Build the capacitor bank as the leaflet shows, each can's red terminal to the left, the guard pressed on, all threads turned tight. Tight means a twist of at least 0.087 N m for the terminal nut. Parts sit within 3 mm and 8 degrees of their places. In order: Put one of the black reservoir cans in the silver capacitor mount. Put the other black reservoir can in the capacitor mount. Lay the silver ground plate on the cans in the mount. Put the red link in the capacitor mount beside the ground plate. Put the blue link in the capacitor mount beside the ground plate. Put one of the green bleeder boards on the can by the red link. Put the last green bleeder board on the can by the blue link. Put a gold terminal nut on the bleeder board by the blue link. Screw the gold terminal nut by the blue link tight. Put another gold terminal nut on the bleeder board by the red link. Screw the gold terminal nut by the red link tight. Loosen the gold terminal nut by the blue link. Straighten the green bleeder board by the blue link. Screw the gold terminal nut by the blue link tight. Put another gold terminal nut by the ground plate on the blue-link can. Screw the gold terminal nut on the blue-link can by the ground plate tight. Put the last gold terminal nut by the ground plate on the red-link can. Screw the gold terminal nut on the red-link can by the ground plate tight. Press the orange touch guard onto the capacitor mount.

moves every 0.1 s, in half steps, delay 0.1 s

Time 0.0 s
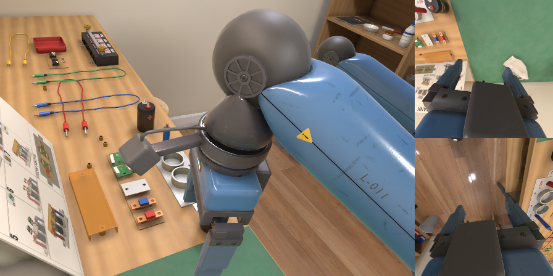C535 R572615420494600502413496451094e641571375 L509581318492600505516507402094e581551283

hold
R500498500497524504500
R498496500495564507500
R498496500492588511500
R498496500490594513500
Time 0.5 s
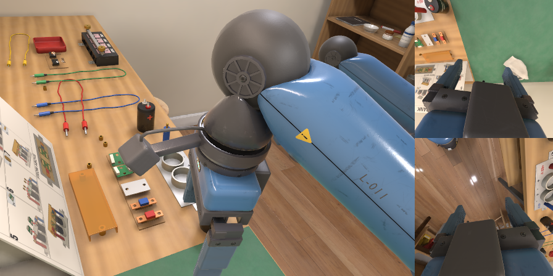C535 R572614420491600502402491481094e642572375 L509581318492600505516507402094e581551283

R498496500488594510500
R498494500486594510500
R498494500484594512500
R498496500484592512500
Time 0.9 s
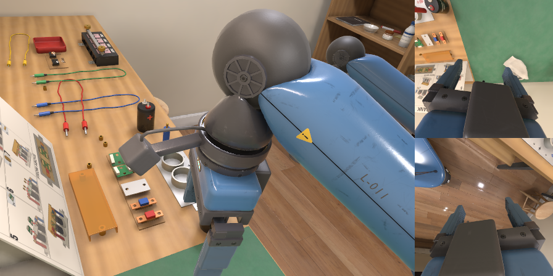C535 R571613420483599502415485551094e644572374 L509581318492600505516507402094e581551283

R498496500482592511500
R498496500478592513500
R498494500476592512500
R498494500476592510478
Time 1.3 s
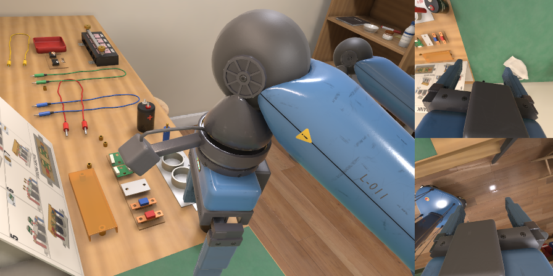C535 R571613420476597502462489592094e647573372 L509581318492600505516507402094e581551283

R486498488483566507500
R467500464491528505500
R448502445497506504500
R436504435499498504500
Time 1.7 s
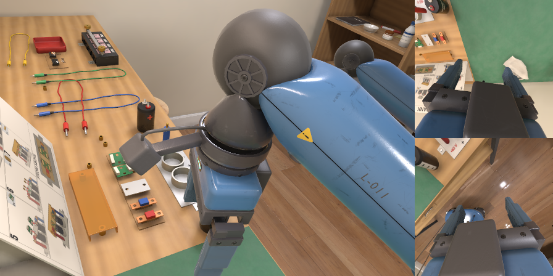C535 R565612415471596502509501600090e648573371 L509581318492600505516507402094e581551283

R431504428
R431502428502498502500
R433504428501498504500
R433504428
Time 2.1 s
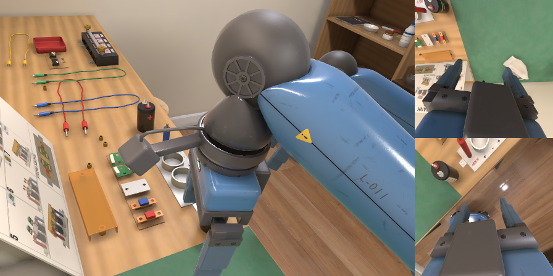C535 R550613399469595502508500600072e643572370 L509581318492600505516507402094e581551283

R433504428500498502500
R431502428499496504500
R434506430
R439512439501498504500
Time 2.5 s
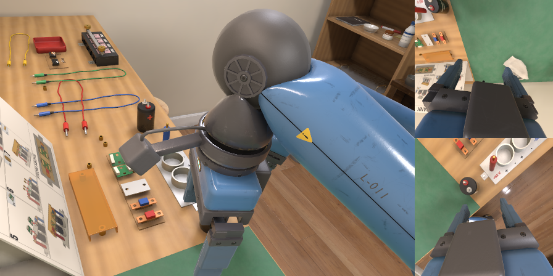C535 R535614383467594502506500600072e634570368 L509581318492600505516507402094e581551283

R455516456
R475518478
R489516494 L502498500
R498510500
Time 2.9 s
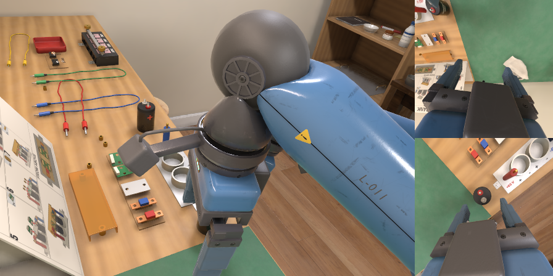C535 R526618375466594502505500600072e626568366 L509581318492600505516507402094e581551283

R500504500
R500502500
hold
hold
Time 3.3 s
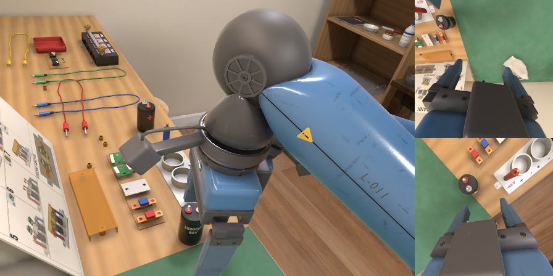C535 R526619375466594502505500600072e626568366 L509581318492600505516507402094e581551283

R480502487500502500500
R462502471500506500500
R453500466500508500500
R453504466500508500500
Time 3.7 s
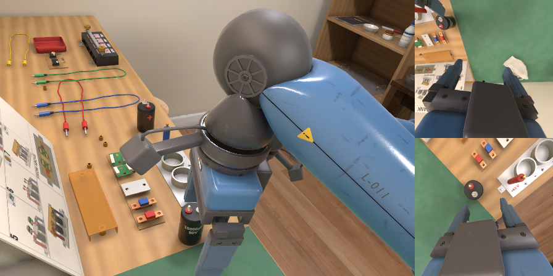C535 R521620371466594503508500600072e622566365 L509581318492600505516507402094e581551283

R465512478
R478522488498502500500
R488530496
R492530499
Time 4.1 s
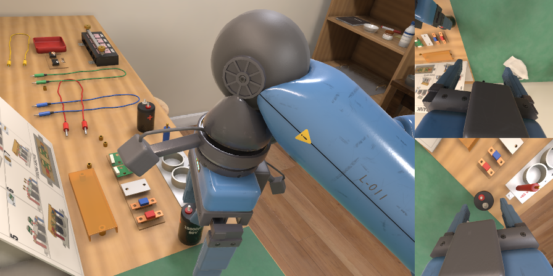C535 R513624367466594504512500599072e613561363 L509581318492600505516507402094e581551283

R496520499
hold
hold
R502498500
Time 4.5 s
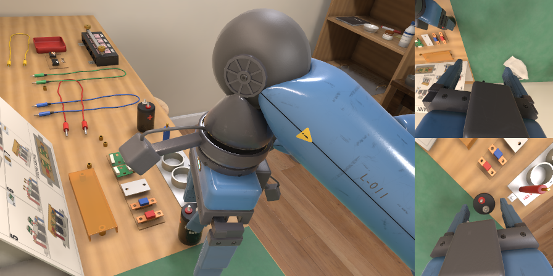C535 R513627367466594503512501599072e611560363 L509581318492600505516507402094e581551283

R502500500
R498508502
R496518501
R496522501
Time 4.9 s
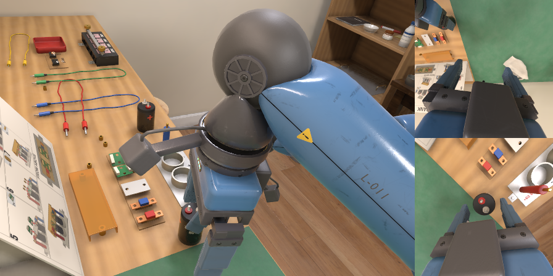C535 R512629367466594503511501599072e611560363 L509581318492600505516507402094e581551283

R496520501
hold
R500502500
hold
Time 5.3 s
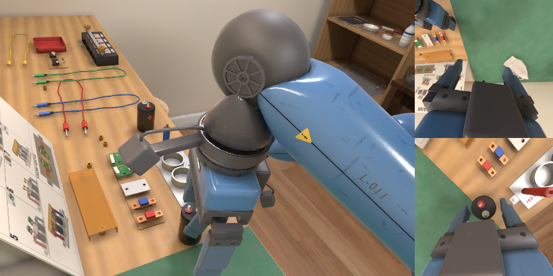C535 R511632367466594503511501599072e609559363 L509581318492600505516507402094e581551283

R500498498500500500460
R500498498500500500460
R500500500502500500460
hold
R502500500500500500460
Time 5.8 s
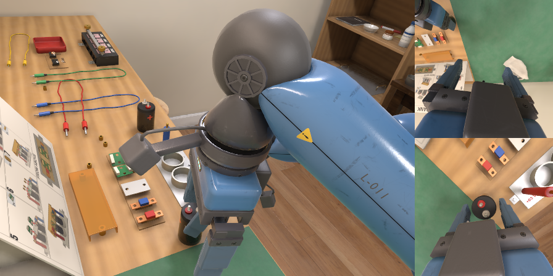C535 R511632367466594504511500599061e609559363 L509581318492600505516507402094e581551283

R502498500500500500460
R502498500500500500490
R500498500500500500490
R500498500500500500490
hold
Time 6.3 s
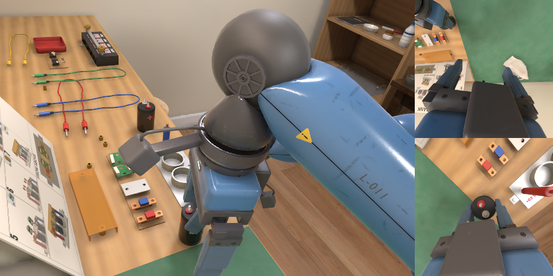C535 R512632367466594504511500599050e610559363 L509581318492600505516507402094e581551283

hold
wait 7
R500470500
R500440500
R500418500
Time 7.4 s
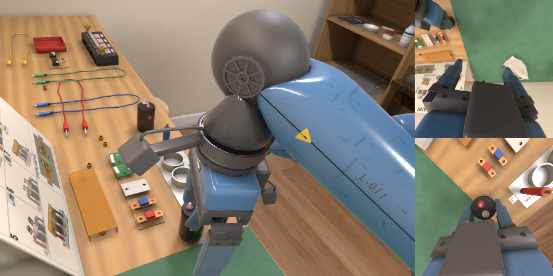C535 R511628367466594504511500599050e610559363 L509581318492600505516507402094e581551283

R500408498
R500416498500492500500
R500432498500484500500
R500450498500476500500
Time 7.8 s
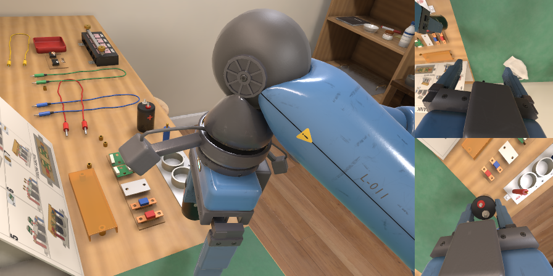C535 R512610367466594502507500600050e611560363 L509581318492600505516507402094e581551283

R500464498500470500500
R500476498500468500500
R500482498500470500500
R500486498500474500500
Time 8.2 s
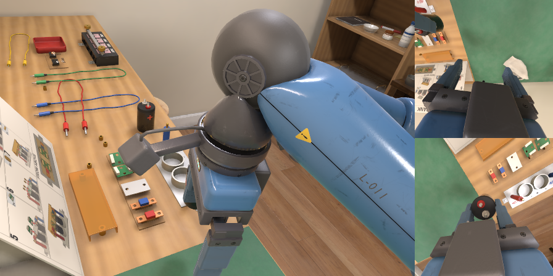C535 R511603366466594496488500599050e610560365 L509581318492600505516507402094e581551283

R500492498500482500500
R500496498500490502500
hold
R502498500500500500500
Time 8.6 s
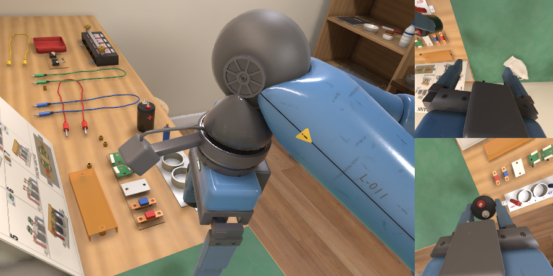C535 R511602366467594491473500596050e610559366 L509581318492600505516507402094e581551283

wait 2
B501497502
B501493505
B502488508
B504483511
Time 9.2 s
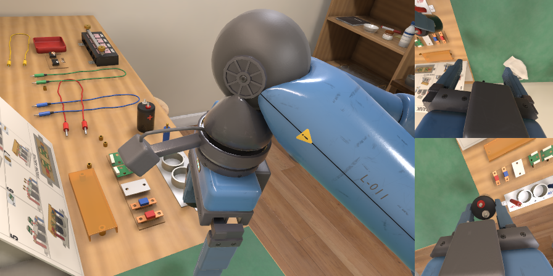C535 R511602366467594491473500596050e609559367 L509581318492600506517507402094e581551284

B505477514
B506472518
B507468521
B508464523
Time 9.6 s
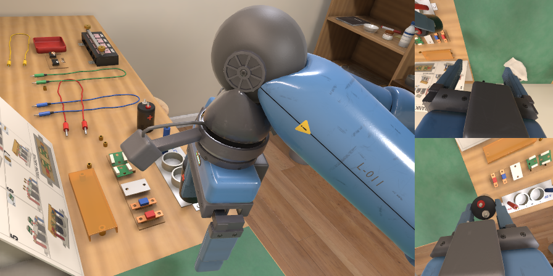C535 R509602369468594489469500595050e607559374 L509581321492600505521507403094e583551290

B509460526
R500498500 B510456529
B511452532
B512448534
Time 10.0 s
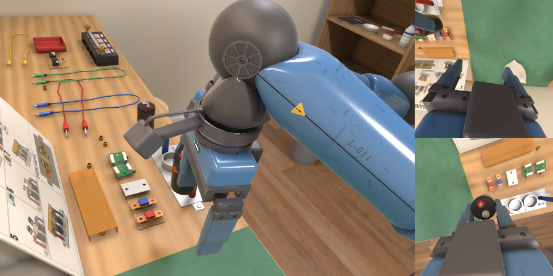C535 R504602374469594487461500592050e601559387 L508581326492600505529507405094e584551301

B513444536
B513441538
B514439540
B515437542
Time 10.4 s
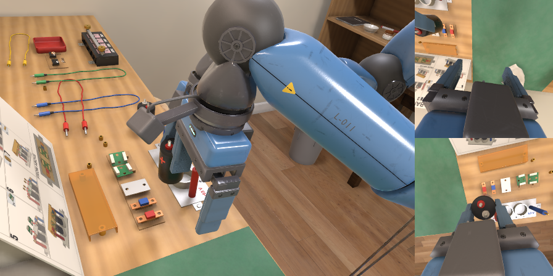C535 R497602381470594483451500587050e592559404 L506581333491600504539507408094e584551317

B516435543
B516433544
B517431545
B517430546
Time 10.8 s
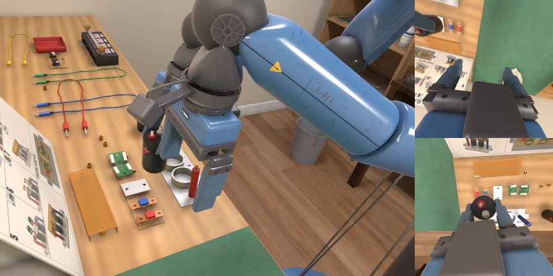C535 R487602387473594480440500580050e579559423 L503581341491600502551507414094e583551335

B517429547
B517429547
B518429547
B518429547
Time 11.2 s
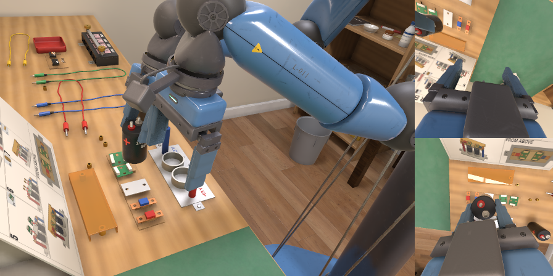C535 R476602393476594476429500571050e562559441 L498581350491600501563507423094e578551355

B517430546
B516431545
B516432544
B516434544
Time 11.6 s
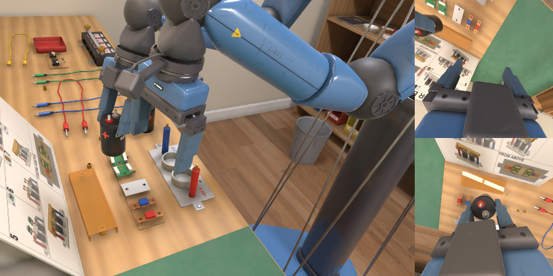C535 R464602397480594473420500560050e542559457 L492581357491600499573507432094e570551374

B515436543
B515438541
B514441538
B513444537
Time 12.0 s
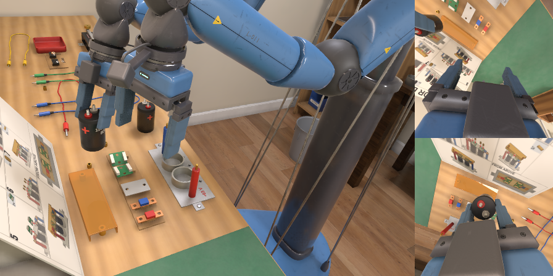C535 R453602399483594470413500549050e522559468 L486581363491600498582507443094e561551390

B512447535
B511450532
B510454530
B509458528
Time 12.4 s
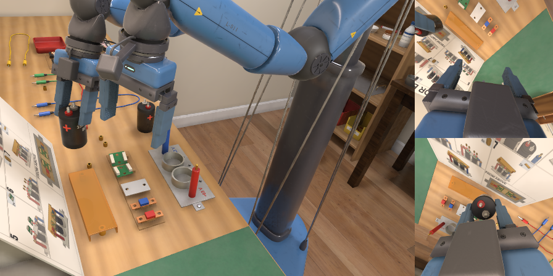C535 R443602399487594469408500539050e505559476 L480581367491600497587507452094e552551402

B509463525
B507467521
B506472518
B505476515
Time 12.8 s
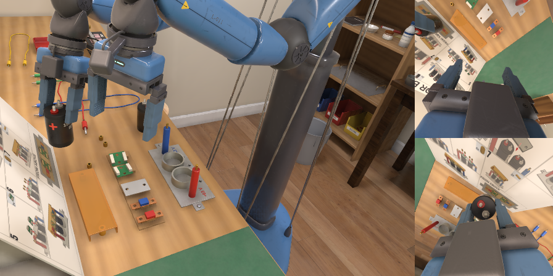C535 R437602399489594468405500532050e492559480 L475581370491600496591506459094e545551410

B504481512
B503486510
B502491506
hold
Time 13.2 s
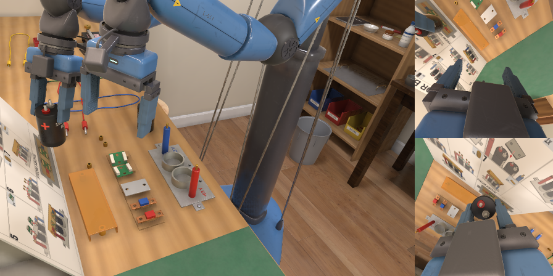C535 R433602398491594467404500528050e485559482 L473581371492600496592506462094e541551414

hold
hold
hold
hold
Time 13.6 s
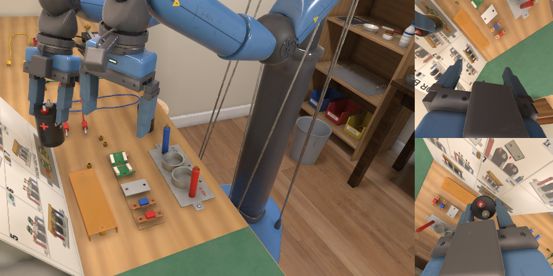C535 R433602398491594467404500528050e484559482 L473581371491600496593507463094e540551415

hold
R526504512500494500500
R555512521500486500500
R576518529500482500500
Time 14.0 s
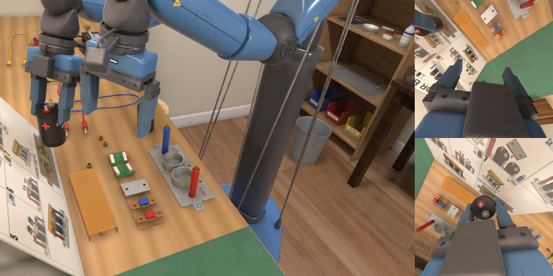C535 R435602399491594467403500526050e486560483 L473581371491600496593507463094e540551415

R588518533500478500500
R592518533500476500500
R589520535500478500500
R589522535500478500500
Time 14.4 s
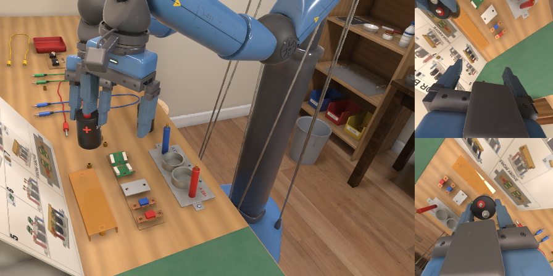C535 R453607406496594466401500510050e496567493 L473581371491600496593507463094e540551415

R590522533500478498500
R590520533500478498500
R589520535500478500500
R589522535500476500500
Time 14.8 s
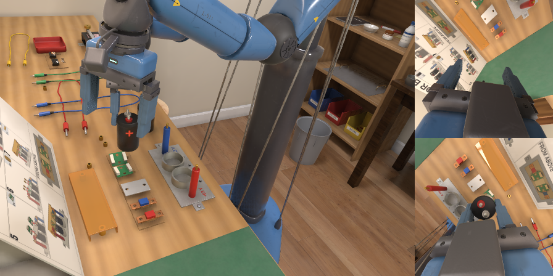C535 R473612413502594466400500494050e505572504 L473581371491600496593507463094e540551415

R590522533500476500500
R580524531500478500500
R564526527500482498500
R540526517
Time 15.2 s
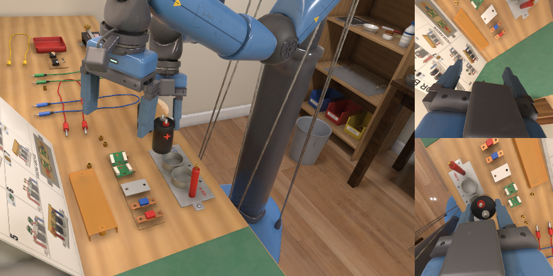C535 R490616420507594467402499478050e511574515 L473581371491600496593507463094e540551415

R517522507
R506516501
R502508500
R500502500
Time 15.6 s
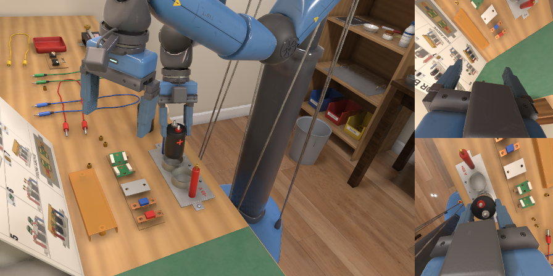C535 R498622423510594468404500472050e512574519 L473581371491600496593507463094e540551415

R500500500
hold
hold
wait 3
R500502500498498500500
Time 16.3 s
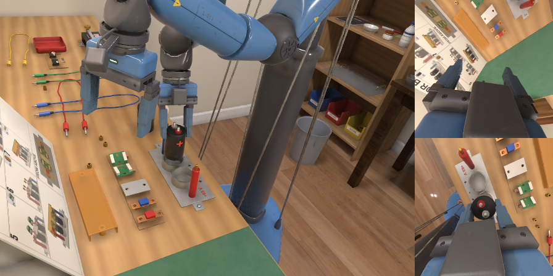C535 R498623423510594468404500472050e512574519 L473581371491600496593507463094e540551415

R500508500
R502510500
R502508498500500502500
R500508498
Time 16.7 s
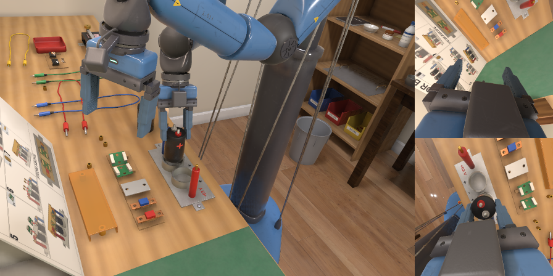C535 R498625422510594467404500472050e513574519 L473581371491600496593507463094e540551415

R500510500
R500514502
R500518502
R500520500
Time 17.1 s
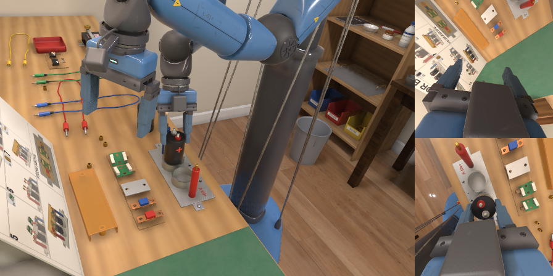C535 R498627422509594467404499471050e513574519 L473581371491600496593507463094e540551415

R502518500
R502510500
hold
hold
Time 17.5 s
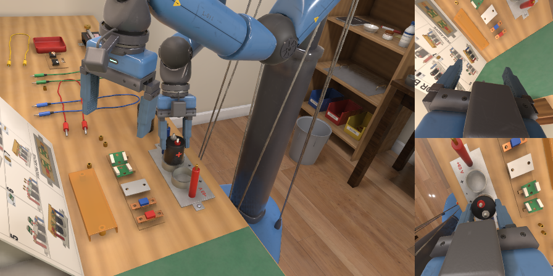C535 R498631422509594467404499471050e513574519 L473581371491600496593507463094e540551415

R500500502500500500512
hold
hold
hold
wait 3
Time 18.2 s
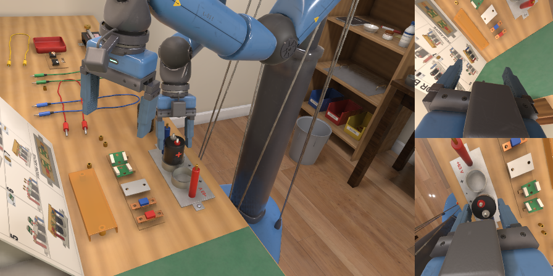C535 R498631422509594467404499471062e513574519 L473581371491600496593507463094e540551415

hold
R498466502 L500498500505464505500
R493432507 L498496502511426510500
R474418520 L498494502514414511500
R458420536 L500494502515414509500
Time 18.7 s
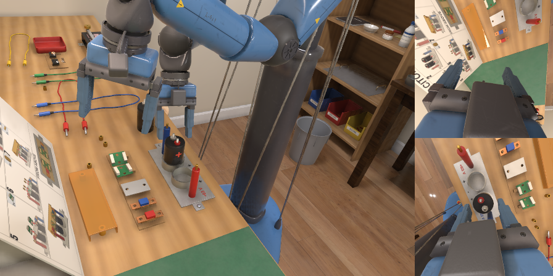C535 R497622424509594467404499471062e513574520 L473581371488599498599512498094e541552415

R444432545500502500500 L498494502517414509500
R437450550500508500500 L498496502517414509500
R444468543500520500500 L498496500519414507500
R456480533500530498500 L498496502521414508500
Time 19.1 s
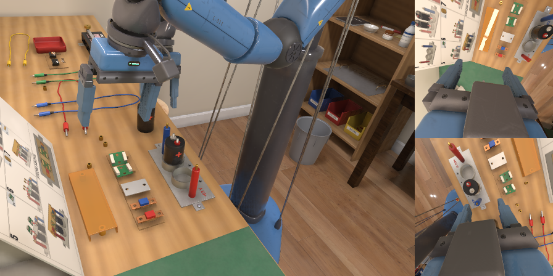C535 R484608433508594466403499476062e513575522 L472580372482598500578514560094e543553414

R461486530500536500500 L498494502523414506500
R459486530502538500500 L500496500523414506500
R456488533502538500500 L500494500523414506500
R454490535500538500500 L499498506524422504478
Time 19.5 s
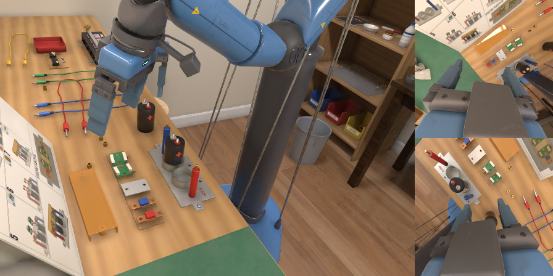C535 R476605439500594465400500500062e515574525 L472579372476597503532505595094e544554414

R451490539500538500500 L499508530516454503500
R449490538500536500500 L503522555504488501500
R446490542500536500500 L505530578498504500500
R446492544500536500500 L505534590498508500500
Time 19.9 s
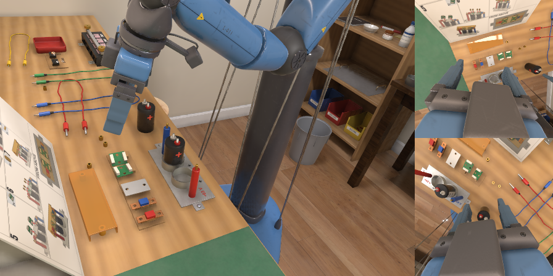C535 R465603447491594466404500528062e517574527 L472581378473596505496494600090e547557417

R444494545500538502500 L507536594498508500500
R442494547502538502500 L507538594498508500500
R439494549502536500500 L507538592500508500500
R437496550500536500500 L505538592500506500500
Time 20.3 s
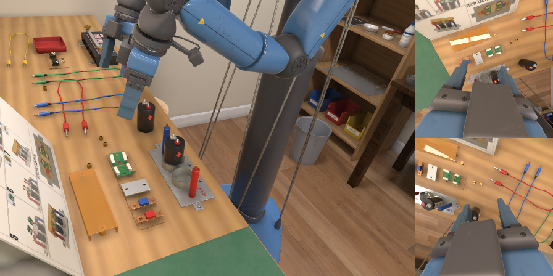C535 R453601458481594470416500554062e517574527 L473589398473596504502496600072e554565429

R435498552500538500500 L505538592498506500500
R435498552500538500500 L507538594498508502500
R435498552500536500500 L507538594500508502500
R437498552502536500500 L507538592500508500500
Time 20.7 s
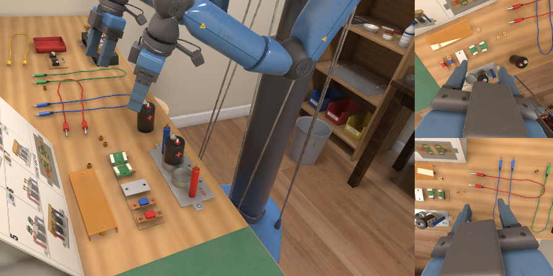C535 R437601470474594477437501578062e515574525 L475598422473596504508498600072e562569439

R446496544502530502500 L507538592498508500500
R460498532500522500500 L505538592498506502500
R479498519500512500500 L505536592500506502500
L507538592500508500500
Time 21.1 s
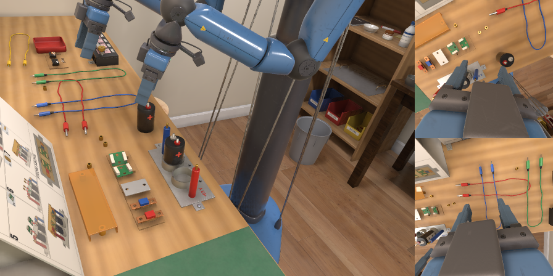C535 R427600479470594483453501588062e511574522 L476606440473596504512499599072e568572446

L506540586500508500500
L504540574500506500500
L500534547500504500500
L496528522
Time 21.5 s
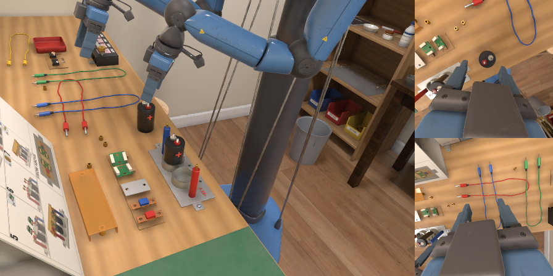C535 R426600480469594484454501589062e511574522 L477616460473596505517500598072e571572450

L497518508
L498510502
hold
L500500500
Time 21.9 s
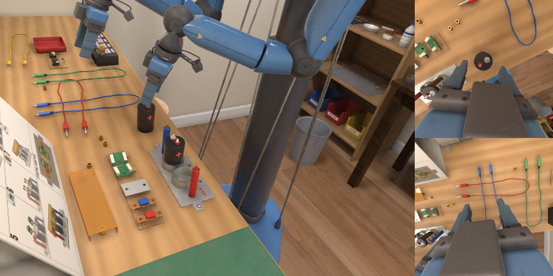C535 R426600479469594484454501589062e511574522 L477619461473596505518500598072e571572450

hold
R500500500
hold
L500500500
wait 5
L500520500
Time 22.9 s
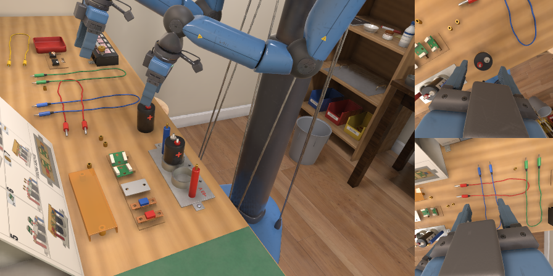C535 R426600479469594484454501589062e511574522 L477619461473596505518500598072e571572450

L498538500
L496536499500500502500
L496524501
L498512502
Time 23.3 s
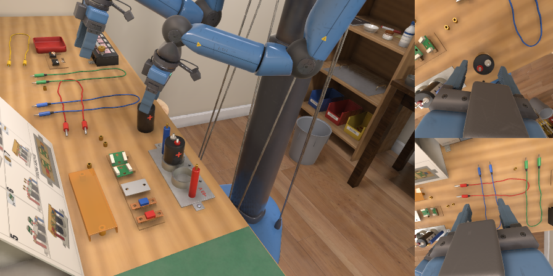C535 R426600479469594484454501589062e511574522 L476625461473596505518500598072e571572450

L500502500
hold
hold
L498510500
L496520501
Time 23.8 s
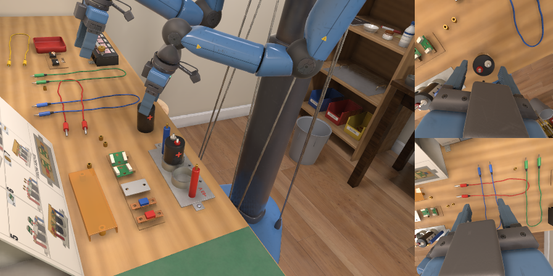C535 R426600479469594484454501589062e511574522 L476627461472596505518500598072e571572450

L496522501
L496518501
L498510500
hold
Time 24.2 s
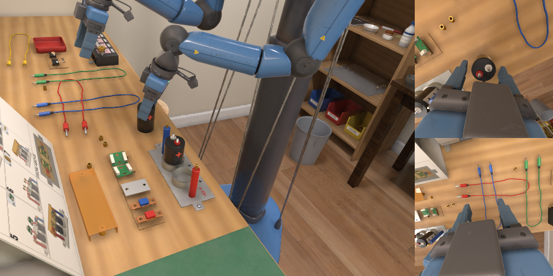C535 R426600479469594484454501589062e511574522 L475632462472596505518500598072e570572450

R502500498
L500500500500500500460
R500500500 L500500500500500500460
L500500500500500500460
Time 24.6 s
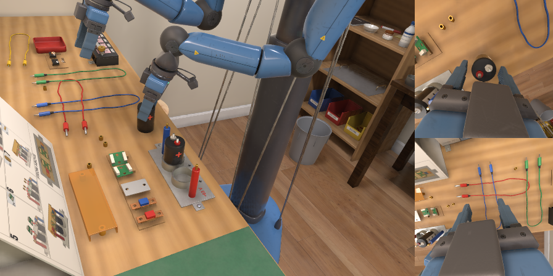C535 R426600479469594484454501589062e511574522 L475632461472596505518500598072e570572450

hold
hold
L500498500500500500460
L500498500500500500490
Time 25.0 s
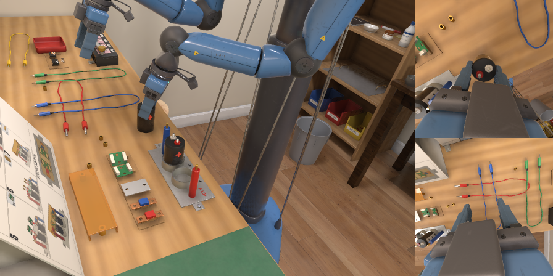C535 R426601479470594484454501589062e511574522 L475632461472596505518500598050e570572450

L500498500500500500490
L500498500500500500490
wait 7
L502498500
hold
hold
hold
L500466500
L503430496
L509410485
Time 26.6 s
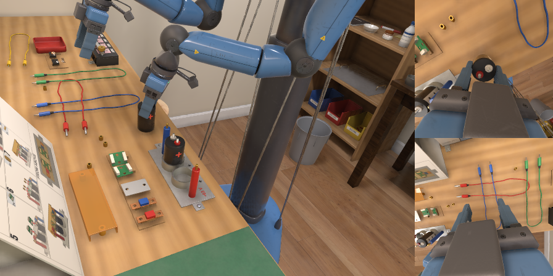C535 R426601479470594484454501589062e511574522 L475629461473596505518500598050e571572450

L517404472
L526408456
L534420443500502500500
L542436430
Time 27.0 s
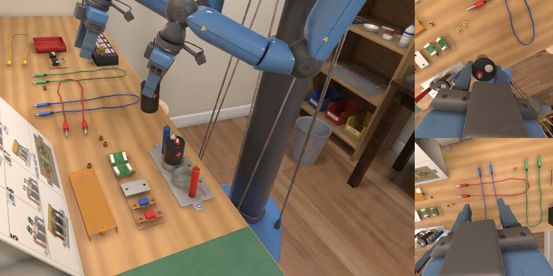C535 R426601479470594484454501589062e511574522 L478609456472596505518500598050e572573449

L548448421498504500500
L551460415
L551470411500504500500
L554476410
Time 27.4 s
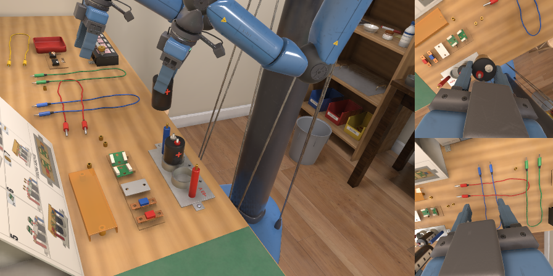C535 R426601479470594484454501589062e511574522 L488598439472596505520500598050e577573446

L554482408500504500500
L554496410498504498500
L551512413498504498500
L538542431
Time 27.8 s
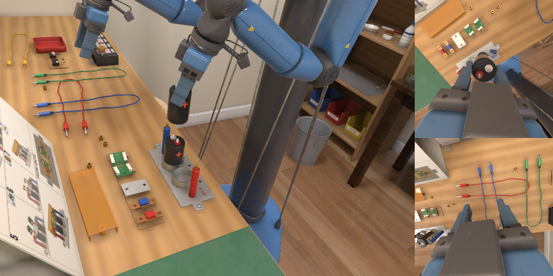C535 R426601479470594484454501589062e511574522 L500594419473596507523500597050e581574444

L526570456
L514590478
L505596493
L502580500
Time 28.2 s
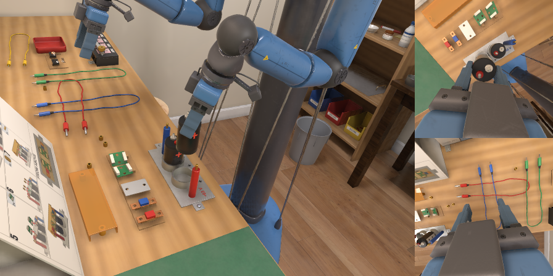C535 R426601479469594484454501589062e511574522 L505608408473596507525500597050e586574445

L500554500
L500532500
L502516500
L502506500
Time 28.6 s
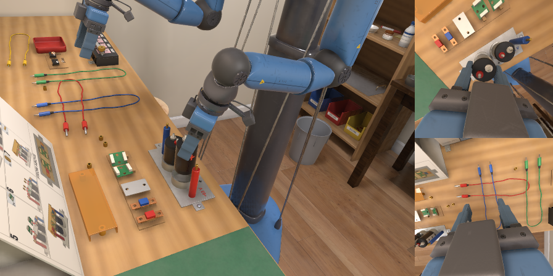C535 R426601479469594484454501589062e511574522 L505621408473596506524500597050e588574447

L500502500
hold
hold
hold
hold
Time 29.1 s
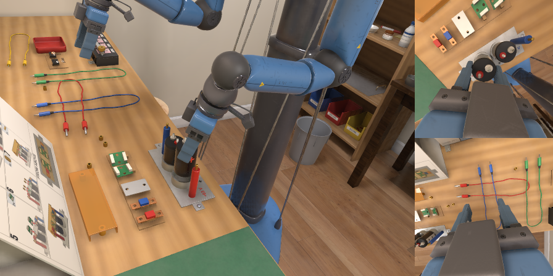C535 R426601479470594484454501589062e511574522 L506623408473596507524500597050e589574447

hold
L502502500500500502500
L502508500
L502510500
L500510500
L500510500
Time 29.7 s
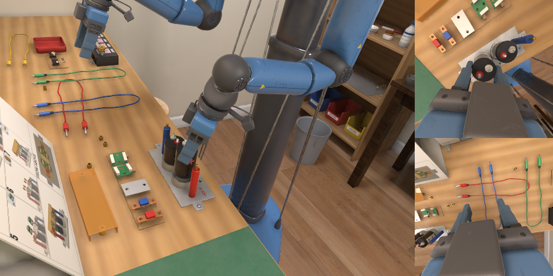C535 R426601479469594484454501589062e511574522 L506624408473596506524501597050e589574447

L500510500
L500514500
L500518500
L502518500
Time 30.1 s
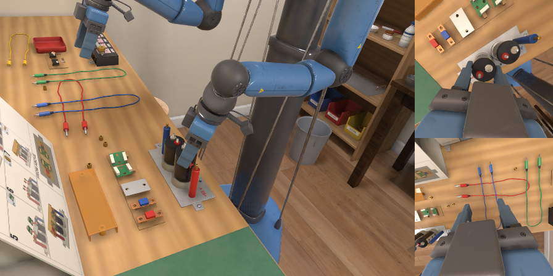C535 R426601479470594484454501589062e511574522 L506627408473596506524500597050e589574447

L502518500
hold
L500502502
hold
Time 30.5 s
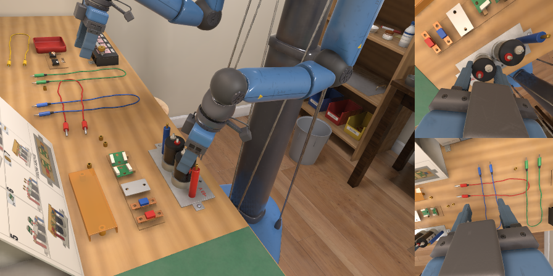C535 R426601479469594484454501589062e511574522 L506631408473596506524500597050e589575447

hold
L500498500500500500512
hold
hold
hold
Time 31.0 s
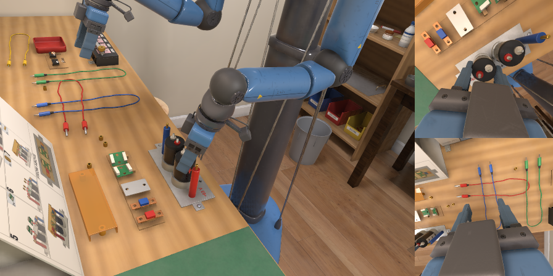C535 R426601479469594484454501589062e511574522 L506631408473596506524501597054e589574447

L502500500
hold
hold
L500500500
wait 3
L498468500
L496438499500500500492
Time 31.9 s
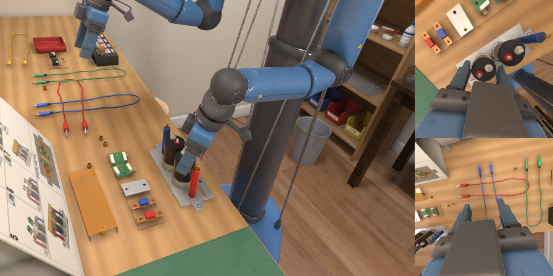C535 R426601479469594484454501589062e511574522 L506631408473596506524500597062e589574447

L487428496500498500500
L475434490502492500500
L472456487502482500500
L472478487500470498500
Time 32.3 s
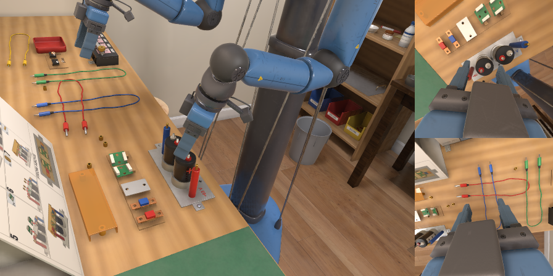C535 R426600479469594484454501589062e511574522 L503617407472596506522500598060e586574445

L471494489500466498500
L468502487498466498500
L466510484500464498500
L462514484500464498500
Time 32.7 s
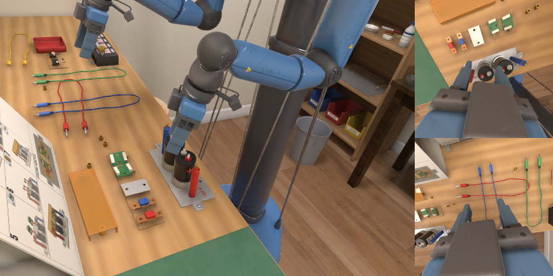C535 R426601479469594484454501589062e511574522 L496615404473596499498500600054e581574443

L464520484500466498500
L466522484500466498500
L468524487500464500500
L470530487500466500500
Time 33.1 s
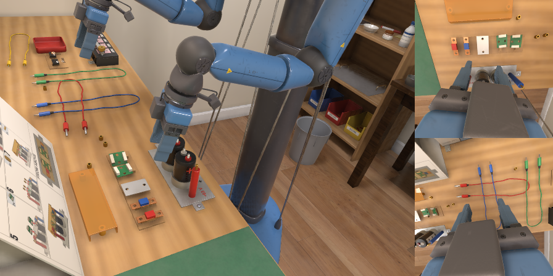C535 R426601479469594484454501589062e511574522 L488619401476597493471500596054e573572440

L470548485500476498500
L466564486500488500500
L475560490
L489546494
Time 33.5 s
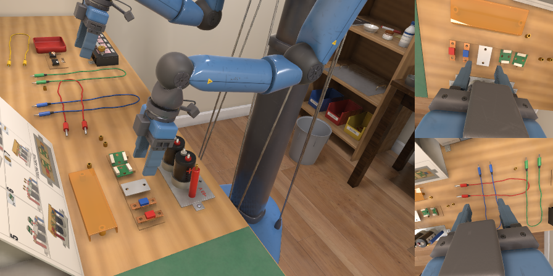C535 R426600479469594484454501589062e511574522 L481629398478597489453500588054e566570437

L494528497
L498514500
L500506500500500500500
hold
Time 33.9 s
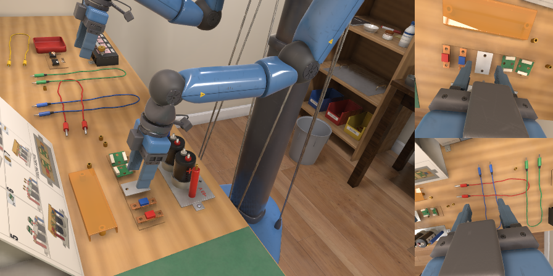C535 R426601479470594484454501589062e511574522 L479636397478597488453500588054e564570436

L500500500
hold
hold
hold
L500516500
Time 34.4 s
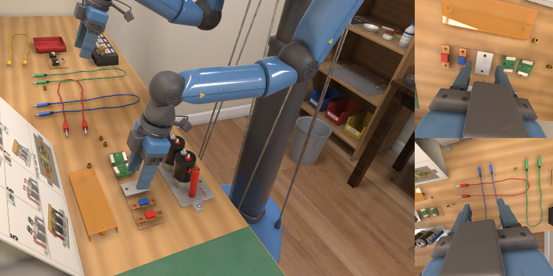C535 R426601479470594484454501589062e511574522 L479637397478597488453500588054e564570436

L498532500
L496532497
L496524497
L498512500
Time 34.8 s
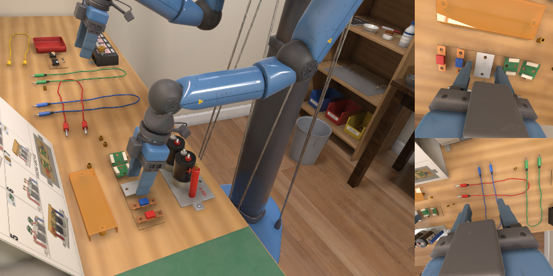C535 R426600479469594484454501589062e511574522 L479641397478597489453500588054e563569435

hold
hold
L502500500500500500460
L500500500500500500460
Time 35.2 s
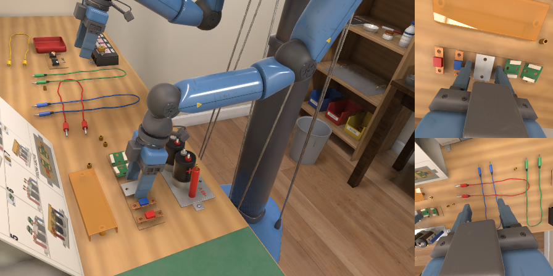C535 R426601479469594484454501589062e511574522 L478644396478597488453500588054e562569435

L500500500500500500460
hold
L500500500500500500460
L500500500500500500490
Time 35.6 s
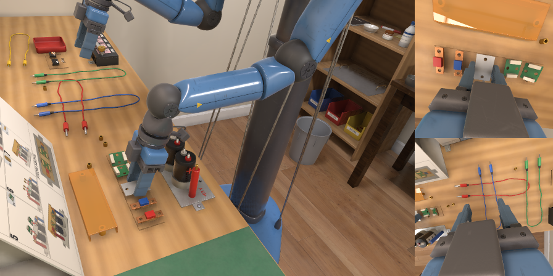C535 R426601479469594484454501589062e511574522 L478644396478597488453500588039e562569435

L500500500500500500490
L502500500500500500490
hold
L500500500
hold
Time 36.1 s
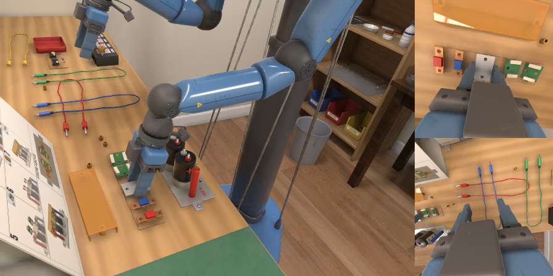C535 R426601479469594484454501589062e511574522 L478644396478597488453500588039e562569435

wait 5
L500502500
hold
hold
L500468500
L502434500
L507412505
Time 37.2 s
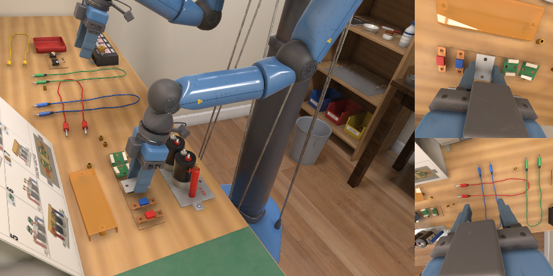C535 R426601479470594484454501589062e511574522 L478639396478597488453500588039e563569435

L514406511
L518424513500512498500
L516452513500524498500
L512472512500532500500
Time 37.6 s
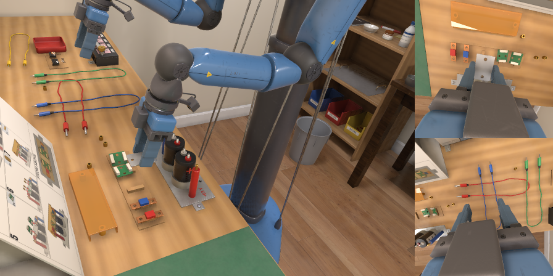C535 R426601479469594484454501589062e511574522 L481623398478597489456500590039e566571437

L511482510500536500500
L511486510500536500500
L512488512500536500500
L512488512500536500500
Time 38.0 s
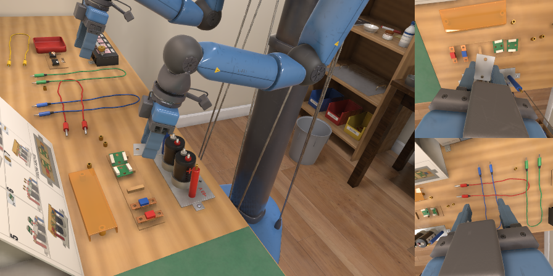C535 R426601479470594484454501589062e511574522 L483618401476597495481500598039e569571438

L514490512500536500500
L514492512500536500500
L516496513500536498500
L516496515500536500500
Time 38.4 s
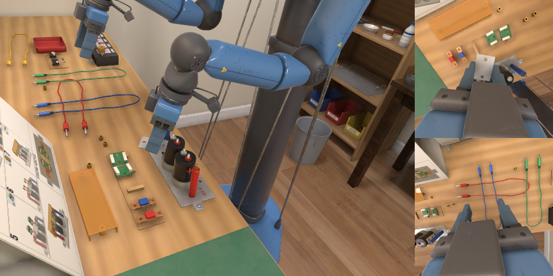C535 R426601479469594484454501589062e511574522 L487616404476597503513500599039e571572438

L518498515500536500500
L520500515500536500500
L520500515500536500500
L518500515500536500500
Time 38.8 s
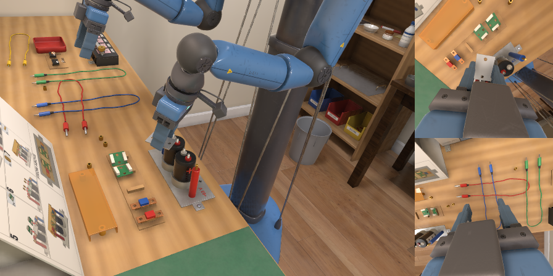C535 R426601479470594484454501589062e511574522 L491616407477597509539501592039e573572439

L516500513500536498500
L516500513500536498500
L514500511500536500500
L514502511500536500500
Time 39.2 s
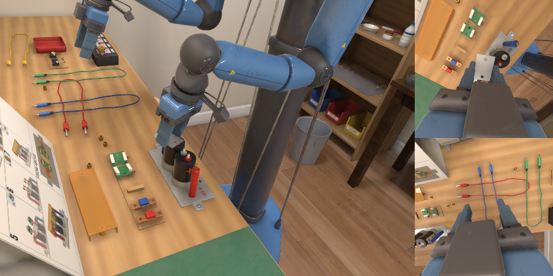C535 R426601479469594484454501589062e511574522 L494616410481597515563500577039e574573439

L514502511500536500500
L514502511500536500500
L514502511500536500500
L518504513500532500500
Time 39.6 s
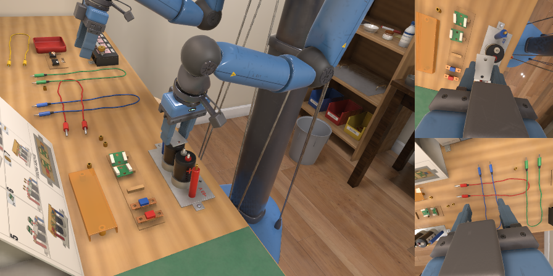C535 R426601479469594484454501589062e511574522 L498616412486597520582500557039e575573439

L520508515500524500500
L516514513500512500500
L511518508
L506514503
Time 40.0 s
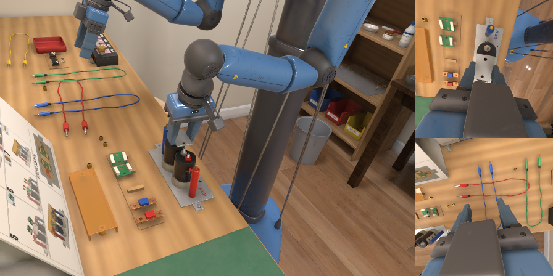C535 R426601479469594484454501589062e511574522 L501619415489597521590501544039e577573440

L502510500
hold
L502502500
hold
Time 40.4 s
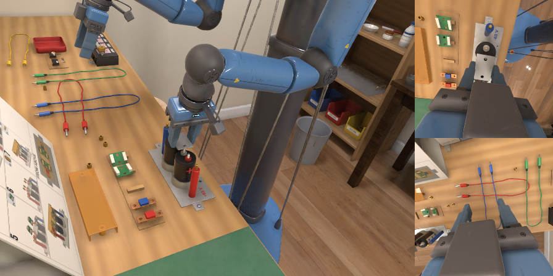C535 R426601479469594484454501589062e511574522 L502621415489597521590501544039e578573441

hold
hold
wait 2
L500504502500502500500
L500508502
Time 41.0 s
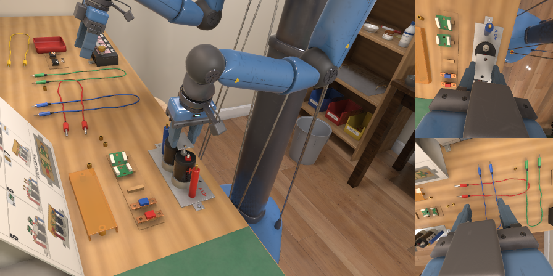C535 R426601479469594484454501589062e511574522 L502621415489597521590501544039e578573441

L500510500
L500510500
L500512500
L502516500
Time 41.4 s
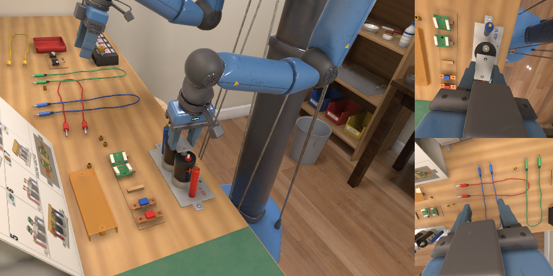C535 R426601479469594484454501589062e511574522 L502623415489597521590501543039e578573441

L502510500
L500502500
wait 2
L500500500500500500510
L500500500500500500509
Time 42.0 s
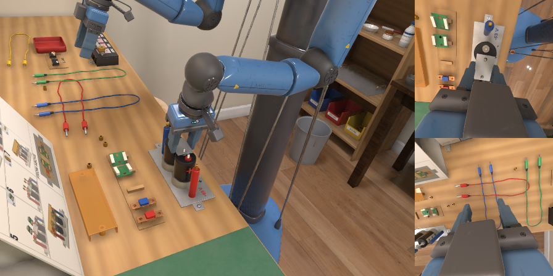C535 R426601479469594484454501589062e511574522 L502625415489597522590501543039e578573441

hold
hold
L500500500
hold
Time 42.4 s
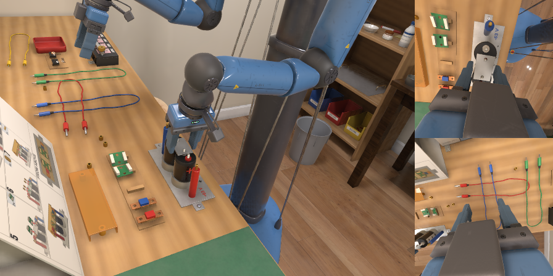C535 R426601479469594484454501589062e511574522 L502625415489597522590500543048e578573441

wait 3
L499474494
L498452488500498500479
L494456477500490500500
L493474470500482498500
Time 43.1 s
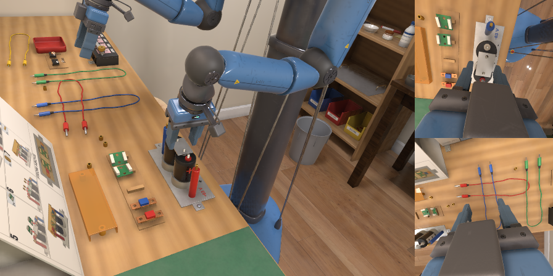C535 R426601479469594484454501589062e511574522 L502620414489597521590501544048e577573440

L492484472500474498500
L493492479500466500500
L495496481500464500500
L497496481500464500500
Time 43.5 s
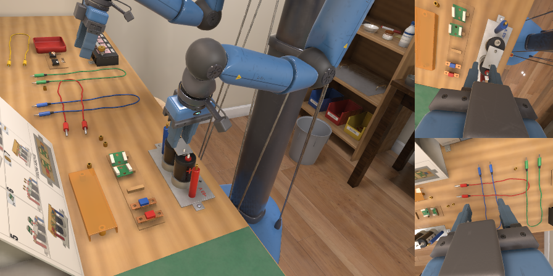C535 R426601479470594484454501589062e511574522 L500616409486597520582500558027e575573439

L495494479500464502500
L494496477500464500500
L494498475500464500500
L494498475500464500500
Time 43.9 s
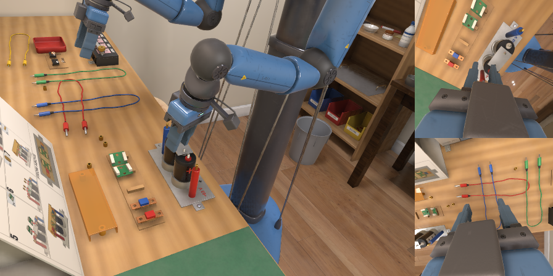C535 R426600479469594484454501589062e511574522 L499615403481597515560500580027e576573438

L494496475500464500500
L492496472500464500500
L495498471500464500500
L495500471498464500500
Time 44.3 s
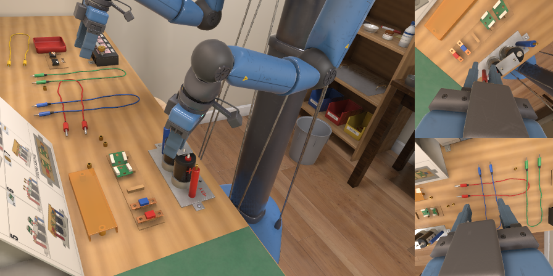C535 R426601479469594484454501589062e511574522 L497614398477597509535500594027e575572437

L492500472498464500500
L492502474500464500500
L494504475500464500500
L496506475500464500500
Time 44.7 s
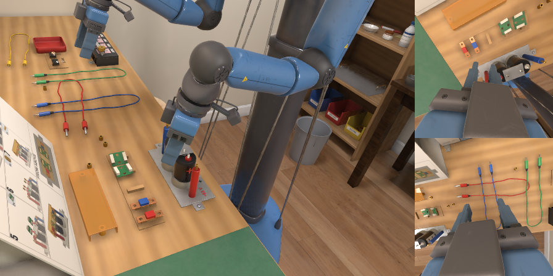C535 R426601479469594484454501589062e511574522 L496614391476597502508500600027e574572436

L496506475500464500500
L496508477500464500500
L495508479500464502500
L495510481500464502500
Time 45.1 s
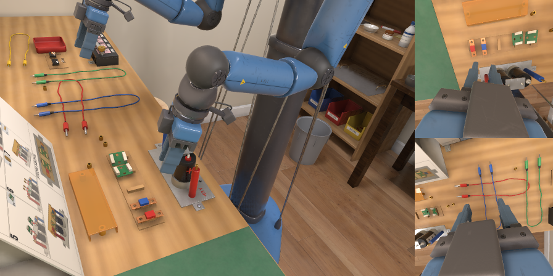C535 R426601479469594484454501589062e511574522 L495616386476597496484500599027e572572435

L495516479500466500500
L492524476500470500500
L487552469500482500500
L483576467
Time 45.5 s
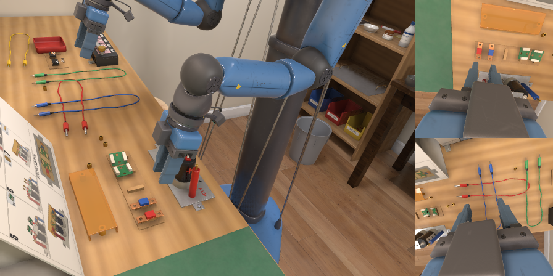C535 R426601479469594484454501589062e511574522 L493620381478597490456499590027e571571434

L486570475
L492550489
L496530497
L498514500
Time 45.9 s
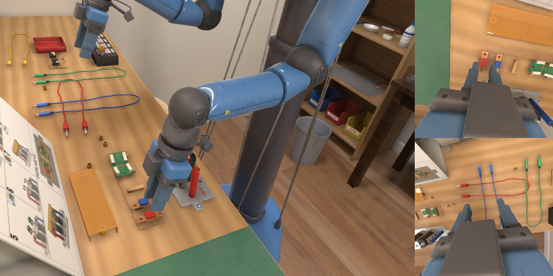C535 R426601479470594484454501589062e511574522 L490634376479597489453499588027e567569430

L500506502
L500504500
hold
hold
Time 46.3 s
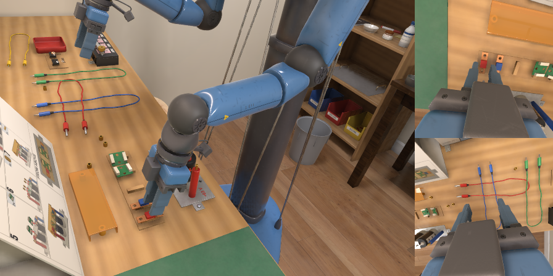C535 R426600479469594484454501589062e511574522 L490637376478597489454500589027e566569430

hold
hold
hold
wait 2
L500498502
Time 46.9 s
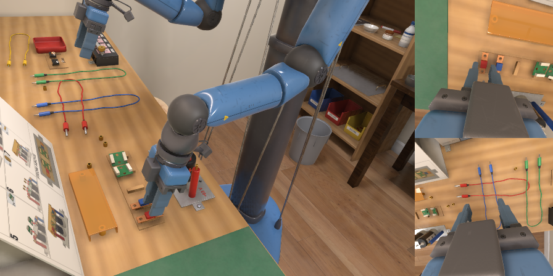C535 R426601479469594484454501589062e511574522 L490637376478597489454500589027e566569430

hold
hold
L502500500
hold
L500508500
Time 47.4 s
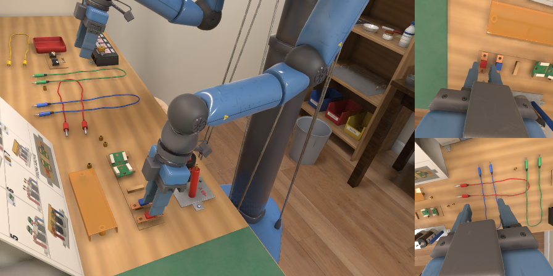C535 R426601479469594484454501589062e511574522 L490637376478597489454500589027e566569430

L496524499
L494530497500498500500
L496526497
L498518500
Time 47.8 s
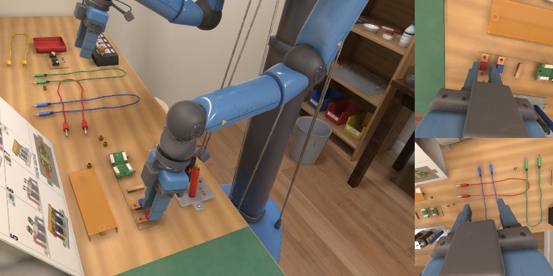C535 R426601479469594484454501589062e511574522 L489641375478597489453500588027e565569429

hold
L500500500
L502498500500500500473
hold
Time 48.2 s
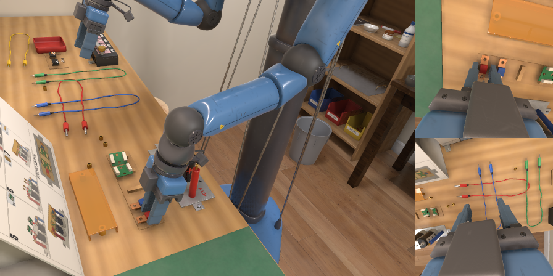C535 R426601479469594484454501589062e511574522 L489643375478597489453500588027e564568429

L500500500
hold
hold
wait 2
L500468500
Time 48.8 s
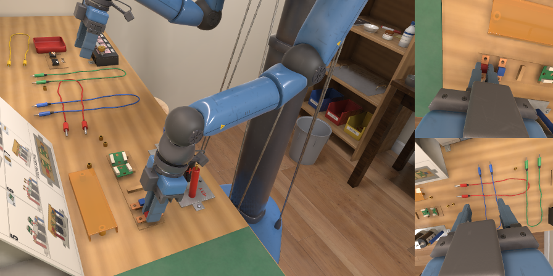C535 R426601479469594484454501589062e511574522 L489643375478597489453500588015e564568429

L502434502
L505414509
L512408516
L513424518500490500500
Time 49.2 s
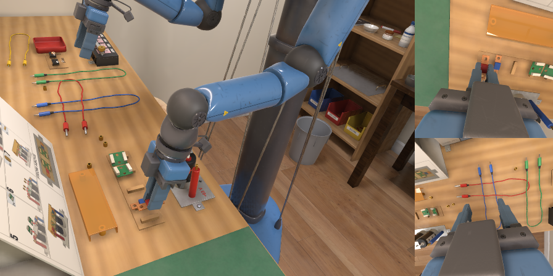C535 R426601479470594484454501589062e511574522 L489634376478597489453500588015e567569430

L513450518500478498500
L512468514500470498500
L510480512500466500500
L510486512500464500500
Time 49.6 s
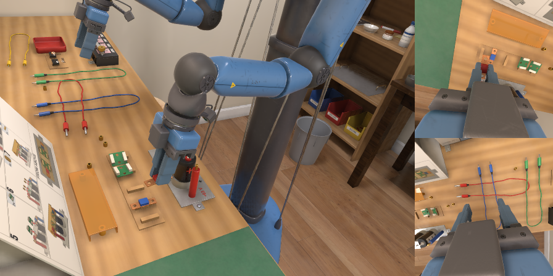C535 R426600479469594484454501589062e511574522 L493619380480597486441500580015e569571433

L512488514500464500500
L512488516500464500500
L513490516500464500500
L513492516500464500500
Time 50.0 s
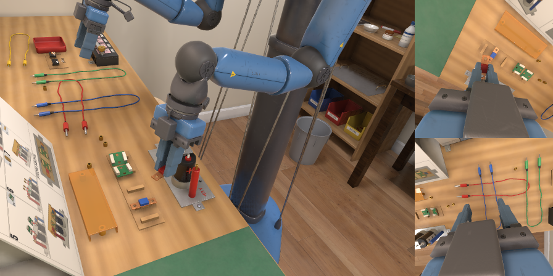C535 R426601479469594484454501589062e511574522 L495616383485597481421500561015e571571436

L515494517500464500500
L515496519500466500500
L515498521500466500500
L515498521500464500500
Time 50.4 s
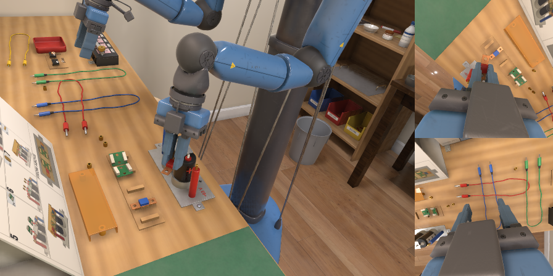C535 R426601479469594484454501589062e511574522 L498615387491597477407500537015e572572438

L517498519500464500500
L515500519500464500500
L515500519502464500500
L513500518502466500500
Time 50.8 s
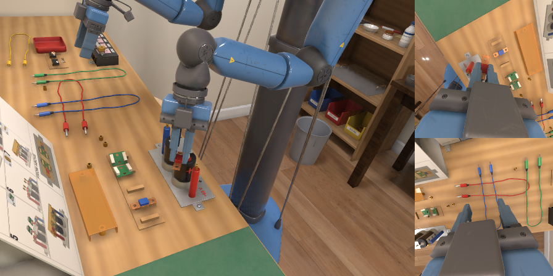C535 R426601479469594484454501589062e511574522 L502614391497597475401500510015e574573440

L513500518500464500500
L513500516500464498500
L513500516500464498500
L512502516500464500500
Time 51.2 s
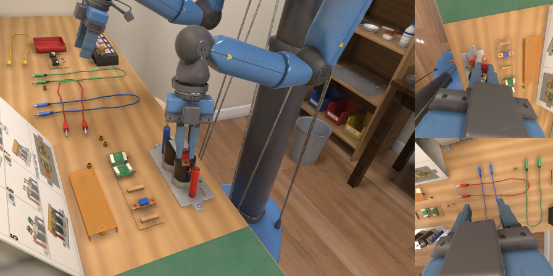C535 R426601479469594484454501589062e511574522 L505614395504597476401500483015e574573441

L512502514500466500500
L513504518500472500500
L514506523500478500500
L513514518500488500500
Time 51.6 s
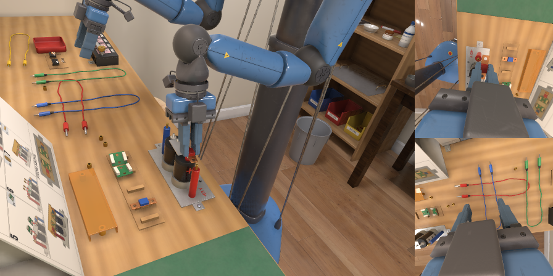C535 R426601479469594484454501589062e511574522 L507615398510597478409500459015e574573441

L509518510
L503516505
L502510502
hold
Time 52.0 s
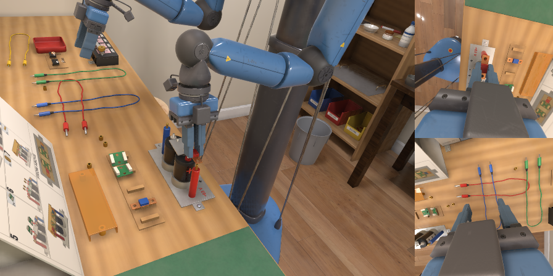C535 R426600479469594484454501589062e511574522 L509618401511597478411500454015e576573443

hold
L500500502
hold
hold
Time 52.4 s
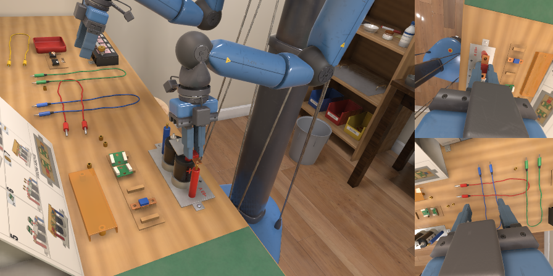C535 R426601479469594484454501589062e511574522 L509619401511597478411500454015e577573443

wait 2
L500504500
L500508502498500500500
L500512502
L500514500
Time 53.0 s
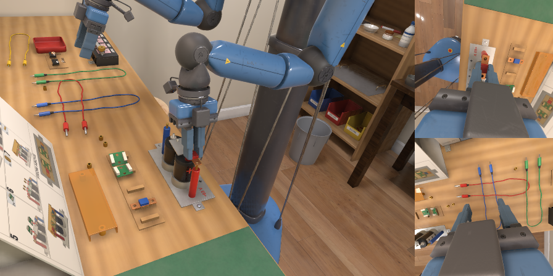C535 R426601479469594484454501589062e511574522 L509620402511597478411500454015e577573443

L500516500
L500518500500500500500
L500512500
hold
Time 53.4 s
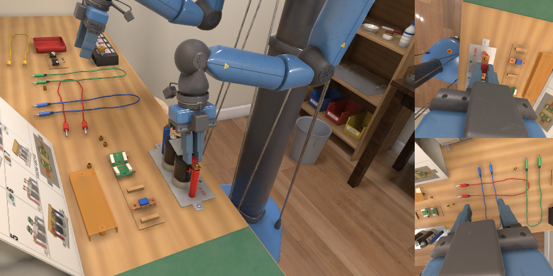C535 R426601479469594484454501589062e511574522 L509624402512597477411500454015e577573443

hold
L502500500500500500510
L502500500500500500509
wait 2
L500500500
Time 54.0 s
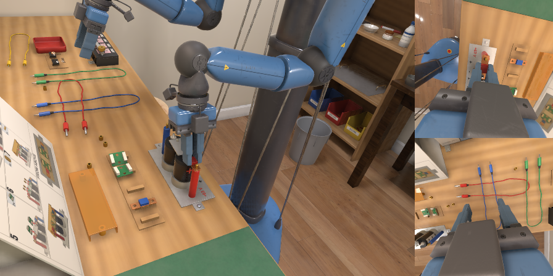C535 R426601479470594484454501589062e511574522 L509624402511597477411500454017e577573443

hold
hold
hold
L496468499
L493440495500502500503
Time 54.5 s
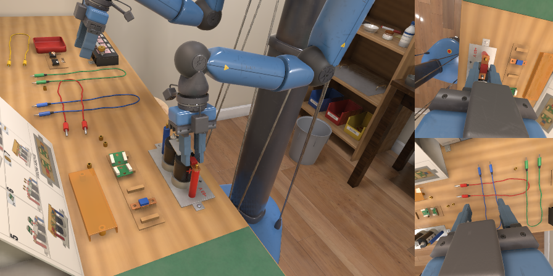C535 R426601479469594484454501589062e511574522 L509624402512597477411500454024e577573443

L487446490500508500500
L484468485500516498500
L484484485500526498500
L487494490500534500500
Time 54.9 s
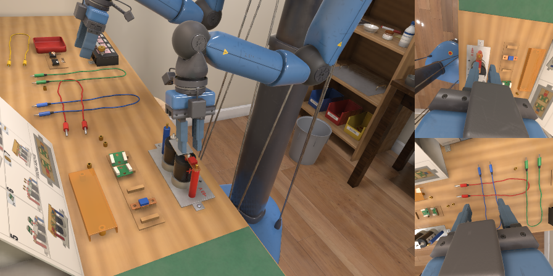C535 R426601479469594484454501589062e511574522 L507614400510597477408500460024e574573442

L487498490500536502500
L487500490500536500500
L487502490500538500500
L486502489500538500500
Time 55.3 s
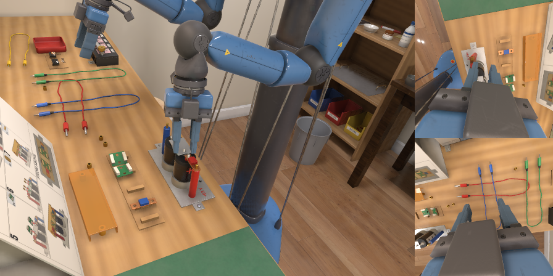C535 R426600479469594484454501589062e511574522 L503613397503597475401500489027e574573441

L486504489500536500500
L484504489500538500500
L484506487500538500500
L484508487502536500500
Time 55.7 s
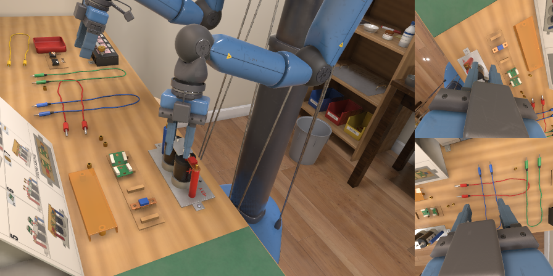C535 R426601479470594484454501589062e511574522 L500614394496597475402500519027e574573441

L484508487502536500500
L484508487500538500500
L484510489500538500500
L484510489500538502500
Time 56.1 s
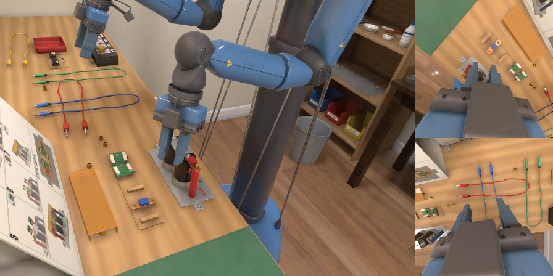C535 R426601479469594484454501589062e511574522 L496616392489597478411500546027e573572440

L484510489500538500500
L485512491500536500500
L485512491500536500500
L487514492500538500500
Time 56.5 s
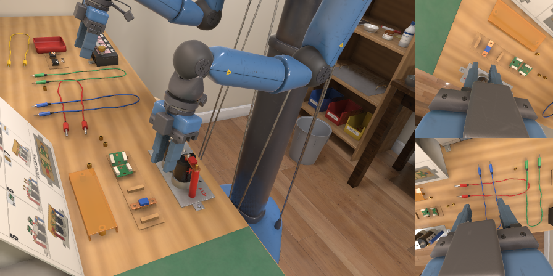C535 R426601479469594484454501589062e511574522 L493619389483597482428500569027e572572438

L487514492500538500500
L489518492500536500500
L482538487500526500500
L477558482500514500500
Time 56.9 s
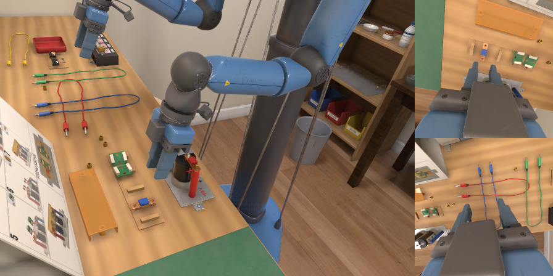C535 R426601479469594484454501589062e511574522 L490623387479597488449500586027e571571436

L480558487500506500500
L487546492
L492528497
L498516500
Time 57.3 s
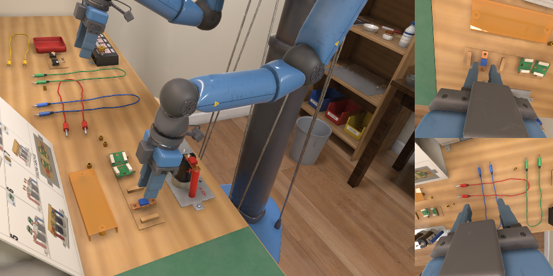C535 R426601479470594484454501589062e511574522 L486635385479597489453500588027e566570433

L500508500
hold
hold
L500500500
hold
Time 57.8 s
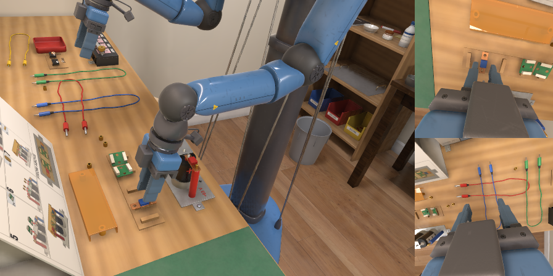C535 R426600479469594484454501589062e511574522 L485637385479597489453500588027e565570433

hold
L498516500
L496532497
L496532497
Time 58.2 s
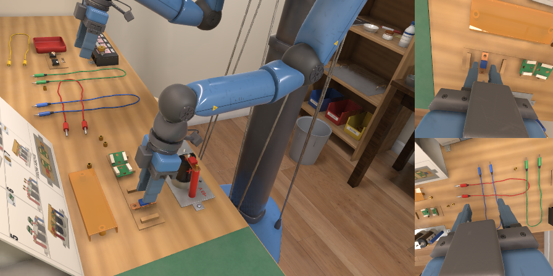C535 R426601479469594484454501589062e511574522 L485638384479597489453500588027e565569432

L496522497
L498512500
hold
hold
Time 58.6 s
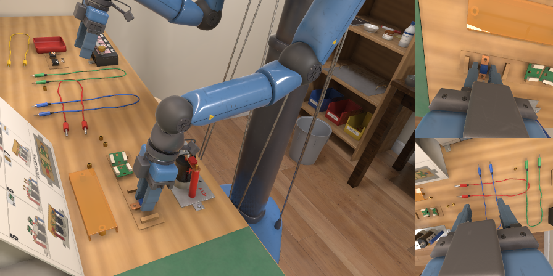C535 R426601479470594484454501589062e511574522 L484644384479597489453500588027e563569431

L502498500500500500473
hold
hold
hold
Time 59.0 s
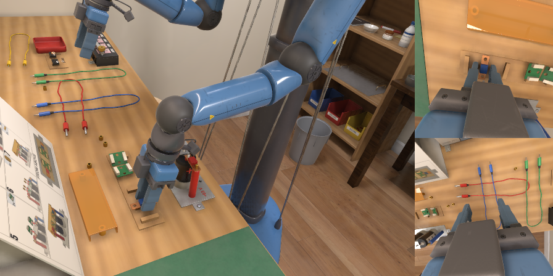C535 R426601479469594484454501589062e511574522 L485643384479597489453500588027e563569431

hold
hold
hold
hold
L500468502
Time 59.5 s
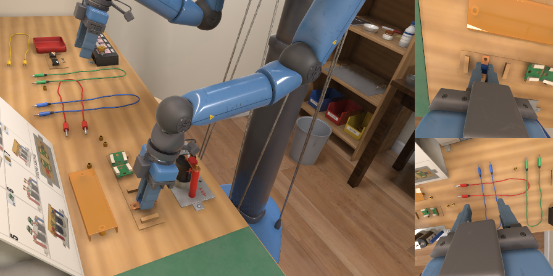C535 R426601479469594484454501589062e511574522 L485643384479597489453500588015e563569431

L501436506
L504420523
L508420536500504500500
L509442534500516500500
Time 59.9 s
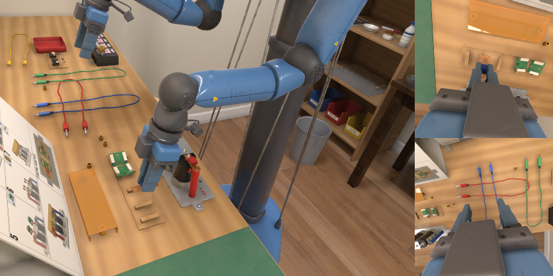C535 R426601479470594484454501589062e511574522 L485630387479597488453500588015e566570434

L504470527500530500500
L502484523500536500500
L502486523500536500500
L504488523500534500500
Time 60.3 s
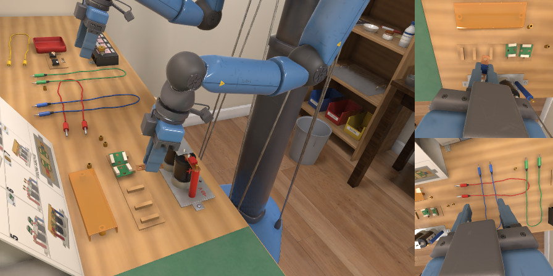C535 R426601479469594484454501589062e511574522 L486623393476597493474500597015e569571436

L506488525500534500500
L507488530500536500500
L505488531502536498500
L505488531502534498500
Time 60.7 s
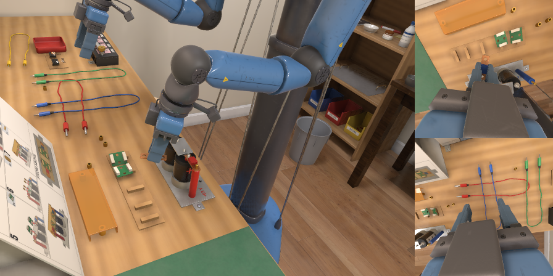C535 R426601479469594484454501589062e511574522 L488620399476597500501500600015e571572438

L505490529500534500500
L507494532500536500500
L508494536500536500500
L508492536500536500500
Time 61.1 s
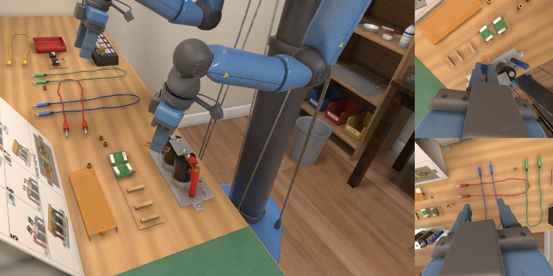C535 R426601479470594484454501589062e511574522 L489618406477597507528500596015e572572439

L508492536500536500500
L508494536500534500500
L508494536500534500500
L509494534500536500500
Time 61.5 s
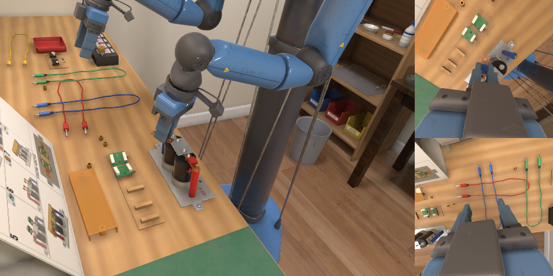C535 R426601479469594484454501589062e511574522 L491617414479597512552501585015e574573440

L509496532500536500500
L507496530502534500500
L508496528502534500500
L506496525500534500500
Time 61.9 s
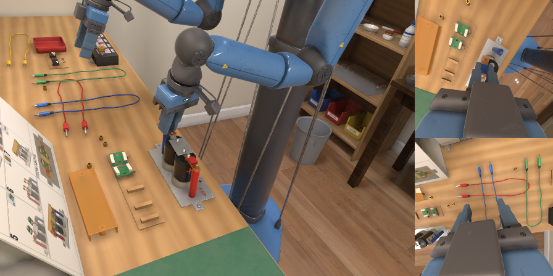C535 R426601479469594484454501589062e511574522 L492616421483597518573500568015e575573441

L506498523500534500500
L506500525500528500500
L508502528500520498500
L507510521
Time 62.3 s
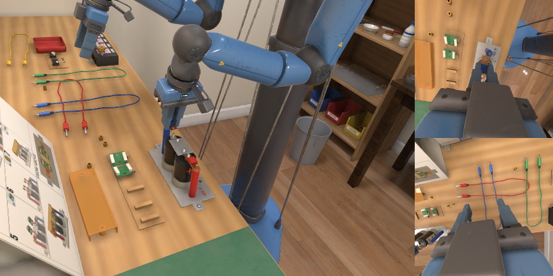C535 R426601479469594484454501589062e511574522 L494616427488597521587500549015e575573442

L504516513500504500500
L501514506
L500508502
L500504500
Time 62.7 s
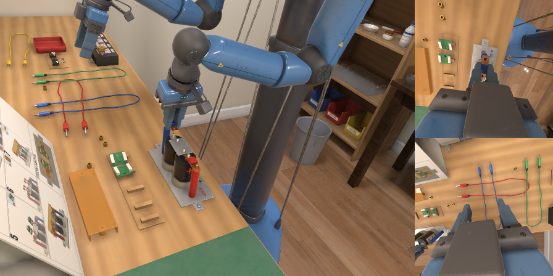C535 R426601479469594484454501589062e511574522 L494619429489597521589500546015e576573443

L500502500
hold
hold
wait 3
L500504500
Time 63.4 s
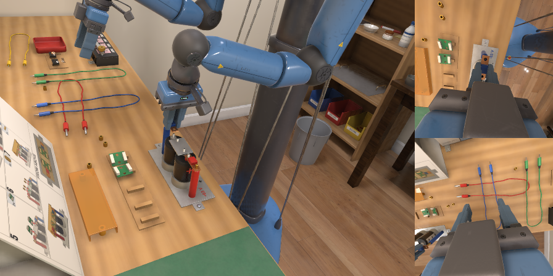C535 R426601479469594484454501589062e511574522 L494619429489597521589500546015e576573443

L500510500
L500512500
L500512500
L500516500
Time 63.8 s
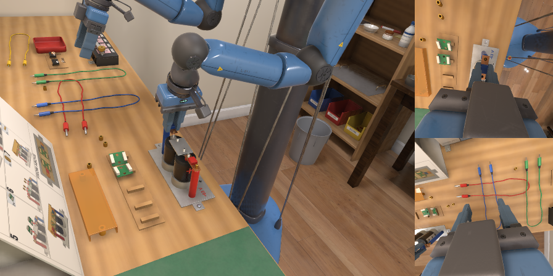C535 R426601479469594484454501589062e511574522 L494621429489597521589500546015e576573443

L500520500
L502512500
hold
L500500500
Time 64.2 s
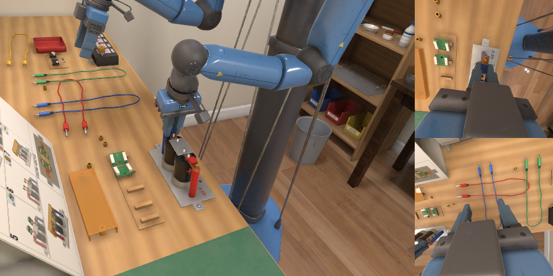C535 R426601479469594484454501589062e511574522 L494624429489597521589500546015e576573443

hold
hold
hold
L500500500500500500510
L500500500500500500509
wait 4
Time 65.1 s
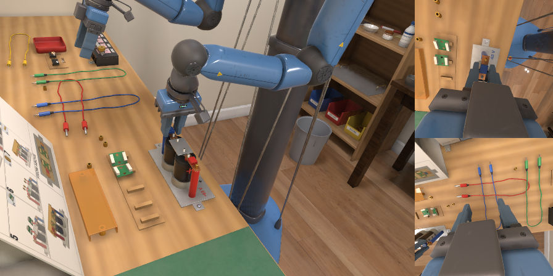C535 R426601479469594484454501589062e511574522 L494625429489597521589500546024e576573443

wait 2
L498474500
L494450499500500500528
L477450492
L458468485
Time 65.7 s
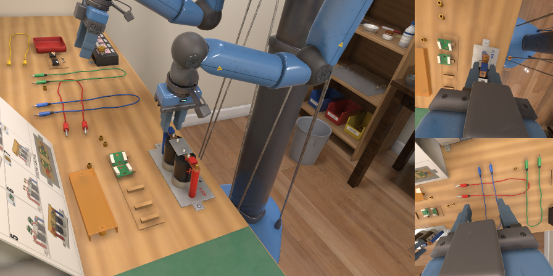C535 R426601479469594484454501589062e511574522 L494619429489597521589500546024e575573443

L439498476500500500500
L424522469500500502500
L420538469
L424548471
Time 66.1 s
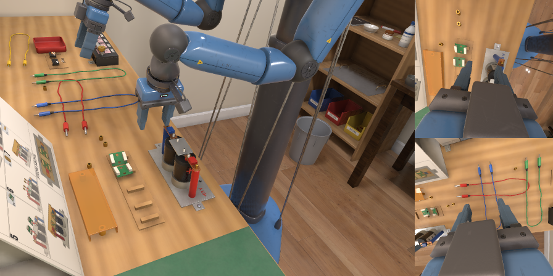C535 R426600479469594484454501589062e511574522 L481618424489597521589500546052e563569438

L433558477500500502500
L444562483
L465554492
L484540499498500502500
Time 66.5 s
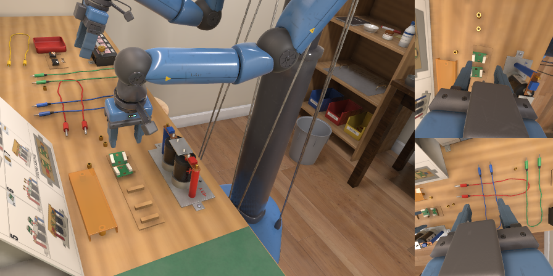C535 R426601479469594484454501589062e511574522 L467628420488597522589500546052e548562433

L496526501
L498512502
L500506502500500502500
hold
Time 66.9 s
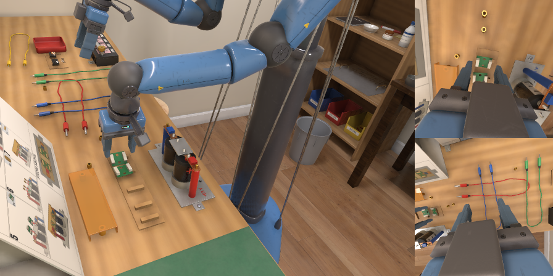C535 R426601479469594484454501589062e511574522 L464636419488597521589501546052e544560432

hold
L500500500
hold
L500500500
L500502500
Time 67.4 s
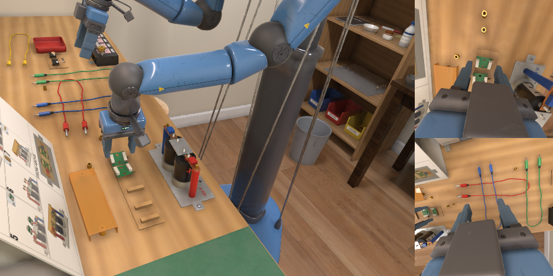C535 R426601479470594484454501589062e511574522 L464637419487597521589502546052e544560432

L500514502502500498500
L497528504
L497528504502500500500
L497520504
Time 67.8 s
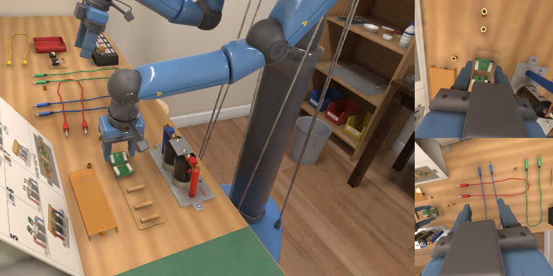C535 R426600479469594484454501589062e511574522 L463641420488597522589501546052e542559431

L500512502
hold
hold
L500498500500500500460
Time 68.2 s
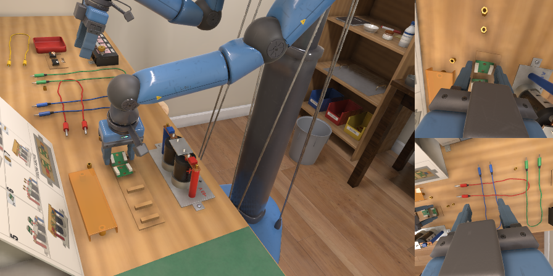C535 R426601479470594484454501589062e511574522 L463643420488597523589501546052e541558431

L500500500500500500460
L500500500500500500460
hold
L502498500500500500460
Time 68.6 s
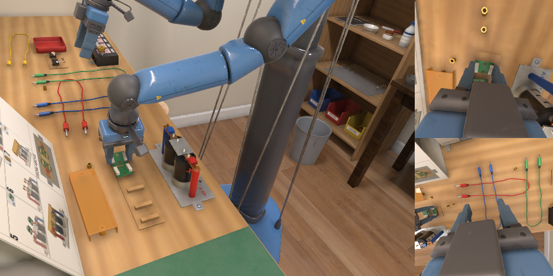C535 R426601479470594484454501589062e511574522 L463643420488597523589501546039e541558431

hold
hold
L500500500
hold
hold
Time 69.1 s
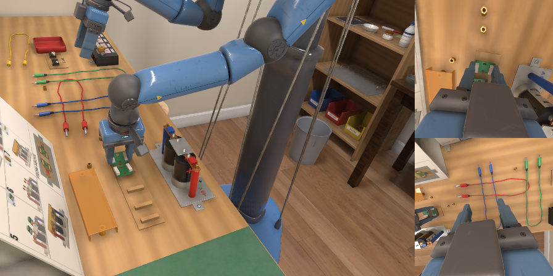C535 R426601479469594484454501589062e511574522 L463643420488597523589501546039e541558431

hold
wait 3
L502468500
L506436499
L521420495
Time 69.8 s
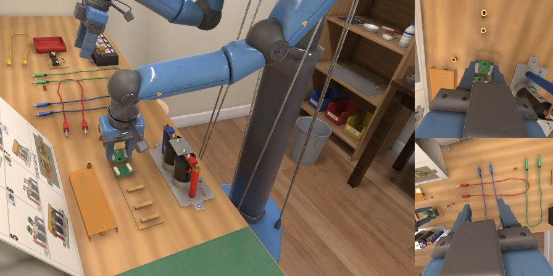C535 R426601479470594484454501589062e511574522 L463640420487597522589501546039e543559432

L540418492498500498500
L559430485487498492500
L572448480476496484500
L585464476471496481500
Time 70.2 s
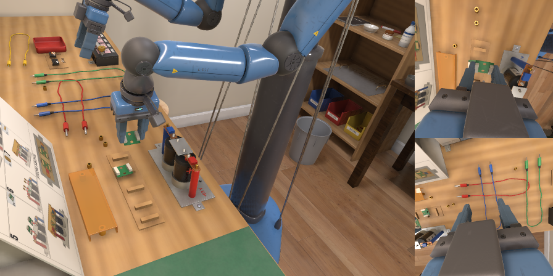C535 R426601479470594484454501589062e511574522 L471624418489598518589501546039e553565435

L594472473468498483500
L600480474468498483500
L598484474471496481500
L583492477476496484500
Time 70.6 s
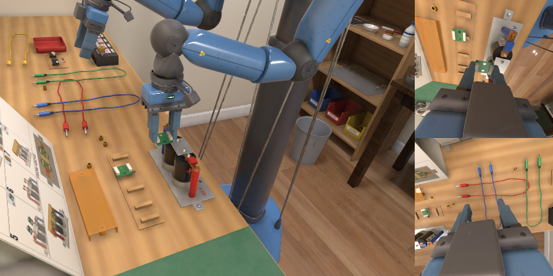C535 R426601479470594484454501589062e511574522 L493617412503600492587501549039e565570440

L562500482484498489500
L536510490491498492500
L517518497
L506516499
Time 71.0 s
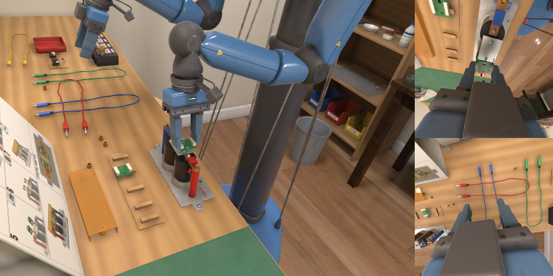C535 R426600479469594484454501589062e511574522 L505617408510598482586500550039e574573443

L502508498
L502502500
L502502500
hold
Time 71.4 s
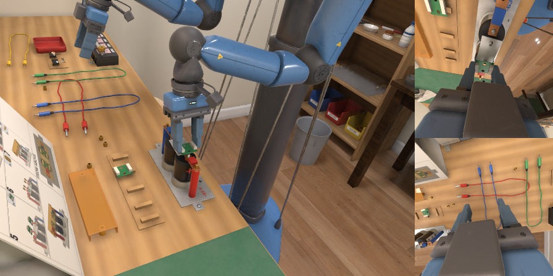C535 R426601479470594484454501589062e511574522 L505619408511598482586500550039e575573443

hold
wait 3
L500502500498502500500
L500506500
L502510500
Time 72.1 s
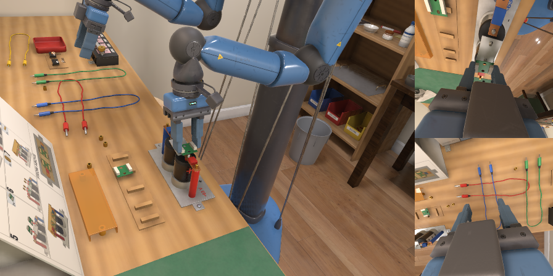C535 R426601479470594484454501589062e511574522 L505620408511598482587500550039e575573443

L500510500
L500512500
L500512500
hold
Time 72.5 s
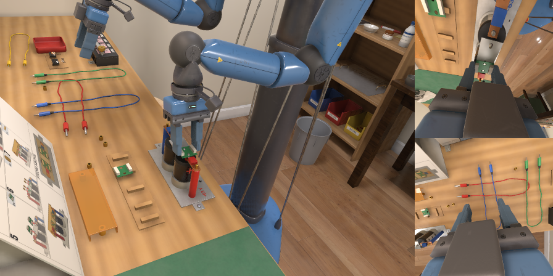C535 R426601479469594484454501589062e511574522 L505622408511598481587500550039e575573443

hold
L500500500
hold
L500500500500500500510
L500500500500500500509
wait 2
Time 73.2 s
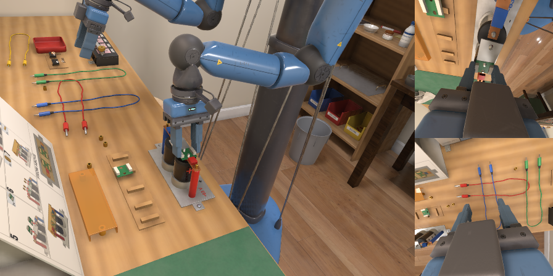C535 R426601479469594484454501589062e511574522 L505623408511598481587500550039e575573443

hold
hold
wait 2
R511506484500490500490 L505480497
R520514465500476500500 L511464492500498500500
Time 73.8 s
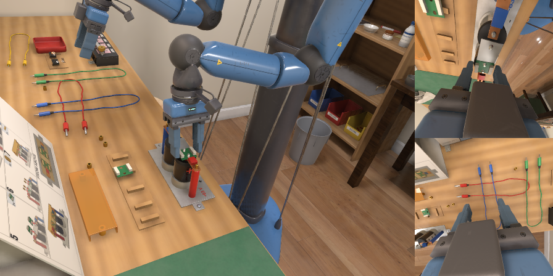C535 R426601479470594483454501589062e511574522 L506623408511598481587500549048e575573443

R528520452502468500500 L519466483502488502500
R531522446502464500500 L522478477504480503500
R533524445500462498500 L519486481506472503500
R532524444500462498500 L517490485507468505500
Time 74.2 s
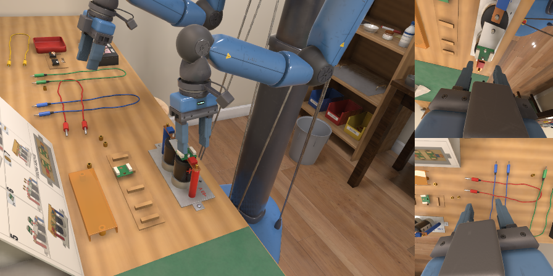C535 R433605468475594478433500574052e512574522 L509616404511598484581500559048e576573443

R532524444500462500500 L517490485507466507500
R533522447500462500500 L519492483507464505500
R533522447500462498500 L521492481505466505500
R533522447500462498500 L522490479505466507500
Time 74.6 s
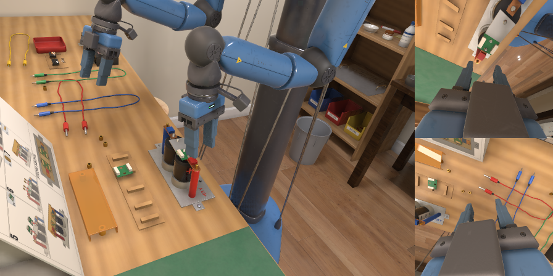C535 R440611456483594472414500552052e511574521 L513614401509599493563500578048e577573441

R533522447500464500500 L522492477505466509500
R533524447500464500500 L522492475505464509500
R533524447500462500500 L524490476503464507500
R533522447500462500500 L524490476503466507500
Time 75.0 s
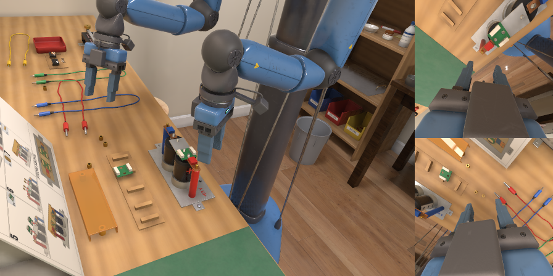C535 R447616444492595469403500526052e508574518 L518612395504600498539500592048e579573441

R533522449502462500500 L522490475503466509500
R531522448502462500500 L522490475503466509500
R531522446500462500500 L523490473501466508500
R533522447500464500500 L523492473501466508500
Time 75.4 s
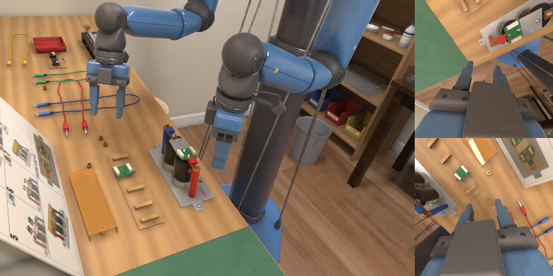C535 R454621432501595469400499496052e505573513 L523610390498600500514500599048e582574440

R533524449500464500500 L523492473500466510500
R533524451500462500500 L523490473498466510500
R530522454502462500500 L525490474499464508500
R527520458502464500500 L523490473499466508500
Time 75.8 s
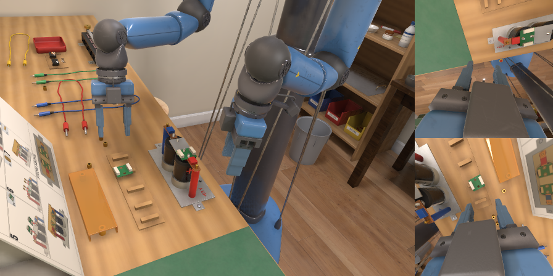C535 R461627421509595471405499468052e501572505 L528608384491600499487500599048e584574441

R525520460500466500500 L523490471497466508500
R522524465500470500500 L523490471497464508500
R518526475500484500500 L523490471496466510500
R511526482500496500500 L525490472496466510500
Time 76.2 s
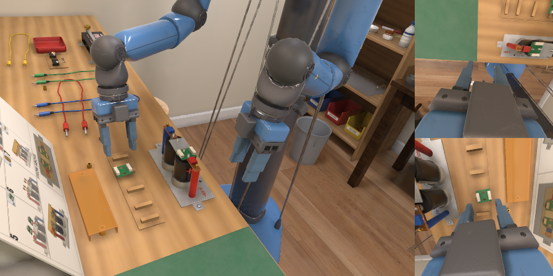C535 R466632412516596475416500446052e498569497 L533606377485599494461500592048e586574442

R506518489 L525490474495466507500
R503510494 L525490474495466507500
R502506498 L525490472495466507500
L525488470493466507500
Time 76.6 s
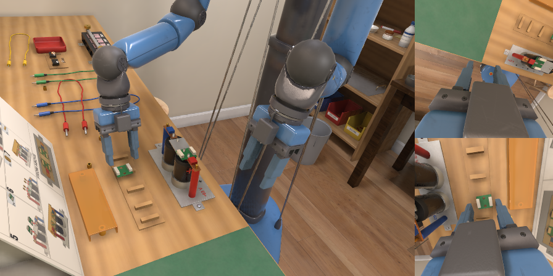C535 R468636410516596475416500446052e497568494 L539604371482597486439499579048e588574444

L525488470493464505500
L525490472493464505500
L525490470493466505500
L525490472493468505500
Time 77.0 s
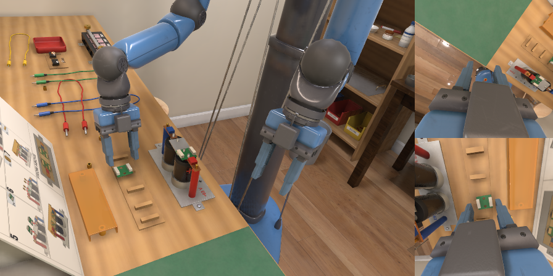C535 R468636410516596475416500446052e497568494 L545602365482596476420500559048e589574445

L522492477493472503500
L517494485496480501500
L508496489496488501500
hold
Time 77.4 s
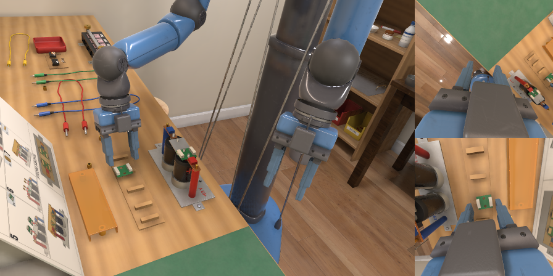C535 R468636410516596475416500446052e497568494 L549600360485594469410500544048e589574445

L500500502500500500500
hold
R500502500
R500516498
R500528498
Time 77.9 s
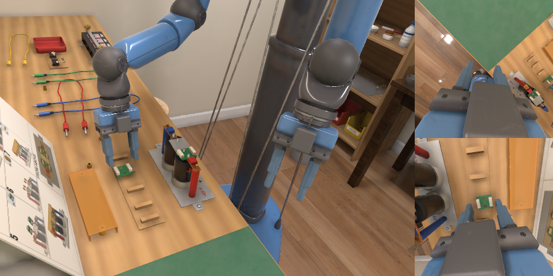C535 R468637410516596475416500446052e497568494 L549600360485594469410500543048e589574445

R501528496
R501520496
R500510498
hold
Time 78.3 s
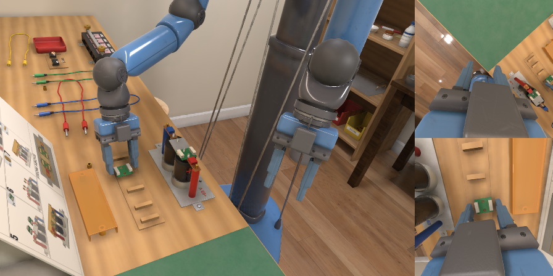C535 R468642409516596475416500446052e496567492 L549600360485594469410500543048e589574445

hold
R502498500500500500460
R502500500500500500460
R500500500500500500460
R500500500500500500460
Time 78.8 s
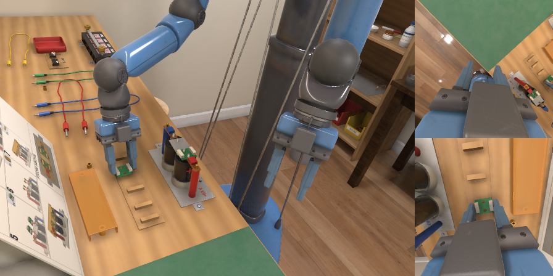C535 R468643409516596475416500446042e496567492 L549600360485594469410500543048e589574445

R500500500500500500490
R500500500500500500490
R500500500500500500490
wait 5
R504472503
R511444506
R532432513
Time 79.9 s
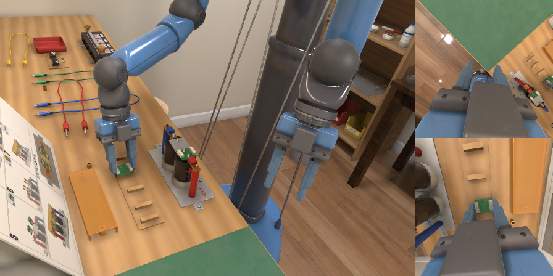C535 R468640409516596475416500446039e497567493 L549600360485594469410500543048e589574445

R553430523
R564432527
R572438530500502498500
R576444533
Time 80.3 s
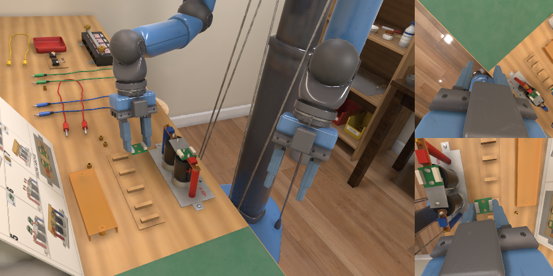C535 R478625413515596475416499446039e503571501 L549600360485594469410500543048e589574445

R576452533
R568470530
R555490523
R534510514
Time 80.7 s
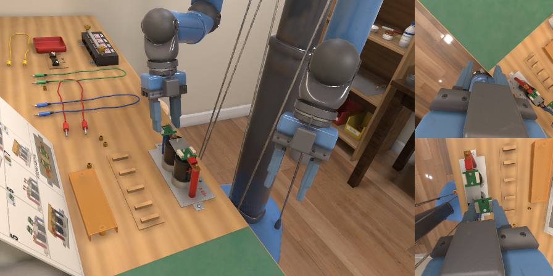C535 R494615420515596475415499447039e509573510 L549600360485594469410500543048e589574445

R513522504500500500500
R504522501
R502512500
R502506500
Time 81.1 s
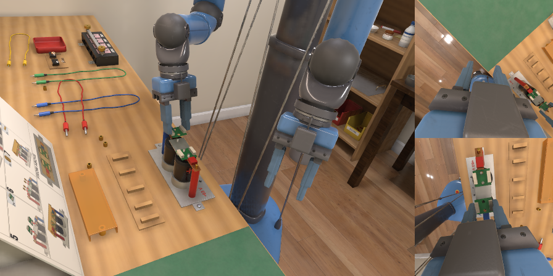C535 R498618422515596475415500447039e511574513 L549600360485594469410500543048e589574445

hold
R500500500
hold
hold
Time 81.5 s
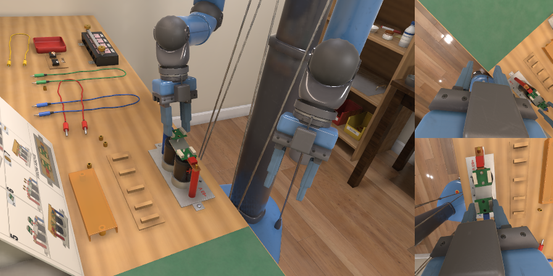C535 R499619422515596475415500447039e511574513 L549600360485594469410500543048e589574445

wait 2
R498502502
R497506504498502500500
R498508502
R498508500500500500500
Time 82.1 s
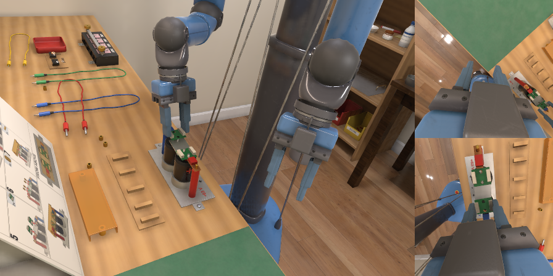C535 R498620422515595474415499448039e511574514 L549600360485594469410500543048e589574445

R500512500
R500514500
hold
hold
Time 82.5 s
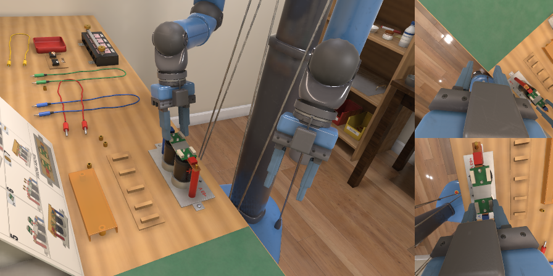C535 R498623422515595474415500448039e511574514 L549600360485594469410500543048e589574445

hold
R502500500500500500510
R500500500500500500509
hold
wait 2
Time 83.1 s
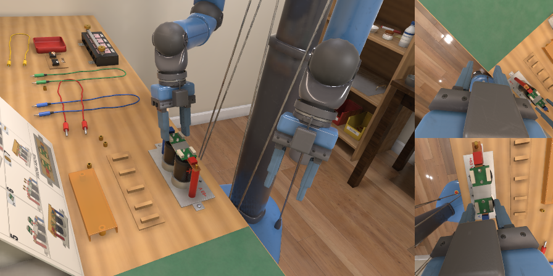C535 R498623422515595474415499448046e511574514 L549600360485594469410500543048e589574445

hold
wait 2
R498474502
R491450505500500500473
R472456508500504500500
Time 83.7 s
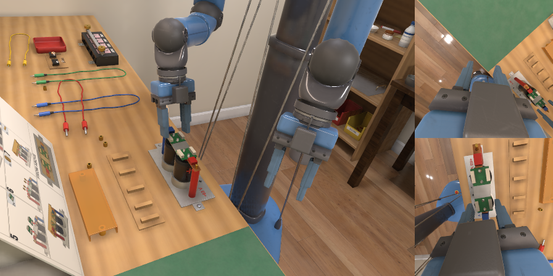C535 R497619422515595474415499448048e511574514 L549600360485594469410500543048e589574445

R453478513500510500500
R445498515502520500500 L500500500
R442512517502530500500
R436524518500534500500
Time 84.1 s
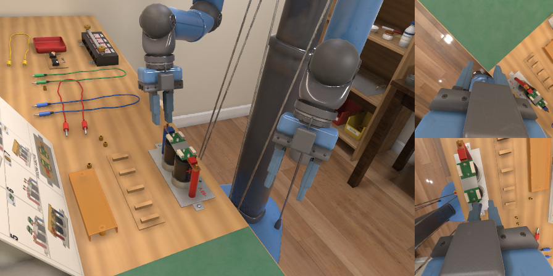C535 R489615425513596473411500455021e510574514 L549600360485594469410500543048e589574445

R428532520500536500500
R421540523502536500500
R417544525502534500500
R417546523502534502500
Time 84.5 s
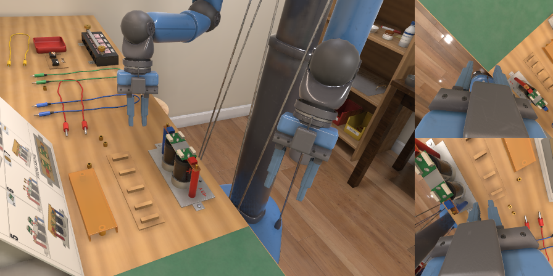C535 R471623430505596471401501484021e509574515 L549600360485594469410500543048e589574445

R421544521502534502500
R432542517502530500500
R445540513502524500500
R466534509500514502500
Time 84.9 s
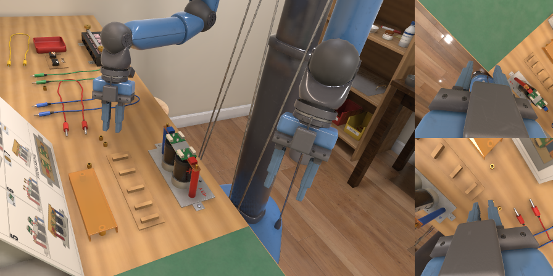C535 R455633434499596472400501507021e506574513 L549600360485594469410500543048e589574445

R484526501500506502500
R494518499
R498510500
R500506500
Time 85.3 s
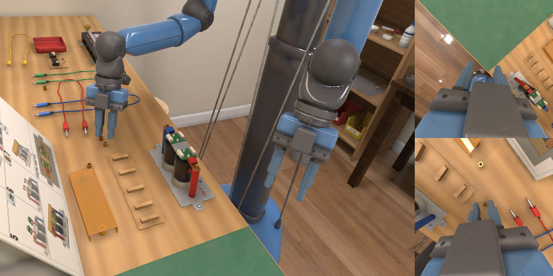C535 R451639435497596473401500512021e504573512 L549600360485594469410500543048e589574445

hold
hold
R500514500
R498526498500498500500
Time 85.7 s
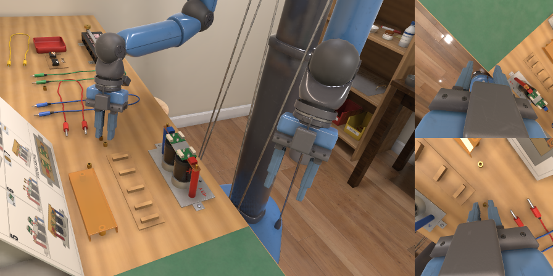C535 R451639435497596472401500512021e504573512 L549600360485594469410500543048e589574445

R499526496
R499520496
R500510498
hold
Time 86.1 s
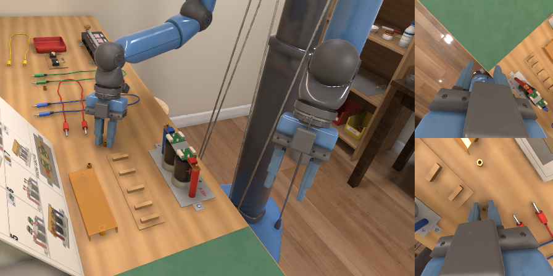C535 R451645434497596473401500511021e503573511 L549600360485594469410500543048e589574445

hold
R500500502500500500479
hold
R500500500
hold
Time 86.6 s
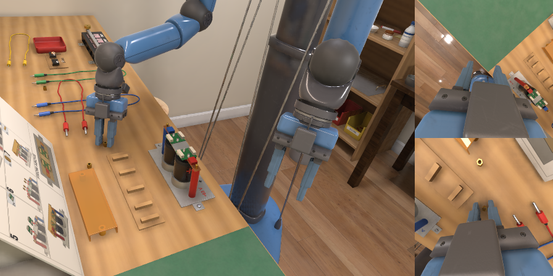C535 R451645434497596473401500511016e503573511 L549600360485594469410500543048e589574445

hold
hold
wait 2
R502468500
R506436499
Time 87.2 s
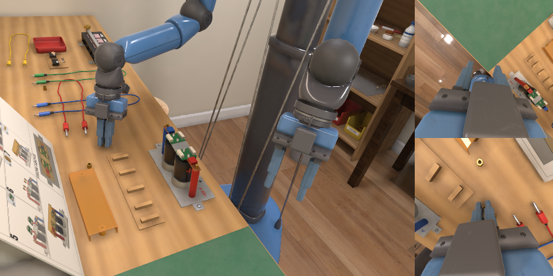C535 R451644434497596473401500511009e503573511 L549600360485594469410500543048e589574445

R523420494
R544416489
R565426486500498500500
R580440481500494500500
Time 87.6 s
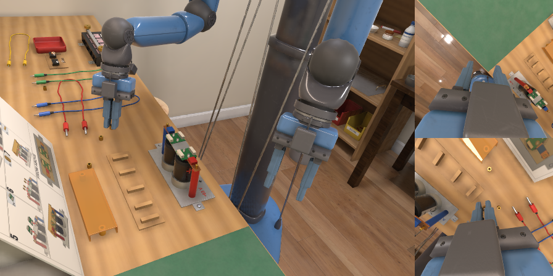C535 R458626432496596472401499511009e506574513 L549600360485594469410500543048e589574445

R591456479500494498500
R595468477500494498500
R597476476500494498500
R597480476500494498500
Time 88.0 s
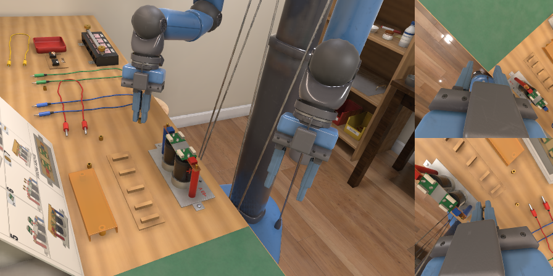C535 R478617428498596472400499507009e510574516 L549600360485594469410500543048e589574445

R589486478
R574494482498496500500
R546508489
R519516495
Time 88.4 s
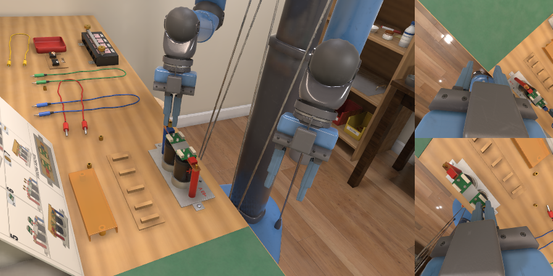C535 R495615423499596472400499503009e512574516 L549600360485594469410500543048e589574445

R504514499
R500508500
R500504500
R502502500
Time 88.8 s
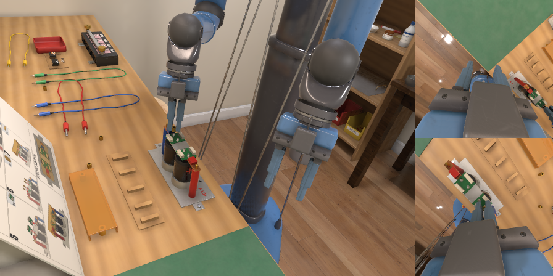C535 R496618423499596472400500503009e512574517 L549600360485594469410500543048e589574445

hold
hold
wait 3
R500504502
R499510504502498500500
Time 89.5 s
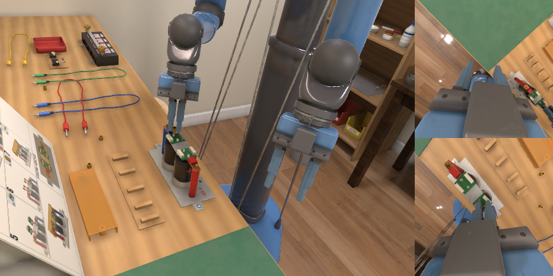C535 R497618423499596472400500503009e512574517 L549600360485594469410500543048e589574445

R499512504
R500510500500500500500
R500506500
hold
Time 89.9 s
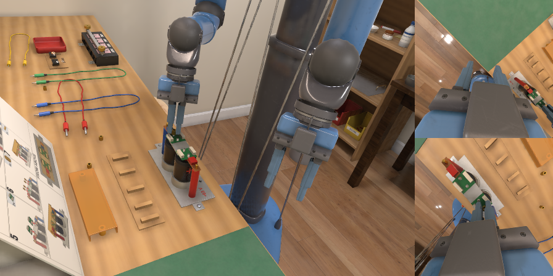C535 R497620423499596472400500502009e512574517 L549600360485594469410500543048e589574445

hold
R500502500500500500510
R500502500500500500509
hold
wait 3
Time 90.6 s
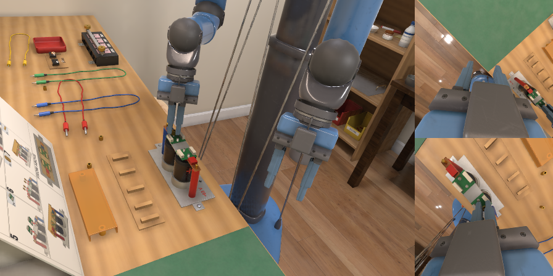C535 R497620423499596472400500502009e512574517 L549600360485594469410500543048e589574445

hold
hold
hold
hold
R500498502510492500500
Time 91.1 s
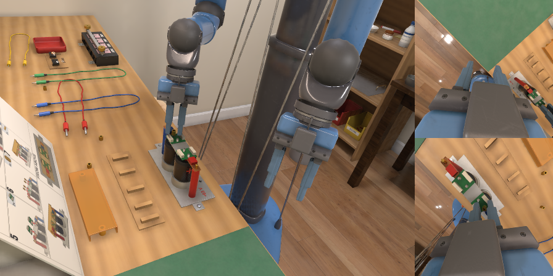C535 R497621423499596473400500503018e512574517 L549600360485594469410500543048e589574445

R499498504520484499500
R499498504524482500500
R501500504524482502500
R502500502524482504500
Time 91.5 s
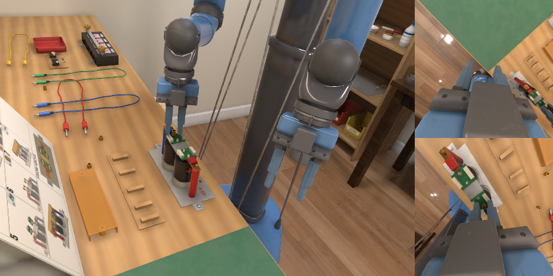C535 R497621424501599487400500491018e511574511 L549600360485594469410500543048e589574445

R499498504524476504500
R499498504513448504500
R500500500504418501500
R502500502502404500500
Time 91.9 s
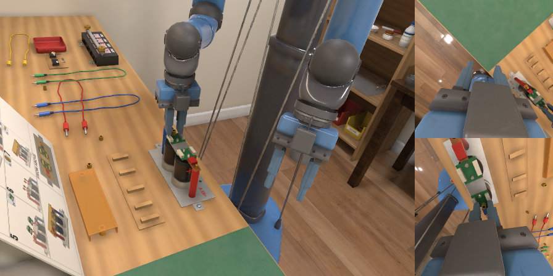C535 R497621425500600500408500461018e510572503 L549600360485594469410500543048e589574445

R500500502500402500500
R500500500500402500500
R500500500500402500500
R500500500500400500500
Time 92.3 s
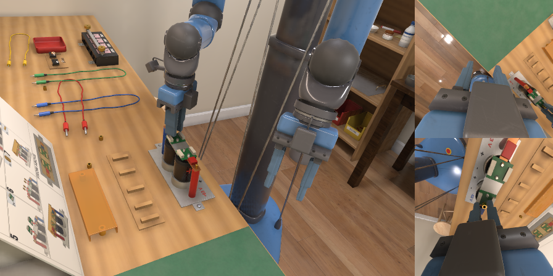C535 R497621425500600500459500409018e510572503 L549600360485594469410500543048e589574445

R500500500500400500500
R500500500500402500500
R500500500500410500482
R500500500500444500500
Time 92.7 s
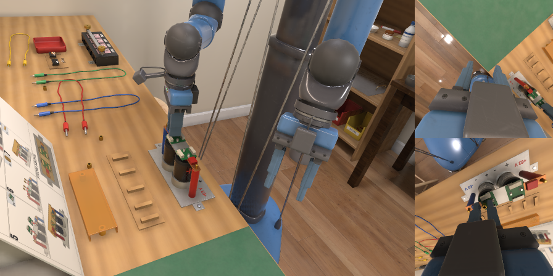C535 R497621425500600500524500403018e510572503 L549600360485594469410500543048e589574445

R500498500500480500500
hold
hold
hold
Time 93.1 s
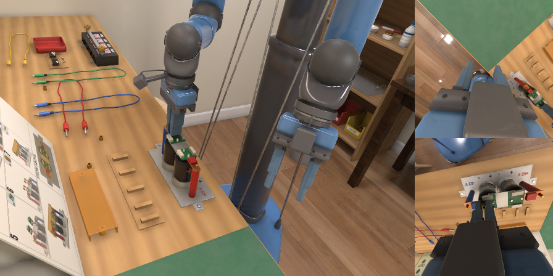C535 R497621425500600500548501412009e510572503 L549600360485594469410500543048e589574445

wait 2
R500502500498548500500
R500502500498598500500
R500502502500616500500
R500502500500616500500
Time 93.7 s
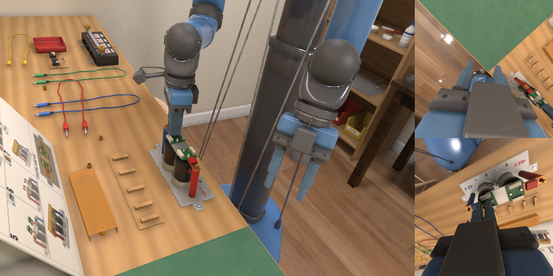C535 R497621425500600500514500401009e510572503 L549600360485594469410500543048e589574445

R500502500500616500500
R500502500500616500500
R500502502500616500500
R500502502500616500500
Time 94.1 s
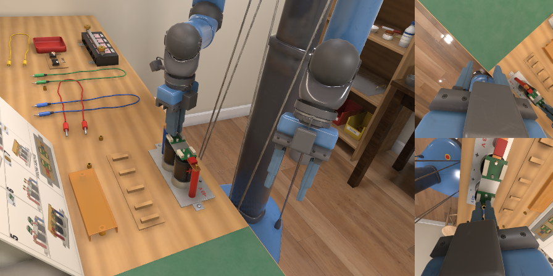C535 R497621424500600500432500427009e510572503 L549600360485594469410500543048e589574445

R500502502500616500500
R500502500500616500500
R500502500500616500500
R500502502500616500500
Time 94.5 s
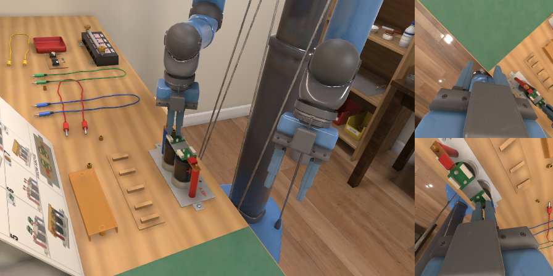C535 R496621424500600500400500506009e510572503 L549600360485594469410500543048e589574445

R502502502500614500500
R502504502500616500500
R500504500500616500500
R500504500500616500500
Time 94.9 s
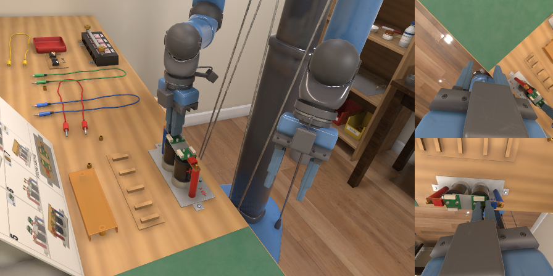C535 R496621425500600500441500581009e510572503 L549600360485594469410500543048e589574445

R502504500500616500500
R502504500500616500500
R500504500500616500500
R500504502500616498500
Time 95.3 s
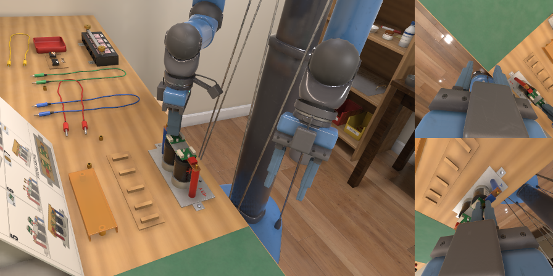C535 R496621425500600500526500597009e510572503 L549600360485594469410500543048e589574445

R502504500500614500500
R502502500500608500510
R502502500500566500506
R500500500500522500500
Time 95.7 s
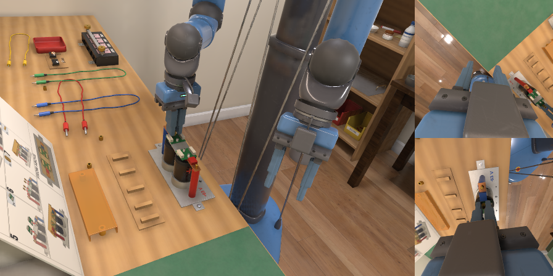C535 R497621425500600500590500544009e510572503 L549600360485594469410500543048e589574445

hold
hold
R500500500500500500500
hold
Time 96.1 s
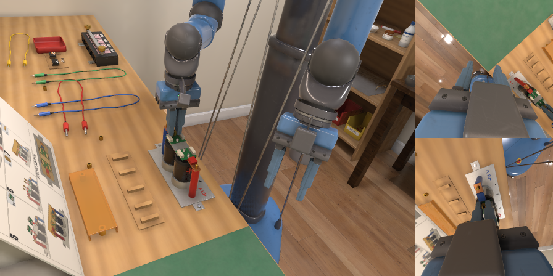C535 R497621425500600500594500535009e510572503 L549600360485594469410500543048e589574445

hold
hold
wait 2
R500500500500452500500
R500500500500404500500
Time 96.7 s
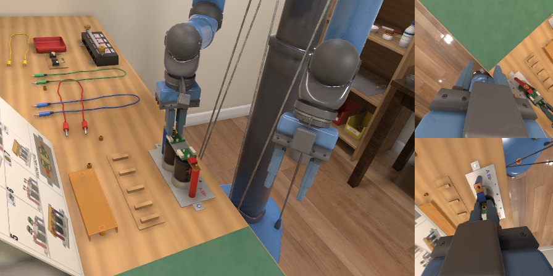C535 R497621425500600500592500539015e510572503 L549600360485594469410500543048e589574445

R500500500500386500500
R500500500500386500500
R500498502500386500500
R500498502500384500500
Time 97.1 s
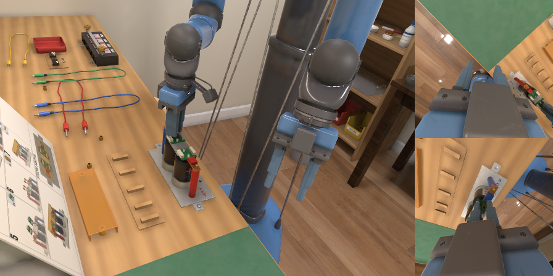C535 R497621425500600500531500595015e510572503 L549600360485594469410500543048e589574445

R500500500500384500500
R500500500502386500500
R500500500502386500500
R502500500500386500500
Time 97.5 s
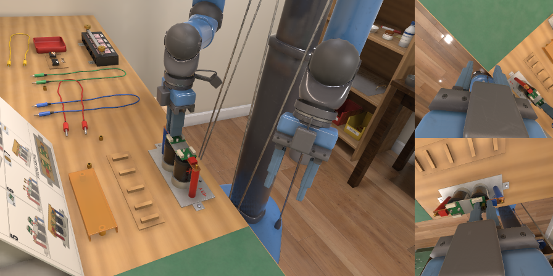C535 R496621425500600500447500585015e510572503 L549600360485594469410500543048e589574445

R502500500500386500500
R500498500500386500500
R500498500500386500500
R500500500500386500500
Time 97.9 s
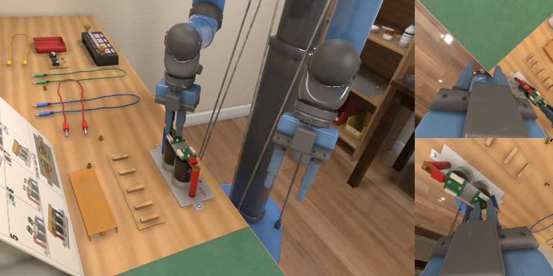C535 R497621425500600500401500514015e510572503 L549600360485594469410500543048e589574445

R500500500500384500500
R500500500500384500500
R500500500500386500500
R500500500500386500500
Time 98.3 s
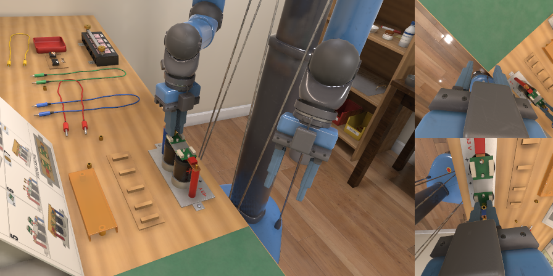C535 R497621425500600500426500433015e510572503 L549600360485594469410500543048e589574445

R500498500500386500500
R500498502500386500500
R500500500500386500500
R500500500500384500500
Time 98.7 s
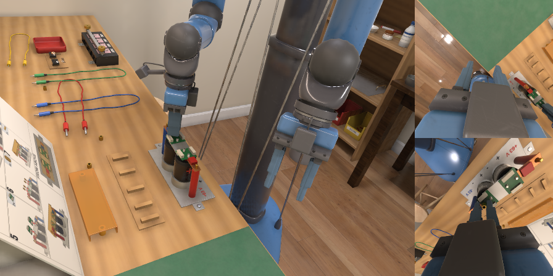C535 R497621425500600500492500400015e510572503 L549600360485594469410500543048e589574445

R502500500500384500500
R502500500500394500485
R500500500500434500500
hold
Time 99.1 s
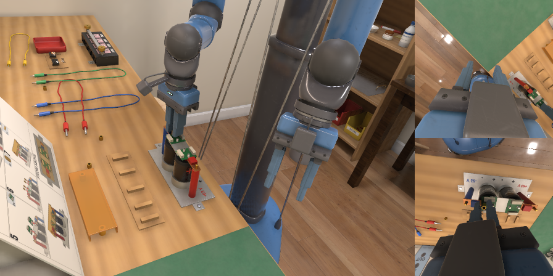C535 R497621425500600500574500433015e510572503 L549600360485594469410500543048e589574445

hold
hold
hold
R500500500500548500500
R500500500500596500500
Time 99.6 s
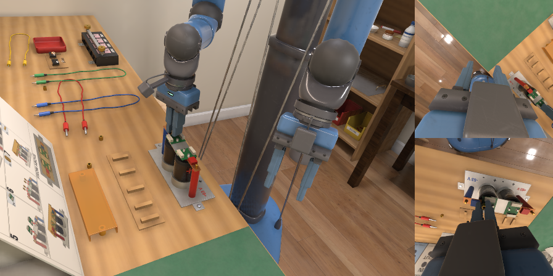C535 R497621425500600500573500432009e510572503 L549600360485594469410500543048e589574445

R500502500500612502500
R500502500500614502500
R500502500500614500500
R500502500500614500500
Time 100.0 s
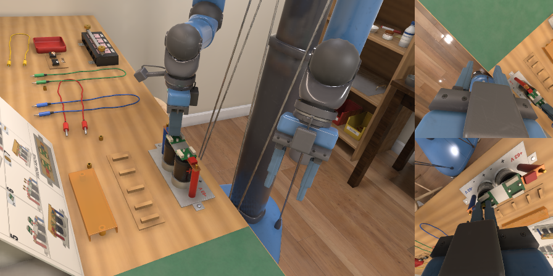C535 R497621425500600500497500400009e510572503 L549600360485594469410500543048e589574445

R500502502500616500500
R500502502500614500500
R500502500500614500500
R500500500500614500500
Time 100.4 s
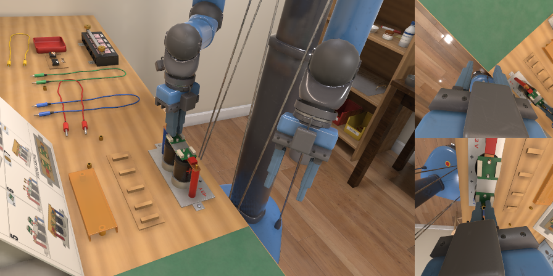C535 R497621425500600500429500430009e510572503 L549600360485594469410500543048e589574445

R500500502500614500500
R500502500500614498500
R500502500500616498500
R500502500500616500500
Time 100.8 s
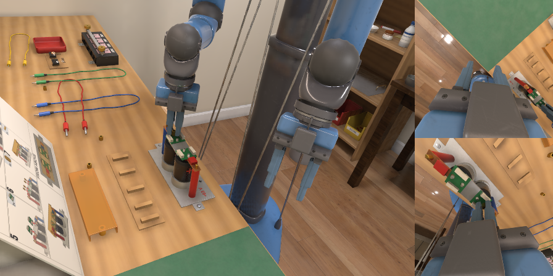C535 R497621425500600500400500509009e510572503 L549600360485594469410500543048e589574445

R500500500500614500500
R500500500500614500500
R500500500500614500500
R500500500500614500500
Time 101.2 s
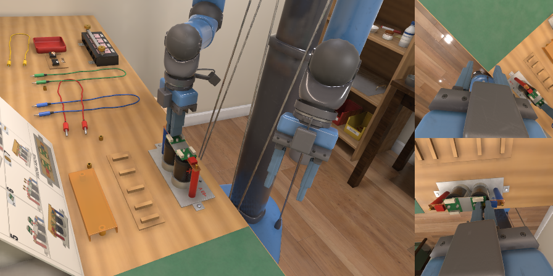C535 R497621425500600500452500588009e510572503 L549600360485594469410500543048e589574445

R500502500500616500500
R500502500500616500500
R500500500498614500500
R500500500498614500500
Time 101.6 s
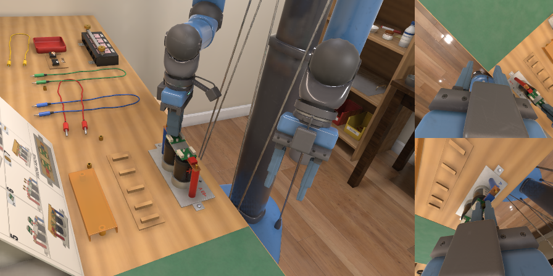C535 R497621425500600500537500593009e510572503 L549600360485594469410500543048e589574445

R500500500500614500500
R500500498500608500510
R500500498500566500506
R500498500500522500500
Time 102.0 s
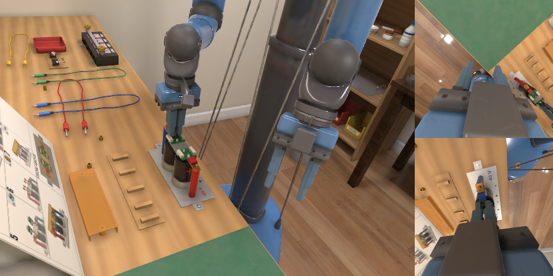C535 R497621425500600500592500538009e510572503 L549600360485594469410500543048e589574445

hold
hold
hold
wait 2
R500500500500452500500
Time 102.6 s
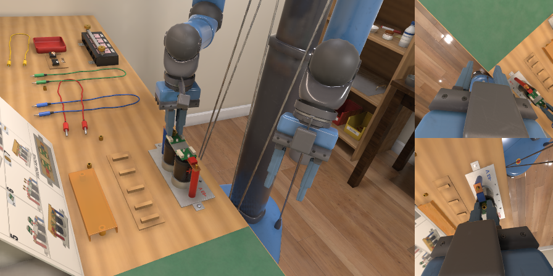C535 R497621425500600500594500535015e510572503 L549600360485594469410500543048e589574445

R500500500500404500500
R500500500500388500500
R500500500500386500500
R500498500500384500500
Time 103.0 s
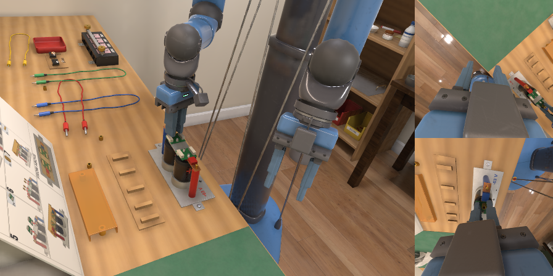C535 R497621425500600500560500580015e510572503 L549600360485594469410500543048e589574445

R500498500500386500500
R500500500500386500500
R500500500500386500500
R502500500500386500500
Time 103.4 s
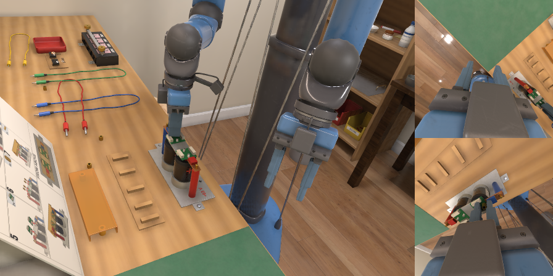C535 R497621424500600500477500597015e510572503 L549600360485594469410500543048e589574445

R502500500500384500500
R500500502500384500500
R500500502500386500500
R500500500500386500500
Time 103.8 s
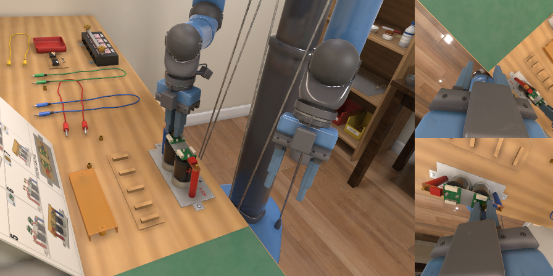C535 R497621425500600500410500545015e510572503 L549600360485594469410500543048e589574445

R500498500500386500500
R500498500500386500500
R500500500500386500500
R500500500500384500500
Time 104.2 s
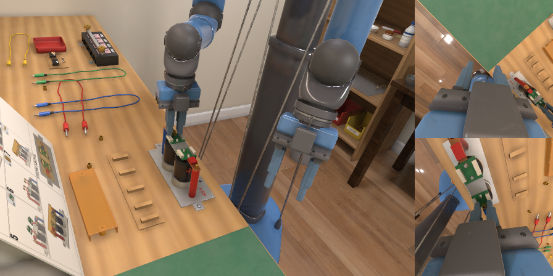C535 R497621425500600500408500461015e510572503 L549600360485594469410500543048e589574445

R500500500500384502500
R500500500500386502500
R500500500500386500500
R500498500500386500500
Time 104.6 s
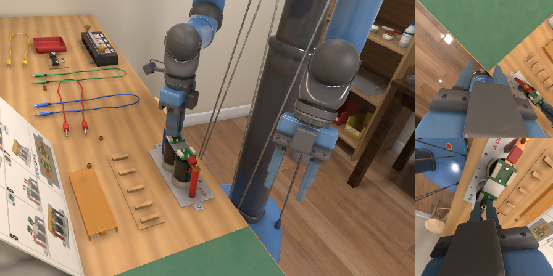C535 R497621425500600500471500404015e510572503 L549600360485594469410500543048e589574445

R500498500500386500500
R500500502500386500500
R500500502500394500485
R502500500500434500500
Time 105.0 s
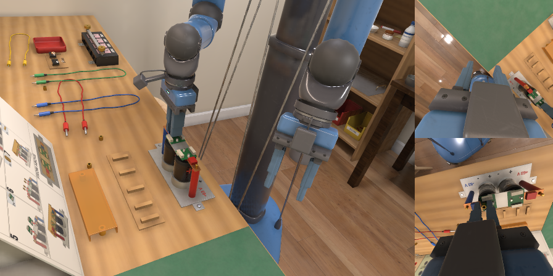C535 R497621425500600500555500416015e510572503 L549600360485594469410500543048e589574445

R502500500500476500500
R500498500
hold
hold
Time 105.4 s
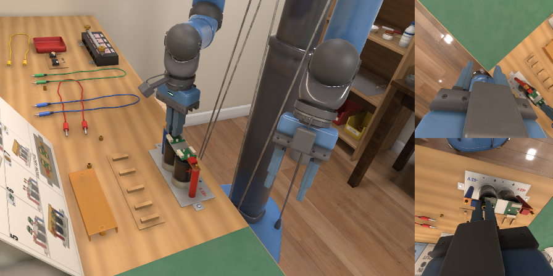C535 R497621425500600500577500436009e510572503 L549600360485594469410500543048e589574445

hold
hold
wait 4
R500498500500548500500
R500500500500596500500
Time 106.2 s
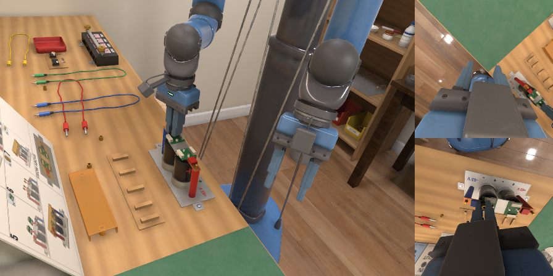C535 R497621425500600500574500432009e510572503 L549600360485594469410500543048e589574445

R500500502500614502500
R500500502500614502500
R500500500500614500500
R500500500500614500500
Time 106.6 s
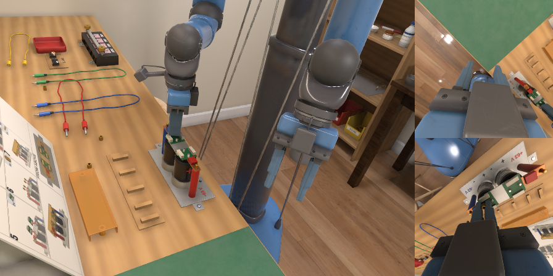C535 R497621425500600500497500400009e510572503 L549600360485594469410500543048e589574445

R500500500500614500500
R500500500500614500500
R500500502500616500500
R500500502500616500500
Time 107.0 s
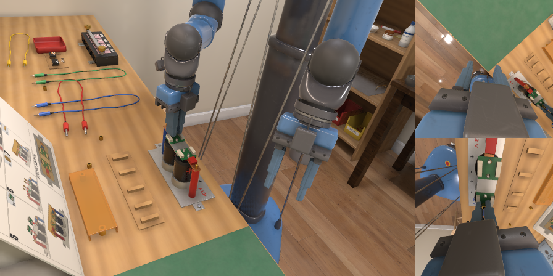C535 R497621425500600500422500438009e510572503 L549600360485594469410500543048e589574445

R500500500500614500500
R500500500500614498500
R500500500500614498500
R500500500500614500500
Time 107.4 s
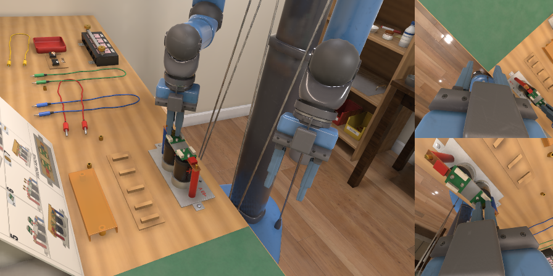C535 R497621425500600500402500520009e510572503 L549600360485594469410500543048e589574445

R500500500500616500500
R500500500500614500500
R500500500500614500500
R502500500500614500500
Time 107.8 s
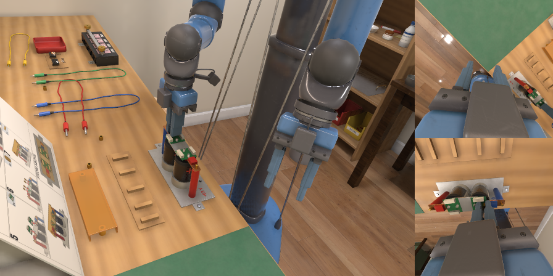C535 R497621425500600500452500588009e510572503 L549600360485594469410500543048e589574445

R500500500498614500500
R500500500498616500500
R500500500500616500500
R500500500500614500500
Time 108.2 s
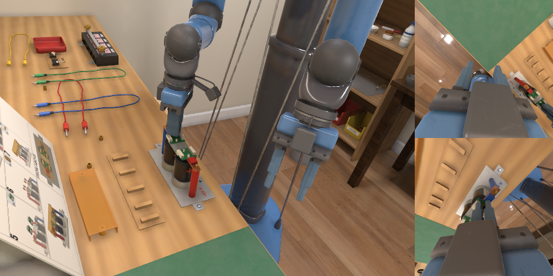C535 R497621425500600500537500593009e510572503 L549600360485594469410500543048e589574445

R500500500500614500500
R500500500500606500510
R500498498500566500506
R500498498500524500500
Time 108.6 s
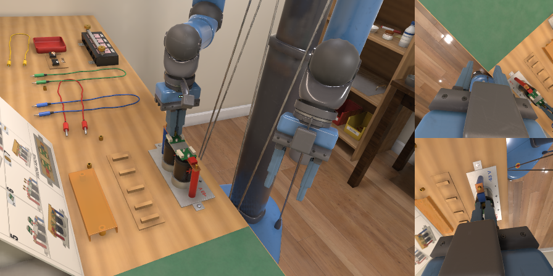C535 R497621425500600500590500544009e510572503 L549600360485594469410500543048e589574445

hold
R498498500
hold
hold
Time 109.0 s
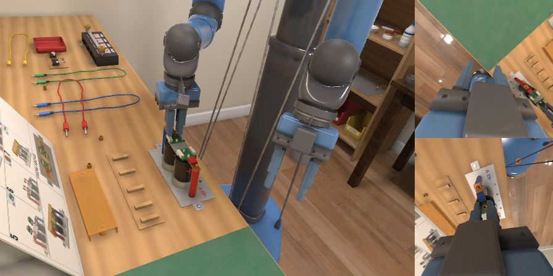C535 R496621425500600500594500534015e510572503 L549600360485594469410500543048e589574445

hold
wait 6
R502500500500452500500
R502500500500402500500
R500500500500386500500
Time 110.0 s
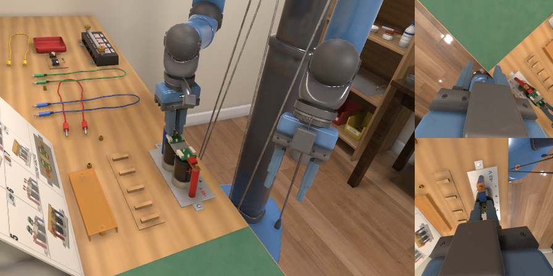C535 R497621425500600500588500548015e510572503 L549600360485594469410500543048e589574445

R500500500498386500500
R500500500498386500500
R500500502500386500500
R500500500500386502500
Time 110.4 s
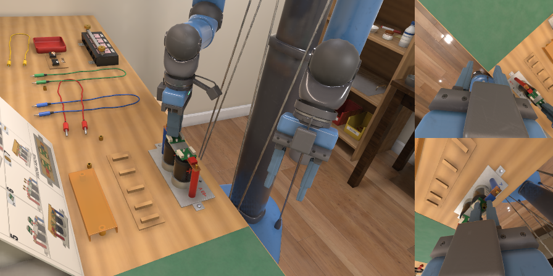C535 R497621425500600500509500600015e510572503 L549600360485594469410500543048e589574445

R500500500500386500500
R502498500500386500500
R500498500500386500500
R500500500500384500500
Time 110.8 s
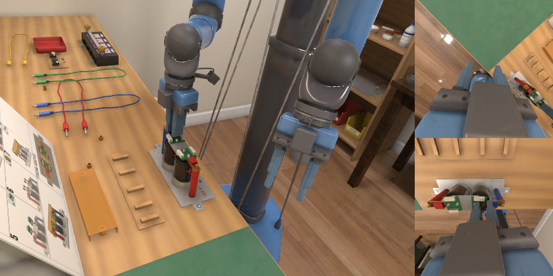C535 R497621425500600499430500571015e510572503 L549600360485594469410500543048e589574445

R500500500500386500500
R500500500500386502500
R500498502500386502500
R502498502500386500500
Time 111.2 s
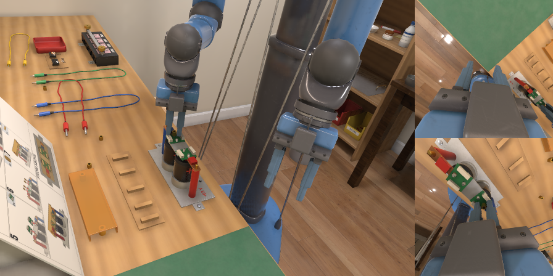C535 R497621425500600499400500503015e510572503 L549600360485594469410500543048e589574445

R502500500502386500500
R500500500502384500500
R500500500500384500500
R500500500500386500500
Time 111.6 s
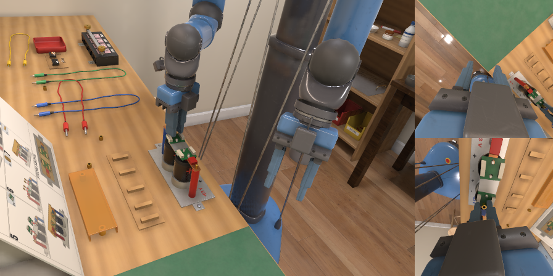C535 R497621425500600500442500418015e510572503 L549600360485594469410500543048e589574445

R500498500500386500500
R500498500500386500500
R500500500500386500500
R502500500500386500500
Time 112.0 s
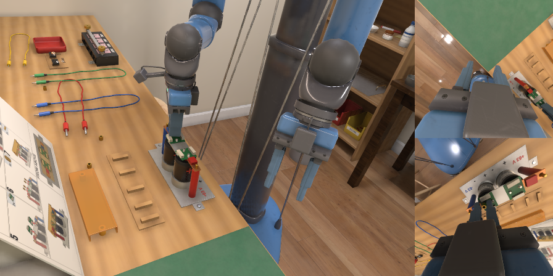C535 R497621425500600500525500403015e510572503 L549600360485594469410500543048e589574445

R502498500498394500485
R500498502500434500500
R500500502500476500500
R500500500
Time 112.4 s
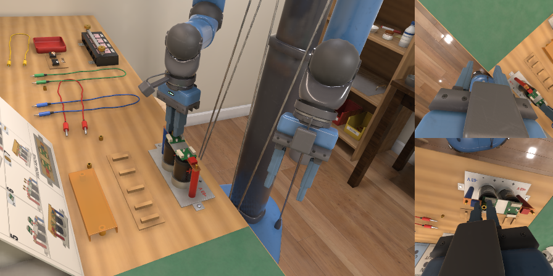C535 R497621425500600500576500435015e510572503 L549600360485594469410500543048e589574445

hold
hold
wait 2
R500502500500548500500
R500502500500598500500
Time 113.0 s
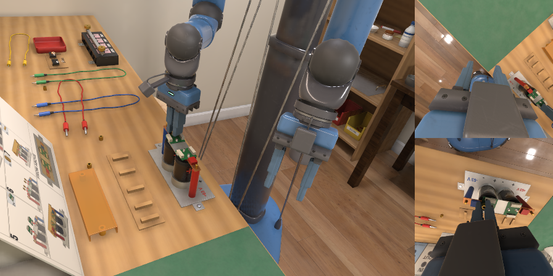C535 R497621425500600500574500432009e510572503 L549600360485594469410500543048e589574445

R500502500500614500500
R500502500500614500500
R500502500500614500500
R500502500500614500500
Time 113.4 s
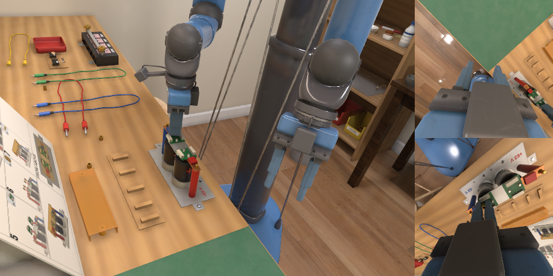C535 R497621425500600499508499400009e510572503 L549600360485594469410500543048e589574445

R500502502500614500500
R500502502500616500500
R500502502500616498500
R500502502500614498500
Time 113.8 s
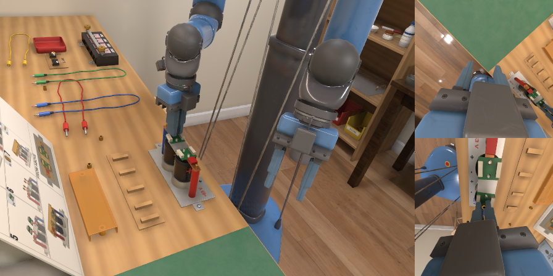C535 R497621425500600499421499438009e510572503 L549600360485594469410500543048e589574445

R500502500500614500500
R500502500502614500500
R500502502500614498500
R500502502500614498500
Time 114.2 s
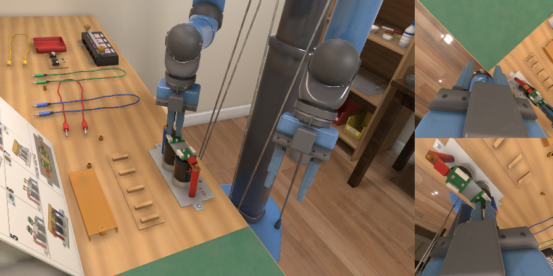C535 R497621425500600500402500520009e510572503 L549600360485594469410500543048e589574445

R500502502500614500500
R502502500500614500500
R502502500500616500500
R500502500500614500500
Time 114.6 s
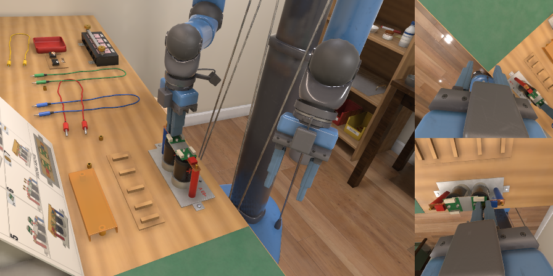C535 R497621425499600500452500588009e510572503 L549600360485594469410500543048e589574445

R500502500498614500500
R500502500498614500500
R502502500500616500500
R502502500500616500500
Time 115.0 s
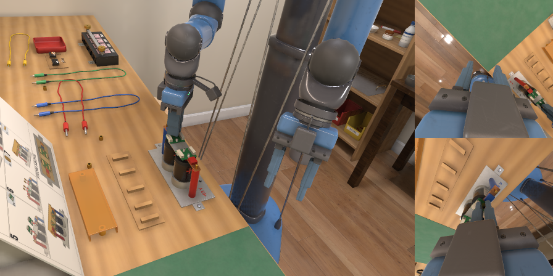C535 R497621425500600500526500597009e510572503 L549600360485594469410500543048e589574445

R500502500498614500500
R500502500498606500510
R500502498500566500506
R500500498500524500500
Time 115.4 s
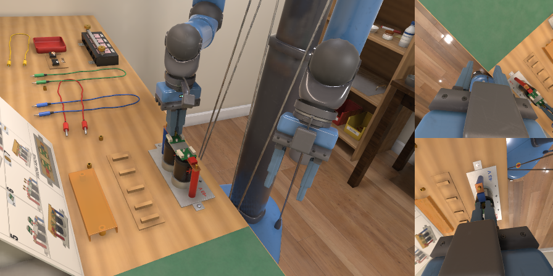C535 R497621425500600500590500544009e510572503 L549600360485594469410500543048e589574445

hold
hold
hold
hold
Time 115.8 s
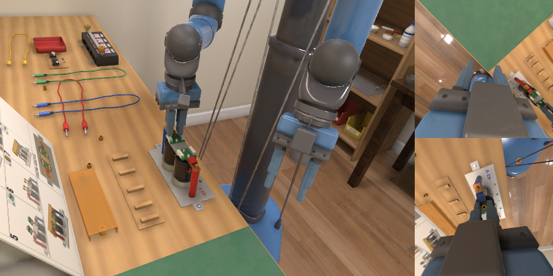C535 R497621425500600500594500534015e510572503 L549600360485594469410500543048e589574445

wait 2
R500500500500450500500
R500500500500402500500
R500498500500388500500
R500498500500386500500
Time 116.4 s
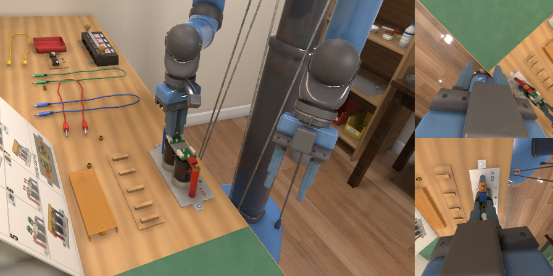C535 R497621425500600500582500557015e510572503 L549600360485594469410500543048e589574445

R500500502500384500500
R500500502500386500500
R500500500500386500500
R500500500500386500500
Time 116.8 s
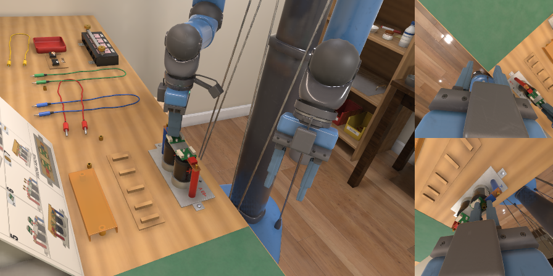C535 R497621425500600500509500600015e510572503 L549600360485594469410500543048e589574445

R500498500500386500500
R502498500500386500500
R502500500500386500500
R500500500500386500500
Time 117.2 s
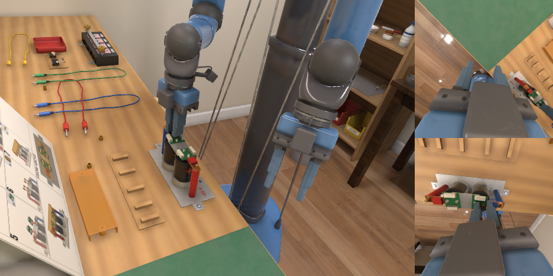C535 R497621425500600500423501563015e510572503 L549600360485594469410500543048e589574445

R500500500500386502500
R500500500500386502500
R500500502500384500500
R500498500500384500500
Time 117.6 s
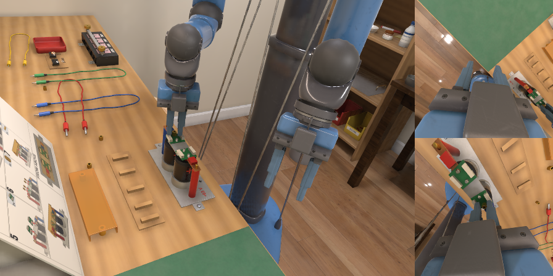C535 R497621425500600499402500482015e510572503 L549600360485594469410500543048e589574445

R500498500500386500500
R500500500500386500500
R500500500500386502500
R500500500500386502500
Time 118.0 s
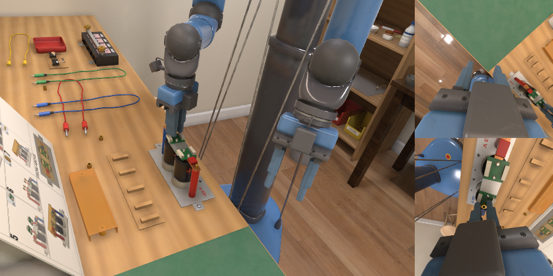C535 R497621425501600500451500413015e510572503 L549600360485594469410500543048e589574445

R502500502500386500500
R500498502500386500500
R500498500500386500500
R500500500500392500485
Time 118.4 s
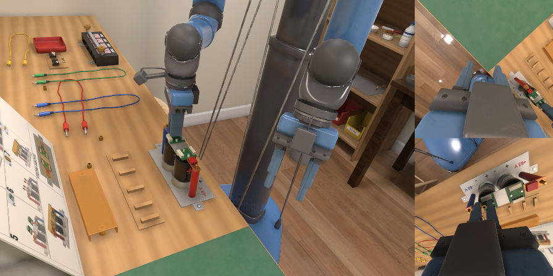C535 R497621425500600500525500403015e510572503 L549600360485594469410500543048e589574445

R500500500500432500500
hold
hold
hold
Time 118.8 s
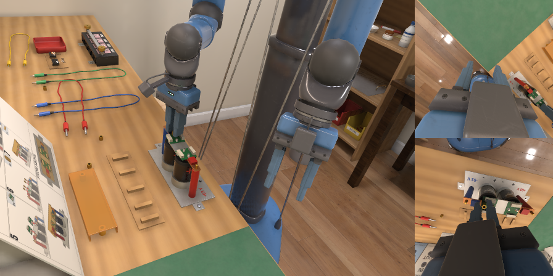C535 R497621425500600500577500436015e510572503 L549600360485594469410500543048e589574445

R500500500500500500500
hold
hold
R500500500500548500500
R500502500500596500500
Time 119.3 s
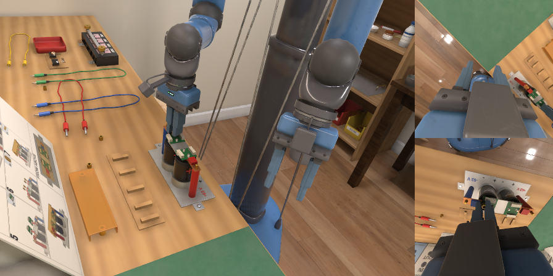C535 R497621425500600500574500432009e510572503 L549600360485594469410500543048e589574445

R500502500500612500500
R500502500500612500500
R500502500500612500500
R500502500500614500500
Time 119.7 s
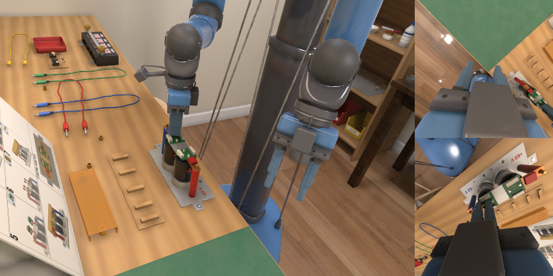C535 R497621425500600500498500400009e510572503 L549600360485594469410500543048e589574445

R500502500500614500500
R500502500500612500500
R500502500500612500500
R500502500500614500500
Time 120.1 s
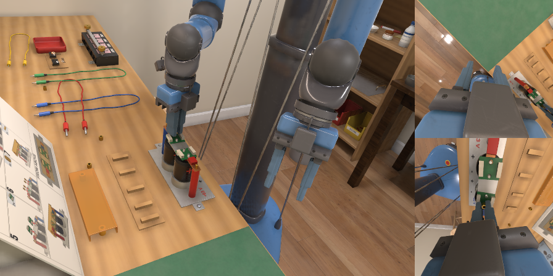C535 R497621425500600500430500428009e510572503 L549600360485594469410500543048e589574445

R500502500500614500500
R500502500500612500500
R500502500500614500500
R500502500500614500500
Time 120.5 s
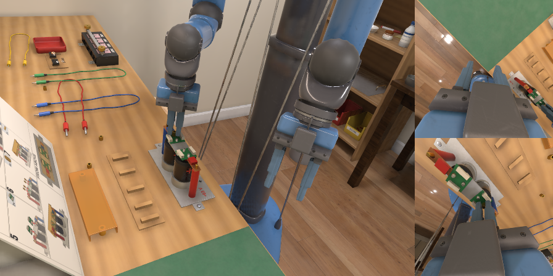C535 R497621425500600500401500517009e510572503 L549600360485594469410500543048e589574445

R500502500500612500500
R500502500500612500500
R500502500500614500500
R500502500498614500500
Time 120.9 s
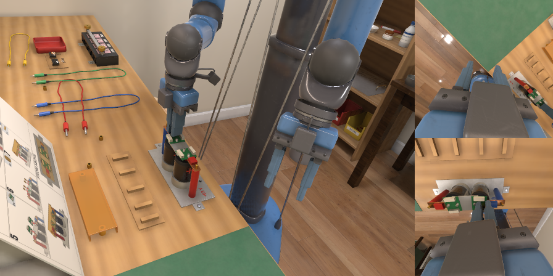C535 R497621425500600500449500586009e510572503 L549600360485594469410500543048e589574445

R500502500498614500500
R500502500500614500500
R500502500500612500500
R500502500500612500500
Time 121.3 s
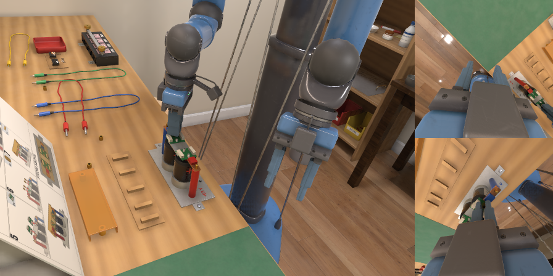C535 R497621425500600500532500595009e510572503 L549600360485594469410500543048e589574445

R500502500500614500500
R500502500500606500500
R500502500500566500500
R500502500500524500500
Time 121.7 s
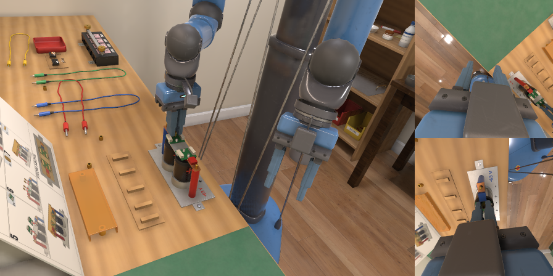C535 R497621425500600500590500545009e510572503 L549600360485594469410500543048e589574445

hold
hold
R500500500500452500500
R500498500500404500500
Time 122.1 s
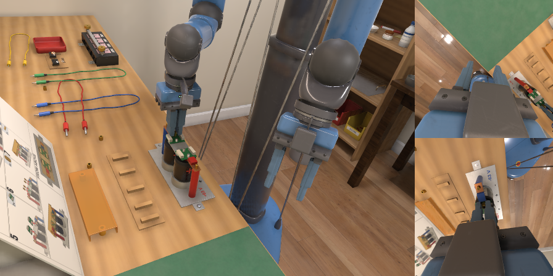C535 R497621425500600500590500544009e510572503 L549600360485594469410500543048e589574445

R498498500500386500500
R498498500500384500500
R498496500500386500500
R498496500500394500500
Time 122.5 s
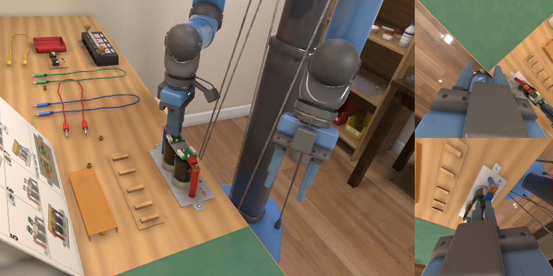C535 R497621425500600500536500593009e510572503 L549600360485594469410500543048e589574445

R498498500500434500500
R500498500498476500500
hold
R500498500500500500500
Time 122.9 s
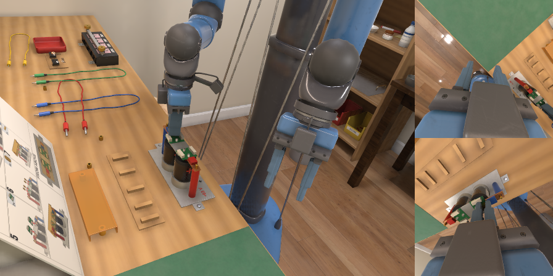C535 R497621425500600500485500599009e510572503 L549600360485594469410500543048e589574445

hold
hold
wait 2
R500496500
hold
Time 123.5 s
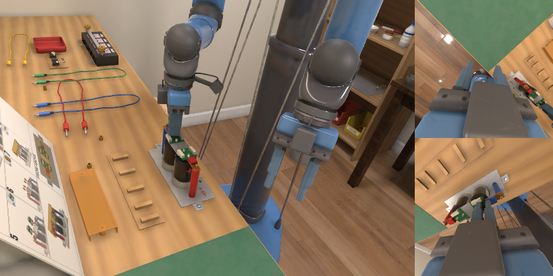C535 R497621425500600500485500599009e510572503 L549600360485594469410500543048e589574445

hold
hold
R500498500500462500500
R500498500500430500500
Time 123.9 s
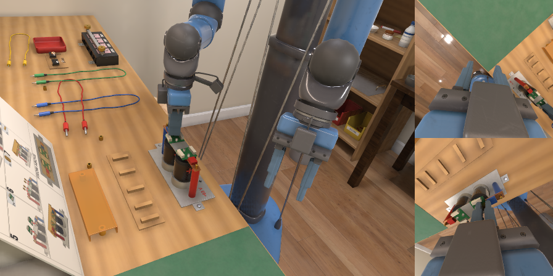C535 R497621425500600500485500599009e510572503 L549600360485594469410500543048e589574445

R500498500500448500500
hold
hold
hold
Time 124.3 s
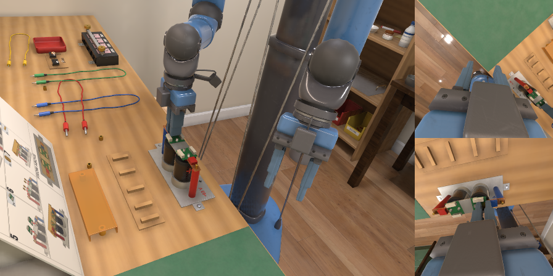C535 R496621424500600500452500588009e510572503 L549600360485594469410500543048e589574445

hold
R502496500500462500500
R500496500500428500500
R500498500498448500500
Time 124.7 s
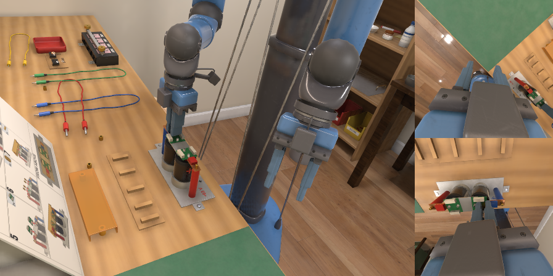C535 R497621424500600500436500577009e510572503 L549600360485594469410500543048e589574445

hold
R500498502500498500500
hold
hold
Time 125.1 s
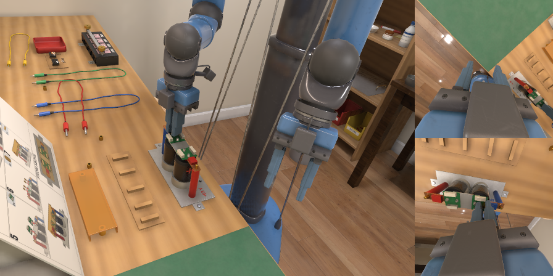C535 R496621425500600500425500566009e510572503 L549600360485594469410500543048e589574445

hold
R502498500500462500500
R502498500500428500500
R500498500500448500500
R500498500500482500500
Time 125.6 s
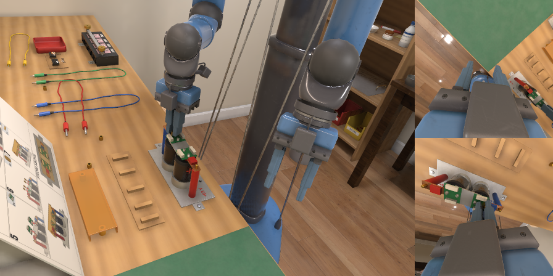C535 R497621425500600500410500544009e510572503 L549600360485594469410500543048e589574445

hold
hold
hold
R500496500500462500500
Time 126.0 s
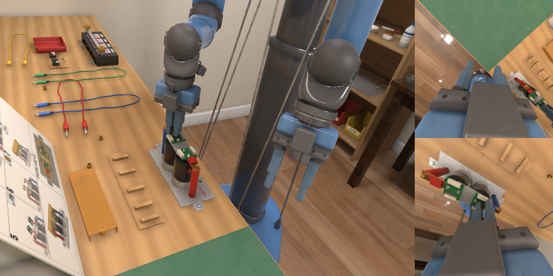C535 R497621424500600500407500536009e510572503 L549600360485594469410500543048e589574445

R500496500500430500500
R500498500500448500500
hold
hold
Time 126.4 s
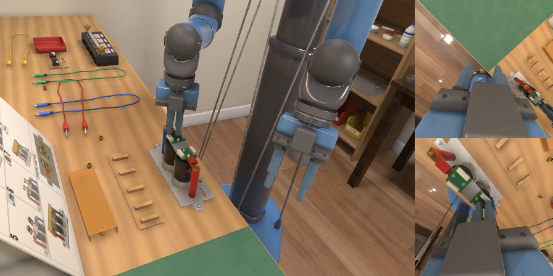C535 R496621424500600500400500503009e510572503 L549600360485594469410500543048e589574445

hold
hold
R502498500500462500500
R502498500500428500500
R500498502500448500500
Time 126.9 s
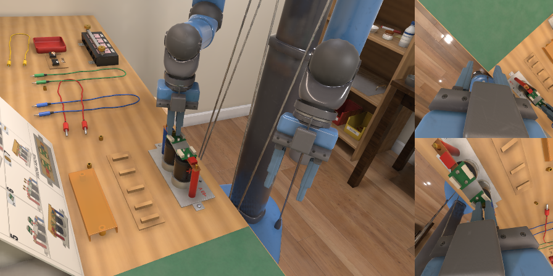C535 R497621424500600500401500483009e510572503 L549600360485594469410500543048e589574445

R500498502500482500500
hold
hold
hold
R500498500500462498500
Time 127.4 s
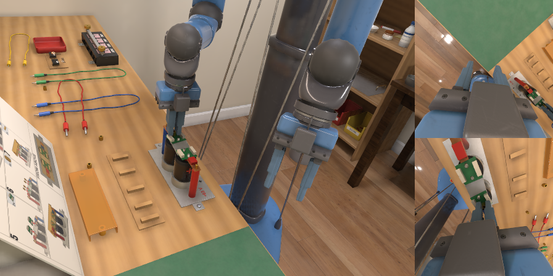C535 R496621424499600500405499468009e510572503 L549600360485594469410500543048e589574445

R500496500500430498500
R502496500500448500500
hold
hold
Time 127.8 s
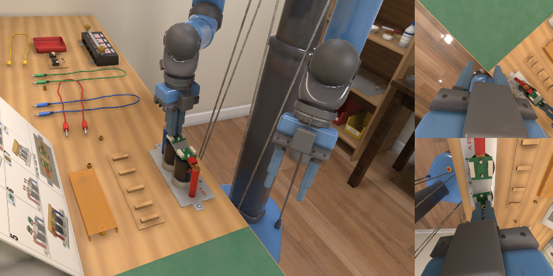C535 R496621424500600500421500438009e510572503 L549600360485594469410500543048e589574445

hold
hold
R500500502
R500504502
hold
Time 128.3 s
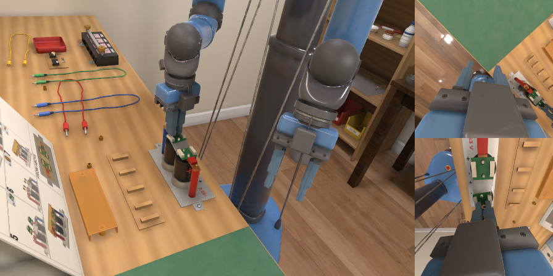C535 R497621424500600500422500438009e510572503 L549600360485594469410500543048e589574445

hold
hold
hold
R502500500500546500500
R502500500500594500500
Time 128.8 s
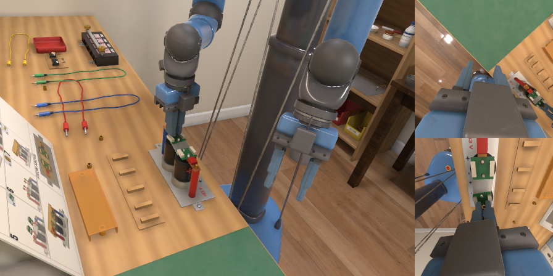C535 R496621424500600500419500442009e510572503 L549600360485594469410500543048e589574445

R502500500500610498500
R500500500500612498500
R500500500500612500500
R502500500500612500500
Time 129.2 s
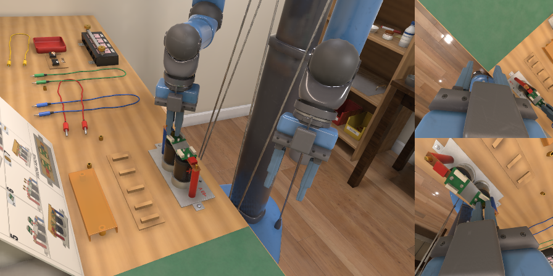C535 R496621424500600500402500521009e510572503 L549600360485594469410500543048e589574445

R502500500500612500500
R500500500500612498500
R500500500500610498500
R502500500500610500500
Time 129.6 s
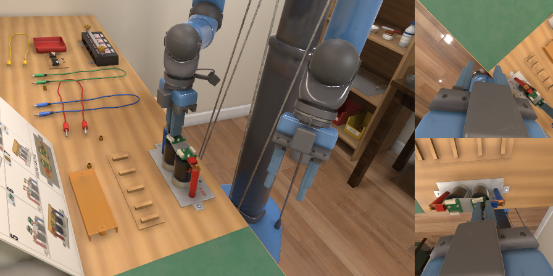C535 R496621424500600500451500587009e510572503 L549600360485594469410500543048e589574445

R502500500500612500500
R502500500500612500500
R500500500500612500500
R500500500500612500500
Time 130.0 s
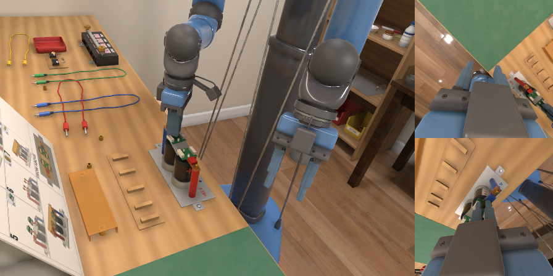C535 R496621424500600500533500594009e510572503 L549600360485594469410500543048e589574445

R500500500500612500500
R502500500500606500500
R502500502500566500500
R502500502500524500500
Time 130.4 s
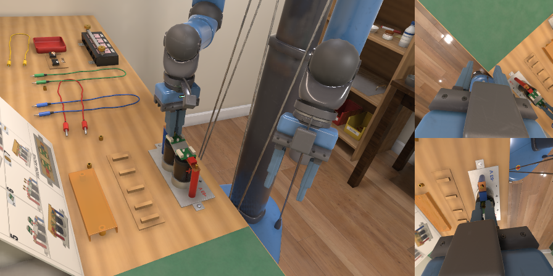C535 R496621424500600500590500544010e510572502 L549600360485594469410500543048e589574445

hold
hold
R502498502500500500510
R502498502500500500505
hold
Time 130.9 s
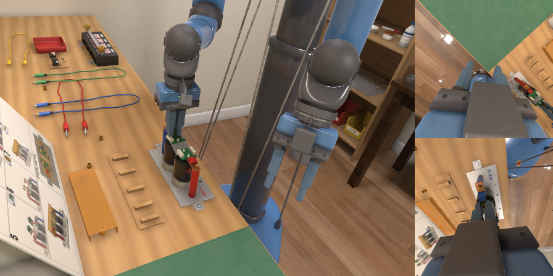C535 R496621424500600500592500540010e510572503 L549600360485594469410500543048e589574445

hold
hold
hold
hold
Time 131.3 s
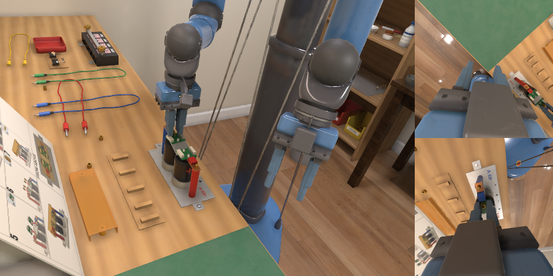C535 R497621425500600500592500540015e510572503 L549600360485594469410500543048e589574445

hold
hold
R500478500
R500458500500492500500
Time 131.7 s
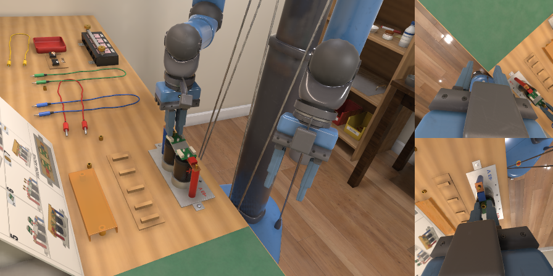C535 R497621425500600500592500540015e510572503 L549600360485594469410500543048e589574445

R498468500501456504500
R498488502503416507500
R498496502507398509500
R498496502509396510500
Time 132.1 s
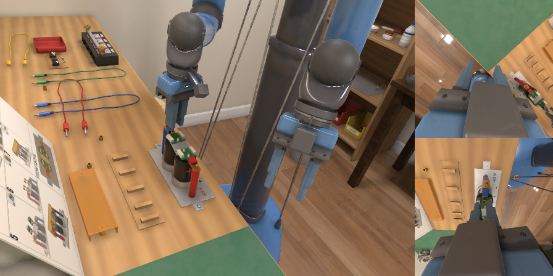C535 R496615425497600500574502568015e510572502 L549600360485594469410500543048e589574445

R498496500509396508500
R498494500511396506500
R498494500513396506500
R493496505515404509506
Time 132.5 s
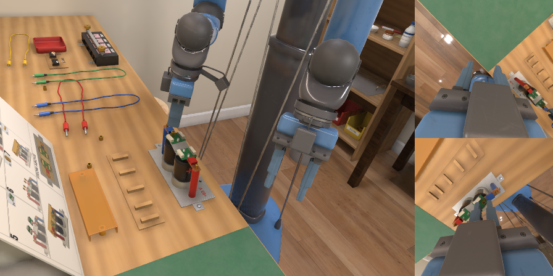C535 R496614425489599502493497600015e511572501 L549600360485594469410500543048e589574445

R470502521509444506500
R445508538501488504500
R425512550497510504500
R413512561495516503500
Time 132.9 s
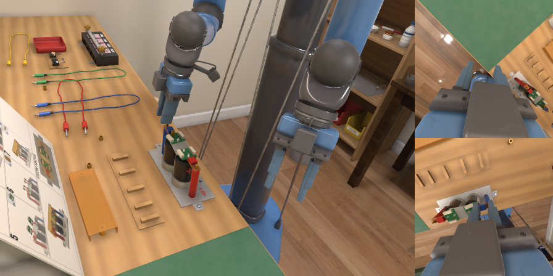C535 R487615430484599503462491592021e511572505 L549600360485594469410500543048e589574445

R408512564495518505500
R411512562497516506500
R411512560497516506500
R411512560497516506500
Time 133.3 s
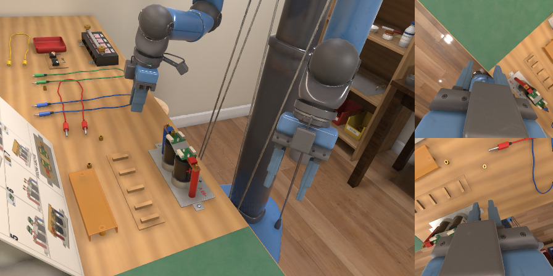C535 R467618444481598502474493596021e510574514 L549600360485594469410500543048e589574445

R409512562497516506500
R409512562497516508500
R409514562497516508500
R409512562497516506500
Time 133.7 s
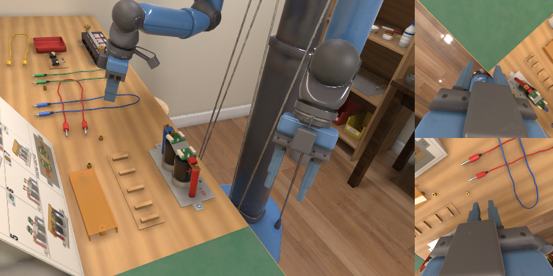C535 R450620456478598502484495599021e510574518 L549600360485594469410500543048e589574445

R409512562497518506500
R409512562497518508500
R409512562499516508500
R409512562499516506500
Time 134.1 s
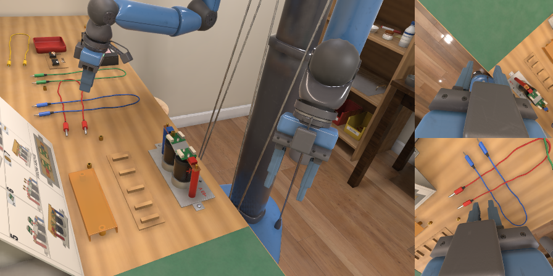C535 R427623472474597502499497600021e507574518 L549600360485594469410500543048e589574445

R409512562499516506500
R407512562499516508500
R407514562499518508500
R409518560499518508500
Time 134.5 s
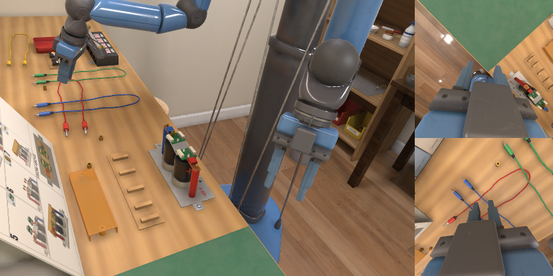C535 R410626484471596504509498600021e499573516 L549600360485594469410500543048e589574445

R411526558499516508500
R418534553499514506500
R442538535
R467536515500504502500
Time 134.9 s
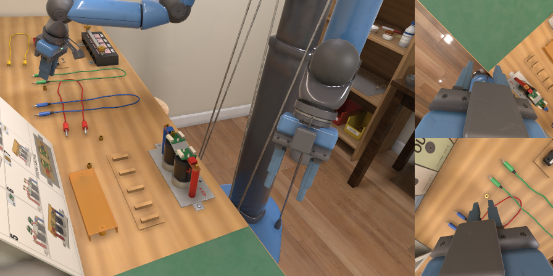C535 R391632497467594507521500598021e487570515 L549600360485594469410500543048e589574445

R485526506
R494514501
R498504500
R498502500
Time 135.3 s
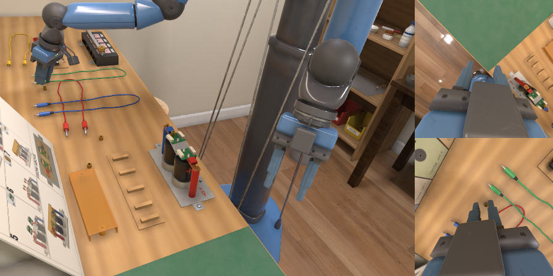C535 R386638499467594508523500597021e482568515 L549600360485594469410500543048e589574445

hold
hold
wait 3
R502500500
hold
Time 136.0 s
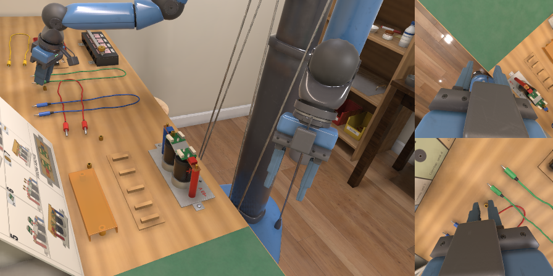C535 R386639499467594508523500597021e481568515 L549600360485594469410500543048e589574445

hold
hold
R500512502500498500500
R499526504
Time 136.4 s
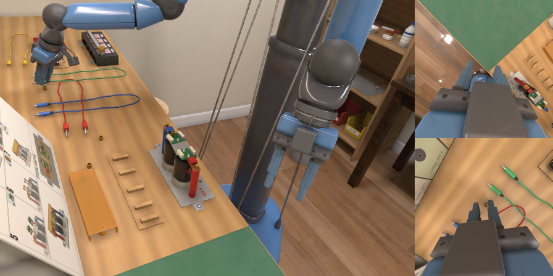C535 R386639499467594508523500597021e482568515 L549600360485594469410500543048e589574445

R497526506500498500500
R497520504
hold
R500502500
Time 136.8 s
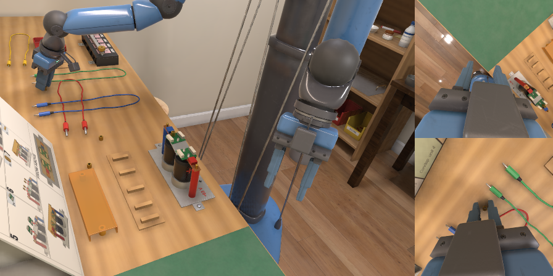C535 R386644500467594507521500598021e480568515 L549600360485594469410500543048e589574445

hold
R500500500500500500479
hold
hold
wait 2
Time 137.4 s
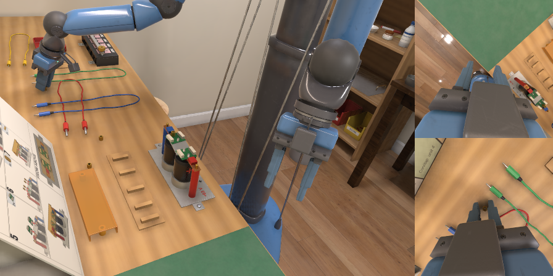C535 R386645500467594507521500598015e480567515 L549600360485594469410500543048e589574445

hold
hold
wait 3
R505470497
R514440490
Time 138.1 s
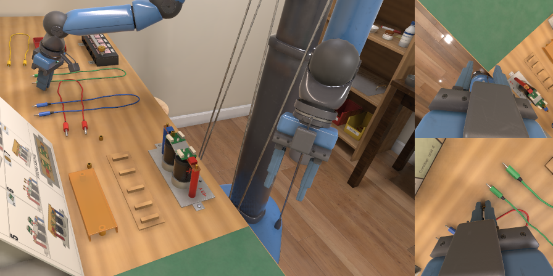C535 R386645500467594507521500598009e480567515 L549600360485594469410500543048e589574445

R535434473500498500500
R554442458500492500500
R558458455500480500500
R558472453500468500500
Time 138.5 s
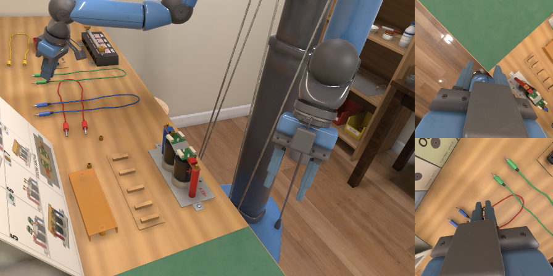C535 R394630493466594506517500599009e488570515 L549600360485594469410500543048e589574445

R561478449500464500500
R566480446500462498500
R573482441500462498500
R580484434498464500500
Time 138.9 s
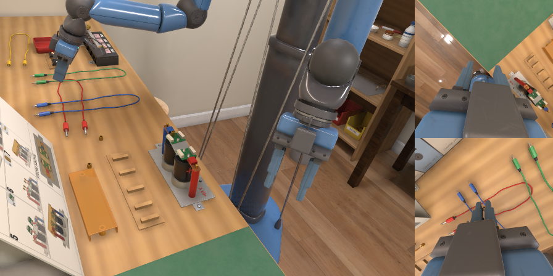C535 R408625482466594496489500599009e499573517 L549600360485594469410500543048e589574445

R584486433498464500500
R586486433500464500500
R586484431500464500500
R584486433500464498500
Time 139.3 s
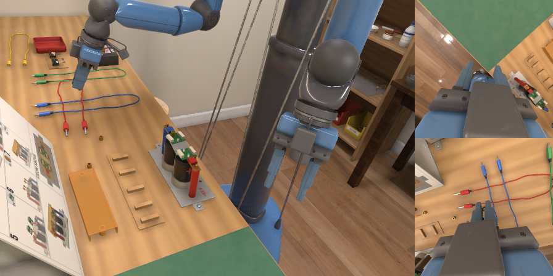C535 R427622467468594487462499593009e509574520 L549600360485594469410500543048e589574445

R584486433498464498500
R584486431498464500500
R586484431500464500500
R586484433500464498500
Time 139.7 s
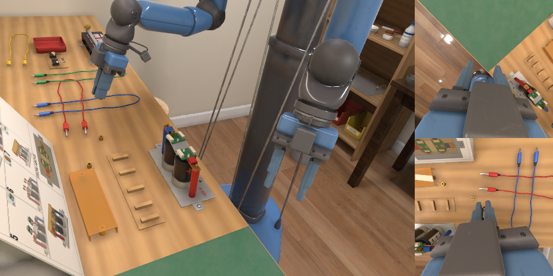C535 R445619452472594479438499579009e514575524 L549600360485594469410500543048e589574445

R586486431498464498500
R586486431498464498500
R586484431500464500500
R586484431500464500500
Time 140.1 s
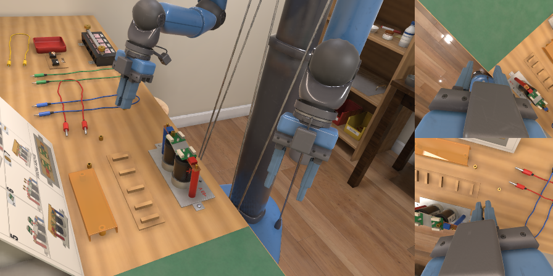C535 R464615437479594472419500559009e513575523 L549600360485594469410500543048e589574445

R586484431500464498500
R586484433498464498500
R586486433498464500500
R584488435500464500500
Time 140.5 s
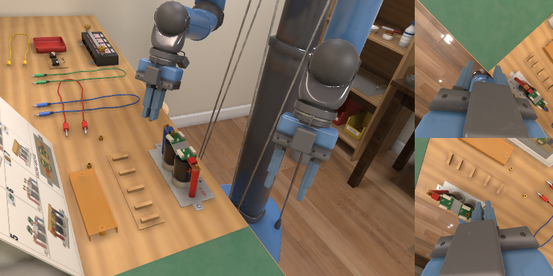C535 R484612422488594468406500535009e512574517 L549600360485594469410500543048e589574445

R577490442500462498500
R569496449500464498500
R563508452500472500500
R556516457500480500500
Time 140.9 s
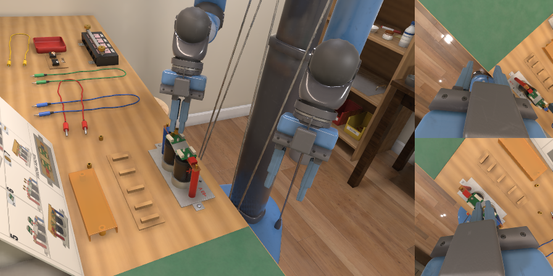C535 R500611410497594466400499508009e512573508 L549600360485594469410500543048e589574445

R537524474
R516530487
R505524497498500498500
R502512500
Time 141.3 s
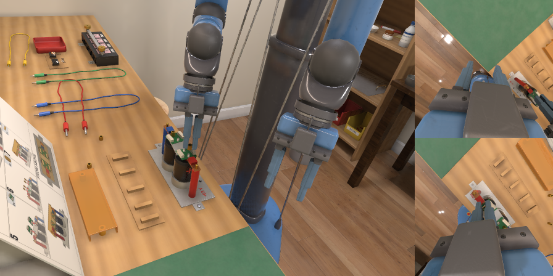C535 R507617404499594466400500502009e512572503 L549600360485594469410500543048e589574445

R500506500
hold
hold
R500500500
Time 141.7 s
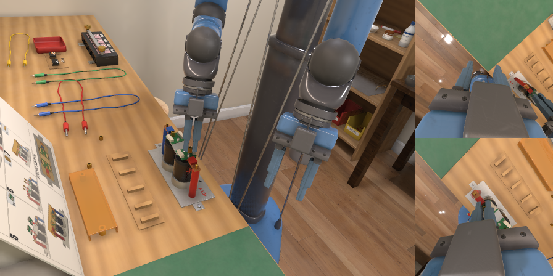C535 R507618404500594466400500502009e512572504 L549600360485594469410500543048e589574445

hold
hold
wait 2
R500504502
R500510502
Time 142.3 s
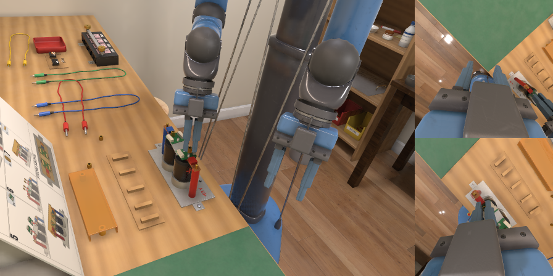C535 R507618404500594466400500502009e512572504 L549600360485594469410500543048e589574445

R500512502
R500510500
R500506500
hold
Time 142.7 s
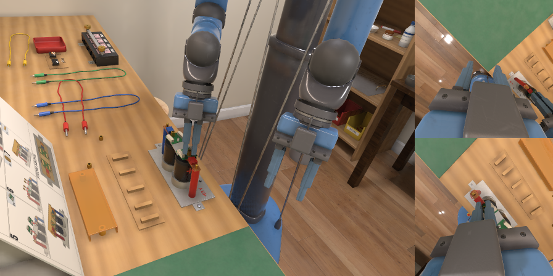C535 R507620404499594465400500502009e512572504 L549600360485594469410500543048e589574445

hold
R500502502500502500510
R500502502500502500509
hold
hold
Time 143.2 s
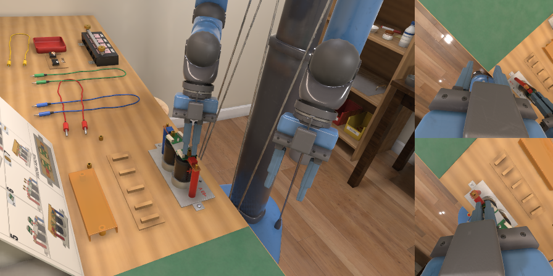C535 R507620404499594465400500503009e512572504 L549600360485594469410500543048e589574445

hold
hold
hold
hold
R500500502514492500500
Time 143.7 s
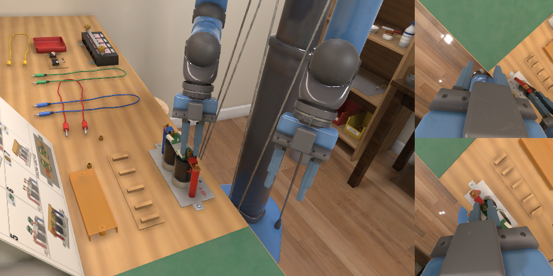C535 R507620405499594465400500503018e512572504 L549600360485594469410500543048e589574445

R502500502526484502500
R502500502530482503500
R501500504530482501500
R499498504530482503500
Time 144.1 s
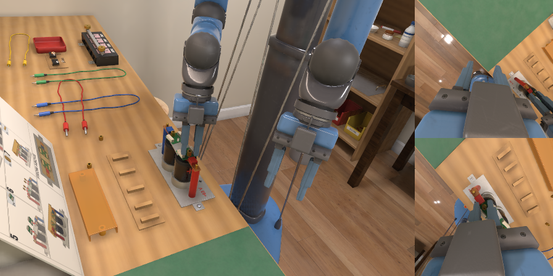C535 R507621405501598480400499494018e512570496 L549600360485594469410500543048e589574445

R499498506528476505500
R501498504517448505500
R502498502506418503500
R500500500502404500500
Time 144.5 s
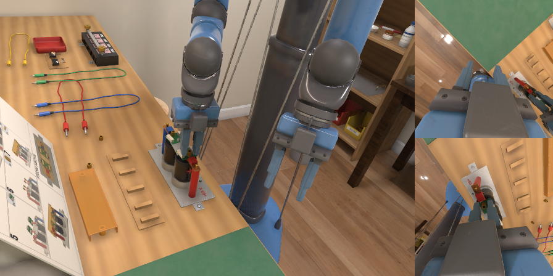C535 R507620406500600499405500469018e512566486 L549600360485594469410500543048e589574445

R500500500500400500500
R500500500500400500500
R500500500500402500500
R500500500500402500500
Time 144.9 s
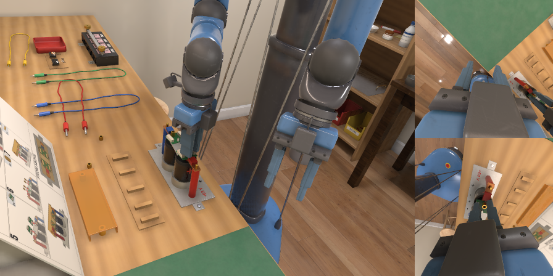C535 R507621406500600500451500413018e512566486 L549600360485594469410500543048e589574445

R500500500500402500500
R500500500500400500500
R500498500500408500482
R500498500500444500500
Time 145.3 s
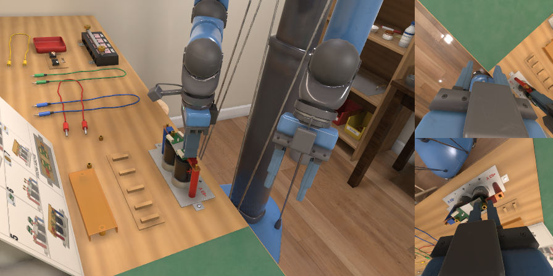C535 R507621406500600500515500401018e512566486 L549600360485594469410500543048e589574445

hold
hold
R500500500500500500500
hold
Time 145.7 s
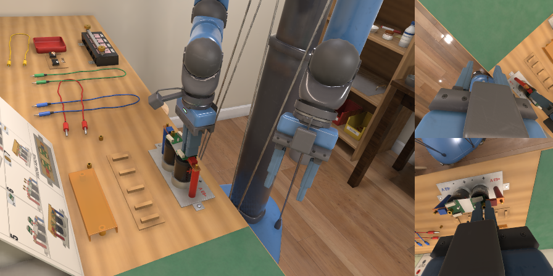C535 R507621406500600500548500412009e512566486 L549600360485594469410500543048e589574445

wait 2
R500502502500548500500
R500502502500596500500
R500504502500612500500
R500504502500612500500
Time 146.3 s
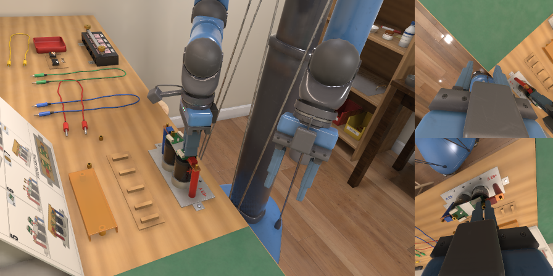C535 R507621406500600500514500401009e512566486 L549600360485594469410500543048e589574445

R500504502500612500500
R500504502500612500500
R500504502500614500500
R500504502500614500500
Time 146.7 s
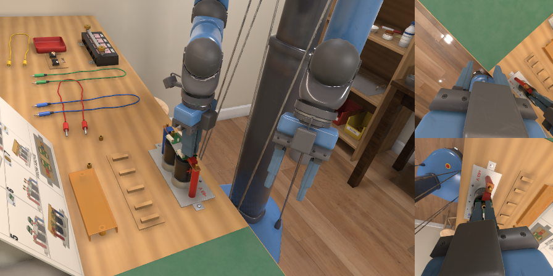C535 R507621406500600500435500424009e512566486 L549600360485594469410500543048e589574445

R500504502500614500500
R500504502500612500500
R500504502500612500500
R500504502500614500500
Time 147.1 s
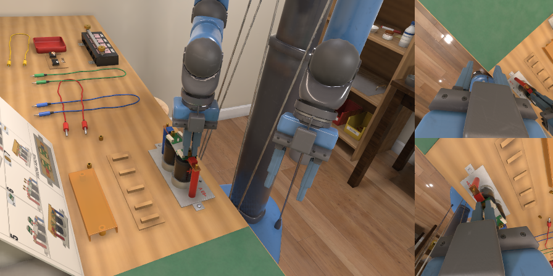C535 R507621406500600500400500490009e512566486 L549600360485594469410500543048e589574445

R500504502500614500500
R502504502500614500500
R502504502500614500500
R500504502500612500500
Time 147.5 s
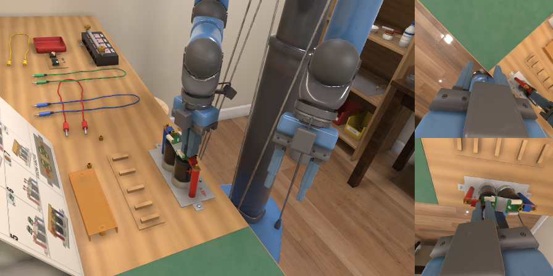C535 R507621406500600499428500569009e512566486 L549600360485594469410500543048e589574445

R500504502500612498500
R502504502500614498500
R502504502500614500500
R502504502500612500500
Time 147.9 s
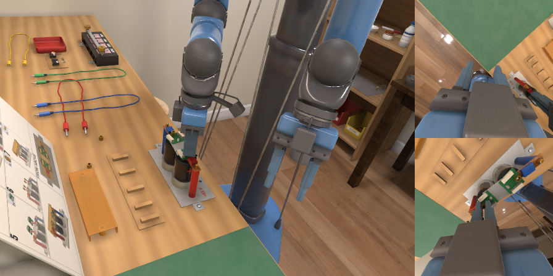C535 R507621406500600500516500599009e512566486 L549600360485594469410500543048e589574445

R502504502500612500500
R500504502500606500510
R500502502500566498506
R502502502500524498500
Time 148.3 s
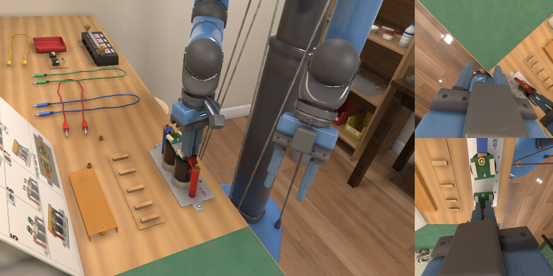C535 R507621406499600500584501554009e512566486 L549600360485594469410500543048e589574445

R502500500500504500500
hold
hold
R500500500
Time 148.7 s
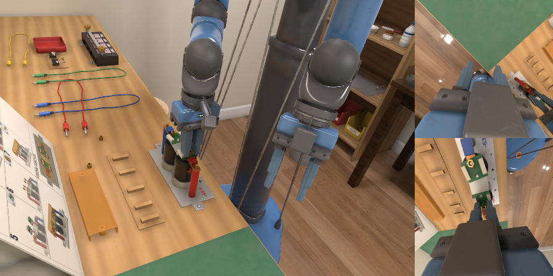C535 R507621406500600500589500545015e512566486 L549600360485594469410500543048e589574445

hold
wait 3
R500498500500452500500
R500498500500402500500
R500500500500386500500
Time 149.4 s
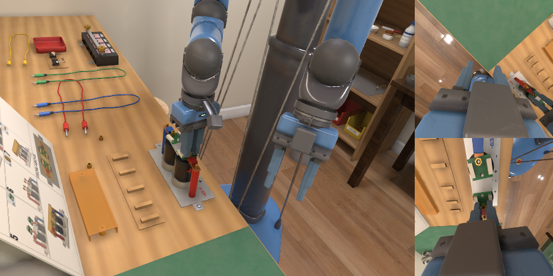C535 R507621406500600500575500566015e512566486 L549600360485594469410500543048e589574445

R500500500500386500500
R500500500500386500500
R500500500500386500500
R500500500500386500500
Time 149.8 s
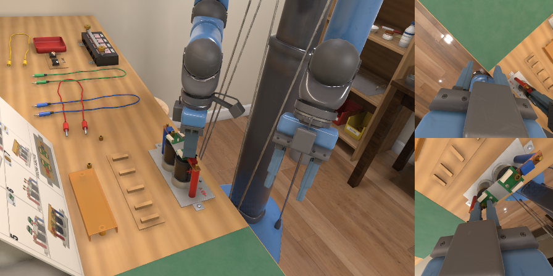C535 R507621406500600500498500600015e512566486 L549600360485594469410500543048e589574445

R500498500500386500500
R500498502500386502500
R500500502500386502500
R500500500502384500500
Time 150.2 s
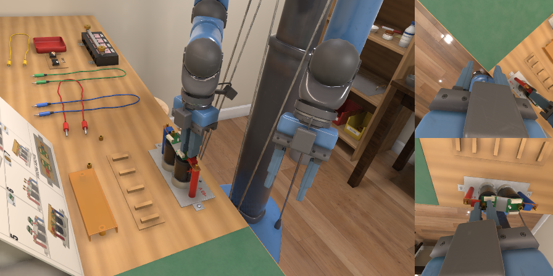C535 R507621406500600500430500571015e512566486 L549600360485594469410500543048e589574445

R500500500502384500500
R500500500500386500500
R500500500500386500500
R500498500500386500500
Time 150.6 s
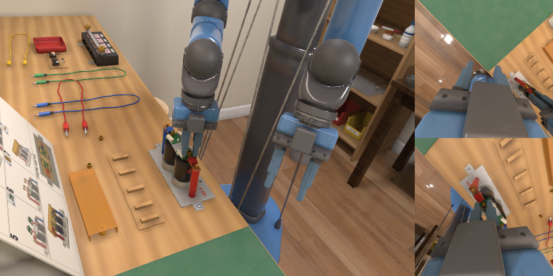C535 R507621406500600500402500481015e512566486 L549600360485594469410500543048e589574445

R500498500500386500500
R502500500500384500500
R502500500500384500500
R500500500500386500500
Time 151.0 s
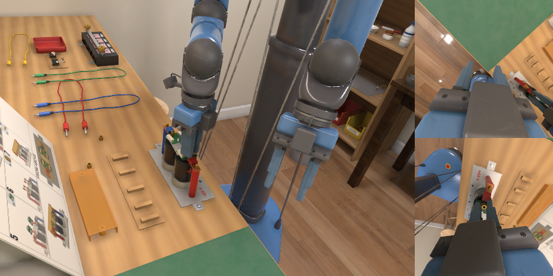C535 R507621406500600500452500412015e512566486 L549600360485594469410500543048e589574445

R500500500500386500500
R500498500500386500500
R500498500500386500500
R500500500500384500500
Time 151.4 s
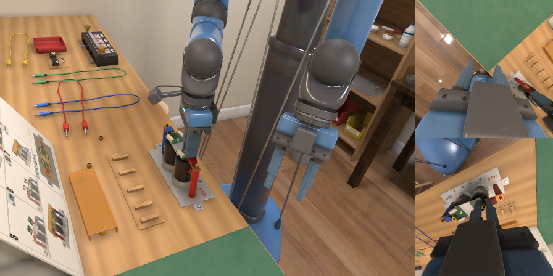C535 R507621406500600500536500407015e512566486 L549600360485594469410500543048e589574445

R500500500500392500485
R500500500500434500500
hold
hold
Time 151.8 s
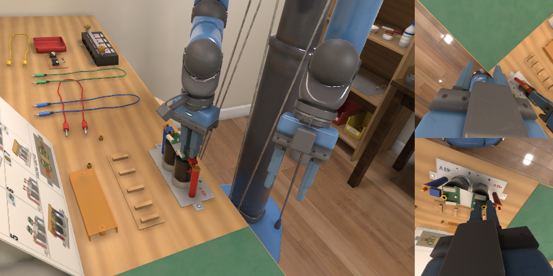C535 R507621406500600500584500445013e512566485 L549600360485594469410500543048e589574445

hold
hold
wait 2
R500500500500548500500
R500502500500596500500
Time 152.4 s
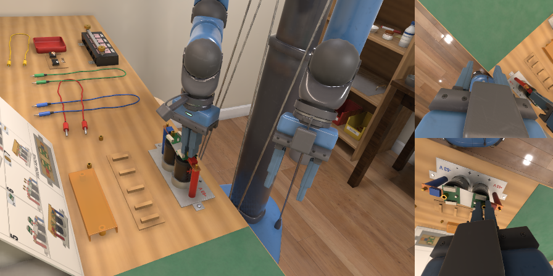C535 R507621406500600500581500441009e512566485 L549600360485594469410500543048e589574445

R500502500500612502500
R500502500500614502500
R502502500500614500500
R500502500500614500500
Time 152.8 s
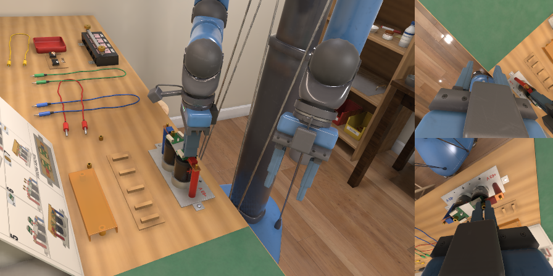C535 R507621406499600500509500400009e512566486 L549600360485594469410500543048e589574445

R500502500500614500500
R502502500500614500500
R502502500500614500500
R500502500500614500500
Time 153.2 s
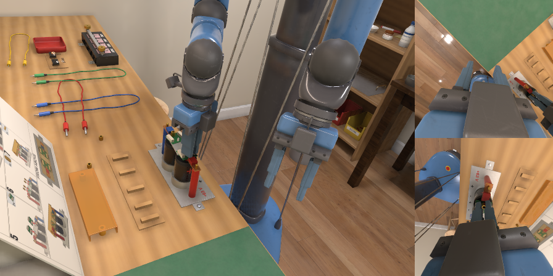C535 R507621406499600500430500429009e512566486 L549600360485594469410500543048e589574445

R500502500500616500500
R500502500500616500500
R500502500498614500500
R500502500498614500500
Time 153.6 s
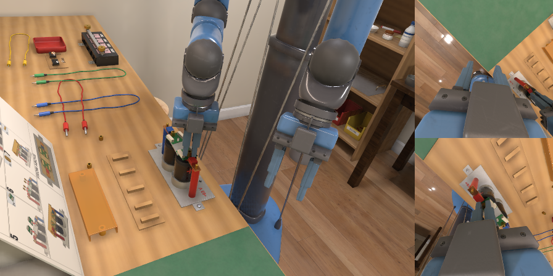C535 R507621406499600500400499509009e512566485 L549600360485594469410500543048e589574445

R500502500500614500500
R500502500500614500500
R502502500498616500500
R502502500498616500500
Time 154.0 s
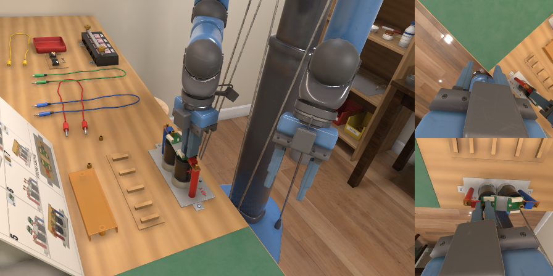C535 R507621406499600500442500582009e512566485 L549600360485594469410500543048e589574445

R500502500500614500500
R500502500500614500500
R500502500500614500500
R500502500500614500500
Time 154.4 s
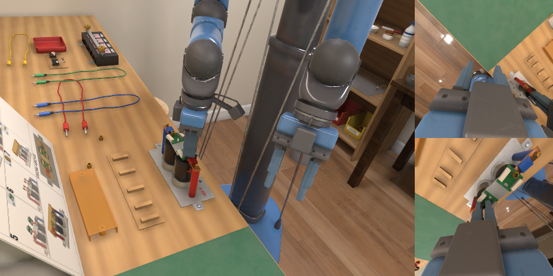C535 R507621406500600500526500597009e512566485 L549600360485594469410500543048e589574445

R500502500500614500500
R500502500498608500510
R500500500500568500506
hold
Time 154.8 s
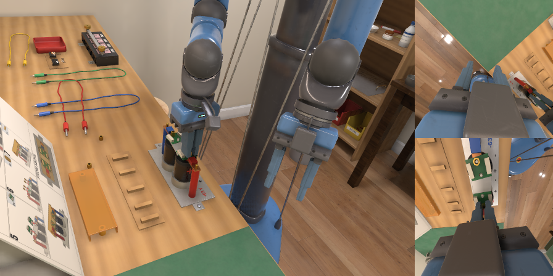C535 R507621406500600500587500549009e512566486 L549600360485594469410500543048e589574445

R502498500
hold
hold
hold
hold
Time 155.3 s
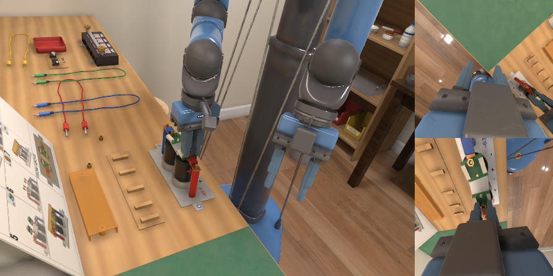C535 R507621406500600500589500545015e512566485 L549600360485594469410500543048e589574445

hold
R498500500500452500500
R498500500498404500500
R500500500498388500500
R502500500500386500500
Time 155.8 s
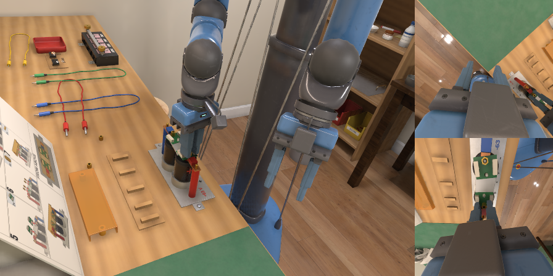C535 R507621406500600500568500574015e512566486 L549600360485594469410500543048e589574445

R500500500500384500500
R500498500500386500500
R500500500500386502500
R500500500500386502500
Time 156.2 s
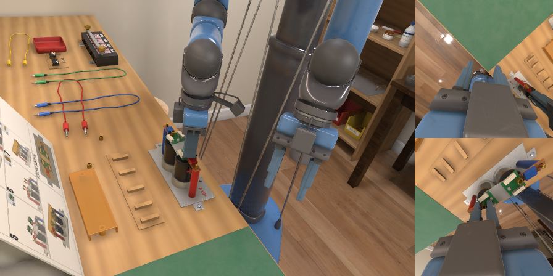C535 R507621406500600500498500600015e512566486 L549600360485594469410500543048e589574445

R500500502500386500500
R500498502502386500500
R500498500502386500500
R500500498500384500500
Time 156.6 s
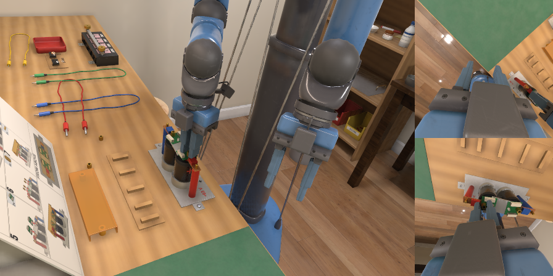C535 R507621406500600500416500554015e512566486 L549600360485594469410500543048e589574445

R500500500500384500500
R500500502500386500500
R500500500500386500500
R500500500500386500500
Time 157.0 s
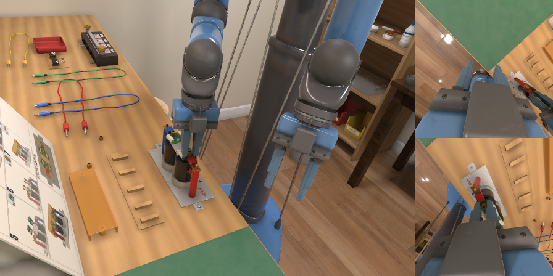C535 R507621406500600500405500470015e512566486 L549600360485594469410500543048e589574445

R500498500500386500500
R500498500500386500500
R502500500500384500500
R502500500500384502500
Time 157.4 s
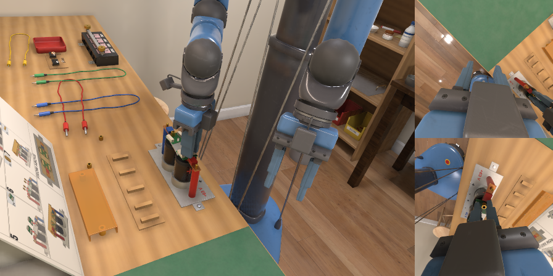C535 R507621406500600500461500408015e512566486 L549600360485594469410500543048e589574445

R500500500500386502500
R500500502500386500500
R500498502500386500500
R500498500500394500485
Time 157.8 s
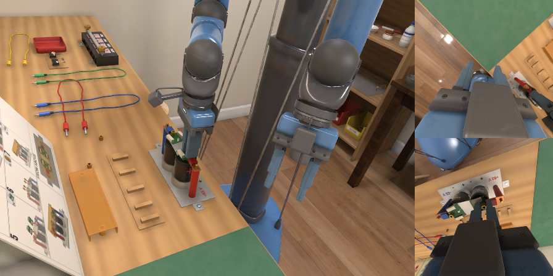C535 R507621406500600500546500411015e512566486 L549600360485594469410500543048e589574445

R500500500500434500500
R500500500500476500500
hold
hold
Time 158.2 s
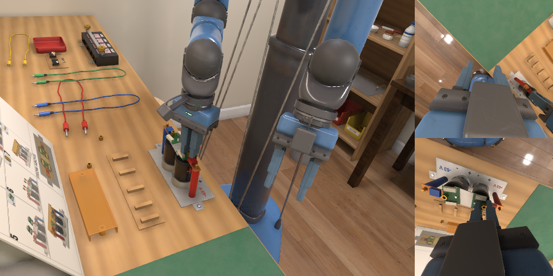C535 R507621406500600500584500445014e512566486 L549600360485594469410500543048e589574445

hold
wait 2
R500500500500548500500
R500502500500598500500
R500502500500614500500
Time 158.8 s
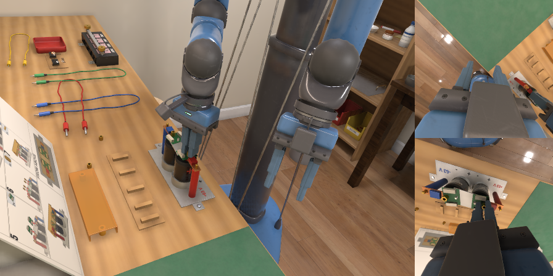C535 R507621406500600500575500434009e512566486 L549600360485594469410500543048e589574445

R500502500500614500500
R500502500500614500500
R500502500500614500500
R500502500500614500500
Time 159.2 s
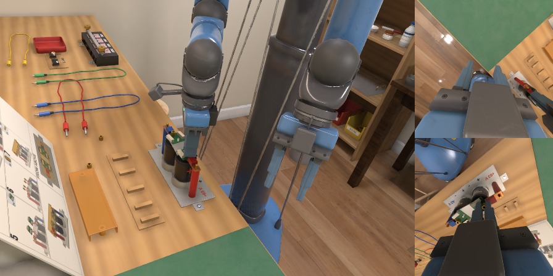C535 R507621406500600500509500400009e512566486 L549600360485594469410500543048e589574445

R500502502500614500500
R500502502500614500500
R500502502500614500500
R500502502500614500500
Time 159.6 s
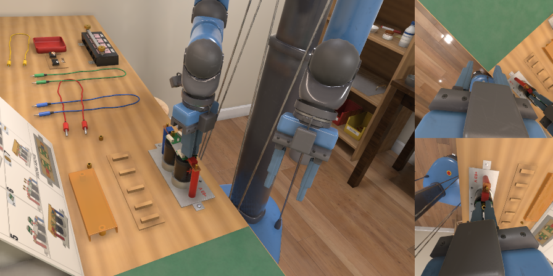C535 R507621406499600500422499437009e512566486 L549600360485594469410500543048e589574445

R500502502500616498500
R502502502500616498500
R502502502500614500500
R502502502500614500500
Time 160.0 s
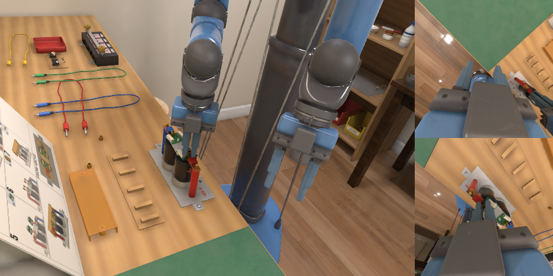C535 R507621406500600500402500520009e512566486 L549600360485594469410500543048e589574445

R502502500500614500500
R500502500500614500500
R500502502500614500500
R500502502498614500500
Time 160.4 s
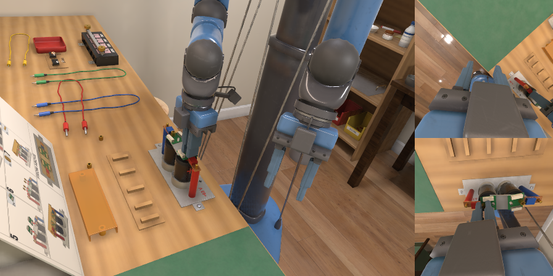C535 R507621406499600500452500588009e512566485 L549600360485594469410500543048e589574445

R502502500498614500500
R502502500500614500500
R502502500500616500500
R500502500498616500500
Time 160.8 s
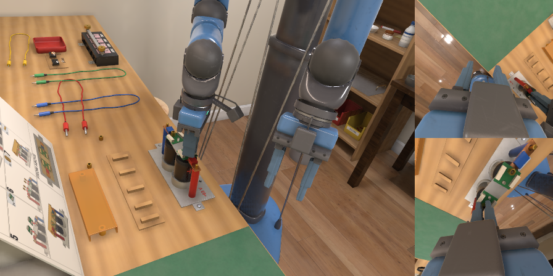C535 R507621406499600500536500593009e512566486 L549600360485594469410500543048e589574445

R500502500498606500510
R500500500500566500506
hold
R500500500500504500500
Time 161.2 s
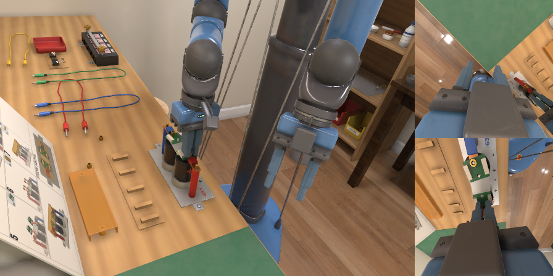C535 R507621406500600500589500546009e512566486 L549600360485594469410500543048e589574445

hold
R502498500
hold
hold
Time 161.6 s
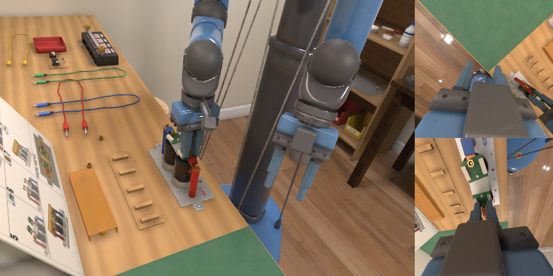C535 R507621406500600500589500545015e512566486 L549600360485594469410500543048e589574445

hold
R498500500500450500500
R498500500500402500500
R500500500500388500500
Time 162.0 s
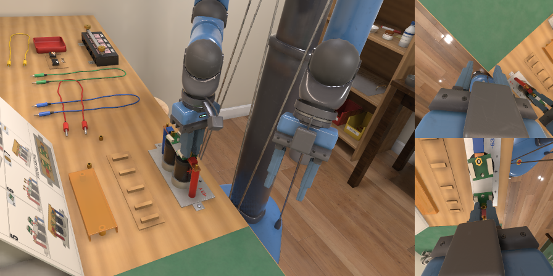C535 R507621406500600500575500566015e512566486 L549600360485594469410500543048e589574445

R502498500500386500500
R502498500500386500500
R500500500500386500500
R500500500500386500500
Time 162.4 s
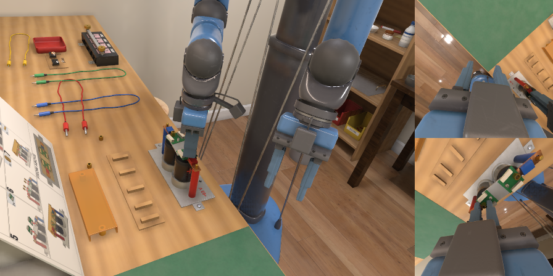C535 R507621406500600499498501600015e512566486 L549600360485594469410500543048e589574445

R500500500502384500500
R500500500502384500500
R500498500500386500500
R500498500500386500500
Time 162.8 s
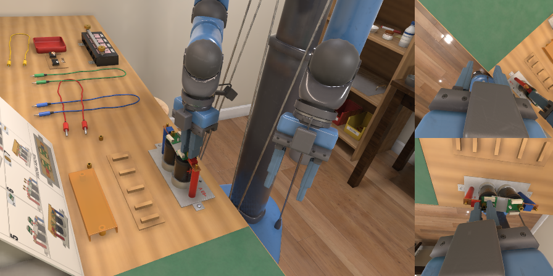C535 R507621406500600500422500563015e512566485 L549600360485594469410500543048e589574445

R500500500500386500500
R500500500500386500500
R500500502500386500500
R500500502500384500500
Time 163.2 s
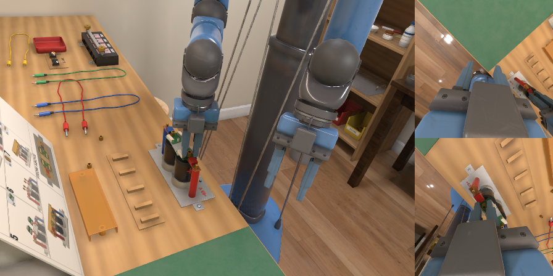C535 R507621406500600500402500481015e512566486 L549600360485594469410500543048e589574445

R502498500500384500500
R502498500500386500500
R500498500500386500500
R500500500500386500500
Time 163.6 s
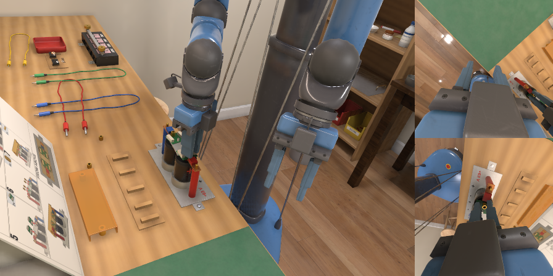C535 R507621406500600500452500412015e512566486 L549600360485594469410500543048e589574445

R500500500500386500500
R500500500500386500500
R500500500500386500500
R500498500500384500500
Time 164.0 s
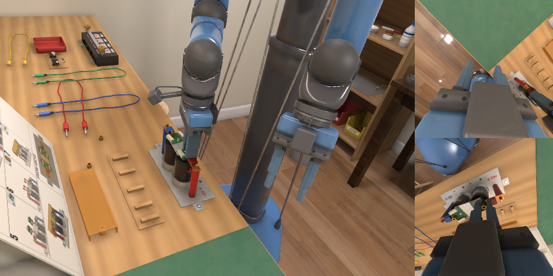C535 R507621406500600500525500403015e512566485 L549600360485594469410500543048e589574445

R500498500498392500485
R500500500498434500500
R500500500500478500500
hold
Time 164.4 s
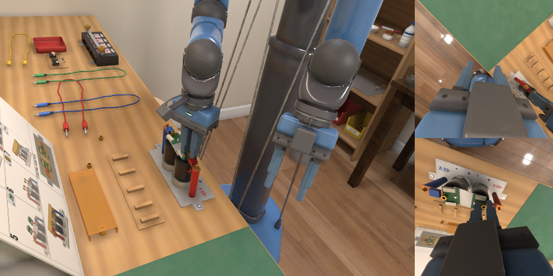C535 R507621406500600500584500445015e512566486 L549600360485594469410500543048e589574445

hold
hold
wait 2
R502502500500548500500
R502502500500598500500
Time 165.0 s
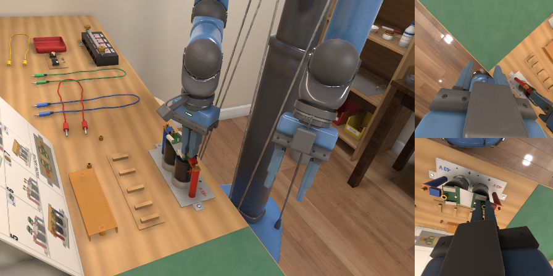C535 R507621406500600500584500445009e512566485 L549600360485594469410500543048e589574445

R502504502500614500500
R502504502500614500500
R502502500500614500500
R502502500500614498500
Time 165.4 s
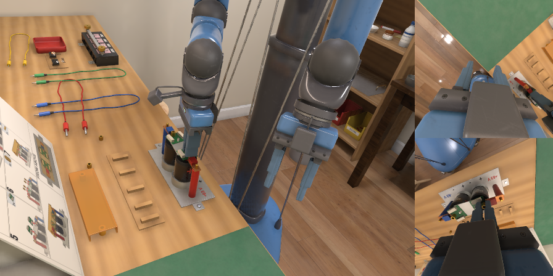C535 R507621406500600499520499402009e512566486 L549600360485594469410500543048e589574445

R502502500500614498500
R502504500500614498500
R502504500500614498500
R502504500500616498500
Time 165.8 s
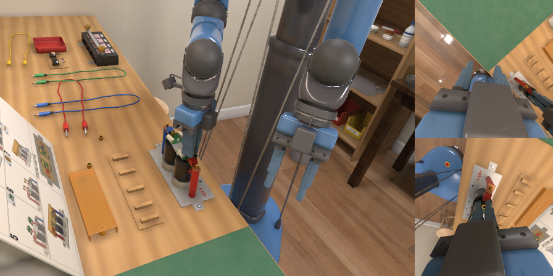C535 R507621406500600499447499415009e512566486 L549600360485594469410500543048e589574445

R502502500502616498500
R502502500502614498500
R502502500500614500500
R502502500500614500500
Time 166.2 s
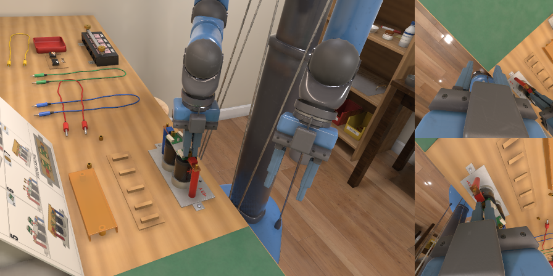C535 R507621406500600500401500487009e512566485 L549600360485594469410500543048e589574445

R502502500500616498500
R502504500500616498500
R502502500500614500500
R502502500500614500500
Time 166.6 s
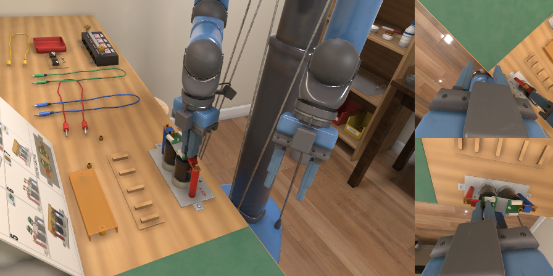C535 R507621406500600500434500575009e512566485 L549600360485594469410500543048e589574445

R502502500498614498500
R502502500498614498500
R502502500500614500500
R502502500500614500500
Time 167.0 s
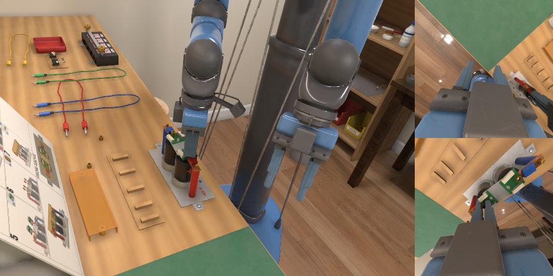C535 R507621406500600500515500599009e512566486 L549600360485594469410500543048e589574445

R502504500500616500500
R502502500500608498510
R502502500500566498506
R502500500
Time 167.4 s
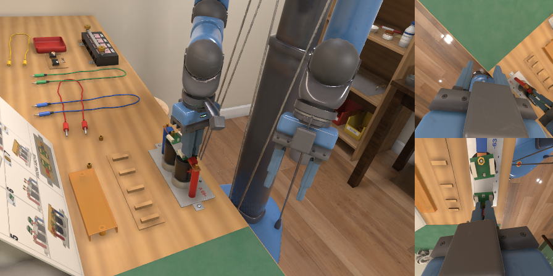C535 R507621406500600500584500554009e512566485 L549600360485594469410500543048e589574445

R502500500500504500500
hold
hold
hold
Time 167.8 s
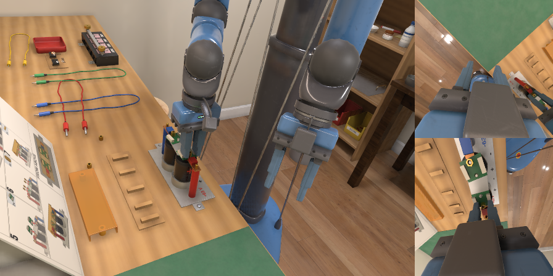C535 R508621406500600500589500545019e512566485 L549600360485594469410500543048e589574445

hold
hold
hold
hold
R500498500500450500500
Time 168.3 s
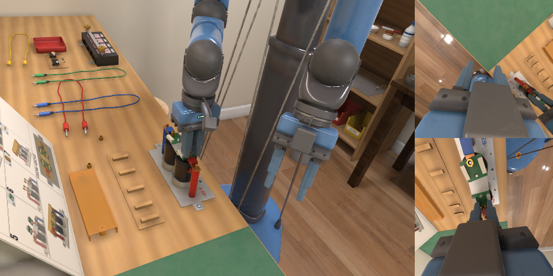C535 R508621406500600500589500545015e512566485 L549600360485594469410500543048e589574445

R500498502500402500500
R498500502500386500500
R498500500500386500500
R500500500500386500500
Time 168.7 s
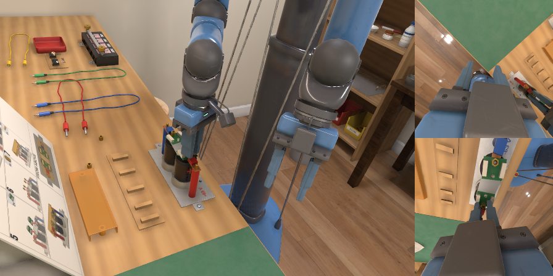C535 R507621406500600500550500587015e512566486 L549600360485594469410500543048e589574445

R500500500500386500500
R500500500500386500500
R500498500500386500500
R500498500500384500500
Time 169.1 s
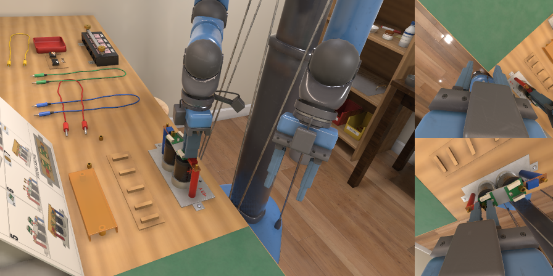C535 R507621406500600500466500594015e512566486 L549600360485594469410500543048e589574445

R500500500500384500500
R500500500500386500500
R500500500500386500500
R500500500500386500500
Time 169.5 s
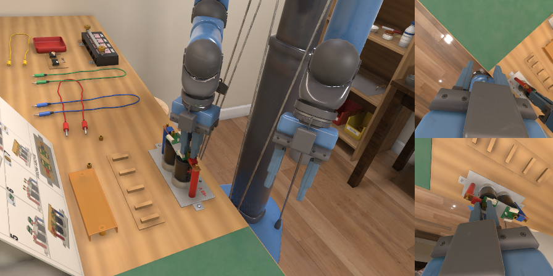C535 R507621406500600500406500534015e512566486 L549600360485594469410500543048e589574445

R500498500500386500500
R500498500500386500500
R500500500500384502500
R500500502500384502500
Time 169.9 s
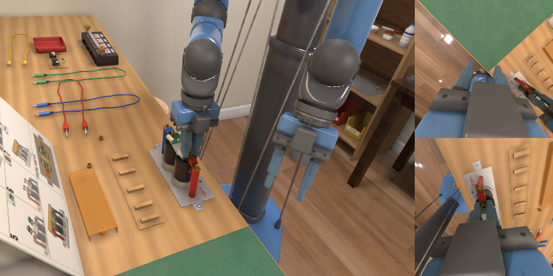C535 R507621406500600500408500460015e512566486 L549600360485594469410500543048e589574445

R500500502500386500500
R500498500500386500500
R500498500500386500500
R500500500500386500500
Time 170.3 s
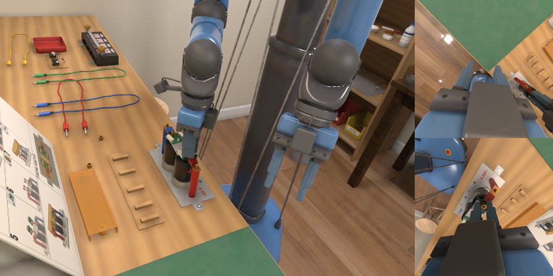C535 R507621406500600500472500404015e512566486 L549600360485594469410500543048e589574445

R500500500500386500500
R500500500500386500500
R500498500500392500485
R500498500500434500500
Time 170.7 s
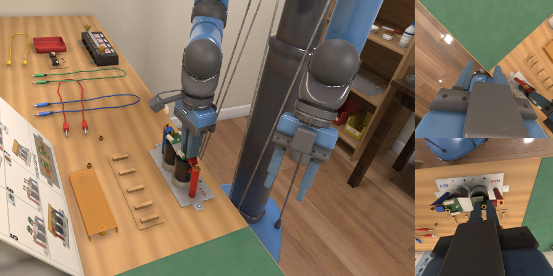C535 R507621406500600500564500423015e512566485 L549600360485594469410500543048e589574445

R500500500500478500500
hold
hold
hold
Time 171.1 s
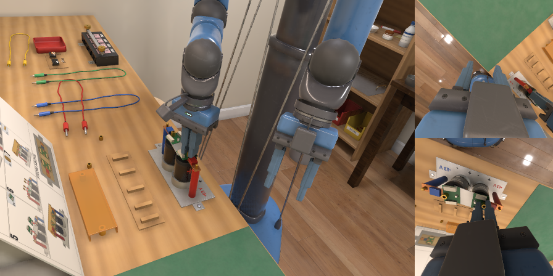C535 R507621406500600500584500445009e512566485 L549600360485594469410500543048e589574445

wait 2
R500502500500548500500
R500502500500598500500
R500504500500614500500
R500504500500616500500
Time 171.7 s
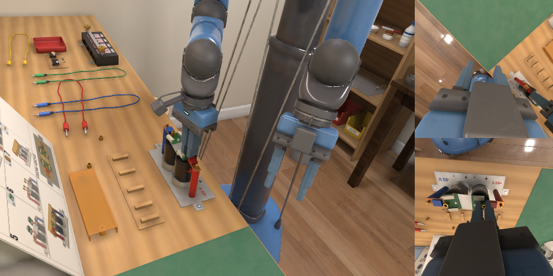C535 R507621406500600500559500419009e511566485 L549600360485594469410500543048e589574445

R500504500500616500500
R500504500500618500500
R500502500500618500500
R500502500500616500500
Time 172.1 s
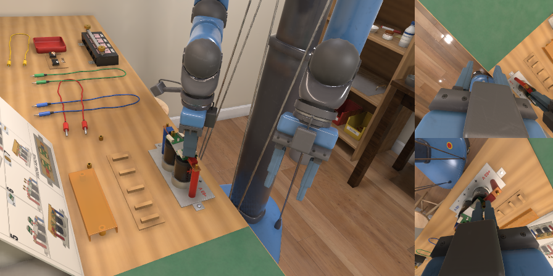C535 R507621406500600500475500403009e512566485 L549600360485594469410500543048e589574445

R500502500500616500500
R500502500500616500500
R500504500500616500500
R500504498500618500500
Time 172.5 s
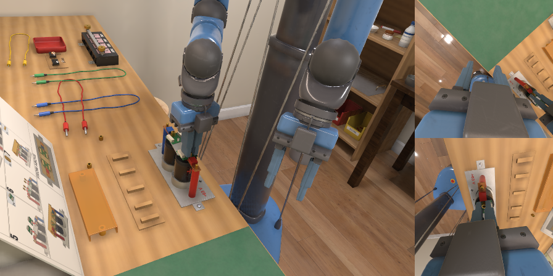C535 R507621406500600500410500457009e512566486 L549600360485594469410500543048e589574445

R500502498500618500500
R500502500500616500500
R500502500500616500500
R500502500500616500500
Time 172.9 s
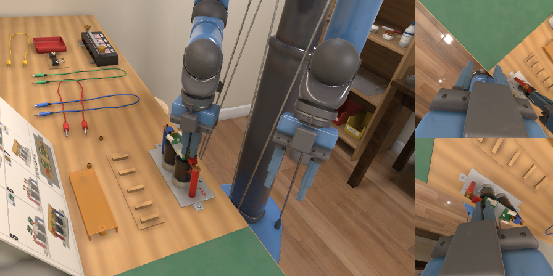C535 R507621406500600500410500543009e512566485 L549600360485594469410500543048e589574445

R500502500500616500500
R500502500500616500500
R498502500500616500500
R498502500500618500500
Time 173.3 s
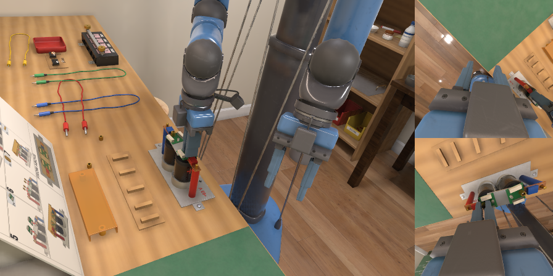C535 R507621406500600500475500597009e512566485 L549600360485594469410500543048e589574445

R500504500500618500500
R500504500500616500500
R500504500500616500500
R500504500500610500500
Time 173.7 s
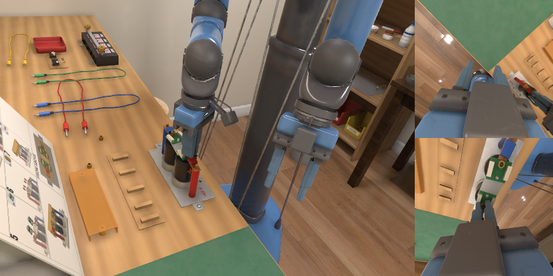C535 R507621406500600500559500581009e512566485 L549600360485594469410500543048e589574445

R500502500500568500500
R500502502500524500500
R500502502500506500500
hold
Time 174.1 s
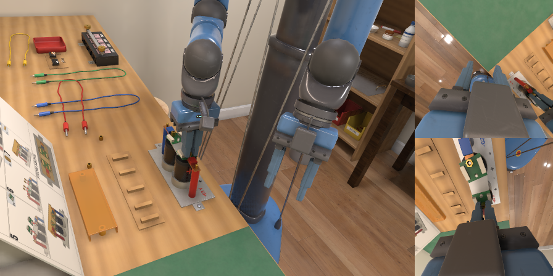C535 R507621406500600500591500541009e512566486 L549600360485594469410500543048e589574445

R500502502500502500510
R500502502500500500506
R500500502
hold
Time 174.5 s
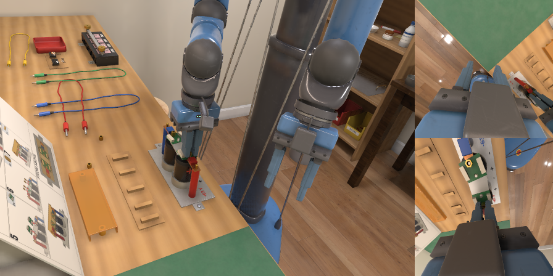C535 R507621406500600499592500540009e512566486 L549600360485594469410500543048e589574445

hold
hold
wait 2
R500478500
R500460500500496500500
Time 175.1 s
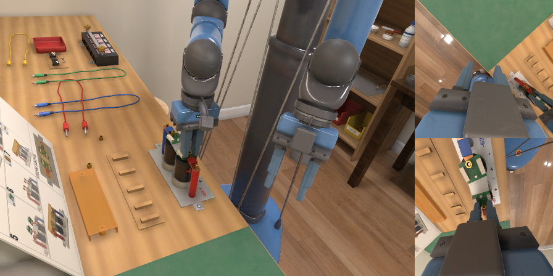C535 R507621406500600500592500540015e512566486 L549600360485594469410500543048e589574445

R500468500500468500500
R500488500500436500500
R500496500500422500500
R500496500500420500500
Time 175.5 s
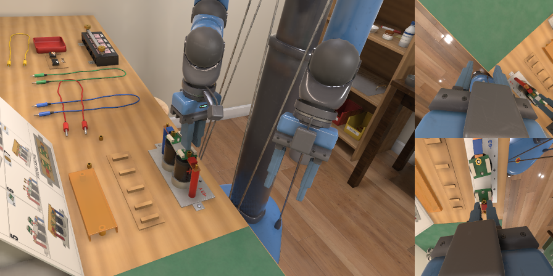C535 R507615406500600499579500562015e512566485 L549600360485594469410500543048e589574445

R500496500500420500500
R499496504500424500500
R488496522500444500500
R474496544500464500500
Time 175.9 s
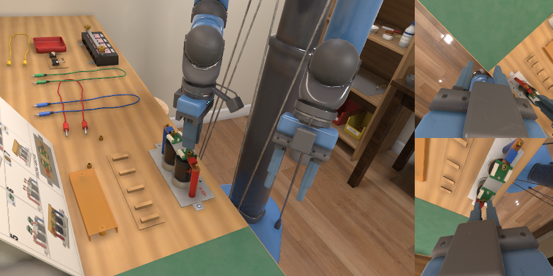C535 R507615406500600499530500595015e511566486 L549600360485594469410500543048e589574445

R466498557500468500500
R466500561502466500500
R468504556502470500500
R474508544500478502500
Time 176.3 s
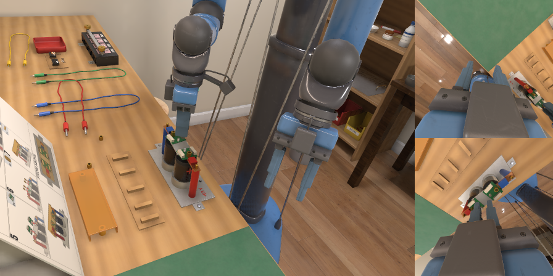C535 R500614417500600500503500600015e510570495 L549600360485594469410500543048e589574445

R485516528
R494520513500498500500
R497516506
R498508502
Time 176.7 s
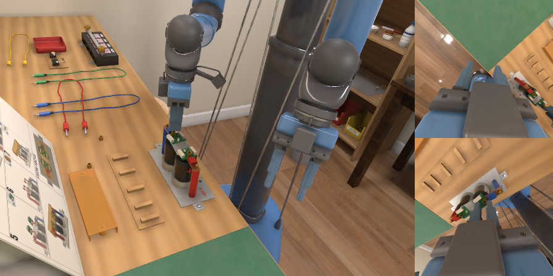C535 R497617424500600499493501600015e510572502 L549600360485594469410500543048e589574445

R498504502
R500502502
hold
hold
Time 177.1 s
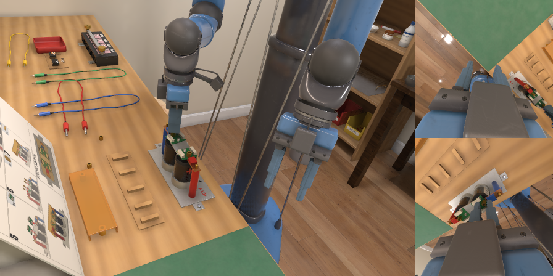C535 R496619425500600500493500600015e510572503 L549600360485594469410500543048e589574445

hold
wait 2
R500506500502484500500
R500512500502472500500
R500512500500478500500
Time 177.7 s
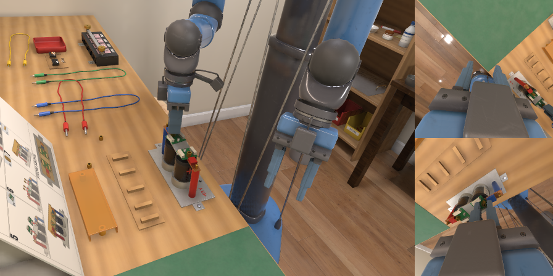C535 R496619425500600500488500599015e510572502 L549600360485594469410500543048e589574445

R500510500500488500485
R500506500500494500500
hold
hold
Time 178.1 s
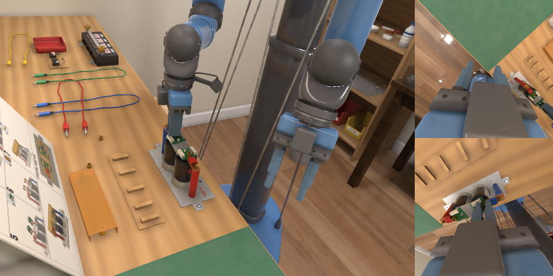C535 R496621424500600500477500597009e510572503 L549600360485594469410500543048e589574445

R500498500
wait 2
R500500500500454500500
R500500500500410500500
R500502500500394500500
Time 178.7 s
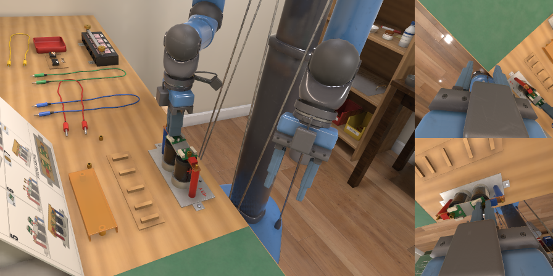C535 R496621424500600500455500589009e510572502 L549600360485594469410500543048e589574445

R500502500500392500500
R500502500500392500500
R500502500500400500500
R500502500500438500500
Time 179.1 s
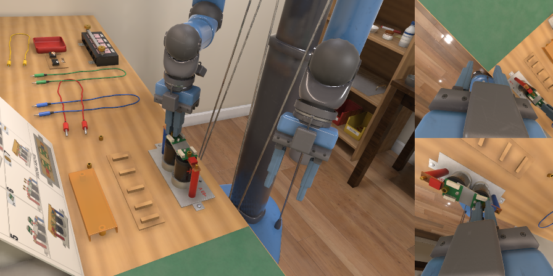C535 R496621424500600500404500529009e510572503 L549600360485594469410500543048e589574445

hold
hold
R502502500500500500500
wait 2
R500498500
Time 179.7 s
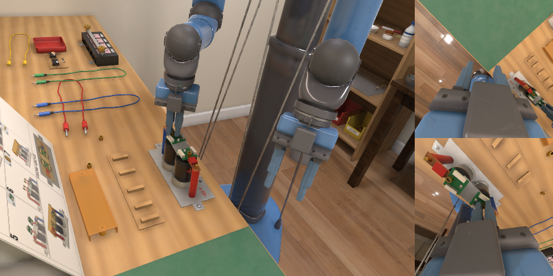C535 R496621424500600500401500511009e510572503 L549600360485594469410500543048e589574445

R500496500500502500500
R502496500500510500500
R502496502500520500500
R502496502500522500500
R502498502500522500500
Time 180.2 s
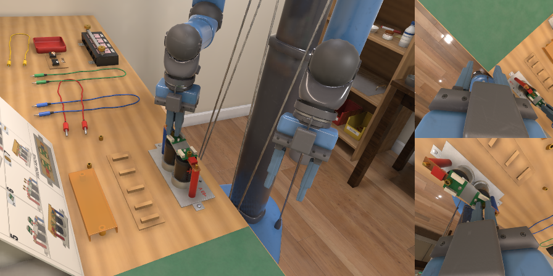C535 R496621424500600500402500518009e510572503 L549600360485594469410500543048e589574445

R502498502500522500500
R502498502500518498500
R502498502500510498500
R502498502500504500500
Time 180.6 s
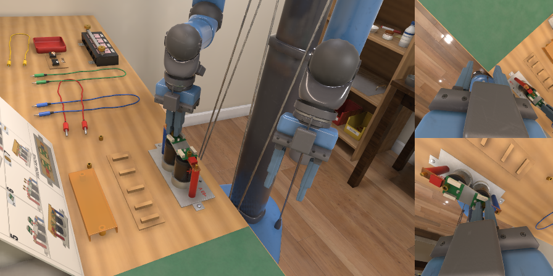C535 R497621425500600500406500534009e510572503 L549600360485594469410500543048e589574445

hold
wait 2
R500500500
R498500500500494500500
R498500500500464500500
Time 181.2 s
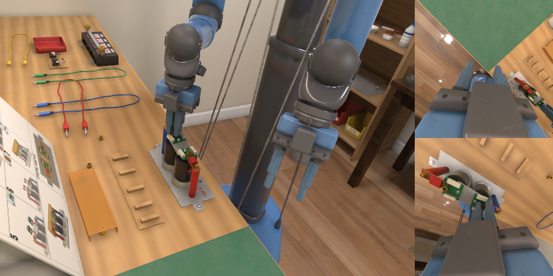C535 R497621425500600500406500535009e510572503 L549600360485594469410500543048e589574445

R498500500500430500500
R500500500500416500500
R500500502500414500500
R500500502500414500500
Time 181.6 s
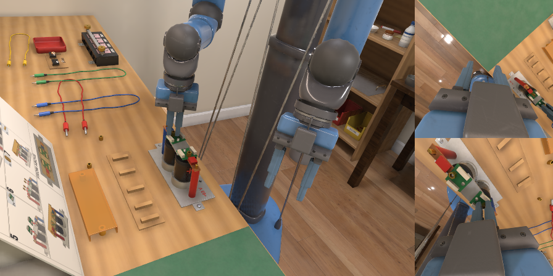C535 R496621425500600500400500492009e510572503 L549600360485594469410500543048e589574445

R500500500500420500510
R500500500500450500506
hold
R500498500500498500500
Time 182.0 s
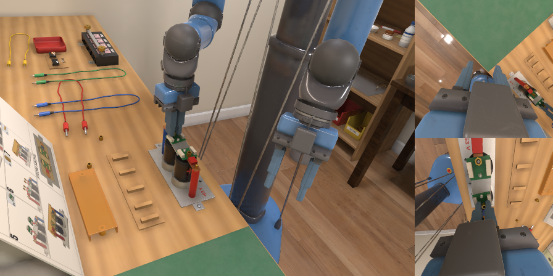C535 R496621425500600500418500443009e510572503 L549600360485594469410500543048e589574445

hold
hold
hold
hold
R500496500500500500507
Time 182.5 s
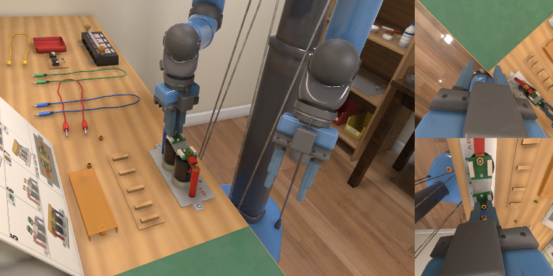C535 R496621425500600500419500441015e510572503 L549600360485594469410500543048e589574445

R500494500500500500535
R507496493
R512498486
R510500489
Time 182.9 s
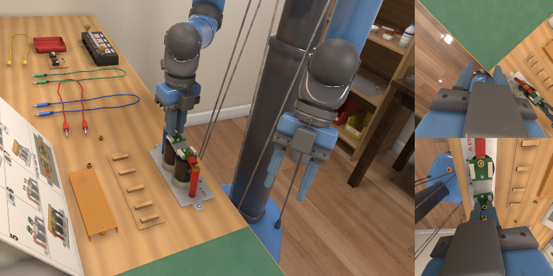C535 R497621424500600500419500441019e510572502 L549600360485594469410500543048e589574445

hold
hold
hold
hold
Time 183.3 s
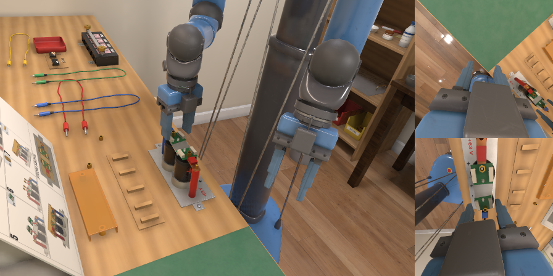C535 R498621422500600500419500441050e510572501 L549600360485594469410500543048e589574445

hold
R500506500500498500500
R500512500
R498514502500498502500
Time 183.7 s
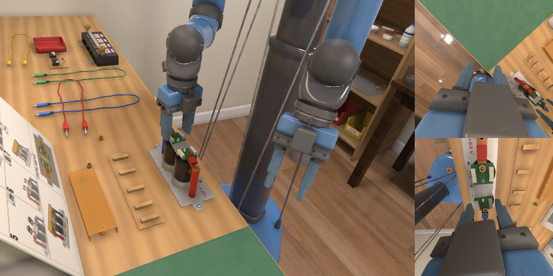C535 R498622423500600500420500440050e510572501 L549600360485594469410500543048e589574445

R498510500
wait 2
R500498500500500500460
R500500500500500500460
R500500500500500500460
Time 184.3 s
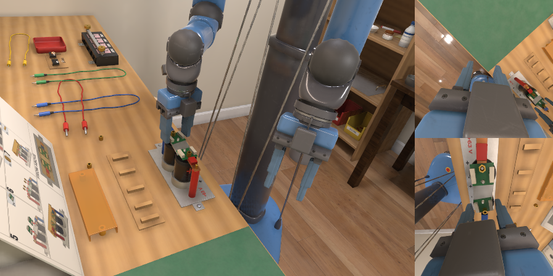C535 R498623423499600500420500440050e510572501 L549600360485594469410500543048e589574445

hold
hold
R502498500500500500461
R502500500500502500500
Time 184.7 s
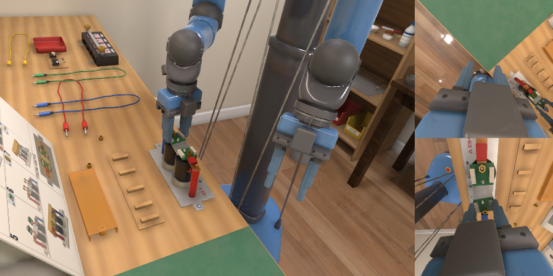C535 R498623423499600500420500440039e510572501 L549600360485594469410500543048e589574445

R500500500500508500500
R500498500500514500500
R500498500500516500500
R500500500500516500500
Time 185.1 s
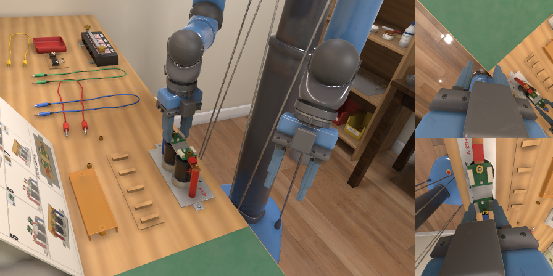C535 R498623423499600500416500446039e510572501 L549600360485594469410500543048e589574445

R498500500500516500500
R498500500500516500500
hold
hold
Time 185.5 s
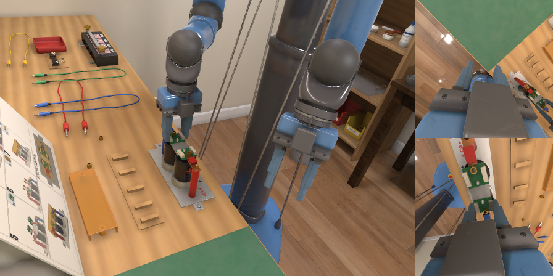C535 R498623422500600500410500456039e510572501 L549600360485594469410500543048e589574445

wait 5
R500500502
hold
hold
hold
R500500500500500500510
R500500500500500500509
hold
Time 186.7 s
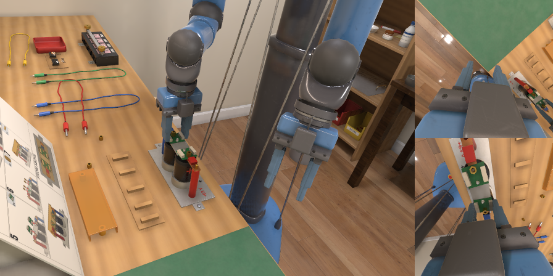C535 R498623423500600500410500456039e510572501 L549600360485594469410500543048e589574445

hold
R500496500
R500490500
R500486502
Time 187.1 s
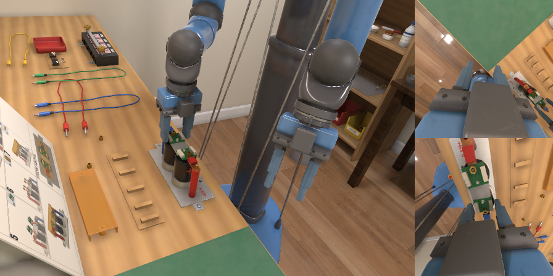C535 R498623423500600500410500456048e510572501 L549600360485594469410500543048e589574445

R497486506
R494490509500502500468
R492496511500506500500
R492498509500506500500
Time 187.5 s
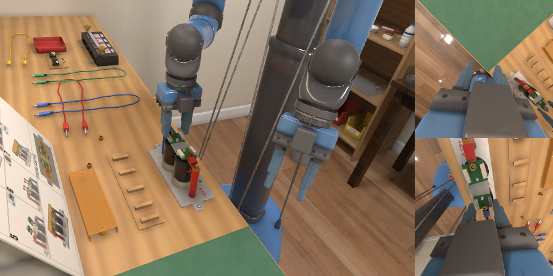C535 R497621424500600500410500456034e510572502 L549600360485594469410500543048e589574445

hold
R500500502
hold
hold
R502502500
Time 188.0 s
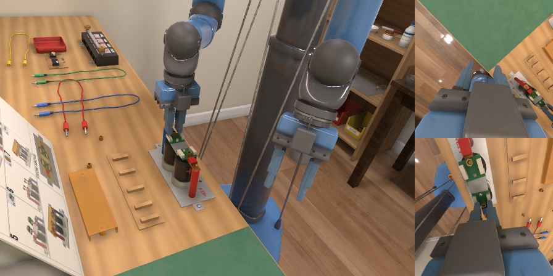C535 R496620425500600500409500459016e510572503 L549600360485594469410500543048e589574445

R502506500500500498484
hold
hold
hold
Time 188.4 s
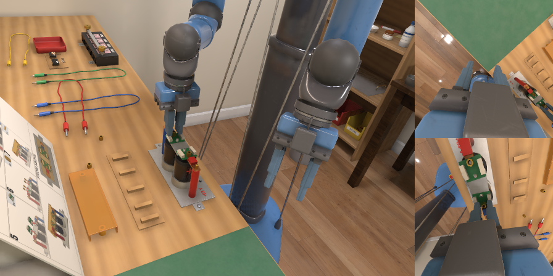C535 R496621425500600500409500459016e510572503 L549600360485594469410500543048e589574445

hold
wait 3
R500500500
R500502500500508500500
R500502500500546500500
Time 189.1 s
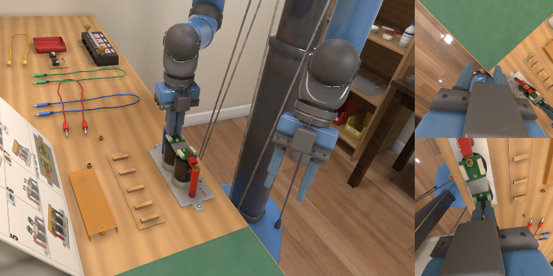C535 R496621425500600500409500459009e510572503 L549600360485594469410500543048e589574445

R500502500500584500500
R500502500500602500500
R500502500500606500500
R498502500500606502500
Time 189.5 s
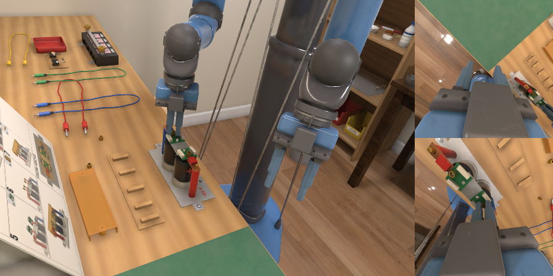C535 R497621425500600500401500510009e510572503 L549600360485594469410500543048e589574445

R498502500500606502500
R498502502500606500500
R498502502500606500500
R498502502500606500500
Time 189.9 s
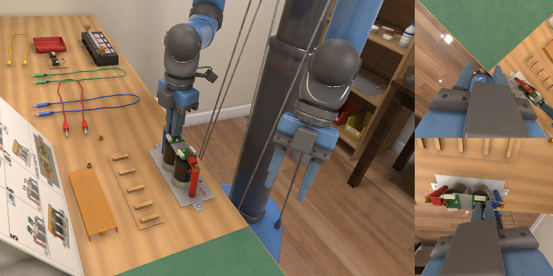C535 R497621425500600500431500572009e510572503 L549600360485594469410500543048e589574445

R498502502500600500500
R498502502500564500500
hold
hold
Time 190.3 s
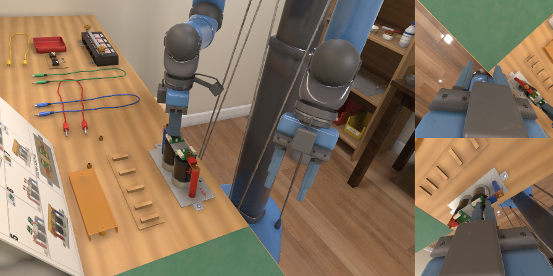C535 R497621424500600500499500600009e510572503 L549600360485594469410500543048e589574445

hold
R497500504500502500510
R497500504500502500506
hold
hold
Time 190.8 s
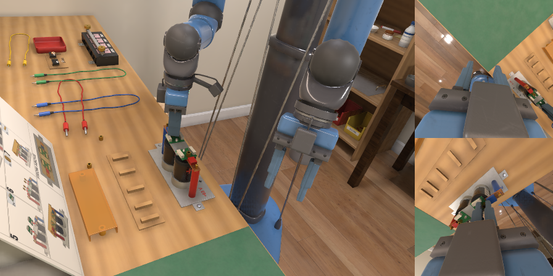C535 R496621425500600500502500600013e510572503 L549600360485594469410500543048e589574445

hold
hold
hold
hold
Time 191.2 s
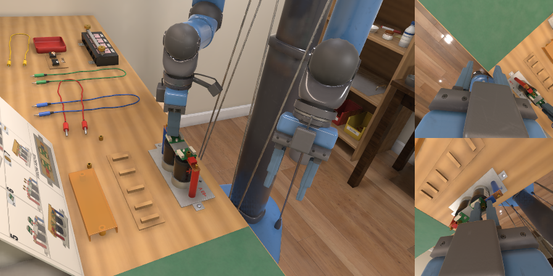C535 R496621425500600500502500600015e510572503 L549600360485594469410500543048e589574445

hold
R500498500
hold
hold
R495480503
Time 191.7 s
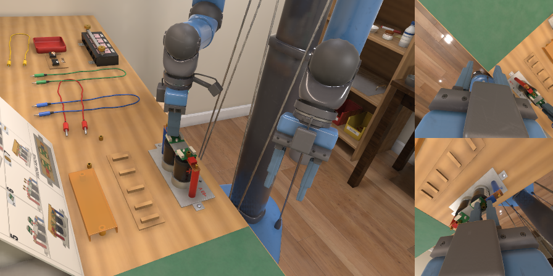C535 R496621425500600500502500600015e510572503 L549600360485594469410500543048e589574445

R487464506502498502506
R459470515501490508500
R430486529500482512500
R409496538499480516500
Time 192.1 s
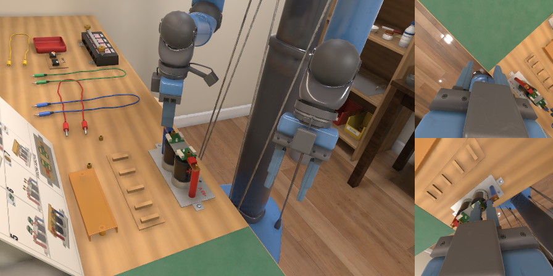C535 R490616427496600500497500600015e510572504 L549600360485594469410500543048e589574445

R398500540499478518500
R396504540497476520500
R398512538495474519500
R403526535495474519500
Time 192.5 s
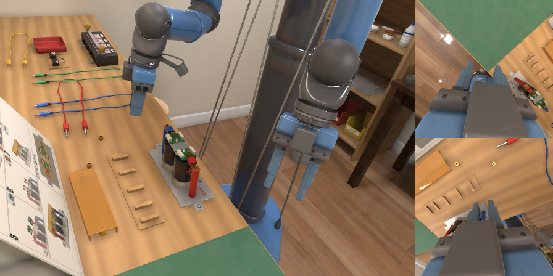C535 R468616436484599496479501598021e508573510 L549600360485594469410500543048e589574445

R408544527495478519500
R426566520498486514500
R443580513
R463572504
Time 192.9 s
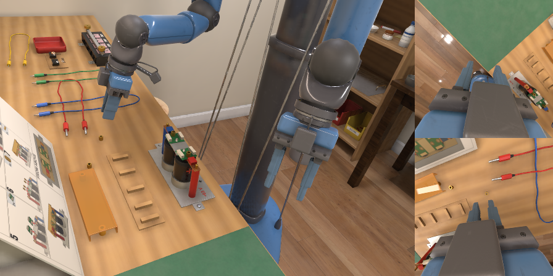C535 R451625441475596491466500594021e508574515 L549600360485594469410500543048e589574445

R482552497
R494532497
R498516500
R498508500
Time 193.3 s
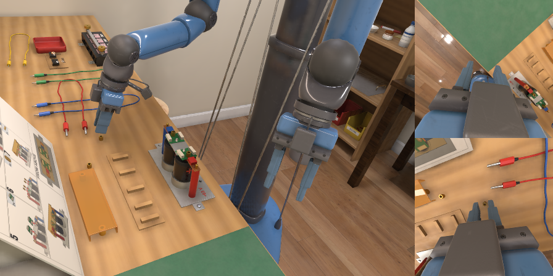C535 R446638442474596491466500594021e506574513 L549600360485594469410500543048e589574445

hold
hold
R500500500
hold
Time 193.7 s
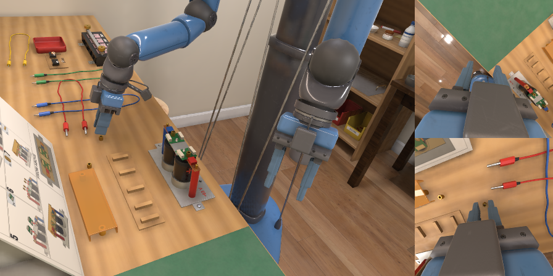C535 R446639442474596491466500594021e506574513 L549600360485594469410500543048e589574445

hold
R498514500500498500500
R494528499500496500500
R494526497
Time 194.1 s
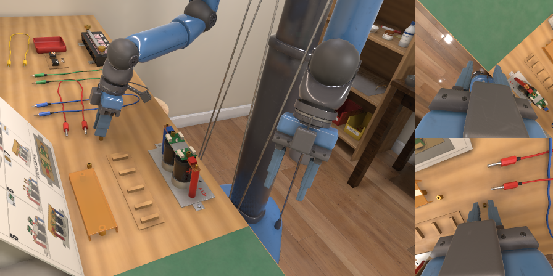C535 R445641442474596491465500594021e506573512 L549600360485594469410500543048e589574445

R496520497
R498512500
hold
hold
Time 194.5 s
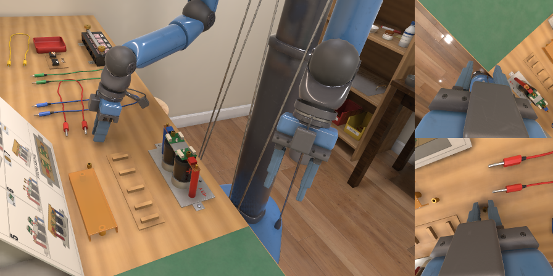C535 R444645441474596490464500593021e505573511 L549600360485594469410500543048e589574445

R502498500500500500479
hold
hold
hold
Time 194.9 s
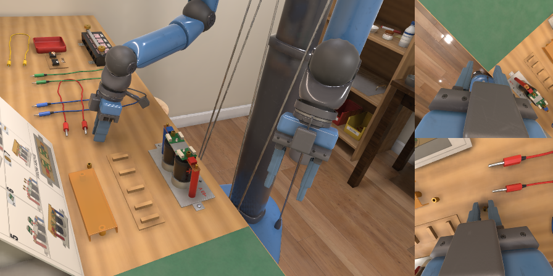C535 R445645441474596490464500593021e505573511 L549600360485594469410500543048e589574445

hold
hold
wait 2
R507478497
R517458495500498500500
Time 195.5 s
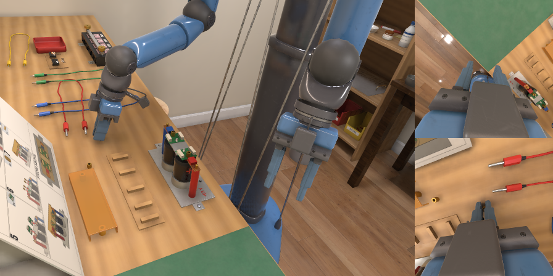C535 R445645441474596490464500593009e505573511 L549600360485594469410500543048e589574445

R528456488500488500500
R537462482500476500500
R544466479500468500500
R548470480500464498500
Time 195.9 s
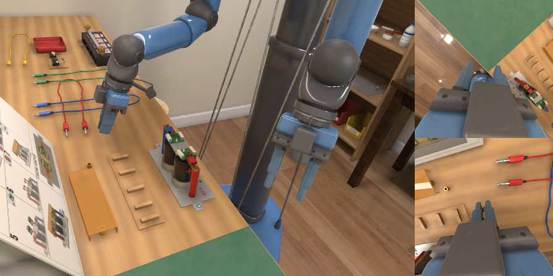C535 R450636439475596488456500590009e507574513 L549600360485594469410500543048e589574445

R550470478500462498500
R555466475500462500500
R559466473500464500500
R561466474500464500500
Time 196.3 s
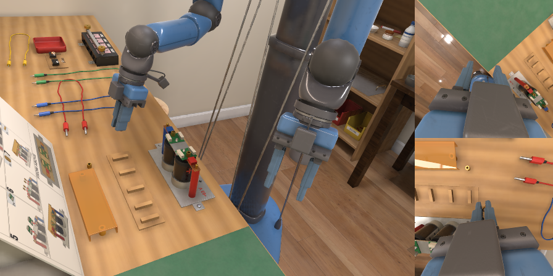C535 R460630434479596482435500576009e510574516 L549600360485594469410500543048e589574445

R561466476500462498500
R559466475498462498500
R557468473498464500500
R557470475500464500500
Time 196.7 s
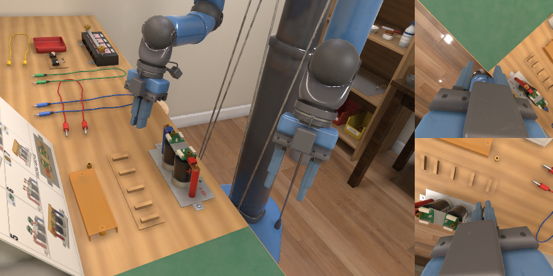C535 R475621428486596476414500552009e511574516 L549600360485594469410500543048e589574445

R552472478500464500500
R548476480500462498500
R544482481500462498500
R541486483500464500500
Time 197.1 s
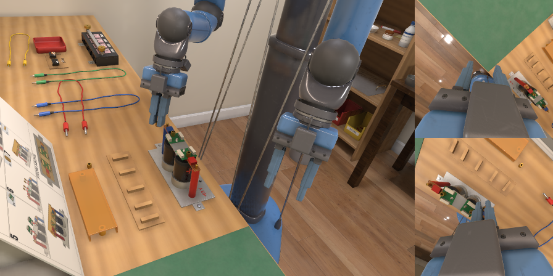C535 R487615423493596473403500525009e511574514 L549600360485594469410500543048e589574445

R545490483500472500500
R545498483500482500500
R533514487
R515524494
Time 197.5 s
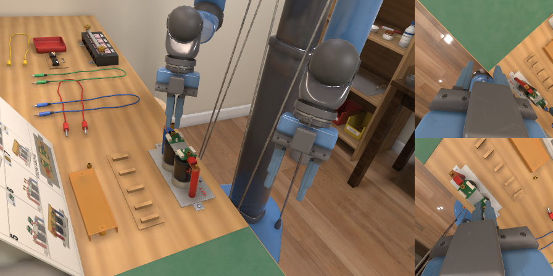C535 R497613419498596473400500504009e512574512 L549600360485594469410500543048e589574445

R505520497
R502512500
R502506500
hold
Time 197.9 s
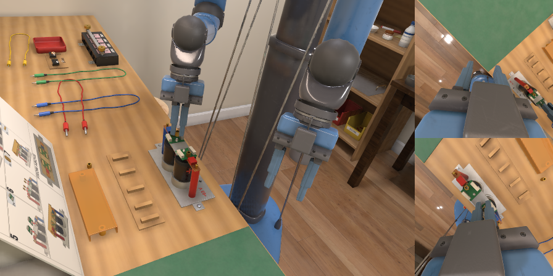C535 R499617418499596472400500504009e512574512 L549600360485594469410500543048e589574445

hold
hold
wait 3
R500504500
R500510500500500498500
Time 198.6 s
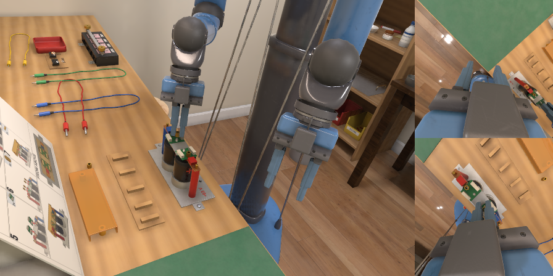C535 R499618418499596472400500504009e512574512 L549600360485594469410500543048e589574445

R500512500
R500512500
hold
hold
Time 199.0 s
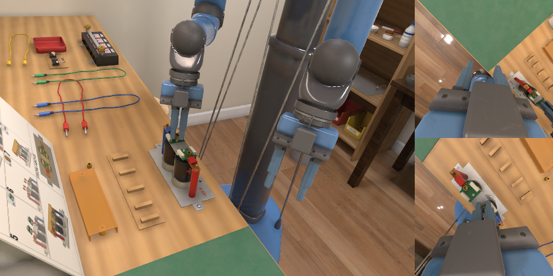C535 R499620418500596473400501504009e512574512 L549600360485594469410500543048e589574445

R498502500500500500510
R498502500500500500509
hold
hold
hold
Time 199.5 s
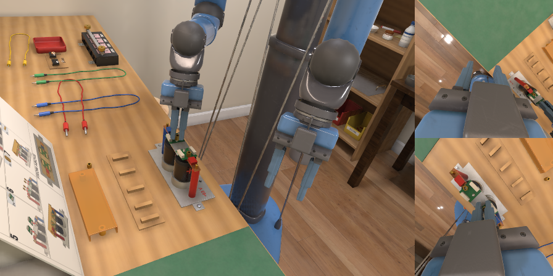C535 R499620418500596472400501504009e512574512 L549600360485594469410500543048e589574445

R500500500
hold
hold
hold
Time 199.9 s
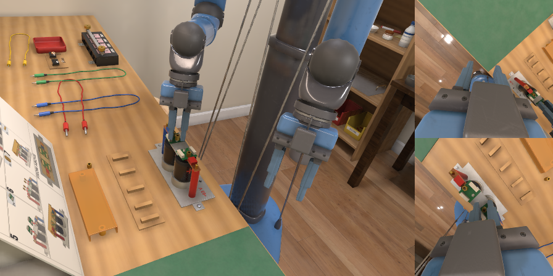C535 R499621418500596472400501504018e512574512 L549600360485594469410500543048e589574445

hold
R500498500510492500500
R502496498520484501500
R502496498524482502500
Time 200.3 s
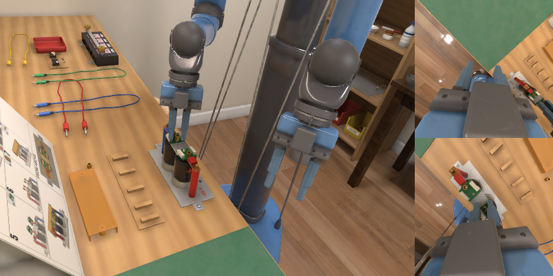C535 R499620418501597477400500500018e512574511 L549600360485594469410500543048e589574445

R502498498524482502500
R502498498524482502500
R504500501524476504500
R506500503513448504500
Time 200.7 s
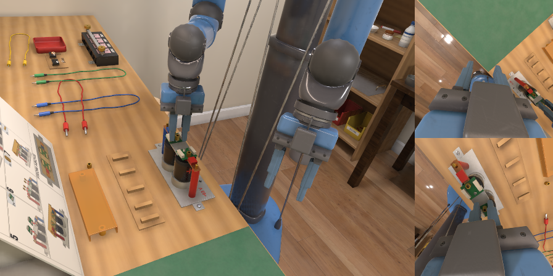C535 R500620417501600495401500485018e510571500 L549600360485594469410500543048e589574445

R506500503504418501500
R505500505500404500500
R507500505500402500500
R507500507500402500500
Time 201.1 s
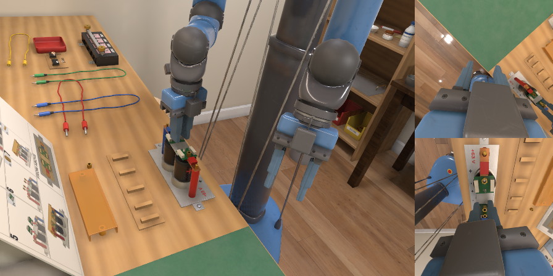C535 R501620418500600500428500431018e510570497 L549600360485594469410500543048e589574445

R505500507500400500500
R503500509500400500500
R501500508500402500500
R498500510500402500500
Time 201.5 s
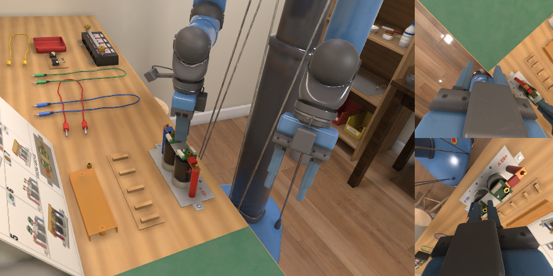C535 R502620420500600500495500400018e511571498 L549600360485594469410500543048e589574445

R499500508500408500482
R499500506498442500500
hold
R500500500
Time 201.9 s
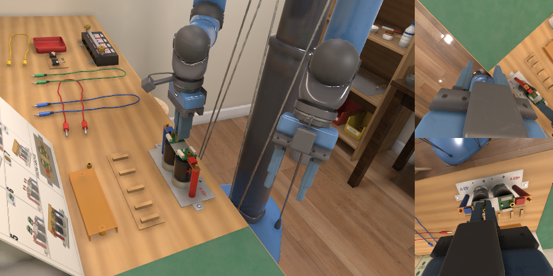C535 R501620421500600500546500411011e511571500 L549600360485594469410500543048e589574445

hold
hold
R501500496500548500500
R501500492500596500500
R499500492502614500500
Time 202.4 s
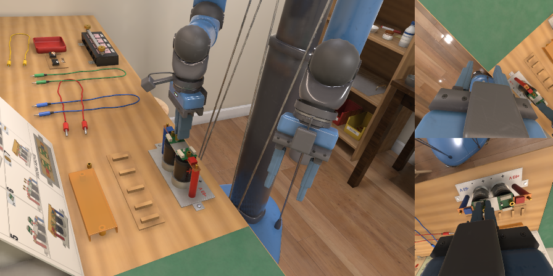C535 R502620421500600500534499406009e511571500 L549600360485594469410500543048e589574445

R497500491502614500500
R495500493500614500500
R495500493500614500500
R493500495500616500500
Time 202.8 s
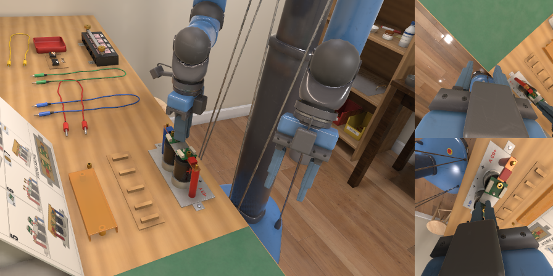C535 R502620419500600500460500408009e511571498 L549600360485594469410500543048e589574445

R490500496500614500500
R490500498500614500500
R490500500500616500500
R489500502500614500500
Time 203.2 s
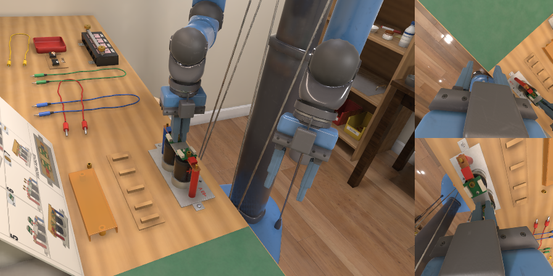C535 R500620417500600500404500472009e510570496 L549600360485594469410500543048e589574445

R491500505500606500510
R495500505500566500505
R499500504500522500500
R500500500
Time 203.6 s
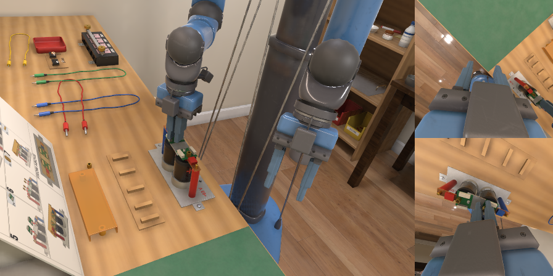C535 R498621418500600500414500551016e510570497 L549600360485594469410500543048e589574445

R500500498500500500500
hold
hold
hold
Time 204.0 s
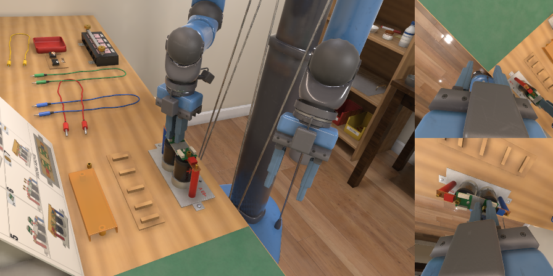C535 R498621418500600500415500553014e510570497 L549600360485594469410500543048e589574445

R504498499500452500500
R509498497500406500500
R510500500500392500500
R510500502500390500500
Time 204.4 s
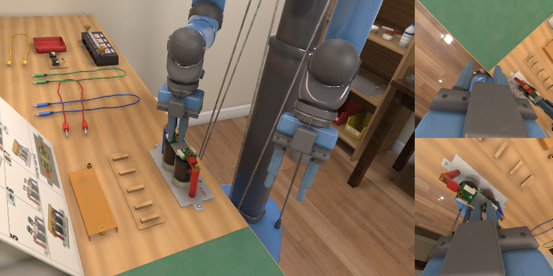C535 R499620417500600500402500521014e510570496 L549600360485594469410500543048e589574445

R508500501500390500500
R508500503500390500500
R507500507500392500500
R507500507500392500500
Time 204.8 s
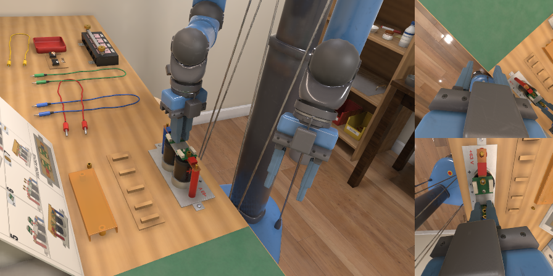C535 R501621418500600500426500433014e510570497 L549600360485594469410500543048e589574445

R505500509500390500500
R503500509500398500486
R501500506500436500500
hold
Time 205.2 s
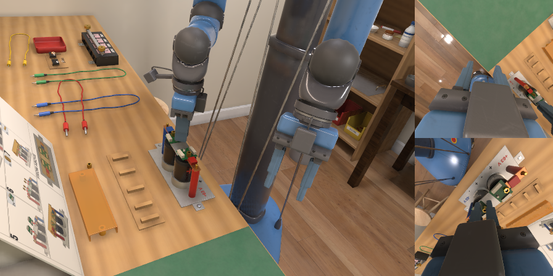C535 R502621419500600500487500401014e511571498 L549600360485594469410500543048e589574445

R500500500500496500500
hold
hold
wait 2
R499500496500548500500
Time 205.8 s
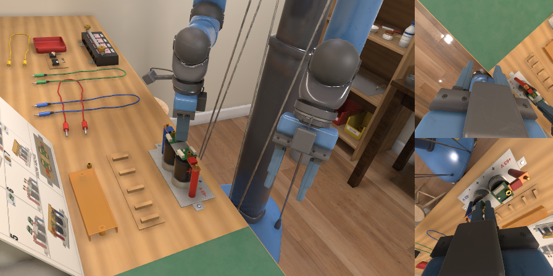C535 R502621420500600500497500400009e511571499 L549600360485594469410500543048e589574445

R497500491500594500500
R495500491500608500500
R495500493500608500500
R493500495500610500500
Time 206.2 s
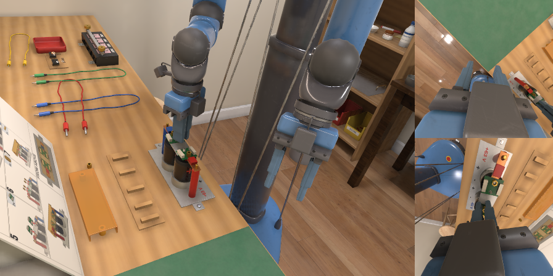C535 R501621418500600500436500423009e511571497 L549600360485594469410500543048e589574445

R493500495500610500500
R490500496500610500500
R490500498500610500500
R490500500500610500500
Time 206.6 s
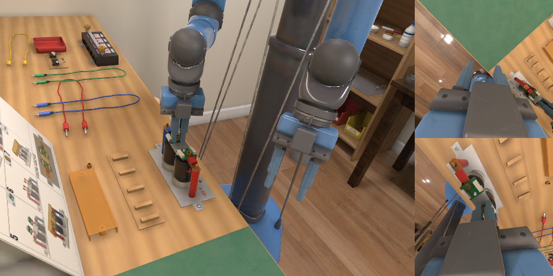C535 R499621417500600500401500485009e510570496 L549600360485594469410500543048e589574445

R491500503500602500510
R496500501500564500505
R498500500500522500500
R500500500
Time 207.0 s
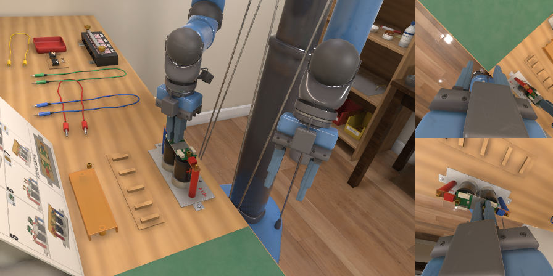C535 R498621418500600500415500553013e510570496 L549600360485594469410500543048e589574445

hold
hold
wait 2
R504498499500454500500
R509498497500408500500
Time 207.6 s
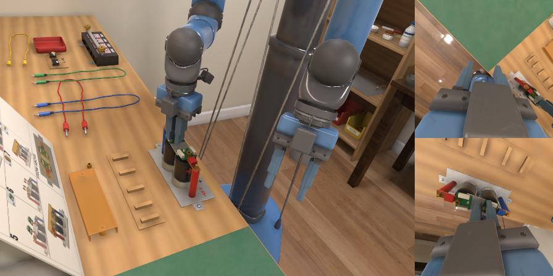C535 R498621418500600500415500553014e510570496 L549600360485594469410500543048e589574445

R510500500500392500500
R510500502500390500500
R508500501500390500500
R508500503500390500500
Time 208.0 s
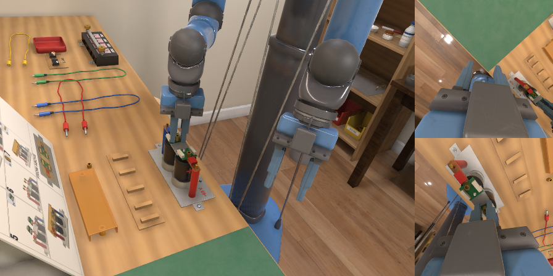C535 R500621417500600500402500479014e510570496 L549600360485594469410500543048e589574445

R507500507500390500500
R507498509500390500500
R505498509500390500500
R503500509498398500486
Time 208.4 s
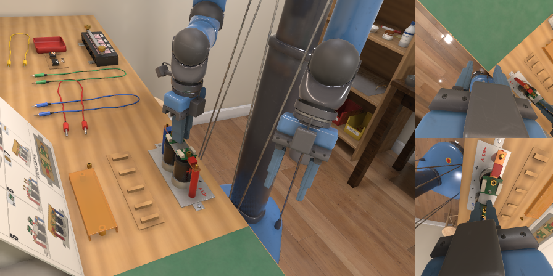C535 R501621419500600500450500413014e511571497 L549600360485594469410500543048e589574445

R501500506500436500500
R502500502500478500500
hold
hold
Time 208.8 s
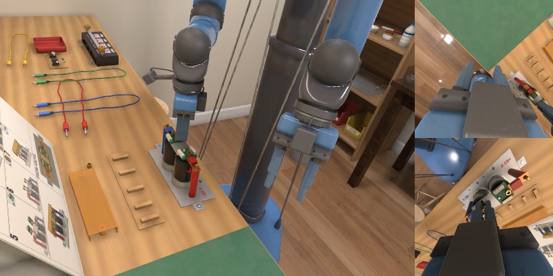C535 R502621420500600500497500400009e511571499 L549600360485594469410500543048e589574445

hold
R500500500
R500500500500508500500
R499500496500546500500
R497500491500588500500
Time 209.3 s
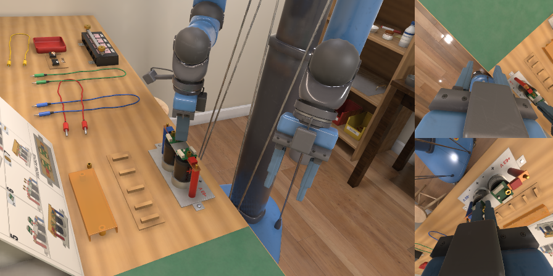C535 R502621420500600500490500401009e511571499 L549600360485594469410500543048e589574445

R495500491500606500500
R495500493500608500500
R493500493500610500500
R493500495500610500500
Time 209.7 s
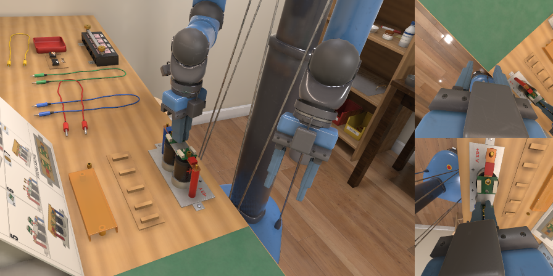C535 R501621418500600500422500438009e510570497 L549600360485594469410500543048e589574445

R490500496500610500500
R490500498500610500500
R490500500500610500500
R491500503500602500510
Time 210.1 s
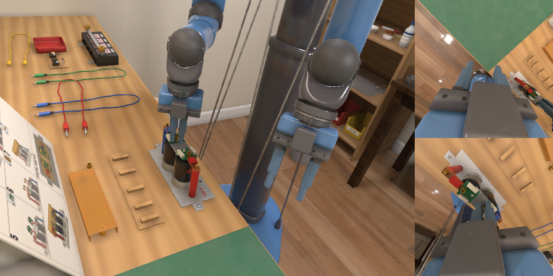C535 R499621417501600500401501516009e510570496 L549600360485594469410500543048e589574445

R496500501500564500505
hold
R500500500
R500500500500500500500
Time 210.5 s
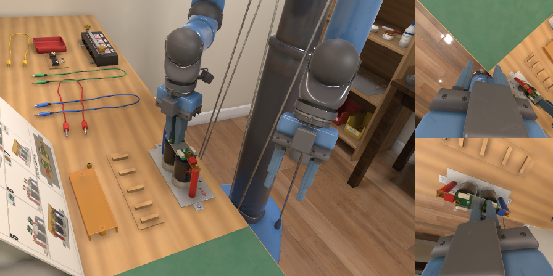C535 R498621417500600500415501552014e510570496 L549600360485594469410500543048e589574445

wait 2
R504498501500454502500
R508498499500406502500
R510500500500392500500
R510500500500392500500
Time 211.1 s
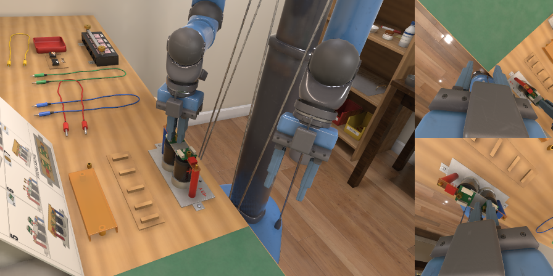C535 R499621417500600500402500520014e510570496 L549600360485594469410500543048e589574445

R508500501500390500500
R508500503500390500500
R507500507500390500500
R507500509500390500500
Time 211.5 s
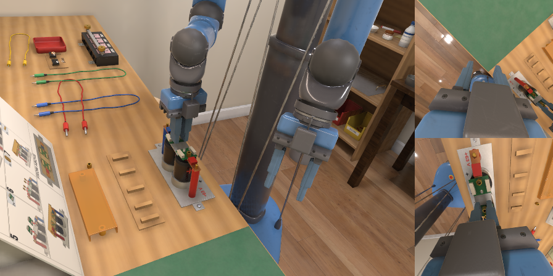C535 R501621418500600500419500442014e510570497 L549600360485594469410500543048e589574445

R505498509500390500500
R503498509500398500486
R501500504500436502500
R502500502500478502500
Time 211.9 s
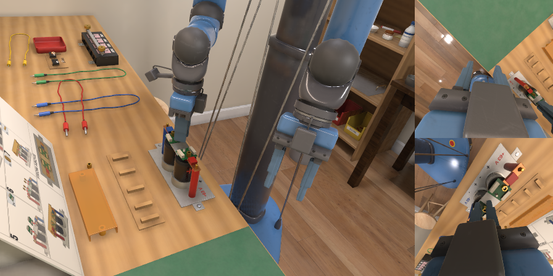C535 R502621419500600500487500401014e511571498 L549600360485594469410500543048e589574445

hold
R500500500
hold
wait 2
R499500496500546498500
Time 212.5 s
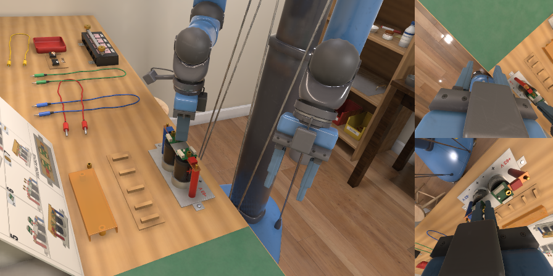C535 R502621420500600500497500400009e511571499 L549600360485594469410500543048e589574445

R497500491500592498500
R497500491500608500500
R495500493500610500500
R493500495500610500500
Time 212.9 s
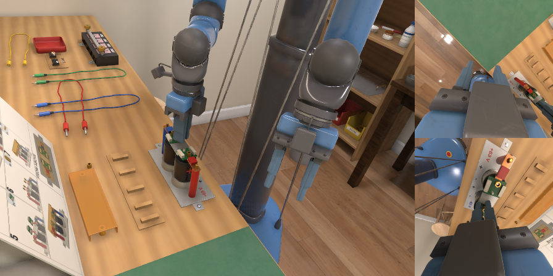C535 R501621418500600500445500417009e511571497 L549600360485594469410500543048e589574445

R493500495500610500500
R490500496500610500500
R490500498500610500500
R490500500500610500500
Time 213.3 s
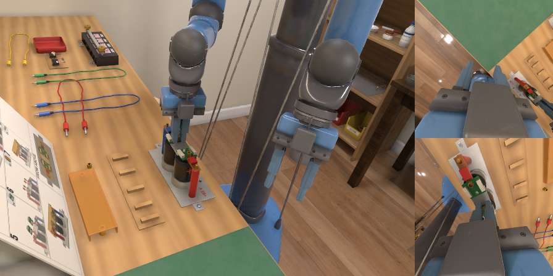C535 R500621417500600500403500475009e510570496 L549600360485594469410500543048e589574445

R491500503500602500510
R495500503500564500505
hold
R500500500
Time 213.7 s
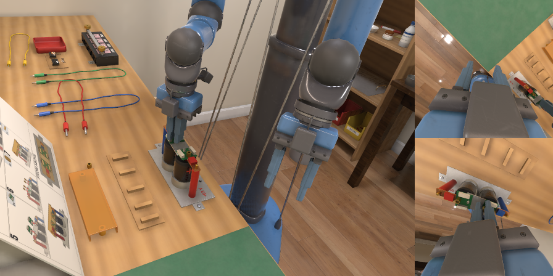C535 R498621418500600500414500552009e510570496 L549600360485594469410500543048e589574445

hold
hold
hold
hold
R504498499498454500500
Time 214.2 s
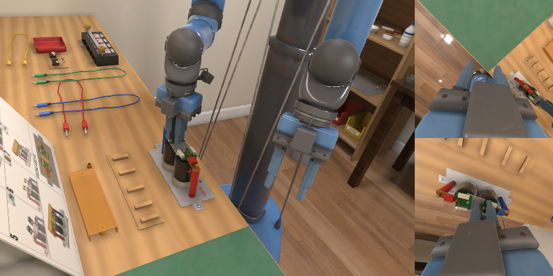C535 R498621418500600500415500553014e510570496 L549600360485594469410500543048e589574445

R509498497498408500500
R510500500500392502500
R510500502500390502500
R508500503500390500500
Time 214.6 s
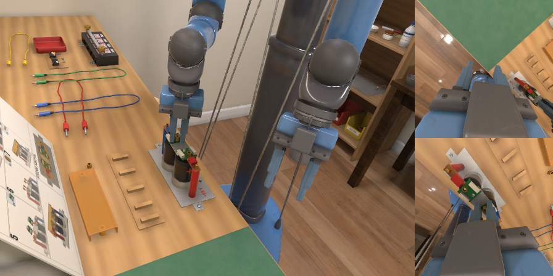C535 R500621417500600500401500490014e510570496 L549600360485594469410500543048e589574445

R508500503500390500500
R507500505500390500500
R507500509500390500500
R504500511500390500500
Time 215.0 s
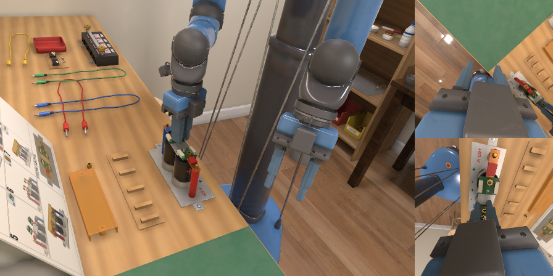C535 R501621418500600499441500419014e511571497 L549600360485594469410500543048e589574445

R503500509500398502486
R501498504500438502500
R502498502500478500500
hold
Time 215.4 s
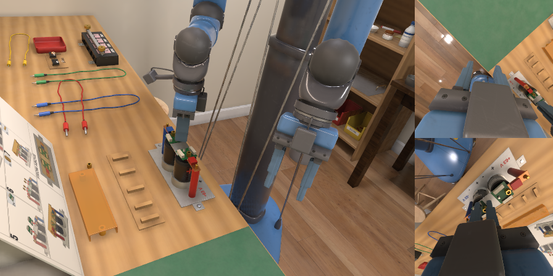C535 R502621420500600499495499400014e511571499 L549600360485594469410500543048e589574445

hold
hold
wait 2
R499500496500548500500
R497500491500594500500
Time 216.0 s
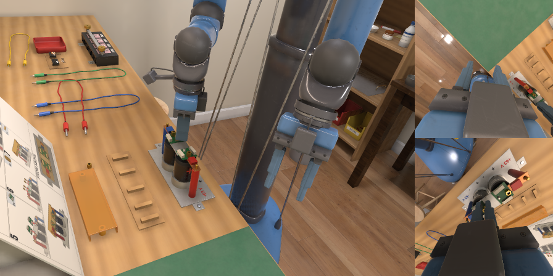C535 R502621420500600499497499400009e511571499 L549600360485594469410500543048e589574445

R495500491500608500500
R493500493500610500500
R493500495500610500500
R490500496500610500500
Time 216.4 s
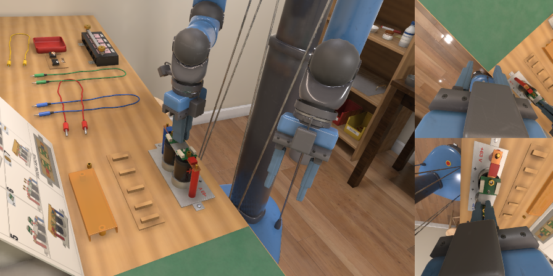C535 R501621418500600500428500430009e510570497 L549600360485594469410500543048e589574445

R490500498500610500500
R490500500500610500500
R491500503500610500500
R491500503500602500510
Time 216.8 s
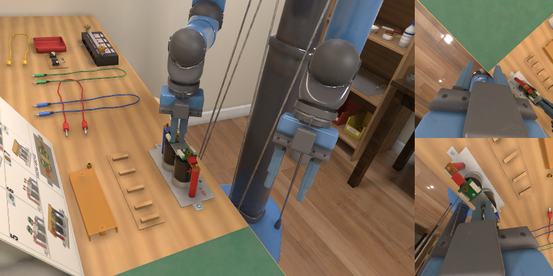C535 R499621417500600500400500507009e510570496 L549600360485594469410500543048e589574445

R495500503500562500505
R498500502500522500500
hold
hold
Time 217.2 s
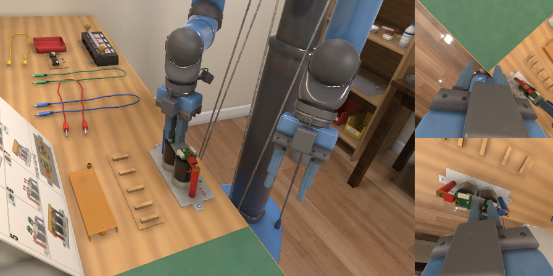C535 R498621418500600500415500553019e510570496 L549600360485594469410500543048e589574445

hold
hold
hold
R504500499500452500500
R509500497500406500500
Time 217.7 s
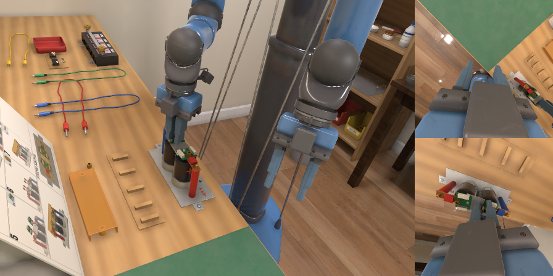C535 R498621418500600500413500549014e510570496 L549600360485594469410500543048e589574445

R511500498500392500500
R510500500500390500500
R510500504500390500500
R509498506500390500500
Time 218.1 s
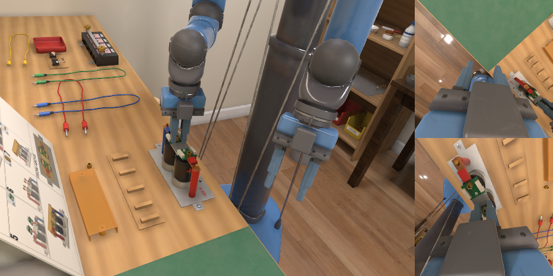C535 R500621417500600500405500469014e510570496 L549600360485594469410500543048e589574445

R507498507500390500500
R505500507500390500500
R505500509500390500500
R505500509500398500486
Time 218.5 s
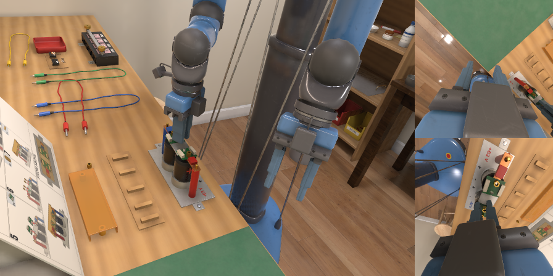C535 R501621419500600500460500409014e511571497 L549600360485594469410500543048e589574445

R501500506500438500500
R500500502500478500500
hold
hold
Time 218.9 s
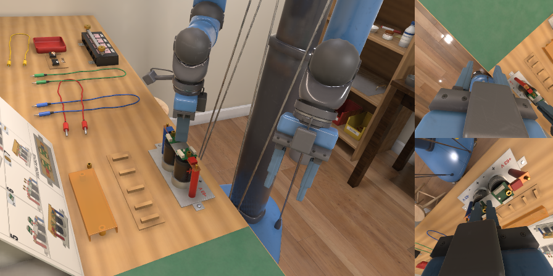C535 R502621420500600500497500400010e511571499 L549600360485594469410500543048e589574445

hold
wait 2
R499500496500546500500
R499500492500594500500
R497500491500608500500
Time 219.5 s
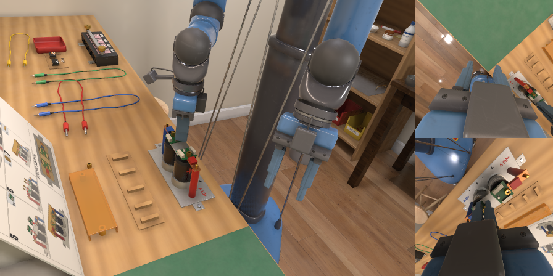C535 R502621419500600500483500401009e511571498 L549600360485594469410500543048e589574445

R495500493498608500500
R493500495498610500500
R493500495500610500500
R490500496500610500500
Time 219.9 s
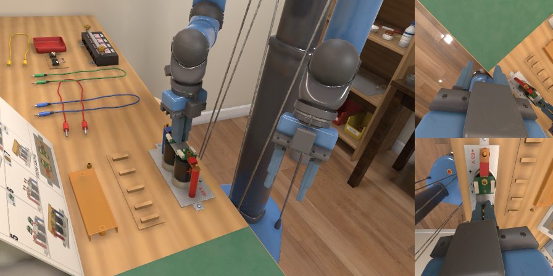C535 R501621418500600499416500446009e510570497 L549600360485594469410500543048e589574445

R490500498500610500500
R489500502500610500500
R491500503500602500510
R495500503500564500505
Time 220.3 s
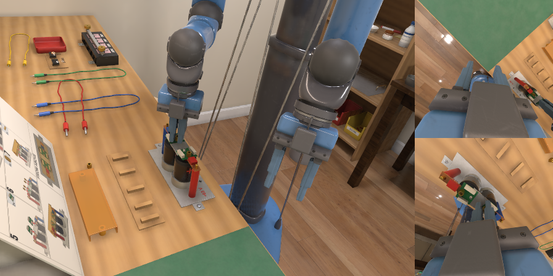C535 R499621417500600500401500516009e510570496 L549600360485594469410500543048e589574445

R498500502500522500500
hold
hold
hold
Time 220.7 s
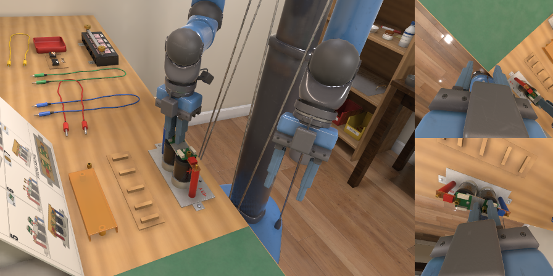C535 R498621418500600500415500553019e510570496 L549600360485594469410500543048e589574445

hold
hold
R504498499500454500500
R509498497500408500500
R511500498500392500500
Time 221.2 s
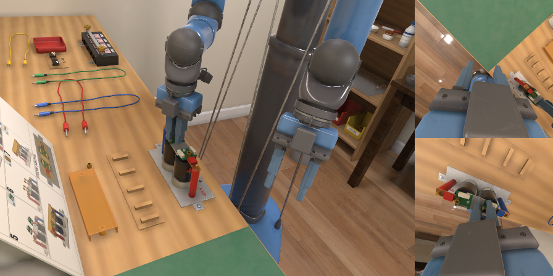C535 R498621418500600500408500540014e510570496 L549600360485594469410500543048e589574445

R510500500500390500500
R510500504500390500500
R509500506500390500500
R507500505500390500500
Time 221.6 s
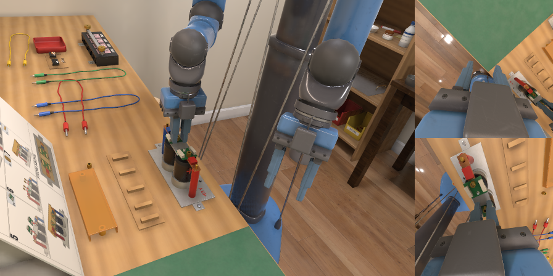C535 R500621417500600500405500469014e510570496 L549600360485594469410500543048e589574445

R505500507500390500500
R505500509500390500500
R503500509500398500486
R501498506500438500500
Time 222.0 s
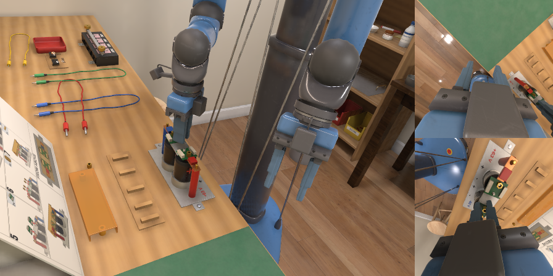C535 R501621419500600500459500409014e511571498 L549600360485594469410500543048e589574445

R502498502500478500500
R500500500
hold
hold
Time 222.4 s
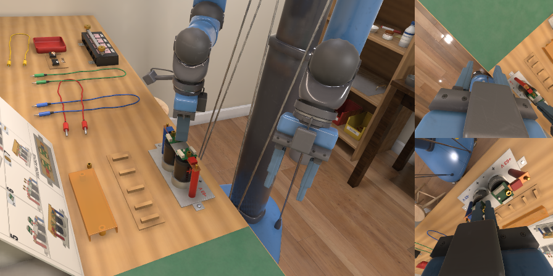C535 R502621420500600500497500400009e511571498 L549600360485594469410500543048e589574445

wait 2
R499500496500546500500
R497500491500594500500
R495500491500608500500
R495500493498608500500
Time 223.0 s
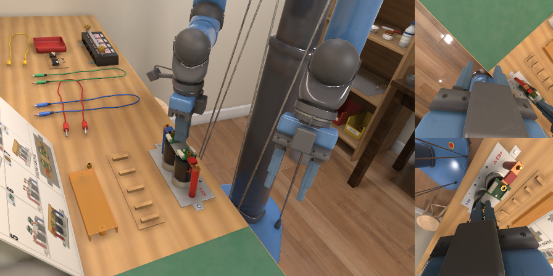C535 R502621419500600500463500407009e511571498 L549600360485594469410500543048e589574445

R493500495500610502500
R492500497500610500500
R490500498500610500500
R490500500500610500500
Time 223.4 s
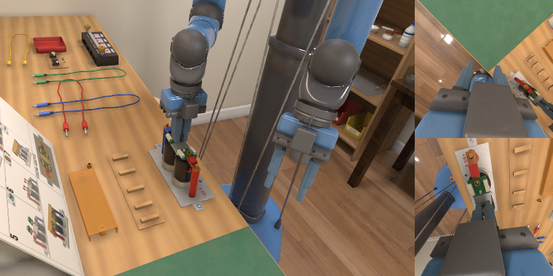C535 R500621417500600500406500465009e510570496 L549600360485594469410500543048e589574445

R491500503500610500500
R491500503500602500510
R495500503500564500505
hold
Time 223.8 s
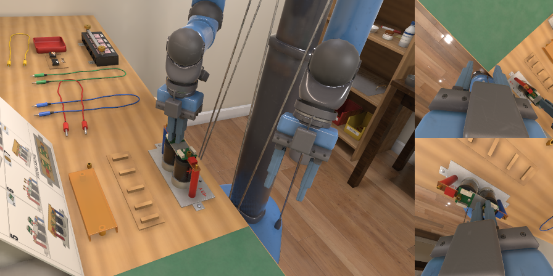C535 R498621417500600500407500536009e510570496 L549600360485594469410500543048e589574445

R500500500
hold
R500500498500500500500
hold
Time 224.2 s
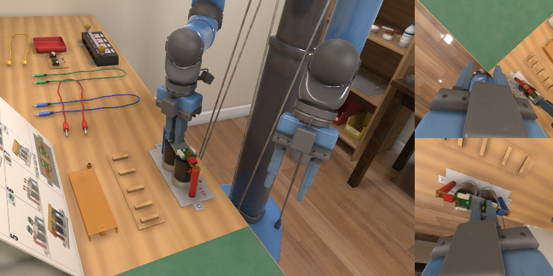C535 R498621418500600500415500553014e510570497 L549600360485594469410500543048e589574445

hold
hold
R504498501500454500500
R508498499500406500500
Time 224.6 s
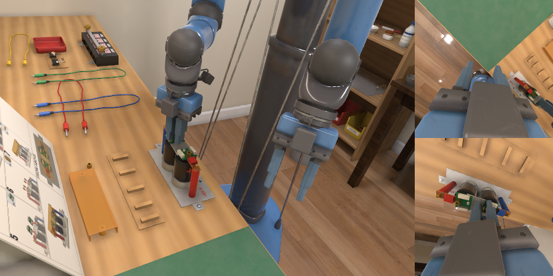C535 R498621417500600500413500549014e510570496 L549600360485594469410500543048e589574445

R510500500500390500500
R510500500500390500500
R510500502500390500500
R508498503500390500500
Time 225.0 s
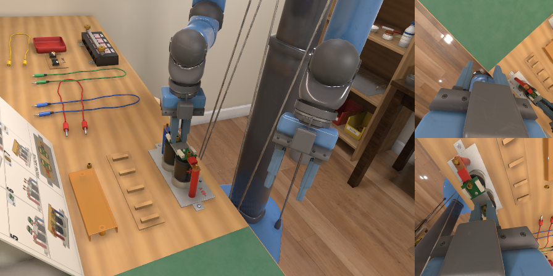C535 R500621417500600500402500479014e510570496 L549600360485594469410500543048e589574445

R507498507500390500500
R507500507500390500500
R505500509500392502500
R503500509500398502486
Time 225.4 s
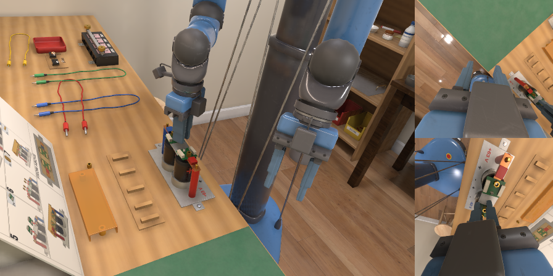C535 R502621419500600500459500409014e511571497 L549600360485594469410500543048e589574445

R501500506500436500500
hold
hold
R500500500500500500500
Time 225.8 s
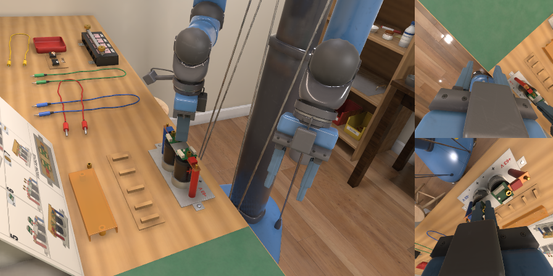C535 R502621420500600500497500400009e511571499 L549600360485594469410500543048e589574445

hold
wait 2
R499500496500546500500
R497500491500594500500
R495500491500610500500
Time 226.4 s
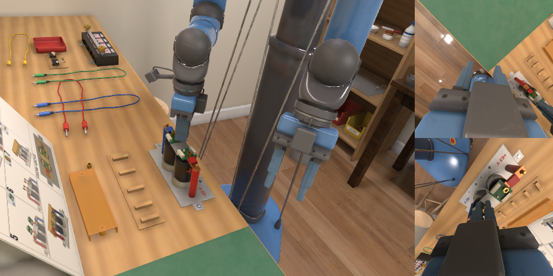C535 R502621419500600500483500401009e511571498 L549600360485594469410500543048e589574445

R495500493500608500500
R493500493500608500500
R493500495500610500500
R490500496498610500500
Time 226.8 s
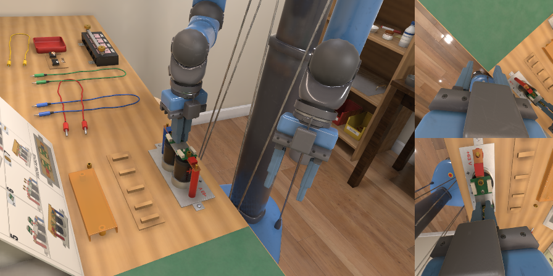C535 R500621417500600500410500455009e510570496 L549600360485594469410500543048e589574445

R490500498498610500500
R492500501500610500500
R491500503500602500510
R496500501500564500505
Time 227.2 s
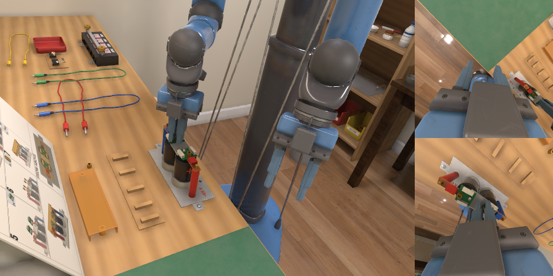C535 R498621417500600500407500536009e510570496 L549600360485594469410500543048e589574445

hold
hold
R500500500500500500500
hold
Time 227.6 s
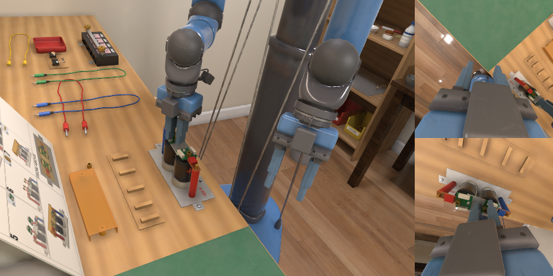C535 R498621417500600500415500553014e510570496 L549600360485594469410500543048e589574445

hold
hold
R504498501500454500500
R508498499500406500500
R510500500500390500500
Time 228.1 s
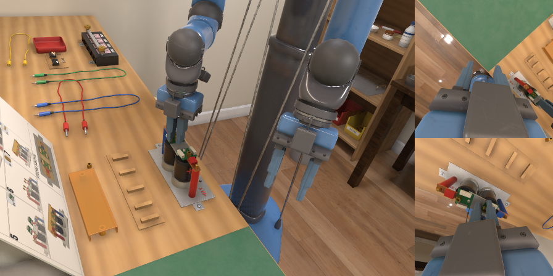C535 R498621417500600500405500531014e510570496 L549600360485594469410500543048e589574445

R510500500500390500500
R510500502500390500500
R508498503500390500500
R507498507500390500500
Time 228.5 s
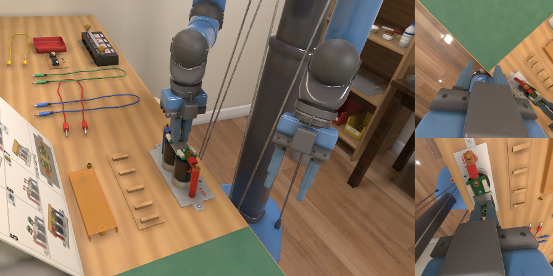C535 R501621417500600500413500450014e510570496 L549600360485594469410500543048e589574445

R507500509500390500500
R505500509500390500500
R503500509500398500486
R501500504500438500500
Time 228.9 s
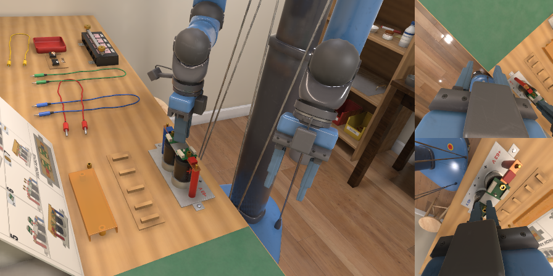C535 R502621419500600500479500402014e511571498 L549600360485594469410500543048e589574445

R502500502500478500500
hold
hold
hold
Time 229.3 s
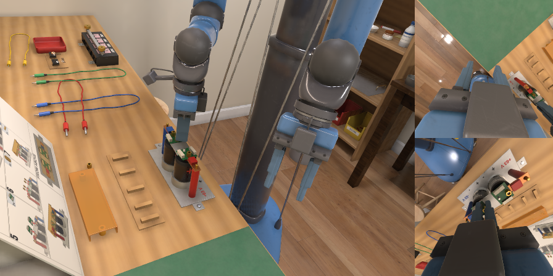C535 R502621420500600500497500400009e511571499 L549600360485594469410500543048e589574445

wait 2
R499500496500548500500
R497500491500594500500
R495500491500608500500
R493500493500608500500
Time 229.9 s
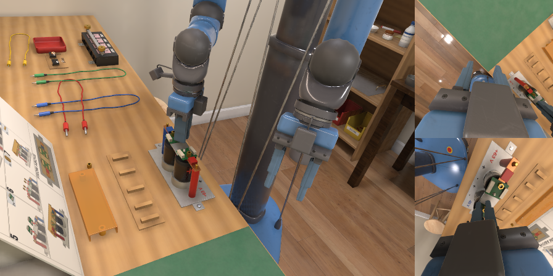C535 R502621418500600500454500411009e511571498 L549600360485594469410500543048e589574445

R493500495500610500500
R492500497500610500500
R490500498500610500500
R490500500500610500500
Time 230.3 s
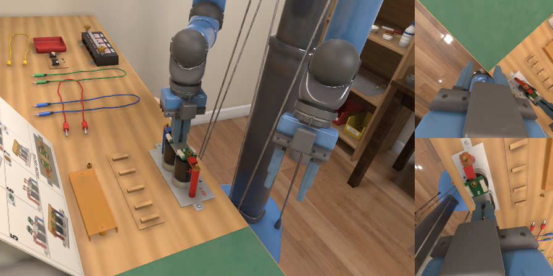C535 R500621417500600500403500475009e510570496 L549600360485594469410500543048e589574445

R491500503500610500500
R491500503500602500510
R495500503500564500505
R500500502500522500500
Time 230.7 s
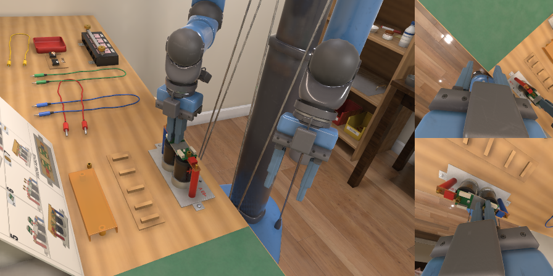C535 R498621417500600500410500544009e510570496 L549600360485594469410500543048e589574445

hold
hold
hold
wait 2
R502498498500454500500
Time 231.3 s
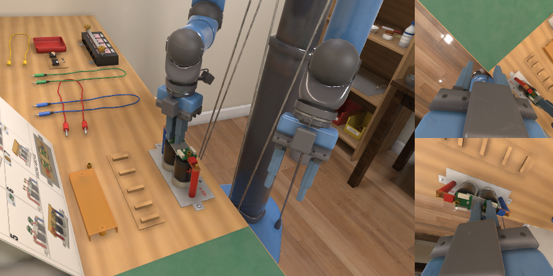C535 R498621418500600500415500553014e510570496 L549600360485594469410500543048e589574445

R507498497500408500500
R511500498500392500500
R510500500500390500500
R510500504500390500500
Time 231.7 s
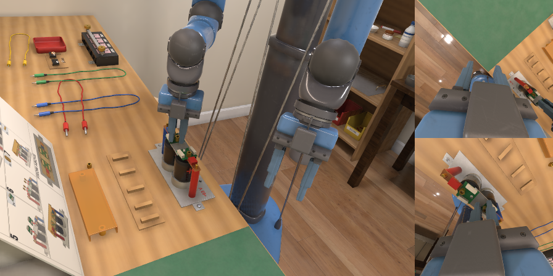C535 R499621417500600500401500511014e510570496 L549600360485594469410500543048e589574445

R507498505500390500500
R507498505500390500500
R507500507500390500500
R505500509500390500500
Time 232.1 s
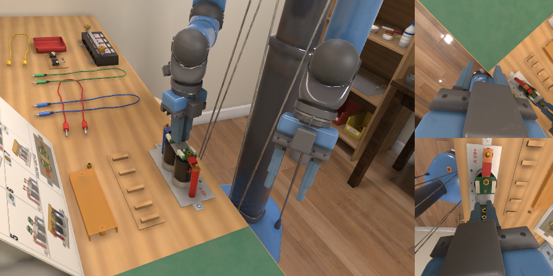C535 R501621418500600500433500426014e511570497 L549600360485594469410500543048e589574445

R503500509500398500486
R501500506500436500500
hold
hold
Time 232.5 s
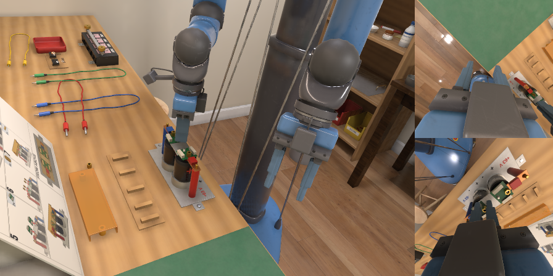C535 R502621420500600500495500400014e511571499 L549600360485594469410500543048e589574445

hold
hold
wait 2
R499500496500546500500
R499500492500592500500
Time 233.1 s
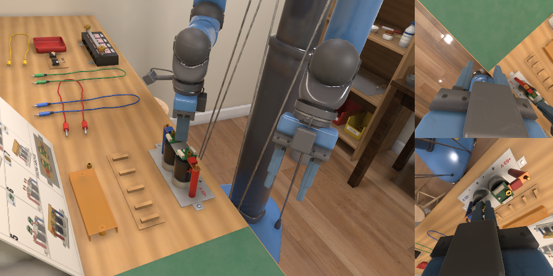C535 R502621420500600500496500400009e511571499 L549600360485594469410500543048e589574445

R497500491500608500500
R495500493500610500500
R493500493500610500500
R493500495500610500500
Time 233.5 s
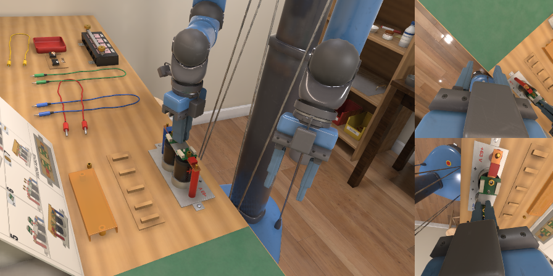C535 R501621418500600500428500430009e510570497 L549600360485594469410500543048e589574445

R490500496500610500500
R490500498500610500500
R490500500500610500500
R491500503500602500510
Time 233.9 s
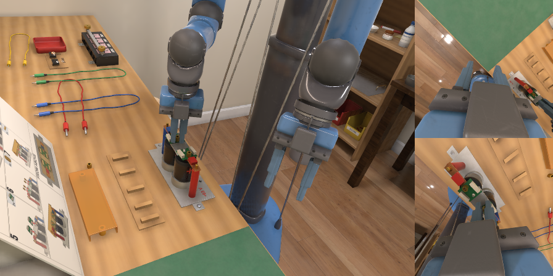C535 R499621417500600500400500506009e510570496 L549600360485594469410500543048e589574445

R496500501500562502505
R498500500500522502500
R500500500
hold
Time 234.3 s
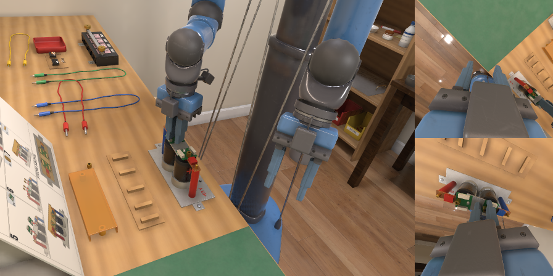C535 R498621417500600500415500553014e510570496 L549600360485594469410500543048e589574445

hold
hold
hold
R504498499500452500500
R509498497500406500500
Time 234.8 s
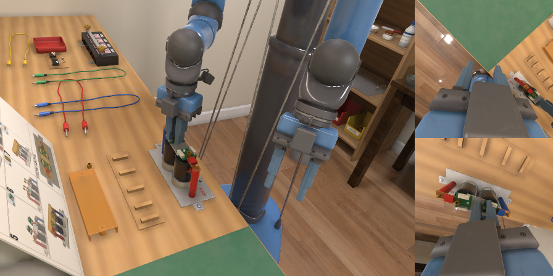C535 R498621417500600500413500549014e510570496 L549600360485594469410500543048e589574445

R510500500500392500500
R510500502500390500500
R510500504500390500500
R508498503500390500500
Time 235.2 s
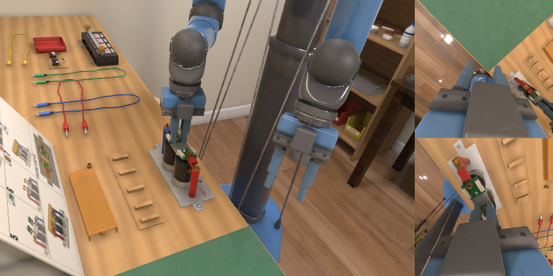C535 R500621417500600500405500469014e510570496 L549600360485594469410500543048e589574445

R507500505500390500500
R507500509500390500500
R504500511500390500500
R503500509500398500486
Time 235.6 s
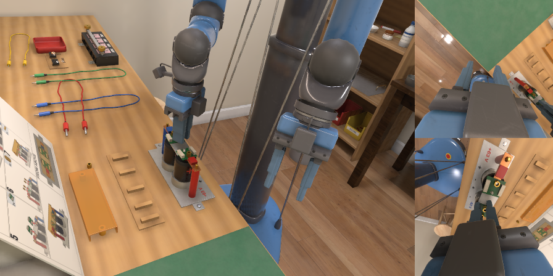C535 R501621419500600500459500409014e511571498 L549600360485594469410500543048e589574445

R501500504500438500500
R502498502500478500500
hold
hold
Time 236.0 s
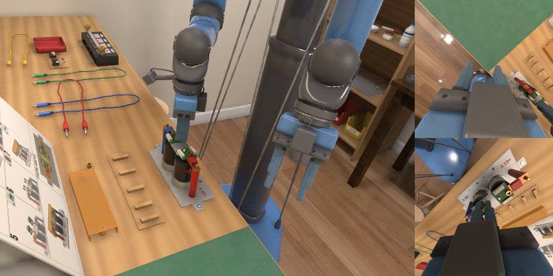C535 R502621420500600500497500400009e511571499 L549600360485594469410500543048e589574445

hold
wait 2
R499500496500548500500
R497500493500594500500
R495500491500608500500
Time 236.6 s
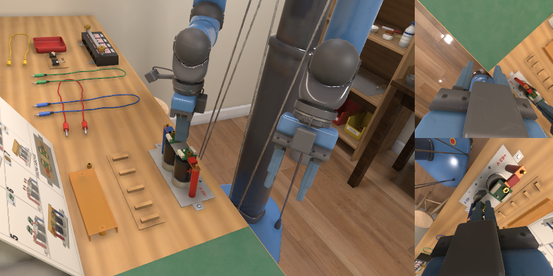C535 R502621419500600500483500401009e511571499 L549600360485594469410500543048e589574445

R495500493500610500500
R493500495500610500500
R492500497500610500500
R490500498500610500500
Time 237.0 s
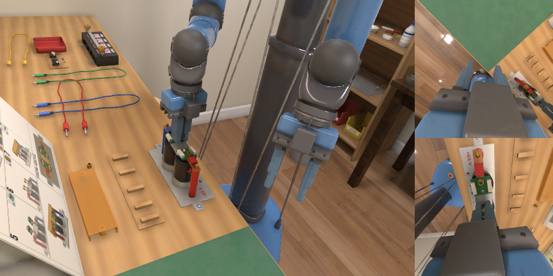C535 R500621417500600500411500455009e510570497 L549600360485594469410500543048e589574445

R490500500500610500500
R491500503500610500500
R491500503500602500510
R495500503500564498505
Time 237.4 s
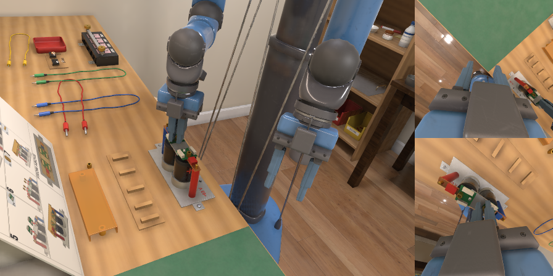C535 R498621417500600499407500536009e510570496 L549600360485594469410500543048e589574445

hold
hold
hold
hold
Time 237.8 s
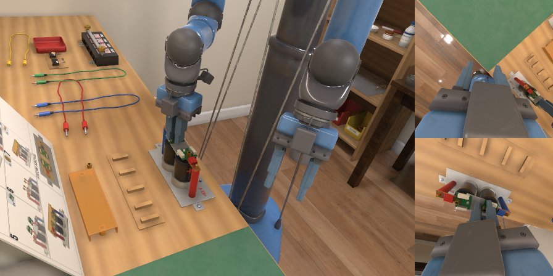C535 R498621418500600500415500553014e510570497 L549600360485594469410500543048e589574445

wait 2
R504498499500454500500
R509498497500408502500
R509500497500392502500
R508500499500390500500
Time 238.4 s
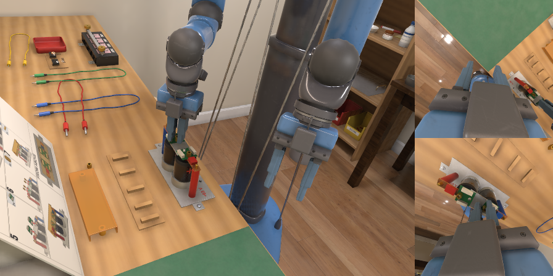C535 R499621417500600500402500521014e510570496 L549600360485594469410500543048e589574445

R510498504500390500500
R509498506500390500500
R507500507500390500500
R507500507500390500500
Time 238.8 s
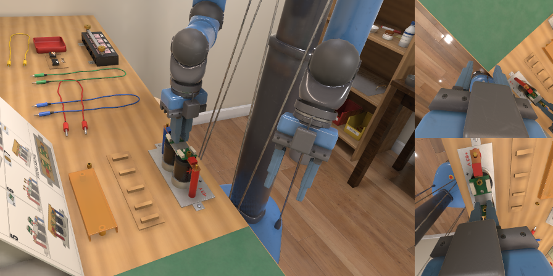C535 R501621418500600500419500441014e510570497 L549600360485594469410500543048e589574445

R505500509500390500500
R503500509500398502486
R501500506500438502500
R502500502500478500500
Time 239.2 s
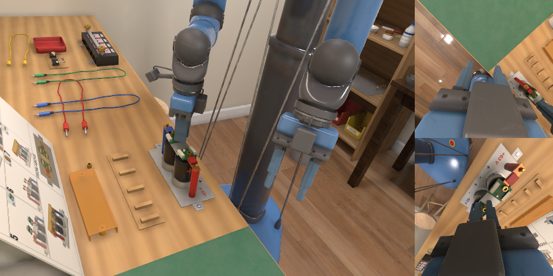C535 R502621420500600500487500401014e511571499 L549600360485594469410500543048e589574445

hold
hold
hold
hold
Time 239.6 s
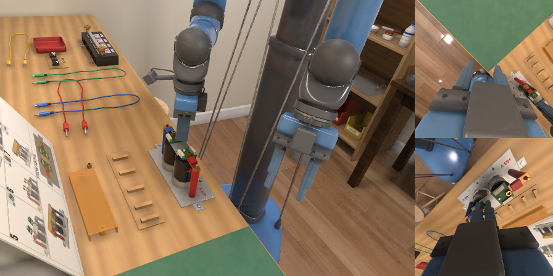C535 R502621420500600500497500400009e511571499 L549600360485594469410500543048e589574445

hold
R498500498500546500500
R497500493500594500500
R495500493500610500500
R493500493500610500500
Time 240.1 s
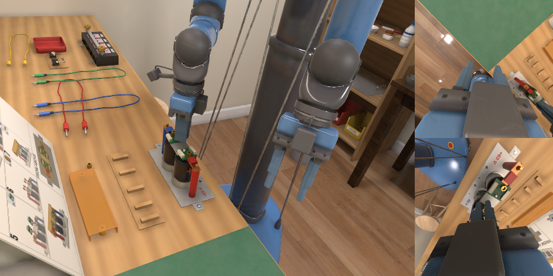C535 R502621419500600500463500407009e511571498 L549600360485594469410500543048e589574445

R493500495500610500500
R490500496500610500500
R490500498500610500500
R490500500500610500500
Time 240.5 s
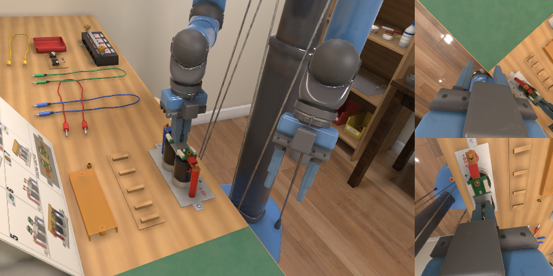C535 R500621417500600500406500465009e510570496 L549600360485594469410500543048e589574445

R491500505500610500500
R491500505500602500500
R495500505500564500500
R499500504500524500500
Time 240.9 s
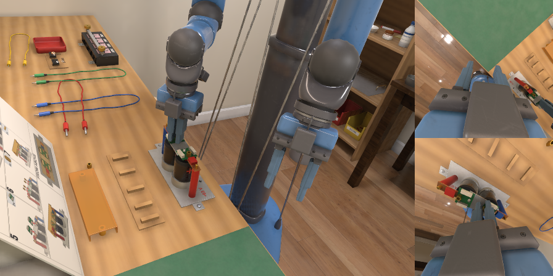C535 R498621417500600500410500544009e510570496 L549600360485594469410500543048e589574445

hold
hold
R502500502500500500510
R502500502500500500505
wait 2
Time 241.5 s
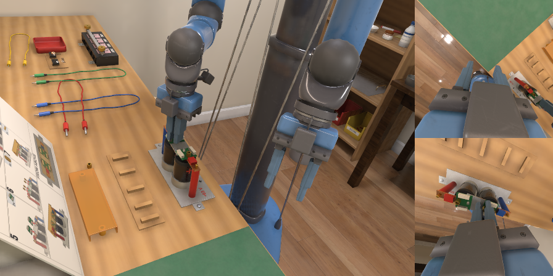C535 R498621418499600499415500553009e510570497 L549600360485594469410500543048e589574445

hold
hold
hold
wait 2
R494482499
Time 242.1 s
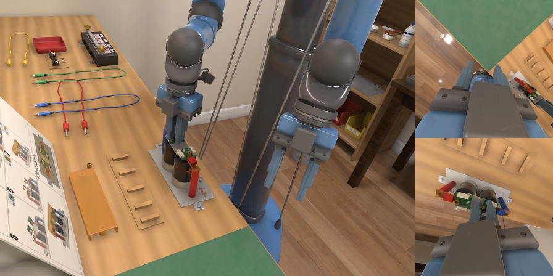C535 R498621418500600499415500553014e510570497 L549600360485594469410500543048e589574445

R484468499500502500505
R464472496495508503500
R446484495491516507500
R432492495489524508500
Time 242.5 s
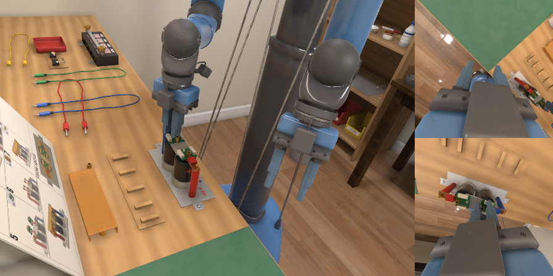C535 R494616417499600498417500555014e509570496 L549600360485594469410500543048e589574445

R424496495486530512500
R416500494486532514500
R410502493485532516500
R414508494487530516500
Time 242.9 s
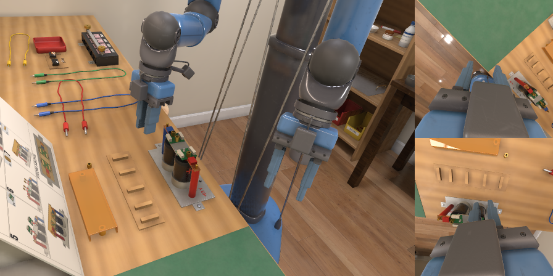C535 R477616416489599489430500572019e506571498 L549600360485594469410500543048e589574445

R420516495487530516500
R424526493489530516500
R430538493491526515500
R437560490494514509500
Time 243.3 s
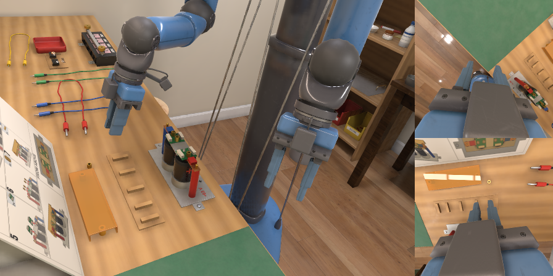C535 R459619415475596485449500586019e503570498 L549600360485594469410500543048e589574445

R447578489
R465570492500500502500
R483550495
R492530497
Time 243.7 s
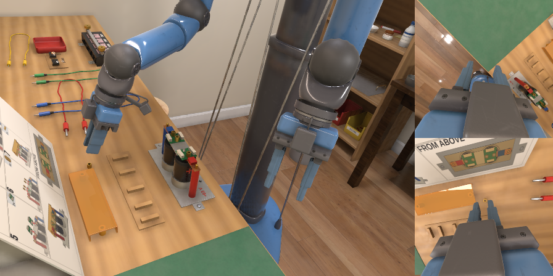C535 R447634413470594485454500589019e499568494 L549600360485594469410500543048e589574445

R498516498
R500508500
hold
hold
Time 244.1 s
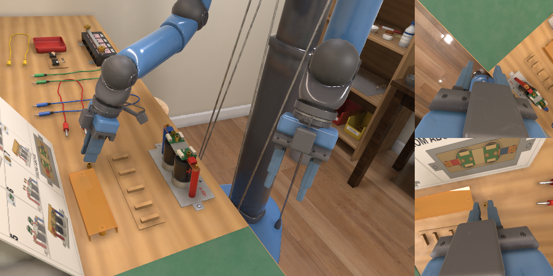C535 R446638412470594484454500589019e498568492 L549600360485594469410500543048e589574445

R500500500
hold
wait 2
R498514498
R494526497500498500500
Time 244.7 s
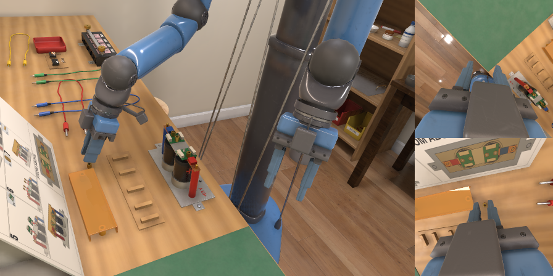C535 R446639412470594484454500589019e498568492 L549600360485594469410500543048e589574445

R494526497
R496520497
R498510500
hold
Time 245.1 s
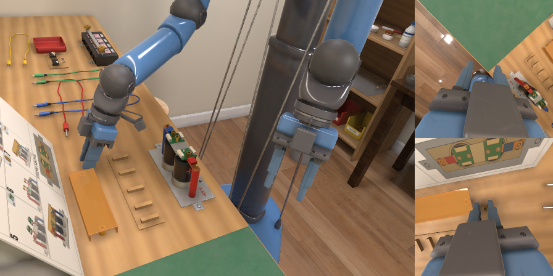C535 R445643412470594484453500589019e497566490 L549600360485594469410500543048e589574445

hold
R502500500500500500481
R500500500
hold
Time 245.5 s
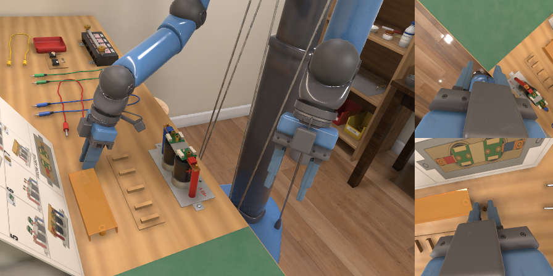C535 R445644412470594484453500589019e497566490 L549600360485594469410500543048e589574445

hold
hold
hold
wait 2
R508478501
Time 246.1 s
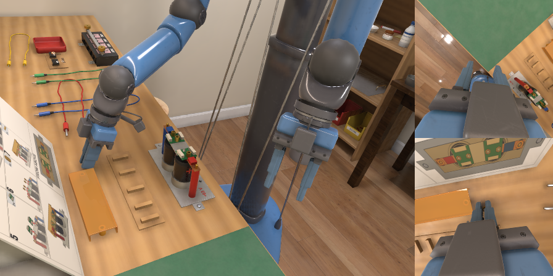C535 R445644412470594484453500589009e497566490 L549600360485594469410500543048e589574445

R518458499500498500500
R533458499500488500500
R545466497500476500500
R555470497500468500500
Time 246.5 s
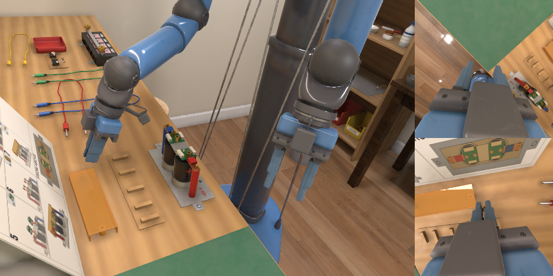C535 R449637411470594483450500587009e499568493 L549600360485594469410500543048e589574445

R560470496500464500500
R565470497500462500500
R569470497500462500500
R572468496500462500500
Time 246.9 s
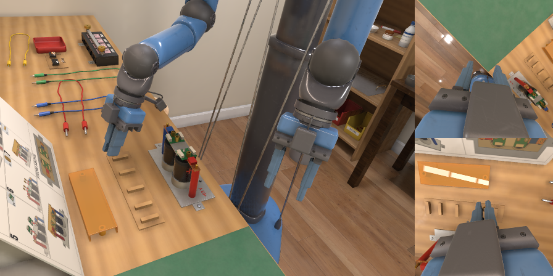C535 R462631411476594475429500570009e505571500 L549600360485594469410500543048e589574445

R572468496500462500500
R572470496500464498500
R574468496500464498500
R574468496500462500500
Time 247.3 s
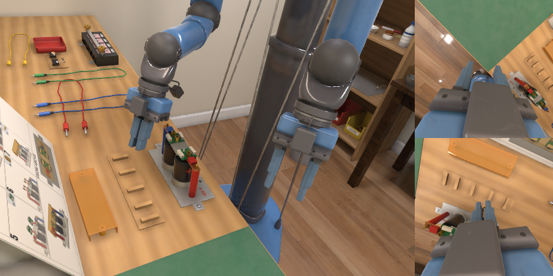C535 R478624410484594470412500547009e509572505 L549600360485594469410500543048e589574445

R572470496500462500500
R565474497500464500500
R559478498500464498500
R553484499500470498500
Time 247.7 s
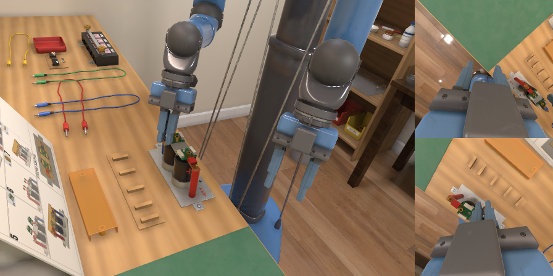C535 R494617409492594466402499520009e511573507 L549600360485594469410500543048e589574445

R545490499500478500500
R526502500500488500500
R512514500
R506514499
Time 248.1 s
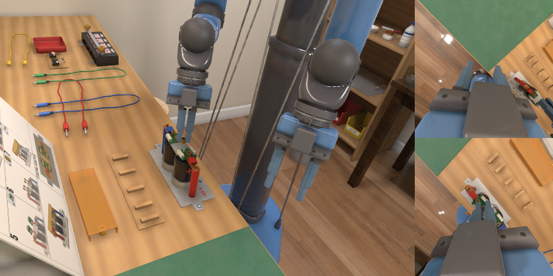C535 R503615409498594465400500504009e512573507 L549600360485594469410500543048e589574445

R502506498
R500502500
R500502500
hold
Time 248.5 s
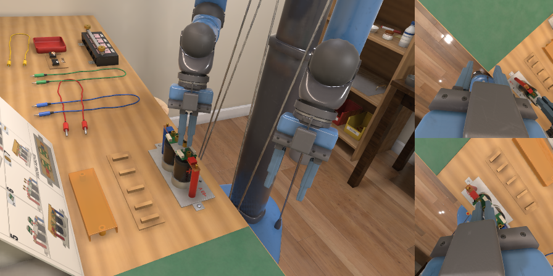C535 R504617408499594466400500503009e512573508 L549600360485594469410500543048e589574445

hold
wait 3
R500504500
R500510502
R500512502
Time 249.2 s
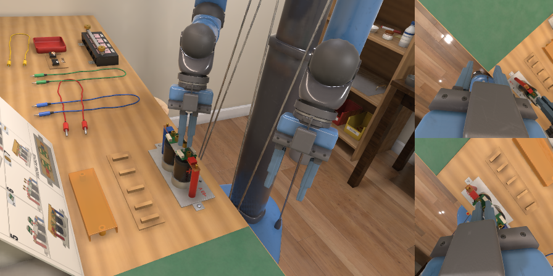C535 R504618408499594466400500503009e512573508 L549600360485594469410500543048e589574445

R500510500
hold
hold
R500500500502500500510
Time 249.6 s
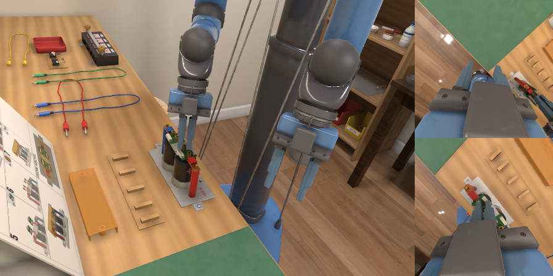C535 R504620409499594466400500503009e512573508 L549600360485594469410500543048e589574445

R500500500502500500509
R500500500500500500500
hold
hold
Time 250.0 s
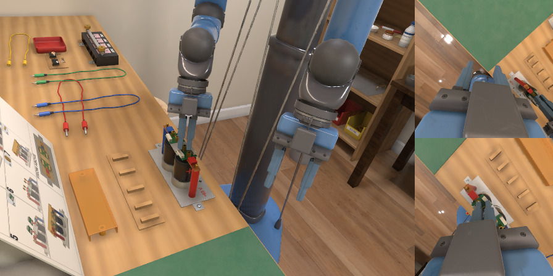C535 R504620409499594466400500503013e512573508 L549600360485594469410500543048e589574445

hold
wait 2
R501500506512492500500
R500502512526484500500
R500500512530482503500
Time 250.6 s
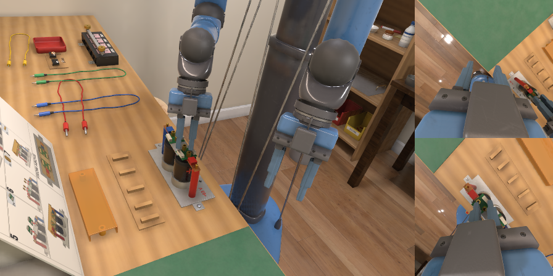C535 R504620409500595470400500501018e512573506 L549600360485594469410500543048e589574445

R500500512530482503500
R498498514530482503500
R496498513528476505500
R495498507517448505500
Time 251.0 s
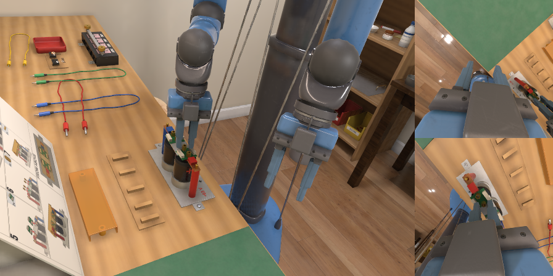C535 R504620411501599489401500488018e511570496 L549600360485594469410500543048e589574445

R494498501506418501500
R494500497502406500500
R494500497500402500500
R495500495500400500500
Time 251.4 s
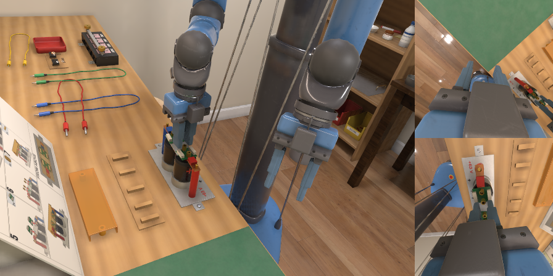C535 R502620412500600500422500438018e510569492 L549600360485594469410500543048e589574445

R495500491500400500500
R498500489500402500500
R499500492500402500500
R501500492500402500500
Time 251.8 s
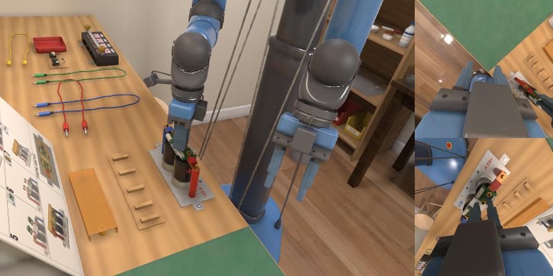C535 R502620411500600500486500401018e510568490 L549600360485594469410500543048e589574445

R501498492498408500482
R501498496498442500500
hold
hold
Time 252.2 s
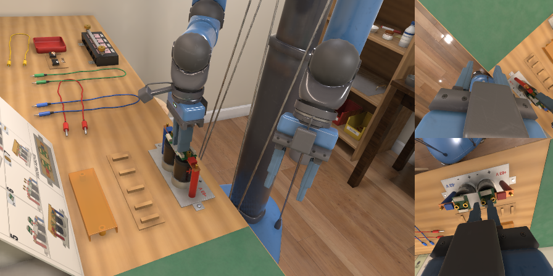C535 R502620409500600500546500411016e510568489 L549600360485594469410500543048e589574445

hold
R500500500500500500500
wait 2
R499500506500548500500
R498500510500596500500
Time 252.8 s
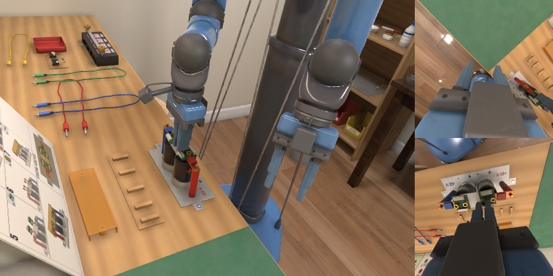C535 R502620409500600500547500412009e510567489 L549600360485594469410500543048e589574445

R500500510500612500500
R502500511500614500500
R504500511500614500500
R505500509500616500500
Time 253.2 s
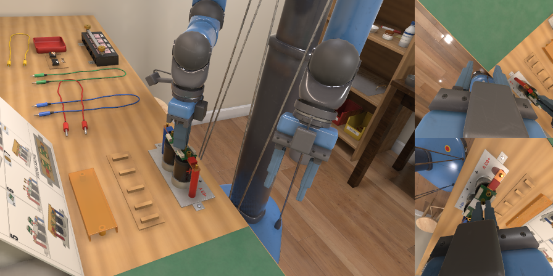C535 R502620411500600499460499408009e510568491 L549600360485594469410500543048e589574445

R507500507502616500500
R509502506500614498500
R510502504500614500500
R510502502500616500500
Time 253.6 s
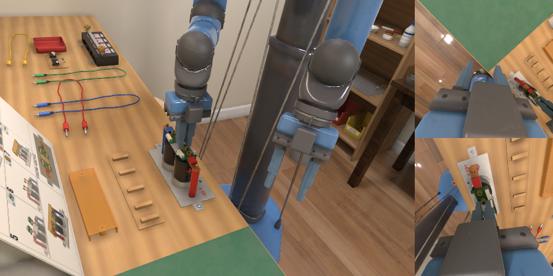C535 R503620413500600500404500472009e511569492 L549600360485594469410500543048e589574445

R510502500500614500500
R508502499500606498510
R506502499500566498505
R502502500500524500500
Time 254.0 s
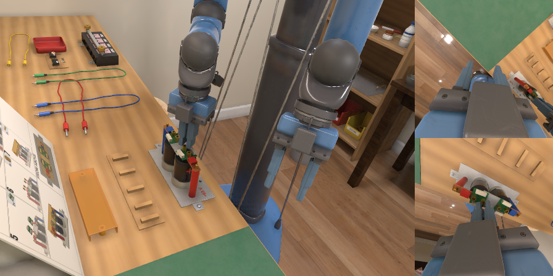C535 R505620413500600500413500549009e511569492 L549600360485594469410500543048e589574445

hold
hold
R500498500
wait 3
R496500501500454500500
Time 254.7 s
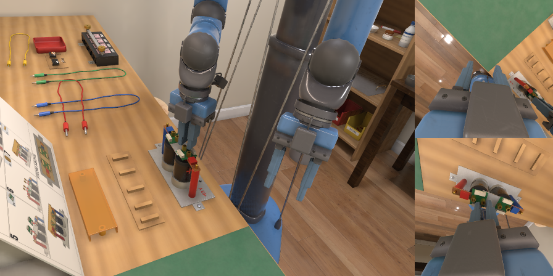C535 R505620413500600500415500553014e511569492 L549600360485594469410500543048e589574445

R491500503500406500500
R491500503500392500500
R492500501500392500500
R492500499500390500500
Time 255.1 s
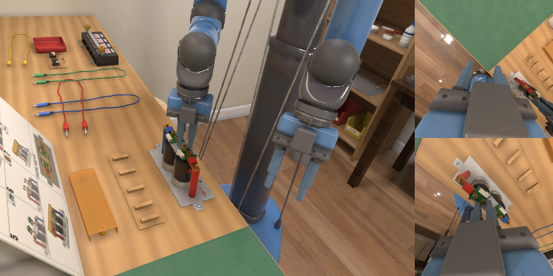C535 R504620413500600500400500501014e511569493 L549600360485594469410500543048e589574445

R493500495500390500500
R493500493500390500500
R493500493500390500500
R495498491500390502500
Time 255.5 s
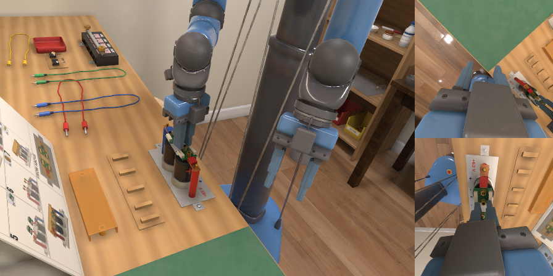C535 R502621412500600500433500426014e510569491 L549600360485594469410500543048e589574445

R497498491500396502486
R499500496500436500500
hold
hold
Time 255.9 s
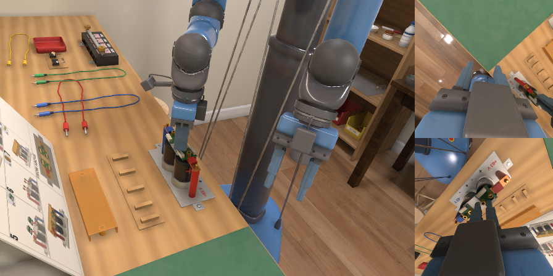C535 R502621411500600500495500400010e510568490 L549600360485594469410500543048e589574445

R500500500500500500500
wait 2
R501500504500546500500
R503500509500594500500
R505500509500608500500
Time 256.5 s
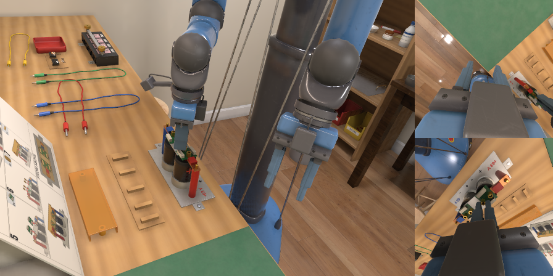C535 R502621411500600500483500402009e510568490 L549600360485594469410500543048e589574445

R507500509500608500500
R507500507500610500500
R509500506500610500500
R510500504500610500500
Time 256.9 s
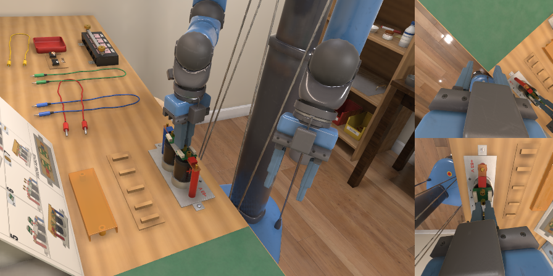C535 R503621413500600500416500446009e511569492 L549600360485594469410500543048e589574445

R510500502500610498500
R510500500500610498500
R509500497500602500510
R506500499500564500505
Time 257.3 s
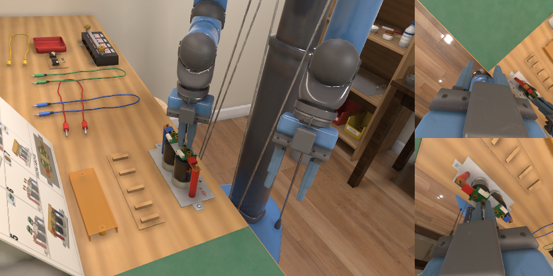C535 R504621413500600500401500517009e511569492 L549600360485594469410500543048e589574445

hold
hold
R500500500500500500500
hold
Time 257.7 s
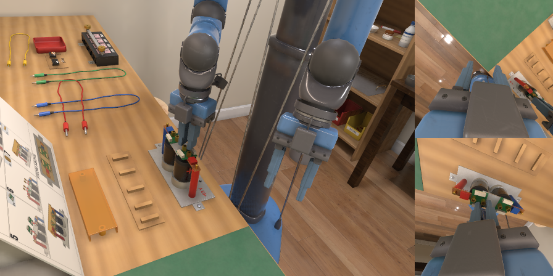C535 R505621413500600500415500553014e511569492 L549600360485594469410500543048e589574445

hold
hold
R496498501500454500500
R491498503500408500500
R491500503500392500500
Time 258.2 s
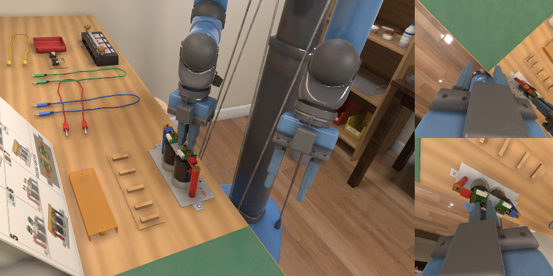C535 R505621413500600500409500540014e511569492 L549600360485594469410500543048e589574445

R492500501500390500500
R492500499500390500500
R490500496500390500500
R493500495500390500500
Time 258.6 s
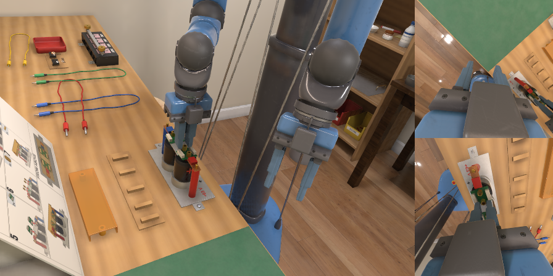C535 R503621413500600500413500451014e511569492 L549600360485594469410500543048e589574445

R495500493500390500500
R495498491500390500500
R495498491500396500486
R499500496500436500500
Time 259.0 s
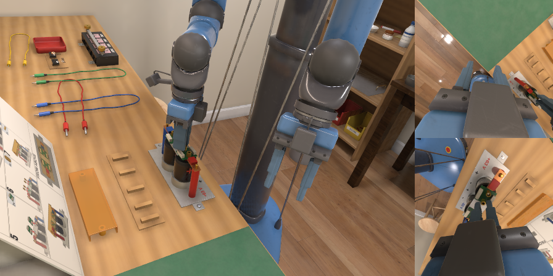C535 R502621411500600500478500402014e510568491 L549600360485594469410500543048e589574445

R500500498500478502500
hold
hold
hold
R501500504500546500500
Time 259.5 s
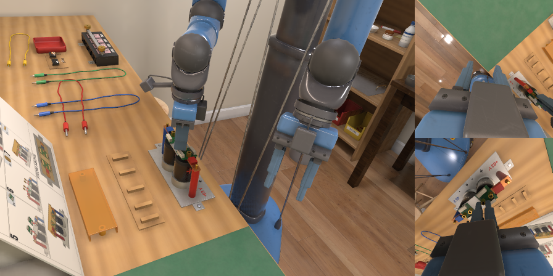C535 R501621411500600500497500400009e510568490 L549600360485594469410500543048e589574445

R503500509500594500500
R505500509498610500500
R507500507500610500500
R507500505500608500500
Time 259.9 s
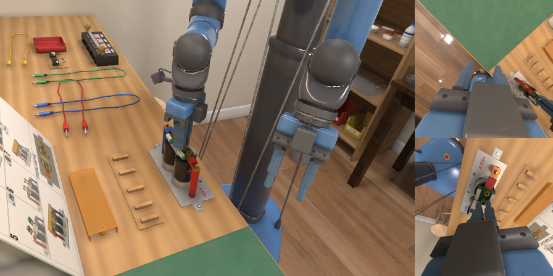C535 R502621412500600500444500417009e510569491 L549600360485594469410500543048e589574445

R507500505500608500500
R510500504500610500500
R510500502500610500500
R510500500500610500500
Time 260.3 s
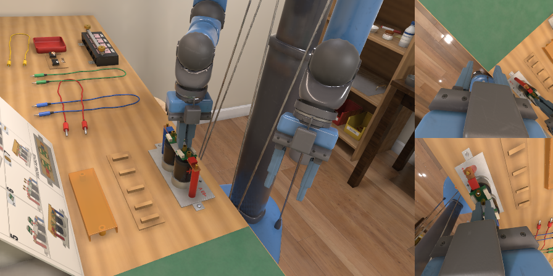C535 R504621413500600500401500485009e511569492 L549600360485594469410500543048e589574445

R509500497500602500510
R504500499500564500505
hold
R500500500500504500500
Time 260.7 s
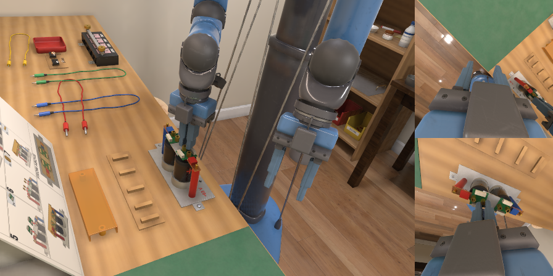C535 R505621413500600500414500551009e511569492 L549600360485594469410500543048e589574445

hold
hold
hold
hold
R496498501500452498500
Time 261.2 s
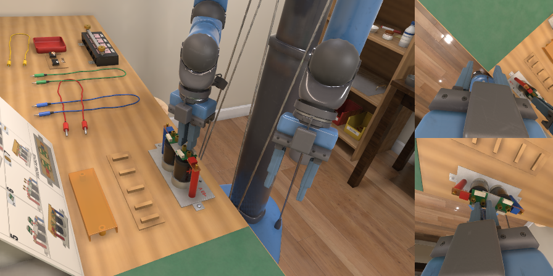C535 R505621413500600500415500553014e511569492 L549600360485594469410500543048e589574445

R493498503500406498500
R491500503500392500500
R490500500500390500500
R490500498500390500500
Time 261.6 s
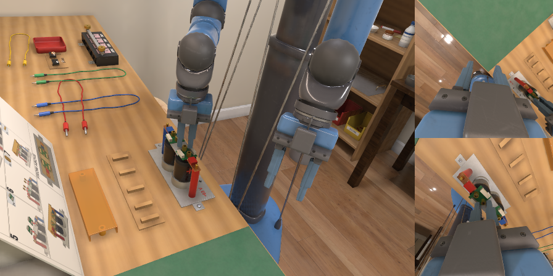C535 R504621413500600500400500500014e511569492 L549600360485594469410500543048e589574445

R492498497498390500500
R493498495498390500500
R493500493500390500500
R495500491500390502500
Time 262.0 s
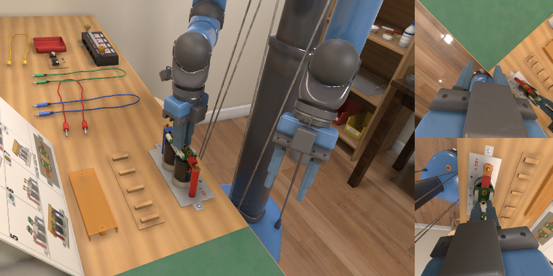C535 R502621412501600500441500419014e510569492 L549600360485594469410500543048e589574445

R497500491500398502486
R501500494500436500500
R500498498
hold
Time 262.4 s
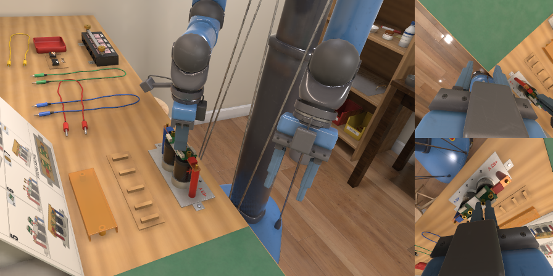C535 R502621410500600500497500400009e510568490 L549600360485594469410500543048e589574445

hold
hold
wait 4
R501496504500546500500
R503496509500592500500
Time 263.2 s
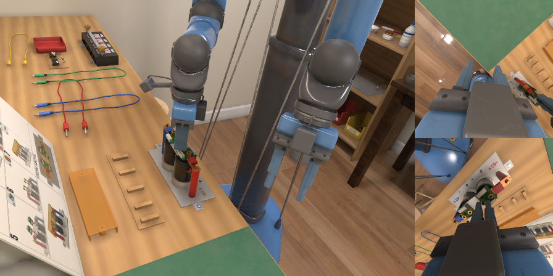C535 R501621411500600500497500400009e510568490 L549600360485594469410500543048e589574445

R505498509500608500500
R507498509500610500500
R507496507500610500500
R509496506500610500500
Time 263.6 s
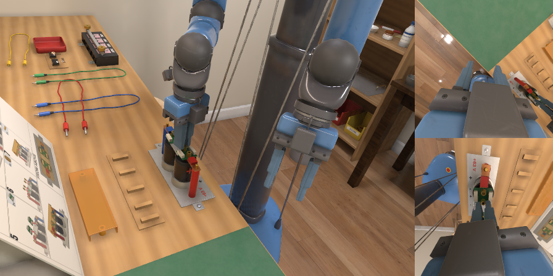C535 R503621413500600500422500438009e510569492 L549600360485594469410500543048e589574445

R510498504500610498500
R510498502500610498500
R510498500500610500500
R511498498500602500510
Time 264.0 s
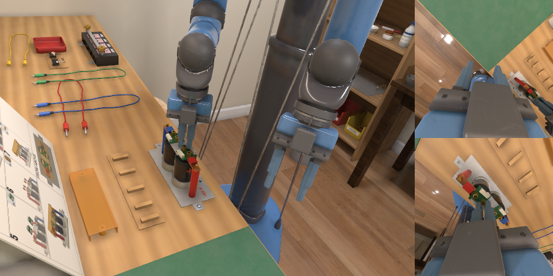C535 R504621413500600500400500506009e511569492 L549600360485594469410500543048e589574445

R506496499500564500505
hold
hold
hold
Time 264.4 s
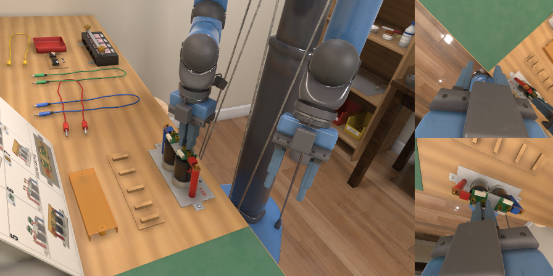C535 R505621413500600500415500553014e511569492 L549600360485594469410500543048e589574445

R500500502
hold
hold
hold
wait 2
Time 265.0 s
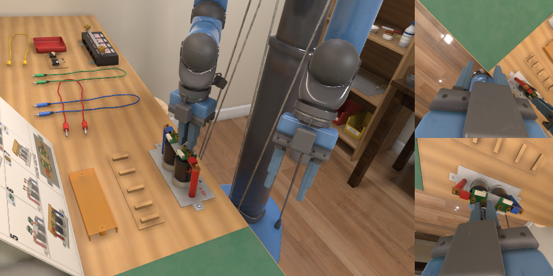C535 R505621413500600500415500552014e511569492 L549600360485594469410500543048e589574445

R500502500
hold
hold
hold
R498498502500454500500
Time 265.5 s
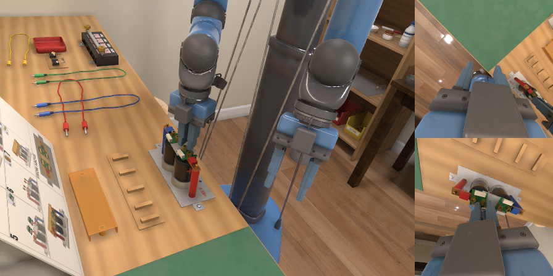C535 R505621413500600500415500552014e511569492 L549600360485594469410500543048e589574445

R493498503498408500500
R491500503500392500500
R490500500500390500500
R490500498500390500500
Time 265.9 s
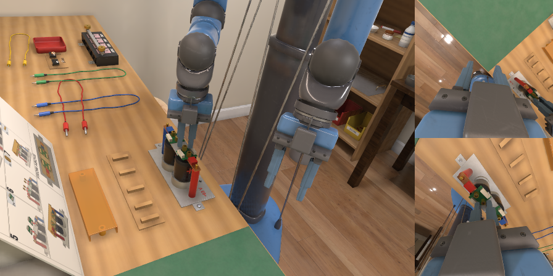C535 R504621413500600500401500490014e511569493 L549600360485594469410500543048e589574445

R492500497500390500500
R493500495500390500500
R493498493500392500500
R495498491500390502500
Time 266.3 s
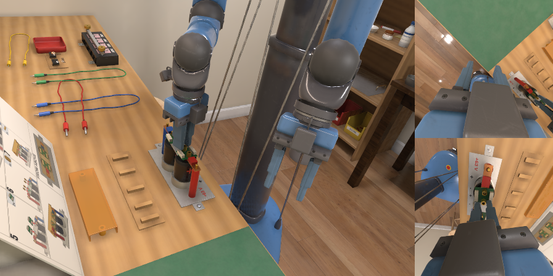C535 R502621412500600500433500426014e510569492 L549600360485594469410500543048e589574445

R497500491498398502486
R499500496500436500500
R500498498500478500500
hold
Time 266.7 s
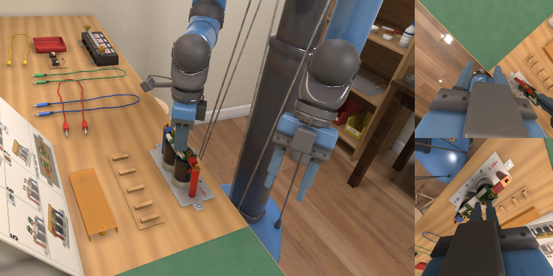C535 R501621411500600500497500400014e510568490 L549600360485594469410500543048e589574445

hold
hold
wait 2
R501500504500546500500
R503500509500594500500
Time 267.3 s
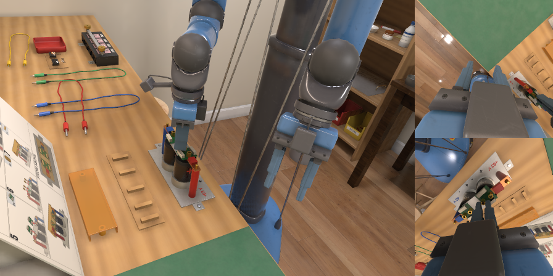C535 R502621411500600500492500400009e510568490 L549600360485594469410500543048e589574445

R505500509500608500500
R507500509500610498500
R507500507500610498500
R509500506500610500500
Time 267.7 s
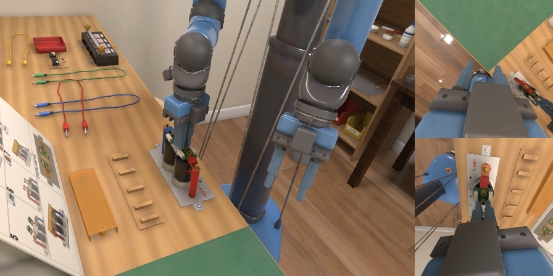C535 R502621412500600499428500430009e510569492 L549600360485594469410500543048e589574445

R510500504500610500500
R510500502500610498500
R510500500500610498500
R509500497500602500510
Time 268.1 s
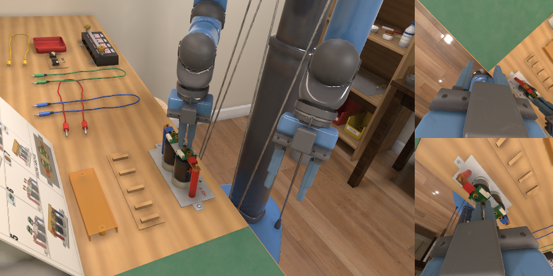C535 R505621413500600500401500517009e511569493 L549600360485594469410500543048e589574445

R506500499500562500505
R502500500500522500500
hold
hold
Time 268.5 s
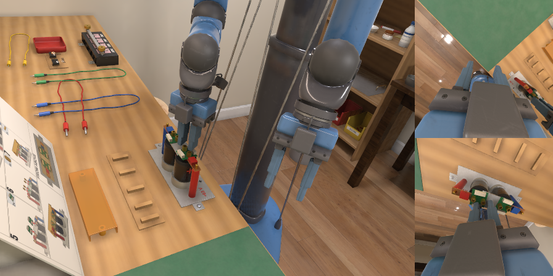C535 R506621413500600500415500553019e511569492 L549600360485594469410500543048e589574445

hold
hold
hold
R496500501500454498500
R491500503500406498500
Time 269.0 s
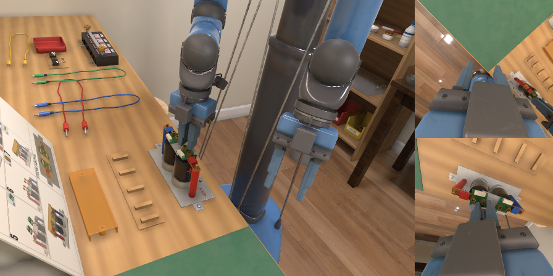C535 R505621413500600500413500549014e511569492 L549600360485594469410500543048e589574445

R491500503500392500500
R492500501500390500500
R490498496500390500500
R491498494498390500500
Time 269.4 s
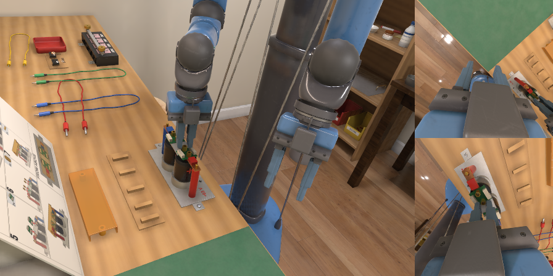C535 R503621413501600500405501469014e511569492 L549600360485594469410500543048e589574445

R493500495498390500500
R495500493500390502500
R495498491500390502500
R497498491500398500486
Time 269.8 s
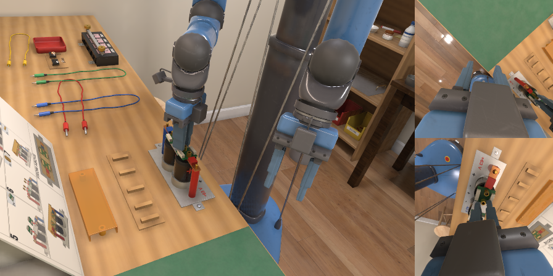C535 R502621412500600500459500409014e510568491 L549600360485594469410500543048e589574445

R499500496500436500500
hold
hold
hold
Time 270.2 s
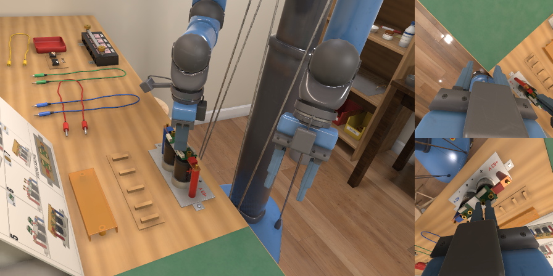C535 R502621411500600500497500400009e510568490 L549600360485594469410500543048e589574445

hold
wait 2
R501498504500546500500
R503498509500592500500
R505500509500608500500
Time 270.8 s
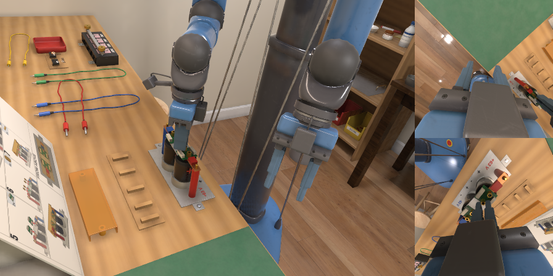C535 R502621411500600500482500402009e510568490 L549600360485594469410500543048e589574445

R507500507500610500500
R507500507500610498500
R509500506500608498500
R510498504500610500500
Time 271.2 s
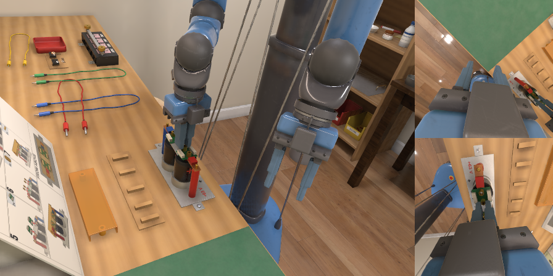C535 R503621413500600500415500447009e511569492 L549600360485594469410500543048e589574445

R510498502500610500500
R510498500500610498500
R509498497500602498510
R504498499500564500505
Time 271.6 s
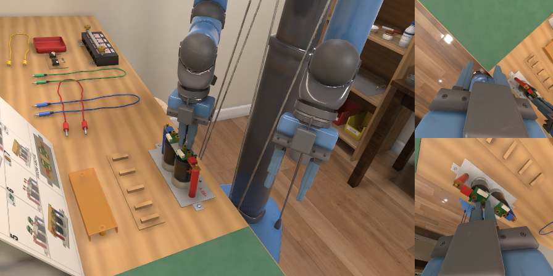C535 R505621413500600500407500536009e511569493 L549600360485594469410500543048e589574445

hold
R500498500
hold
hold
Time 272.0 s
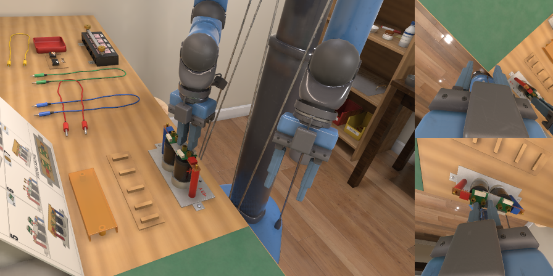C535 R505621413500600500415500553015e511569492 L549600360485594469410500543048e589574445

hold
hold
R498500502500454500500
R493500503500408500500
R489500502500392500500
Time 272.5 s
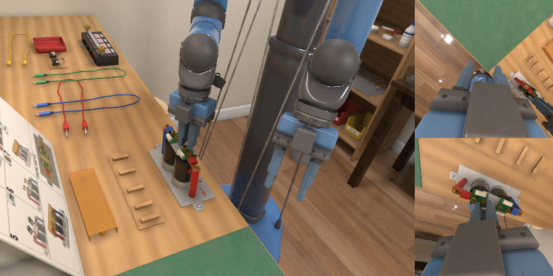C535 R505621413500600500408500540014e511569492 L549600360485594469410500543048e589574445

R490500500500390500500
R492500499500390500500
R492500497500390500500
R493500495500390500500
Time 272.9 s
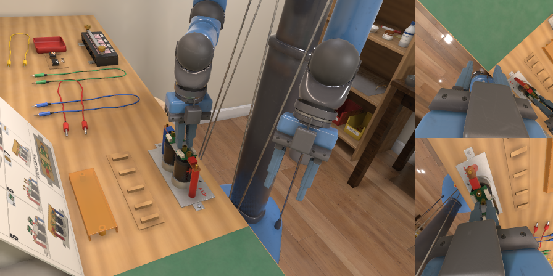C535 R503621413500600500408500460014e511569492 L549600360485594469410500543048e589574445

R493500493500390500500
R495498491498390500500
R497498491498398500486
R499500496500436502500
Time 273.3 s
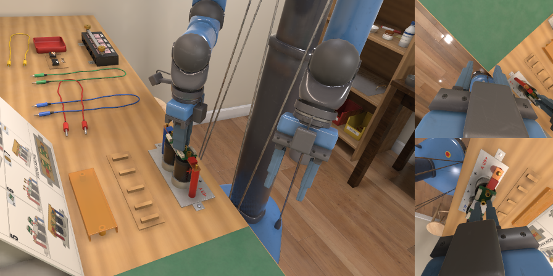C535 R502621411501600500469500405014e510568491 L549600360485594469410500543048e589574445

R500500498500478502500
hold
hold
hold
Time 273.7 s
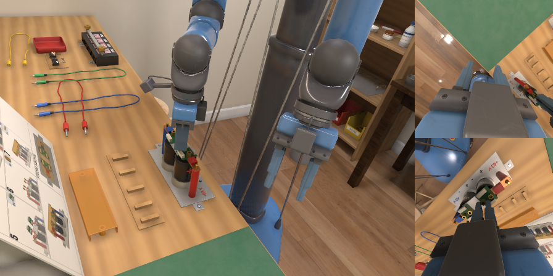C535 R502621411500600500497500400009e510568490 L549600360485594469410500543048e589574445

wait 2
R501498504500546500500
R503498509500592500500
R505498509500608498500
R505498509500610498500
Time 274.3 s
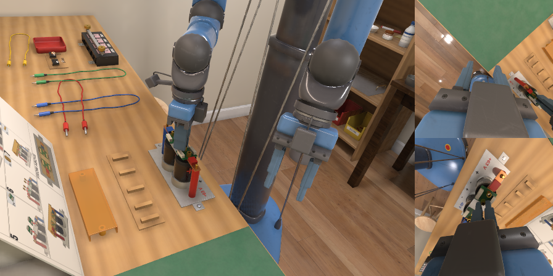C535 R502621411500600500473500404009e510568491 L549600360485594469410500543048e589574445

R507498507500610500500
R509498506500610500500
R510498504500610500500
R510498502500610498500
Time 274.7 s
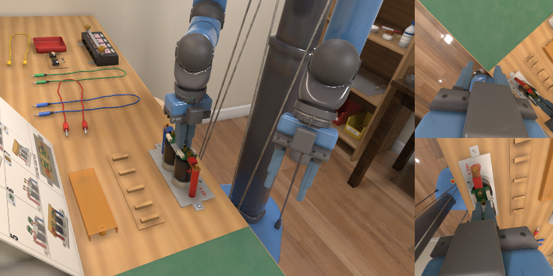C535 R503621413500600500406500465009e511569493 L549600360485594469410500543048e589574445

R510498500500610498500
R509498497500602500510
R506498499500562500505
R502498500500522500500
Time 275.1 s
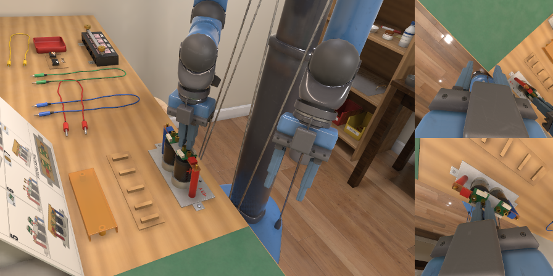C535 R505621413500600500410500545009e511569492 L549600360485594469410500543048e589574445

hold
hold
hold
hold
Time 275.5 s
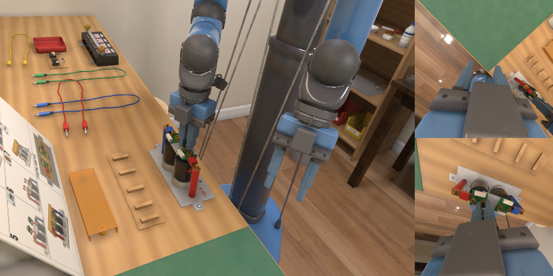C535 R505621413500600500415500553009e511569492 L549600360485594469410500543048e589574445

hold
hold
hold
R496500501500454500500
R491500503500406500500
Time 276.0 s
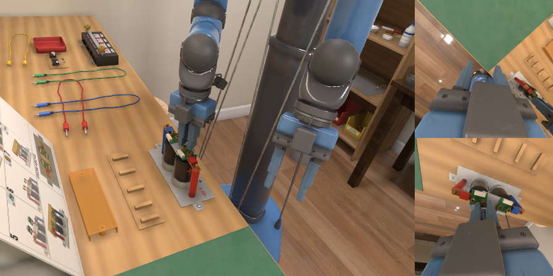C535 R505621413500600500415500553014e511569492 L549600360485594469410500543048e589574445

R491500503500390500500
R492500501500390500500
R492500499500390500500
R492500497500390500500
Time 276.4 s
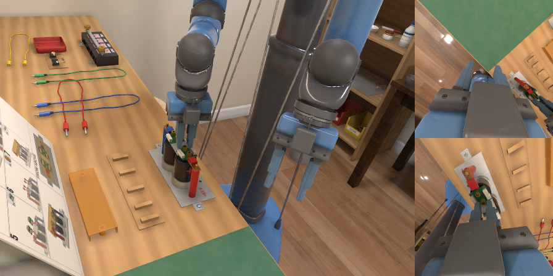C535 R503621413500600500405500469014e511569493 L549600360485594469410500543048e589574445

R493498495500390500500
R493498493500392500500
R495500491500390500500
R497500491500398500486
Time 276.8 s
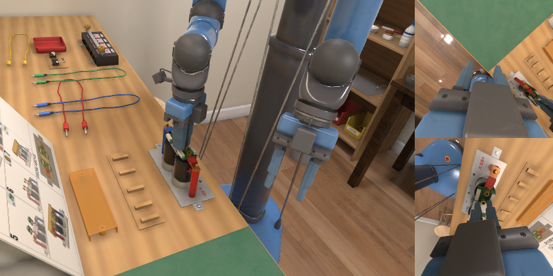C535 R502621412500600500449500414014e510569491 L549600360485594469410500543048e589574445

R499498494498436500500
hold
hold
R500500502
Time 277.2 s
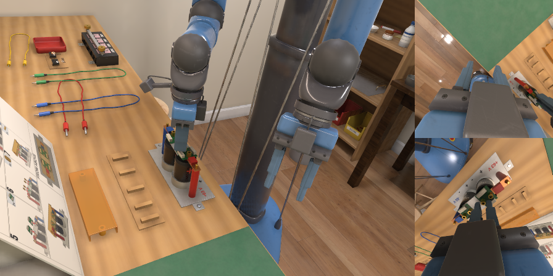C535 R502621411501600500497500400014e510568490 L549600360485594469410500543048e589574445

hold
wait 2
R501500506502546500500
R503500509502592500500
R505500509500608500500
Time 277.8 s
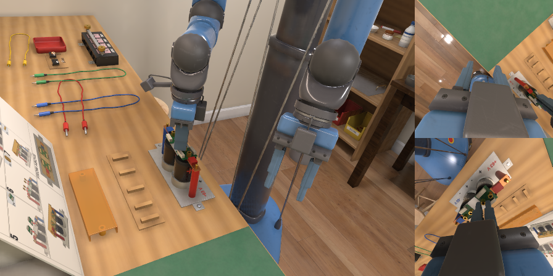C535 R502621411500600500482500402009e510568491 L549600360485594469410500543048e589574445

R507500509500608500500
R507500507502608500500
R509500506502610498500
R510500504500610498500
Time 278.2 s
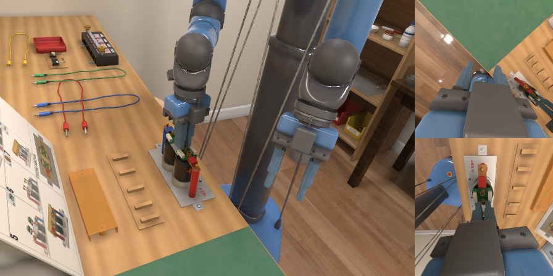C535 R503621413500600500416500446009e511569492 L549600360485594469410500543048e589574445

R510500502500610500500
R510500500500610500500
R508500499500602498510
R506500499500564498505
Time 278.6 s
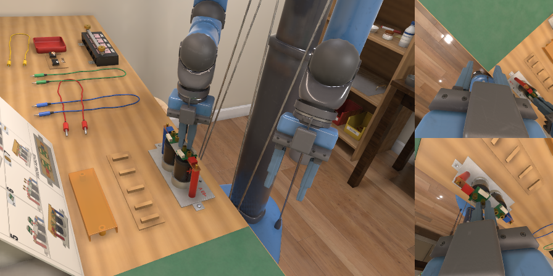C535 R505621413500600500404500527009e511569493 L549600360485594469410500543048e589574445

R502500500
hold
hold
hold
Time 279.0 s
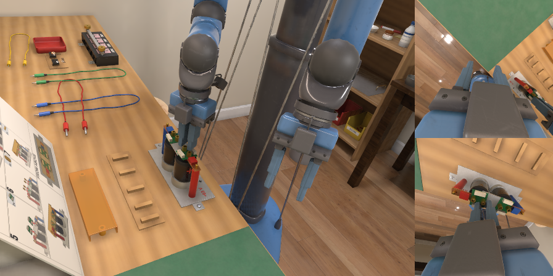C535 R506621413500600500415500553014e511569492 L549600360485594469410500543048e589574445

hold
hold
R496500501500454500500
R491500503500408500500
R491498503500392500500
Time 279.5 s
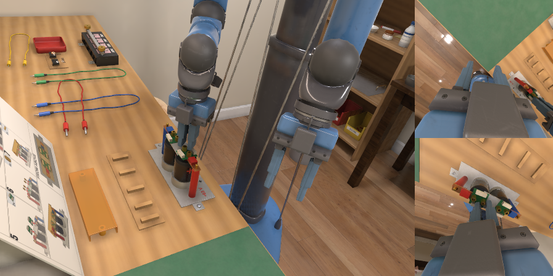C535 R505621413500600500405500531014e511569492 L549600360485594469410500543048e589574445

R492498501500390500500
R490500498500390500500
R492500497500390500500
R493500493500390500500
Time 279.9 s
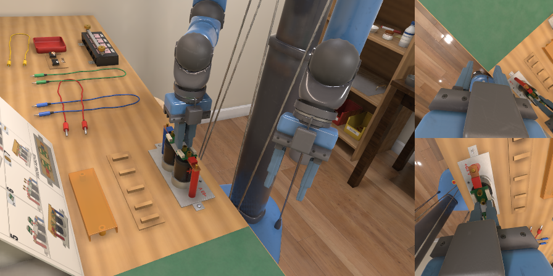C535 R503621413501600500413501451014e511569492 L549600360485594469410500543048e589574445

R493498491498390500500
R495498491498390500500
R497500493500398502486
R499500496500436502500
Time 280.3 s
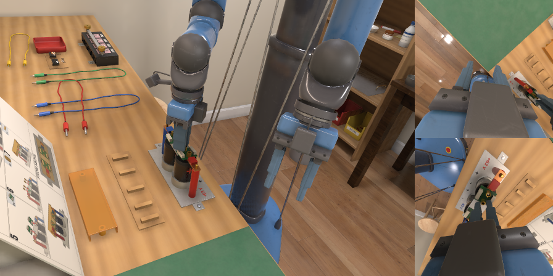C535 R502621411501600500478500402014e510568491 L549600360485594469410500543048e589574445

hold
hold
hold
hold
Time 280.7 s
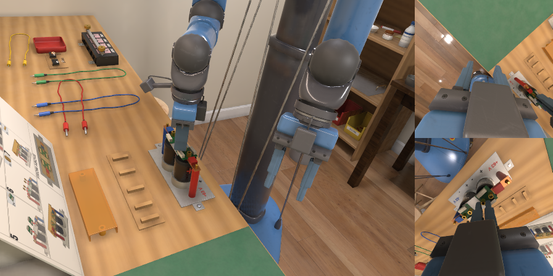C535 R502621411500600500496500400009e510568490 L549600360485594469410500543048e589574445

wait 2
R501500504500546500500
R503500509500592500500
R505500509500608500500
R507500509500610498500
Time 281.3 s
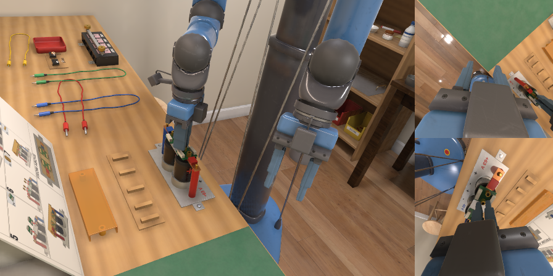C535 R502621412500600500463500407009e510568491 L549600360485594469410500543048e589574445

R507500507500610498500
R509500506500610500500
R510500504500610500500
R510500502500610498500
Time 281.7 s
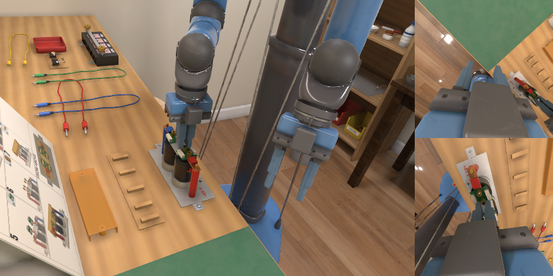C535 R504621413499600500403499475009e511569493 L549600360485594469410500543048e589574445

R510500500500610498500
R509500497500602500510
R504500499500564500505
hold
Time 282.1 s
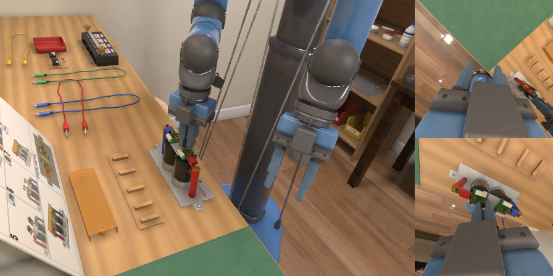C535 R505621413500600500413500550009e511569493 L549600360485594469410500543048e589574445

R500500500
hold
R500498500
hold
hold
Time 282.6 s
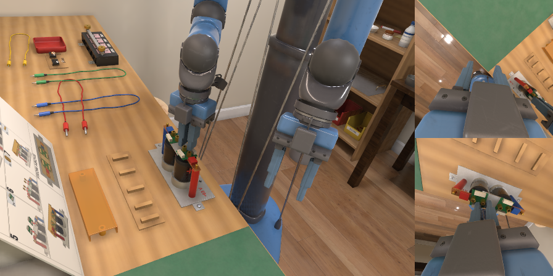C535 R505621413500600500415500553014e511569492 L549600360485594469410500543048e589574445

hold
R496500501500454500500
R491500503500408500500
R491500503500392500500
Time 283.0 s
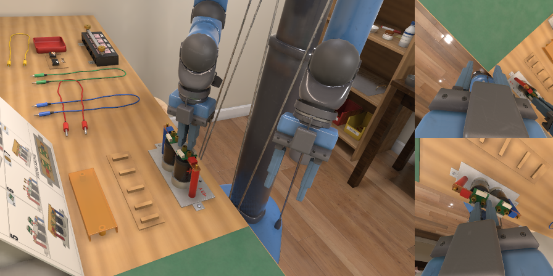C535 R505621413500600500405500531014e511569492 L549600360485594469410500543048e589574445

R492500501500390500500
R492500499500390500500
R492498497500390500500
R493498495500390500500
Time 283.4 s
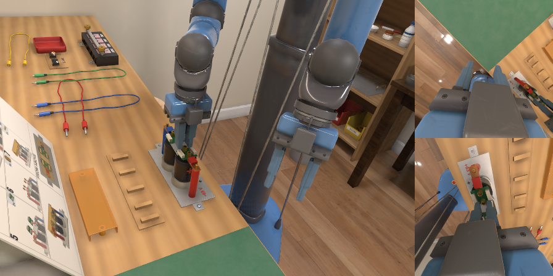C535 R503621413500600500413500450014e511569492 L549600360485594469410500543048e589574445

R493500493500390500500
R495500491500390500500
R497498491498398500486
R499498494498436500500
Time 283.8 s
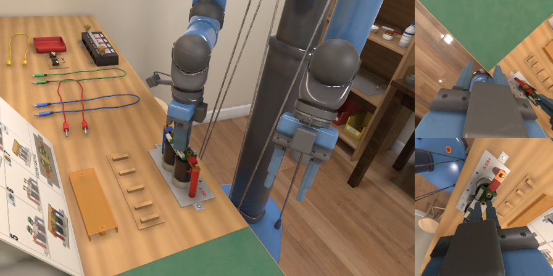C535 R502621411501600500478500402014e510568491 L549600360485594469410500543048e589574445

R498500498500478502500
hold
R502498502500500500500
hold
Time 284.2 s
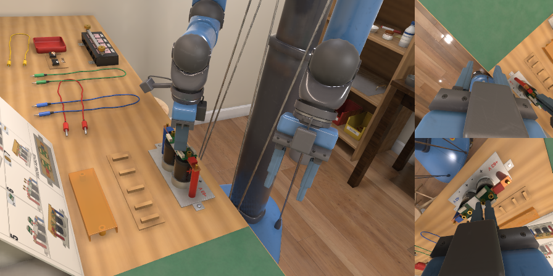C535 R502621411500600500497500400009e510568490 L549600360485594469410500543048e589574445

hold
hold
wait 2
R501500504500546500500
R503500509500594500500
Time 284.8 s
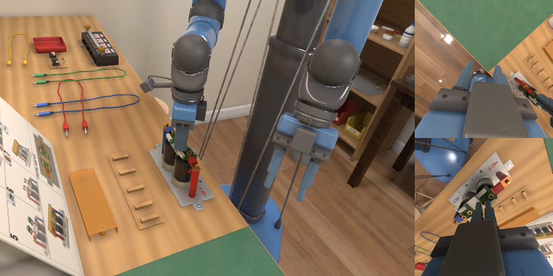C535 R502621411500600500497500400009e510568490 L549600360485594469410500543048e589574445

R505500509500608498500
R507500509500608498500
R507500507500610500500
R509498506502610500500
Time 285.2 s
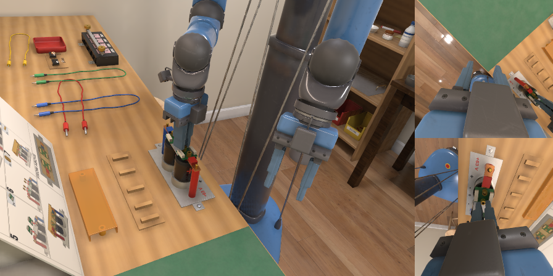C535 R502621412500600499429500430009e510569492 L549600360485594469410500543048e589574445

R510500504500610498500
R510500502500610498500
R510500500500610500500
R509500497500602500510
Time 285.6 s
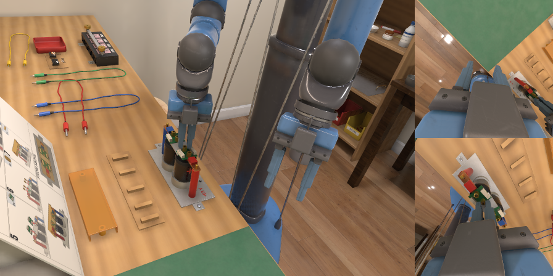C535 R504621413500600500400500496009e511569493 L549600360485594469410500543048e589574445

R504498499500564498505
hold
R500500500
R500500500500500500500
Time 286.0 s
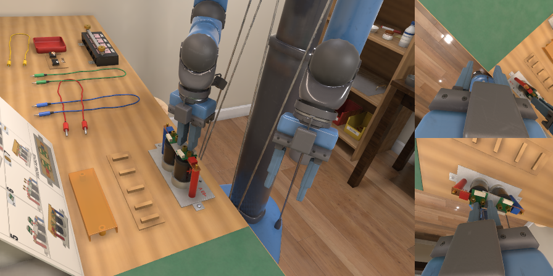C535 R505621413500600500415500553019e511569492 L549600360485594469410500543048e589574445

hold
hold
hold
R496500501500454500500
R493500503500406500500
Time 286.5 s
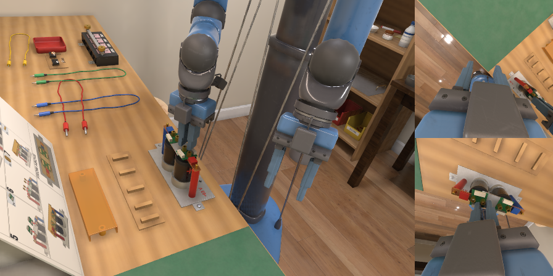C535 R505621413500600500415500553014e511569492 L549600360485594469410500543048e589574445

R491500503500392500500
R490500500500390500500
R490498498498390500500
R493498495498390500500
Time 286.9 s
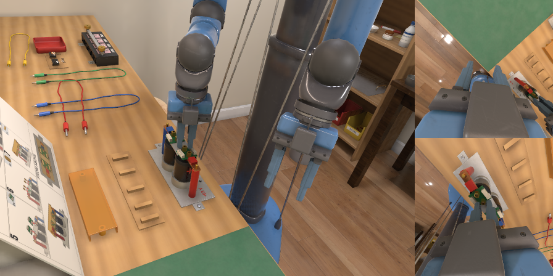C535 R504621413500600500402500479014e511569492 L549600360485594469410500543048e589574445

R493500493500390502500
R493500493500390502500
R495500493500390500500
R497498491500398500486
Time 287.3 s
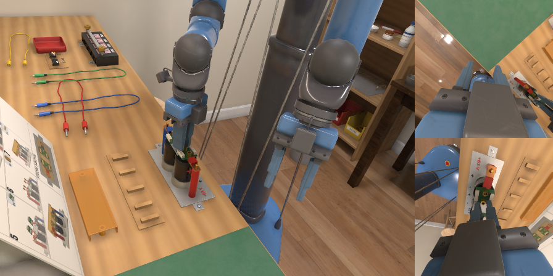C535 R502621412500600500441500419014e510569491 L549600360485594469410500543048e589574445

R499498494500436500500
R500500498500478500500
hold
hold
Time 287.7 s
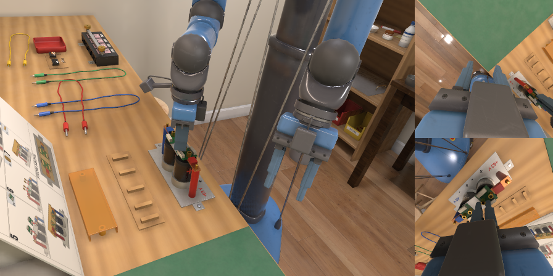C535 R502621411500600500497500400009e510568490 L549600360485594469410500543048e589574445

hold
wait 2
R501500504500546500500
R503500509500592500500
R505500509500608500500
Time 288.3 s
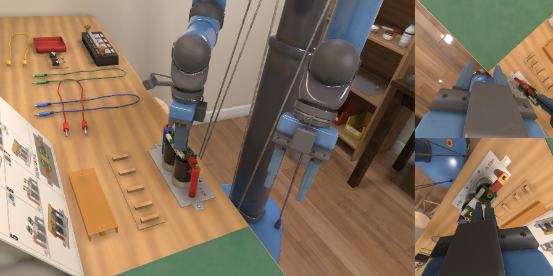C535 R502621411500600500473500404009e510568490 L549600360485594469410500543048e589574445

R507500509500610500500
R507500507500610500500
R509500506500610498500
R510500504500610498500
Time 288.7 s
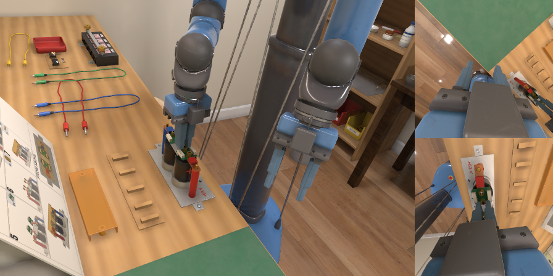C535 R503621413500600500410500455009e511569492 L549600360485594469410500543048e589574445

R510500502500610500500
R510500500500610500500
R509500497500602498510
R504500499500562498505
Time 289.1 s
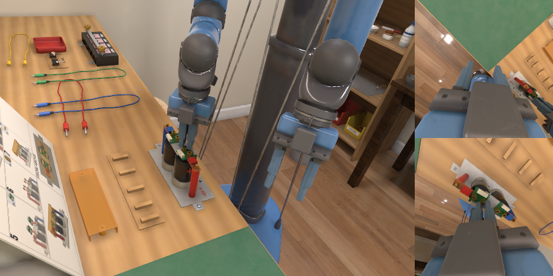C535 R505621413500600500407500536009e511569493 L549600360485594469410500543048e589574445

R502500500500522500500
R500500500
hold
hold
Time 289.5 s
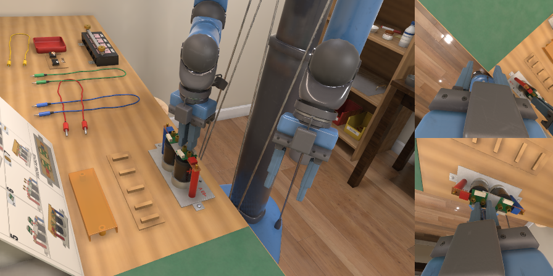C535 R506621413500600500415500553014e511569492 L549600360485594469410500543048e589574445

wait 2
R496500501500454500500
R491500503500406500500
R491498503500390500500
R492498501500390500500
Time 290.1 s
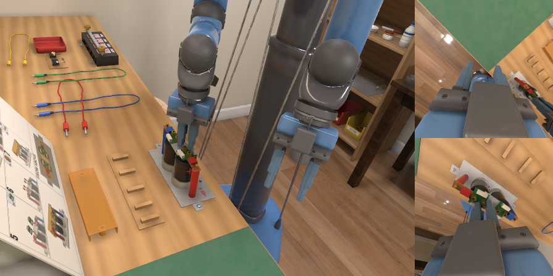C535 R505621413500600500402500521014e511569493 L549600360485594469410500543048e589574445

R492500499500390500500
R491500494500390500500
R493500493500390500500
R493498493500390502500
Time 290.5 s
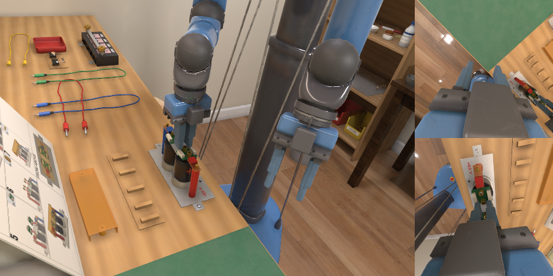C535 R503621413500600500413500450014e510569492 L549600360485594469410500543048e589574445

R495498493500392502500
R497500491500398500486
R499500494500436500500
R500498498500478500500
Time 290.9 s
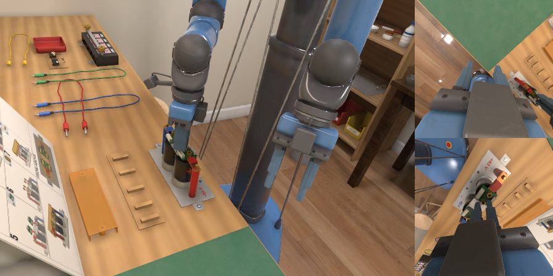C535 R502621411500600500487500401014e510568490 L549600360485594469410500543048e589574445

hold
hold
hold
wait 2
R501500504500546500500
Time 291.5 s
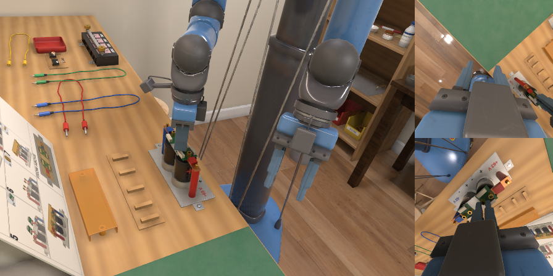C535 R502621410500600500497500400009e510568490 L549600360485594469410500543048e589574445

R503500509500592500500
R505500509500608500500
R507500509500610500500
R507500507500610500500
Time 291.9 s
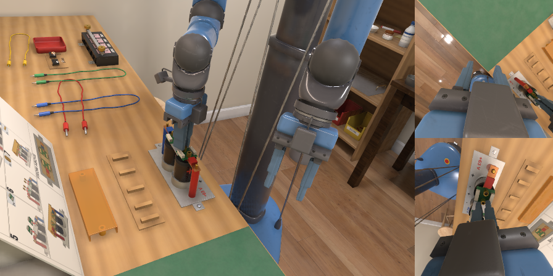C535 R502621412500600500436500423009e510569491 L549600360485594469410500543048e589574445

R507500505500610498500
R510500504500610500500
R510500502500610500500
R510500500500608500500
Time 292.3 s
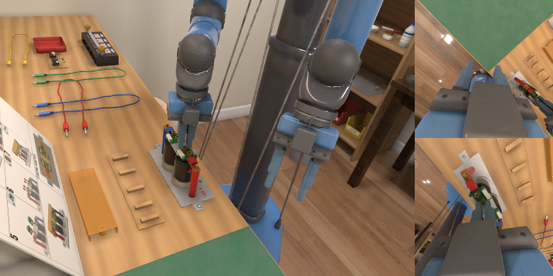C535 R504621413500600500400499496009e511569492 L549600360485594469410500543048e589574445

R509500497500602500500
R504500499500564498500
R502500500500524498500
hold
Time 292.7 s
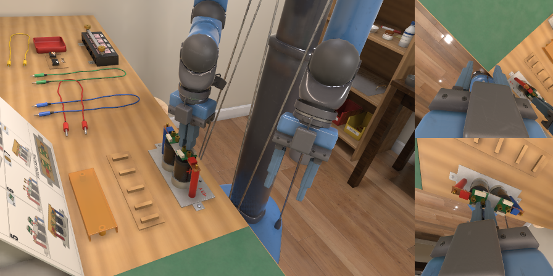C535 R505621413500600500414500552009e511569492 L549600360485594469410500543048e589574445

hold
R500500500500500500510
R500500500500500500505
hold
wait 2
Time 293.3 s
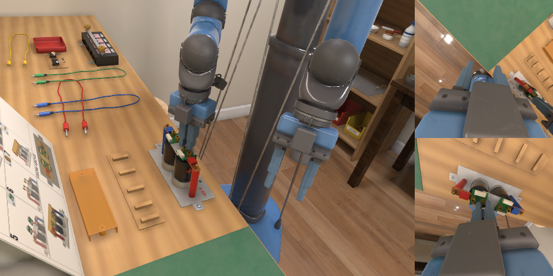C535 R505621413500600500415500552010e511569492 L549600360485594469410500543048e589574445

hold
hold
hold
R500478502
R500460500498494500500
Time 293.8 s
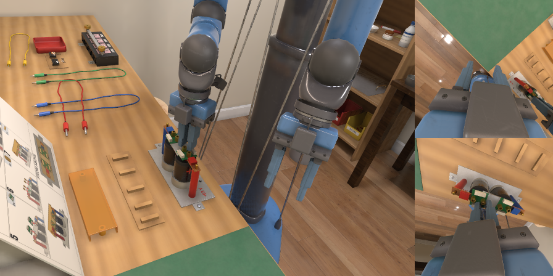C535 R505621413500600500415500552014e511569492 L549600360485594469410500543048e589574445

R500468498496462499500
R502486500492428499500
R502496498490412498500
R500498498490410500500
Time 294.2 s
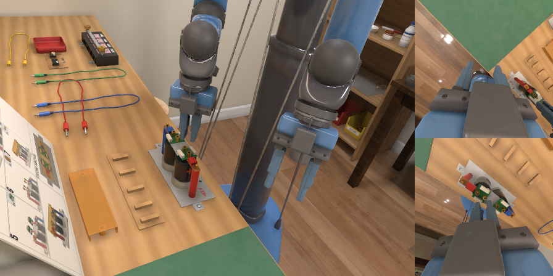C535 R506615412501600497404502526014e511569493 L549600360485594469410500543048e589574445

R500496498488410500500
R497494495488414502540
R474492486490448500540
R450490471492482499540
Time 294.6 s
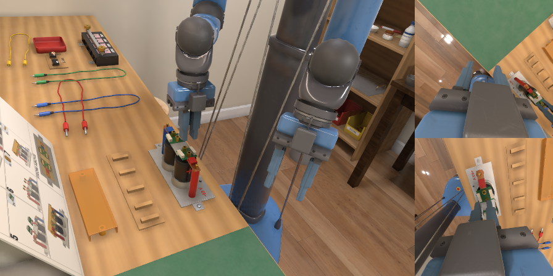C535 R505614411506599490410500456014e511570496 L549600360485594469410500543048e589574445

R430486460490496496540
R416484454491500494537
R411484453491500494500
R412484453489500494500
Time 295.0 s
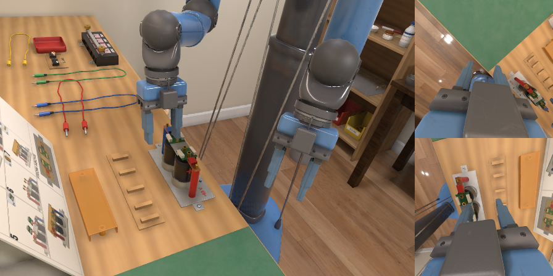C535 R489611402510598483412501452061e505567490 L549600360485594469410500543048e589574445

R414482453488500496500
R414482453488500496500
R412482453488500496500
R416484456491500494500
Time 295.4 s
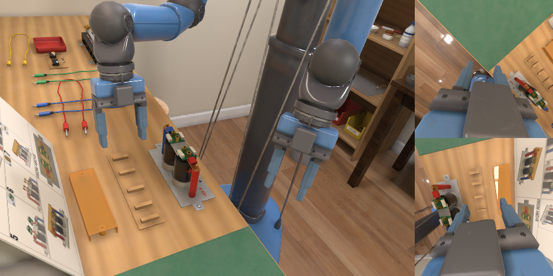C535 R469608392514596475412500452071e495561480 L549600360485594469410500543048e589574445

R431486464492500497500
R450488473494500499500
R474494486496500499500
R492496497
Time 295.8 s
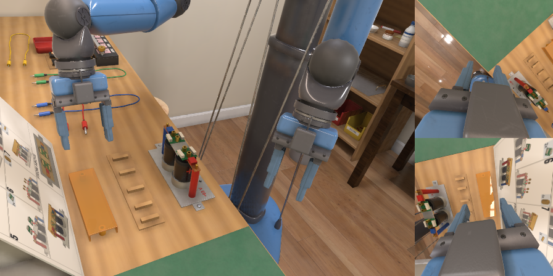C535 R455605385517594470412500452071e485553472 L549600360485594469410500543048e589574445

hold
hold
L500500500
R500510500e500508500 L500508500e500508500
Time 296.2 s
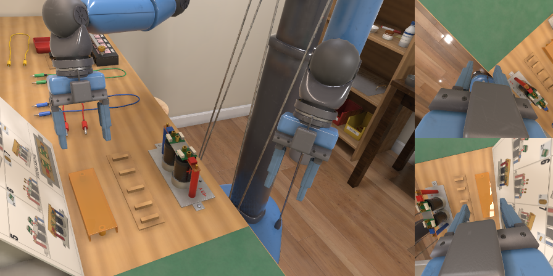C535 R455605385516594470412500452071e485553472 L549600360485594469410500543048e589574445

R500524500e500524500 L500524500e500524500
R500538500e500538500 L500538500e500538500
R500548500e500542500 L500548500e502542502
R500550500e500542500 L500550500e502542502
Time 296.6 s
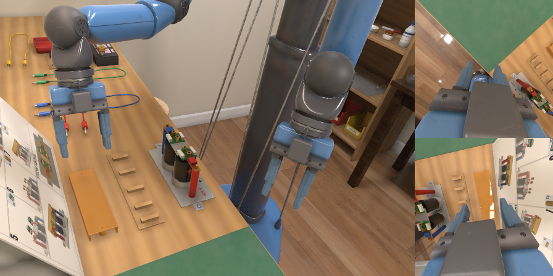C535 R455612385516594470412500452071e485557472 L549607360485594469410500543048e589579445

R500544500e500542500 L500544500e500542502
R500540500e500542500 L500538500e500542500
R500540500e500542500 L500540500e500542500
R500538500e500542500 L500540500e500542500
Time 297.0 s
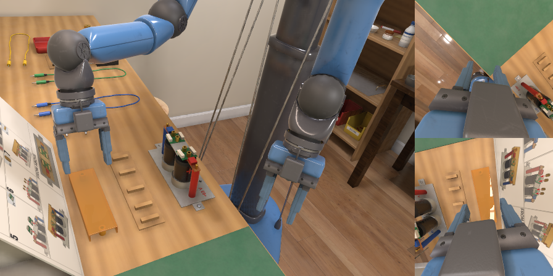C535 R455622385516594470412500452071e485567472 L549617360485594469410500543048e590588446

R500530500e500540500 L500530500e499540496
R500516500e500528500 L500514500e497528495
hold
hold
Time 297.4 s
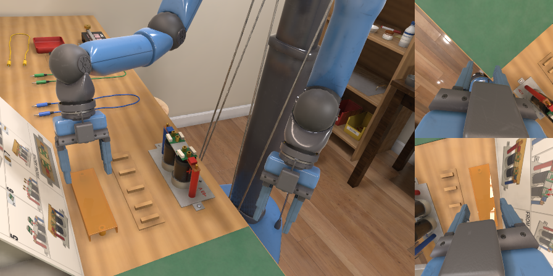C535 R455627384516594470412500452071e485575472 L549622359485594469410500543048e589597445

hold
hold
R499518506
R497536508
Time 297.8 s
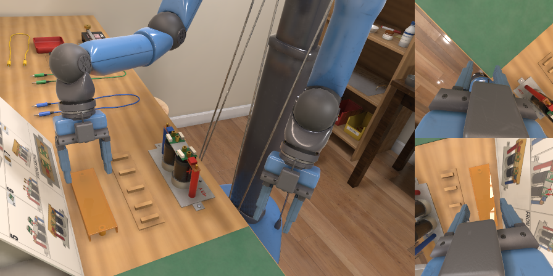C535 R455627385516594470412500452071e485575472 L549622360485594469410500543048e589597445

R499542504
R502536498
R503524496
R503512496
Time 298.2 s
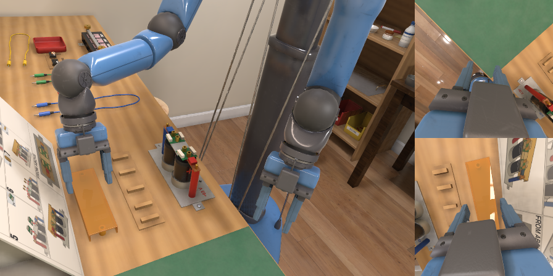C535 R455636385517594470412500452071e485575472 L549622360485594469410500543048e589597445

R502506498
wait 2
R500500500
hold
R500500500
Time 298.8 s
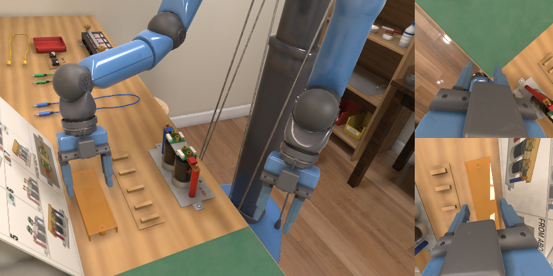C535 R455637385516594470412500452071e485575472 L549622360485594469410500543048e589597445

R500502500
R501518496
R503534492500498500500
R503534492
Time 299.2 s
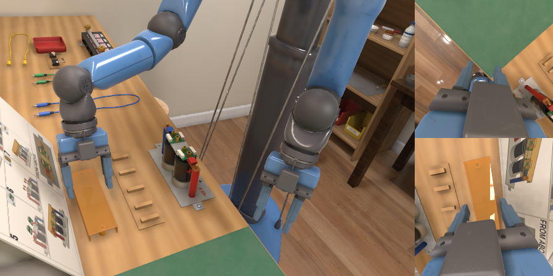C535 R455639384516594470412500452071e484574471 L549622360485594469410500543048e589597445

R503524494
R502512498
hold
hold
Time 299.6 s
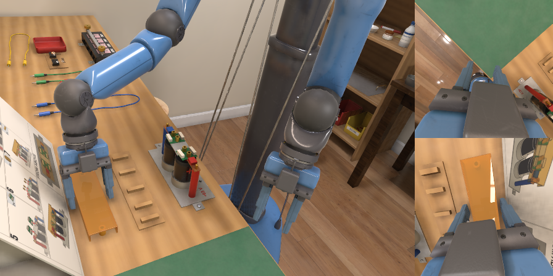C535 R456645383517594470413500451071e484572469 L549622360485594469410500543048e589597445

R500498500500500500460
R500500500500500500460
R500500500500500500460
R500500500
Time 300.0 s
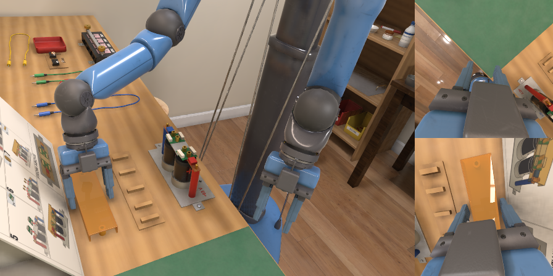C535 R456645383517594470413500451071e484572469 L549622360485594469410500543048e589597445

R500498500500500500460
R500498500500500500490
R500498500500500500490
R500500500500500500490
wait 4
R502470500
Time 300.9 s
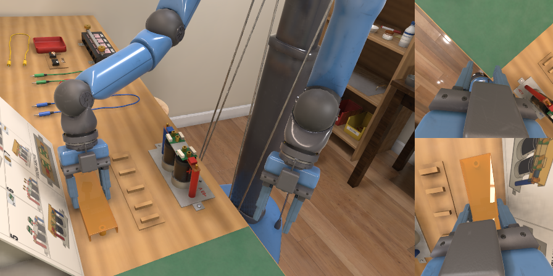C535 R456645383517594470413500451057e484572469 L549622360485594469410500543048e589597445

R506438503
R518420513
R534418526
R551424537
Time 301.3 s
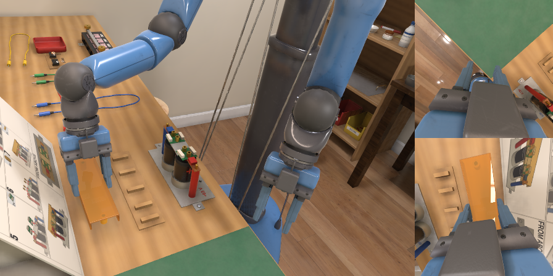C535 R458634384517594470413500451057e486576472 L549622360485594469410500543048e589597445

R564436545
R571450550500502498500
R574458553
R578466555
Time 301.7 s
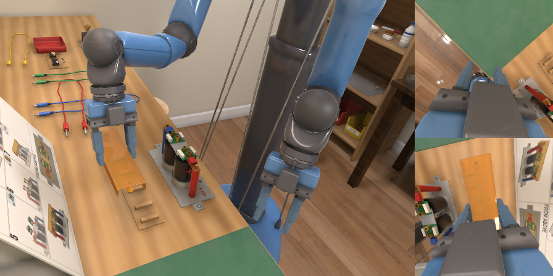C535 R470619394516594470412499452057e494584481 L549622360485594469410500543048e589597445

R580472556
R582478556
R580484556500502498500
R574496553
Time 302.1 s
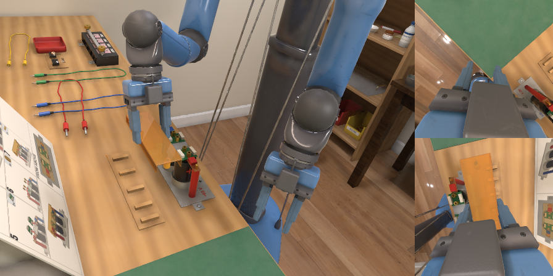C535 R488612406516594470412500452057e503590492 L549622360485594469410500543048e589597445

R565508545
R540520527
R516528511
R506524503
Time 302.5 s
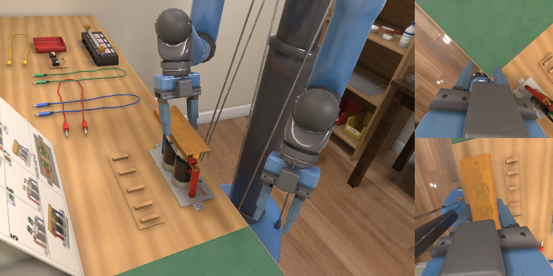C535 R501614415516594469412500453057e508594502 L549622360485594469410500543048e589597445

R502514500
hold
R502502502
hold
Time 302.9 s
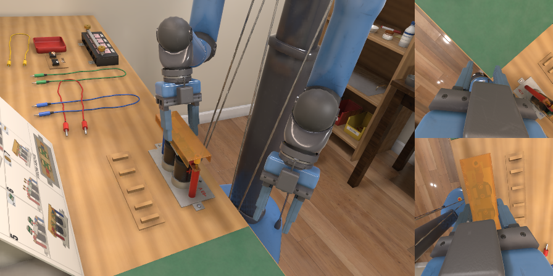C535 R501617415517594470412501453057e509595504 L549622360485594469410500543048e589597445

R500498500
hold
hold
hold
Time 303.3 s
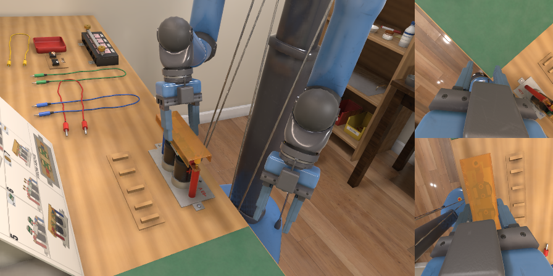C535 R502617415517594470412500453057e509595504 L549622360485594469410500543048e589597445

R500504500
R500508500
R500508500
R500508500
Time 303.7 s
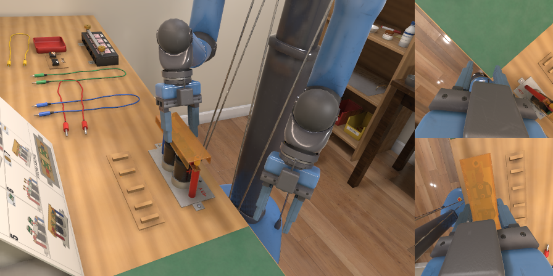C535 R502619415517594470412500453057e509595505 L549622360485594469410500543048e589597445

R500512500
R500514502
R498512502
hold
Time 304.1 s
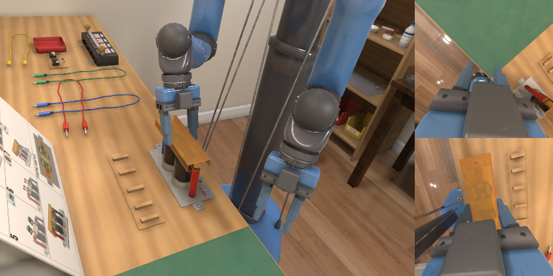C535 R502621416517594469412500453057e509595506 L549622360485594469410500543048e589597445

hold
R500500500
hold
R500506500
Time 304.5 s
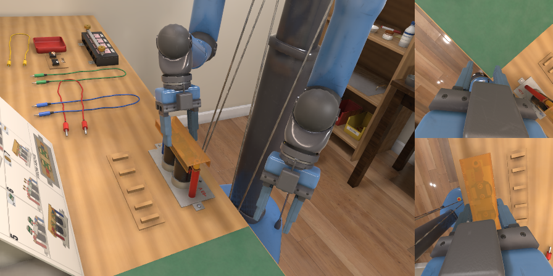C535 R502621415517594470412500453057e509595506 L549622360485594469410500543048e589597445

R500514500
R500520500
R498526500
R498526500
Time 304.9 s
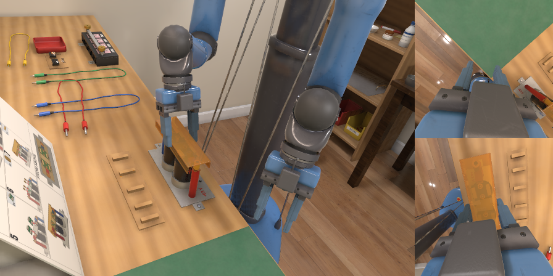C535 R502622415516594470412500453057e509595506 L549622360485594469410500543048e589597445

hold
hold
R498512500
R498500500
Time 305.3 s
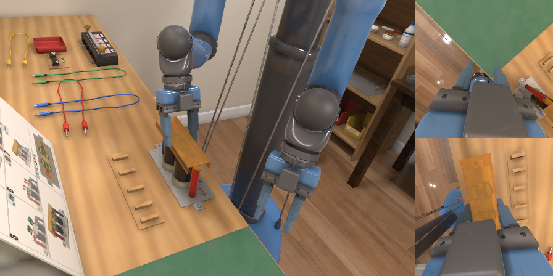C535 R502622415517594469412500453057e509595506 L549622360485594469410500543048e589597445

R498498500
hold
R498496500
hold
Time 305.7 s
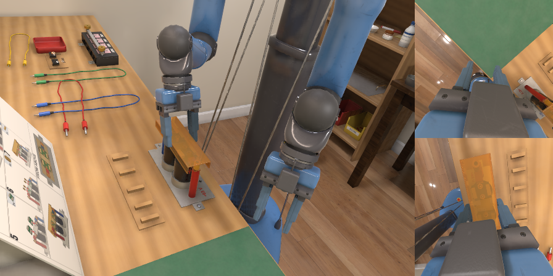C535 R502622415516594469412500453057e510595506 L549622360485594469410500543048e589597445

hold
R498498500500500500510
R498500500500500500509
hold
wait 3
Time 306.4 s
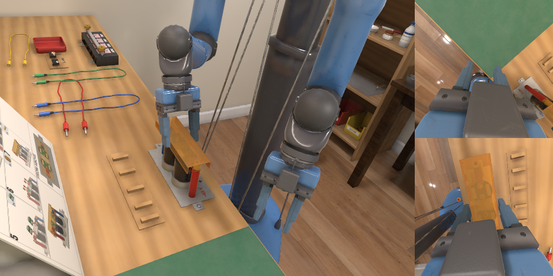C535 R501622415516594469412500453066e509595506 L549622360485594469410500543048e589597445

hold
hold
hold
hold
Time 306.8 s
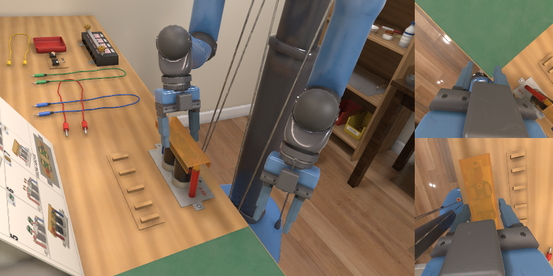C535 R501622415516594469412500453066e509595506 L549622360485594469410500543048e589597445

R500470500
R500442500500502500500
R500436500500508500500
R500446500500516500500
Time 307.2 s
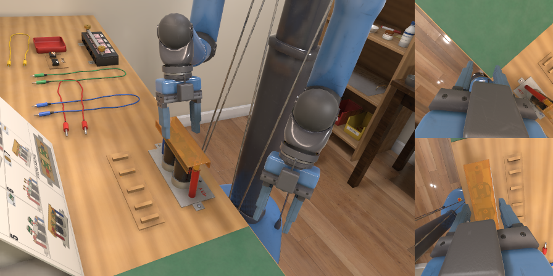C535 R501616415516594469411500453066e509594504 L549622360485594469410500543048e589597445

R498464500500524500500
R496478497500530500500
R498486500500532498500
R498490500500532498500
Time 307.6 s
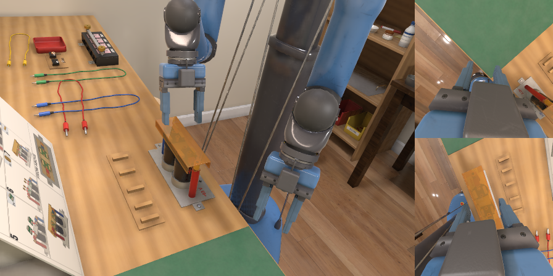C535 R501606415510594466404500472066e509594501 L549622360485594469410500543048e589597445

R496492499500534500500
R498492500500532500500
R498494500500526500500
R498496500500520500500
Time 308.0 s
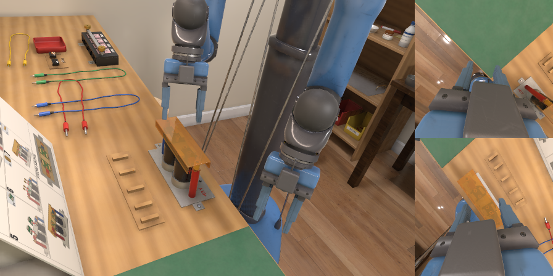C535 R500605415502594465400501496066e510594501 L549622360485594469410500543048e589597445

hold
R500498500
hold
hold
hold
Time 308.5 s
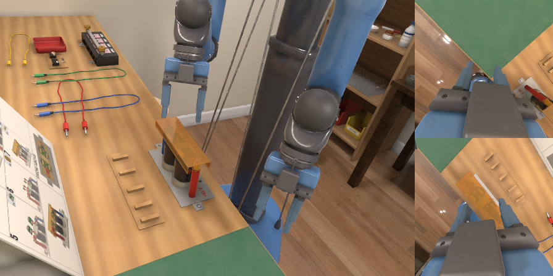C535 R500604415500594465400501503066e510594501 L549622360485594469410500543048e589597445

R500490500e500492500 L500490500e500492500
R500476500e500476500 L500476500e500476500
R500460500e500462498 L500460500e500462500
R502450502e501456496 L500450502e498458498
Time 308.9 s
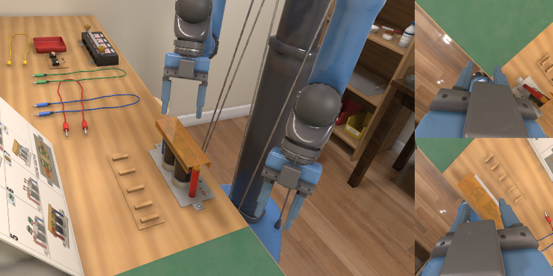C535 R500602415500594465400501503066e510592501 L549620360485594469410500543048e589594445

R502450502e501458496 L500450502e498458498
R500456500e500460498 L500456500e500460498
R500460500e500460500 L500460500e500460500
R500460500e500460500 L500460500e500460500
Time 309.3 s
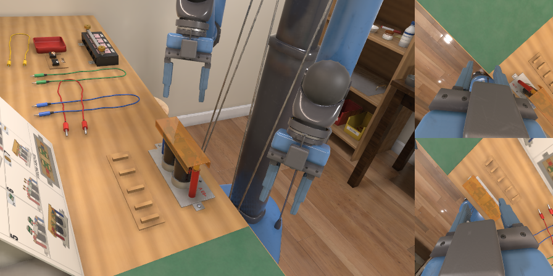C535 R500590415500594465400501503066e510582500 L549608360485594469410500543048e589585444

R500464500e502460502 L500462500e500460500
R500474500e501462506 L500472500e501460504
R500488502e501478506 L502488500e501476504
hold
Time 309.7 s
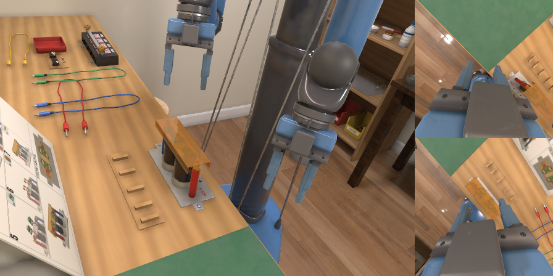C535 R500583415500594465400501503066e510573501 L549601360485594469410500543048e589576445

R500500500500502500500
hold
hold
hold
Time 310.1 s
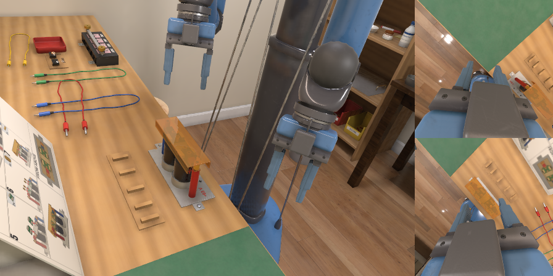C535 R500583415499594465400501504066e510573501 L549601360485594469410500543048e589576445

hold
hold
hold
hold
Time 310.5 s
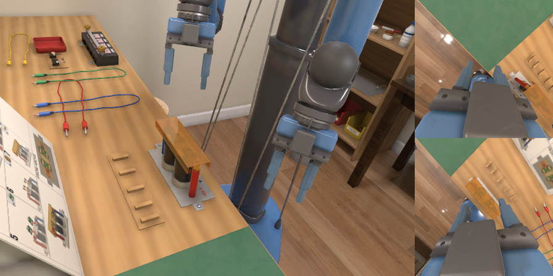C535 R500583415499594465400501504066e510573501 L549601360485594469410500543048e589576445

hold
hold
hold
hold
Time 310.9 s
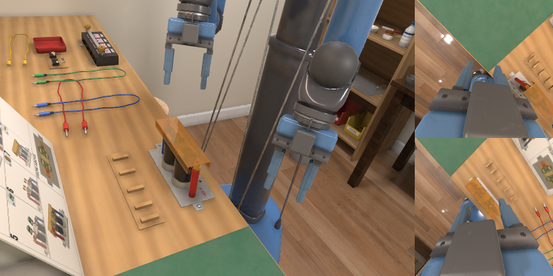C535 R500583415499594465400501504066e510573501 L549601360485594469410500543048e589576445

done
